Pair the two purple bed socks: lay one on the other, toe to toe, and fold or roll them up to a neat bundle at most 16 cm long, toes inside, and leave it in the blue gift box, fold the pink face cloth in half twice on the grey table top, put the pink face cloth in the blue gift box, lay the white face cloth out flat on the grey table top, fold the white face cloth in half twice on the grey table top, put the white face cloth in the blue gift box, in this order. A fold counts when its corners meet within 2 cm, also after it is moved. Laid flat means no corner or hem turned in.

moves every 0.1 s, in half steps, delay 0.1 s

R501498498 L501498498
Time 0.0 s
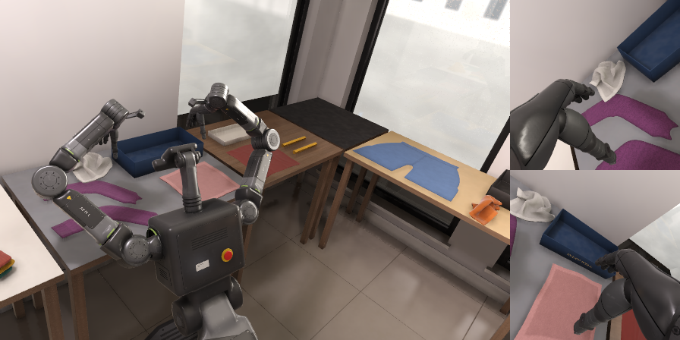C531 R464674611500600500437500578096t515488623i521606624m504606625r487607622l472604602e538674612 L387687572500600500563500422096t515512623i521394624m504394625r487393622l472396602e370676491

R504490495 L502490497e497504508
R506474492502500501500e487492507 L505474494502500501500e495502519
R506454489e481480508 L507452491e497492523
R505440491502500501500e477468507 L507438491502500501500e502482527
R505432494502500501500e481454498 L505432494502500501500e507474526
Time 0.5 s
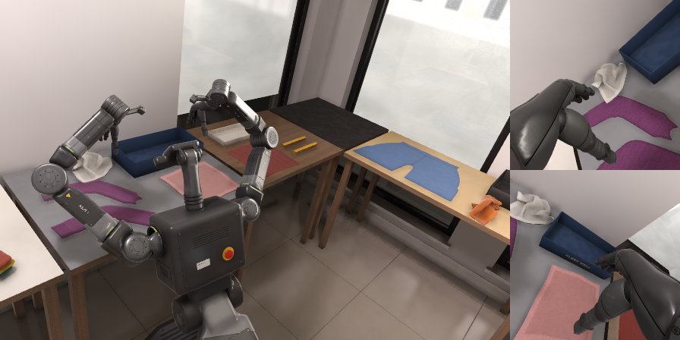C531 R465668610499600501437499578096t515488623i521606624m504606625r487607622l472604602e536672612 L388681571500600501563501422096t515512623i521394624m504394625r487393622l472396602e369676494

R502440497e491454495 L501440496e508472519
R500450500e497456495 L500450500e510470513
R497454500e498458493 L499454502e510470510
R497456500e498460493 L499458502e510472510
R499458502e498462493 L499460502e511474511
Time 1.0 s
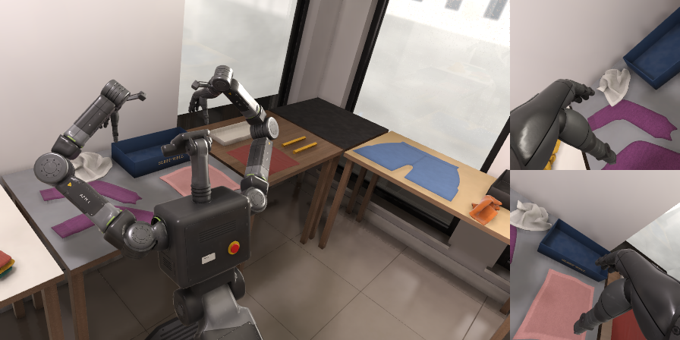C531 R465655610499600501437499578096t515488623i521606624m504606625r487607622l472604602e534661611 L388667571500600501563501422096t515512623i521394624m504394625r487393622l472396602e371668498

R498464503498500499500e498466496 L499464502498500499500e510480513
R498470503e500468497 L496470502e509484515
R495482503498500499500e501476498 L496482505498500499500e506496518
R498494503e502490501 L496496505e502510517
R498502503
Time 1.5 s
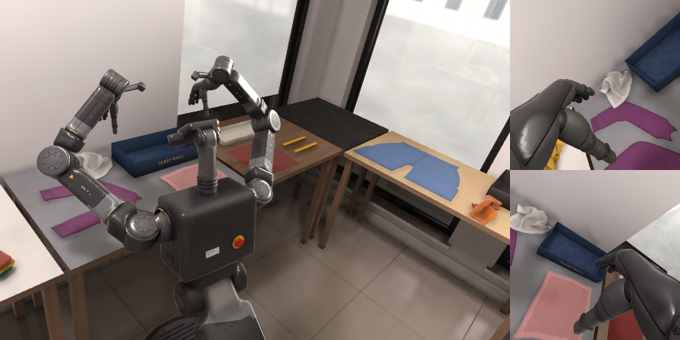C531 R464648611500600500437500578096t515488623i521606624m504606625r487607622l472604602e534653610 L387661571500600500563500422096t515512623i521394624m504394625r487393622l472396602e373664500

hold
hold
L502494494
B500500501
B502503510
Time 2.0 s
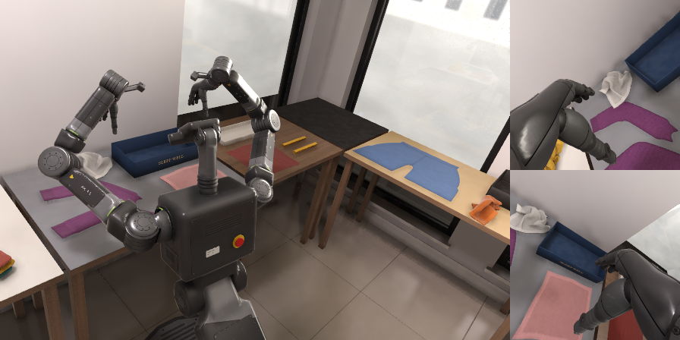C531 R464649611500600500437500578096t515488623i521606624m504606625r487607622l472604602e534653610 L387662572500600500563500422096t515512623i521394624m504394625r487393622l472396602e373665502

B506508525
B510513539
B511514542
B508510532
hold
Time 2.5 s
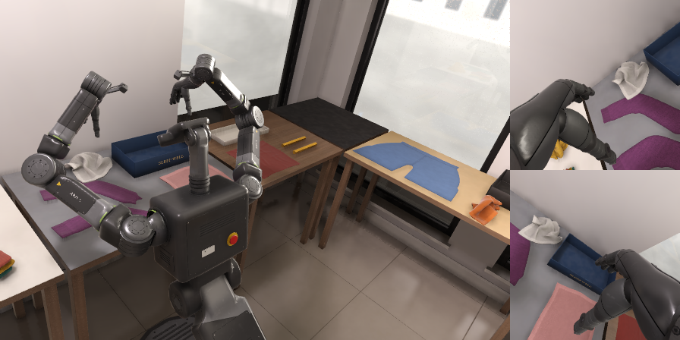C531 R444649607500600500429500571096t515488623i521606624m504606625r487607622l472604602e517653613 L372662559501600500571500429096t515512623i521394624m504394625r487393622l472396602e367666490

hold
hold
hold
hold
hold
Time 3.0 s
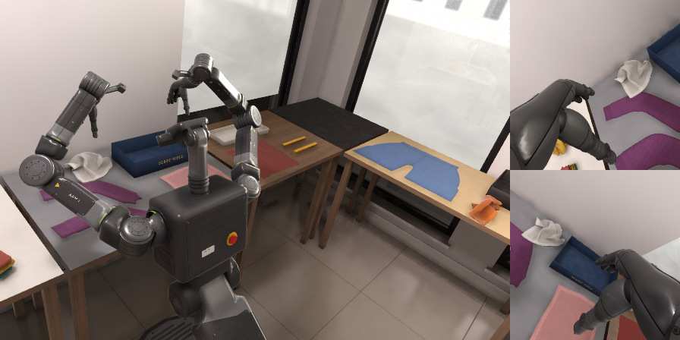C531 R444648606500600500429500570096t515488623i521606624m504606625r487607622l472604602e514653613 L373661558500600500571500430096t515512623i521394624m504394625r487393622l472396602e366665487

hold
hold
hold
hold
L501498499
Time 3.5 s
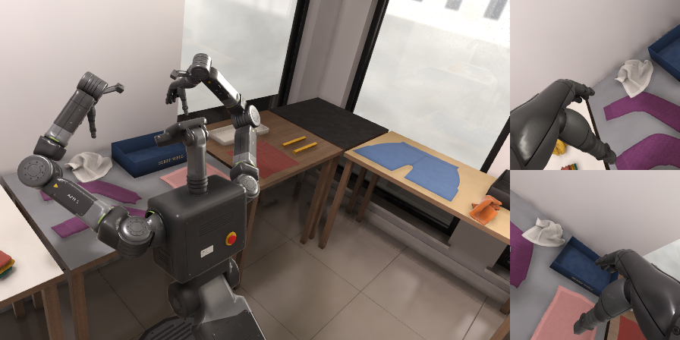C531 R443649606500600500429500570096t515488623i521606624m504606625r487607622l472604602e513653613 L372661558500600500571500430096t515512623i521394624m504394625r487393622l472396602e366665487

hold
E500508
E501524
E502536
E502533
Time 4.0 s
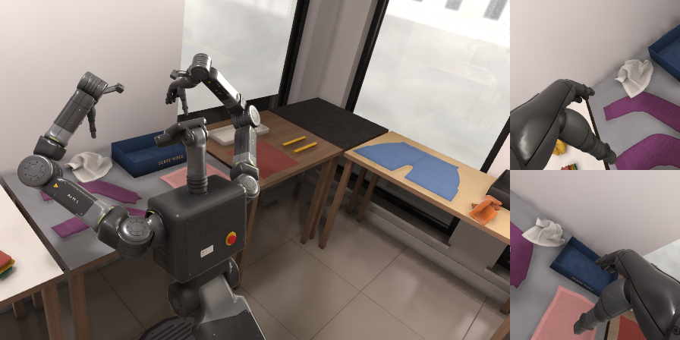C531 R443649606500600500429500570096t515488623i521606624m504606625r487607622l472604602e513653613 L372662558500600500571500430096t515512623i521394624m504394625r487393622l472396602e366665487

hold
hold
hold
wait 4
Lm500503500
Li498500500m500520498r500513502l500503502
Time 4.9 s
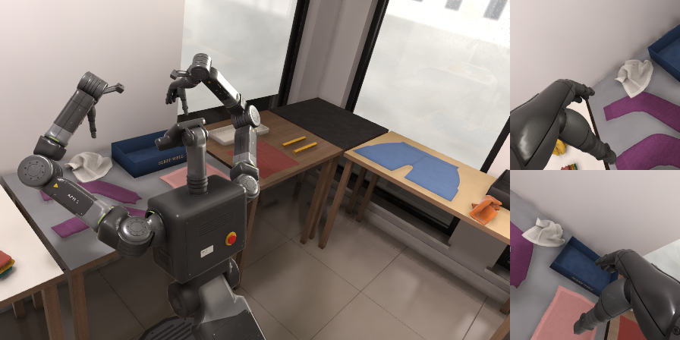C531 R443649606500600500429500570096t515488623i521606624m504606625r487607622l472604602e513653613 L372661558500600500571500430096t515512623i521394624m504394625r487393622l472396602e366665487

Li496500500m500547483r500546492l502524507
Li495500500m502556459r502561468l506556494
Lm502539454r503550450l507561465
Li498500500m502516467r502521454l505537452
Lr501504475l502510467
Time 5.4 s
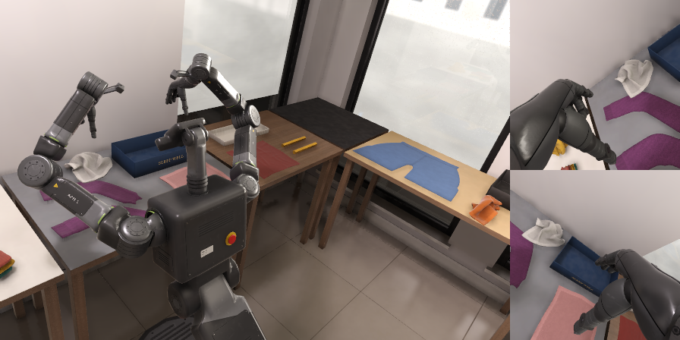C531 R443649606500600500429500570096t515488623i521606624m504606625r487607622l472604602e513653613 L372661558500600500571500430072t515512623i516396624m506455582r490459583l478460585e366665487

Ll500499486
Lm500500499r500500498
Rm500497500 Lr500500499l500499497
Ri498500500m500480498r500487501l500497502 Lr500500499l500500498
Ri496500500m500453483r500460494l502476507
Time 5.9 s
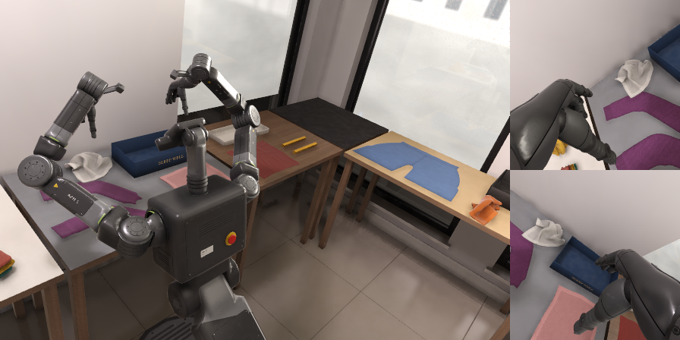C531 R443649606500600500429500570096t515488623i521606624m504604625r487606622l472604602e513653613 L372661558500600500571500430072t515512623i516395624m506457575r490460567l478461560e366665487

Ri495500500m502444459r502439468l506444494
Rm502460454r503449451l507439465
Ri498500500m502484467r502476453l504462454
Rr501495474l501490464
Rl500501488
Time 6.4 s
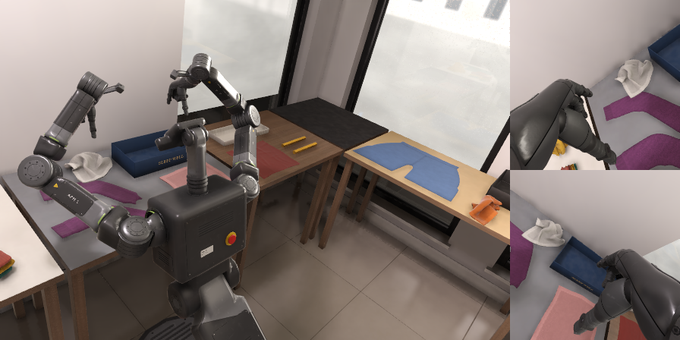C531 R443649606500600500429500570071t515488623i516605624m506543577r490540571l478538569e513653613 L372661558500600500571500430072t515512623i516395624m506457575r490460566l478461559e366665487

Rl501500498
R500498497r500500499l501500498
R497500494497500503500l500501497
R492504489493498504500
R485508482486496508500
R479510476480494511500e500510506
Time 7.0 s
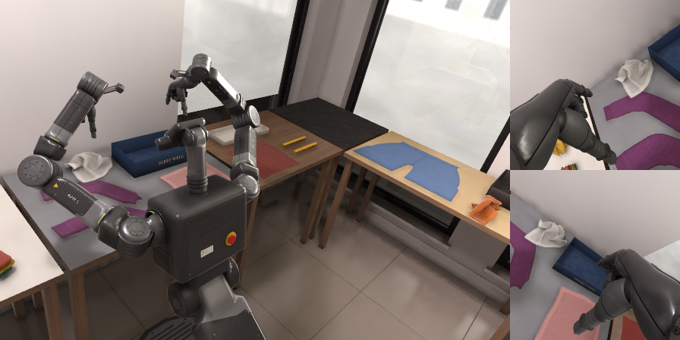C531 R442649605498600497428501570072t515488623i516605624m506543575r490540566l478539560e513654614 L372661558500600500571500430072t515512623i516395624m506457575r490460566l478461559e366665487

R472512469473494515500l501500500e504512507 L500498497
R469514460467494518500e506516509
R465514450459494518500e501520510
R464512443450496521500e500524511
R462504436442496521500e501528513
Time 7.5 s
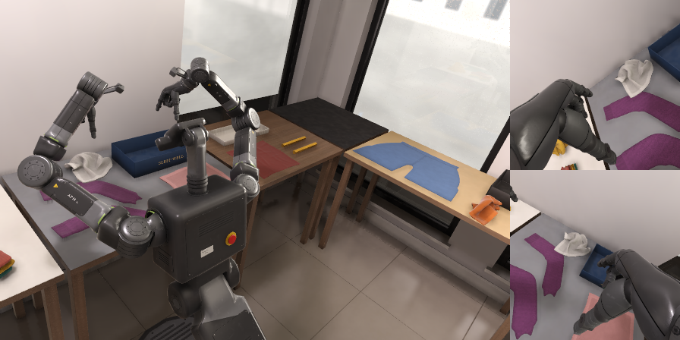C531 R434653596487595471424509565072t515488623i516606624m506543575r490540566l479539560e514657615 L372662558500600500571500430072t515512623i516395624m506457575r490460566l478461559e366665487

R467498429431498521500e504536516
R471488425422500518500e504538516
R476476422412502516500e510540516
R479462425402502512500e508538514
R486446435394504506500e511544514
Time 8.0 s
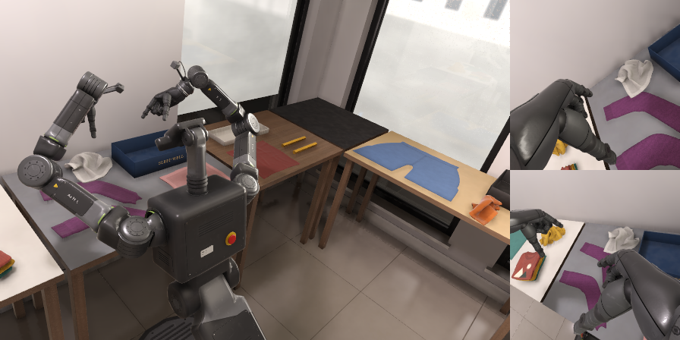C531 R426649577474559423421533552072t515488623i516606624m506543575r490540566l479539560e515665619 L372661558500600500571500430072t515512623i516395624m506457575r490460566l478461559e366665487

R490432450384506499500e511546514
R493422470374508492500e514552514
R494414497367506485500e517546511
R496410524360506478500e518548510
R491416548359504471500e520546509
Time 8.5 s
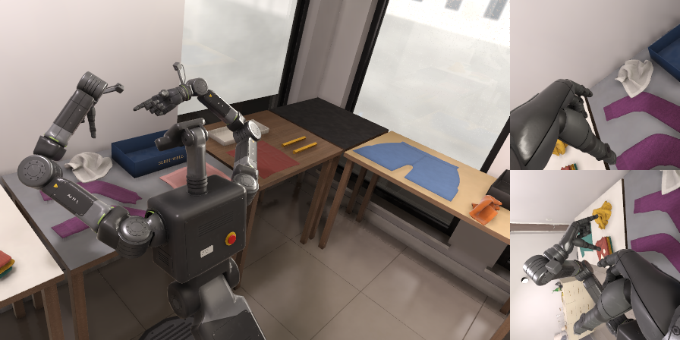C531 R424629569469471409426567504072t515488623i516606624m506543575r490540566l479539560e518675622 L372661558500600500571500430072t515512623i516395624m506457575r490460566l478461559e366665487

R484428561362502465500e517536506
R476444563370502462500e516514502
R471458562376502460500
R469474556377500458500
R464488549376496457500
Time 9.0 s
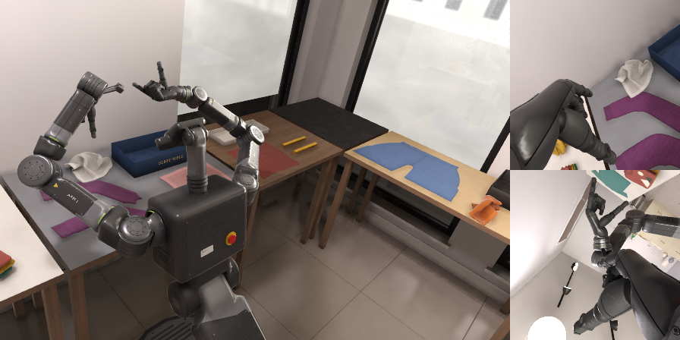C531 R418613586448417478444552435072t515488623i516606624m506543575r490540566l479539560e522680623 L372661558500600500571500430072t515512623i516395624m506457575r490460566l478461559e366665487

R463502542373492454500
R463520534373492454500
R466540531370496454500
R470562529372500455500e507456487
R480580528373508457500e509454486
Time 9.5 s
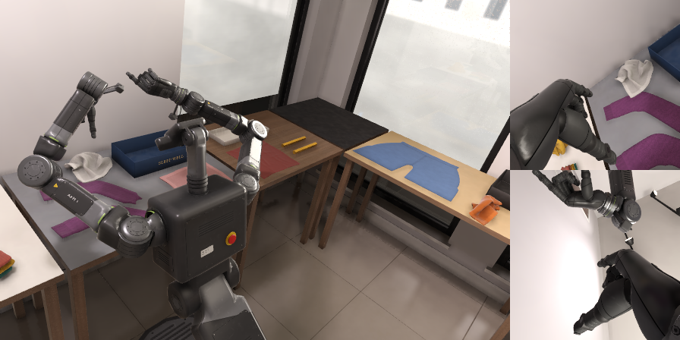C531 R408619598422458547456484412072t515488623i516606624m506543575r490540566l479539560e524673621 L372661558500600500571500430072t515512623i516395624m506457575r490460566l478461559e366665487

R491594528377516461500e510454485
R505604525380524464500e510458485
R518608521387532468500e510460485
R532614519393540471500e510464485
R541614516401546474500e509464483
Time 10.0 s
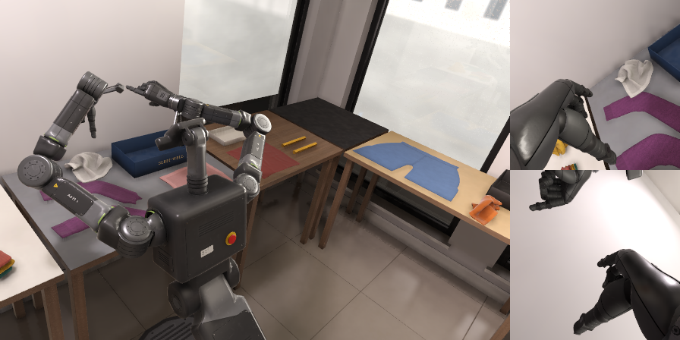C531 R408646605431539561433435465072t515488623i516606624m506543575r490540566l479539560e526664618 L372661558500600500571500430072t515512623i516394624m506457575r490460566l478461559e366665487

R544612513408552475500e500468486
R537610506418554477500e479474490
R524608496425554478500e462480495
R514602489432554480500e448490501
R513594485439552481500
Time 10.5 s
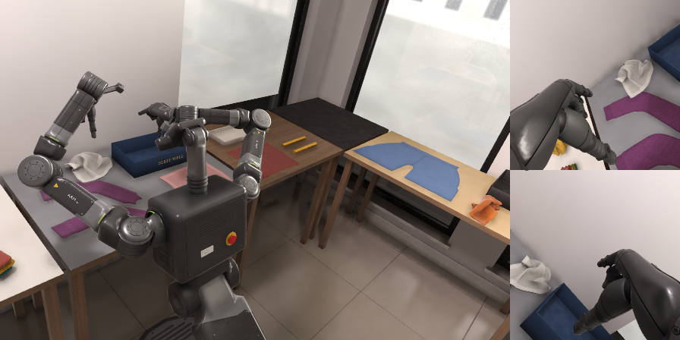C531 R418674607464585537423450540072t515488623i516606624m506543575r490540566l479539560e525657615 L372661558500600500571500430072t515512623i516394624m506457575r490460566l478461559e366665487

R516584482448550481500
R520572480458548483500
R521560479466546483500
R523552480475542483500
R521542482480536486500
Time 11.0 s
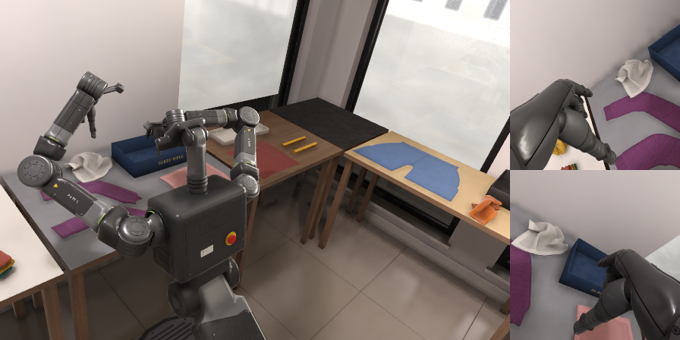C531 R423694602487598512444483581072t515488623i516606624m506543575r490540566l479539560e513657615 L372661558500600500571500430072t515512623i516394624m506457575r490460566l478461559e366665487

R521534485485530487500
R520528486489526489500e472508500
R517520489492520491500
R511514492494514494500
R506506494496508496500
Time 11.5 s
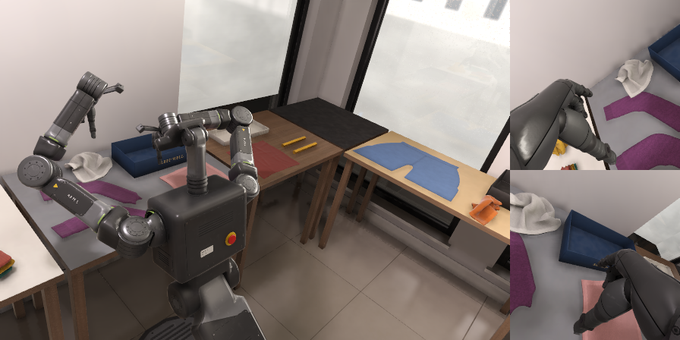C531 R427701598498600503462497592072t515488623i516606624m506543575r490540566l479539560e506658615 L372662558500600500571500430072t515512623i516394624m506457575r490460566l478461559e366665487

R504502496
hold
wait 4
R501496499
hold
hold
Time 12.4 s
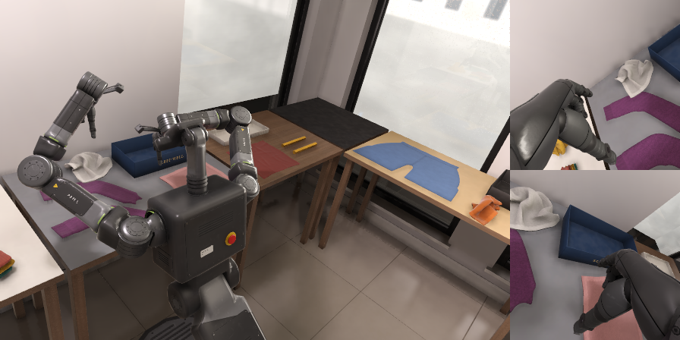C531 R428702598499600501464499593072t515488623i516606624m506543575r490540566l479539560e505658615 L372661558500600500571500430072t515512623i516394624m506457575r490460566l478461559e366665487

hold
R496506493500504500500t500504501i500496501 L490516501500502500500t500496501i500504501e492506486
R486516489500508500500t500510501i500491501 L475540503500504500500t500490501i500509501e486514472
R475528483501512499500t500511501i500489501 L452570505500506500500t500489501i500511501e478522449
R466536477501512499500t500513500i500487500 L438590508500508500500t500487500i500513500e473544447
R462542473501514501500t500512500i500487500e439498481 L431600509501510501500t500488500i500513500e473558456
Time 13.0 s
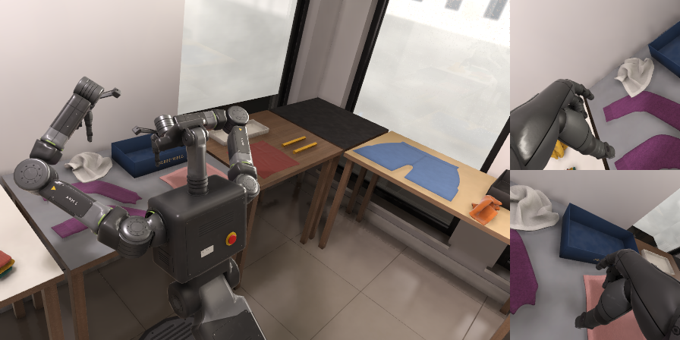C531 R426705596500600501468499595058t515497624i516596625m506543575r490540566l479539560e501658614 L367668559500600500570500428058t515503624i516404625m506457575r490460566l478461559e364667482

R462544473501516501500t500513500i500487500e441490474 L432604511501510501500t500487500i500513500e478568466
R463544474501516501500t500514500i500487500e439492473 L432602511501510501500t500486500i500513500
R465542476500516500500t500506500i500495500m500500499 L433602512503510500500t500488500i500513500
R463542474500516500500t501514499i501487499m500500497r500500498l500500498 L431602512501510501500t500490500i500505500
R463542474500516500500t500501500i500498500m500501500r500501500l500499500 L432602514501508501500t500498500i500504500
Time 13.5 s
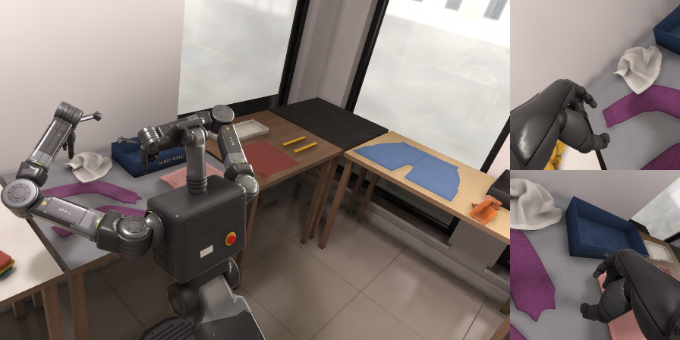C531 R416715590500600502480498598030t515515624i516578625m506543575r490540566l479539560e487657609 L351693562500600501564501423028t515484624i516424625m506457575r490460566l478461559e359682474

R465542476500516500500t499502500i499499500m500500501r500501500 L433602512501508501500t500498500
R465544476499516501500t499498500r500500501l500500501 L433602512501508501500t500502500i499500500
R465544476499516501500 L433602512501510501500t500494499i500506499m500500499r500500499
R465544476501514501500 L433600512501510501500t500498500i500501500r500499500
R470546479501512501500 L442598510501508501500t500495500i500504500r500500499
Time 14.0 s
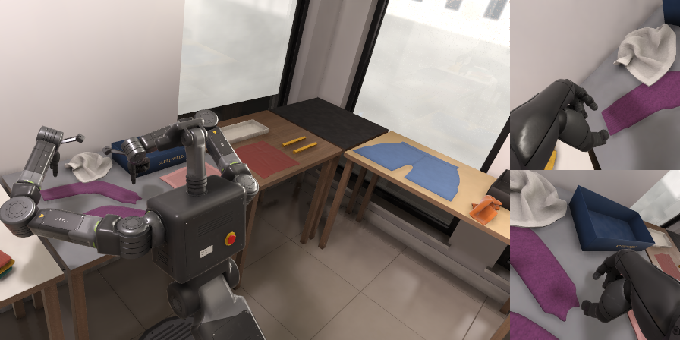C531 R407726585500600502494498600025t515519624i515575625m506543575r490540566l479539560e472663603 L334717565500600501558501419023t515480624i515428625m506457574r490460566l478461559e358695471

R476550481500510500500e456530476 L455590508501506501500t501490498i501510498m500500497r500500498l501499498
R487554490500508500500e472526486 L476578507t500501500i500499500m500500501r500500501l501500500
R497558497 L493568504r500500501
R503552500 L501554501t499506501i499494501
R503542500 L503540500
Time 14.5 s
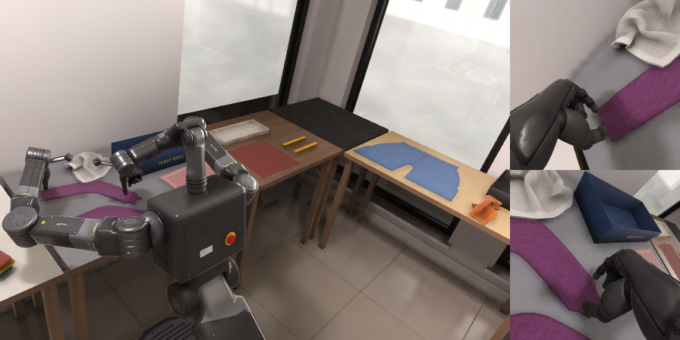C531 R402738581501600502501498600025t515519624i515575625m506543575r490540566l479539560e463670598 L324739567499600502554502416017t515475624i516431625m506457574r490460566l479461559e359704471

L501520499
R503508500
hold
hold
hold
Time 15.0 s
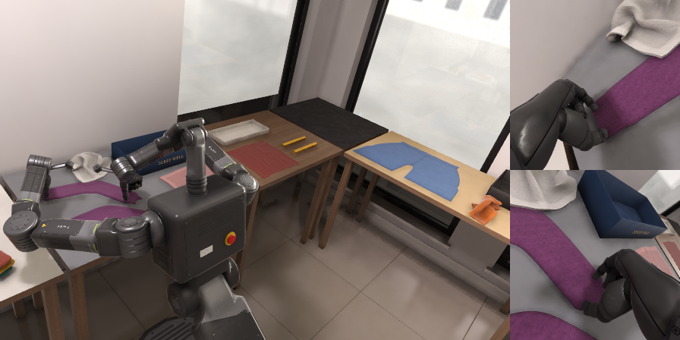C531 R402744581501600502501498600025t515519624i515575625m506543575r490540566l479539560e462673599 L324744566499600502554502416020t515478624i515429625m506457574r490460566l479461559e359707470

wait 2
L504494501
hold
L506494500
hold
L503496500
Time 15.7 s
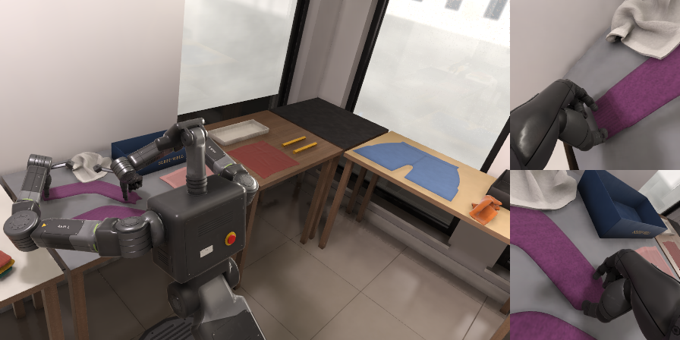C531 R402744581501600502501498600025t515519624i515575625m506543575r490540566l479539560e462673599 L325744567499600502554502416020t515478624i515429625m506457574r490460566l479461559e359707470

hold
L503498500
R503502500 L503502500
R503506500 L503506500
R503508500 L503508500
R501508499 L503506500
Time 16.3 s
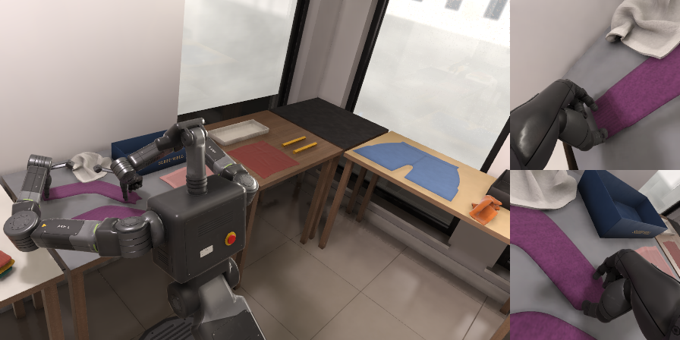C531 R402745581501600502501498600025t515519624i515575625m506543575r490540566l479539560e462673599 L324745567499600502554502416020t515478624i515429625m506457574r490460566l479461559e359707470

R501508499 L503506500
R503510500 L503506500
R503508500 L501508499
R503508500 L503508500
R503498500 L503496500
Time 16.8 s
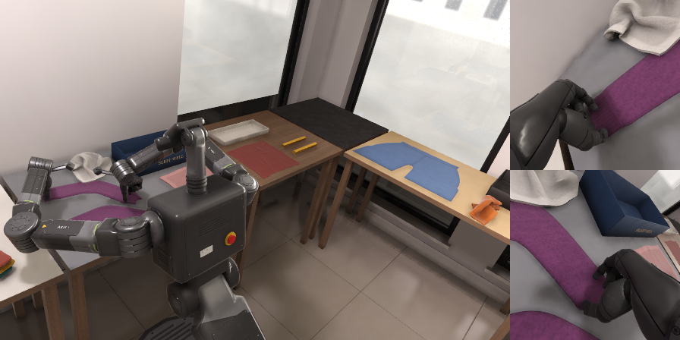C531 R402747581500600502501498600025t515519624i515575625m506543575r490540566l479539560e462675599 L325747567499600502554502416020t515478624i515429625m506457574r490460566l479461559e359708470

hold
Rt500499501
hold
Rt501499501
hold
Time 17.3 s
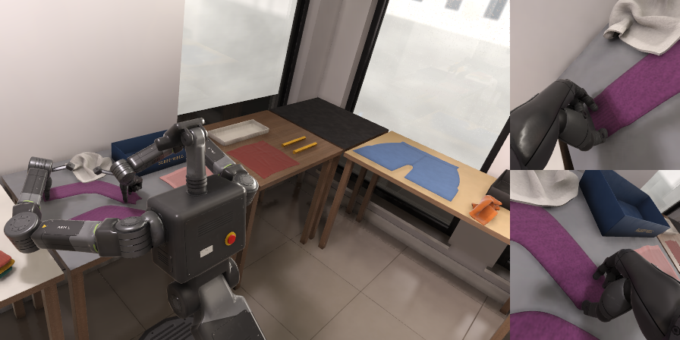C531 R402747581500600502501498600025t515519625i515575625m506543575r490540566l479539560e462675599 L325747567499600502554502416020t515478624i515429625m506457574r490460566l479461559e359708470

Rt500504500i500497500 Lt500496500i500503500
R503502500499498501500t500506500i500496501 L501498499500502500500t500495500i500504500
R504502499i500496500 L501500499
Rt500506500i500495500 Lt500496500i500504500
Rt500506500i500494500 Lt500496500i500504500
Rt500506500 L501498501499500501500i500504500
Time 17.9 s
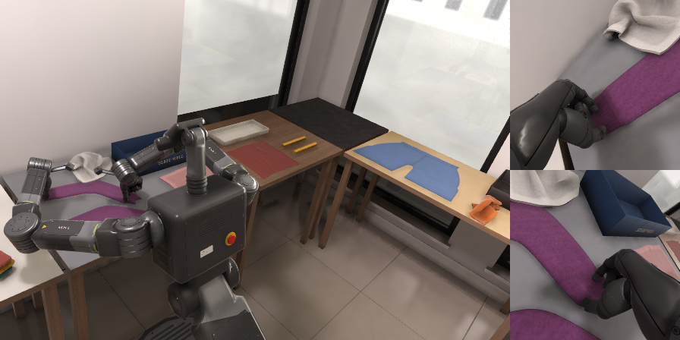C531 R402747581500600501500499600018t515524625i515570625m506543574r490540566l479539560e462675599 L324747566499600502554502416012t515472624i515433625m506457574r490460566l479461559e360709470

Rt500506500i500494500 Lt500496500i500504500
Rt500506500i500493500 Lt500496500i500504500
Rt500506499i500493499 Li500504500
Rt500507499i500493499 Lt500496500i500505500
Rt500506500i501494500 Lt500496500i500505500
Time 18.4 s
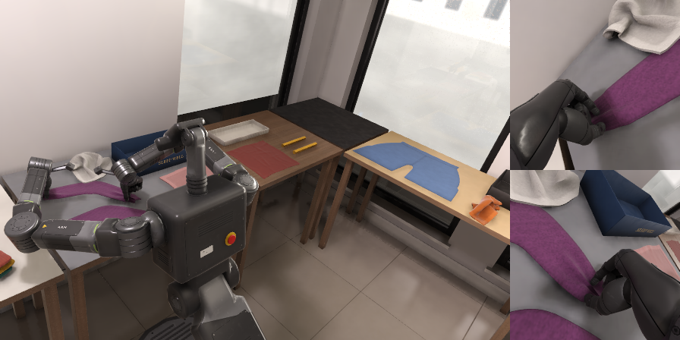C531 R402747581500600501500499600006t515531625i515561625m506543575r490540566l479539560e462675599 L324747567499600501554502416004t515467624i516439625m506457574r490460566l479461559e360708471

Lt500496500i501505500
Rt500505500i500495500 Lt500496500i501505500
Rt501506500i501494500 Lt500496500i501505500
Rt501507499i501494499 Lt500496500i501506500
Rt500507500i501493499 Lt500495500i501506499
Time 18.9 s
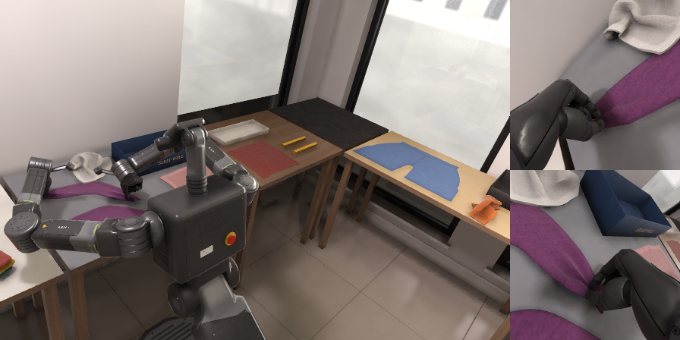C531 R402747581500600501500499600000t515538625i516555626m506543575r490540566l479539560e462675599 L324747567499600501554502416000t515462625i516445626m506457574r490460566l479461559e360708471

Rt500508499i501493498 L503498497t500494500i501507498
R504498496t501506498m500500499 L503494494t500492499i501507498
R504492490t501511496i502489496m500500498r500500498l500500498 L504488490t500495499i500505499
R507482482t502515494i503484494m500500497r500500497l501500497 L506478483t500491497i501510497m500500499r500500499l500500499
R507472476m500500497r500500497 L507470476t501486495i502515495m500500497r500500497l500500498
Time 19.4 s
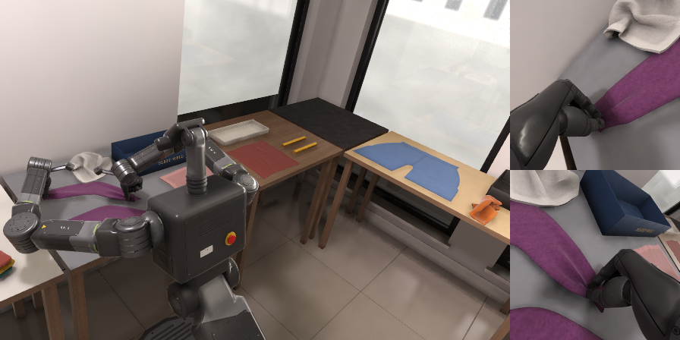C531 R402746580500600501500499600000t515539625i517552626m506543573r490540565l478539559e462675599 L324746565499600501554502416000t515461626i516446626m506457574r490460566l479461559e359708470

R509468472m500500497r500500497l501501497 L507466470t501483494i502515494l501500497
R509470472m500500497r500500497 L509468472m500500497r500500497
R507476479m500500497r500500497l500500498 L507474479m500500497r500500497l501499497
R504484487m500500497r500500497l500500498 L507484487m500500497r500500497
R503490494m500500497l500500498 L503492494m500500497r500500497l500500498
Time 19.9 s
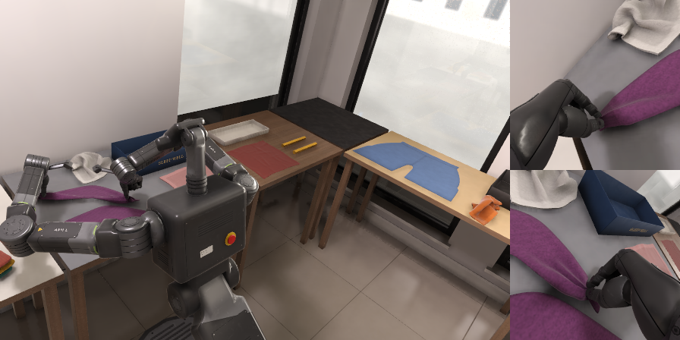C531 R403740574500600502500498600000t516540625i519552626m506543568r490540561l479540555e461672597 L326740560499600501554502416000t515461625i516446626m506457570r490460562l479461555e359706464

R503496497m500500497r500501497l500501498 Lm500500497r500500497l500500498
Rm500500497l500501498 Lm500500497l500500498
L503496500m500500497r500499498l500499498
Rm500501498r500501499l500501499 Lm500500497
Rl500501499 Lm500499498r499499498l500499499
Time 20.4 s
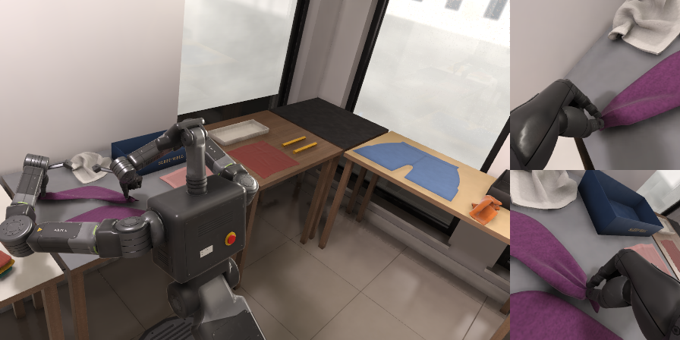C531 R403740574500600502500498600000t516540625i519552626m506543564r490541557l478541552e461671597 L326739559499600501554502416000t515461625i516446626m506457565r491460558l479460552e359706463

Rm500501499r499501499 Lm500499498r499499499l500499499
Rm500501499r499501499
Lm500499499r500498499l500499499
R504498501r500501499
hold
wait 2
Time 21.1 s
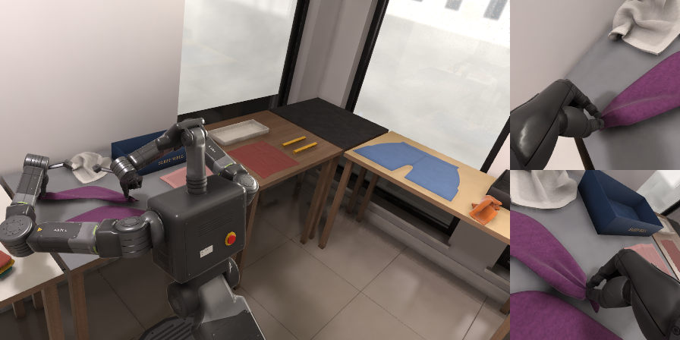C531 R404740574500600502500498600000t516540625i519552626m506545562r490543556l478542551e461671597 L326739559499600501554502416000t515461625i516446626m506455563r490457556l478458551e359706463

R508488500501498501500 L511488494500498500500
R517476500501494501500 L523476486500494500500
R531456503500488500500 L541454473500488500500
R542440506500484500500e545456523 L555438462500484500500
R549428507500482500500 L565426455500482500500
R554424506500480500500 L568422452500480500500e499466467
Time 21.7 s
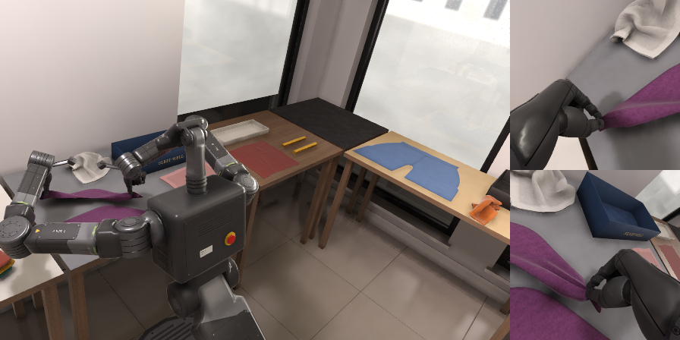C531 R408733574500600502494498600000t516540625i519552626m506545562r490543556l478542551e466667600 L332733555499600501559502419000t515461625i516446626m506455563r490457556l478458551e358704459

R552426505500480500500e565438515 L568426452499480499500
R549436505500480500500e564438508 L565434455499480499500
R542466500500486500500 L554466461499486499500
R534500495499490499500 L540498466499490499500
R524534485 L528536469499494499500
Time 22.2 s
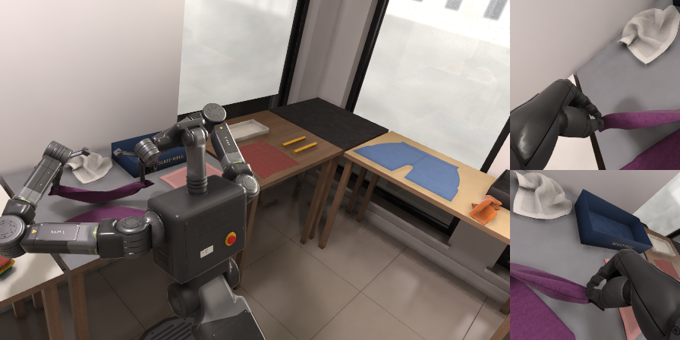C531 R420718575499600502479498598000t516540625i519552626m506545562r490543556l478542551e481654603 L347718544498600502571502429000t515461625i516446626m506455563r490457556l478458551e358697452

R519556473 L523556466
R522564456 L524564456
R526562444 L526560446
R530556437 L529554438
R533552437e446518469 L532550438
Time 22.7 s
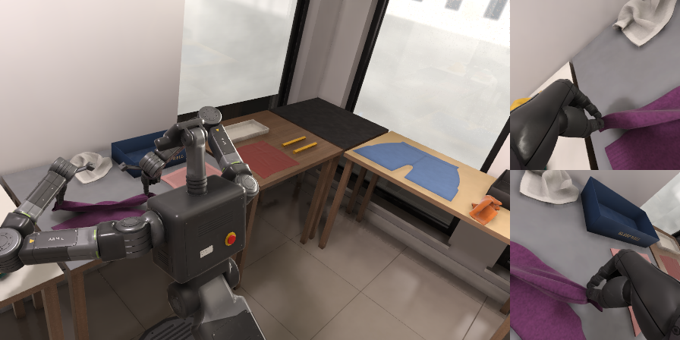C531 R424730568499600502477498597000t515540625i519552626m506545562r490543556l478542551e475658603 L352730535499600501573502431000t515461625i516446626m506455563r490457556l478458551e361701441

R532544438 L529544444
R530540442 L526540449
R527536445 L523536452
R526532449 L522530456
R520524461 L519522468
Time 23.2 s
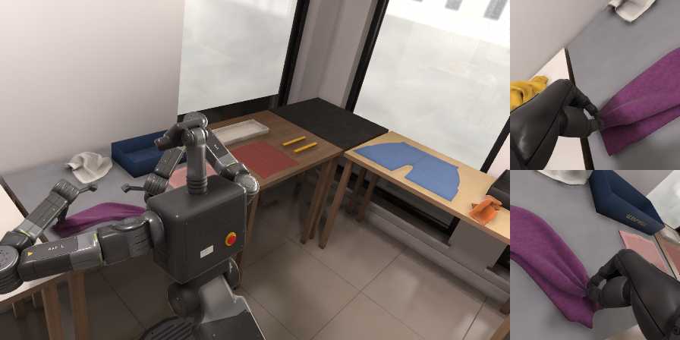C531 R431741554499600502477498597000t515540625i519552626m506545562r490543556l478542551e463663595 L358741522499600501572502431000t515461625i516446626m506455563r490457556l478458551e366701426

R514516472e475526486 L513514479
R509506486e486522494 L507506490
hold
R503498500 L503498500
hold
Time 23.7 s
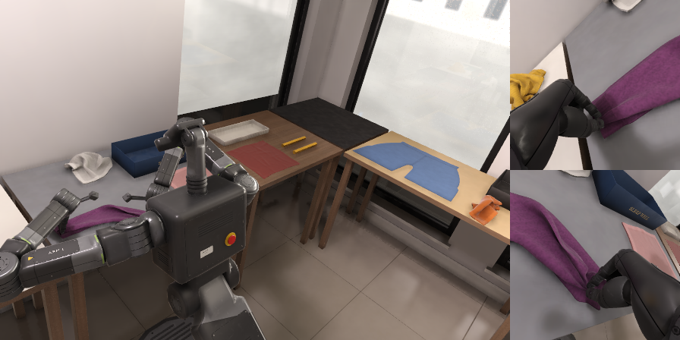C531 R434745548499600502477498597000t515540625i519552626m506545562r490543556l478542551e457668591 L360745517499600501572502431000t515461625i516446626m506455563r490457556l478458551e369701421

hold
R503502500t500511496i499489496m500500501r500500501l500500501 L503500500t501487496i502513496m500500501l500500501
R503504500t500496499i498505500m500499505r500499504 L503504500t501499498i501501499m500500502r500502503l500500503
Rt500479500i497521501m500498510r500498508l500499504 Lt501512499i499486500m500501506r500501505l501502506
R503498500t501475500i498524500m500500508r500499506l501498505 L503498500t501516499i499483500m500502509r500502506l501502507
R503486500t500478499i498525498m500500506 L501484501t500516499i498480499
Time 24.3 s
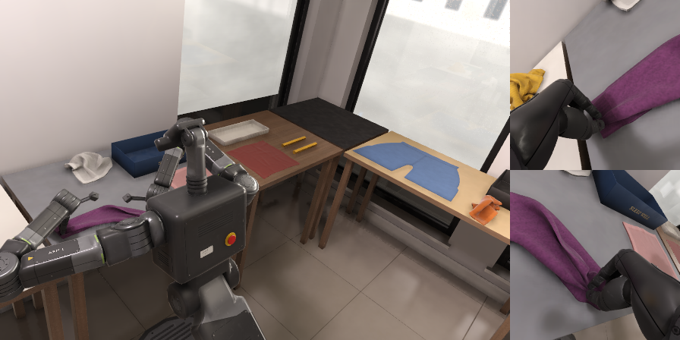C531 R434746548499600502477498597000t515535625i517556627m506544567r490541560l478542552e457668591 L361745517499600501572501431000t515463625i516445627m506455565r490459559l478459554e369701421

R501472501500498500500t500489499i498519496r500500502e510466493 L501468501t499509500i499491499m500500505r500500502l500501503
R500454503500494500500i499509499r500500502l500500502e523442492 L500452500500504500500t500503500r500500502
R499442507501488501500i500501500m500500501e534436503 L501440499500510500500m500500502r500500502
R494442517501476501500r500500502l500500502e547450522 L499436499500522500500r500500502
R487450527500462500500i500498501r500499501 L499440499500534500500r500500502
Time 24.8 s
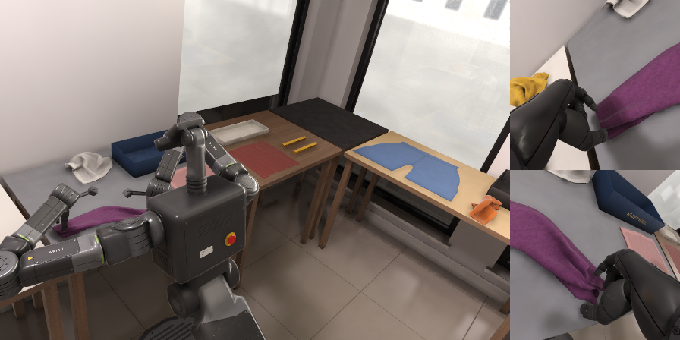C531 R434738548499600502473498596035t515513624i515583625m506544573r490541565l478540558e461660591 L360738517499600501571501429021t515478624i515428626m506456574r490459564l478461559e369699421

R481458535500448500500 L494446497500544500500
R480462539500442500500 L492450497501548501500
R479464541500438500500l501499501 L492450497501552501500
R479464541501438501500 L494450497500552500500
R477464542501438501500e591530564 L494450497500552500500
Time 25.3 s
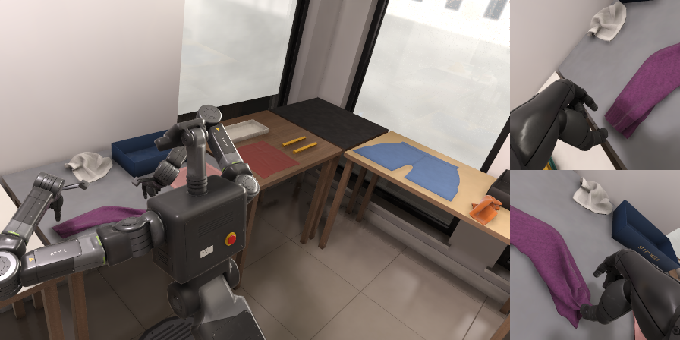C531 R429729556499600501438498579034t515513624i515581626m506544574r490540566l478540559e478656603 L359726516499600502543502410021t515478624i515428626m506457574r490459566l478461559e371695417

R480464542501438501500e592534556 L494450497500552500500
R478464544500438500500e590532549 L493452496500552500500e489494517
R479464541500438500500e583526536 L493452496500552500500
R480464539500440500500 L493452496500550500500
R483468537501444501500 L494456497499548501500
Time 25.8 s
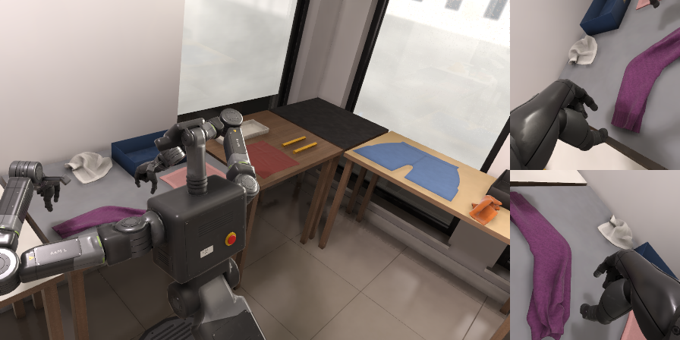C531 R423720566498600501408498539034t515513624i515581626m506544574r490540566l479539560e499662615 L357714516500600502502502400021t515478624i515428626m506457574r490459566l478461559e369694420

R486474531501456501500 L496466499499538501500
R490482521500470500500 L497476500500526500500
R497490508500484500500 L501486499500512500500
L501492499
hold
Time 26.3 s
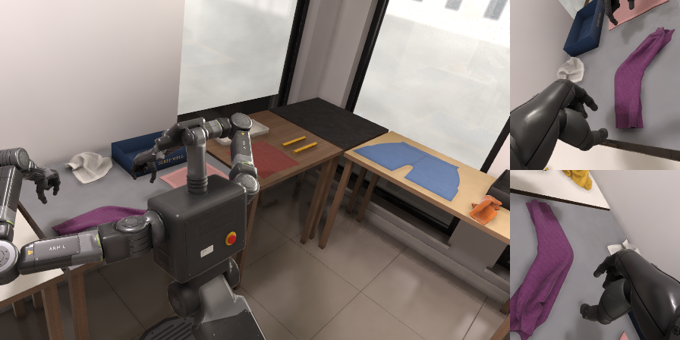C531 R420715572498600500400498508034t515513624i515581626m506544574r490540566l479539560e508667619 L355708515501600502475502403021t515478624i515428626m506457574r490459566l478461559e366694426

hold
hold
hold
R493510493500492500500
R480524483500484500500
R465542470500474500500
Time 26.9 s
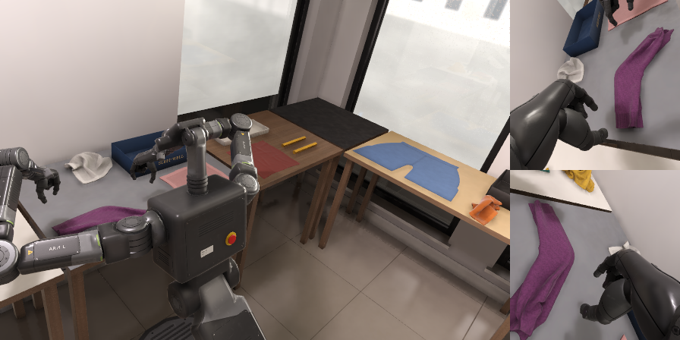C531 R419716571498600500400498505034t515513624i515581626m506544574r490540566l479539560e508667619 L355707515500600502475502403021t515478624i515428626m506457574r490459566l478461559e366694426

R455554463499468501500e443530497
R448562459499464501500e435536494
R449564457499464501500e435538491
R456564462501470501500
R466564469501478501500
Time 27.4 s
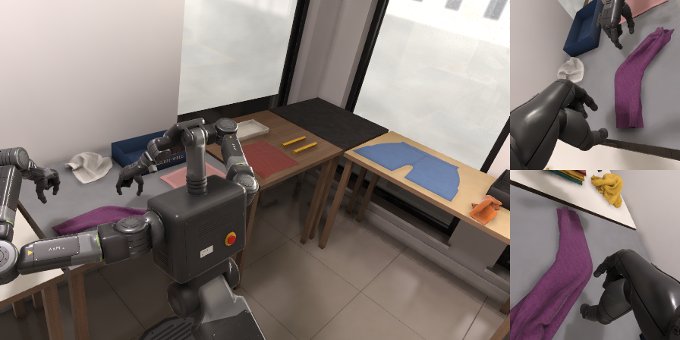C531 R407730562498600499402498478034t515513624i515581626m506544574r490540566l479539560e494674618 L355707515500600502475502403021t515478624i515428626m506457574r490459566l478461559e366694426

R476566476
R483560483499496501500
R492548489
R499532496
R501518499
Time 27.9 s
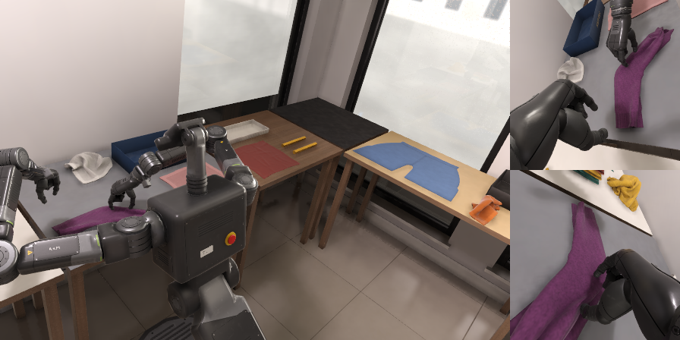C531 R402744557498600499404498471034t515513624i515581626m506544574r490540566l479539560e485683616 L355708515500600501475502403021t515478624i515428626m506457574r490459566l478461559e366694426

R503512500
hold
hold
L503498500
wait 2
R503500500t500505500i500495499
R503502500i500495500
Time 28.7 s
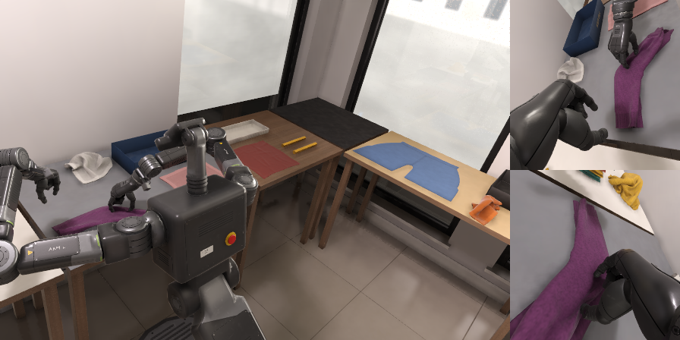C531 R402746557498600499404498471034t515513624i515580626m506544574r490540566l479539560e485685616 L355708515500600502475502403021t515478624i515428626m506457574r490459566l478461559e366694426

Ri500495500
Rt500504500i500495500
Rt500504500i500494500
Rt500504500
Rt500504500i500495500
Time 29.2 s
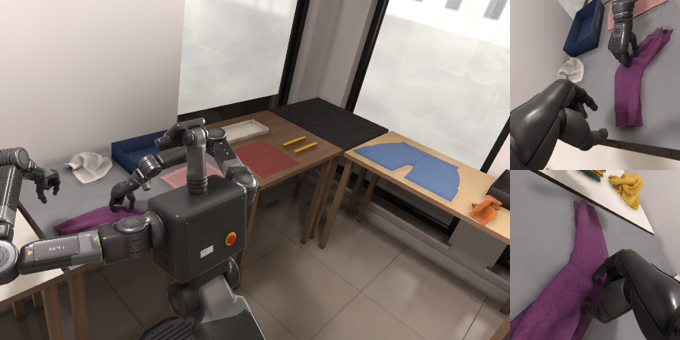C531 R402747557498600499404498471026t515517624i515573625m506544574r490540566l479539560e485686616 L355707515500600502475502403021t515478624i515428626m506457574r490459566l478461559e366694426

Rt500505500i500494500
Ri500494500
Rt500505500i500494500
Rt500505500i500493500
Rt500505500i501493500
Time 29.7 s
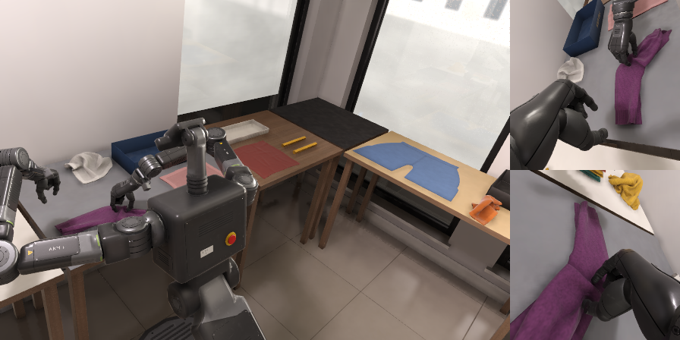C531 R402746557498600499404498471019t515521624i515566626m506544574r490540566l479539560e485686616 L355707515500600502475502403021t515478624i515428626m506457574r490459566l478461559e366694426

Rt500505500i501493500
Rt500505500i501493500
Rt500506500i501493500
Rt500506500i501492500
Rt500506500i501492499
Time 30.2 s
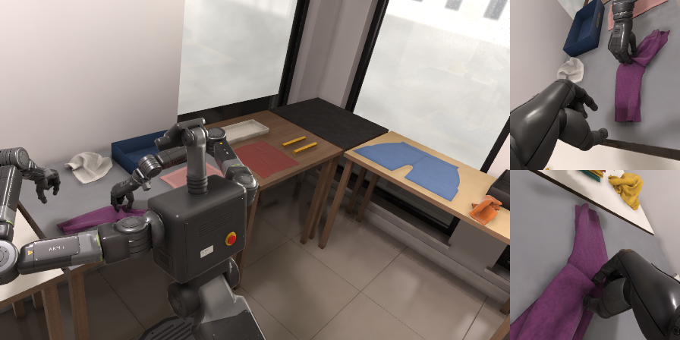C531 R402746557498600499404498471009t515526625i516557627m506544574r490540566l479539560e485686616 L355707515500600502475502403021t515478624i515428626m506457574r490459566l478461559e366694426

R503504500t500507499i501492498
Rt500507499i501493498
R503502500t501507499
R503494500t501505499e499490499
R503482500t501509497i501492497m500500498r500500498l500500498
R503462500t501513496i502487495m500500497r500500497
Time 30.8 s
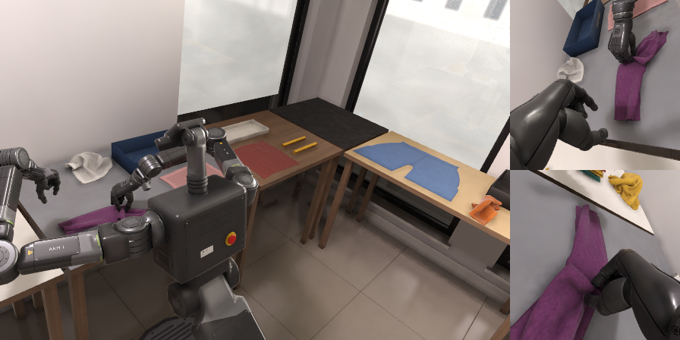C531 R402746557498600499404498471002t515531625i517552626m506544574r490540566l479539560e485685616 L355708515500600502475502403021t515478624i515428626m506457574r490459566l478461559e366694426

R503440500t501513496m500500497l501500497
R503420503503498503500m500500497r500500497l501501497
R503406506506494503500m500500497r500500497
R503392511507490504500m500500497r500500497l500500498e516442493
R503382514510488504500m500500497r500500497l500500498e520436492
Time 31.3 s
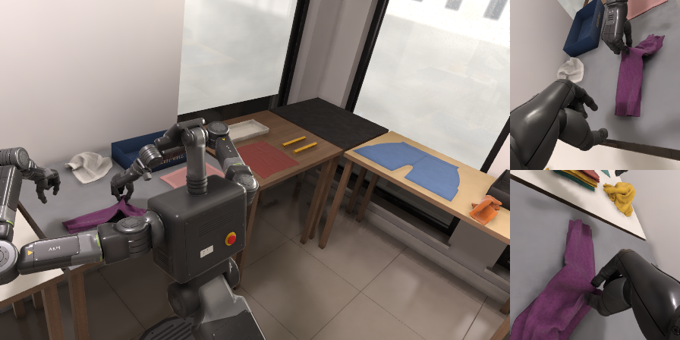C531 R402733558497600501405497470000t515532624i517550625m506544569r490540562l479540555e487677616 L355707515500600502475502403021t515478624i515428626m506457574r490459566l478461559e366694426

R504378516511486506500m500500497l500500498
R504374516511486506500m500500497r500501497l500501498
R506376517511486506500m500500497l500501498
R504378518511488506500e513456487
R505386528510488507500m500501498r500501499l500501499e517460489
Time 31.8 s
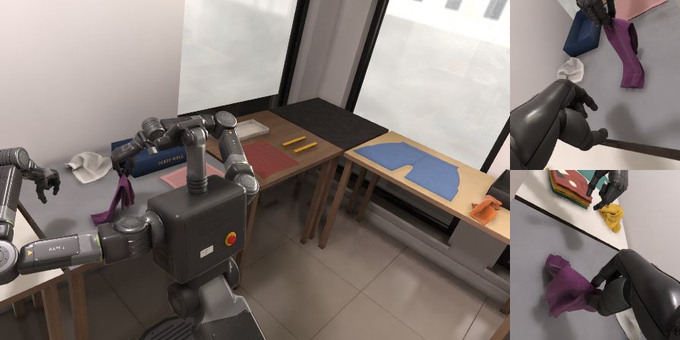C531 R402704562492599509409496460000t515532624i517550625m506544565r490541558l479540552e491664614 L355707515500600502475502403021t515478624i515428626m506457574r490459566l478461559e366694426

R507396541510488507500l500501499
R509414567511490509500r500501499
R511426588511492511500r499501499
R513438602513494513500
R515442606511494514500r499502499
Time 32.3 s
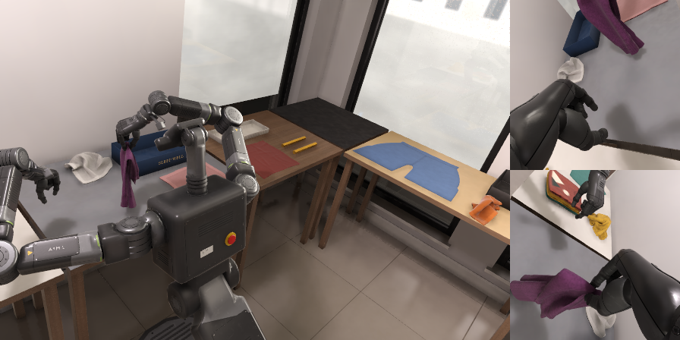C531 R403682574484597517413494451001t515532624i517550625m506545563r490542556l478542551e497659613 L355708515500600502475502403021t515478624i515428626m506457574r490459566l478461559e366694426

R515442606513492513500e532506510
R513444608511492511500e527504507
R513448608511494511500
R513460608508496511500
R511476610507498513500
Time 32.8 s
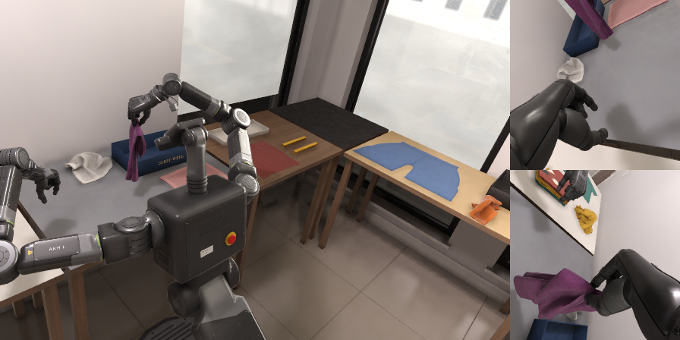C531 R405668599473593524417490446001t515532624i517550625m506545563r489543556l478542551e504661616 L355707515500600502475502403021t515478624i515428626m506457574r490459566l478461559e366694426

R509488612506500511500
R509498612506502511500
R509498612507502510500e503514506
R508500610506502509500e499508501
R508498610504502510500e487508501
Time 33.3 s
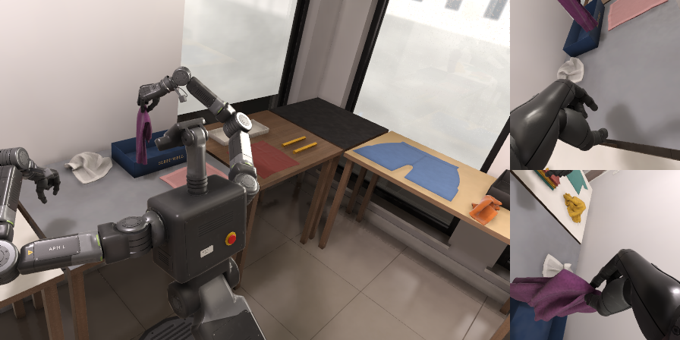C531 R407665626465589528418485445001t515532624i517550625m506545563r489543556l478542551e506666618 L355708515500600502475502403021t515478624i515428626m506457574r490459566l478461559e366694426

R506498606504502510500e482510498
R506498600504502510500
R507498578504502507500
R505498554
R504498524503500503500
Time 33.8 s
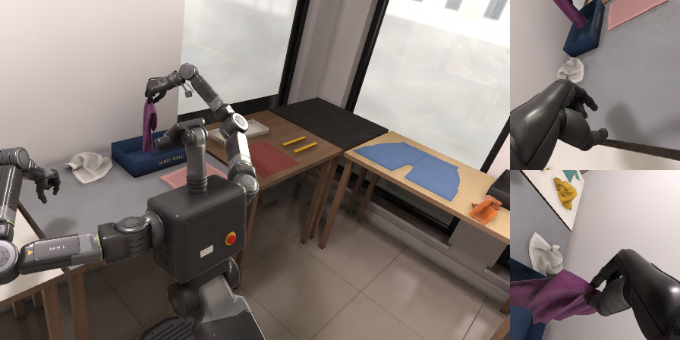C531 R407666650459586531418481445001t515532624i517550625m506545563r489543556l478542551e502667618 L355707515500600502475502403021t515478624i515428626m506457574r490459566l478461559e366694426

R503498509
hold
hold
hold
hold
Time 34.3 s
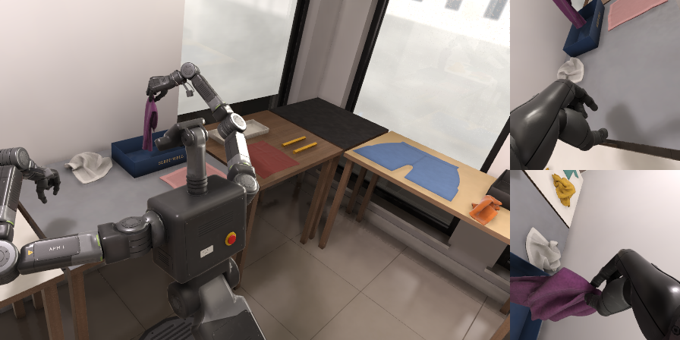C531 R408665654458585532419480445001t515532624i517550625m506545563r489543556l478542551e501667618 L355707515500600502475502403021t515478624i515428626m506457574r490459566l478461559e366694426

hold
hold
R503496497
hold
hold
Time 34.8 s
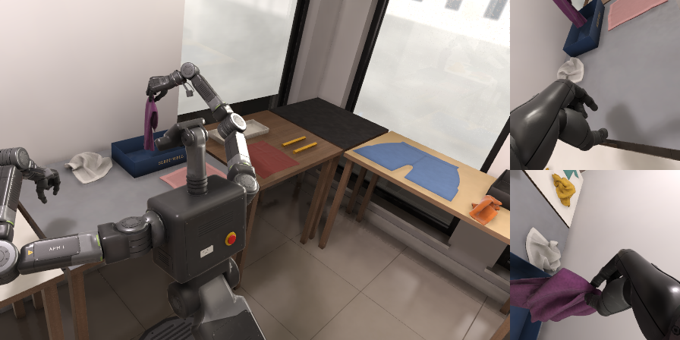C531 R407665654458585532419481445001t515532624i517550625m506545563r489543556l478542551e501667618 L355707515500600502475502403021t515478624i515428626m506457574r490459566l478461559e366694426

hold
R503500500
R501510501
R500522503500498500500
R496544507499494499500
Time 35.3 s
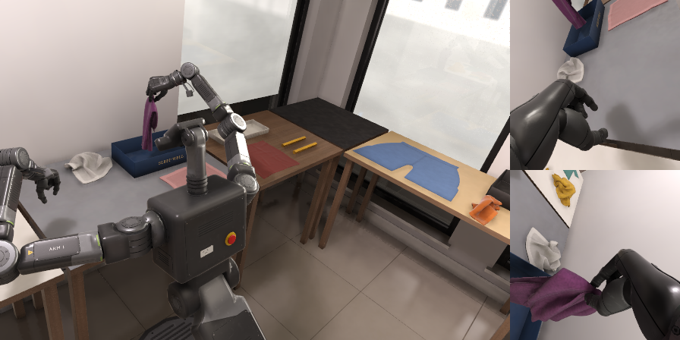C531 R407666654458585532419481445001t515532624i517550625m506545563r489543556l478542551e501667618 L355707515500600502475502403021t515478624i515428626m506457574r490459566l478461559e366694426

R493562513497490497500
R491576514496488496500
R490580513496488496500
R486578506496490496500
R482576496497492497500e487532504
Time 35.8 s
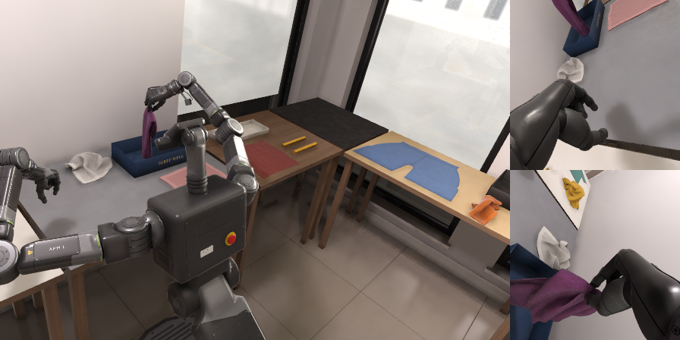C531 R405681656458587527422481440001t515532624i517550625m506545563r489543556l478542551e498675619 L355708515500600501475502403021t515478624i515428626m506457574r490459566l478461559e366694426

R473570481496494499500
R468568470494496500500
R462562462493498501500
R459560459493500501500
R458556457493500501500
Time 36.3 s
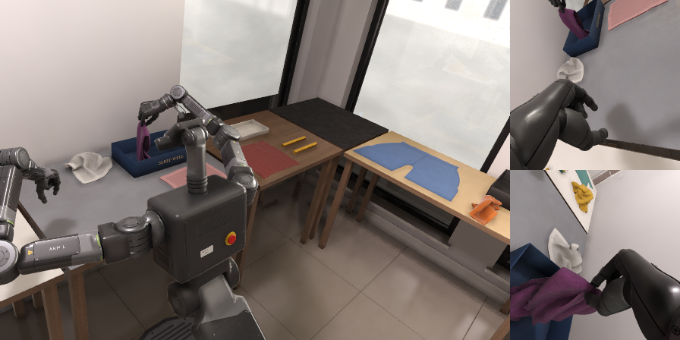C531 R398698652458588522425480437001t515532624i517551625m506545563r489543556l478542551e496683620 L355707515500600502475502403021t515478624i515428626m506457574r490459566l478461559e366694426

R459552456493498501500
R471548467493498501500
R487544484494498500500e494520497
R515546510
R535546530499500499500
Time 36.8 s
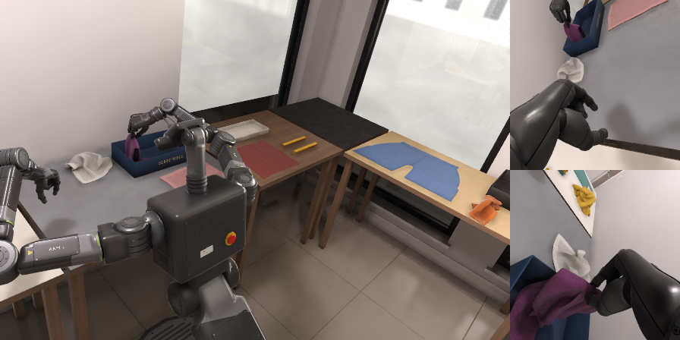C531 R390711643458589516426476438001t515532624i517551625m506545563r489543556l478542551e493691620 L355708515500600502475502403021t515478624i515428626m506457574r490459566l478461559e366694426

R548552540501500496500
R549556541503500494500
R548560537504500496500
R546562536506500497500
R544562533507500499500
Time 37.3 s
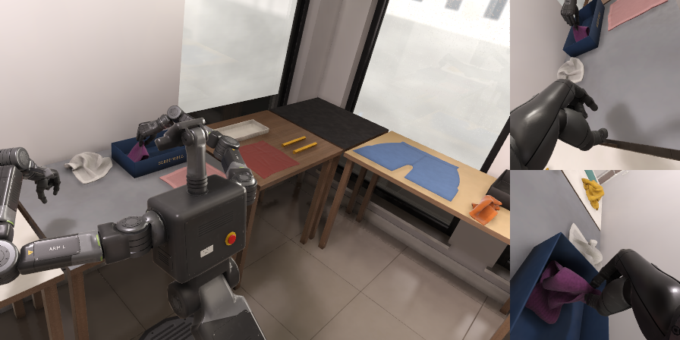C531 R399724652460590517425479437001t515532624i517551625m506545563r489543556l478542551e499696621 L355707515500600502475502403021t515478624i515428626m506457574r490459566l478461559e366694426

R541558530508502500500
R532544524e525518503
R524528516504500501500
R514512509
hold
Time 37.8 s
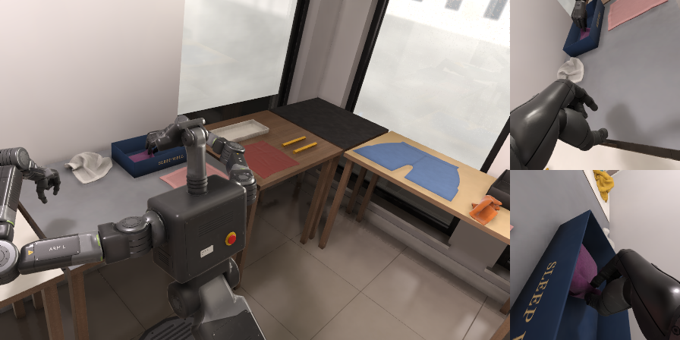C531 R407736658461589522424482437001t515532624i517551625m506545563r489543556l478542551e506702622 L355707515500600501475502403021t515478624i515428626m506457574r490459566l478461559e366694426

R503498500
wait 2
Rt501511497i502490496
Rt500502499i500502500m500499504r501498503l501499502
Rt499490500i498520501m500498508r501498507l501498505
Rt499485501i498522501m500499507r500498506
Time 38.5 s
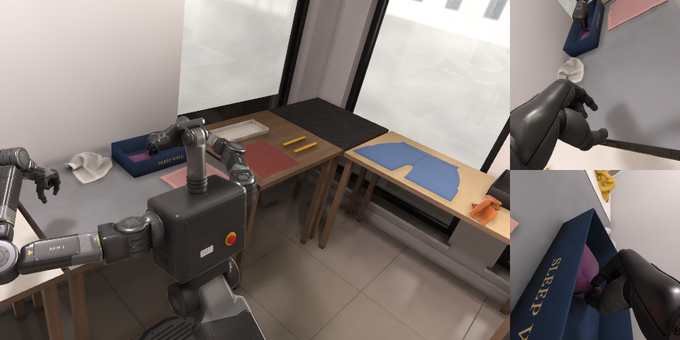C531 R408737659461589522425482437001t516532624i517552625m506545564r490543556l478541551e506702622 L355707515500600502475502403021t515478624i515428626m506457574r490459566l478461559e366694426

Rt500484500i499521499l500499504
Rt500491500m500500502r500500502
Rt500497500m500500502r500500502l500500502
Rm500500504r500500502
Rm500500503r500500502l500500502
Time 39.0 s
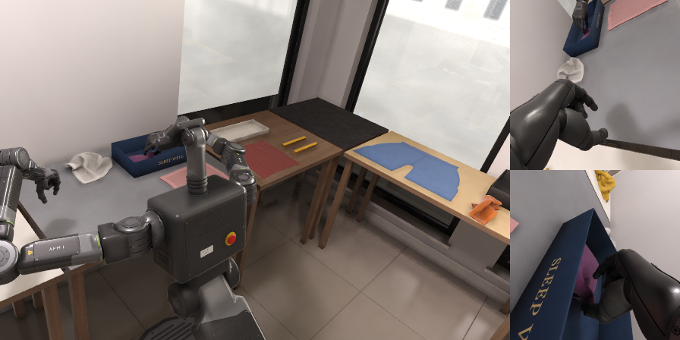C531 R408737659461589522425482437029t515516624i515576625m506543572r490541563l478539557e506702622 L355707515500600502475502403021t515478624i515428626m506457574r490459566l478461559e366694426

hold
Rr500500501
Rr500499501l501500501
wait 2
R503494500
R506488500
R510474501
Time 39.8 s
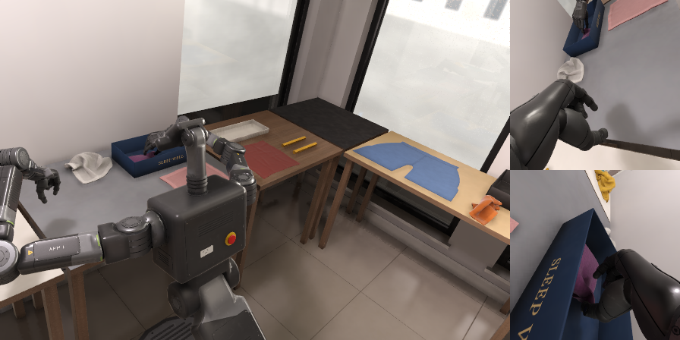C531 R408736659461589522425482437029t515516625i515577625m506543574r490540566l479539560e506702622 L355707515500600502475502403021t515478624i515428626m506457574r490459566l478461559e366694426

R520458503
R524444504
R528438506
R528434506
R531434506
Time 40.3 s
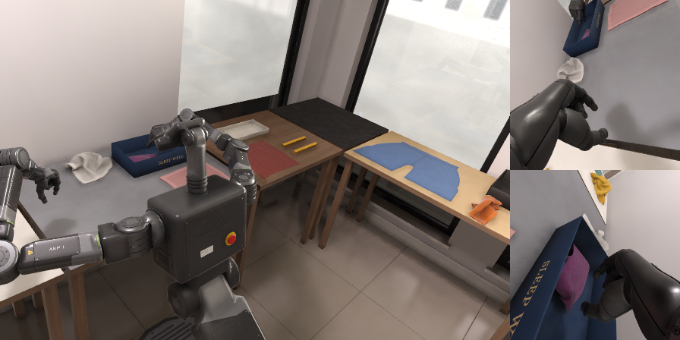C531 R412726660460589522425482437029t515516625i515577625m506543574r490540566l479539560e509699623 L355707515500600502475502403021t515478624i515428626m506457574r490459566l478461559e366694426

R530432504e513468502
R527436504e513466499
R524444504
R520458503
R513472502
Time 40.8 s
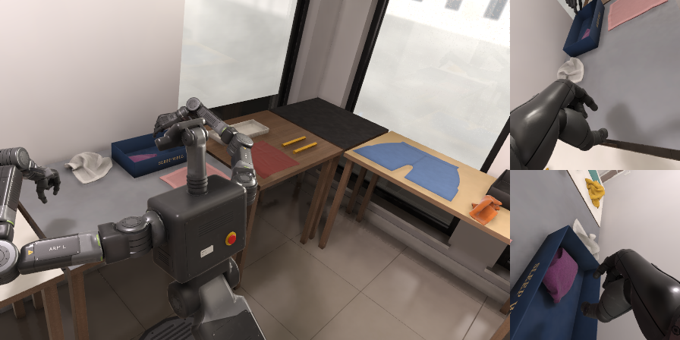C531 R418712661460589522425482437029t515516625i515577625m506543574r490540566l479539560e512691623 L355707515500600502475502403021t515478624i515428626m506457574r490459566l478461559e366694426

hold
hold
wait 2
R501498499500502500500t500501500
R500498500497508500500t500507500i500495501
R500502503494514497500t500512500i500489501
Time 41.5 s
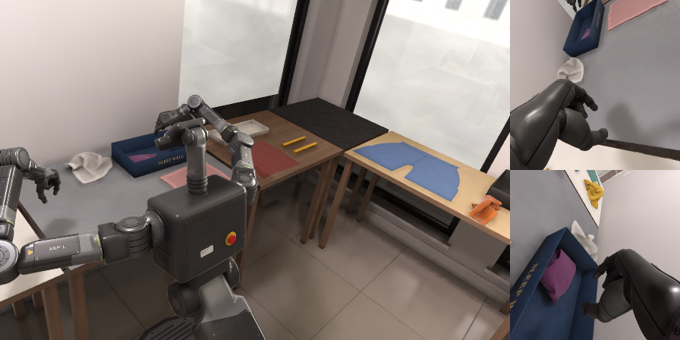C531 R419709662461589522424482437028t515517625i515577625m506543574r490540566l479539560e513690623 L355707515500600502475502403021t515478624i515428626m506457574r490459566l478461559e366694426

R500506508489526494500t500512500i500488500
R498512513486538491500t500503499i500495499
R496514516482548490500t500506498i500493498m500500499r500500499l500500499
R496514516482550490500t500501500i500498500m500501500r500500501l500499500
R494514517479550490500t500502501i500497501m499500500r500500501
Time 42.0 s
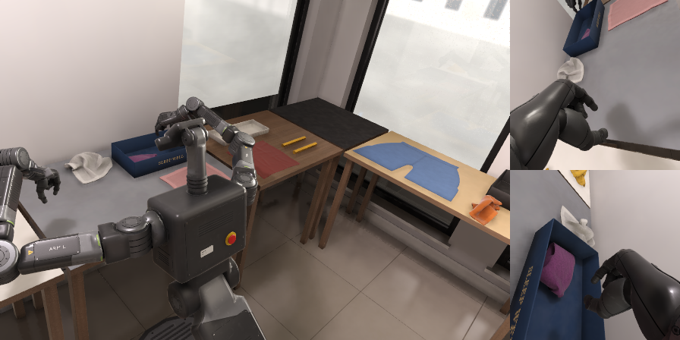C531 R419712664472594521409482462009t515529624i515564625m506543574r490540566l479539559e514690624 L355707515500600502475502403021t515478624i515428626m506457574r490459566l478461559e366694426

R494514517479552490500t500501501i500498501m500500501e492482500
R494514517479552490500t500502500i500498500r500500499
R496514518480552489500t501508498i501492498m500500498r500500498l500501499
R496514518480550489500t500502500i500499500m500500499r500500499l500501500
R496516518480552489500i500501500
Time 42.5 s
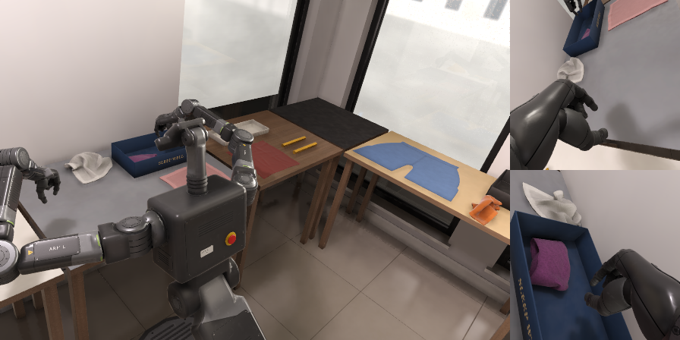C531 R418716669488598513401488505002t515534624i516558625m506544574r490540565l479539559e512687623 L355707515500600502475502403021t515478624i515428626m506457574r490459566l478461559e366694426

R496514518482550490500m500500501r500500501
R496514516483546491500
R498510513487536493500
R500506508490526496500
R501502504494514497500
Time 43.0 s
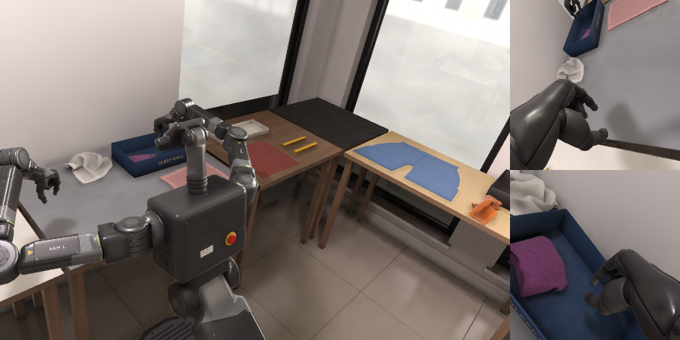C531 R417720672499600502409498540005t515532625i516561625m506544574r490540566l478539560e506684622 L355707515500600502475502403021t515478624i515428626m506457574r490459566l478461559e366694426

hold
hold
hold
R501516499
R500538497e501512501
R499568499e504524501
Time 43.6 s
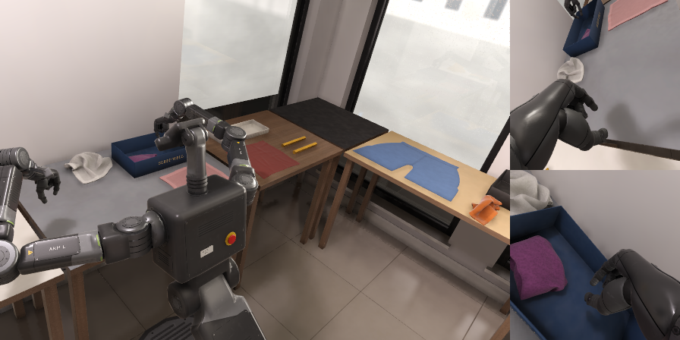C531 R417721672499600500410500544005t515532625i516561625m506544574r490540566l478539560e505684622 L355707515500600502475502403021t515478624i515428626m506457574r490459566l478461559e366694426

R497582497
R496584496
R494572494
R493552490
R490534487
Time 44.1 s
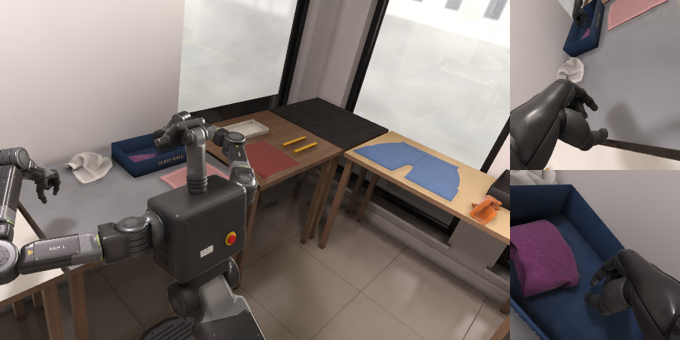C531 R416739672500600500410500544005t515532625i516561625m506544574r490540566l478539560e505691623 L355707515500600501475502403021t515478624i515428626m506457574r490459566l478461559e366694426

R485516482
R480506477
R478500474
R478498474
R479494476
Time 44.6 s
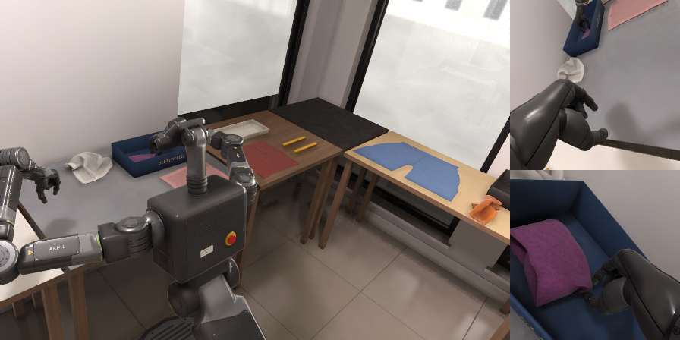C531 R412744668500600500410500544005t515532625i516561625m506544574r490540566l478539560e504693622 L355707515500600502475502403021t515478624i515428626m506457574r490459566l478461559e366694426

R485490479
R493476487e496484499
R504462496500498500500e500478500
R513444504503488500500
R518430507504478499500
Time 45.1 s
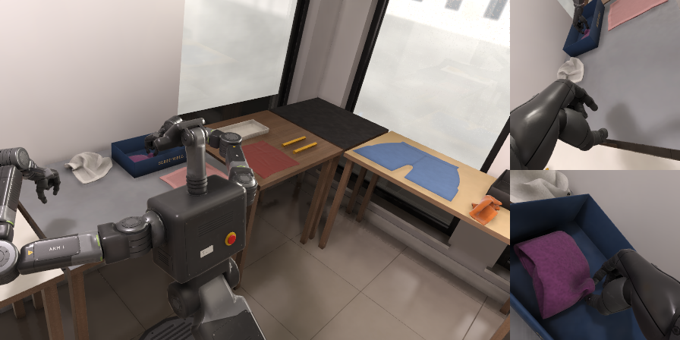C531 R408740664500600500410500544005t515532625i516561625m506544574r490540566l478539560e502691622 L355708515500600501475502403021t515478624i515428626m506457574r490459566l478461559e366694426

R520418506504468499500
R518414504506464497500
R514426503504468499500
R511442503504476499500
R508468500503486500500
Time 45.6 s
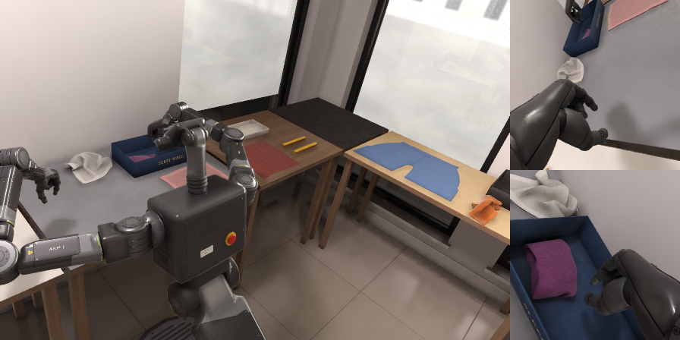C531 R412723665500600504402500522005t515532625i516561625m506544574r490540566l478539560e502685622 L355707515500600502475502403021t515478624i515428626m506457574r490459566l478461559e366694426

hold
hold
hold
R499496487500494500500t500497500i499503500 L499498510500504500500
R495494472500486500500t500492500i499509500 L494500520500510500500
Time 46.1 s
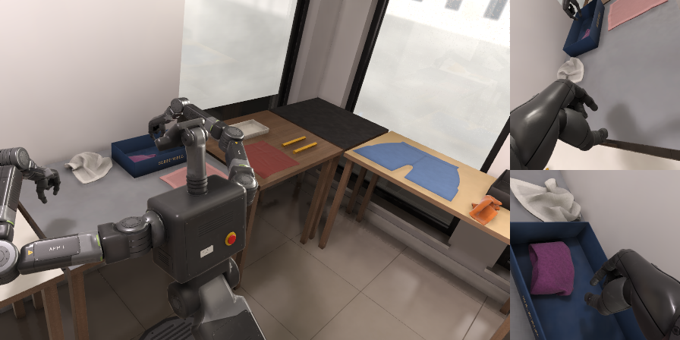C531 R413719666500600505401499516005t515532625i516561625m506544574r490540566l478539560e502684622 L355707515500600502475502403021t515478624i515428626m506457574r490459566l478461559e366694426

R488492445497472500500t500490500i499510500e499496499 L487504541500516500500
R484490424497460500500 L480506556500522500500
R478486407497452500500 L477506571500526500500
R478486401497448500500 L475506572500528500500
R477486397497446500500 L475506575500530503500e480498596
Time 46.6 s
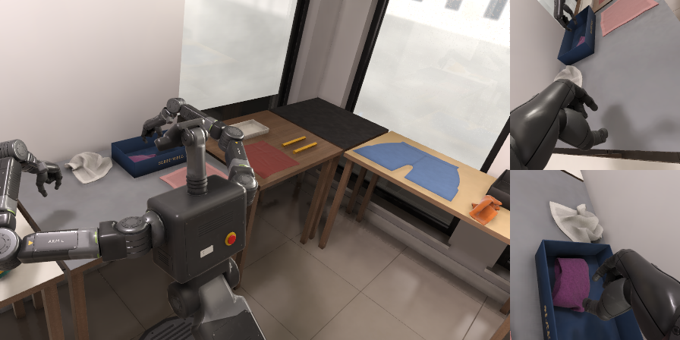C531 R408717650499600504401500488020t515522625i515571625m506544574r490540566l478539560e502684622 L351709527501600501460502408021t515478624i515428626m506457574r490459566l478461559e361696439

R478486398496446499500 L475508575500530503500e485494599
R477484397494448500500 L475506575501530501500e491490602
R478484398494448500500 L474508573500528500500
R478486401496450501500 L475506572501528501500
R479488408497452500500 L478506566500526503500
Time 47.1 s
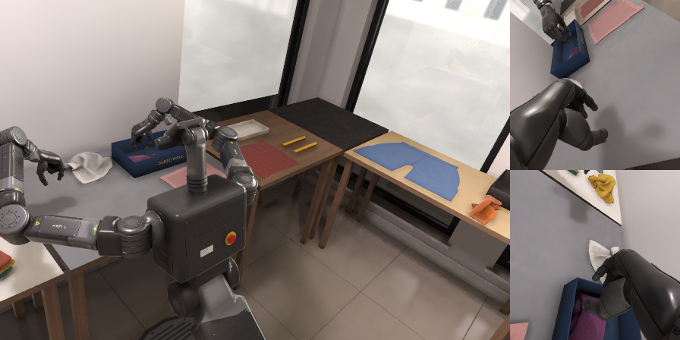C531 R403714626498600501415499447020t515522625i515571625m506544574r490540566l478539560e495684620 L344711545502600501439502421021t515478624i515428626m506457574r490459566l478461559e358695462

R482490428497462500500 L483504554500520503500
R490492450497474500500 L490502535500514500500
R497494475 L497498517
R501496490500496500500 L500496506
hold
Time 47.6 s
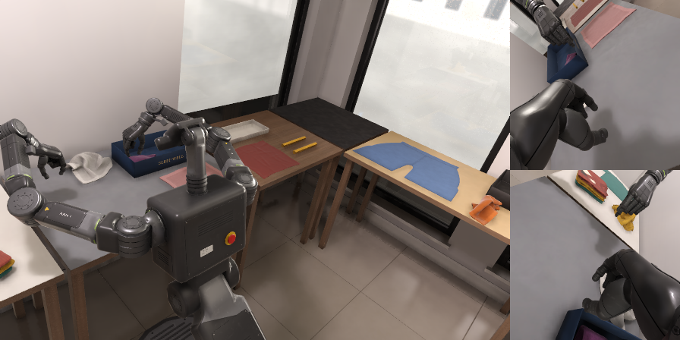C531 R399713613498600498430498429020t515522625i515571625m506544574r490540566l478539560e487685617 L341712554502600501429502429021t515478624i515428626m506457574r490459566l478461559e359692480

R501498499
hold
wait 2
L503500497
hold
hold
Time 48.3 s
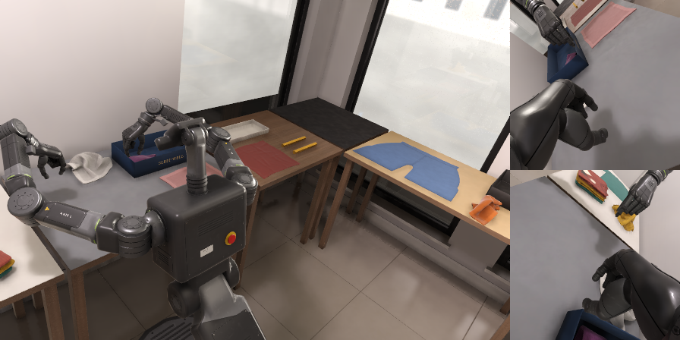C531 R399713613498600499430498429020t515522625i515571625m506544574r490540566l478539560e487685617 L341713554502600501429502429021t515478624i515428626m506457574r490459566l478461559e360692480

hold
hold
B498496500
B495489500
B491479500
B487471501
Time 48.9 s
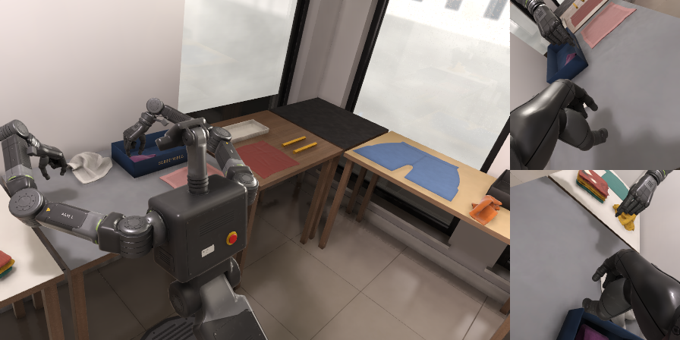C531 R401713614499600499430498429020t515522625i515571625m506544574r490540566l478539560e489685618 L343713555502600501429502429021t515478624i515428626m506457574r490459566l478461559e361692480

B483463501
B480456501
B478450500
B476445501
B474441501
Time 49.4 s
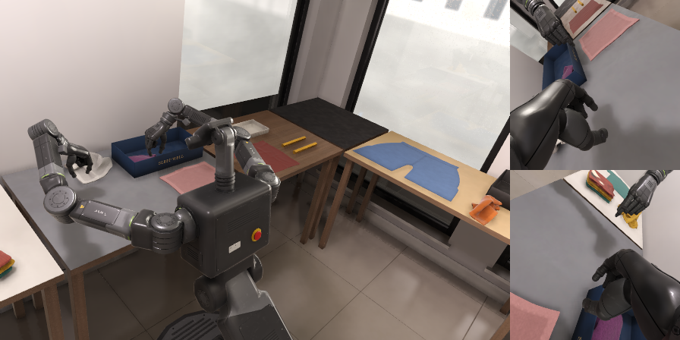C531 R424713622498600499430498429020t515522625i515571625m506544574r490540566l478539560e509685626 L365713564502600501430502429021t515478624i515428626m506457574r490459566l478461559e381692488

B472437501
B470434501
B470434501
B470433501
B471434501
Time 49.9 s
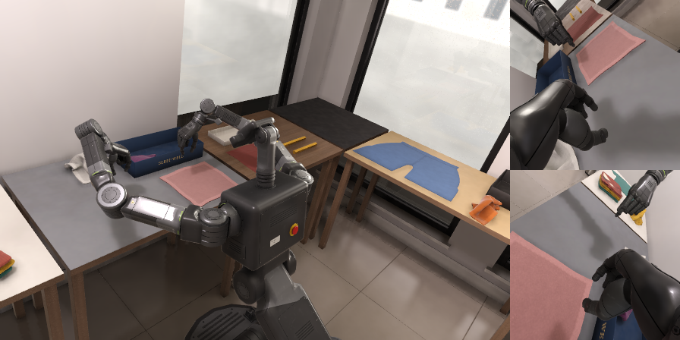C531 R457713635498600499430498429020t515522625i515571625m506544574r490540566l478539560e542685639 L399713576501600501430502429021t515478624i515428626m506457574r490459566l478461559e415692500

B472436501
B473439501
B475444501
B477450501
L499498496 B480456501
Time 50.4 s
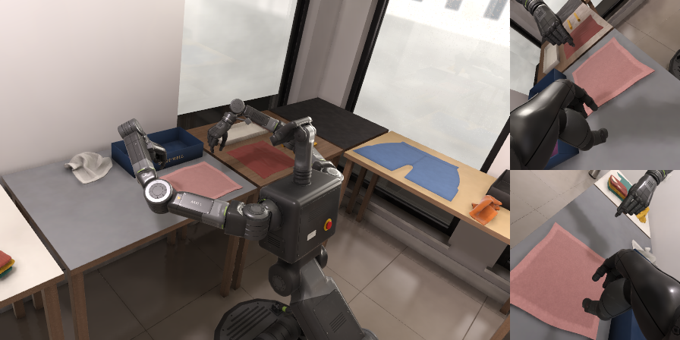C531 R489713648498600498430498428020t515522625i515571625m506544574r490540566l478539560e574685652 L431712589501600501430502428021t515478624i515428626m506457574r490459566l478461559e448692513

B483462501
B487470500
B490478500
B494487500
B498494500
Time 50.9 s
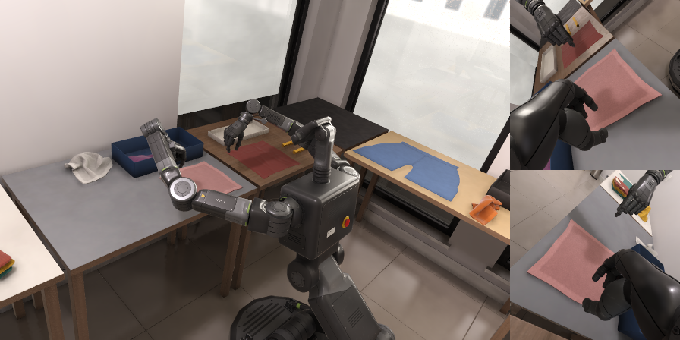C531 R506713655498600498430498428020t515522625i515571625m506544574r490540566l478539560e592685660 L448712596501600501430502428021t515478624i515428626m506457574r490459566l478461559e467692521

hold
hold
hold
hold
hold
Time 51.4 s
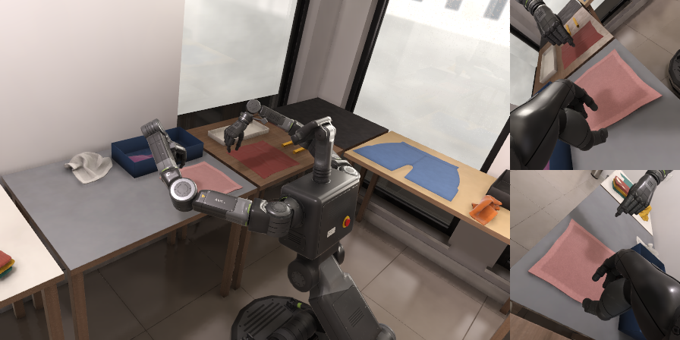C531 R506713655499600499430498428020t515522625i515571625m506544574r490540566l478539560e594685660 L448713596502600501430502428021t515478624i515428626m506457574r490459566l478461559e468692521

hold
hold
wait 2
R500500500501500501500 L501500501501500501500
R487508504506500506500 L500508514506500506500
R469522508511500512500 L497522531511500512500
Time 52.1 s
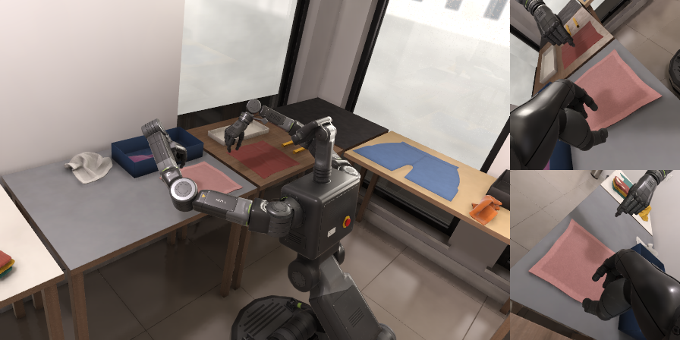C531 R506713655498600499430498428020t515522625i515571625m506544574r490540566l478539560e594685660 L448713596501600501430502428021t515478624i515428626m506457574r490459566l478461559e468692521

R445538512518500519500 L492538555518498519500
R428552517524498524500 L486550572524498524500
R418558518526498527500 L484558582528498529500
R418560521528498529500 L486560583529500530500
R419560523528500529500 L484560582528498529500
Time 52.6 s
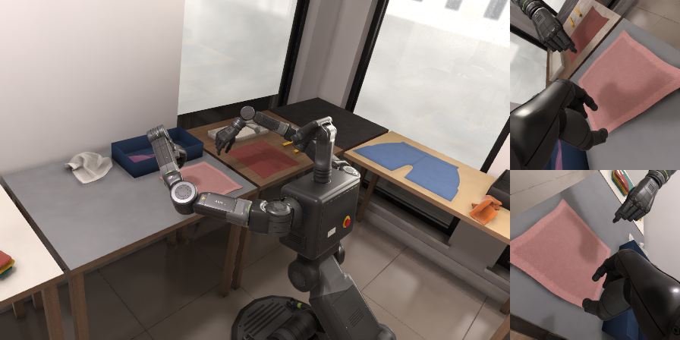C531 R492722659484598513431498427020t515522625i515571625m506544574r490540566l478539560e588690658 L445722609486598515431502428021t515478624i515428626m506457574r490459566l478461559e469698524

R423560524525500526500e459532475 L483560577525498526500
R434560527518500519500 L476560565517498517500
R447558532510500510500 L471560550510500510500
R458558532 L467556540
R468552531 L470552532
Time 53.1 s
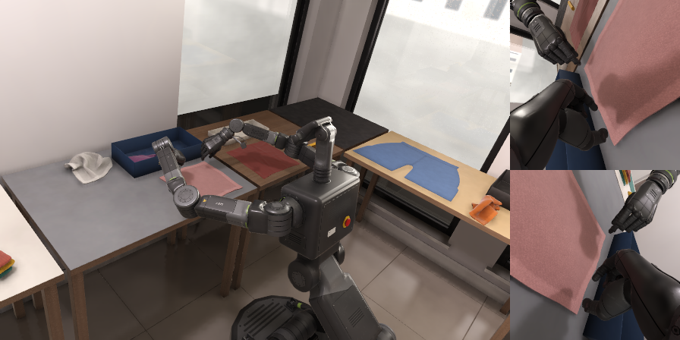C531 R474737666468590528432499427020t515522625i515571625m506544574r490540566l478539560e578697652 L439737627470590531431502428021t515478624i515428626m506457574r490459566l478461559e472706531

R481542518501500501500 L480540519
R494530508 L491530508
R501518501 L501518501
R503512500 L503512500
hold
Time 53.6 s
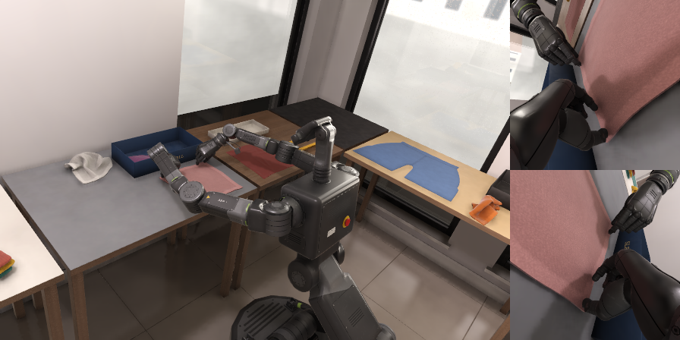C531 R469746670467590529432499427020t515522625i515571625m506544574r490540566l478539560e569701644 L434747631470590531431502428021t515478624i515428626m506457574r490459566l478461559e476707540

hold
Li500501500
Rt501500500
hold
Rt501506500i500496500 Lt500495500i500506500
R503502497 L503502500
R501502496i500496500 L504504501t500495500i500507500
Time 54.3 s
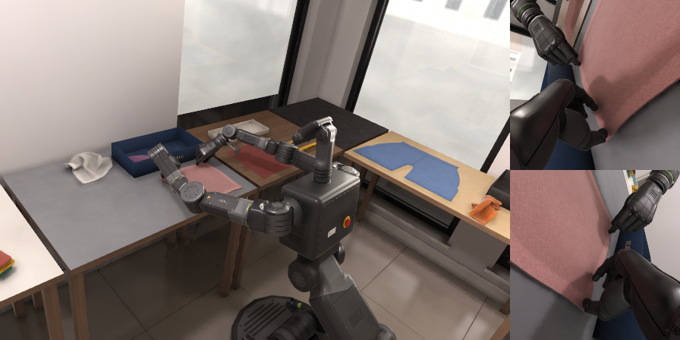C531 R469747670467590529432499427019t514523624i515571625m506544574r490540566l478539560e569701643 L434747631470590531431502428020t515477624i515429626m506457574r490459566l478461559e476707540

Rt501505500i500495500 Lt501495500i501508499
R501502496t501505500i500495500 L506502500i501508499
R501502496t501505500i500494500 Lt501495500i501508499
R501502496t501505500i501493500 L504502499499500501500t501495500
Rt501505500i501493500 L504502499i501507500
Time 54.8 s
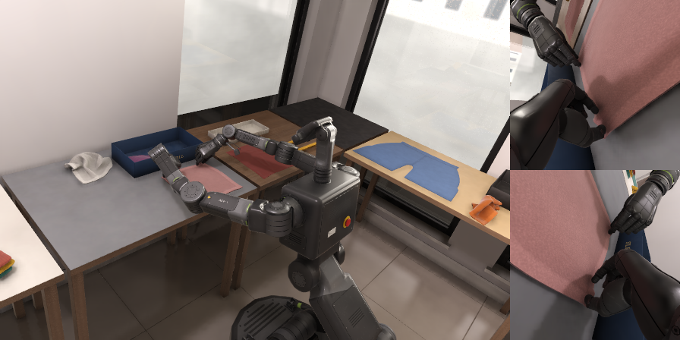C531 R468747670467590529432499427010t514530625i515567626m506543574r490540566l478539560e568701643 L434747632470590532431502428010t514471624i515435626m506457574r490459566l478461559e476708541

R503504497t501505500i501492500 L503504500t501495500i501507500
R503504497t501505500i501491499 L503504500t501495500i501508500
R501504499t501506500i501490499 L503504500t501495500i501504499
R501504499t501506500i501495499 L503504500t500494500
Rt501506500 Lt500494500
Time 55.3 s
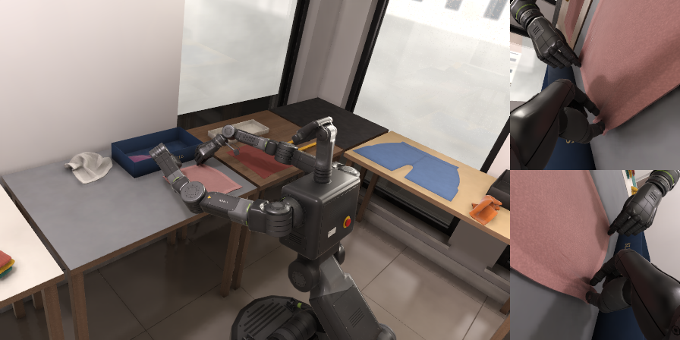C531 R468747669466590529432498427001t514536625i515561627m506544574r490540566l478539560e568701642 L435747633469590532431502428002t515465625i515439627m506457574r490459566l478461559e476708541

Rt501506500 Lt500494500
R506496500501500501500t501507500 L504494496501500501500t501493499
R507480496504500504500 L509478495504500504500t501492499e488498476
R511464492507500507500t501504498i501492498 L511462492507500507500
R513452488508500509500t502509497i502486497m500500499r500500499l501500499 L513450490508500509500i500503499
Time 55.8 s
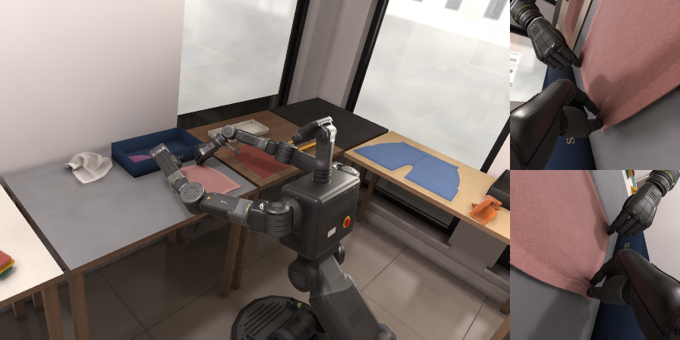C531 R468746669466589530432498427000t514542626i516561627m506544574r490540566l478539560e569701644 L435746633468589532431502428000t514458625i516439626m506457575r490459566l478461559e475708539

R512458489507500507500t502513495i503482495m500500497r500500497l501500497 L511456492507500507500t501497498i501507498m500500499
R507476493t502516495i503483495 L507474496t501493497i501512497m500500497r500500498l501500499
Rm500500497r500500497 Lt502488495i503516495r500500497l501500497
Rm500500497r500500497l500500498 L503498500i502514495m500500497
Ri502484494m500500497l500500498 Lm500500497r500500497l501500497
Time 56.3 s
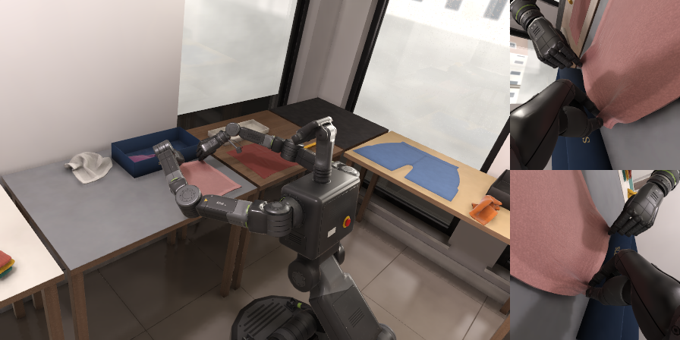C531 R469739667462586533432499427000t515540626i517557627m506544571r490540563l479539557e576700650 L437739632464586536431501428000t514458625i516441626m506457572r490459564l479461558e473707533

Rm500500497r500500497l500500498 Lm500500497r500500497l501499498
Rm500500497r500500497l501501498 Lm500500497l500499498
Rm500500497l501501498 Lm500500497r500500497l500500498
R507492496501500501500m500500497r500501498l500501498 L506492494501500501500m500500497l500500498
R514482489504500504500m500500497r500501498l500500498e524492519 L513482488504500504500m500500497r500499497l500499498
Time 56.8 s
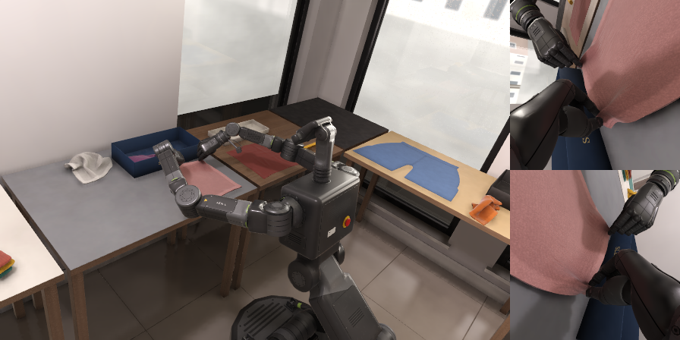C531 R469739667462586533432499427000t515541626i517557627m506544566r490540559l479540554e576700650 L437739632464586536431502428000t514457625i516441626m506456568r490460560l479460554e473707533

R527466476510500510500m500501498l500501498e552486536 L526466475508500509500m500500497l500499498
R543450461515500516500m500501498r499501499 L542452463514500514500m500500497
R560442447519500520500l500501499 L558444447519500520500m500499498r499499498l500499499
R572446436522500526500r499501499 L571448435524500524500m500499498
R579462426524500527500r500502499 L578462428526500527500e492512377
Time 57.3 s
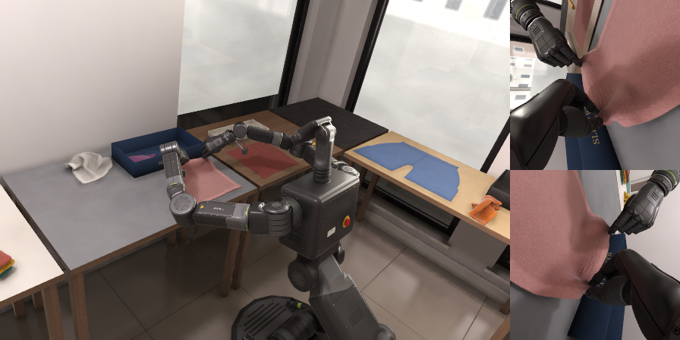C531 R475731662455579541432499427000t515541626i517557627m506545563r490541557l479542551e589696658 L443731626457580543431501428000t514457625i516441626m507456564r490459557l479459552e469709519

R582482421525498529500 L583480425528500529500r500499499
R582504421526498527500 L583504425528500529500
R579528424526498527500 L579526426526502527500
R572542433525500526500 L573542432525502526500
R563552442522500526500 L565554440524502524500
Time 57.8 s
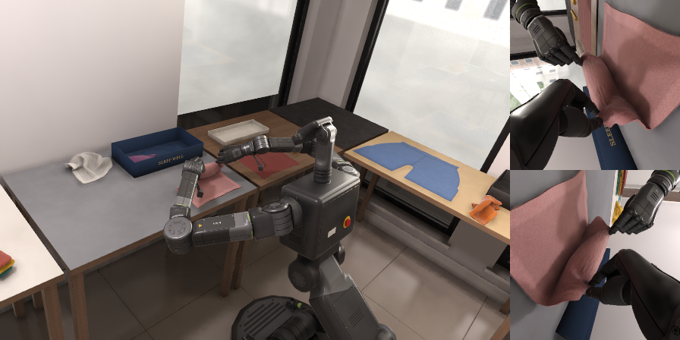C531 R493727645439557555433499426000t515541626i517557627m506545563r490543556l478542551e610700665 L460727609441556557431501428000t514457624i516441626m507455562r490457556l478458551e470713490

R557554450521500524500 L558556447521500522500
R553554454519500520500 L552554453517500520500
R547546460514500514500 L547544457511500514500
R545536463508500509500 L542538460507500510500
R537526470 L533528465504500504500
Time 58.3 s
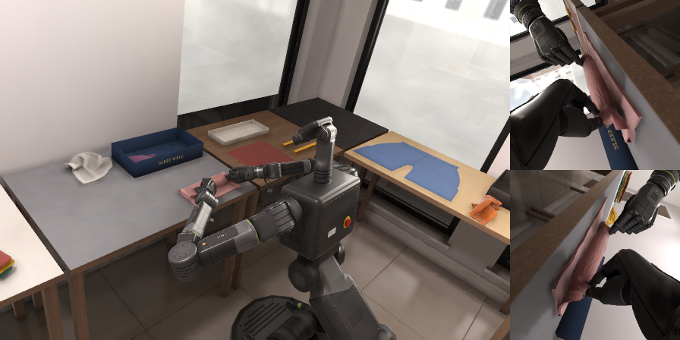C531 R506739633431537562433499426000t515541626i517557627m506545563r490543556l478542551e622721662 L473739597433537565430501428000t514457624i516441626m507455562r490457556l478458551e479722472

R529518478 L525520474
R517510489 L514510483
R509504494
hold
hold
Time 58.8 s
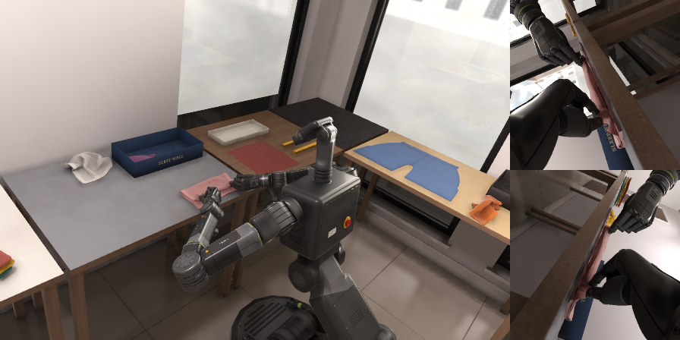C531 R512743628430534563433499426000t515541626i517558627m506545563r490543556l478542551e626726660 L479743591433534566430501428000t514457624i516440626m507455562r490457556l478458551e483725466

hold
R506498503t501514495i501486495m500500501 L499498496t502490496i502512496m500500501r500500501
R511498506t501500499i500498498m500499504r500500503l500500502 L496498490t501503499i501502498m500502503r500502502l501501503
R515498510t501485499i499515500m500499509r500498508l501498507 L492498486t501519500i500489499m500500506r500502506
R520498512t501480499i499519499m500499506r500498506l501498505 L490496481t501524500i500484499m500501510l501502507
R524490508496500496500t500478499i499517499l500499503 L496488476496500496500t500522500i499485500
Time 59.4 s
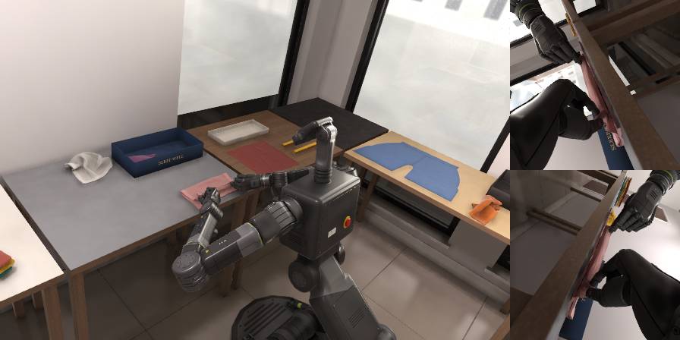C531 R513743629430535563433499426000t515538625i516561626m506544567r490542559l478541553e627726660 L478743590433534566430501428000t515462624i516438625m507456566r490459559l479459553e484723465

R528478501490500490500t499487499i499508499m500500502r500500502l500500502 L505478473489500488500t499512500r500500502
R531460492482500481500m500500504 L512462469481500480500t500504500m499500502r500500502l500500502
R533452488475500474500r500500502 L513452471475500474500r500500502
R523450498471500467500i500499500r500500502l500500501e490408527 L502450479469500468500m500500501r500500502
R510454513467500463500 L489454491465500464500r500500502
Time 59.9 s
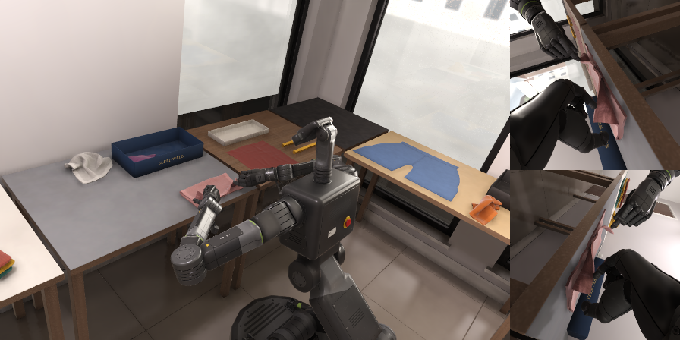C531 R520738629435548559433499426028t515518624i515577625m506544573r490541564l479540558e630717663 L478738584437548561431501428028t515483624i515423625m506457574r490460564l479461559e481711461

R497456528464500460500r500499501l500499501 L474456502463500461500i500501500
R491456534460500458500 L470458509463500458500
R488456537460500458500 L466456511461500457500
R488456537460500458500 L464456512461500457500
R488458537460500458500 L464456512461500457500
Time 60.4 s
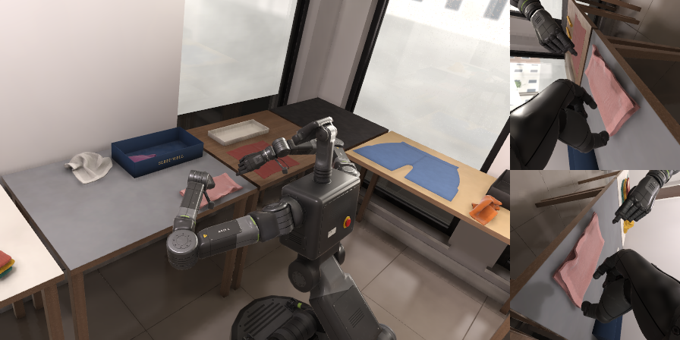C531 R520729634455580540432499427028t515517624i515576625m506544574r490540566l478539559e626697667 L473730583457580542431501427027t515483624i515424625m506457574r490460566l479461559e474707472

R487458535460500458500 L464458512460500458500
R488460537458500457500 L462458512460500458500
R487460535460500458500 L462460512461500460500
R490466530467500465500 L469466511467500465500
R491472522475500474500 L479476507474500475500
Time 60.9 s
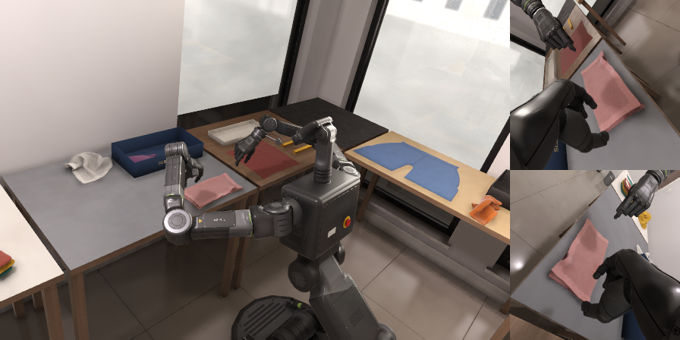C531 R518721642487599511432499427028t515517624i515576625m506544574r490540566l478539559e613691666 L465721585489598513431502427027t515483624i515424625m506457574r490460566l479461559e468704495

R498484513486500486500 L489484503485500487500
hold
hold
R503498500500502500500
hold
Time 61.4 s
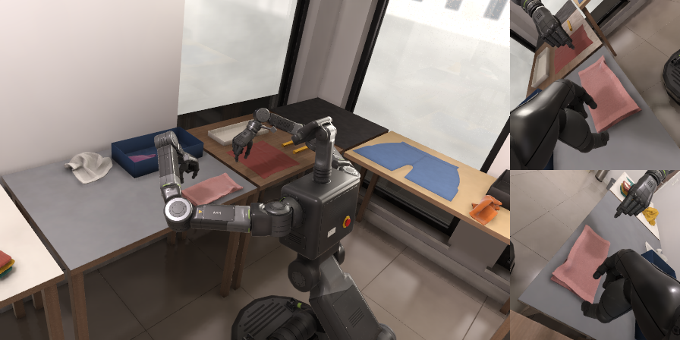C531 R517718645499600499432498427028t515517624i515576625m506544574r490540566l478539559e606689665 L462717586501600501431502427027t515483624i515424625m506457574r490460566l479461559e467701504

hold
hold
R501498499 L501498499
R500498500
R500500500
hold
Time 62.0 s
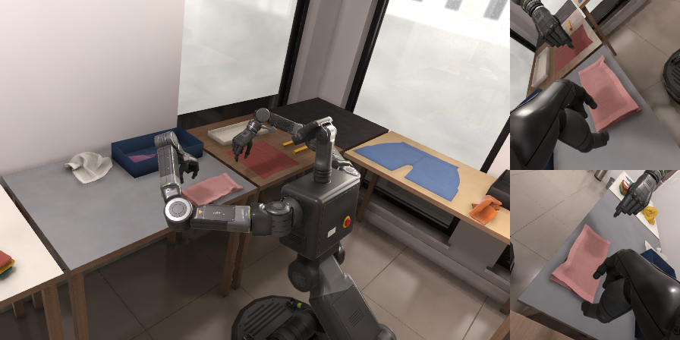C531 R517718645499600499431498427028t515517624i515576625m506544574r490540566l478539559e606689665 L462718585501600501431502427027t515483624i515424625m506457574r490460566l479461559e467701504

hold
hold
R514492512499504499500t500498500i500502500 L513500510500488503500t500502500i500497500
R526488527496508499500t500497500i500503500e524492505 L524502522500476506500t500503500
R544480549494514497500 L539506537500458511500
R557476562493518496500 L550506549500448514500
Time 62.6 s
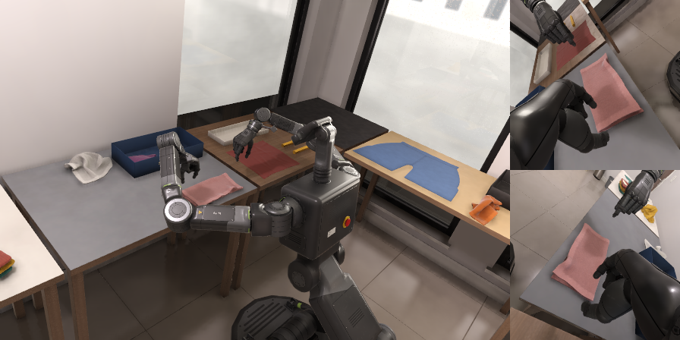C531 R518717647499600498430498429030t515516624i515578625m506544574r490540566l478539559e608689665 L463718587499600501436500423030t515484624i515422625m506457574r490460566l479461559e467701504

R564474569492522494500 L557508556500442517500e498488507
R564474572490522496500 L558506558500440517500
R562474573490522496500 L557508556501438518500
R562474570492520494500 L557508556503438517500
R561474569492520494500e537488501 L557508556503440517500
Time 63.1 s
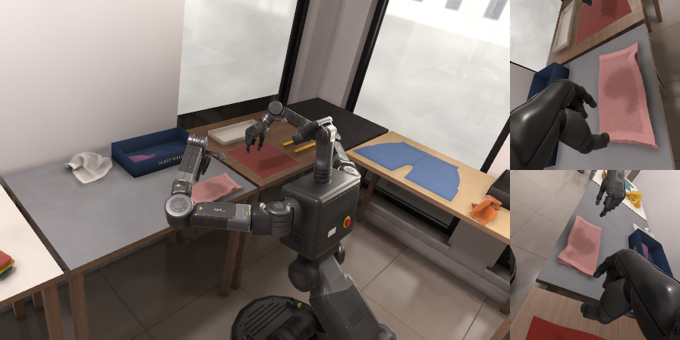C531 R532712663502600491419496442032t515515624i515579625m506544574r490540566l478539559e620688667 L475720600486599497478494403031t515485624i515421625m506457574r490460566l479461559e466698507

R561474569492520494500e531484501 L556508558501440516500
R562474570492522494500 L556508558500438517500
R562476568492522494500 L553508558500438517500
R562474568492522494500 L553506558501438518500
R562474568490522493500 L554508556501438518500
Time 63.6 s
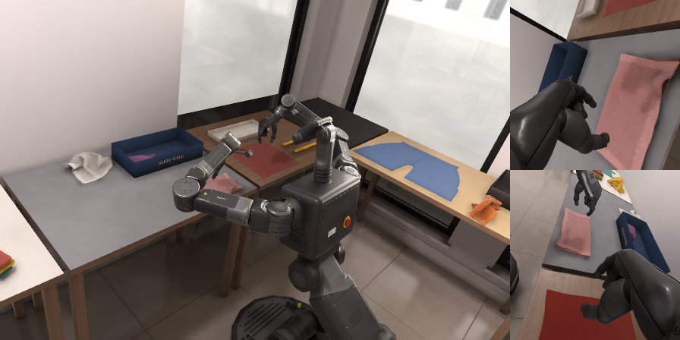C531 R546706679504598483410496457032t515514624i515579625m506544574r490540566l478539559e629686667 L487723613476596487527494404031t515485624i515421625m506457574r490460566l479461559e470694528

R560474568492520494500 L554510556501442518500e564474624
R554474562492518494500 L556516558498446521500e576460619
R540480545496514496500 L555526560490460527500e590454616
R525488523497508497500 L557540562480476534500e605474618
R510494507 L558554563470490538500e621500614
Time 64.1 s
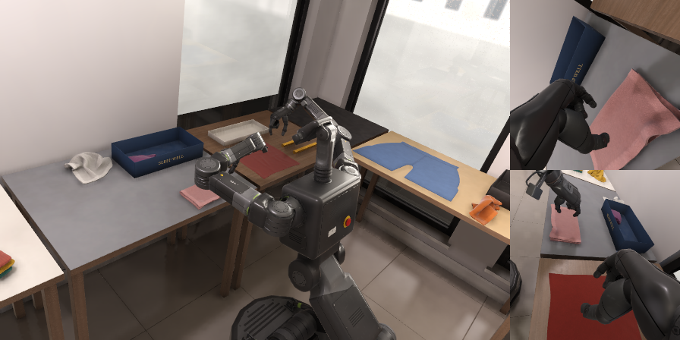C531 R560701695505597475404497472032t515514624i515579625m506544574r490540566l478539559e631683666 L500727627469591473567500425031t515485624i515421625m506457574r490460566l479461559e485687557

L557562562467498538500
R499494496501500499500 L547562549473500529500
L532562530481502521500e581556547
L515556513e543556522
L504546501e520550509
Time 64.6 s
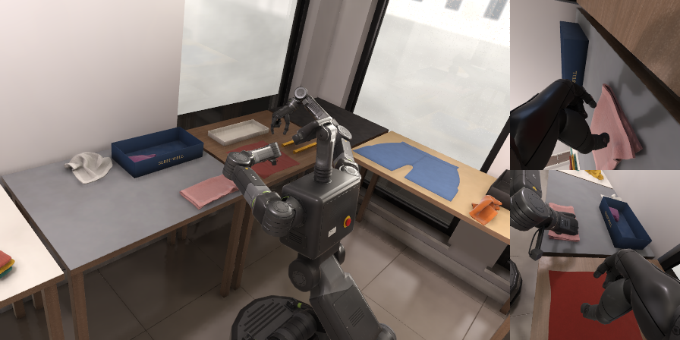C531 R561700696505597474404498473032t515514624i515579625m506544574r490540566l478539559e631682666 L511740639450572452570502428031t515485624i515421625m506457574r490460566l479461559e511692578

L499530499500500500500e507530502
L500518497e506520500
hold
hold
hold
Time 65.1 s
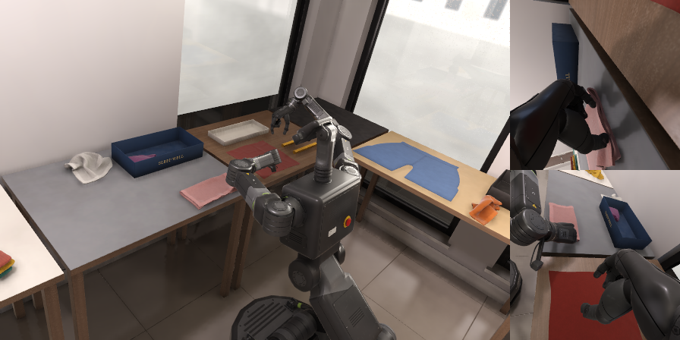C531 R561700696505597475404498473032t515514624i515579625m506544574r490540566l478539559e631682666 L512747640448570451570502428031t514486624i515421625m506457574r490460566l479461559e513699579

hold
Li500499501
R500498497 Lt502501500
R499498496
Lt503501500i501499500
R497496494 Lt503501501
R499496496
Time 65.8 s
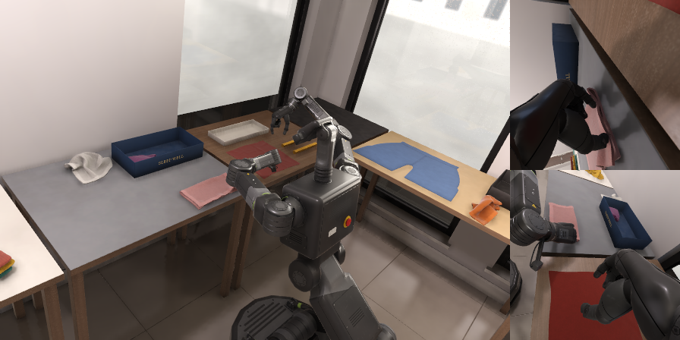C531 R561701696505597475404498473032t515514624i515579625m506544574r490540566l478539559e631682666 L512747640448570451570502428032t514486624i515421626m506457574r490460566l479461559e513699579

Lt504501501
hold
Lt502498500i500502500
Lt501495500i500505500
L500502497
Lt501495500i500505500
Lt501495500i500506500
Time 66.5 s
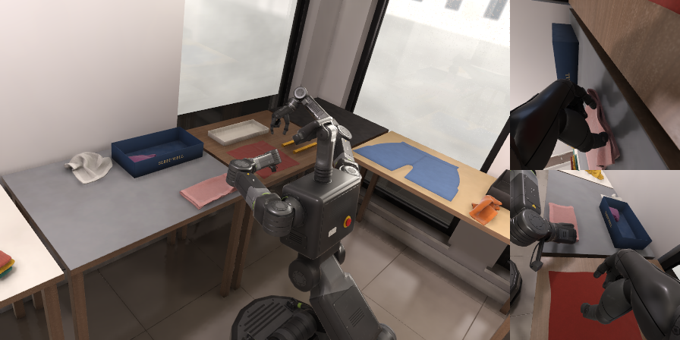C531 R561700696505597475404498473032t515514624i515579625m506544574r490540566l478539559e630682666 L512747640448570451570502428028t513483625i515424626m506457574r490460566l479461559e514699579

Lt502495500
Lt502495500i500506500
Lt502494500i500507500
Lt502494500i501507500
Lt502494500i501508500
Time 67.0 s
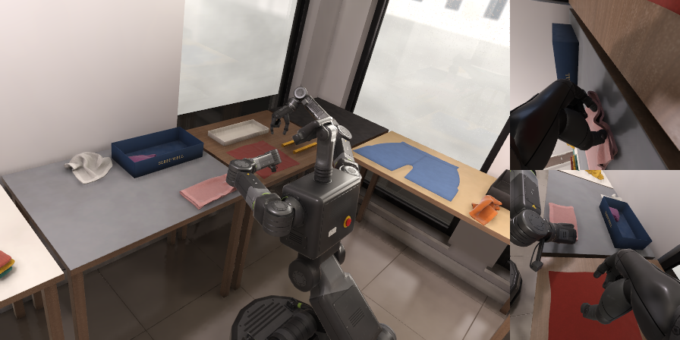C531 R561700696505597475404498473032t515514624i515579625m506544574r490540566l478539559e630682666 L512747640448570451570502428020t513478625i514430626m507457574r490460566l479461559e514699579

Lt502493499i501508499
Lt502493499i501509499
Li501508499
Lt502495500i501507500
Li501507499
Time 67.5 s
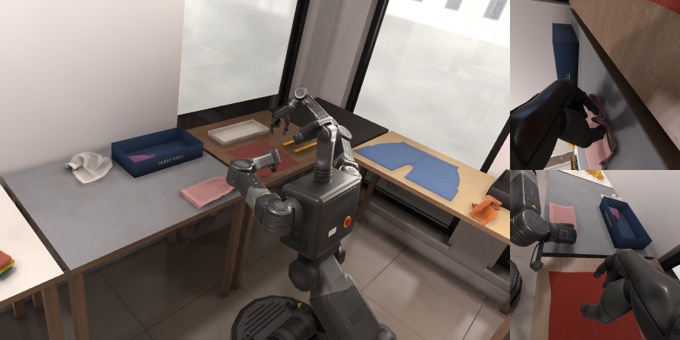C531 R561700696505597475404498473032t515514624i515579625m506544574r490540566l478539559e630682666 L511747640448570452570502428009t513472624i515438626m507457574r490460566l479461559e514699579

Lt502495500i501508499
Lt502494500i501509499
Lt502493500i501504499
Lt502493500
Lt502495499i501508498
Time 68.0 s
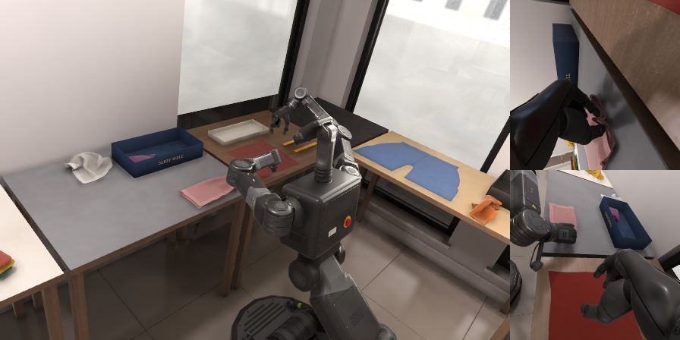C531 R561700696505597475404498473032t515514624i515579625m506544574r490540566l478539559e631682666 L512747640448570452570502428006t513469625i515440627m506457574r490460566l479461559e514699579

Lt502491497i502513497m500500499r500500499l500500499
Lt503487495i503517495m500500497r500500497l500500497
Lt503485495i503517494l501500497
Lt503486496m500500497r500500497
Lm500500497r500500497l501499498
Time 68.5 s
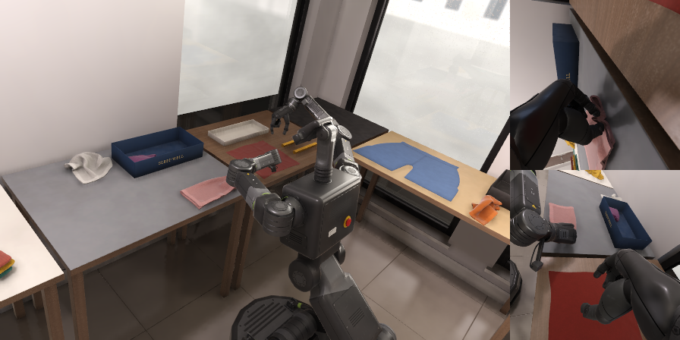C531 R561700696505597475404498473032t515514624i515579625m506544574r490540566l478539559e630682666 L512747640448570452570502428001t513467624i516445626m507457572r490460563l479461557e514699579

Lm500500497l500500498
Lm500500497r500500497l500500498
Lm500500497l500500498
Lm500500497r500499497l500499498
Lm500500497l500499498
Lm500500497l500499498
Lr499499498
Lm500499498l500499499
Lr500499499
Lr500498499
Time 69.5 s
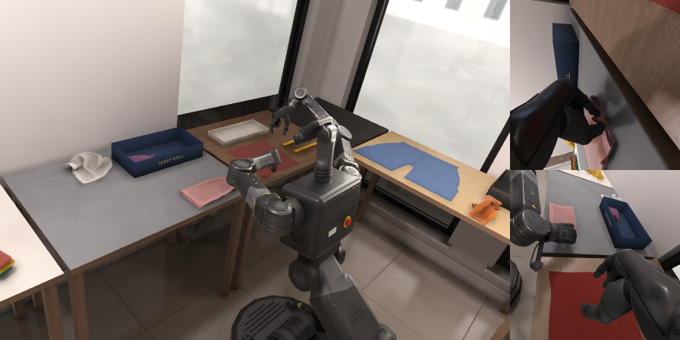C531 R561700696505597475404498473032t515514624i515579625m506544574r490540566l478539559e630682666 L512747640448570451570502428002t513467624i516445626m507455563r490458556l478458551e514699579

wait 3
L499500496
L497490494504500496500
L494474491509500492500
L488454484514500483500
L483438477520500478500
L478438471526500472500e424464453
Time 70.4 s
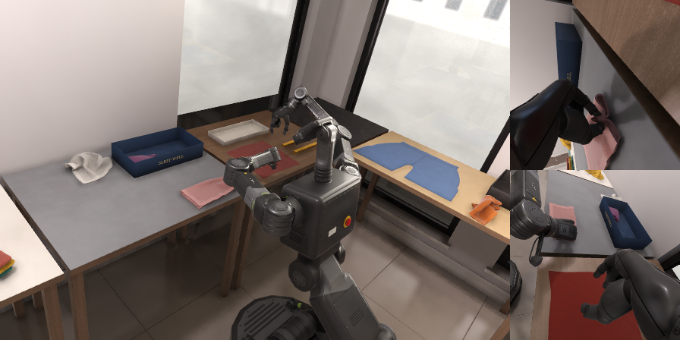C531 R561701696505597474404498473032t515514624i515579625m506544574r490540566l478539559e630682666 L511743639451575455570502428001t514466624i516446626m507455563r490457556l478458551e509697577

L474444467530500471500e422458445
L470452465530500468500e422452436
L471458464530498468500e426452429
L471466464530498468500e431460425
L471472461529498469500e434484422
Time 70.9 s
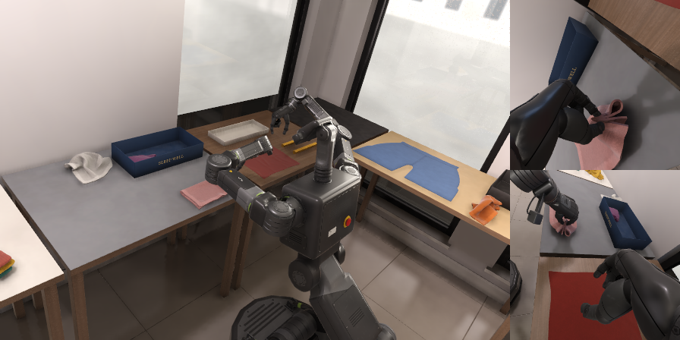C531 R561700696505597475404498473032t515514624i515579625m506544574r490540566l478539559e631682666 L505732633471592475570502429000t514466624i516446626m507455563r490457556l478458551e490687563

L470478463529500469500e436508417
L468480461529500469500
L467482463530500468500
L468484461530500468500e452546410
L468488461532500469500
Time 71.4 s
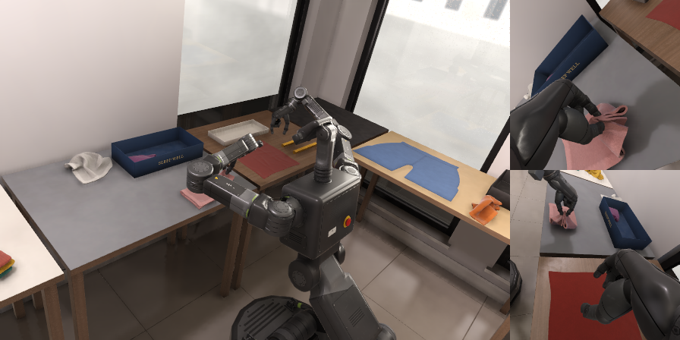C531 R561700696505597475404498473032t515514624i515579625m506544574r490540566l478539559e631682666 L499727626496600498571502430000t514466624i516446626m507455563r490457556l478458551e476688543

L468492461530500471500
L467496460530498471500
L467498460532498469500
L465502458532500469500
L465502461532500469500
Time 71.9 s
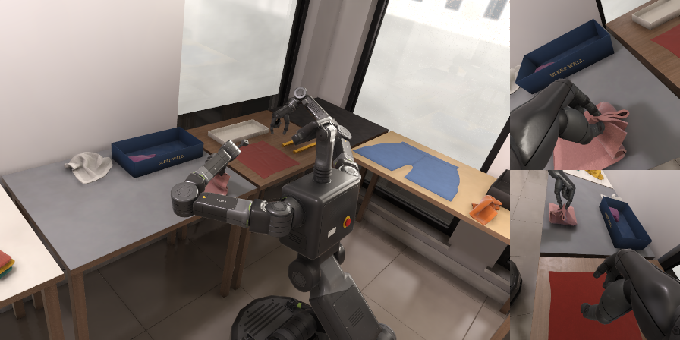C531 R561700696505597475404498473032t515514624i515579625m506544574r490540566l478539559e631682666 L492725618520595523572502431000t514466624i516446626m507455563r490457556l478458551e468699520

L467506460532500469500
L468510461532500469500
L468516461530500471500
L467518463530500471500
L470522463532500469500
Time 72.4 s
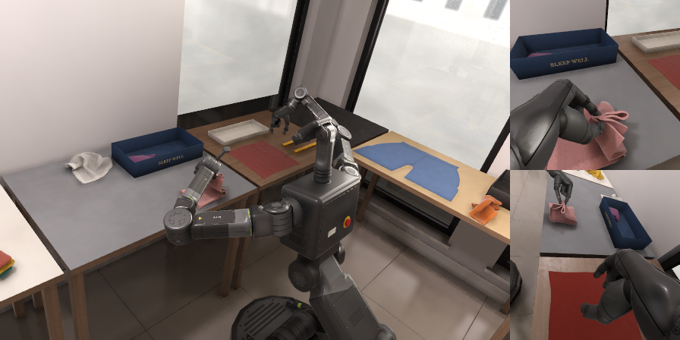C531 R561700696505597475404498473032t515514624i515579625m506544574r490540566l478539559e631682666 L485727610541579546572502431000t514466624i516446626m507455563r490457556l478458551e468709495

L470522463532500469500e523512420
L468526461532500469500
L467530460532500469500
L465536458530498471500
L461538457529498475500
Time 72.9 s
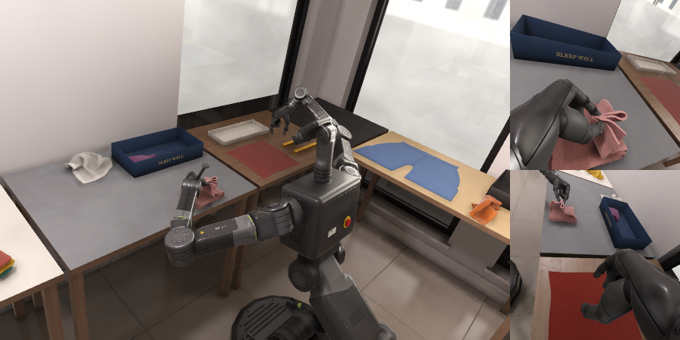C531 R561700696505597475404498473032t515514624i515579625m506544574r490540566l478539559e631682666 L479732602558553562573501431000t514466624i516446626m507455563r490457556l478458551e474712477

L463534458522498482500e530548465
L465528461514498489500e530550474
L475518468
L485508479
L493504487
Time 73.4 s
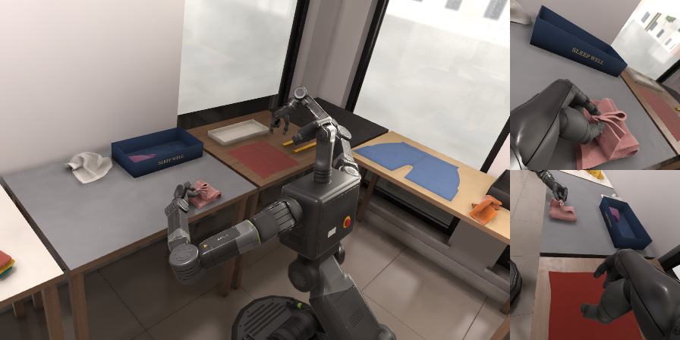C531 R561700696505597475404498473032t515514624i515579625m506544574r490540566l478539559e630682666 L470739593563535570574502433000t514465624i516446626m507455563r490457556l478458551e480720468

hold
hold
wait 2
Lt501495499i501506498m500500501r500501501l500500501
Lt501513502i499485502m500502504r500502504l500500503
Lt500531501i498467501m500502507r500501506l501502504
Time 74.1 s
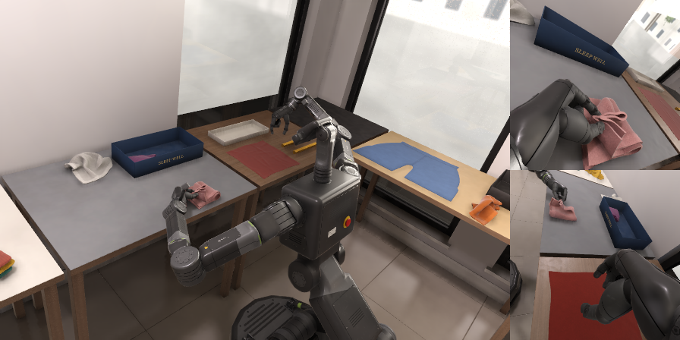C531 R561700696505597475404498473032t515514624i515579625m506544574r490540566l478539559e630682666 L469740592563535570574502433000t514466624i516445626m507455563r490457556l478458551e481721468

Lt501534499i499463499m500501506r500502506l501502506
Lt500524498i499473497r500501503l501502505
Li500488498m500499505r500500502l500501504
Lr500500502
Lt500501500
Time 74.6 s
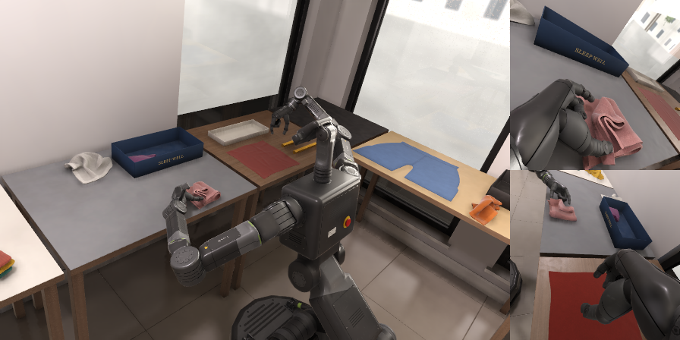C531 R561700696505597475404498473032t515514624i515579625m506544574r490540566l478539559e630682666 L469740592563535570574502433053t515500624i515406625m507457571r490459563l479461558e481721468

Li500501500r500500502
Lr500500502
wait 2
R497498494 L500496497
R490498487501498501500 L496494493
R478498477504496501500 L490490487
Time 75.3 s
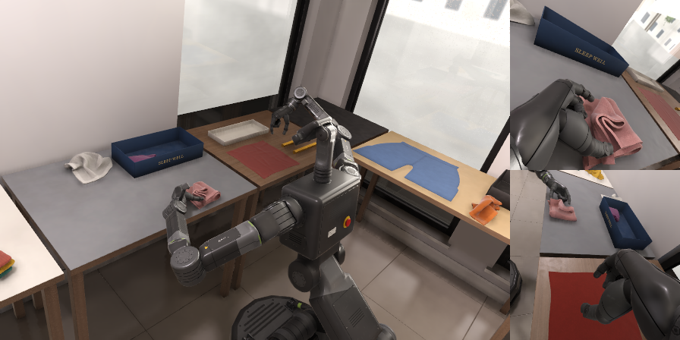C531 R560700695505597475404498473032t515514624i515579625m506544574r490540566l478539559e630682666 L469740592563535570574502433055t515501624i515406625m507456574r490459566l478461559e481721468

R467496465508492503500e497496500 L483488480
R454496455508490503500 L481486474
R450498451510490504500 L479484470503502503500
R440502444508490506500 L488482467504502513500
R433508437508490506500 L496480465508504526500
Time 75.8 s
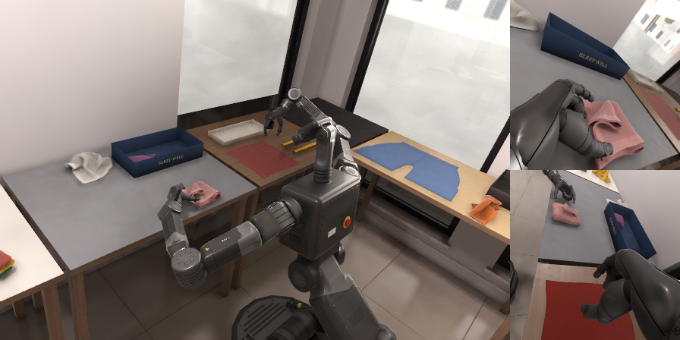C531 R551700687505598481406498467032t515514624i515579625m506544574r490540566l478539559e629682666 L465737587563535570574503432055t515501624i515406625m507456574r490459566l478461559e482720465

R425514428506488506500e467504501 L511476462513504540500
R418518421504488507500e463506499 L518476458517506550500
R414520416503488509500e455506499 L525476457520506558500
R412522415503490509500 L526476455522508560500
R414524416504488507500 L528478454522508560500
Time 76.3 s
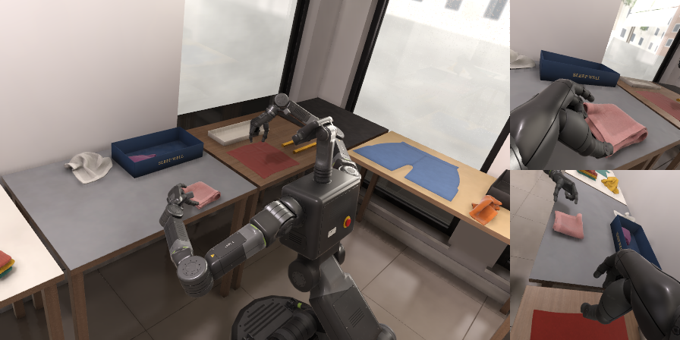C531 R532705669501599486410495458032t515514624i515579625m506544574r490540566l478539559e622684667 L467732578550547572563537432055t515501624i515406625m507456574r490459566l478461559e488719456

R414522416504488507500 L528478454520508558500
R414522414503488509500e435506490 L530484460519504557500
R415522412503490509500 L534492472517498553500
R418522409503492509500 L543508489516490548500e562558487
R421522409504494507500 L549520505513482540500
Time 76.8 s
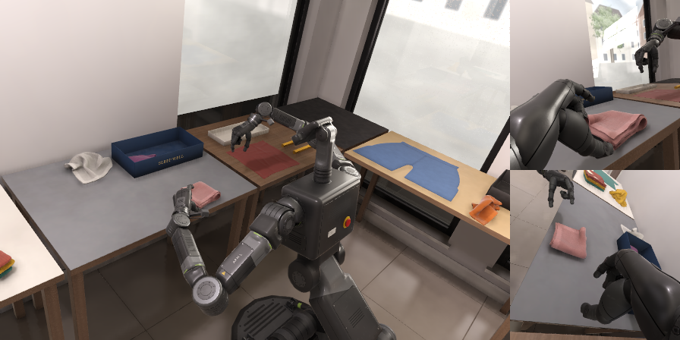C531 R511710649497599488414491449032t515514624i515579625m506544574r490540566l478539559e607686665 L473730569528554579537570439055t515501624i515406625m507456574r490459566l478461559e501731449

R422524408504494507500 L556530515514476534500
R424524407503494509500e430504473 L558534519514472531500
R424524407503496509500 L558538522514472531500
R424522407503496509500 L559538524514472531500
R429520412503496506500 L556538524514470531500
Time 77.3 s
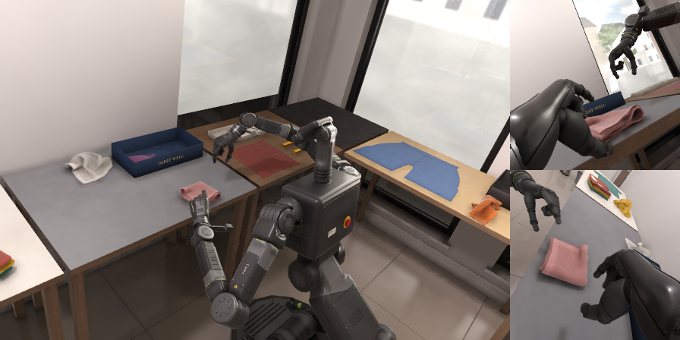C531 R491716628492599491417488445032t515514624i515579625m506544574r490540566l478539559e591687659 L484737573496549587526585454055t515501624i515406625m507456574r490459566l478461559e518744449

R439518425503496506500 L550536524515468530500e668600577
R457512447503496506500 L542534523515464527500e693590605
R477506470 L534532523515462524500e707566631
R490500487 L524528522514462520500e690536639
R497498494 L517520517511470514500e642510616
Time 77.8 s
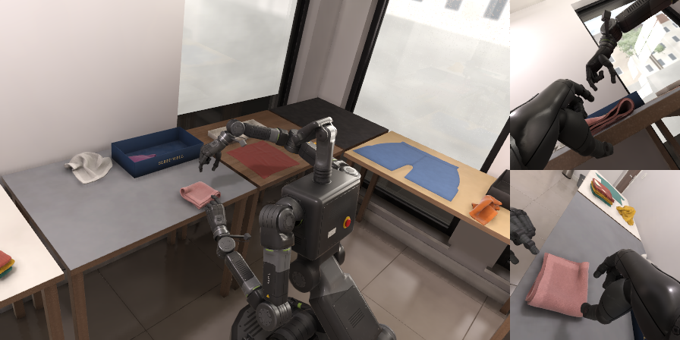C531 R480720614489599492419487442032t515514624i515579625m506544574r490540566l478539559e578689652 L493746578462534586516594470055t515501624i515406625m507456574r490459566l478461559e558766469

L510514510508480509500e586498578
R501498499 L504506504504490504500e538496536
hold
hold
hold
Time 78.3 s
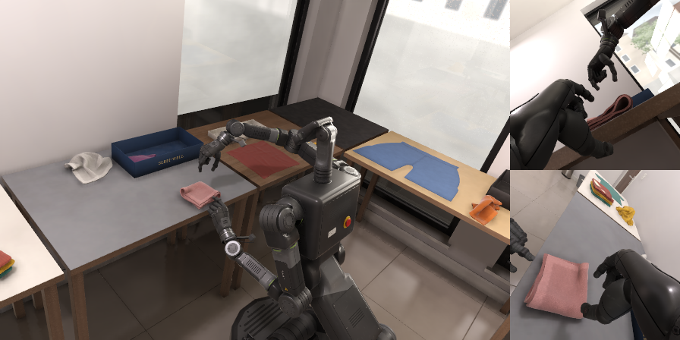C531 R479720613489599492419486443032t515514624i515579625m506544574r490540566l478539559e577689651 L494748580450528582515596477055t515501624i515406625m507456574r490459566l478461559e578766486

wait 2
R503496500
R504496501
hold
R503498500
hold
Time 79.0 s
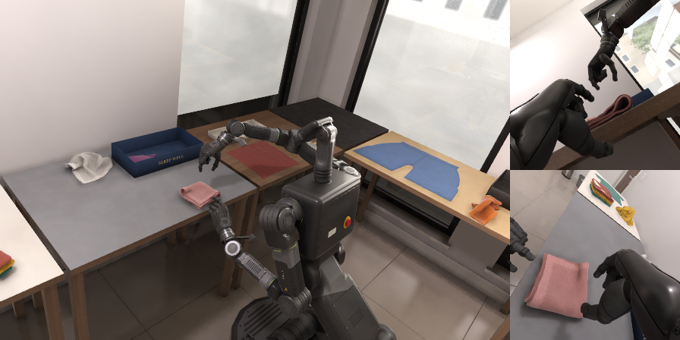C531 R480720614489599492419486443032t515514624i515579625m506544574r490540566l478539559e577689651 L494748580450528582515596477055t515501624i515406625m507456574r490459566l478461559e578766486

hold
Le494500494
Le482500478
L501498499e470500465
Le464500460
Le465500464
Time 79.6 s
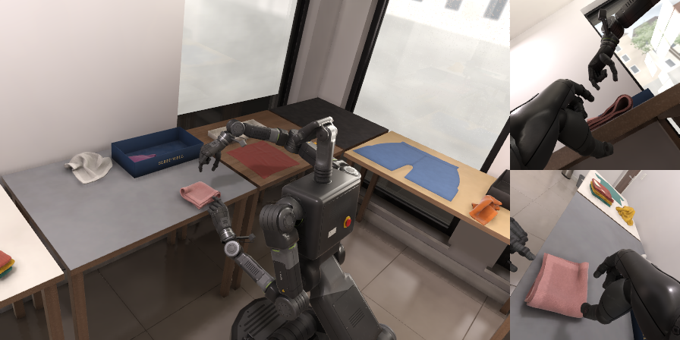C531 R480720614489599492419486443032t515514624i515579625m506544574r490540566l478539559e577689651 L494748580450528582515596477055t515501624i515406625m507456574r490459566l478461559e575766482

Le469500468
Le472500474
R497508494500498500500e494500497 L500498500500498500500
R488526487500496500500e485508490 L500498500501496501500
R475552477501492499500 L497498500501492501500
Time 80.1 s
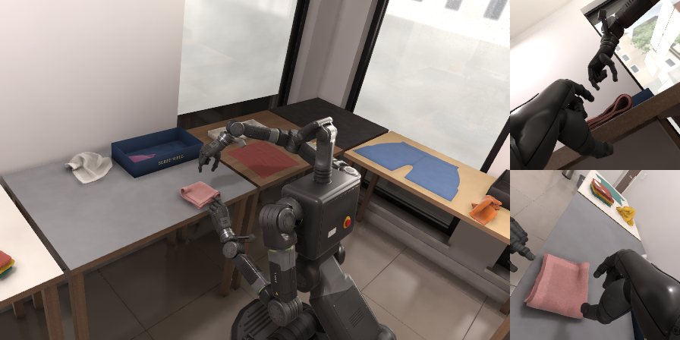C531 R479721613489599492420486442032t515514624i515579625m506544574r490540566l478539559e577689651 L494748580449528582515596477055t515501624i515406625m507456574r490459566l478461559e568767476

R465574467503488497500 L493500501501488501500
R462584464503488497500 L493502501501488501500
R464582465503488497500 L493500501501488501500
R474564475501492499500 L496500501501492501500e514500517
R486542486 Le503500506
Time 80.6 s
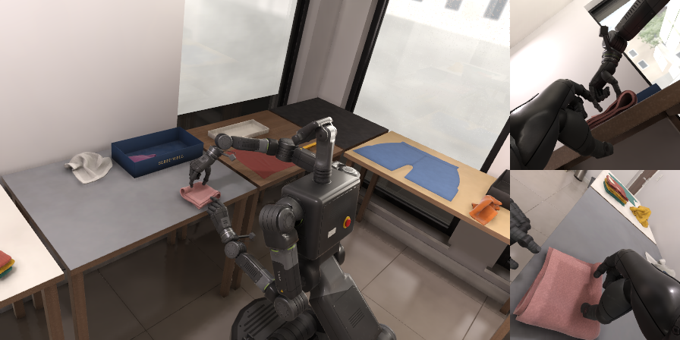C531 R471739606492599493425489435032t515514624i515579625m506544574r490540566l478539559e568697643 L492749580442526577516597479055t515501624i515406625m507456574r490459566l478461559e574767482

R496524496501498501500
R501514499
R503508500
hold
hold
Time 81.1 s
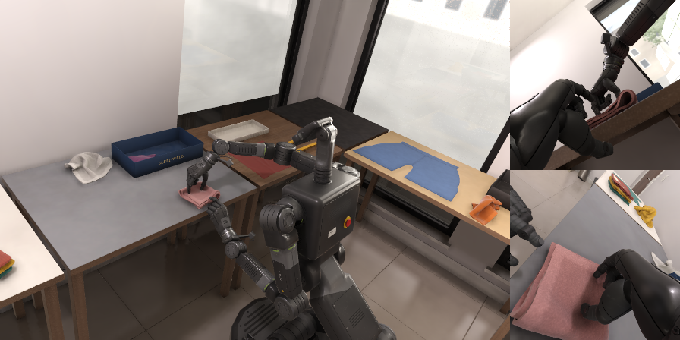C531 R470744605492599493426489434032t515514624i515579625m506544574r490540566l478539559e566701640 L491749581441526577516597479055t515501624i515406625m507456574r490459566l478461559e575767483

hold
R506500494
R510500490t500501501
R522500482500502500500i501500500e515492516
R530500474t502501501
R536500468500504500500t503500500
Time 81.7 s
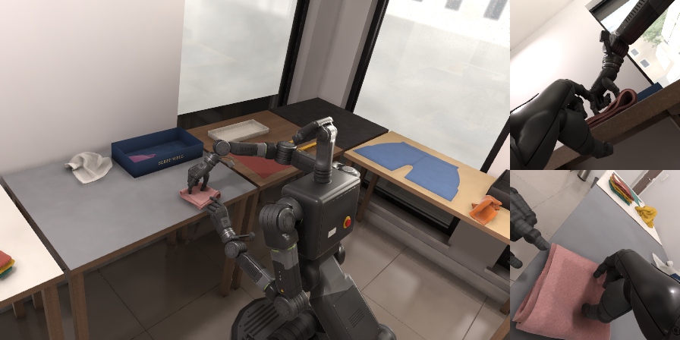C531 R472744603492599494425490434031t513515625i515579625m506544574r490540566l478539559e567700641 L491749581441526577516597479055t515501624i515406625m507456574r490459566l478461559e575767483

R537502464
R537500467497504500500t504499500
R537502467
R532502472499504499500t504498500
R524502476
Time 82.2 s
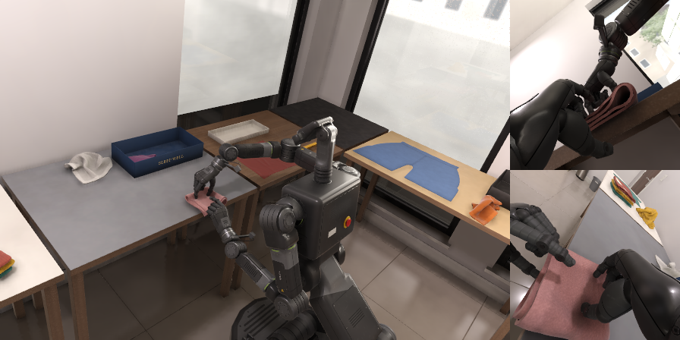C531 R479744596492599493424489436031t514515624i515579625m506544574r490540566l478539559e571699646 L491749581441526577516597479055t515501624i515406625m507456574r490459566l478461559e575767483

R514500486
hold
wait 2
Lt500495500i500504500
Lt500494500i500505500
Lt500494500i500505500
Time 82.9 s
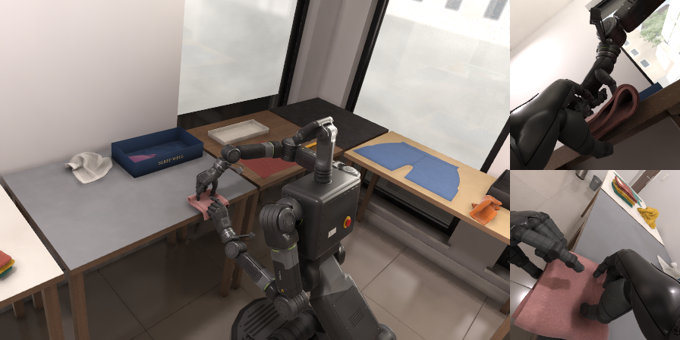C531 R481744593492599493423490437032t516514624i515579625m506544574r490540566l478539559e572698647 L491749581441526577516597479053t515500624i515407625m507456574r490459566l478461559e575767483

Rt501499501 Lt500494500i500505500
Lt500494500i500505500
Lt500495500i500505500
Lt500495500i500505500
Lt500496500i500505500
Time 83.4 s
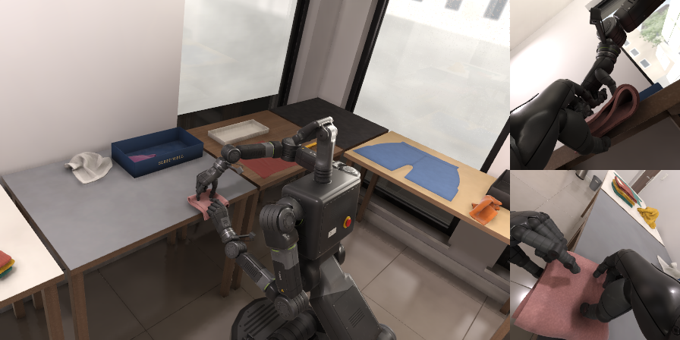C531 R481744593492599493423490437032t515515625i515579625m506544574r490540566l478539559e572698647 L491749581441526577516597479040t515491624i515415625m507456574r490459566l478461559e575767483

Rt501498500 Lt500496500i500505500
Lt500497500i500505500
Rt501498499 Lt500497500i500505500
Lt500496500i500505500
Lt500496500i500505500
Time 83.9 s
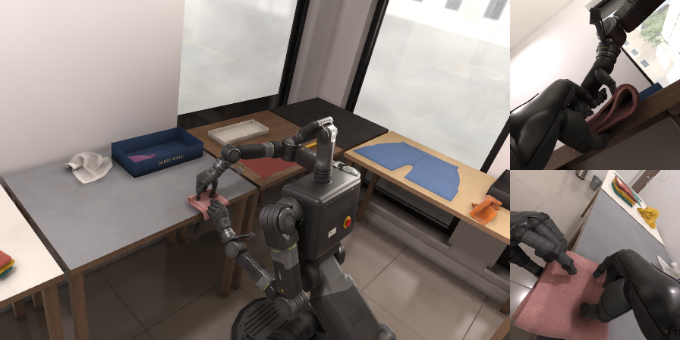C531 R481744593492599493423490437032t515514625i515579625m506544574r490540566l478539559e572698647 L491749580441526577516597479031t515485624i515423625m507456574r490459566l478461559e575767483

Lt500496500i500505500
Lt500496500i500505500
Lt500496500i500505500
Lt500496500i500505500
Lt500496500i500505500
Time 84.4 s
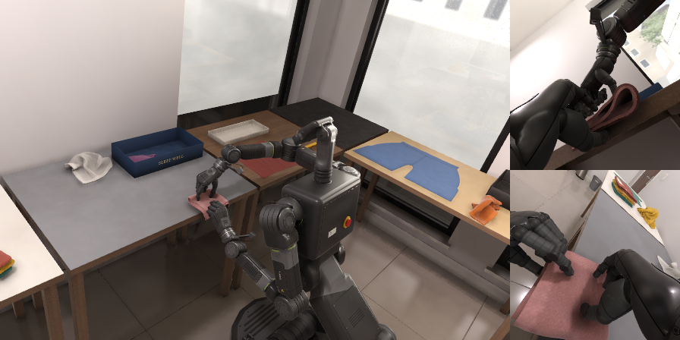C531 R481744593492599493423490437032t515514624i515579625m506544574r490540566l478539559e572698647 L491749581441526577516597479021t515480624i515430625m507456574r490459566l478461559e575767483

Rt501499501 Lt500496500i500505500
Lt500496500i500505500
Lt500496500i501505500
Lt500496500i501506500
Lt500496500i501506500
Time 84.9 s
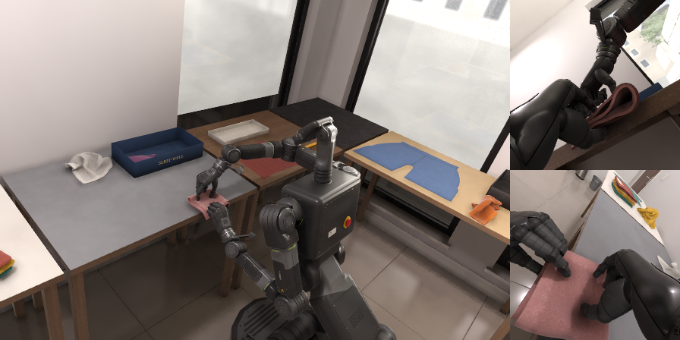C531 R481744593492599493423490437032t515514625i515579625m506544574r490540566l478539559e572698647 L491749581441526577516597479012t515474624i515437626m507456574r490459566l478461559e575767483

Lt500495500i501506500
Lt500495500i501507500
Lt500495500i501508499
Lt500495500i501509498
Lt500494500i501507499
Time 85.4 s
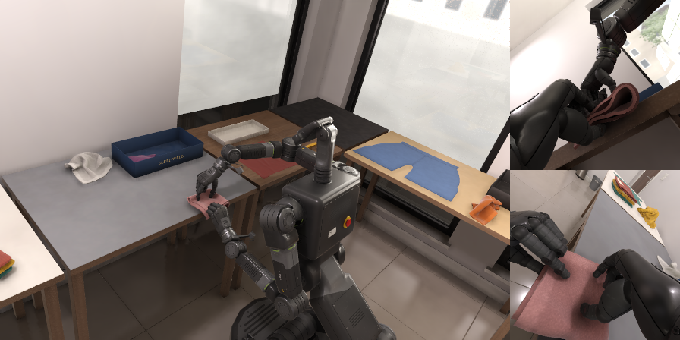C531 R482744593492599493423490437032t515514625i515579625m506544574r490540566l478539559e572698647 L491749580441526577516597480005t515469625i516442627m507456574r490459566l478461559e575767483

Rt500499500 Lt500493500i501505499
Lt500492499
Lt500492498i501511497
Lt501486495i503519494m500500498r500500498l501500498
Lt502480493i504525491m500500497r500500497
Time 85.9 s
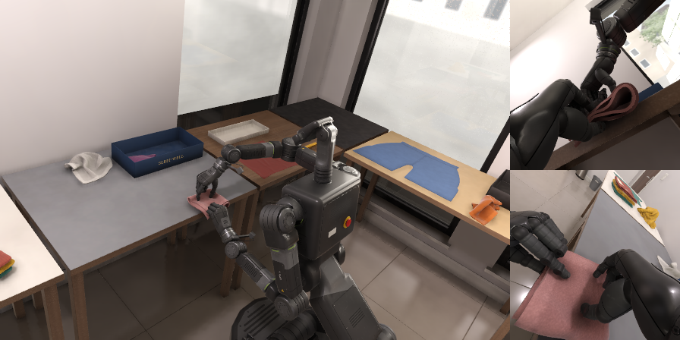C531 R482744593492599493423490437032t515514625i515579625m506544574r490540566l478539559e572698647 L491749580441526577516597480001t515466625i516442627m507456574r490459566l478461559e575767483

Lt502479492i504525490m500500497l501499497
Lm500500497r500500497
Lm500500497r500500497l501500498
Rt501498500 Lm500500497l500500498
Lm500500497r500500497l500500498
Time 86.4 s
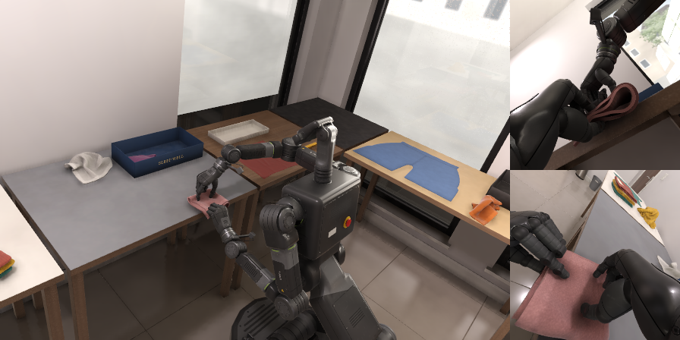C531 R482744593492599493423490437032t515514625i515579625m506544574r490540566l478539559e572698647 L491749581441526577516597480000t515464625i516444627m507456569r490459561l479460556e575767483

Lm500500497l500500498
Lm500500497r500499497l500499498
Lm500500497l500499498
Lm500500497r500499498l500499498
Lm500499498
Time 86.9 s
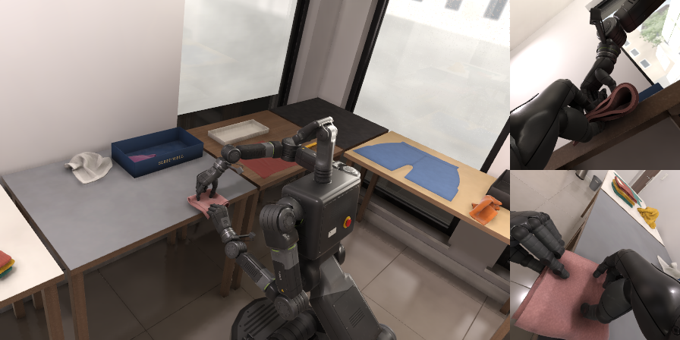C531 R482744593492599493423490437032t515514624i515579625m506544574r490540566l478539559e572698647 L491749581441526577516597480000t515464625i516444627m507456565r490459558l479459552e575767483

Lm500499498r499499499l500499499
Lr499499499
hold
Lr500499499
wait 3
R503498500
R503490503e503488503
R501476507t502499500
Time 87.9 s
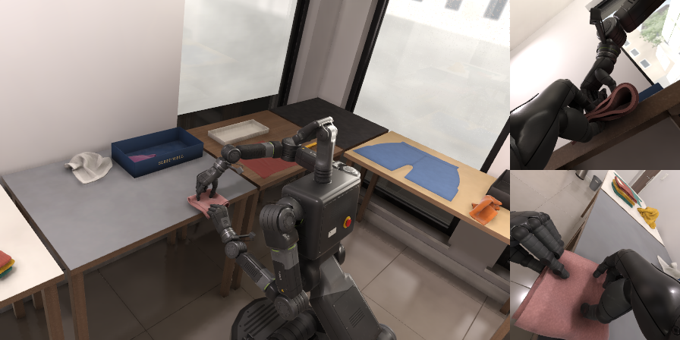C531 R482743593492599493423490437032t515514624i515579625m506544574r490540566l478539559e572698647 L491749581441526577516597480000t515464625i516444627m507455562r490457556l478458551e575767483

R504456516
R509442524
R523432544500502497500t499500500
R537434559499504493500t498501500
R550438572499504490500e547468535
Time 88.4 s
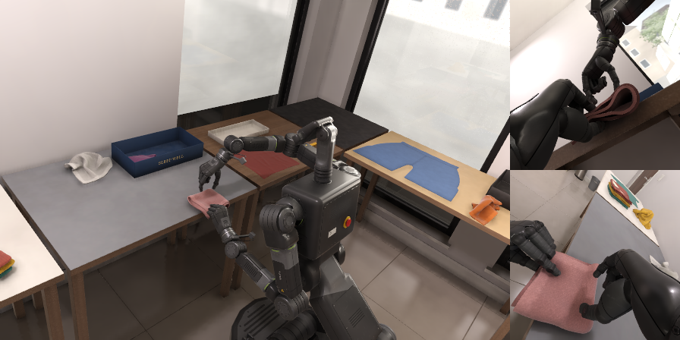C531 R484733600493600493423491437033t516513624i516579625m506544574r490540566l478539559e575693649 L491749581441526577516597480000t515464625i516444627m507455562r490457556l478458551e575767483

R552446572499504490500e549472533
R543458559e541478525
R528472537
R515486516500500497500
R506496506
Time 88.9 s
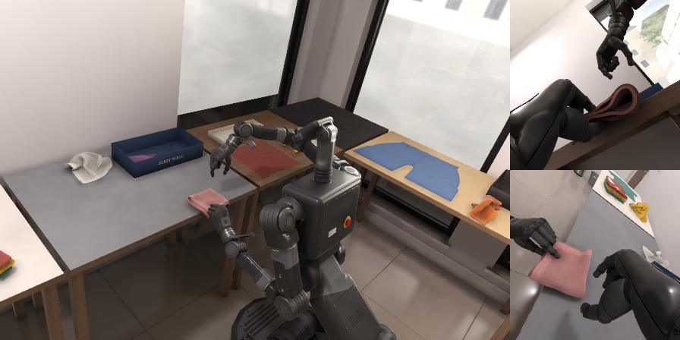C531 R494723613498600493421494439032t515514624i516579625m506544574r490540566l478539559e585687656 L491749581441526577516597480000t515464625i516444627m507455562r490457556l478458551e575767483

hold
hold
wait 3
R500500497
hold
hold
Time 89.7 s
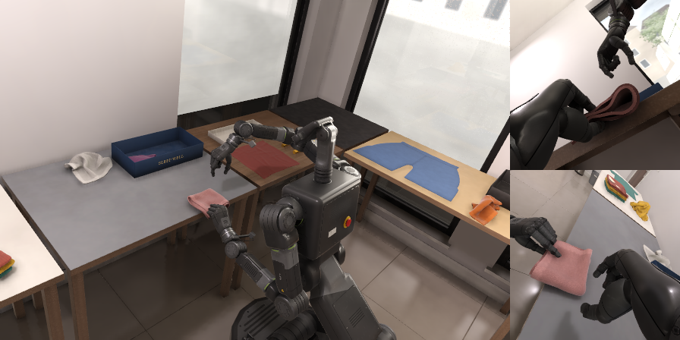C531 R494723613499600493421495439032t515514624i516579625m506544574r490540566l478539559e585687656 L491749581441526577516597480000t515464625i516444627m507455562r490457556l478458551e575767483

hold
R507494504 L500492500
R515490513 L499484501
R528482526 L497470503
R539476537 L497458506
R551472548500502500500 L491448508497504500500
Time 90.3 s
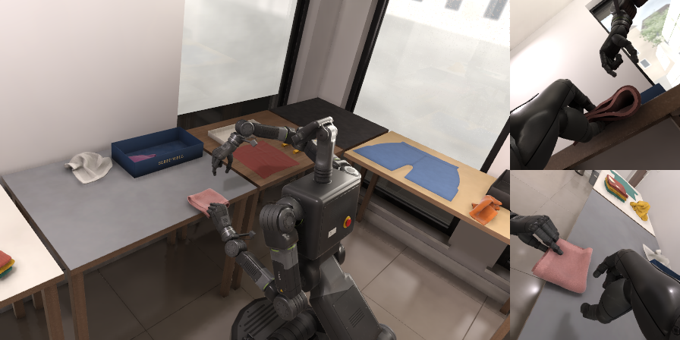C531 R496721615499600493421495439032t515514624i516579625m506544574r490540566l478539559e587687657 L491746581442526577516597479000t515464625i516444627m507455562r490457556l478458551e574767482

R561470552e562488527 L487444512496508499500
R571466559503504500500e574484528 L481438515492514497500e348506446
R581464564503506500500e584484527 L477434519489520494500e289484431
R588462568504508499500e593488524 L471430522486524494500e250448430
R591462568504508499500e593490519 L470432523483526491500e246408444
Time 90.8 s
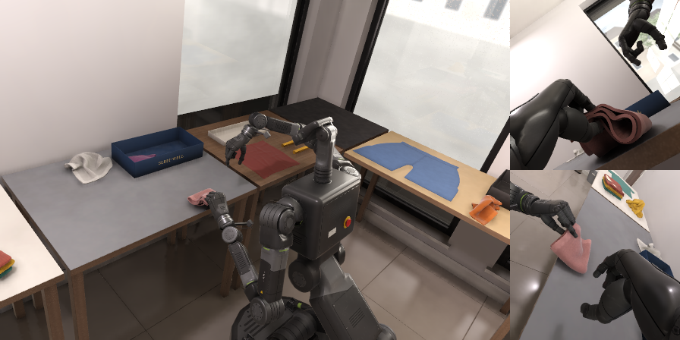C531 R510714628498600494419495441032t515514624i516579625m506544574r490540566l478539559e603684664 L488734585448531580516595473000t515465625i516444627m507455562r490457556l478458551e547768473

R592460570504508499500e593490513 L470434523483526491500i504523491e266374462
R591464568504508499500e589492509 L473434524483526491500e298354475
R581468558504508499500 L474440522483524494500t501480493e343354487
R567472549504506499500 L477446522485522495500e380358496
R553476538503504500500 L481452521489520497500e407362501
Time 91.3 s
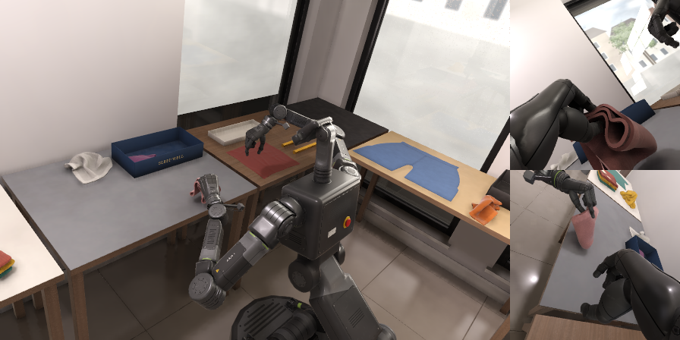C531 R531706645498600498415497447032t515514624i516579625m506544574r490540566l478539559e624682667 L481719591469545584515590458000t516465625i517445627m507455562r490457556l478458551e495741465

R536484526 L484460521490518498500e428372506
R522490515500502500500 L487466521490516498500e446390510
R513494507 L488468522492516500500e460406513
R511494506501502499500 L490470521493516498500e467414518
R510496504 L488470522492516500500e471420519
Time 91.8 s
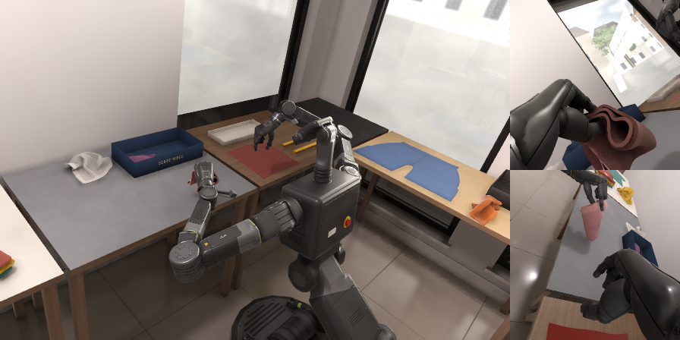C531 R539703651498600499414498449032t515514624i516579625m506544574r490540566l478539559e632682666 L478711596482553583510585448001t516466625i517445627m507455562r490457556l478458551e479713466

L490470524492516500500e476422521
L490468527492516500500e480430528
L491468528492518500500e483436528
R501498499 L490464532490520501500e482438536
L484454544486528503500
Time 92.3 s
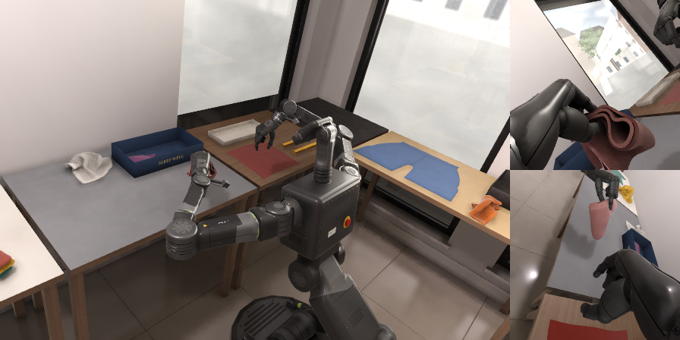C531 R540703651499600499414498449032t515514624i516579625m506544574r490540566l478539559e632682666 L475705603493558581504581442001t517466625i517445627m507455562r490457556l478458551e473696472

L481444555483534503500
L478436560482536501500e480442583
L482444553483532500500e483466583
L487458541486524500500e487484568
L494472525492516500500
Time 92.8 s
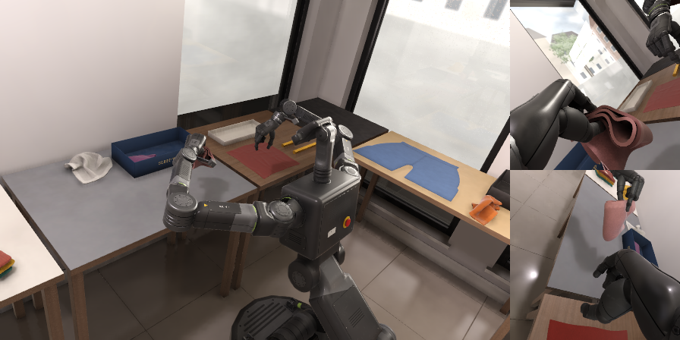C531 R540703652499600499414498449032t515514624i516579625m506544574r490540566l478539559e632682666 L471694614512568572487573433001t517466625i517446626m507455562r490457556l478458551e469682487

L498484513
hold
hold
hold
hold
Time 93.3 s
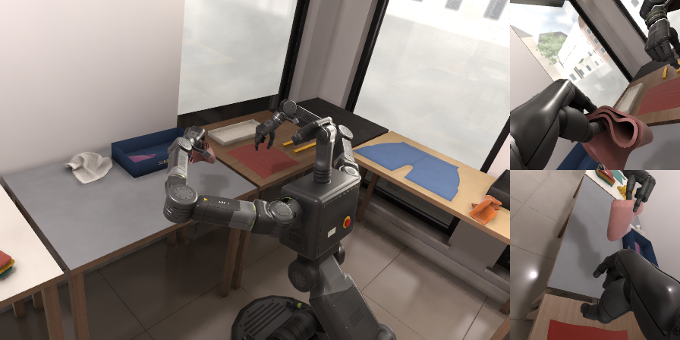C531 R540703651499600499414498449032t515514624i516579625m506544574r490540566l478539559e632682666 L470690618518571569483571431001t517466625i517446626m507455562r490457556l478458551e468681493

B503503496
B510510487
L499498499 B519519475
B528528464
L491502497500502500500 B536535455
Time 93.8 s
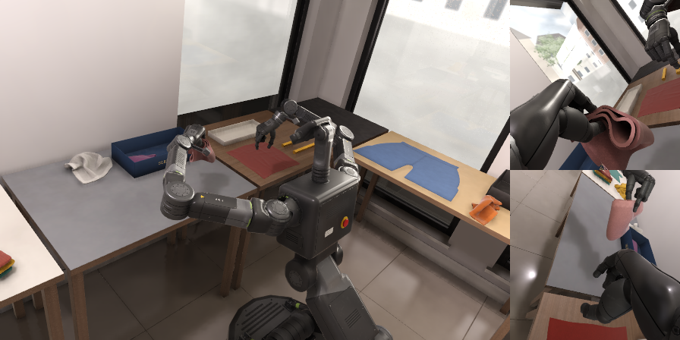C531 R540702653498600499412498453032t515514624i516579625m506544574r490540566l478539559e631682665 L469690622519571568480571432001t517466625i517446626m507455562r490457556l478458551e461681498

R496498499500500500500 B543541448
B547544443
B549546439
B549545439
B547544440
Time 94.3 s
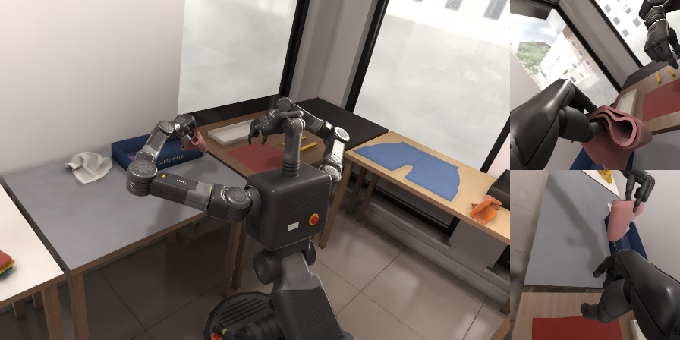C531 R532703664498600500405498470032t515514624i516579625m506544574r490540566l478539559e625682658 L457691647532571563467571437001t517466625i517446626m507455562r490457556l478458551e427681526

B543541445
B537535453
B530529463
B521521473
B512512484
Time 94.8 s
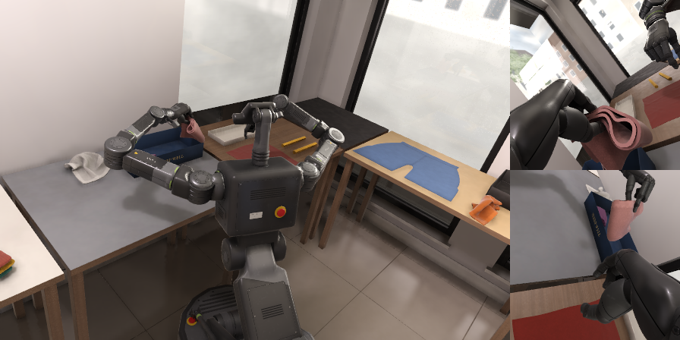C531 R528703676498600500401498488032t515514624i516579625m506544574r490540566l478539559e619682652 L450691673544571556456571444001t517466625i517446626m507455562r490457556l478458551e399681559

hold
hold
hold
hold
hold
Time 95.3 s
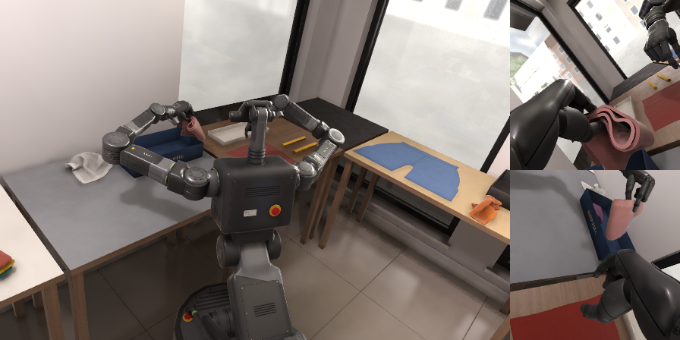C531 R529702677498600500400498491032t515514624i516579625m506544574r490540566l478539559e618682651 L452690676545571555454571446001t517466625i517446626m507455562r490457556l478458551e396681564

hold
hold
hold
hold
R501498498 L501498498
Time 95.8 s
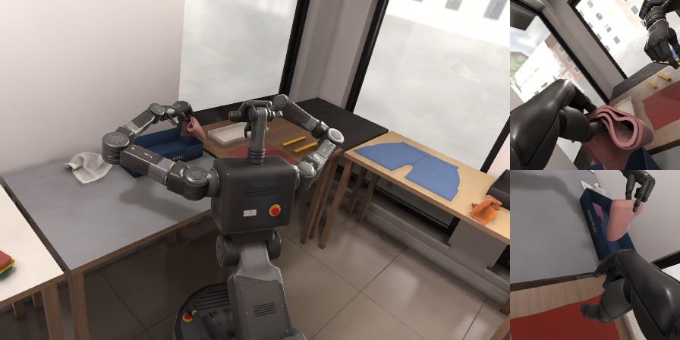C531 R528703677498600500400498491032t515514624i516579625m506544574r490540566l478539559e618682652 L451690676545571555455571446001t517466625i517446626m507455562r490457556l478458551e396681564

hold
R501498498
L494498504500502500500
L485502511500506500500e503526520
L467508530500512500500e510544542
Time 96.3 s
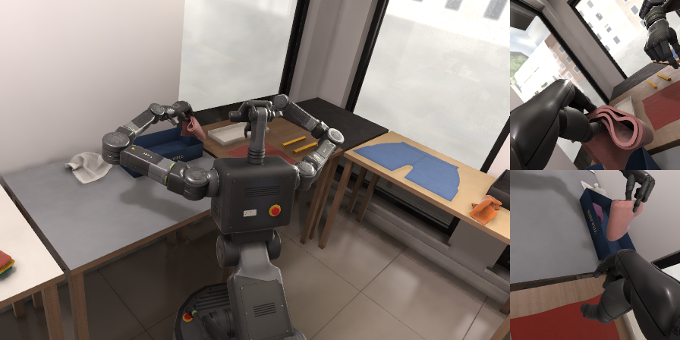C531 R528703677498600500400498491032t515514624i516579625m506544574r490540566l478539559e618682652 L451690677545571554455571446001t518466625i517446626m507455562r490457556l478458551e396681565

L450518547500520500500e521556568
L437520559500524500500e535556588
L434522560500524500500e549550600
L440524556500520500500e560542606
L451530550499518502500e570524602
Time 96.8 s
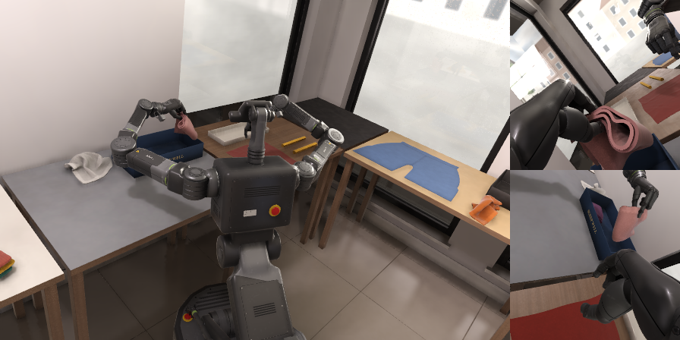C531 R528703677498600500400498491032t515514624i516579625m506544574r490540566l478539559e618682652 L439694687553571547447571453001t518466625i517446626m507455562r490457556l478458551e401693580

L463540541499514502500e575510595
L481556531499510504500e569512578
L497574525497506503500e558524555
L508590518496502505500e544536541
L509596514495500507500e536534529
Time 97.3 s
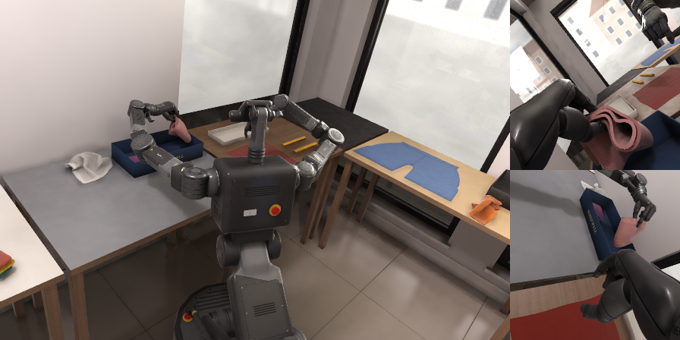C531 R528703677498600500400498491032t515514624i516579625m506544574r490540566l478539559e618682651 L432706697557572540441570459001t518466625i517446626m507455562r490457556l478458551e416698600

L508588507497500507500
L502582501495500509500
L493570491495500509500
L485562483494500510500
L478554474494500510500
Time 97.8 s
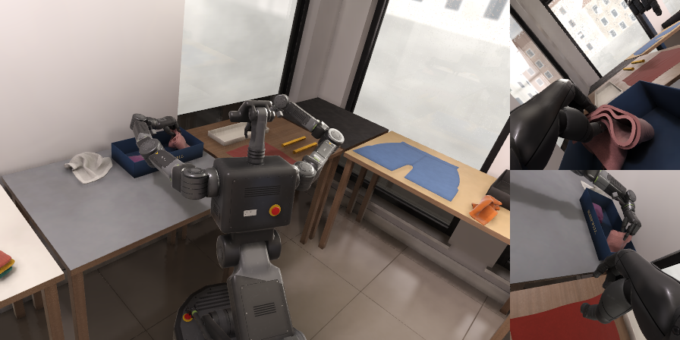C531 R528703677498600500400498491032t515514624i516579625m506544574r490540566l478539559e618682651 L433727699553576537438565456001t518466625i517446626m507455562r490457556l478458551e423704604

L473544470495500509500
L471538465495498507500
L472534466496500505500
L477524472
L484516481499500504500
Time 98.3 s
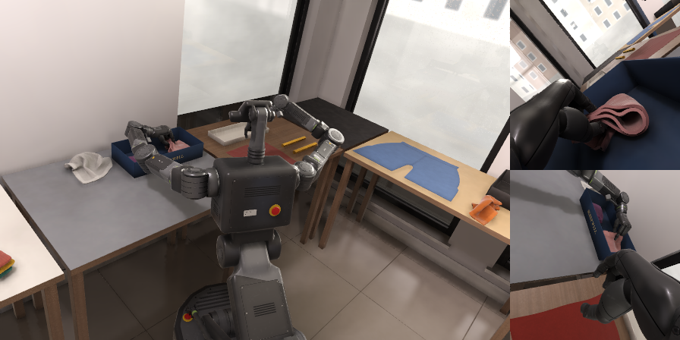C531 R528703677498600500400498491032t515514624i516579625m506544574r490540566l478539559e618682651 L426739693548581534434559453001t518467625i517446626m507455562r490457556l478458551e418710599

L492508488
L498502493499500502500
hold
hold
hold
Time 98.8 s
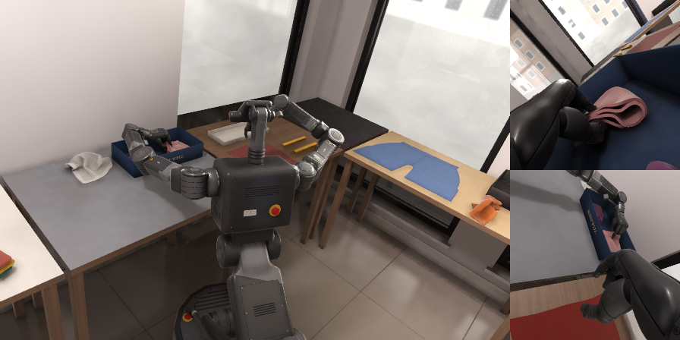C531 R528703677498600500400498491032t515514624i516579625m506544574r490540566l478539559e618682651 L424741690547582533433557453001t518467625i517447626m507455562r490457556l478458551e417711598

Lt499486495i502512495m500501502r500501502l501501501
Lt498502498i499492500m500501506r500503503l500500503
Lt497514499i498480500m500502508r500502508l500502504
Lt497516499i497478499m500501508r500501505l501502507
Lt498515500i498480498m500502504l501502505
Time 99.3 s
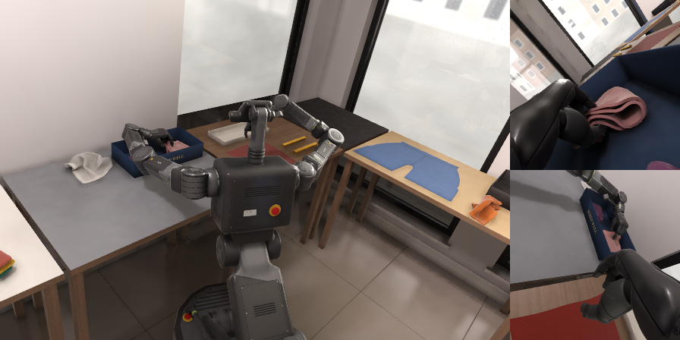C531 R528703677498600500400498491032t515514624i516579625m506544574r490540566l478539559e618682651 L424741690547582533433557453013t516474624i516434626m507457569r490460561l478460555e417711598

Lt499506500i499492499m500500502r500500502l501501504
Lt500501500i500499500m499499503r500500502
Lr500500502l500500501
Li500502500r500500502
hold
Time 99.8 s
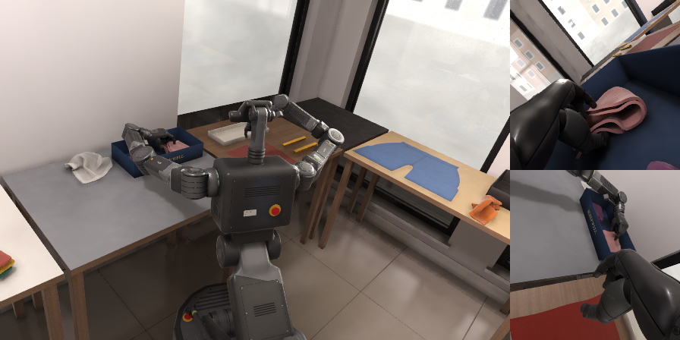C531 R528703677498600500400498491032t515514624i516579625m506544574r490540566l478539559e618682651 L424741690547582533433557453028t515483624i515423625m506457574r490460566l479461560e417711598

Li500501500
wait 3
L498496493
L494492489
L484488479
L478482472
L472472466
L471460465e470484471
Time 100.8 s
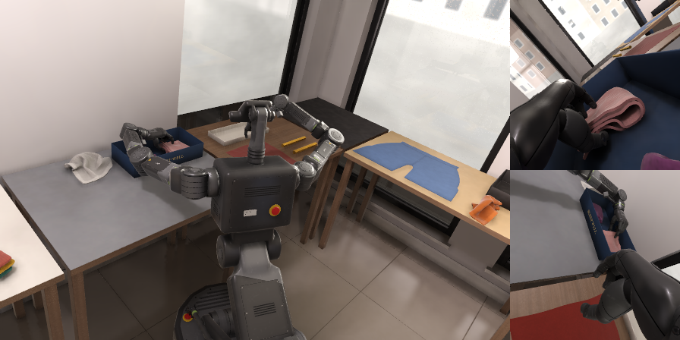C531 R528703677498600500400498491032t515514624i516579625m506544574r490540566l478539559e618682651 L421740688547582533433557453028t515483624i515423625m506457574r490460566l479461560e414711595

L469444463
L470430461499498502500
L473416460496494505500
L477408459490488509500
L483402461486482514500
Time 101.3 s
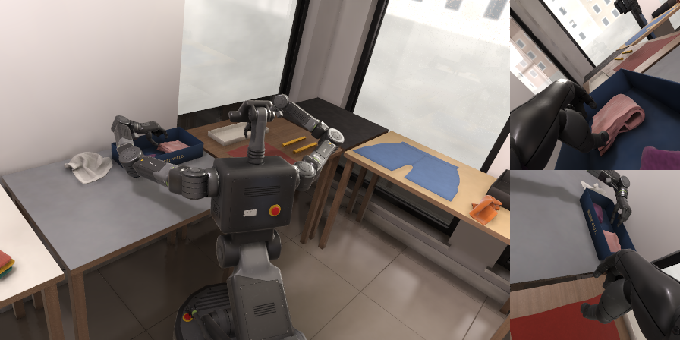C531 R528703677498600500400498491032t515514624i516579625m506544574r490540566l478539559e618682651 L414727680545583533433556451028t515483624i515423625m506457574r490460566l479461560e406706585

L488398463483476517500e465442446
L489398466485474518500e472436451
L491404467485474518500e479436460
L493424474488480515500
L496448481490486509500
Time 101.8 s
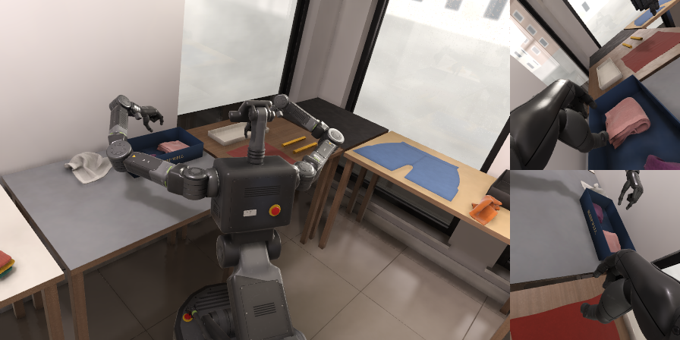C531 R528703677498600500400498491032t515514624i516579625m506544574r490540566l478539559e618682651 L409704671528592529437540433028t515483624i515423625m506457574r490460566l479461560e398693573

L497472490
L500486496497498501500
L501494496499500502500
hold
hold
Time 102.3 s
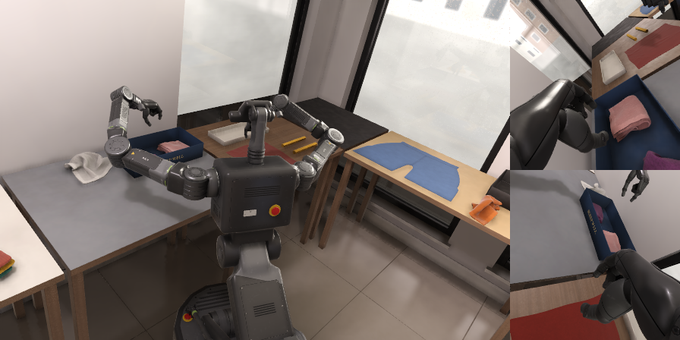C531 R528703677498600500400498491032t515514624i516579625m506544574r490540566l478539559e618682652 L408698669522594526440534428028t515483624i515423625m506457574r490460566l479461560e397689571

hold
R500498496t500505500i499495500 L515502499499504504500t500495500i500505500
R499498491500502500500 L533508498497508507500
R498498482500504500500i500495500 L563514497496514516500t500499500i500501500
R499498476500506500500t500504500i500496500 L586520494494520521500t501495499i501506499m500500499r500500499l500500499
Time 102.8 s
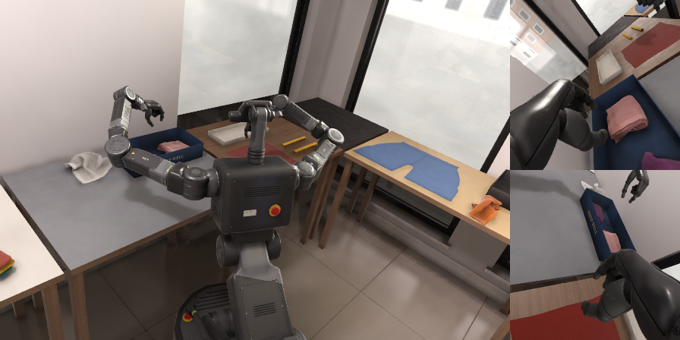C531 R528703676498600500400498491026t515518624i515575625m506544574r490540566l478539559e618682651 L412699669520595524437531429022t515479624i515427625m506457574r490460566l479461560e397689572

R496498471500506500500t501500500i500498500 L605524495493524525500t500499500i500502500m501500500r500500501l501500500e509490521
R494498472500506500500t501505499i501494499m500500499r500500499 L609526495492526527500t500496499i500505499m500500499r500500499e513486527
R494498472500506500500t500501500i500498500m500500501r500500501 L609526495492526527500t500501500i499499500m500500501r500500501
R496498473500506500500t500503500i500496500m499500500r500501500 L601524494493526525500
R498498478t500508499i500492499m500500498r500501498l501501498 L581520495495520519500t500502501
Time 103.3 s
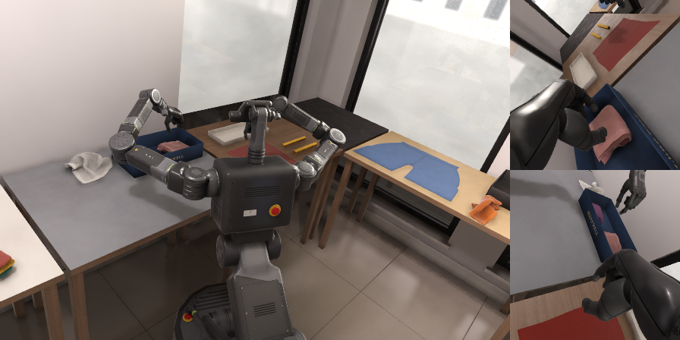C531 R526703670499600500400499496020t516522624i515570625m506544574r490540566l478539559e620681650 L435705668503599516419512442018t515477624i515430625m506457574r490460566l479461560e400687576

R498498484499504502500t499500500i500501500m500500501r499500500l501500500 L555512496497514514500
Rm500500501r500500501l500500501 L527504496
hold
Rt500498500 L501498496500500500500
hold
hold
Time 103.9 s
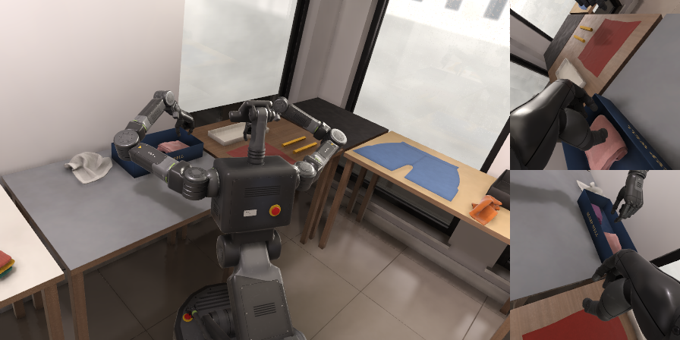C531 R526703668498600500400498498020t515522624i515571625m506543574r490541566l478539560e621681650 L445708667496599514414504449020t515478625i515428625m506457575r490460567l479461560e402686581

B499502502
B496510508
B492521517
R492496493503500499500 B488533527
B484543535
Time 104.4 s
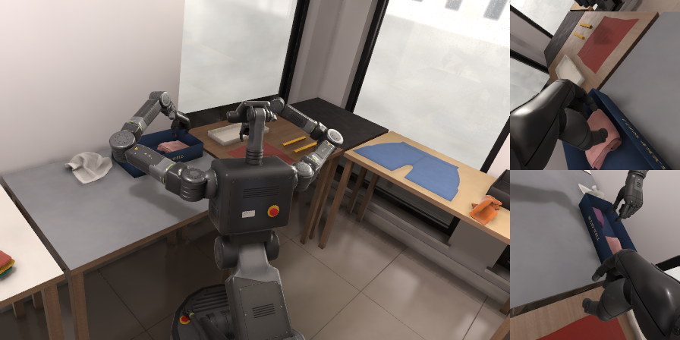C531 R519703664497600499400497495020t515522624i515571625m506543574r490541566l478539560e615681649 L437708661496599513416503446020t515478625i515428625m506457575r490460567l479461560e398686575

R494496493 L493498495 B480551542
B477557547
B476560551
B475563553
B474563553
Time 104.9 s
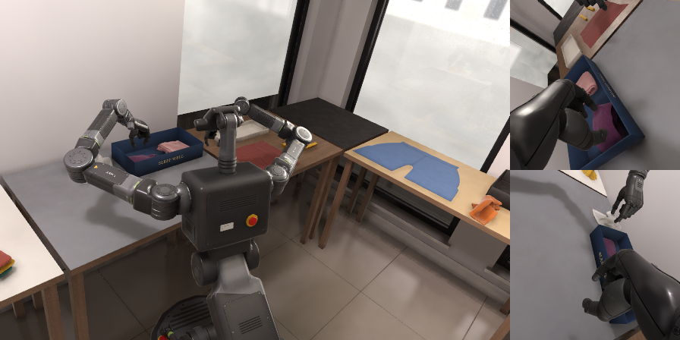C531 R477703638498600500402498479020t515522624i515571625m506543574r490541566l478539560e578681641 L397708622494599513426504433020t515478625i515428625m506457575r490460567l479461560e375686535

B475561551
B477557548
B480551543
B483543537
B487534529
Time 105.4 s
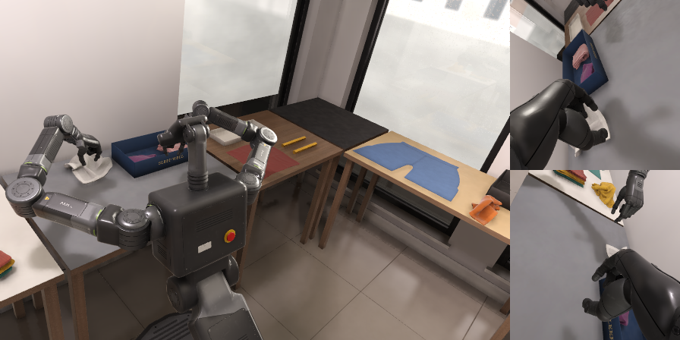C531 R439702604498600500407498462020t515522624i515571625m506543574r490541566l478539560e537681624 L363708574492599512438505421020t515478625i515428625m506457575r490460567l479461560e356686484

B491524520
B495513510
hold
hold
hold
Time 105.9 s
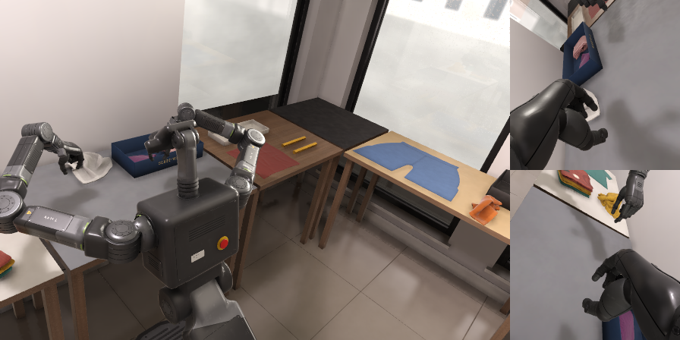C531 R430703594498600500409498458020t515522624i515571625m506543574r490541566l478539560e524681616 L356708560491599511442504418020t515478625i515428625m506457575r490460567l479461560e352686465

hold
hold
hold
hold
hold
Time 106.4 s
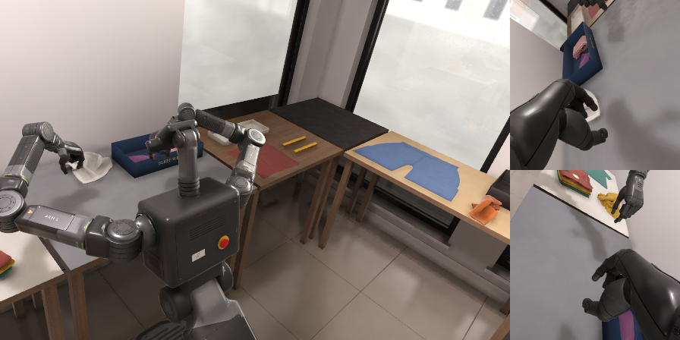C531 R430703594498600499409498458020t515522624i515571625m506543574r490541566l478539560e524681616 L356708560491599511442504418020t515478625i515428625m506457575r490460567l479461560e352686465

L503510517501502501500
L504524538501504504500
L506546568503506506500
L506558588504508510500
L509566599504510510500
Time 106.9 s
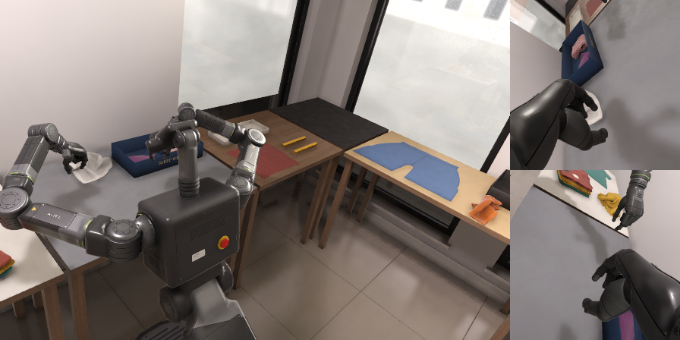C531 R430703594498600500409498458020t515522624i515571625m506543574r490541566l478539560e524681616 L356713569489599513440504420020t515478625i515428625m506457575r490460567l479461560e353687470

L507566600506510511500
L507564598507510510500
L506566593507508510500e535522589
L500566582506506508500
L492568565
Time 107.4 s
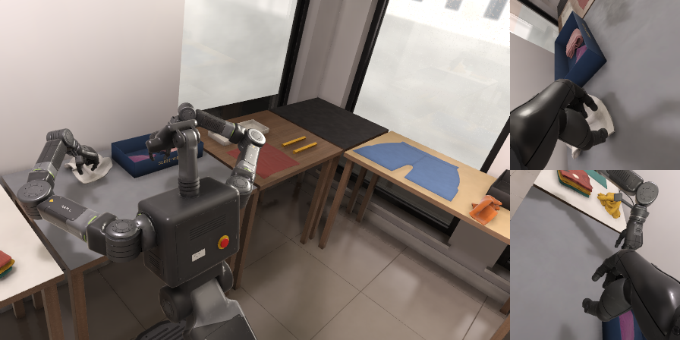C531 R430703594498600499409498458020t515522624i515571625m506543574r490541566l478539560e524681616 L357730593483597517434502425020t515478625i515428625m506457575r490460567l479461560e359694491

L484566550503502503500
L483562537
L487550521
L493538510
L497522503
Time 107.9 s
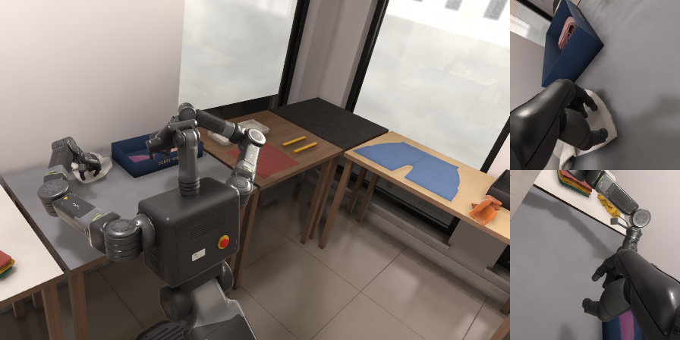C531 R430703594498600499409498458020t515522624i515571625m506543574r490541566l478539560e524681616 L354745603482597518433501426020t515478625i515428625m506457575r490460567l479461560e367700504

L500512500
L500504497
hold
hold
L500502497t500494500i500504501
hold
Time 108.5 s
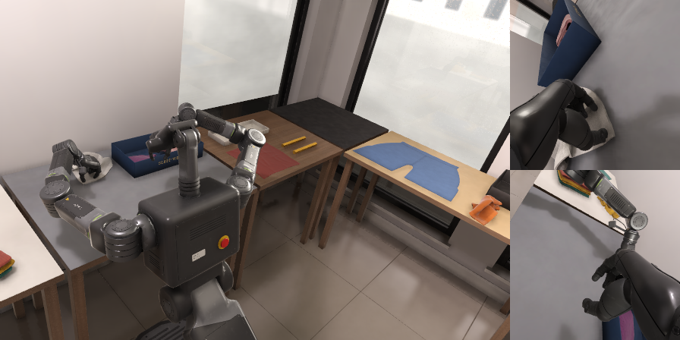C531 R430703594498600499409498458020t515522624i515571625m506543574r490541566l478539560e524681616 L354747603481596519433502426020t515478625i515428625m506457575r490460567l479461560e368702505

L500502497t500494500i500505500
Lt501494500i501508500
Lt501495500
Lt501495500i501507500
Lt501494500i501509499
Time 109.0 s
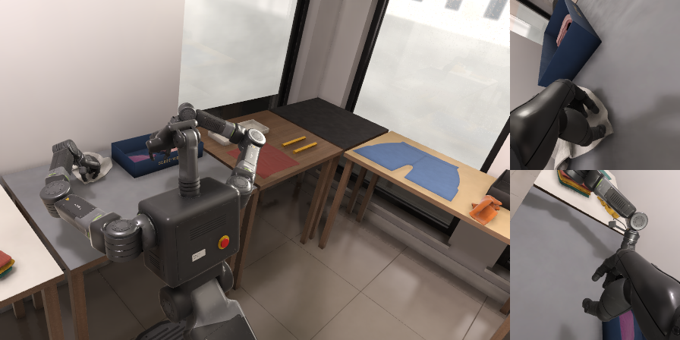C531 R430703594498600499409498458020t515522624i515571625m506543574r490541566l478539560e524681616 L354747604481596519433502426009t514470625i515435626m506457575r490460567l479461560e368702505

Lt501494500i501509499
Lt501494499i501508499
Lt501494500i501507500
Lt500494500i500506500
Li501508499
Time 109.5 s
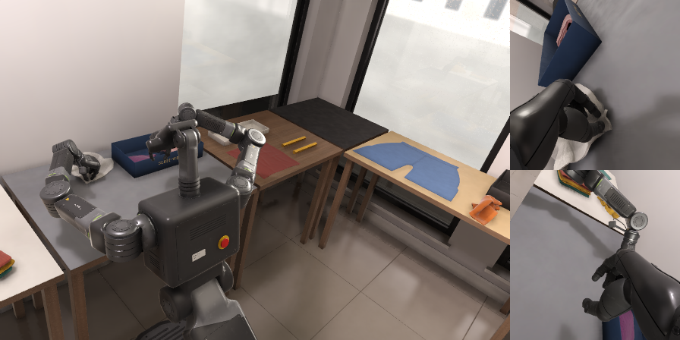C531 R430703594498600499409498458020t515522624i515571625m506543574r490541566l478539560e524681616 L354747604482596519433502426000t515464625i516443627m506457575r490460567l479461560e368702505

L499504496t500492499i501509497
Li501506498
L500498494t501491497i502510497m500500499r500500499l500500499
L501490490t501487495i502514495m500500497r500500497l500500498
L504474484t502485494i503517494l500500497
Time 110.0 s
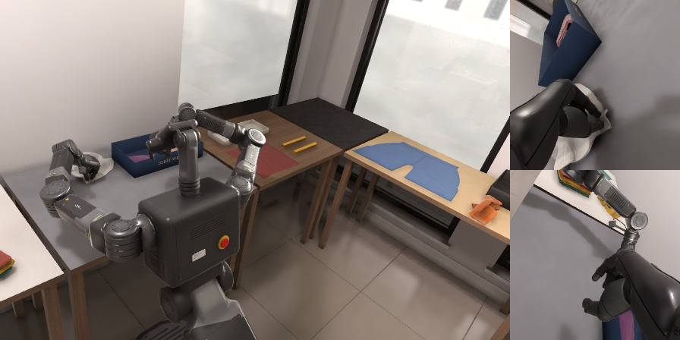C531 R430703594498600499409498458020t515522624i515571625m506543574r490541566l478539560e524681616 L354747603481596519433502426000t514462625i516445627m506457574r490460566l479461559e368702505

L507458476t502485495m500500497r500500497
L510446462500498497500m500500497r500500497l501500497e472474460
L508444443499496496500m500500497r500500497
L507446425497494494500m500500497r500500497l501499498
L508450412497494494500m500500497r500500497l500500498
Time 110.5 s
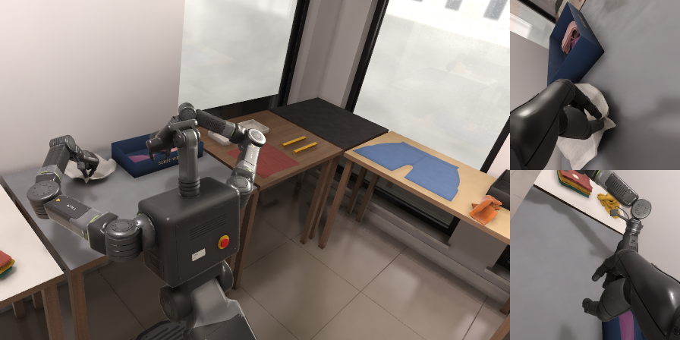C531 R430703594498600499409498458020t515522624i515571625m506543574r490541566l478539560e524681616 L356737595482597518434502425000t515462625i517446626m506456569r490460561l480461555e362698497

L508450407497492492500m500500497l500500498
L508450404497492492500m500500497r500499497l500500498
L510454402497492492500m500500497l500499498
L511462401496492493500e480484409
L516476400494492492500m500499498r499499499l500499499e484488408
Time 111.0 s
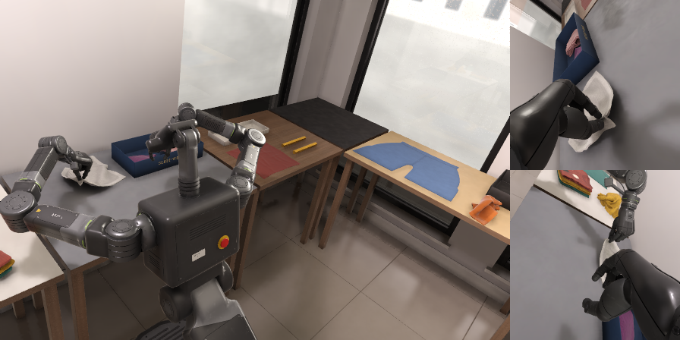C531 R430703594498600499409498458020t515522624i515571625m506543574r490541566l478539560e524681616 L358726574487598515439504421000t514462625i517446626m506456565r490459557l479460552e354695476

L520488398494492492500l500499499e490494405
L523502398494492492500r500499499
L524508397496492493500r500498499l500499499
L524512397494492494500
L524512397494492494500
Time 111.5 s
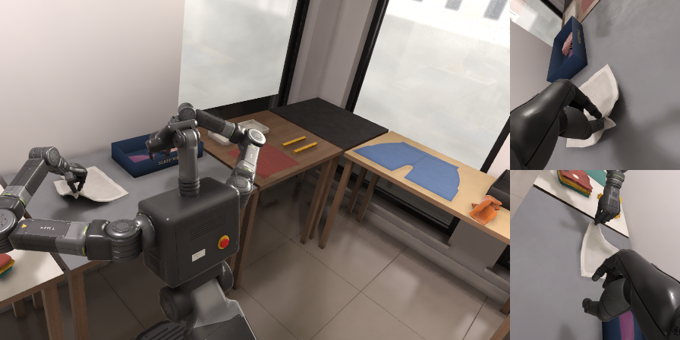C531 R430703594498600499409498458020t515522624i515571625m506543574r490541566l478539560e524681616 L363725550491599511445504417000t514462625i517446626m506455563r490458556l478459551e352694453

L527516400496492493500
L528520401496492493500
L531528404494490492500
L534532407492490492500
L534538412492488492500
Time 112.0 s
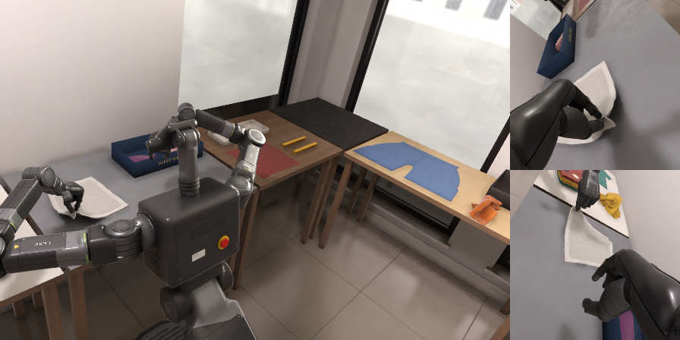C531 R430703594498600499409498458020t515522624i515571625m506543574r490541566l478539560e524681616 L369730526496600507452504412000t514462625i517446626m506455563r490457556l478458550e356695429

L533536419493490493500
L524530436494492494500
L518520456496494496500
L510510479497496497500
hold
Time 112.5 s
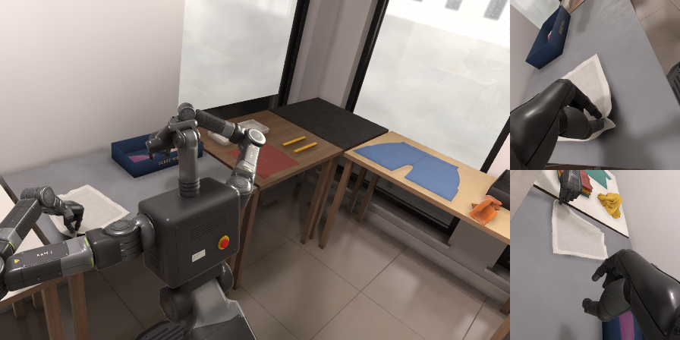C531 R430703594498600499409498458020t515522624i515571625m506543574r490541566l478539560e524681616 L375738511500600502458502409000t514462625i517446626m506455563r490457556l478458550e365695413

L501498499
hold
hold
hold
R494510483500494500500
R482524465500486500500
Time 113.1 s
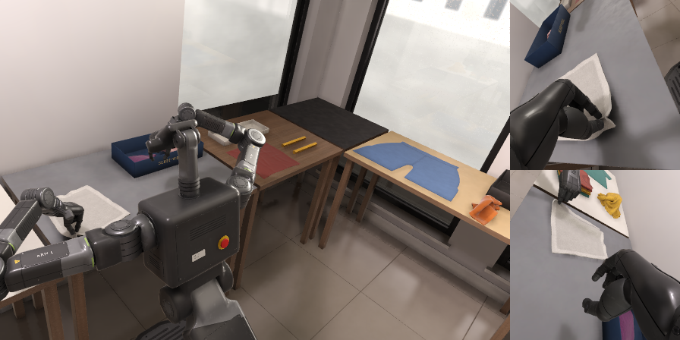C531 R430703594498600499409498458020t515522624i515571625m506543574r490541566l478539560e524681616 L375738510501600502459502409000t514462625i517446626m506455563r490457556l478458550e365695412

R467542439500476500500
R459552425500470500500
R455560412500466500500
R453562411500466500500e422522501
R453562411500466500500e422522499
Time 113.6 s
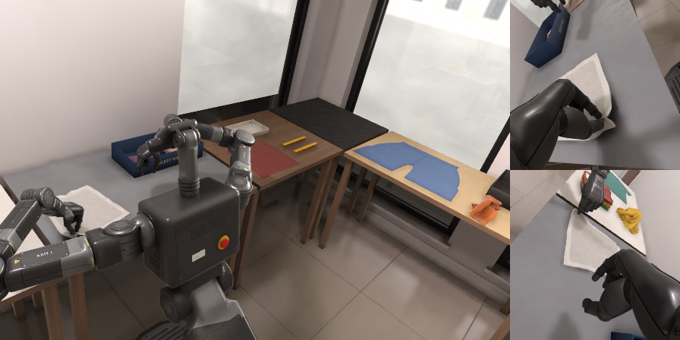C531 R421714579499600499420499439020t515522624i515571625m506543574r490541566l478539560e513685618 L375738510501600502459502409000t514462625i517446626m506455563r490457556l478458550e365695412

R453562414500466500500e417522493
R453562414499466501500e414528487
R456564417499468501500
R462566431499476501500
R469570449501484501500
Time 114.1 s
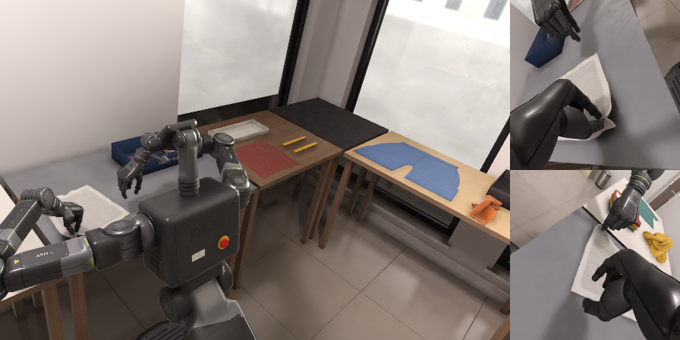C531 R410729558499600498440498420020t515522624i515571625m506543574r490541566l478539560e493690615 L375738510500600502459502409000t514462625i517446626m506455563r490457556l478458550e365695412

R476570467
R483566477
R490552487499500501500
R496536493e494514497
R500522497e497506500
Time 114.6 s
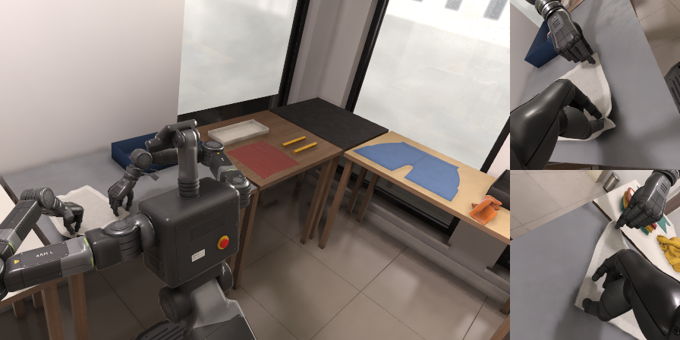C531 R404745552499600499444498417020t515522624i515571625m506543574r490541566l478539560e483699612 L375738510501600502459502409000t514462625i517446626m506455563r490457556l478458550e365695412

R501512499
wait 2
Ri499501500
Rt500501500
Rt500501501
Rt500505500i500496500
hold
Rt500506500i500496500
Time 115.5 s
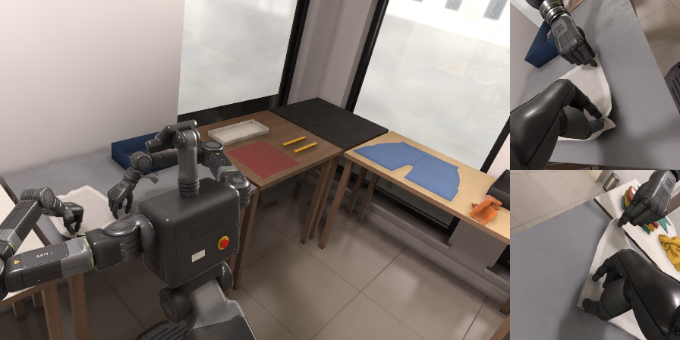C531 R404747551499600499444498417020t515522625i515570625m506543574r490541566l478539560e483700612 L375738510501600502459502409000t514462625i517446626m506455563r490457556l478458550e365695412

Ri500495500
Rt500504500i500495500
Rt500505500i500495500
Rt500505500i500494500
Rt501505500i501494500
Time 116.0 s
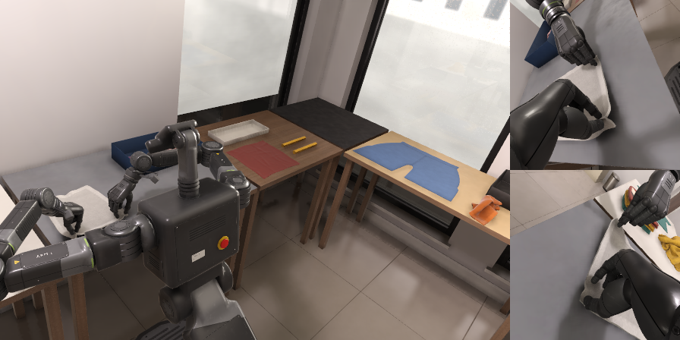C531 R404747551499600499444498417012t514527625i515565626m506543574r490541566l478539560e483700612 L375738510501600502459502409000t514462625i517446626m506455563r490457556l478458550e365695412

Rt501505500i501493500
Rt501506500i501492500
Rt500506500i501492500
Rt500506500i501491499
Rt500506500i502489498
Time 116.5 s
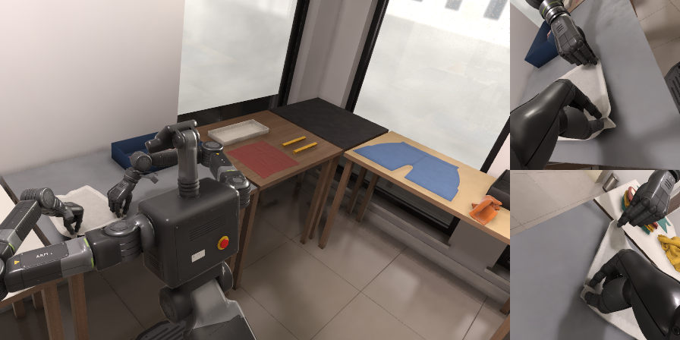C531 R404746551498600498444498417002t515535625i516559627m506543574r490541566l478539560e483700612 L375738510501600502459502409000t514462625i517446626m506455563r490457556l478458550e365695412

Rt500506499i501489497
Rt500507500i501495499
Rt500505499i501492498
Rt501510497i502487496m500500498r500500498l501500499
Rt501514495i503482494m500500497r500500497l501500497
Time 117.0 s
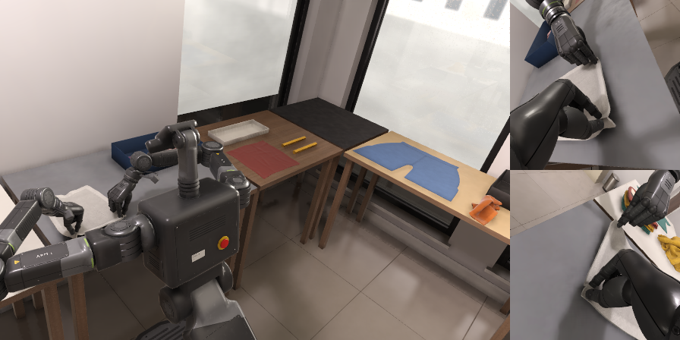C531 R404746551498600498444498417000t515539626i516556627m506543574r490541566l478539560e483700612 L375738510501600502459502409000t514462625i517446626m506455563r490457556l478458550e365695412

Rt501515495i503482494m500500497
Rm500500497r500500497l501500497
Rm500500497r500500497l501500497
Rm500500497
Rm500500497r500500497l500500498
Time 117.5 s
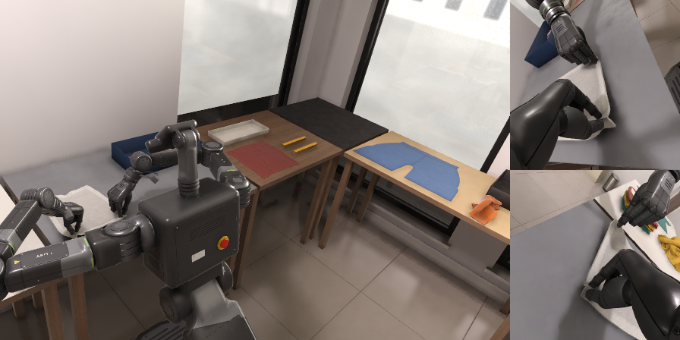C531 R404746551498600498444498417000t515538625i516555626m506544570r490540562l479539556e483700612 L375738510501600502459502409000t514462625i517446626m506455563r490457556l478458550e365695412

Rm500500497l500500498
Rm500500497r500500497l500500498
Rm500500497l500501498
Rm501500497r499501498
Rm500501498
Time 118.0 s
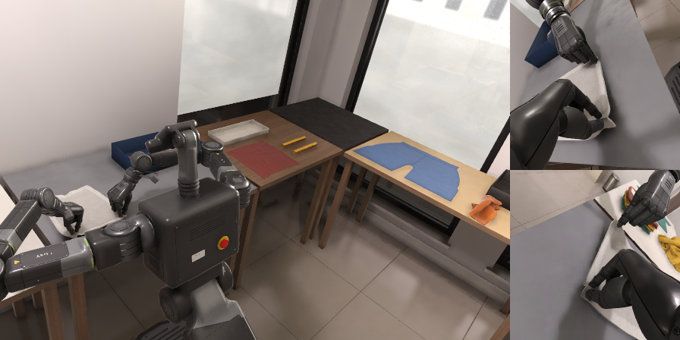C531 R404746551498600498444498417000t515538625i516555626m506544565r491540558l479539553e483700612 L375738510501600502459502409000t514462625i517446626m506455563r490457556l478458550e365695412

Rl500501499
Rm500501499r500501499
R506498503500502500500l500501499 L503494503500504500500
R507488504500504500500r500501499 L501490507500508500500e493494510
R511470508500510500500r500502499 L500480517500518500500
R516446513500514500500 L500470528500528500500
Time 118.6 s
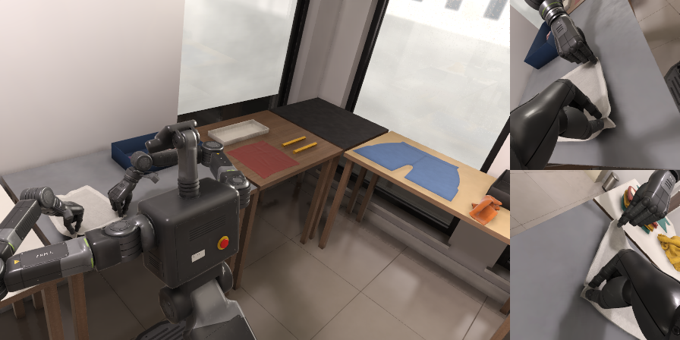C531 R404746551499600498443498418000t515538626i516555626m506545563r490542556l478541551e484700612 L375737511501600502457502410000t514462625i517446626m506455563r490457556l478458550e365695413

R518428516500518500500 L500464537500536500500
R520422517500520500500 L497460540499538501500
R518432513500518500500 L499464535499532501500
R514448508500512500500 L500470525500526500500
R510468504500506500500 L503482514500516500500
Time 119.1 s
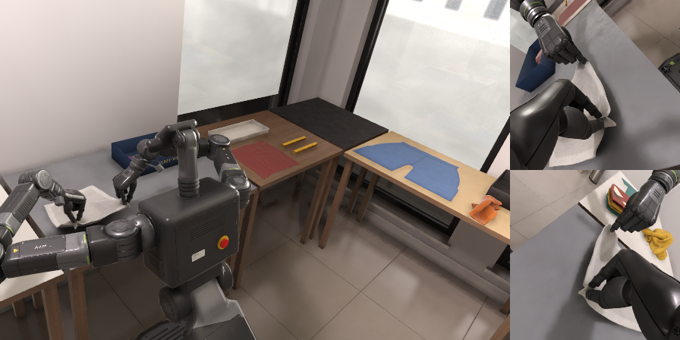C531 R408732555498600499432498427000t515538625i516555626m507545563r490543556l478541551e489691615 L374730518501600501435501424000t515462625i517446626m506455563r490457556l478458550e358695426

hold
L503496503
R503498500
hold
hold
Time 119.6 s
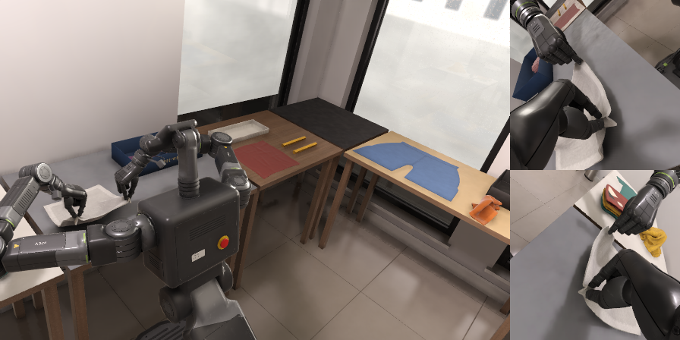C531 R409728555498600499430498428000t515538625i516555626m507545563r490543556l478541551e490689615 L374728520501600501430502429000t515462625i517446626m506455563r490457556l478458550e356695430

hold
hold
R504498501
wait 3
R504488510 L503488508501500501500
R506474523501502501500 L506474520
R510452544503502503500e524476504 L510452541503500503500
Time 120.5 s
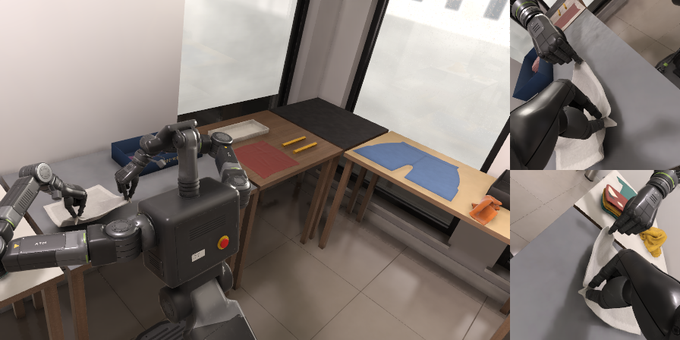C531 R409727556499600499430498428000t515538625i516555626m507545563r490543556l478541551e491689615 L374727521501600501430502429000t515462625i517446626m506455563r490457556l478458550e356695430

R514436559503500503500e531470506 L514434559504500504500
R516422569504500504500 L516422572504500504500e482466578
R516416575504500504500 L517416576504500504500
R517414576504500504500 L517414576504500504500
R516414575504500504500 L517416574506500506500
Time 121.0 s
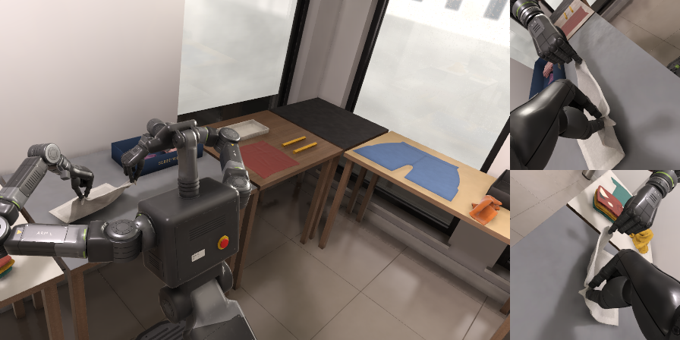C531 R411713570496600501430498429000t515538625i516555626m507545563r490543556l478541551e498683616 L376713534499600504430502429000t515462625i517446626m506455563r490457556l478458550e353689445

R508416574506500506500 L508416574506500506500
R499418572507500507500 L499416572507500507500
R480420568507500507500e482464490 L482418569508500508500e511452574
R465424564510500507500e465460484 L465424564508500508500e514454565
R449424559511500508500e449456480 L449426559510500510500e518454561
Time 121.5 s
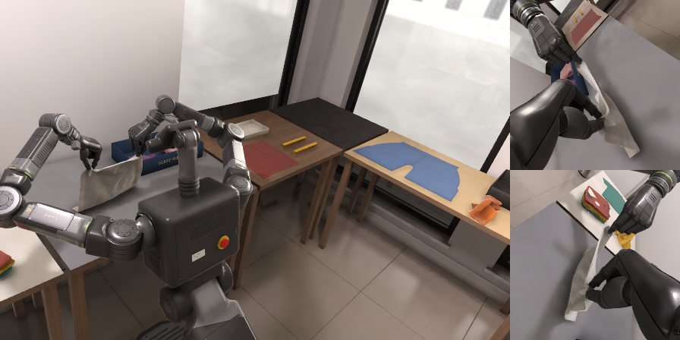C531 R411694587491599505430497429000t515538625i516555626m507545563r490543556l478541551e500677615 L377694552494599509430502429000t515462625i517446626m506455563r490457556l478458550e353679464

R442432558511500508500e442460476 L443432557510500510500
R443452554508500508500 L445452552508500508500
R453480547506500506500 L453478547507500507500
R479512521 L477514523501500504500
R507540493500500500500 L507540493500500500500
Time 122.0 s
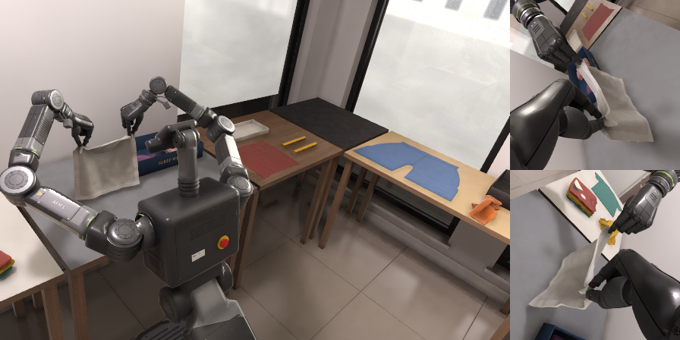C531 R399681601485598512430498428000t515538625i516555626m507545563r490543556l478541551e488669611 L364681566488598515429502429000t515462625i517446626m506455563r490457556l478458550e357671478

R537558463497500497500 L537558463497498497500
R555564448496500496500 L554564446496500496500e479540439
R561570439496500496500 L561570439496500496500e482538436
R562576441494500494500 L561578439494500494500e484542436
R558582442494500494500e558536516 L558580442494500494500e489542441
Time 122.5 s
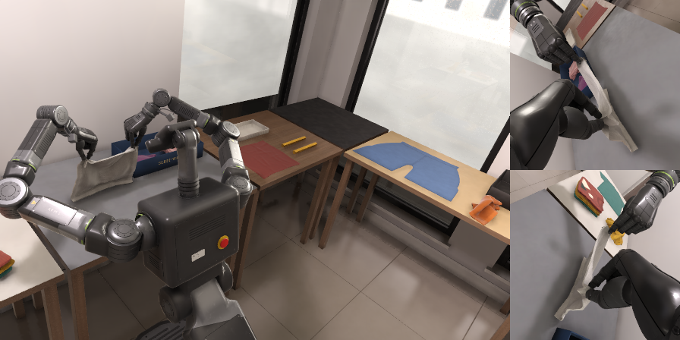C531 R406694594487599511430498428000t515538626i516555626m507545563r490543556l478541551e497677615 L371694559489599513430501429000t515462625i517446626m506455563r490457556l478458550e354679468

R558582445494500494500 L558582445494500494500e492542443
R557580443494500494500 L558580445494500494500e494540443
R559578443494500494500 L559580443496500493500e499536448
R558580442496500496500 L557580443e501534451
R558580445496500496500 L557580443496500496500e503530452
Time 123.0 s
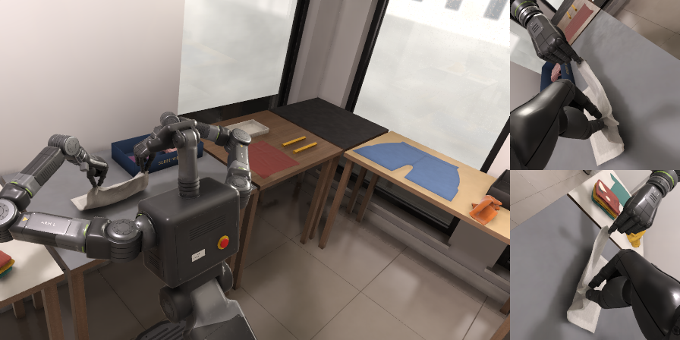C531 R419713581491599506430499429000t515538625i516555626m507545563r490543556l478541551e510685618 L385713546493599509430501429000t515462625i517446626m506455563r490457556l478458550e352688455

R557580443496500496500 L557578443496500496500
R559576443494500497500 L558576442494500494500
R561574439494500497500 L561576439
R561570439494500494500 L561572439494502494500
R561564439494500494500 L564564439494502494500
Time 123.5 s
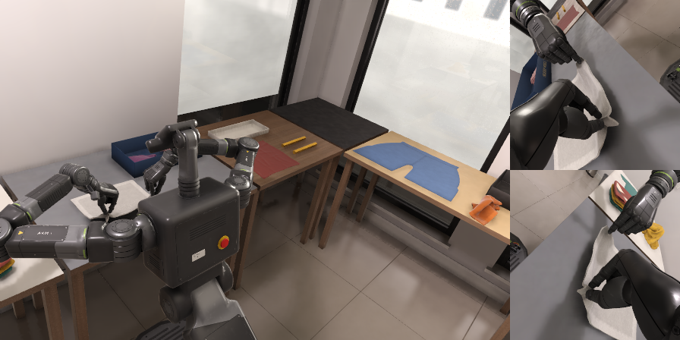C531 R433732567494600503430498429000t515538625i516555626m507545563r490543556l478541551e521693618 L398732532497600505430502428000t515462625i517446626m506455563r490457556l478458550e353695443

R561556442494500494500 L559556441494500494500
R549542453496500496500 L548542452496500496500
R534528466496500496500 L534528466497500497500
R517514483 L517512483
L507504493499500499500
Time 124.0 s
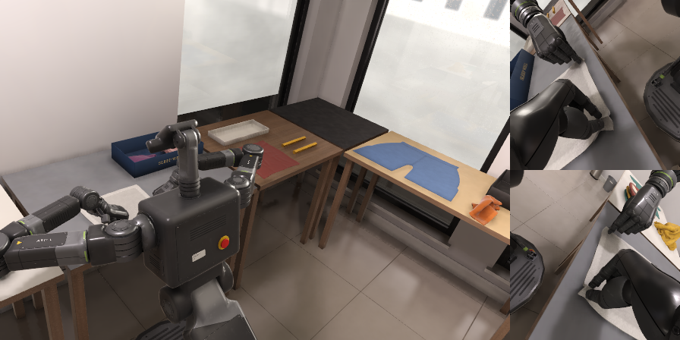C531 R445744555498600499430498429000t515538625i516555626m507545563r490543556l478541551e526698617 L411745520500600502430502429000t515462625i517446626m506455563r490457556l478458550e355700436

hold
hold
hold
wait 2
R500498497
hold
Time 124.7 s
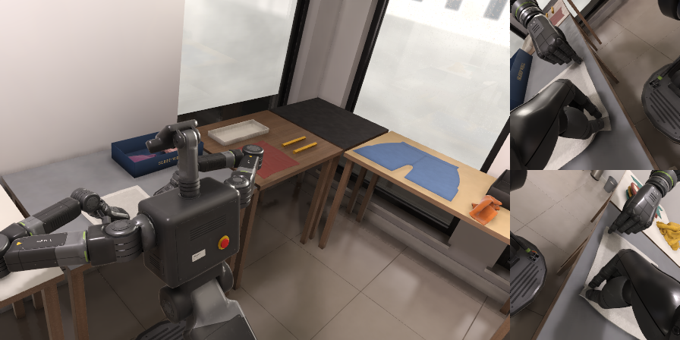C531 R446745554499600498430498429000t515538625i516555626m507545563r490543556l478541551e527699616 L411745519501600501430502429000t515461625i517446626m506455563r490457556l478458550e355700435

hold
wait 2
Rt501508497i501491497m500499503r500499502l500499501 Lt501493497i501508497m500500502r500501502l500501501
Rt501495498i500505499m500499506r500499504l501499503 Lt500506499i499493500m500501507r500501504l501501503
Rt501486499i499516500m500499510r500496507l501498507 Lt500515499i498481500m500501509r500503507l501502507
Rt501485499i499519499m500500509r500498508l500499505 Lt500516499i498480500m500501508r500502508l500501505
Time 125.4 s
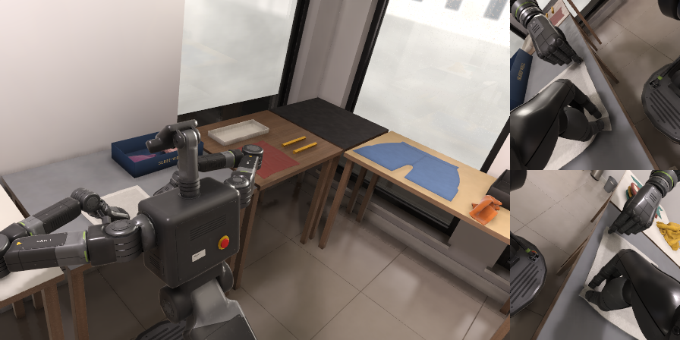C531 R446745554499600498430498429000t515536624i516555626m507544567r490542559l479540553e526699616 L411745519501600501430502429000t515464624i516444626m506456568r490458559l478459553e355700435

Ri499515499m500500505 Lt500512500i499487499m500500505l500501503
Ri500505499m500500502l500500502 Li500497499r500500502l500500502
Rt500499500 Lt500501500r500500501
Ri500499500r500500501 Ll500500502
Rl500500501
R501496499 L501496499
R501488499 L501488499l501500501
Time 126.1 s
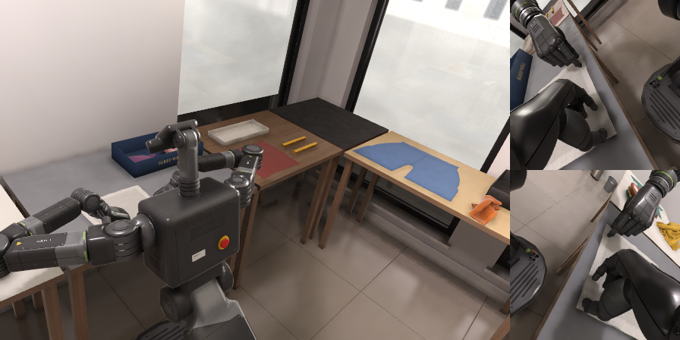C531 R446745554499600498430498429020t516522624i515572625m507543574r490540566l478539559e526699616 L411745519501600501430502429020t515478624i515428625m506457574r490460566l478461559e355700435

R503476500l501500501 L500478497e499484499
R504460501e504476501 L499460496
R501448507e504470501 L492446497
R486442523 L469442506
R466446540 L442448518
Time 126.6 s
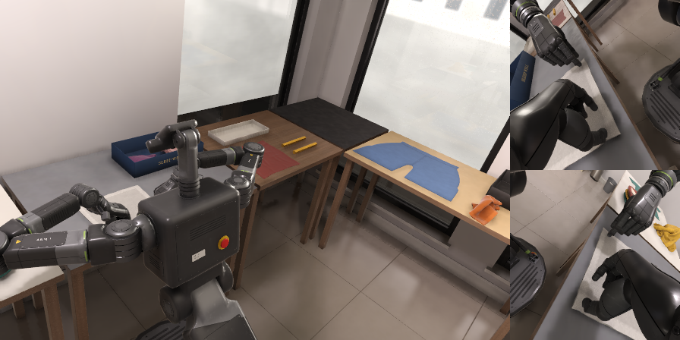C531 R446739555499600499430498429020t516522624i515572625m507543574r490540566l479539560e527695617 L411739519501600501430501429020t515478624i515428625m506457574r490460566l479461560e355697435

R443456559 L414456533
R429462571 L398460542
R421464579 L388464547
R421464579e445486504 L387464548
R422464581 L388464547e492488540
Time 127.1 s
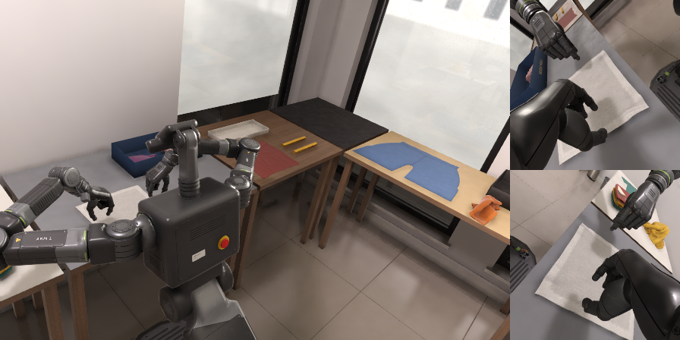C531 R433729569499600498430498429020t516522624i515572625m507543574r490540566l479539560e519693618 L391729526501600501430502429020t515478624i515428625m506457574r490460566l479461560e354695437

R422464581 L388464547e490486549
R424466579501502501500 L390464545e492486554
R422466578 L388466547e492488565
R422464581 L387462548e494484571
R424464579 L388464547e496482581
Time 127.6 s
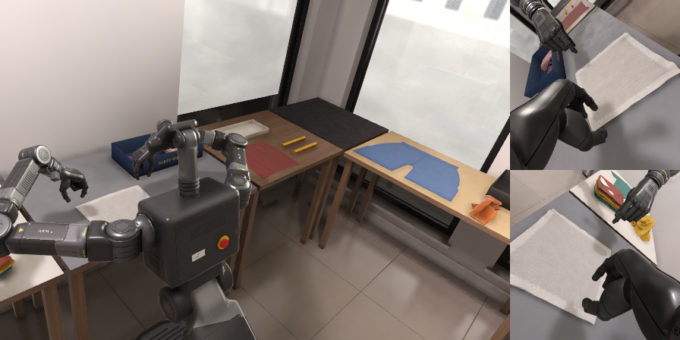C531 R414721588499600498429498429020t516522624i515572625m507543574r490540566l479539560e505689617 L364721537502600501430502429020t515478624i515428625m506457574r490460566l479461560e352692448

R426466576 L393464545e500478585
R432468571 L402468541500502503500e504476589
R446474557 L422474533e507476578
R465482538 L448482521
R483488520 L475488511
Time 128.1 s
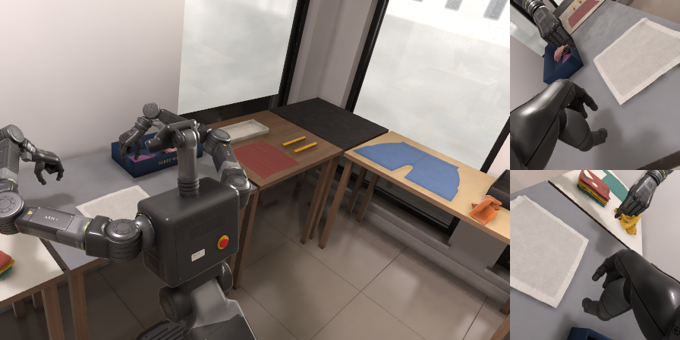C531 R397714605499600498429498429020t516522624i515572625m507543574r490540566l479539560e486685613 L340714548502600501429502430020t515478624i515428625m506457574r490460566l479461560e352687467

hold
hold
L501498499
hold
hold
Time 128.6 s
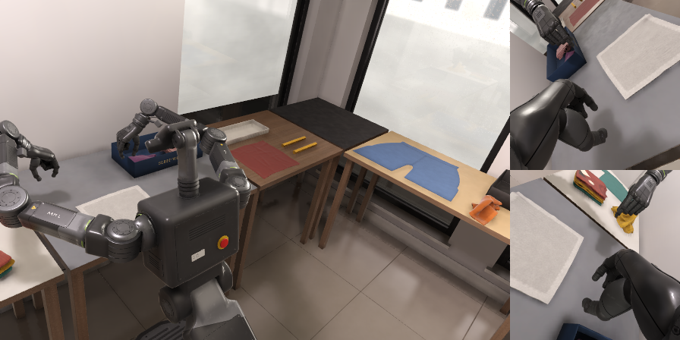C531 R395712607498600499429498429020t516522624i515572625m507543574r490540566l479539560e483684612 L336713549501600501429502430020t515478624i515428625m506457574r490460566l479461560e353686470

B499500500
B493498500
B480494500
B466489501
B453485501
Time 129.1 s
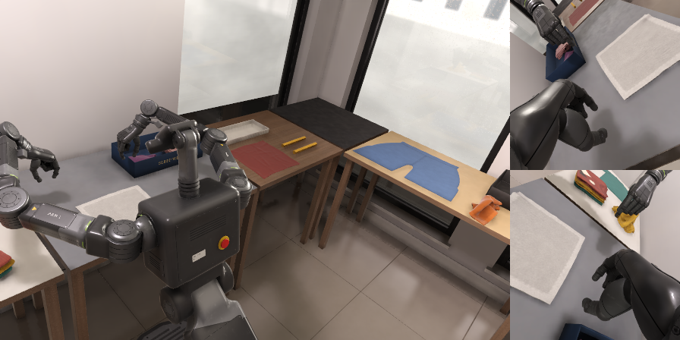C531 R396713606499600498429498429020t516522624i515572625m507543574r490540566l479539560e486684611 L338714548501600501429502430020t515478624i515428625m506457574r490460566l479461560e356686469

B445483501
B440482501
B442482501
B446483501
B454486501
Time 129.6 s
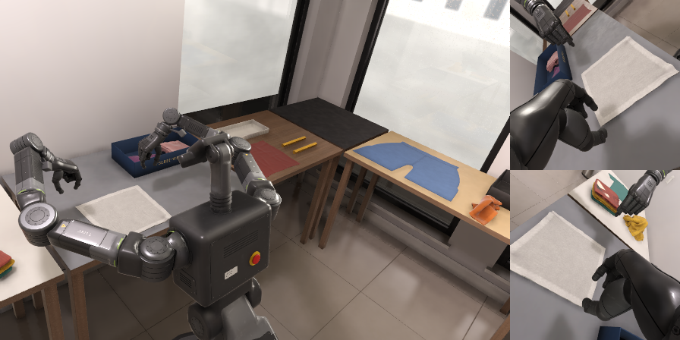C531 R424712592498600499429498429020t516522624i515572625m507543574r490540566l479539560e512684597 L365712533501600501429501429020t515478624i515428625m506457574r490460566l479461560e382686454

B464489501
B478493500
hold
hold
hold
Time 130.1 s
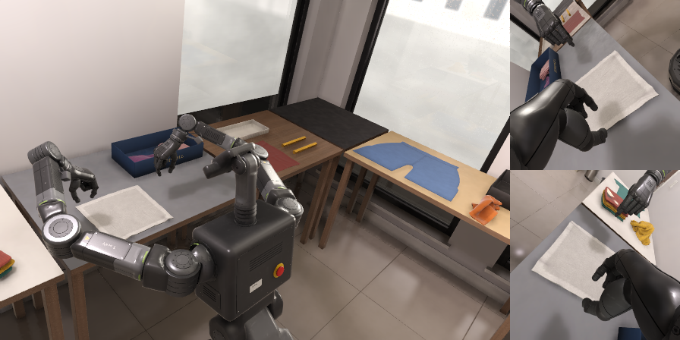C531 R439712584498600499430498429020t516522624i515572625m507543574r490540566l479539560e526684589 L380712525500600501429501429020t515478624i515428625m506457574r490460566l479461560e397686447

hold
hold
hold
hold
hold
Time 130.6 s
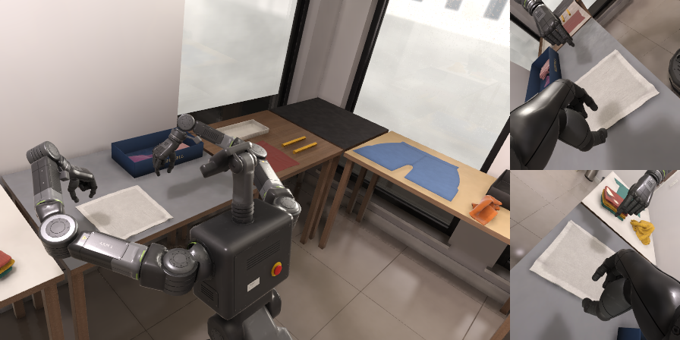C531 R438712584498600499430498429020t516522624i515572625m507543574r490540566l479539560e526684590 L379712526501600501429501429020t515478624i515428625m506457574r490460566l479461560e396686447

hold
hold
hold
R487508501506500506500 L501508513506500506500
R469522505511498511500 L498522530511498511500
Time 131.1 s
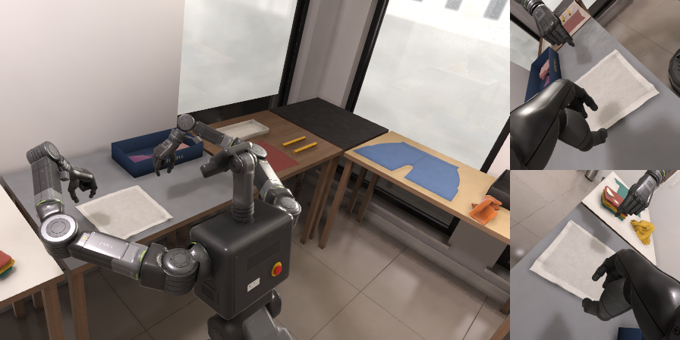C531 R437713584498600499430498429020t516522624i515572625m507543574r490540566l479539560e526684589 L379713526501600501429501429020t515478624i515428625m506457574r490460566l479461560e396686447

R446542508518498518500 L493540552518498518500
R432552514524498524500 L490550566524498524500
R422558515528498528500 L488558576528498528500
R419560515528498531500 L491560579528496528500
R422560515527498530500 L491560576527496527500
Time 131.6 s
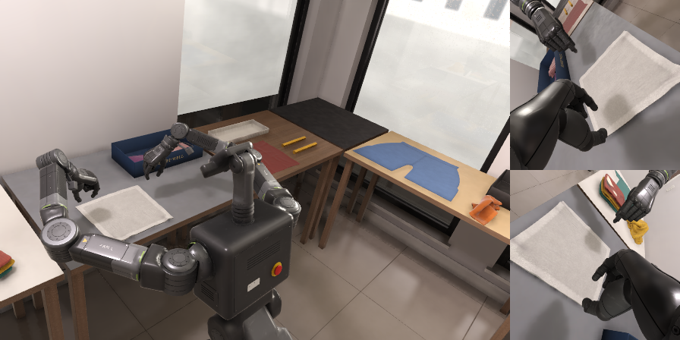C531 R424722587484598513431498428020t516522624i515572625m507543574r490540566l479539560e521689588 L376722538486598516430501428020t515478624i515428625m506457574r490460566l479461560e396691449

R426560517524498527500e463534480 L487560572525498526500e506534523
R438560525517498517500 L478558561518498518500
R450558529510498510500 L470558549511500511500
R460556531 L467558538
R467552530503500503500 L470552532
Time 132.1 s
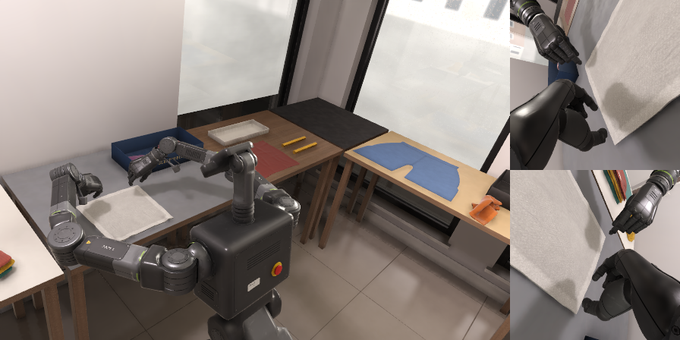C531 R407737593467590528433498426020t516522624i515572625m507543574r490540566l479539560e512697583 L371736555470590531431502427020t515478624i515428625m506457574r490460566l479461560e398699455

R480542520 L482542521
R493530510 L493528510
R501518501 L500518500
R503510500 L501510499
Rt500503500i500498500r500500499
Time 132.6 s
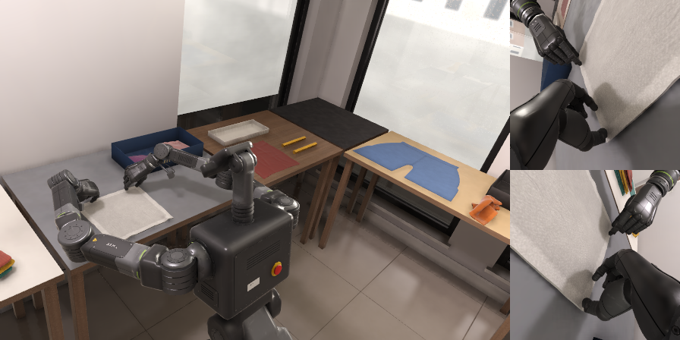C531 R402746598466590529433498426020t516522624i515572625m507543574r490540566l479539560e504702577 L366746560469590532431502428020t515478624i515428625m506457574r490460566l479461560e401704462

R503502500t500507499i500494499m500500497r500500497l500500498 L503500500t501498500i500503500
Lt501493499i501507499m500500497r500499498l500500498
Rm500500497r500500497l500500497 Lr500500497
Rt501501500i501498500m500500497r500500497 Lm500500497l500500497
R504500499t501502500i501496500l500500498 Lt500495500i500506499m500500497r500500497
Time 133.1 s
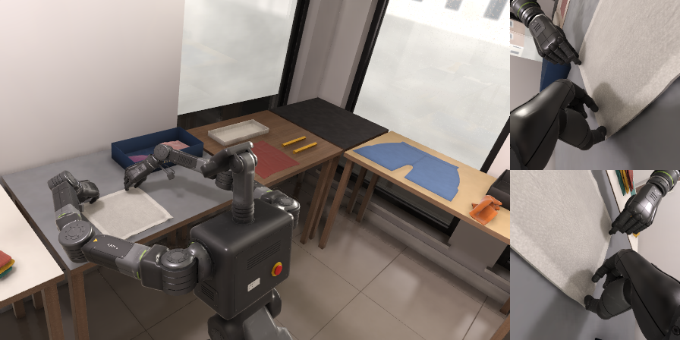C531 R402747598466590529433498426013t514528623i515568625m507543571r490540563l479539558e504702577 L366747560469590532431502428014t515473623i516432625m506457572r490460564l479461558e401704463

R503502497t501507499i501492499m500500497r500501498l500501498 L503502500t501493499i501509498m500500497r500500497l501500498
Rt501509498i501490498m500500497r500500497l501501498 L504502501t501493499i501509498m500500497r500500497l501499498
R500502497t501508498i501490497m500500497l501501498 L504502501t501494498i501509498m500500497r500500497l501499498
R501502499t501506499i501491498m500500497r500501497l500501498 L504502501t501495499m500500497l500500498
R501502499m500500497l500500498 Lm500500497r500499497l500500498
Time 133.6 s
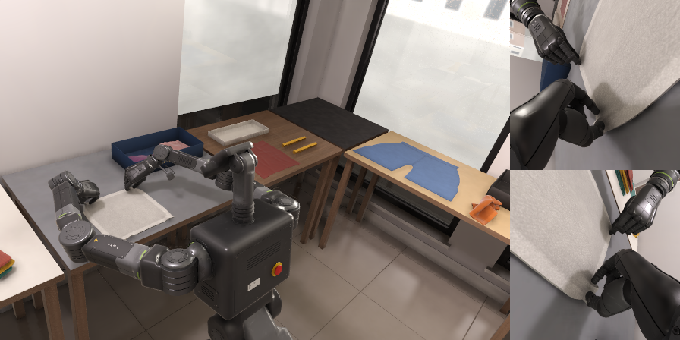C531 R401747597466590529433498426004t515535622i516564624m507544566r490540559l479540554e504703576 L367747560469590532431502428003t515465622i516438624m506457567r490460560l479460555e401704463

R501502499i501494499m500501498l500500498 L504500501t500497500i500505499m500500497l500500498
R501502499t501503500i501494499r499501498l500501498 L504500501m500499498l500499498
R501502499i501494499m500501499 L504500501t501498500i501505499r499499499
R503500497t501504499i501494499r499501499 L504500501t501497500i501505499m500499499l500499499
R501502496t501505499i501493498r500501499 L504500501t501496499r499499499
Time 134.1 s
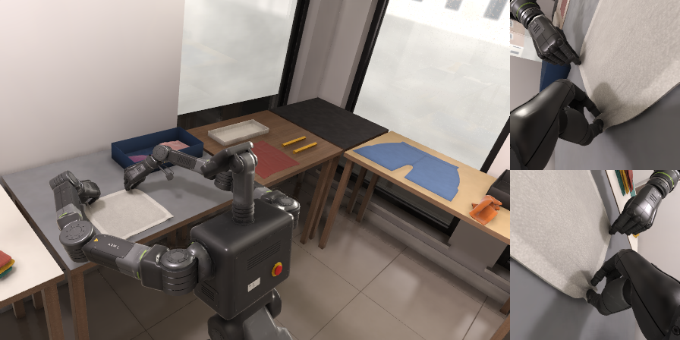C531 R401747597466590529433498426000t515538622i516559624m507544563r490542556l478542551e503703576 L367747561469590532431502428000t515462622i516443623m507456563r490459557l479459552e401704463

R501502499 Li501505499r500499499l500499499
R503496497 L506496500i501505499r500498499
R507482496503500503500t501505499 L509480497503500503500t501496499
R509466492506500506500i501494498 L510464493507500507500t500495499i500506498
R510452490508500509500 L511450492508500509500
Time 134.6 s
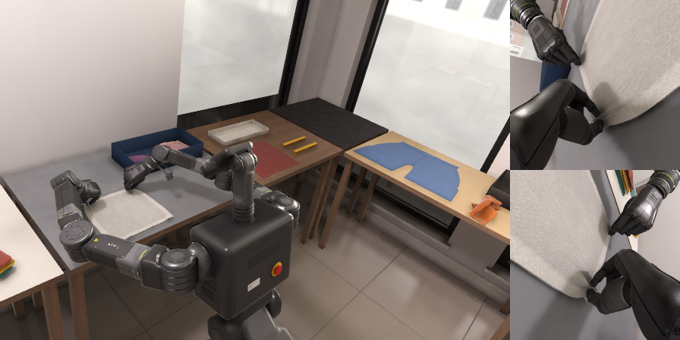C531 R400747596466589529433498426000t515539622i516557624m507545563r490543556l478542551e504702576 L368747561469590532431502428000t516462622i517444624m507455563r490457556l478458551e401704463

R511452489508500509500i501493498e525480523 L513452493508500509500e487482473
R509470494 L510468496t501494498i501506498
Rt501505498
R501498499
Ri501493498
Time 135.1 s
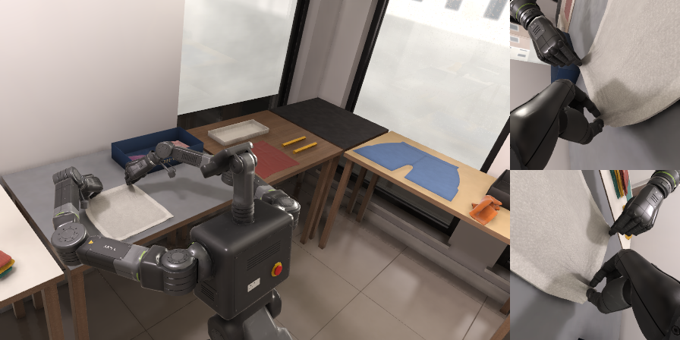C531 R402739595462586534433499426000t515539623i516557624m507545563r490543556l478542551e509699581 L369739560464586536431502428000t515461622i516444624m507455563r490457556l478458551e399701457

R503496497
R509488494501500504500 L509488494503500503500
R516478487504500507500 L516478487504500507500
R531462475510500510500 L530462473510500513500
R545446461515500516500 L545448458514500517500
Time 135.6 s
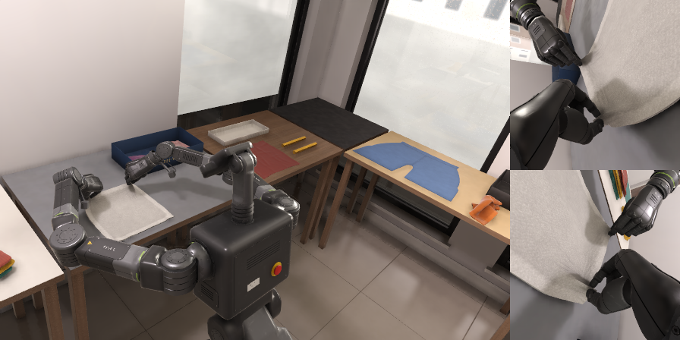C531 R402738594460585534433498426000t515538623i516556624m507545563r490543556l478542551e512699583 L370737559463585537431502428000t515461622i516444624m507455563r490457556l478458551e398701454

R563440447521500521500 L560442444521500521500
R572448434524500527500e597470542 L572448434524500524500
R580468427525500528500e595482533 L578468428527500527500
R581488423525498528500e586508524 L582488424528500528500
R581512425525498528500 L580512427527500527500
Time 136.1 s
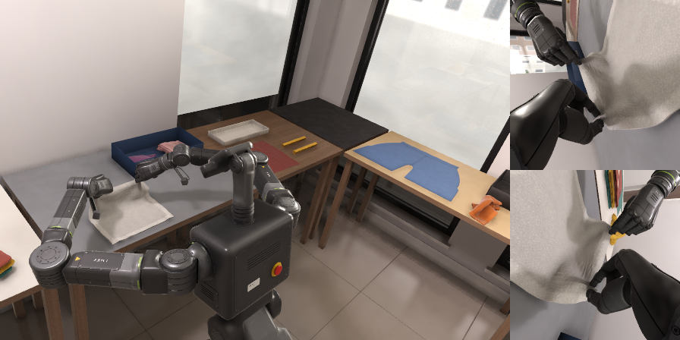C531 R415726582447570548432499426000t515538623i516556624m507545563r490543556l478542551e532693592 L383726547449570550431501427000t515461622i516444624m507455563r490457556l478458551e395699431

R575532431525500528500 L577532433525502528500
R567548440524500527500 L568548441522502526500
R560554447522500526500 L561554445522502526500
R553554454521500521500 L553554451520500520500
R550550459518500518500 L548550455517500517500
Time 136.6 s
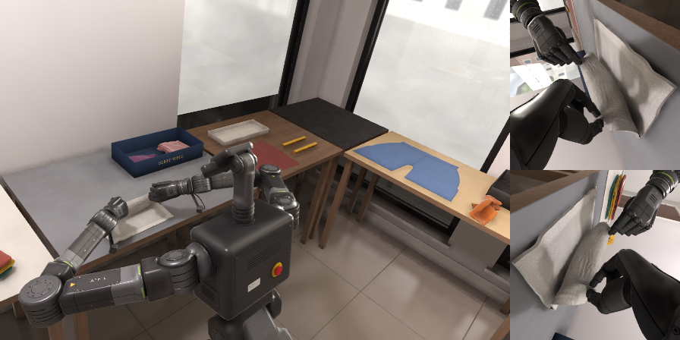C531 R432733567434546559433499426000t515538623i516556624m507545563r490543556l478542551e548710593 L399733532436546562431501428000t515461622i516444624m507455563r490457556l478458551e400707409

R545540463513500513500 L541542459513500513500
R543534466507500507500 L538536462
R533524473 L530524470
R524518482 L520516477500500503500
R514508492 L510508487i501507498
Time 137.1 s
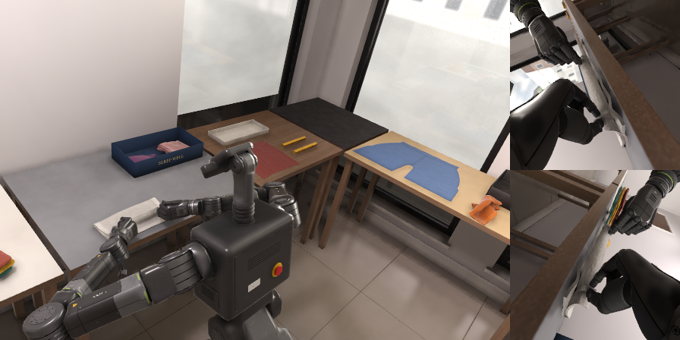C531 R442742558430534562433499425000t515538623i516556624m507545563r490543556l478542551e556725589 L409742523433535565431501428000t515461622i516444624m507455563r490457556l478458551e407717399

L506504494
hold
R501498499
hold
R504498499i501494498 L500498497t500495499i501507498
R506498503t500498500i500502500m500500502r500499502l501499502 L497498494t500503501i500499500m500500502r500502502l500501501
R511498506t500486501i499513501m499499507r500498507l501499503 L496498490t500514502i499487501m500501508r500501504l501501504
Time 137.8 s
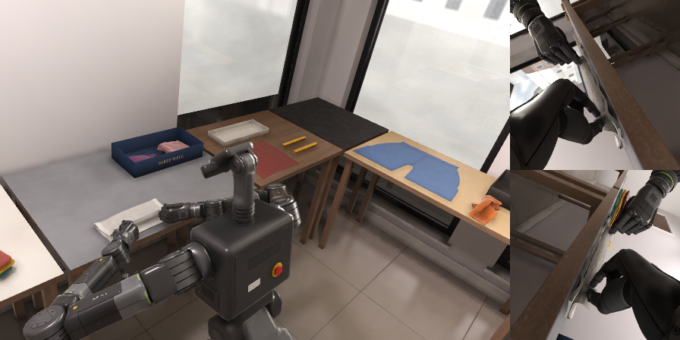C531 R443743557430534562433499425000t515538623i516557624m507545563r490543556l478542551e557726589 L410743521433534566430501428000t515461622i516443624m507455563r490457556l478458551e408717397

R516498510t500480502i499519501r500498506l501498507 L493498484t500520502i499481501m500501507r500502509l501502508
R521494510t500482501m499499508l501498506 L494494480499500499500t500518501m500501508l501502507
R525486506494500494500m500500505r500500502l500499504 L499486476494500494500m500500505r500501505
R528474500489500489500m500500504r500500502 L504474473489500489500r500500502
R531460492480500480500r500500502l500500502 L510460470480500480500l500500501
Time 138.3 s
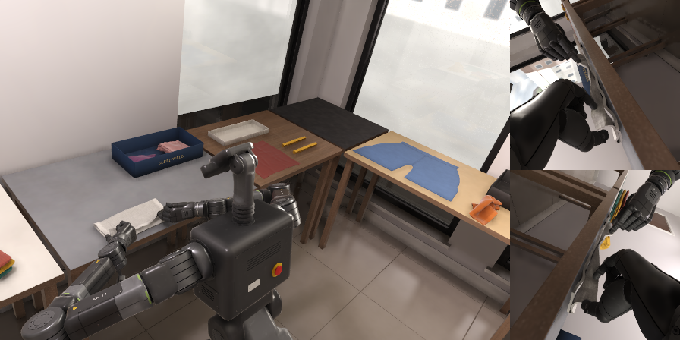C531 R447743559430536562433499425026t515519624i515576625m506543572r490540562l479539558e562724589 L408743517433536565431501428026t515482625i515424626m507457573r490459565l479461559e409714394

R531454489475500472500r500500502 L513452470473498473500r500500501
R521454499472500469500r500500502 L503454480472498469500
R508458511470500467500e487412518 L492460491470500467500e484458515
R497460525468502464500 L477462503468500464500
R490458532463502460500 L469458508463500460500
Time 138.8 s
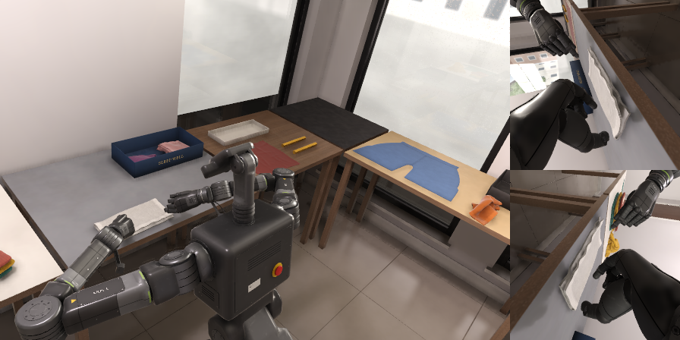C531 R452735558440560553433499426028t515517624i515576625m506543574r490540566l479539560e561707594 L409735512442560555431501427028t515483624i515424626m507457574r490459566l479461560e407701393

R488458537461500457500 L466456511461500457500
R488456537459500459500 L465454513462500456500
R488456537459500459500 L465456513462500456500
R487458535459500459500 L465458513461500457500
R486460537459500459500 L463458511461500457500
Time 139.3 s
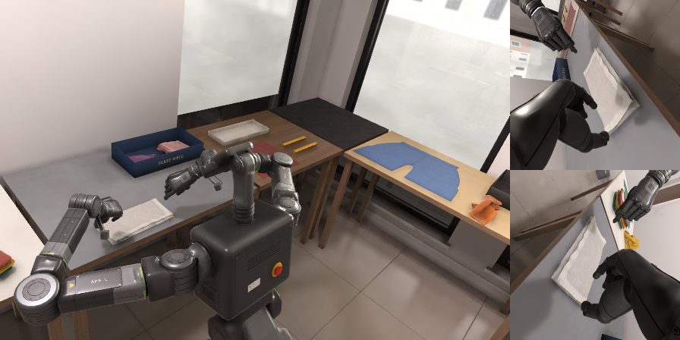C531 R450726566465589531432499427028t515517624i515576625m506543574r490540566l479539560e554692596 L401726513467589532432502427028t515483624i515424626m507457574r490459566l479461560e400697407

R486460537459500459500 L462458513461500457500
R489466531466500463500 L467464510468500464500
R493470524473500470500 L476472507473500473500
R497482514483500483500 L486482503482500484500e496482547
hold
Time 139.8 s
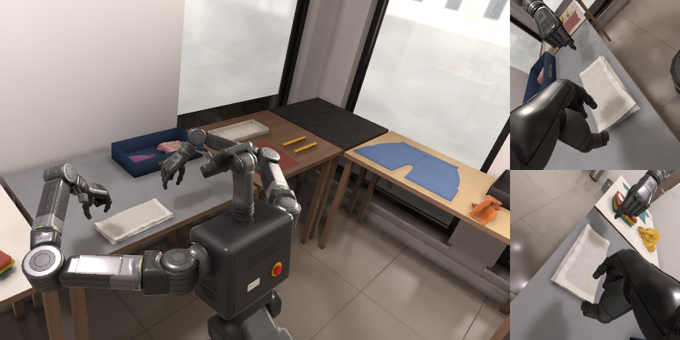C531 R448719573495600502432498427028t515517624i515576625m506543574r490540566l479539560e540689594 L394719515498600505432503427028t515483624i515424626m507457574r490459566l479461560e395694426

R503496500499500499500
hold
hold
hold
hold
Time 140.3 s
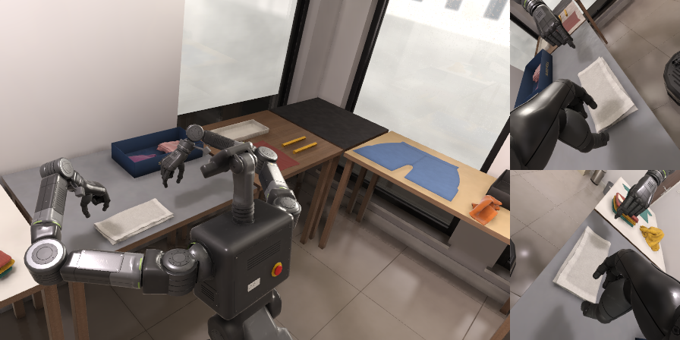C531 R448717574498600499432498427028t515517624i515576625m506543574r490540566l479539560e538688593 L393718515501600501432502427028t515483624i515424626m507457574r490459566l479461560e395692429

L500500500
hold
hold
hold
R513494513499504499500t500497500i500503500 L513498510500490503500t500503500i500497500
R524490527497508497500e523492503 L521500521500478506500
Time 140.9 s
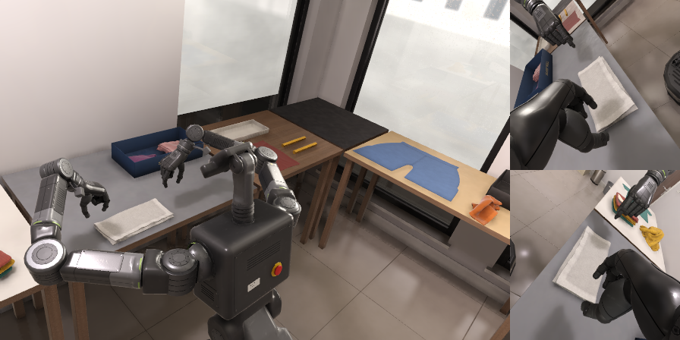C531 R448718574498600499432498427028t515517624i515576625m506543574r490540566l479539560e538688593 L393718515501600501432502427028t515483624i515424626m507457574r490459566l479461560e395692429

R541484547494514497500 L537504537500462511500t500502500
R552478558493518496500 L546506547500450514500
R558478567492520494500 L552508553500444514500
R558476567492520494500 L552506555501444516500
R558476567492520494500 L552508555501444516500
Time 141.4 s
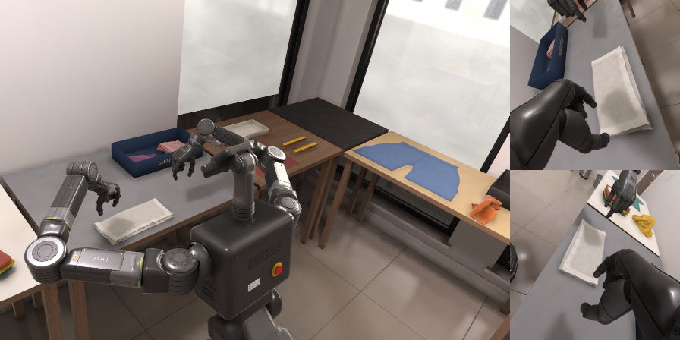C531 R458714586501600494423497436032t515514624i515579625m506543574r490540566l479539560e546687595 L401720525491600499462496408032t515486624i515421626m507457574r490459566l479461560e395690429

R558476567493520496500e544490502 L552508555501444516500
R559476565493518496500 L551506554501442516500e505466571
R559476565493518496500 L551506554500442517500
R559476565492520494500 L551506554501442516500
R556476565492520494500 L551508554500442514500
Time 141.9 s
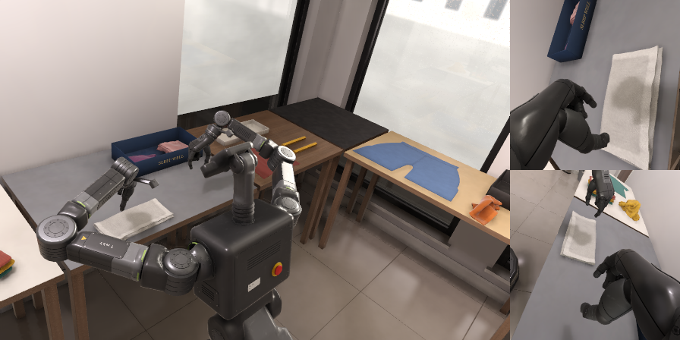C531 R472709602503599487414496449032t515514624i515579625m506543574r490540566l479539560e556685595 L413722538480598492507493400032t515486624i515421626m507457574r490459566l479461560e396684442

R556476565492520494500 L549508555501442516500
R556476565492520494500 L549506555501442516500
R558476564492520494500 L548508554501442516500e557476623
R556476563493520496500 L548508554500442517500
R552476558494518494500 L548512554497446520500
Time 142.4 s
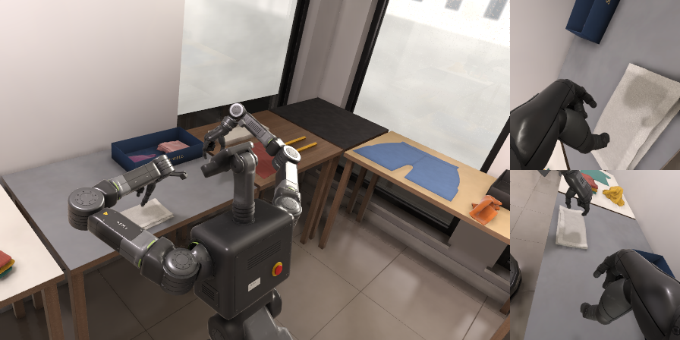C531 R485703617505598478407497464032t515514624i515579625m506543574r490540566l479539560e561684595 L424724551474595481552497415032t515486624i515421626m507457574r490459566l479461560e404678469

R544480550494516494500 L549520555493454521500
R528484531 L551532560484470527500
R513490513499504499500 L552546561474486531500
R504494501 L555554561466496534500e628544604
Re500494500 L551558557467500532500e628568590
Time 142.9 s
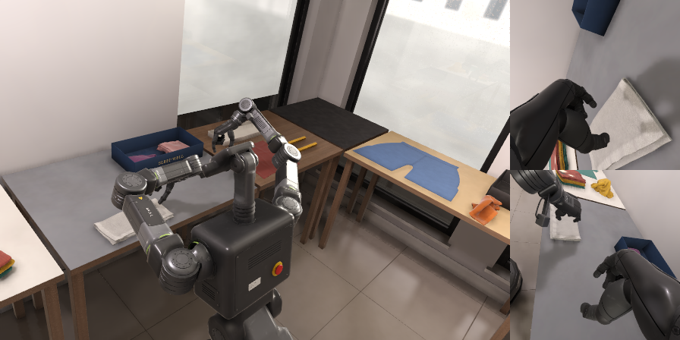C531 R493700627505597474404498473032t515514624i515579625m506543574r490540566l479539560e560682595 L435731565463584461573502432032t515486624i515421626m507457574r490459566l479461560e426679497

L541560541474502525500e603576561
L524558524484502515500e568574534
L510550507e534560514
L501540499e513552504
L500524497e506536500
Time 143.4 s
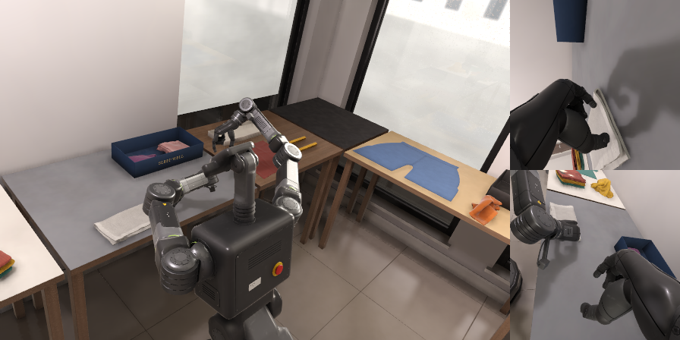C531 R493700627505597475404498473032t515514624i515579625m506543574r490540566l479539560e561681594 L442744572451571449573501432032t515486624i515421626m507457574r490459566l479461560e447694511

L499514496e503528500
L500506497
hold
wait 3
R499498496
R499496493 Lt502500500
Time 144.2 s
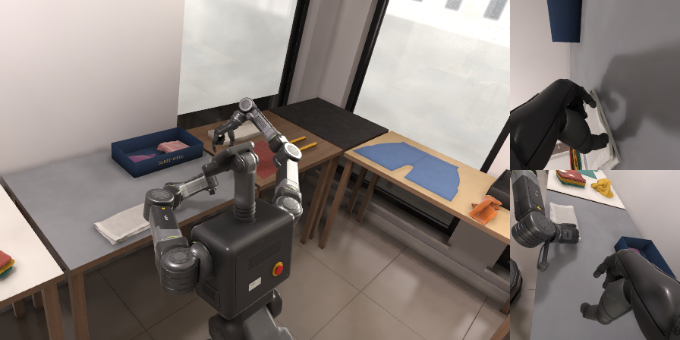C531 R493700627505597475404498473032t515514624i515579625m506543574r490540566l479539560e561681594 L442747572451571449573502432032t514486624i515421625m507457574r490459566l479461560e447700510

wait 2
Lt503500500
hold
Lt502497500i501503500
Lt501495500i500505500
R500498497 L499502499i500505500
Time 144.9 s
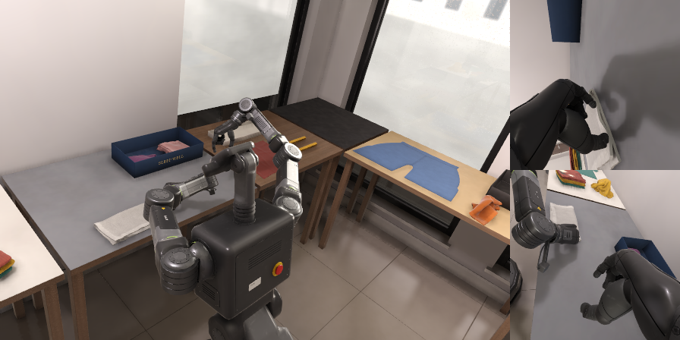C531 R493700626505597475404498473032t515514624i515579625m506543574r490540566l479539560e561681594 L442747572451571449573502432031t514485624i515422626m507457574r490459566l479461560e447700510

Lt501495500i500505500
Li501506500
Lt502496500i501506500
Lt502496500i501506500
L500502494500500500500t502496500i500506500
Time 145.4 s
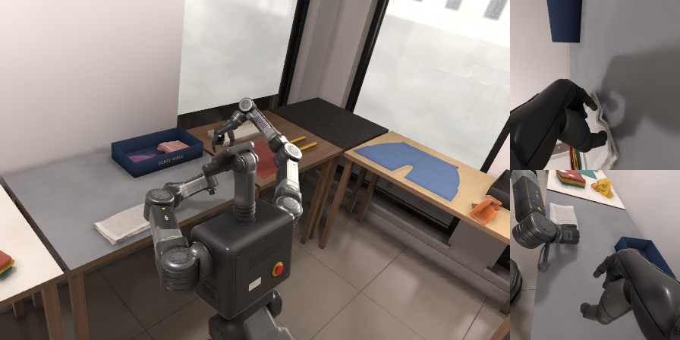C531 R493700626505597475404498473032t515514624i515579625m506543574r490540566l479539560e561681594 L442747572451571449573502432024t513481624i515428626m507457574r490459566l479461560e447700510

Lt502496500i500507499
Lt502496500i500507499
Lt502495500i501507500
hold
Lt502495500i501506500
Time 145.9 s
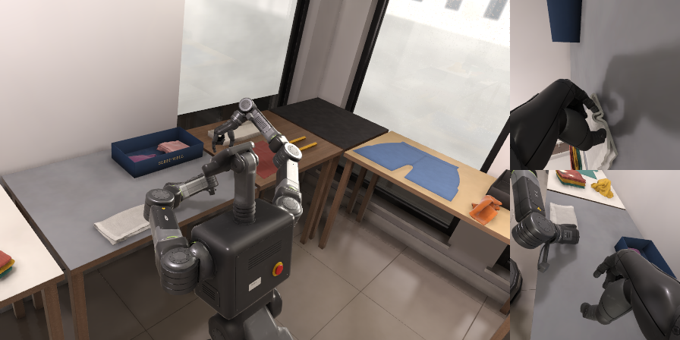C531 R493700626505597475404498473032t515514624i515579625m506543574r490540566l479539560e561681594 L442747572450570449573502432016t513477624i515435626m507457574r490459566l479461560e447700510

Lt502495500i501508499
L500502497t502495500
Lt502495500i501507500
Lt502494500i501506500
Lt502494500i501508500
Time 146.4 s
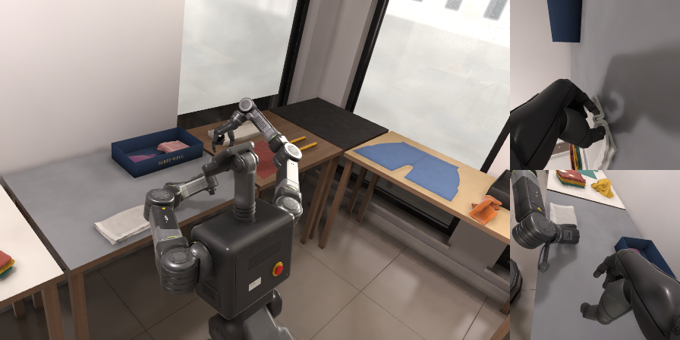C531 R493700626505597475404498473032t515514624i515579625m506543574r490540566l479539560e561681594 L442747572450570449573502432009t513473625i515440627m507457574r490459566l479461560e448700510

L500500494t502493500i502510499
L499490493504500496500t502493499
L496476490509500492500t502492499i501505498
L490454484516500485500t501496499i500505499
L483438477521500479500t501492498i501509497r500500499l500500499
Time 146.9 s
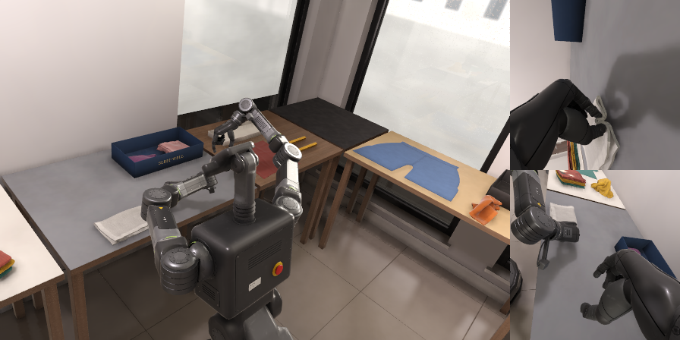C531 R493700626505597474404498473032t515514624i515579625m506543574r490540566l479539560e561681594 L441745572452573452573502432002t515469625i517446626m507457574r490459566l479461560e445699509

L476436470527500473500t501488497i502513496m500500497r500500497l500500497e418462457
L473444467531500472500t501486496i503516494l501500497e414458447
L473452465533500470500m500500497r500500497e415460440
L472458463531500469500m500500497r500500497l501499498e420478433
L471466462531500469500m500500497l501500498
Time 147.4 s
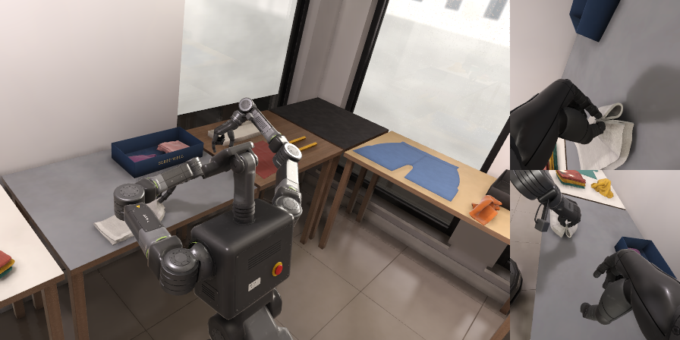C531 R493700626505597475404498473032t515514624i515579625m506543574r490540566l479539560e561681594 L437733566470591471573503432000t516466624i517447626m507456571r490459563l479461557e426691499

L471472462530500470500m500500497r500500497l500500498
L471478462530500470500m500500497l500500498
L469478463530500470500m500500497r500499497l500500498
L469482460531500472500m500500497l500499498
L469484460531500472500m500500497r500499498l500499498
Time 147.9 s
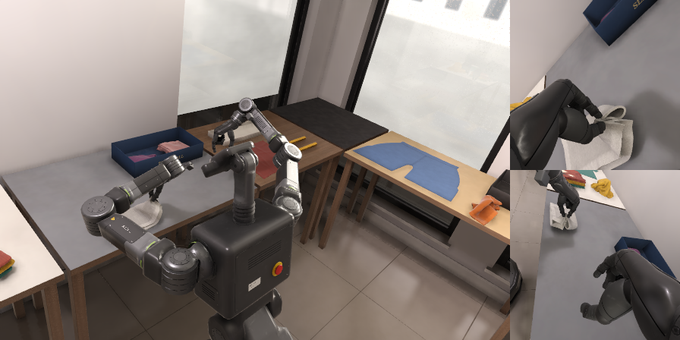C531 R493700626505597475404498473032t515514624i515579625m506543574r490540566l479539560e561681594 L430727559493600496574502432000t516466624i517447626m507456566r490459559l479460553e409693481

L469488460533500470500m500499498r500499498
L469492460531500469500l500499499e461538404
L468498459533500470500m500499499r499499499l500499499e467540398
L466500457533500470500r499499499
L468502459531500472500
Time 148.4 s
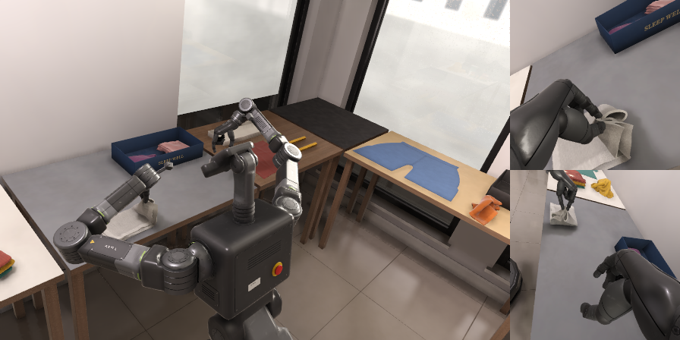C531 R493700626505597475404498473032t515514624i515579625m506543574r490540566l479539560e561681594 L424725551517596522574502433000t516466624i517447626m507455563r490458556l478458551e399702458

L468502459531500472500
L469506460533500470500
L468512459533500470500
L466516460533500470500
L469518460533500470500
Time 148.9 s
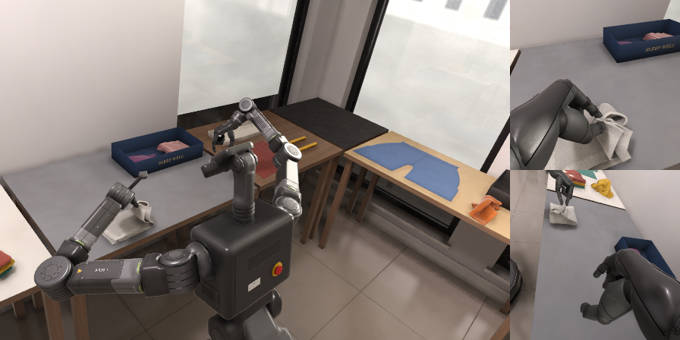C531 R493700626505597475404498473032t515514624i515579625m506543574r490540566l479539560e561681594 L417727542538581545575502434000t516466624i517447626m507455563r490457556l478458551e397712434

L469520463533500470500
L471522462533500470500
L469528460533500470500e524506417
L468532459533500470500
L466534457531502475500
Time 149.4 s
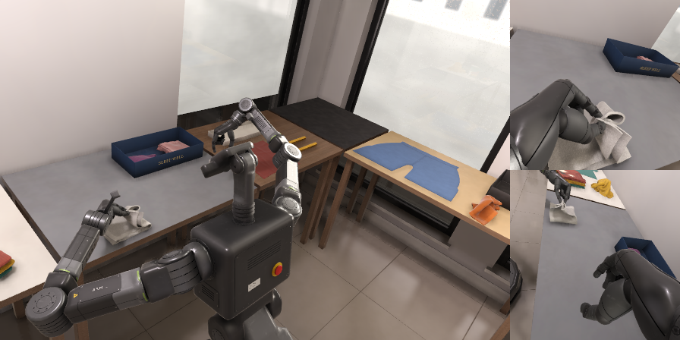C531 R493700626505597475404498473032t515514624i515579625m506543574r490540566l479539560e561681594 L410731534554556563575501434000t516466624i517447626m507455563r490457556l478458551e402717411

L465534459528500478500
L465532459520498483500e526522461
L466528460514498489500
L475518466509500494500
L482510476
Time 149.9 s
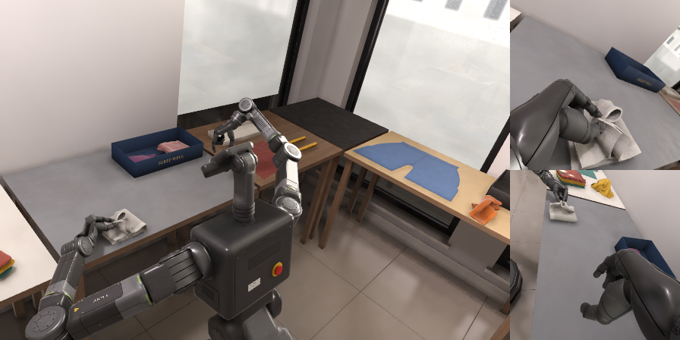C531 R493700626505597475404498473032t515514624i515579625m506543574r490540566l479539560e561681594 L402739525560535571576502435000t516466624i517447626m507455563r490457556l478458551e408720399

L493504487
L497500494
hold
hold
hold
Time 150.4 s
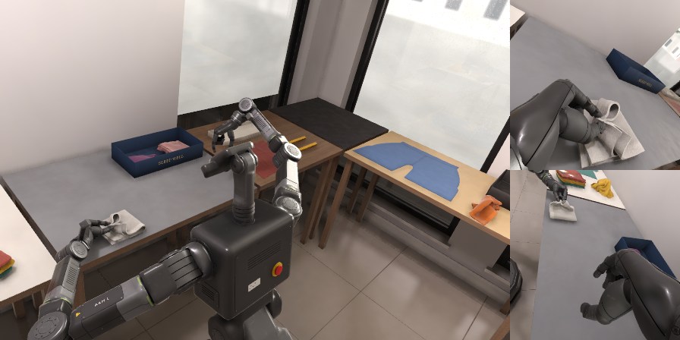C531 R493700626505597475404498473032t515514624i515579625m506543574r490540566l479539560e561681594 L400740523561534572576502435000t516466624i517447626m507455563r490457556l478458551e410722397

Lt500493498i501509497m500500501r500500501l500500501
Lt499511501i498487502m500501505r500501504l500500503
Lt499529501i498467501m499499507r501503506l501502506
Lt499533500i498464500m500501509r500501505l501502506
Lt500526499i499474498m500502505l501502505
Lt500512498i500486497m500501504r500500502
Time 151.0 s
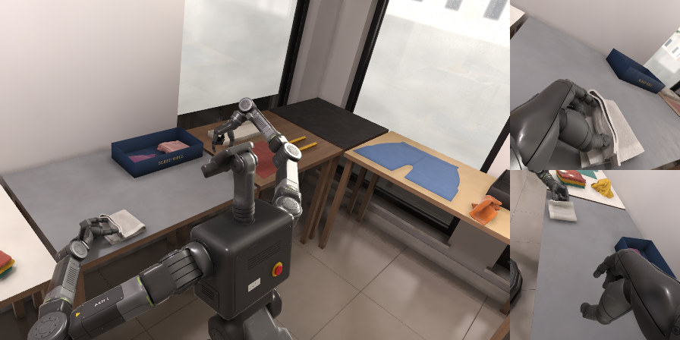C531 R493700626505597475404498473032t515514624i515579625m506543574r490540566l479539560e561681594 L401740523561534572576502435043t515494626i515415627m506456571r490459562l479460557e410722397

Lt500504499m500500502r500500502
Lt500497500i500499500r500501503
Lt500489501i500508501m500500498r500500499l500500498
Lt500492501i500507501m500500497r500500497
Lt500496500i500503500m500500497l501500497
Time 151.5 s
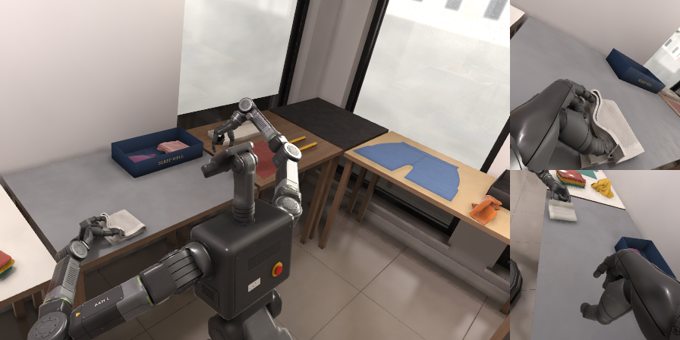C531 R493700626505597475404498473032t515514624i515579625m506543574r490540566l479539560e561681594 L401740523561534571576502435045t515495625i515411626m506457573r490460564l479461558e410722397

Lm500500497r500499498l501499498
R497498494 L500498497t500502499l500499499
R492498489503498500500 L496496493t500501500m500500499r500500501
R479498479504496501500 L490492487m500500501l500500501
R466496466508492503500 L485488479m500500502r500500502
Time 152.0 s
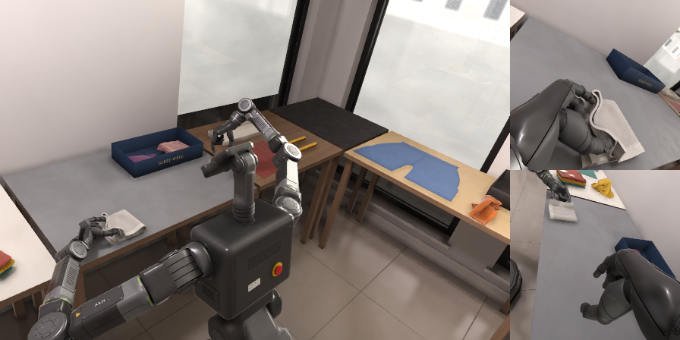C531 R492700625505597476404498473032t515514624i515579625m506543574r490540566l479539560e561681594 L400739522561534572576502435045t515494625i515412626m506457569r490459562l478460556e410722397

R456496456508490503500 L482484473m500500502l501501502
R448498450510490504500 L480484469501500504500i500499500m500500502r500500502
R442504445508490506500 L487480467504502513500t500501500l500500501
R434510436508490506500e484504501 L496480465508504526500t500507499i500494499m500500503r500500502l500500502
R425514427506488506500e473502501 L510478462514506540500r500500502
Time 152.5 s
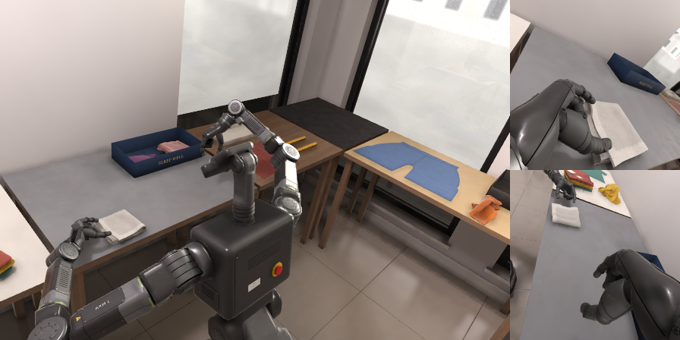C531 R480701615504598483406498465032t515514624i515579625m506543574r490540566l479539560e559682595 L396736516560536572575507434045t515494625i515411626m506457572r490459564l479461558e412721393

R418518420504488507500e463504503 L520476458517508551500t500505500
R414520416503488508500e456510501 L526476455520508557500t500502500
R414522416503488509500e452510500 L529476455519510560500
R413522415503488509500 L529476455521510561500
R414522416504490507500 L527478456519508559500
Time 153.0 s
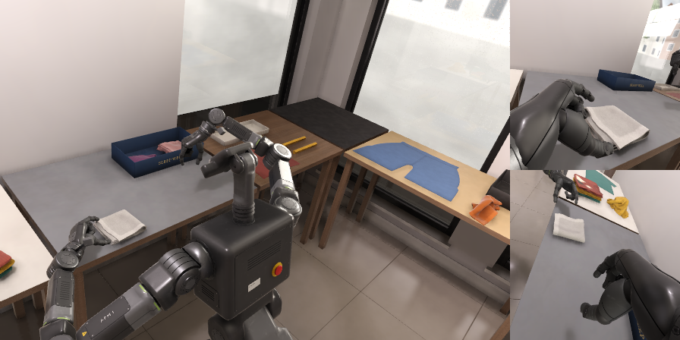C531 R460706596500599486411494456032t515514624i515579625m506543574r490540566l479539560e551683595 L400731506546549574559545433054t515500624i515406625m506457574r490459566l479461560e420724384

R414522416504490507500 L530484462520504557500e562560483
R416522415503490508500 L534492472517498554500e562556486
R417522413503492508500 L541508487515490547500e564554490
R420522410503494508500 L549522505514482540500e565552495
R421522409503494509500 L555530516513476533500e565548498
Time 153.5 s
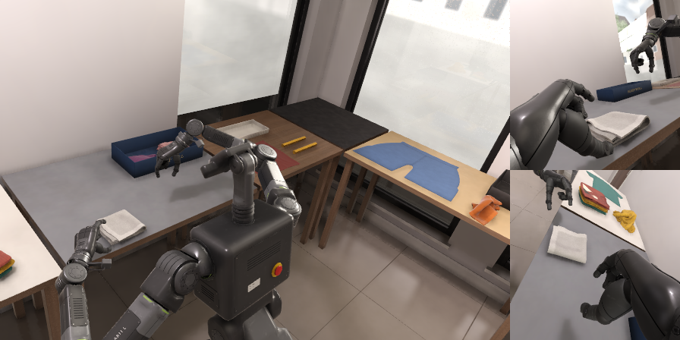C531 R439712576496599489415491449032t515514624i515579625m506543574r490540566l479539560e536686593 L407731500522554582533574442054t515501624i515406625m506457574r490459566l479461560e435737379

R421522409501494507500 L559534520513474533500e568550503
R421524409503494506500 L558536522513472533500
R421522409504494507500e424500466 L558536522514472531500
R428520416504496507500e432500466 L555536522513472530500
R441516429503496508500e444500469 L549534521513470527500
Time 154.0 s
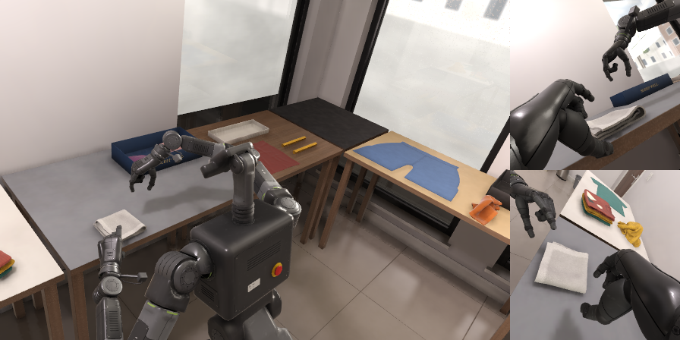C531 R419718555492599491418488444032t515514624i515579625m506543574r490540566l479539560e519687587 L418739505489546588523587457054t515501624i515406625m506457574r490459566l479461560e453750380

R456512447 L542532523511468526500e695584603
R472506466 L532530524514466523500e713562633
R486502483 L525530523514464520500e703530645
R496500493501500501500 L517524517514468517500e659504627
L511516511510474513500e603492590
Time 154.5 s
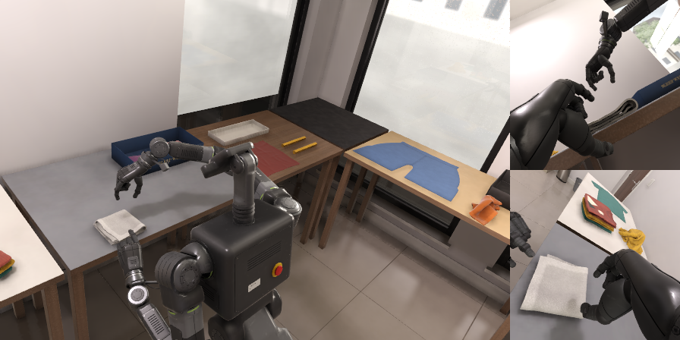C531 R411720545489599492419486443032t515514624i515579625m506543574r490540566l479539560e509687581 L425747510458532585516595472054t515501624i515406625m506457574r490459566l479461560e497767405

R501498499 L506508506
L501502501501494501500
hold
hold
hold
hold
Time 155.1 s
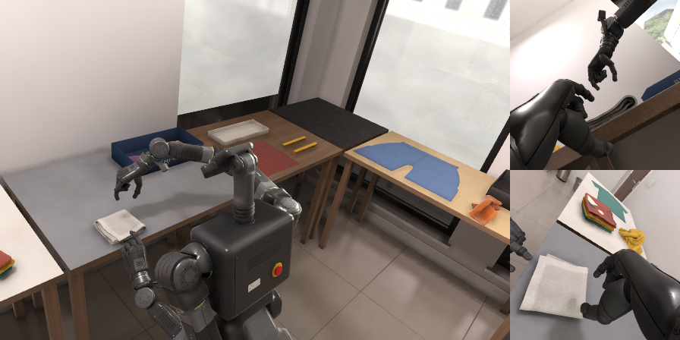C531 R411720545489599492419486443032t515514624i515579625m506543574r490540566l479539560e509687581 L426748511450528582515596476054t515501624i515406625m506457574r490459566l479461560e511766417

hold
R504498501
hold
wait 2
L490498493496500499500e466506469
L477496489492500494500e428508433
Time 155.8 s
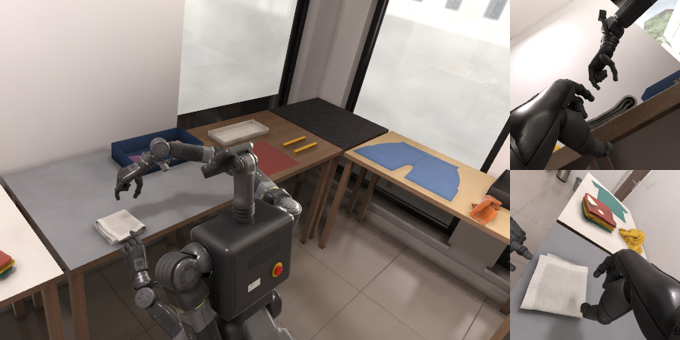C531 R411720545489599492419486443032t515514624i515579625m506543574r490540566l479539560e509687581 L426748511450528582515596476054t515501624i515406625m506457574r490459566l479461560e511766417

L463494483484500490500e378504396
L458492480480500489500e338488379
L455494477479500487500e307464373
L453496479479500487500
L459504484482500490500
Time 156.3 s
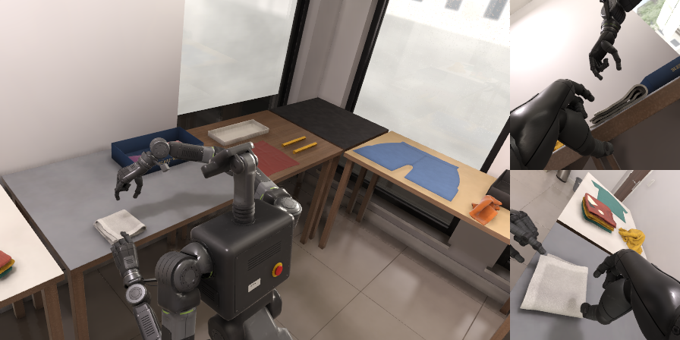C531 R411720545489599492419486443032t515514624i515579625m506543574r490540566l479539560e509687581 L418748507453541578521591465054t515501624i515406625m506457574r490459566l479461560e481764394

L472520494
L486530500494500497500
L494530503
L497522503
L500518503
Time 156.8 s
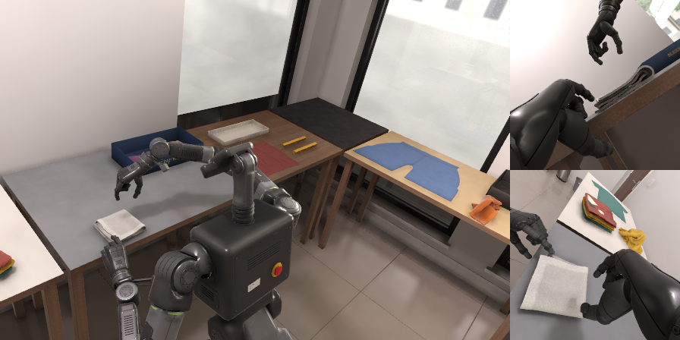C531 R411720545489599492419486443032t515514624i515579625m506543574r490540566l479539560e509687581 L411753506455550574526587457054t515501624i515406625m506457574r490459566l479461560e464758386

L500514503
L501510501
L501506501
hold
hold
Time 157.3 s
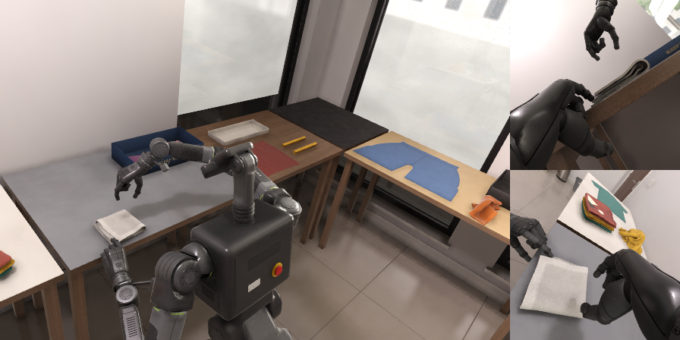C531 R411720545489599492419486443032t515514624i515579625m506543574r490540566l479539560e509687581 L411756506455550574526587457054t515501624i515406625m506457574r490459566l479461560e469761389

Li500500501
hold
R501498499 Li500501501
R500504483496498504500
R499514462494496508500
R496528431489494514500 Li500502500
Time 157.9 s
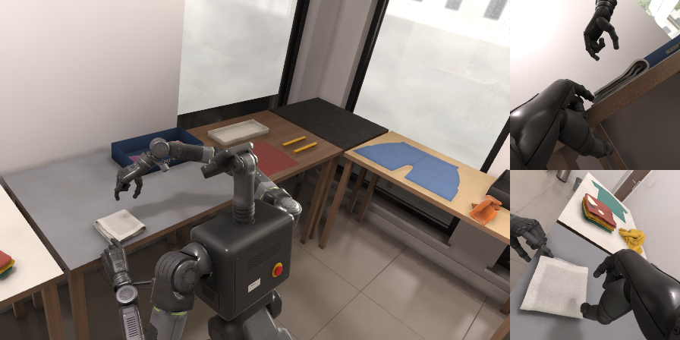C531 R411720544488599492419485443032t515514624i515579625m506543574r490540566l479539560e509687581 L411756506455550574526587457055t515501624i515405626m506456574r490459566l479461560e469761389

R495538409487492518500
R495544401486492520500
R495546409487492518500 Lm499500501
R498548438490494513500e496542493 Li500501499
R500552469493498507500e499534496
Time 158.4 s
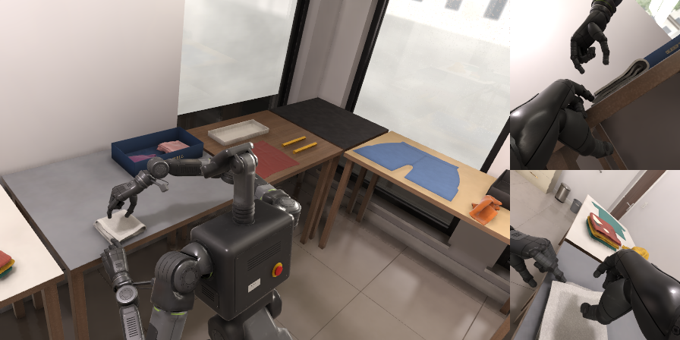C531 R409729524476595481426470440032t515514624i515579625m506543574r490540566l479539560e508697580 L411756506455550574526587457054t515501624i515406626m506456574r490459566l479461560e469761389

R503546492 Lm500500501
R503536500499500501500 L501500501
R501522501
R501514501 Li500501501
Lm501500501
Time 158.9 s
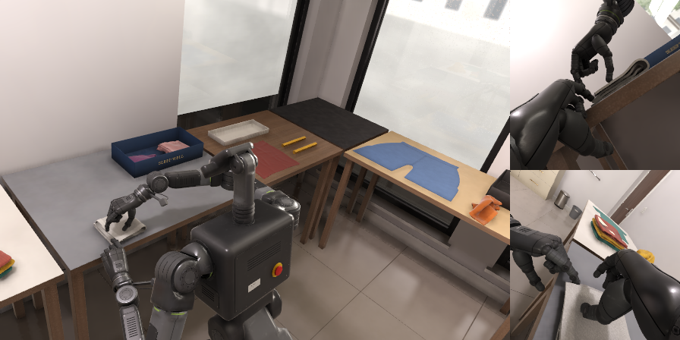C531 R408739520473594478428466440032t515514624i515579625m506543574r490540566l479539560e508704579 L411756506455550574526587457054t515501624i515406625m506456574r490459566l479461560e469761389

R501500501
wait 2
Rt500500501
R500498500
R497498500
R493500499t499500500
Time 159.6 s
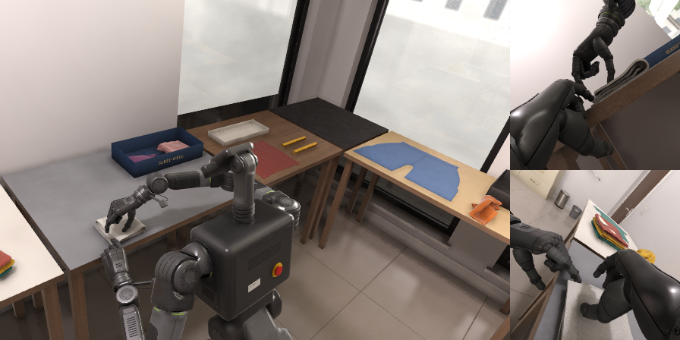C531 R408740520473594478428466440032t515514625i515579625m506543574r490540566l479539560e508704579 L411756506455550574526587457054t515501624i515406625m507456574r490459566l479461560e469761389

R486500497
R482498496 Lm499500500
R480498497
R480498497
R482500496
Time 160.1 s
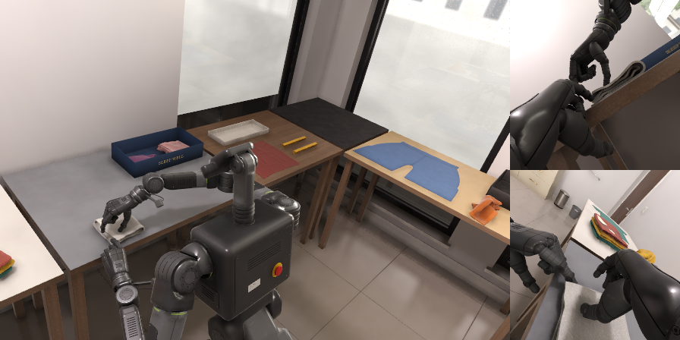C531 R404740520473594478428466440032t515514625i515579625m506543574r490540566l479539560e505705577 L411756506455550574526587457054t515501624i515406625m506456574r490459566l479461560e469761389

R483494497
R486486497
R490472504500500500500
R499458513501502499500 Lm501501501
R511448531506502494500
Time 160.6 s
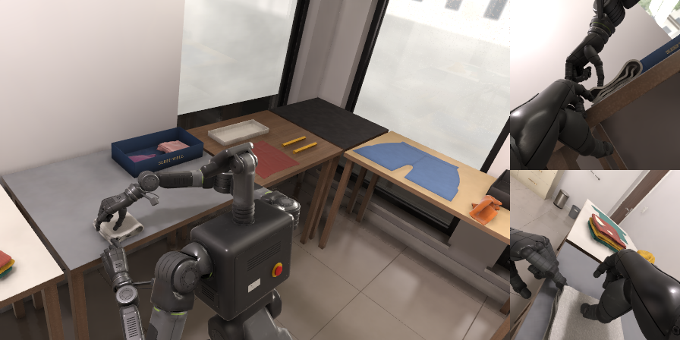C531 R400737519474594478427466440032t515514625i515579625m506543574r490540566l479539560e501704574 L411756506455550574526587457054t515501624i515406625m506456574r490459566l479461560e469761389

R525442560509504489500e520446523
R536444582513506485500e528440528
R539444594513508482500e532442527
R536450588511508483500e528450520
R531456577511506486500
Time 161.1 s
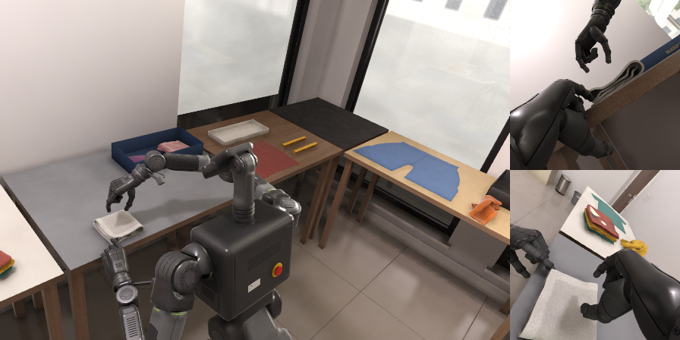C531 R407725535483598487422479441032t515514625i515579625m506543574r490540566l479539560e506693579 L411756506455550574526587457054t515501624i515406625m507457575r490459566l479461560e469761389

R525468557509504489500 Lm500499500
R514482531
hold
Lm499500500
hold
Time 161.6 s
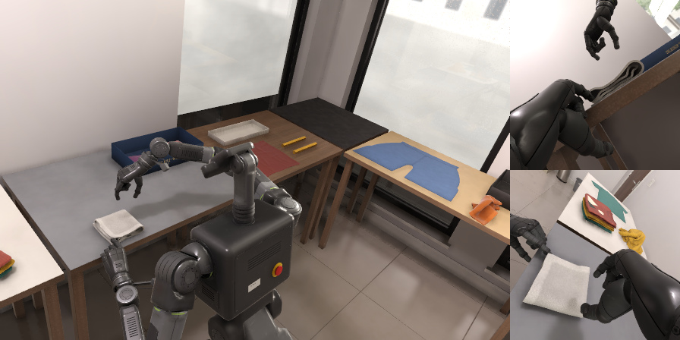C531 R411720545489599492419486443032t515514625i515579625m506543574r490540566l479539560e509687581 L411756506455550574526587457054t515501624i515406625m507456574r490459566l479461560e469761389

hold
L500496500
L500494500
L497488491i499500500
L494484483
L497476475
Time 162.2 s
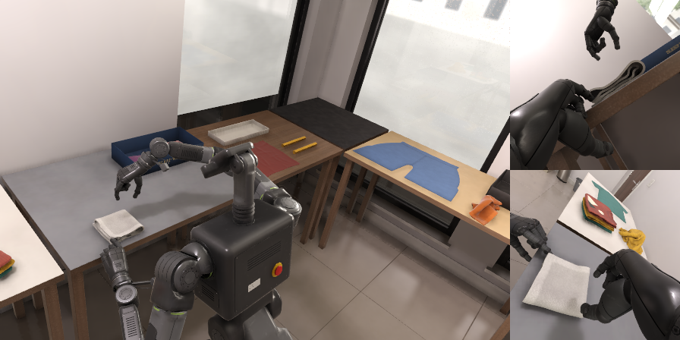C531 R411720545489599492419486442032t515514625i515579625m506543574r490540566l479539560e509687581 L410756506455550574526587457054t515501624i515406625m506456574r490459566l479461560e468760388

L506470472i501500500
L521462476501500501500i501500500
L535462485504498501500
L544470504510498507500
L548486526517500511500
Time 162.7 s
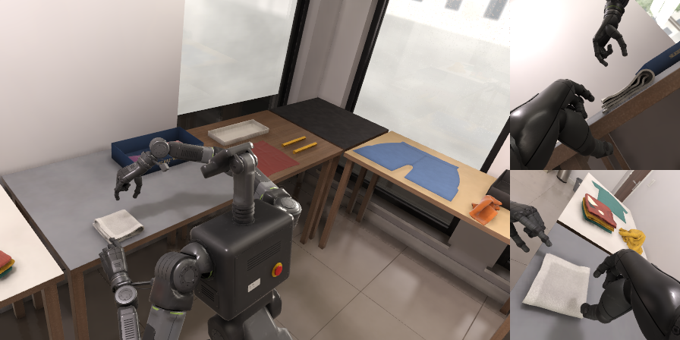C531 R411720545489599492419486442032t515514625i515579625m506543574r490540566l479539560e509687581 L413749500455549574526587458054t515501624i515406625m506456574r490459566l479461560e467755381

L548500540521500513500e686572634
L546506544521500513500e689552657
R503498500 L542504540521500513500e646522637
L535504533517500511500e594504598
L523500520513500507500
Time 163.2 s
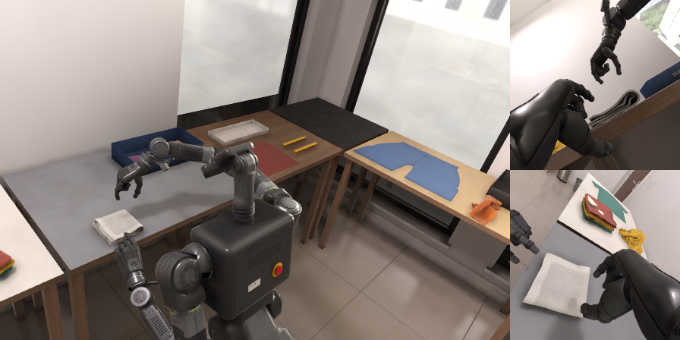C531 R411720545489599492419486442032t515514625i515579625m506543574r490540566l479539560e509687581 L423748508450533580517594472054t515501624i515406625m506456574r490459566l479461560e503766408

L511498509
L504498501
hold
hold
hold
Le477502477
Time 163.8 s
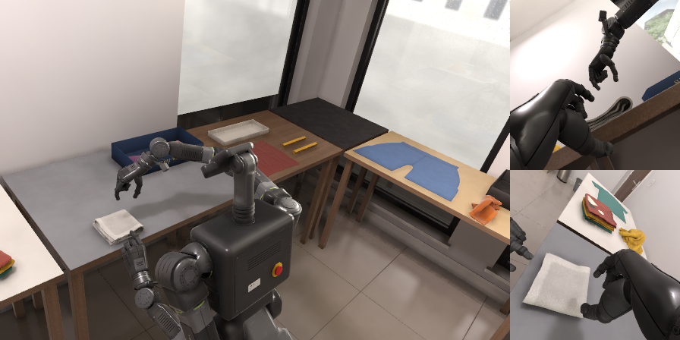C531 R411720545489599492419486442032t515514625i515579625m506543574r490540566l479539560e509687581 L426748511449527582514596477054t515501624i515406625m506456574r490459566l479461560e509766415

Le463504460
Le456504456
Le463502466
Le469500472
Le470500476
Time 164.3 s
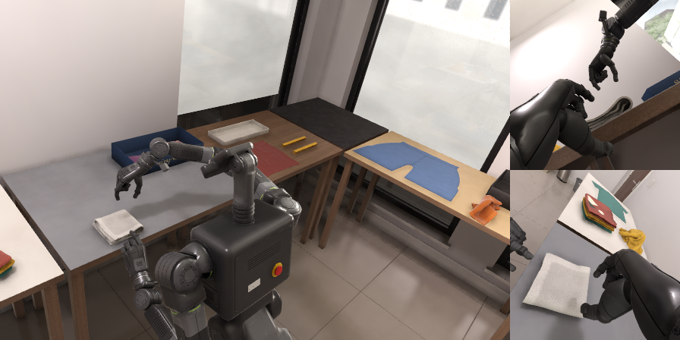C531 R411720545489599492419486442032t515514625i515579625m506543574r490540566l479539560e509687581 L426748511449527582514596477054t515501624i515406625m506456574r490459566l479461560e503766408

L501500499e472498477
R499504496
R492520491500498500500 L500500500500498500500
R483544483501494499500 L499498501500494500500
R473568476503492497500 L494500503501490501500
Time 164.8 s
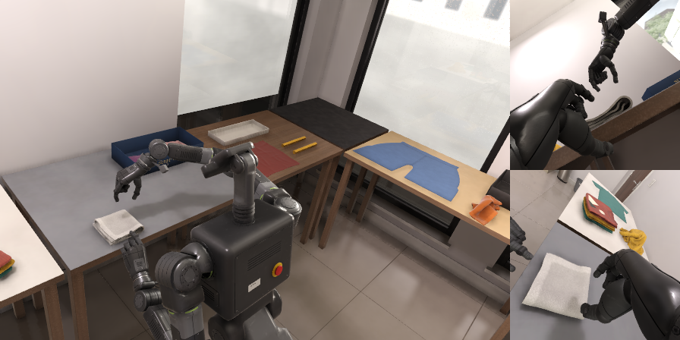C531 R410723544489599492420486442032t515514625i515579625m506543574r490540566l479539560e508688580 L426748511449527581515596477054t515501624i515406625m506456574r490459566l479461560e498766404

R465580470503492497500 L493500504501488501500
R465584470503492497500e456538464 L494500503501488501500
R470572476503492497500 L496498501501490501500
R485550484
R494530491 L500498500
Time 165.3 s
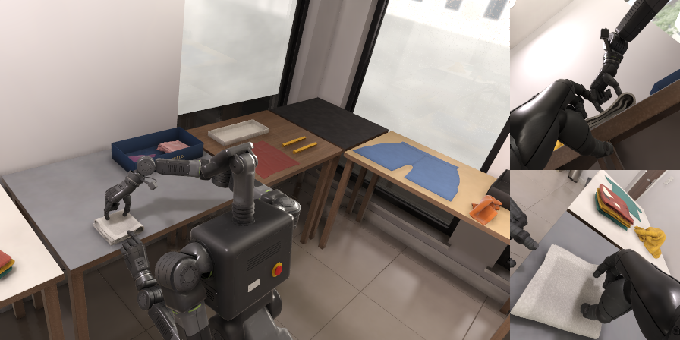C531 R402741538492599493424490436032t514514625i515579625m506543574r490540566l479539560e499697573 L424749512442526577516597479054t515501624i515406625m506456574r490459566l479461560e504767411

R501518499
R501512501t501500500
hold
hold
R501502499
hold
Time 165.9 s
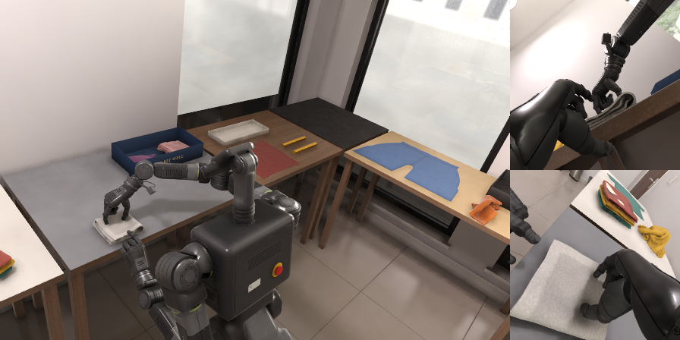C531 R402744538492600494424490436032t515514624i515579625m506543574r490540566l479539560e498699572 L424749512441526577516597479054t515501624i515406625m506456574r490459566l479461560e505767411

Rt500501500
R506502494
R510500490
R521500482
R531500472
R538500465t503500500
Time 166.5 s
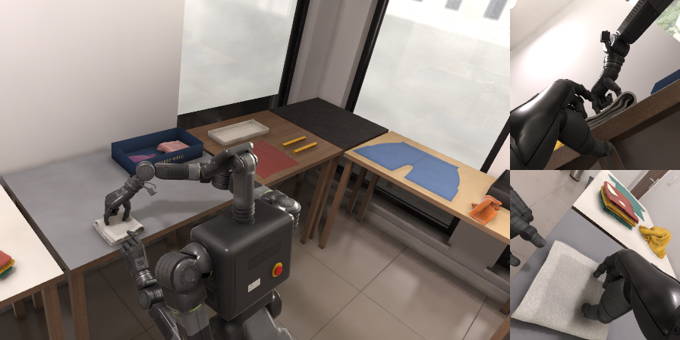C531 R404744536492600494424490436031t513515624i515579625m506543574r490540566l479539560e499699573 L424749512442526577516597479054t515501624i515406625m506456574r490459566l479461560e505767411

R541500462499502501500e524490521
R540502461t504499500i500500501e523488520
R540500463
R534502466
R528500475t503498500i500499499
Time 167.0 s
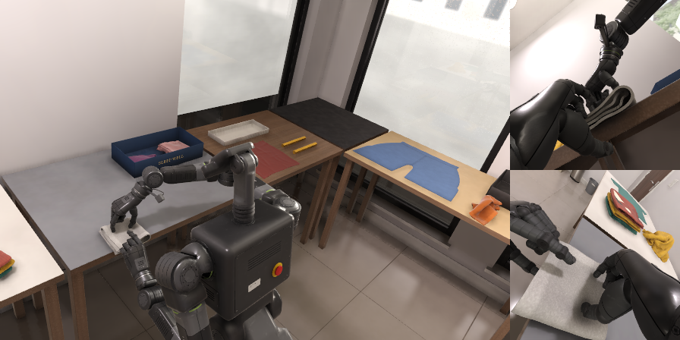C531 R412744528491599494423489437031t515516624i515580626m506543574r490540566l479539560e504697578 L424749512442526577516597479054t515501624i515406625m506456574r490459566l479461560e505767411

R517502483
hold
Rt502498501
R504500499
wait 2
Lt500497500i500503500
R503502500 Lt500494500i500505500
Li500505500
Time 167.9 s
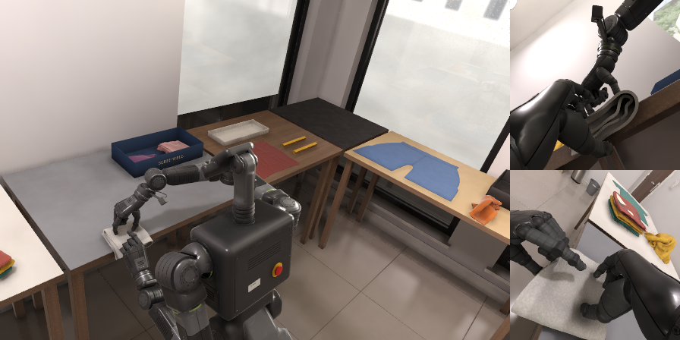C531 R415744525492599494423489437032t515514625i515579625m506543574r490540566l479539560e506696579 L424749512442526577516597479053t515500624i515407625m506456574r490459566l479461560e505767411

Lt500495500i500505500
Lt500495500i500505500
Lt500495500i500505500
Lt500495500i500505500
Lt500496500i500505500
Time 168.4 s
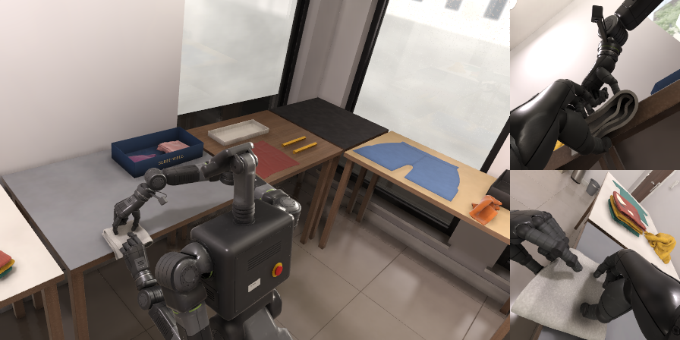C531 R415744525492599493423489437032t515514625i515579625m506543574r490540566l479539560e506696579 L424749512442526577516597479041t515492624i515415625m506456574r490459566l479461560e505767411

Rt501498500 Lt500496500i500505500
Lt500496500i500505500
Li500505500
Lt500497500i500505500
Lt500496500i500505500
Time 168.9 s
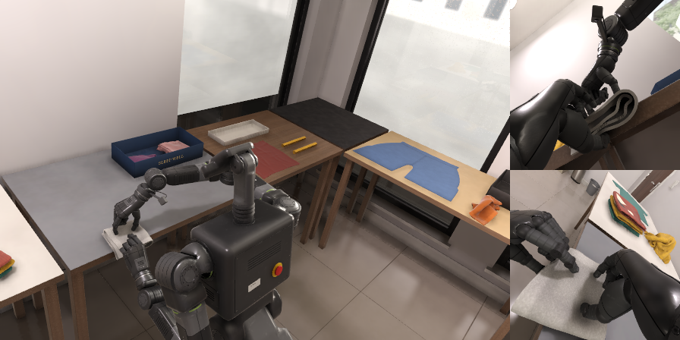C531 R415744525492599493423489437032t515514624i515579625m506543574r490540566l479539560e506696579 L424749512442526577516597479032t515486624i515422625m506456574r490459566l479461560e505767411

Lt500496500i500505500
Lt500496500i500505500
Lt500496500i500505500
Lt500496500i500505500
Lt500496500i500505500
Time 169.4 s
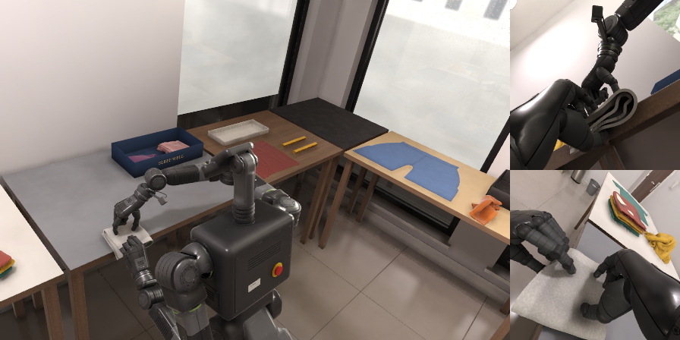C531 R415744525492599493423489437032t515514624i515579625m506543574r490540566l479539560e506696579 L424749512442526577516597479023t515481624i516429626m506457574r490459566l479461560e505767411

Lt500496500i500505500
Lt500496500i500506500
Lt500496500i500506500
Lt500495500i500506500
Lt500495500i500507500
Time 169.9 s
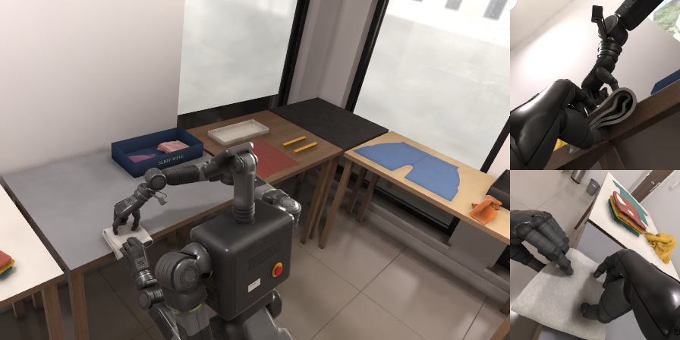C531 R415744525492599493423489437032t515514624i515579625m506543574r490540566l479539560e506696579 L424749512442526577516597479014t515476624i516436626m506457574r490459566l479461560e505767411

Lt499495500i500507500
Lt500495500i501508499
Lt499495500i501509499
Rt501498500 Lt500494500i501509498
Lt500494500i501507499
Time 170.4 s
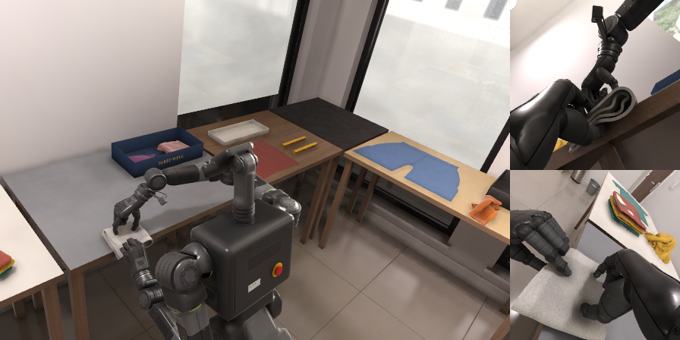C531 R415744525492599493423489437032t515514624i515579625m506543574r490540566l479539560e506696579 L424749512441526577516597479006t515470625i516442627m506456574r490459566l479461560e505767411

Lt500493500i501504499
Lt500496499i501507498
Lt500489497i502515496m501500499r500500499l500500499
Rt500498500 Lt501483494i503522492m501500497r500500497l500500497
Lt502479493i505525491l501500497
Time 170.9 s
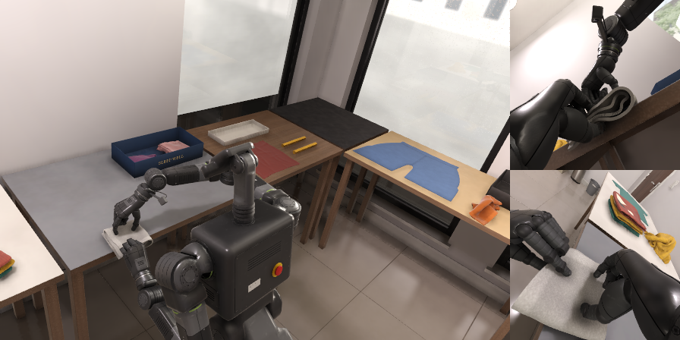C531 R415744525492599493423489437032t515514624i515579625m506543574r490540566l479539560e506696579 L424749512441526577516597479002t515466625i516443627m506456573r490459565l479461559e505767411

Lm500500497r500500497
Lm500500497r500500497l501499497
Lm500500497
Li504523491m500500497r500500497
Rt501498501 Lm500500497r500500497l500500498
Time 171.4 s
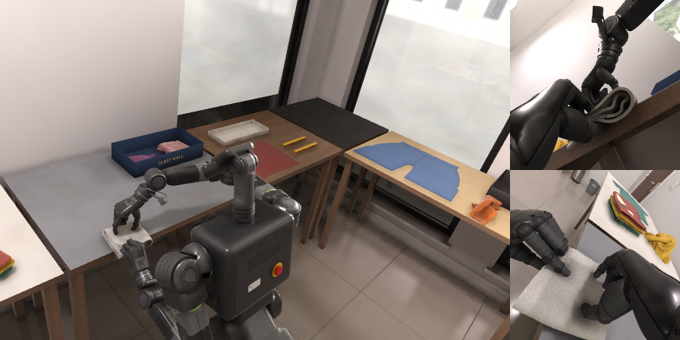C531 R415744525492599493423489437032t515514624i515579625m506543574r490540566l479539560e506696579 L424748512441526577515597480000t515466625i516445626m507456568r490459561l479460555e505767411

Lm500500497l500500498
Lm500500497r500499497l500500498
Lm500500497l500499498
Rt501498500 Lm500499498
Lr499499499
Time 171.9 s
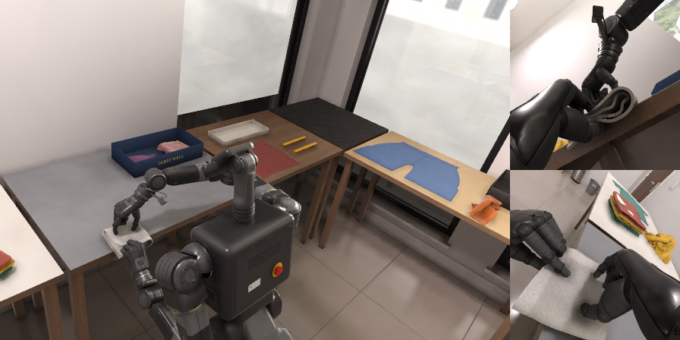C531 R415744525492599493423489437032t515514625i515579625m506543574r490540566l479539560e506696579 L424748511441526577515597480001t516466625i517445627m507456564r491459557l479459552e505767411

Lm500499499l500499499
Lr499499499
Lr500499499
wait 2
R503500500
R503492503
R503480506
R503462514
R506444523t501498499
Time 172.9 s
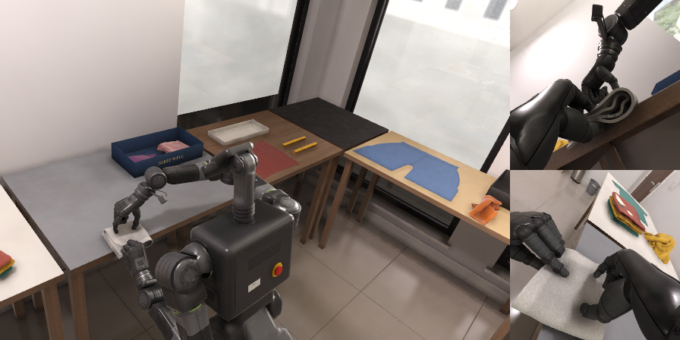C531 R415742525492599493423490437032t516514625i515579625m506543574r490540566l479539560e506696579 L424748511441526577515597480001t516466625i517445627m507455563r490457556l478458550e505767411

R520434540500502497500t500500499e521464516
R535432555500502494500t499501500e535462524
R548436571499504490500e548466529
R553444574499504490500t499501500e551476529
R544456561t500501500e542480523
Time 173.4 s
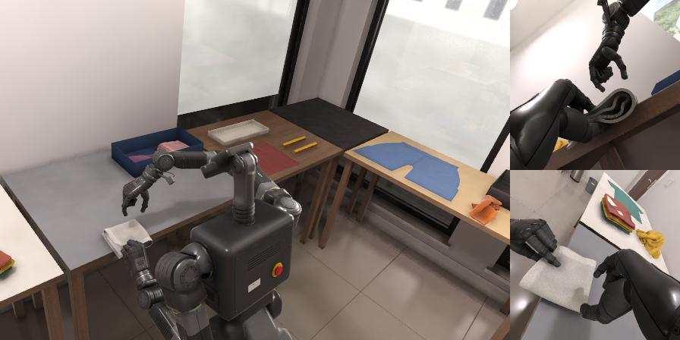C531 R422728537496600493422492438033t515513624i515579625m506543574r490540566l479539560e512689583 L424748512441526577515597480001t516466625i517445627m507455563r490457556l478458550e505767411

R532472541500502494500
R517484520
hold
hold
hold
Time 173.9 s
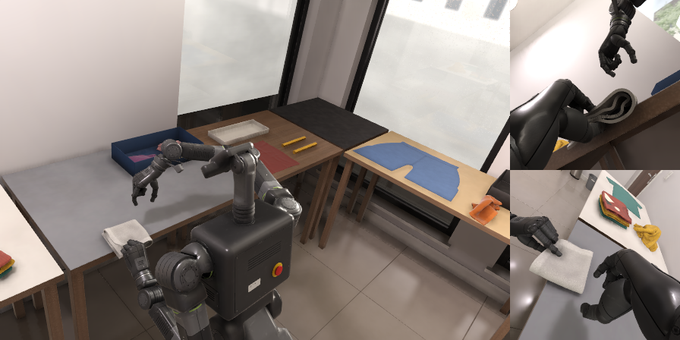C531 R427722545499600493421495439032t515514624i515579625m506543574r490540566l479539560e519686587 L424748512441526577515597480001t516466625i517445627m507455563r490457556l478458550e505767411

hold
hold
R500500500
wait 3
R507496504 L500496500
R514490511 L499488501
R525484526 L499474504
R535478536 L497462506
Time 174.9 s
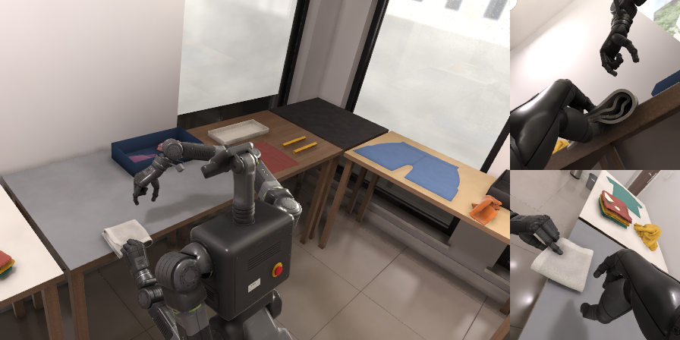C531 R429722546499600493421495439032t515514624i515579625m506543574r490540566l479539560e520686587 L423747512441526577516597479001t516466625i517445627m507455563r490457556l478458550e504767411

R546472544 L491450508499502499500
R558470550500502500500 L487444513496508499500
R566466555503504500500e572482522 L480436517492514497500t500485495i502517494
R576464560504506499500 L474432520489522494500t500489497i501513496e304500447
R582460563504508499500 L472428522484526493500l500500501e253468441
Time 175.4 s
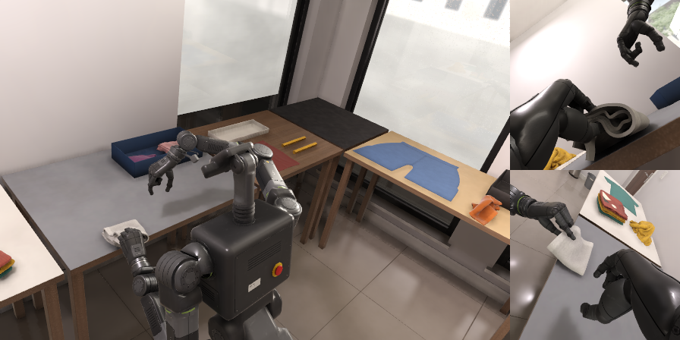C531 R441716558498600494420495441032t515514624i515579625m506543574r490540566l479539560e532685592 L420736515447530579516595475001t516467625i518445627m507455563r490457556l478458550e490770408

R585460563504510499500 L469428522484526493500t500488496i501514495r500500501e234428448
R586458564506510500500 L469428525483528491500t500488497i501513496m500500501e244388463
R585462563504508499500 L470432527483528491500t500486496i502514495e272354475
R572468553503506500500 L474438522483524494500t500483495i502515495e313340482
R552474538503504500500 L477450520486520497500t501481494i503516494r500499499e361340488
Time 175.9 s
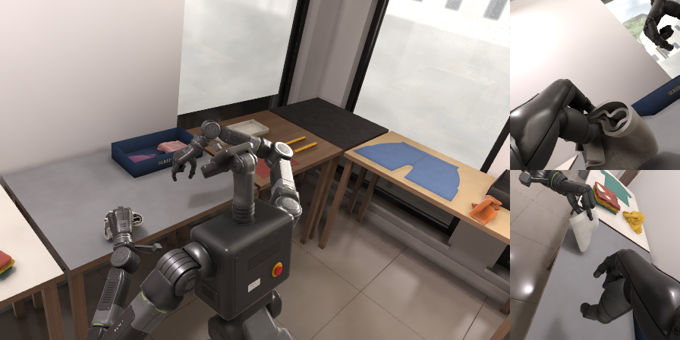C531 R460707573498600498415497447032t515514624i515579625m506543574r490540566l479539560e552681595 L414720522468544584515590459003t516469626i516447626m507455563r490457557l478458551e433752398

R541480530503504500500 L480456517489518497500t501479493i503518493m500500499e395346494
R531484523501504499500 L482460518492518497500t501478493i504520492e424360500
R521490513 L484464518492516497500i502521491e443378505
R511492506 L486468520492516500500t499480494i501518493e460396511
R508496503 L487470518492516500500t501479493i504520492e470410515
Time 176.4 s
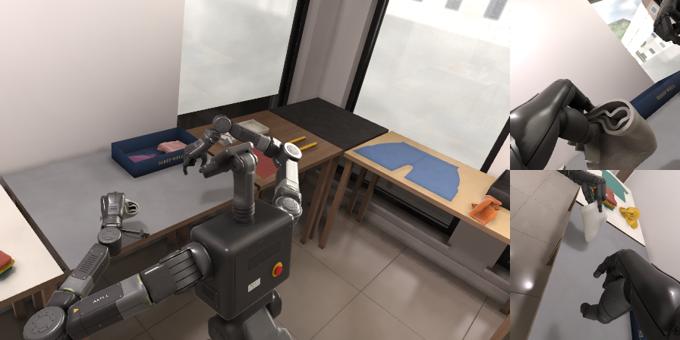C531 R468703579498600499414498449032t515514624i515579625m506543574r490540566l479539560e561681594 L410711527481552583511586449002t516468625i517447626m507455563r490457556l478458551e408718397

R507496504 L486470520492516500500i501519492l500500499e476416515
L486470523492516500500t499478492i499520491e479422518
L486468525492518500500t500480494i502518493e481426524
L487468527490518501500t501479493i503520492e483436528
L484464530490520501500t500484495i501515494e486438531
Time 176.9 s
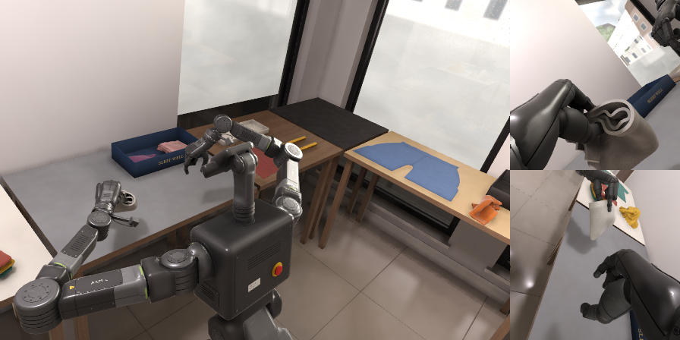C531 R469703580498600499414498449032t515514624i515579625m506543574r490540566l479539560e562680594 L407705532492557582504582443002t517468625i520447626m507455562r490457556l478458550e402698401

R501496499 L479454538487526501500t498487496i498511496
L473446547483532500500l501500501
L471440551482534501500t500485496i502511496m500500501r500500501e483446571
L474444548483532500500e484470572
L481458538487526501500t500483496i502513495e487490564
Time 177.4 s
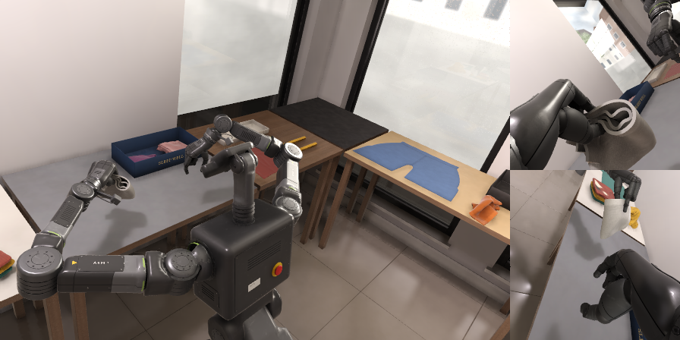C531 R469703580498600499414498449032t515514624i515579625m506543574r490540566l479539560e562680594 L401695542510567574489574434003t516469625i517447626m507455563r490457556l478458551e399683412

L490470524492518500500t500486497i502512496e491496548
L496486510t499485496i502514495
Lt499487496i502513495
L501496499
hold
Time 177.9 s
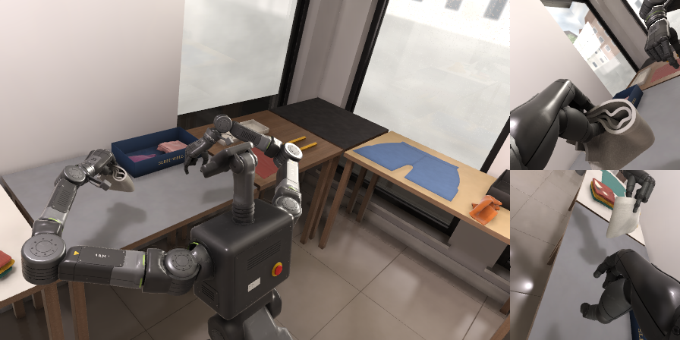C531 R469703580498600499414498449032t515514624i515579625m506543574r490540566l479539560e562680594 L399691546518571569482571432002t516468626i516446626m507455563r490457557l478458551e397682422

Lt500487496
B503498498
B509493492
B518487483
B528480474
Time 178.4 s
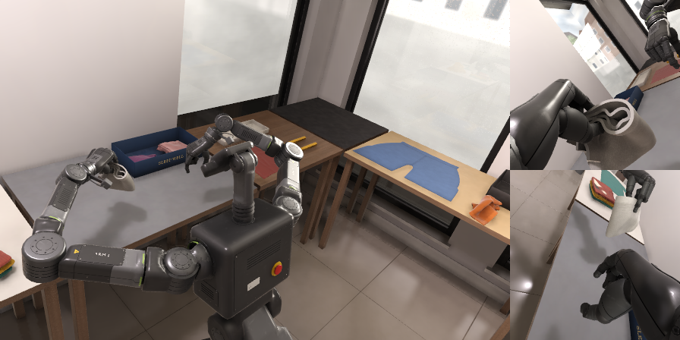C531 R470702582498600499413498450032t515514624i515579625m506543574r490540566l479539560e562680596 L400690550518570569482571432002t516467625i516446626m507455563r490457557l478458551e396682424

B536473466
B543467460
B548463455
B552459451
B554457449
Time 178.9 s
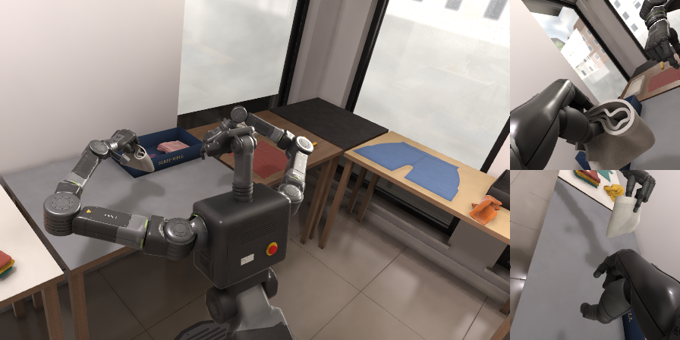C531 R484703616498600499407498463032t515514624i515579625m506543574r490540566l479539560e576681614 L410690593528570565472571435002t516467625i516446626m507455563r490457557l478458551e390682465

B555457448
B553458449
B550461452
B547464456
B541469462
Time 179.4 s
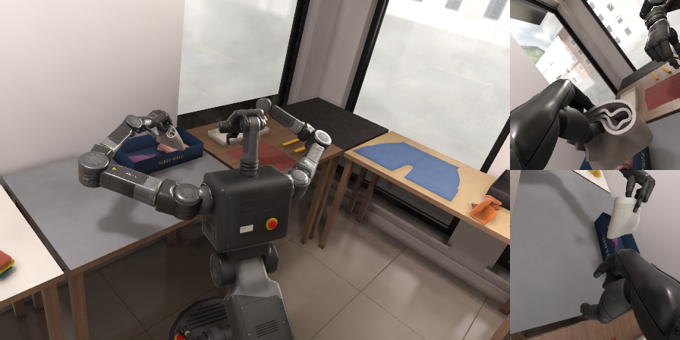C531 R510703657498600499402498480032t515514624i515579625m506543574r490540566l479539560e600680638 L433690648539571559461571441002t517467625i516446626m507455563r490457557l478458551e390682525

B534474468
B526480475
B517487484
hold
hold
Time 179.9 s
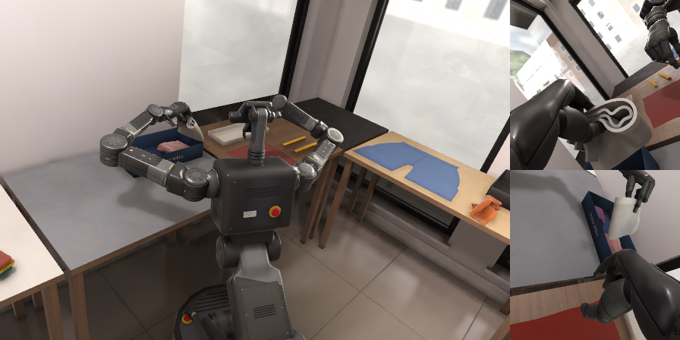C531 R527703675498600499401498489032t515514624i515579625m506543574r490540566l479539560e616680649 L449690674544571555456571445002t517467625i516446626m507455563r490457557l478458551e395682559

hold
hold
L502502505
hold
hold
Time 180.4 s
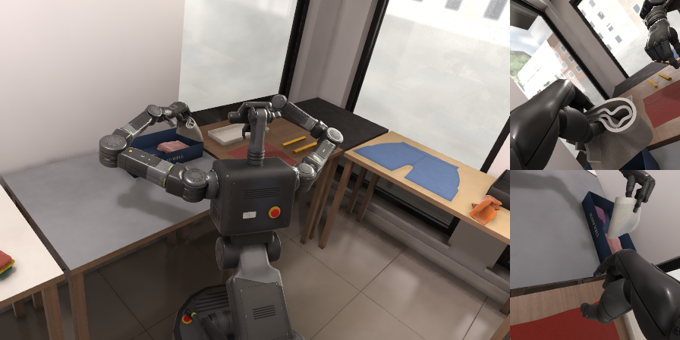C531 R526703675498600500401498489032t515514624i515579625m506543574r490540566l479539560e616680649 L448691673544570555456571445002t517467625i516446626m507455563r490457557l478458551e395682560

hold
hold
hold
hold
L493500508500504500500
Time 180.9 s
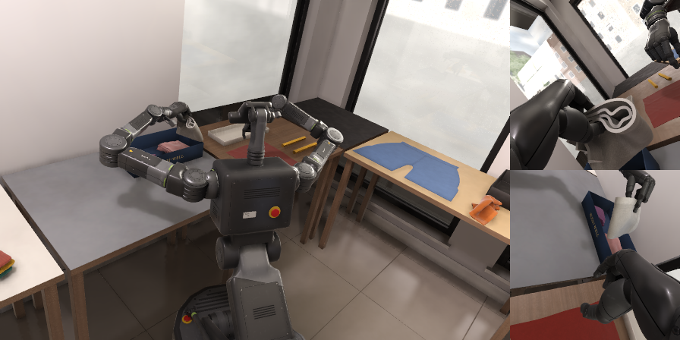C531 R526703675498600500401498489032t515514624i515579625m506543574r490540566l479539560e616680650 L448690673544570555456571445002t517467625i516446626m507455563r490457557l478458551e395682560

L484504520500508500500e506528530
L468510539500514500500e513548554
L455516556500520500500e526556578
L446518567500524500500e541554599
L446520569500524500500e556544611
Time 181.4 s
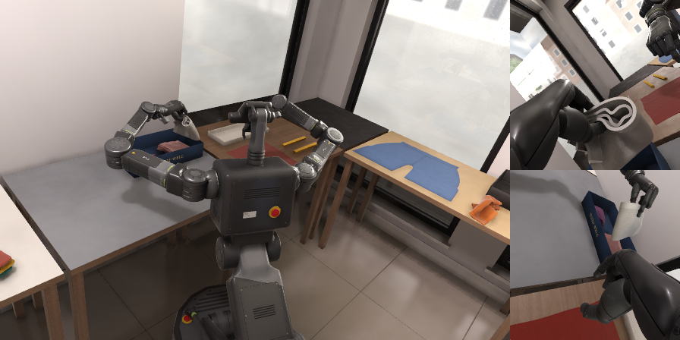C531 R526703675498600500401498489032t515514624i515579625m506543574r490540566l479539560e616680649 L442693681550571551451571450002t517467625i516446626m507455563r490457557l478458551e397689569

L453522561500520500500t499486496i503515495e564530608
L461522551499516502500t499484495i503517494e569512599
L469522542499514502500t499482494i503519493r499500499e579498597
L482536536499510504500t499487496i502513495m500500499e581496589
L492554531499508504500t499485496i502515495e588492583
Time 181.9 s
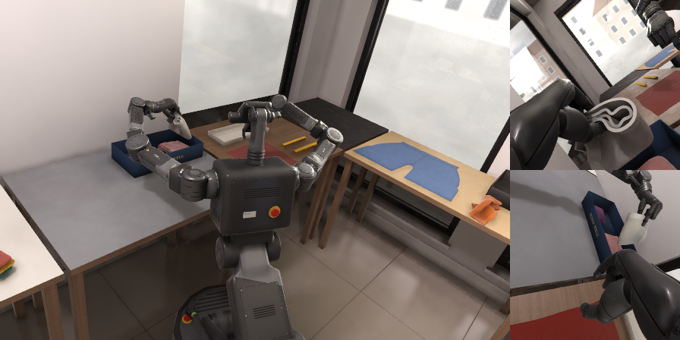C531 R526703675498600500401498489032t515514624i515579625m506543574r490540566l479539560e616680650 L432699694557571542443571458002t517467625i517447626m507455563r490457556l478458551e411695592

L503574525496504505500i502515494e582494570
L511580517495502507500t498486496i501514495e570500552
L510576506495500509500t499487496i502513495e542512529
L504570495494498510500e514524509
L492564486494498510500m500500501e500526500
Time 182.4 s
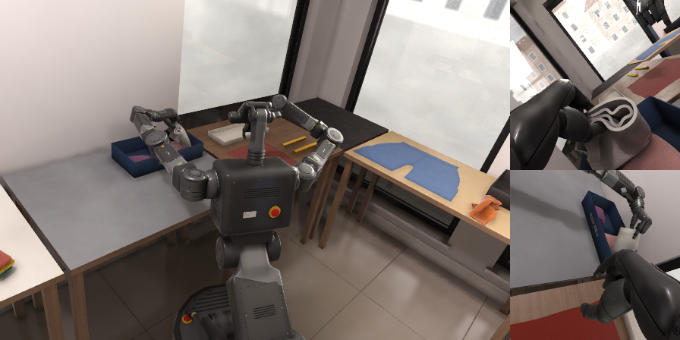C531 R526703675498600500401498489032t515514624i515579625m506543574r490540566l479539560e616680650 L433716699555575538439566457002t517467625i516446626m507455563r489457556l478458551e428695607

L484558481495500509500i502513496
L477552476495500509500e490520494
L474542473495500507500e475524482
L469536469495500507500t499486496e462528470
L470532467496500505500r500501500e467524470
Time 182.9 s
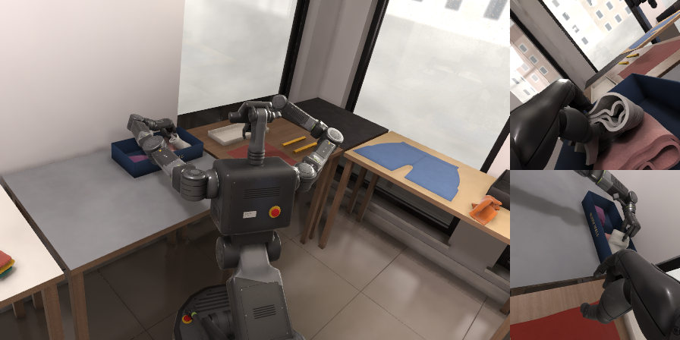C531 R526703675498600500401498489032t515514624i515579625m506543574r490540566l479539560e616680649 L428730695549580534435560454002t517469626i516447626m507455563r489457556l478458551e426700605

L477526470e474518477
L485518477499500504500e486512486
L494508487e496506494
hold
hold
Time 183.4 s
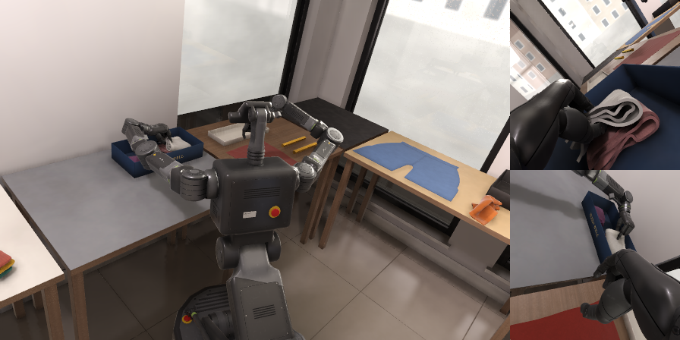C531 R526703675498600500401498489032t515514624i515579625m506543574r490540566l479539560e616680649 L424735691547582533433558453002t517469626i516448626m507455563r490458556l478458551e420704599

L501496496
hold
L502496494
hold
Lt498490497i501507498m500501502r500500501l501501501
Lt498501499i499492501m500501505r500501504l501502503
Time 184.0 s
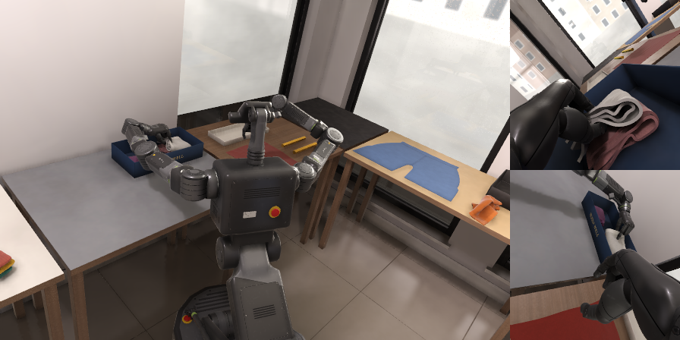C531 R526703675498600500401498489032t515514624i515579625m506543574r490540566l479539560e616680649 L424735691547582533433557453002t517469626i516448626m507455563r490458556l478458551e419705599

Lt498511499i499479500m500502508r500502508l500501505
Lt498513498i499477500m500501508r500501504l500501504
Lt499513499i499477498m500500506r500500502
Lt500506499i500491498m500500502r500500502l500500502
Lt500501500m500499501
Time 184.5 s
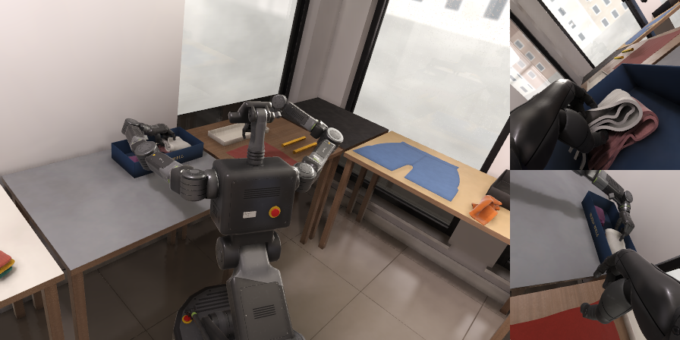C531 R526703675498600500401498489032t515514624i515579625m506543574r490540566l479539560e616680649 L424735691547582533433557453028t515483624i515422626m507457574r490459562l478460556e419705599

Li500503500
Lr500500502l501500501
hold
Ll501500501
Ll500501501
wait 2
L498496493
L494494489
L484488479
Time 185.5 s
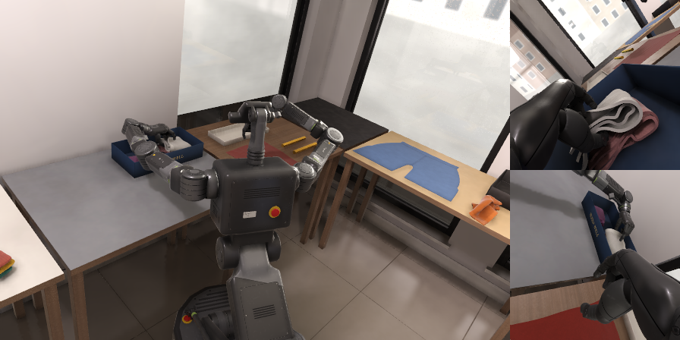C531 R526703675498600500401498489032t515514624i515579625m506543574r490540566l479539560e616680649 L424735690547582533433557453028t515483624i515424626m507456574r490459566l478461559e419705599

L477480470
L468468462
L463454456
L463436451497496501500
L465422450493492506500
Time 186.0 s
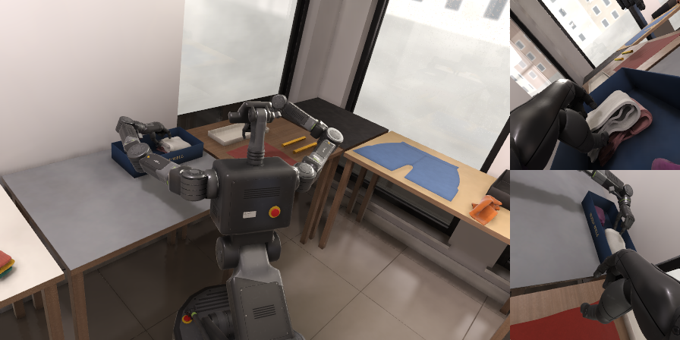C531 R526703675498600500401498489032t515514624i515579625m506543574r490540566l479539560e616680649 L417730684547582533433557453028t515483624i515424626m507456574r490459566l478461559e412705592

L472410451489486511500e447460432
L481402454485478516500e451446432
L486400458482474519500e461438434
L489402462481472521500
L491422469485476518500
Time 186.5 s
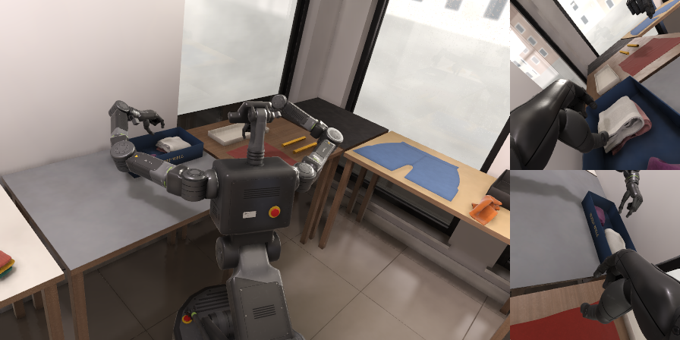C531 R526703675498600500401498489032t515514624i515579625m506543574r490540566l479539560e616680649 L411710674534589531435546439028t515483624i515424626m507456574r490459566l478461559e400695576

L493442478489482513500
L496466488493490506500
hold
hold
hold
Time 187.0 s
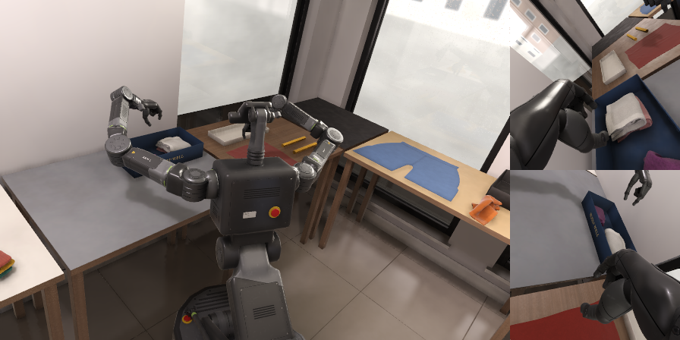C531 R526703675498600500401498489032t515514624i515579625m506543574r490540566l479539560e616680650 L408698669522594526440534428028t515483624i515424626m507456574r490459566l478461559e398687571

hold
hold
L503498497
L503496497
L503496497
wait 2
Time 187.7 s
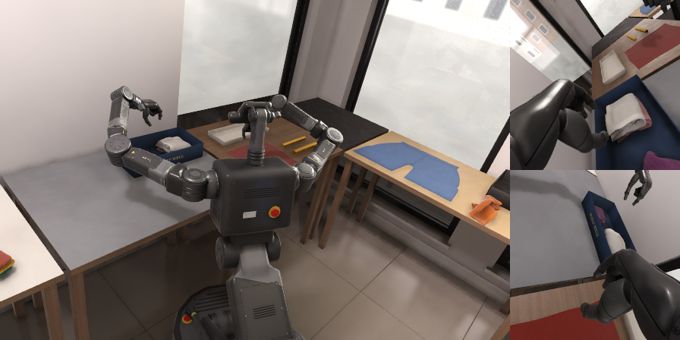C531 R526703675498600500401498489032t515514624i515579625m506543574r490540566l479539560e616680650 L409698669522594526440535428028t515483624i515424626m507456574r490459566l478461559e398687570

hold
hold
hold
hold
hold
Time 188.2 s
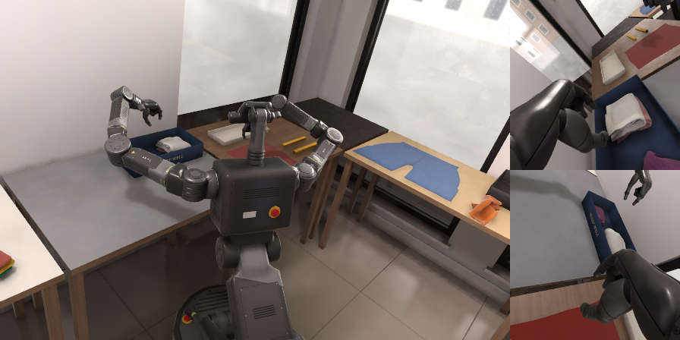C531 R526703675498600500401498489032t515514624i515579625m506543574r490540566l479539560e616680650 L409698669522594526440535428028t515483624i515424626m507456574r490459566l478461559e398687570

hold
hold
hold
hold
hold
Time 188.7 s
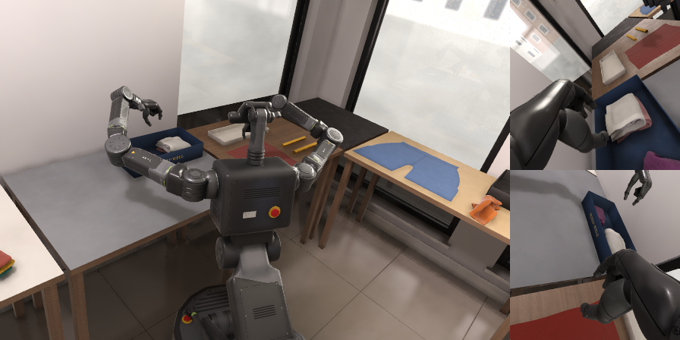C531 R526703675498600500401498489032t515514624i515579625m506543574r490540566l479539560e616680650 L409698669522594526440535428028t515483624i515424626m507456574r490459566l478461559e398687570

done
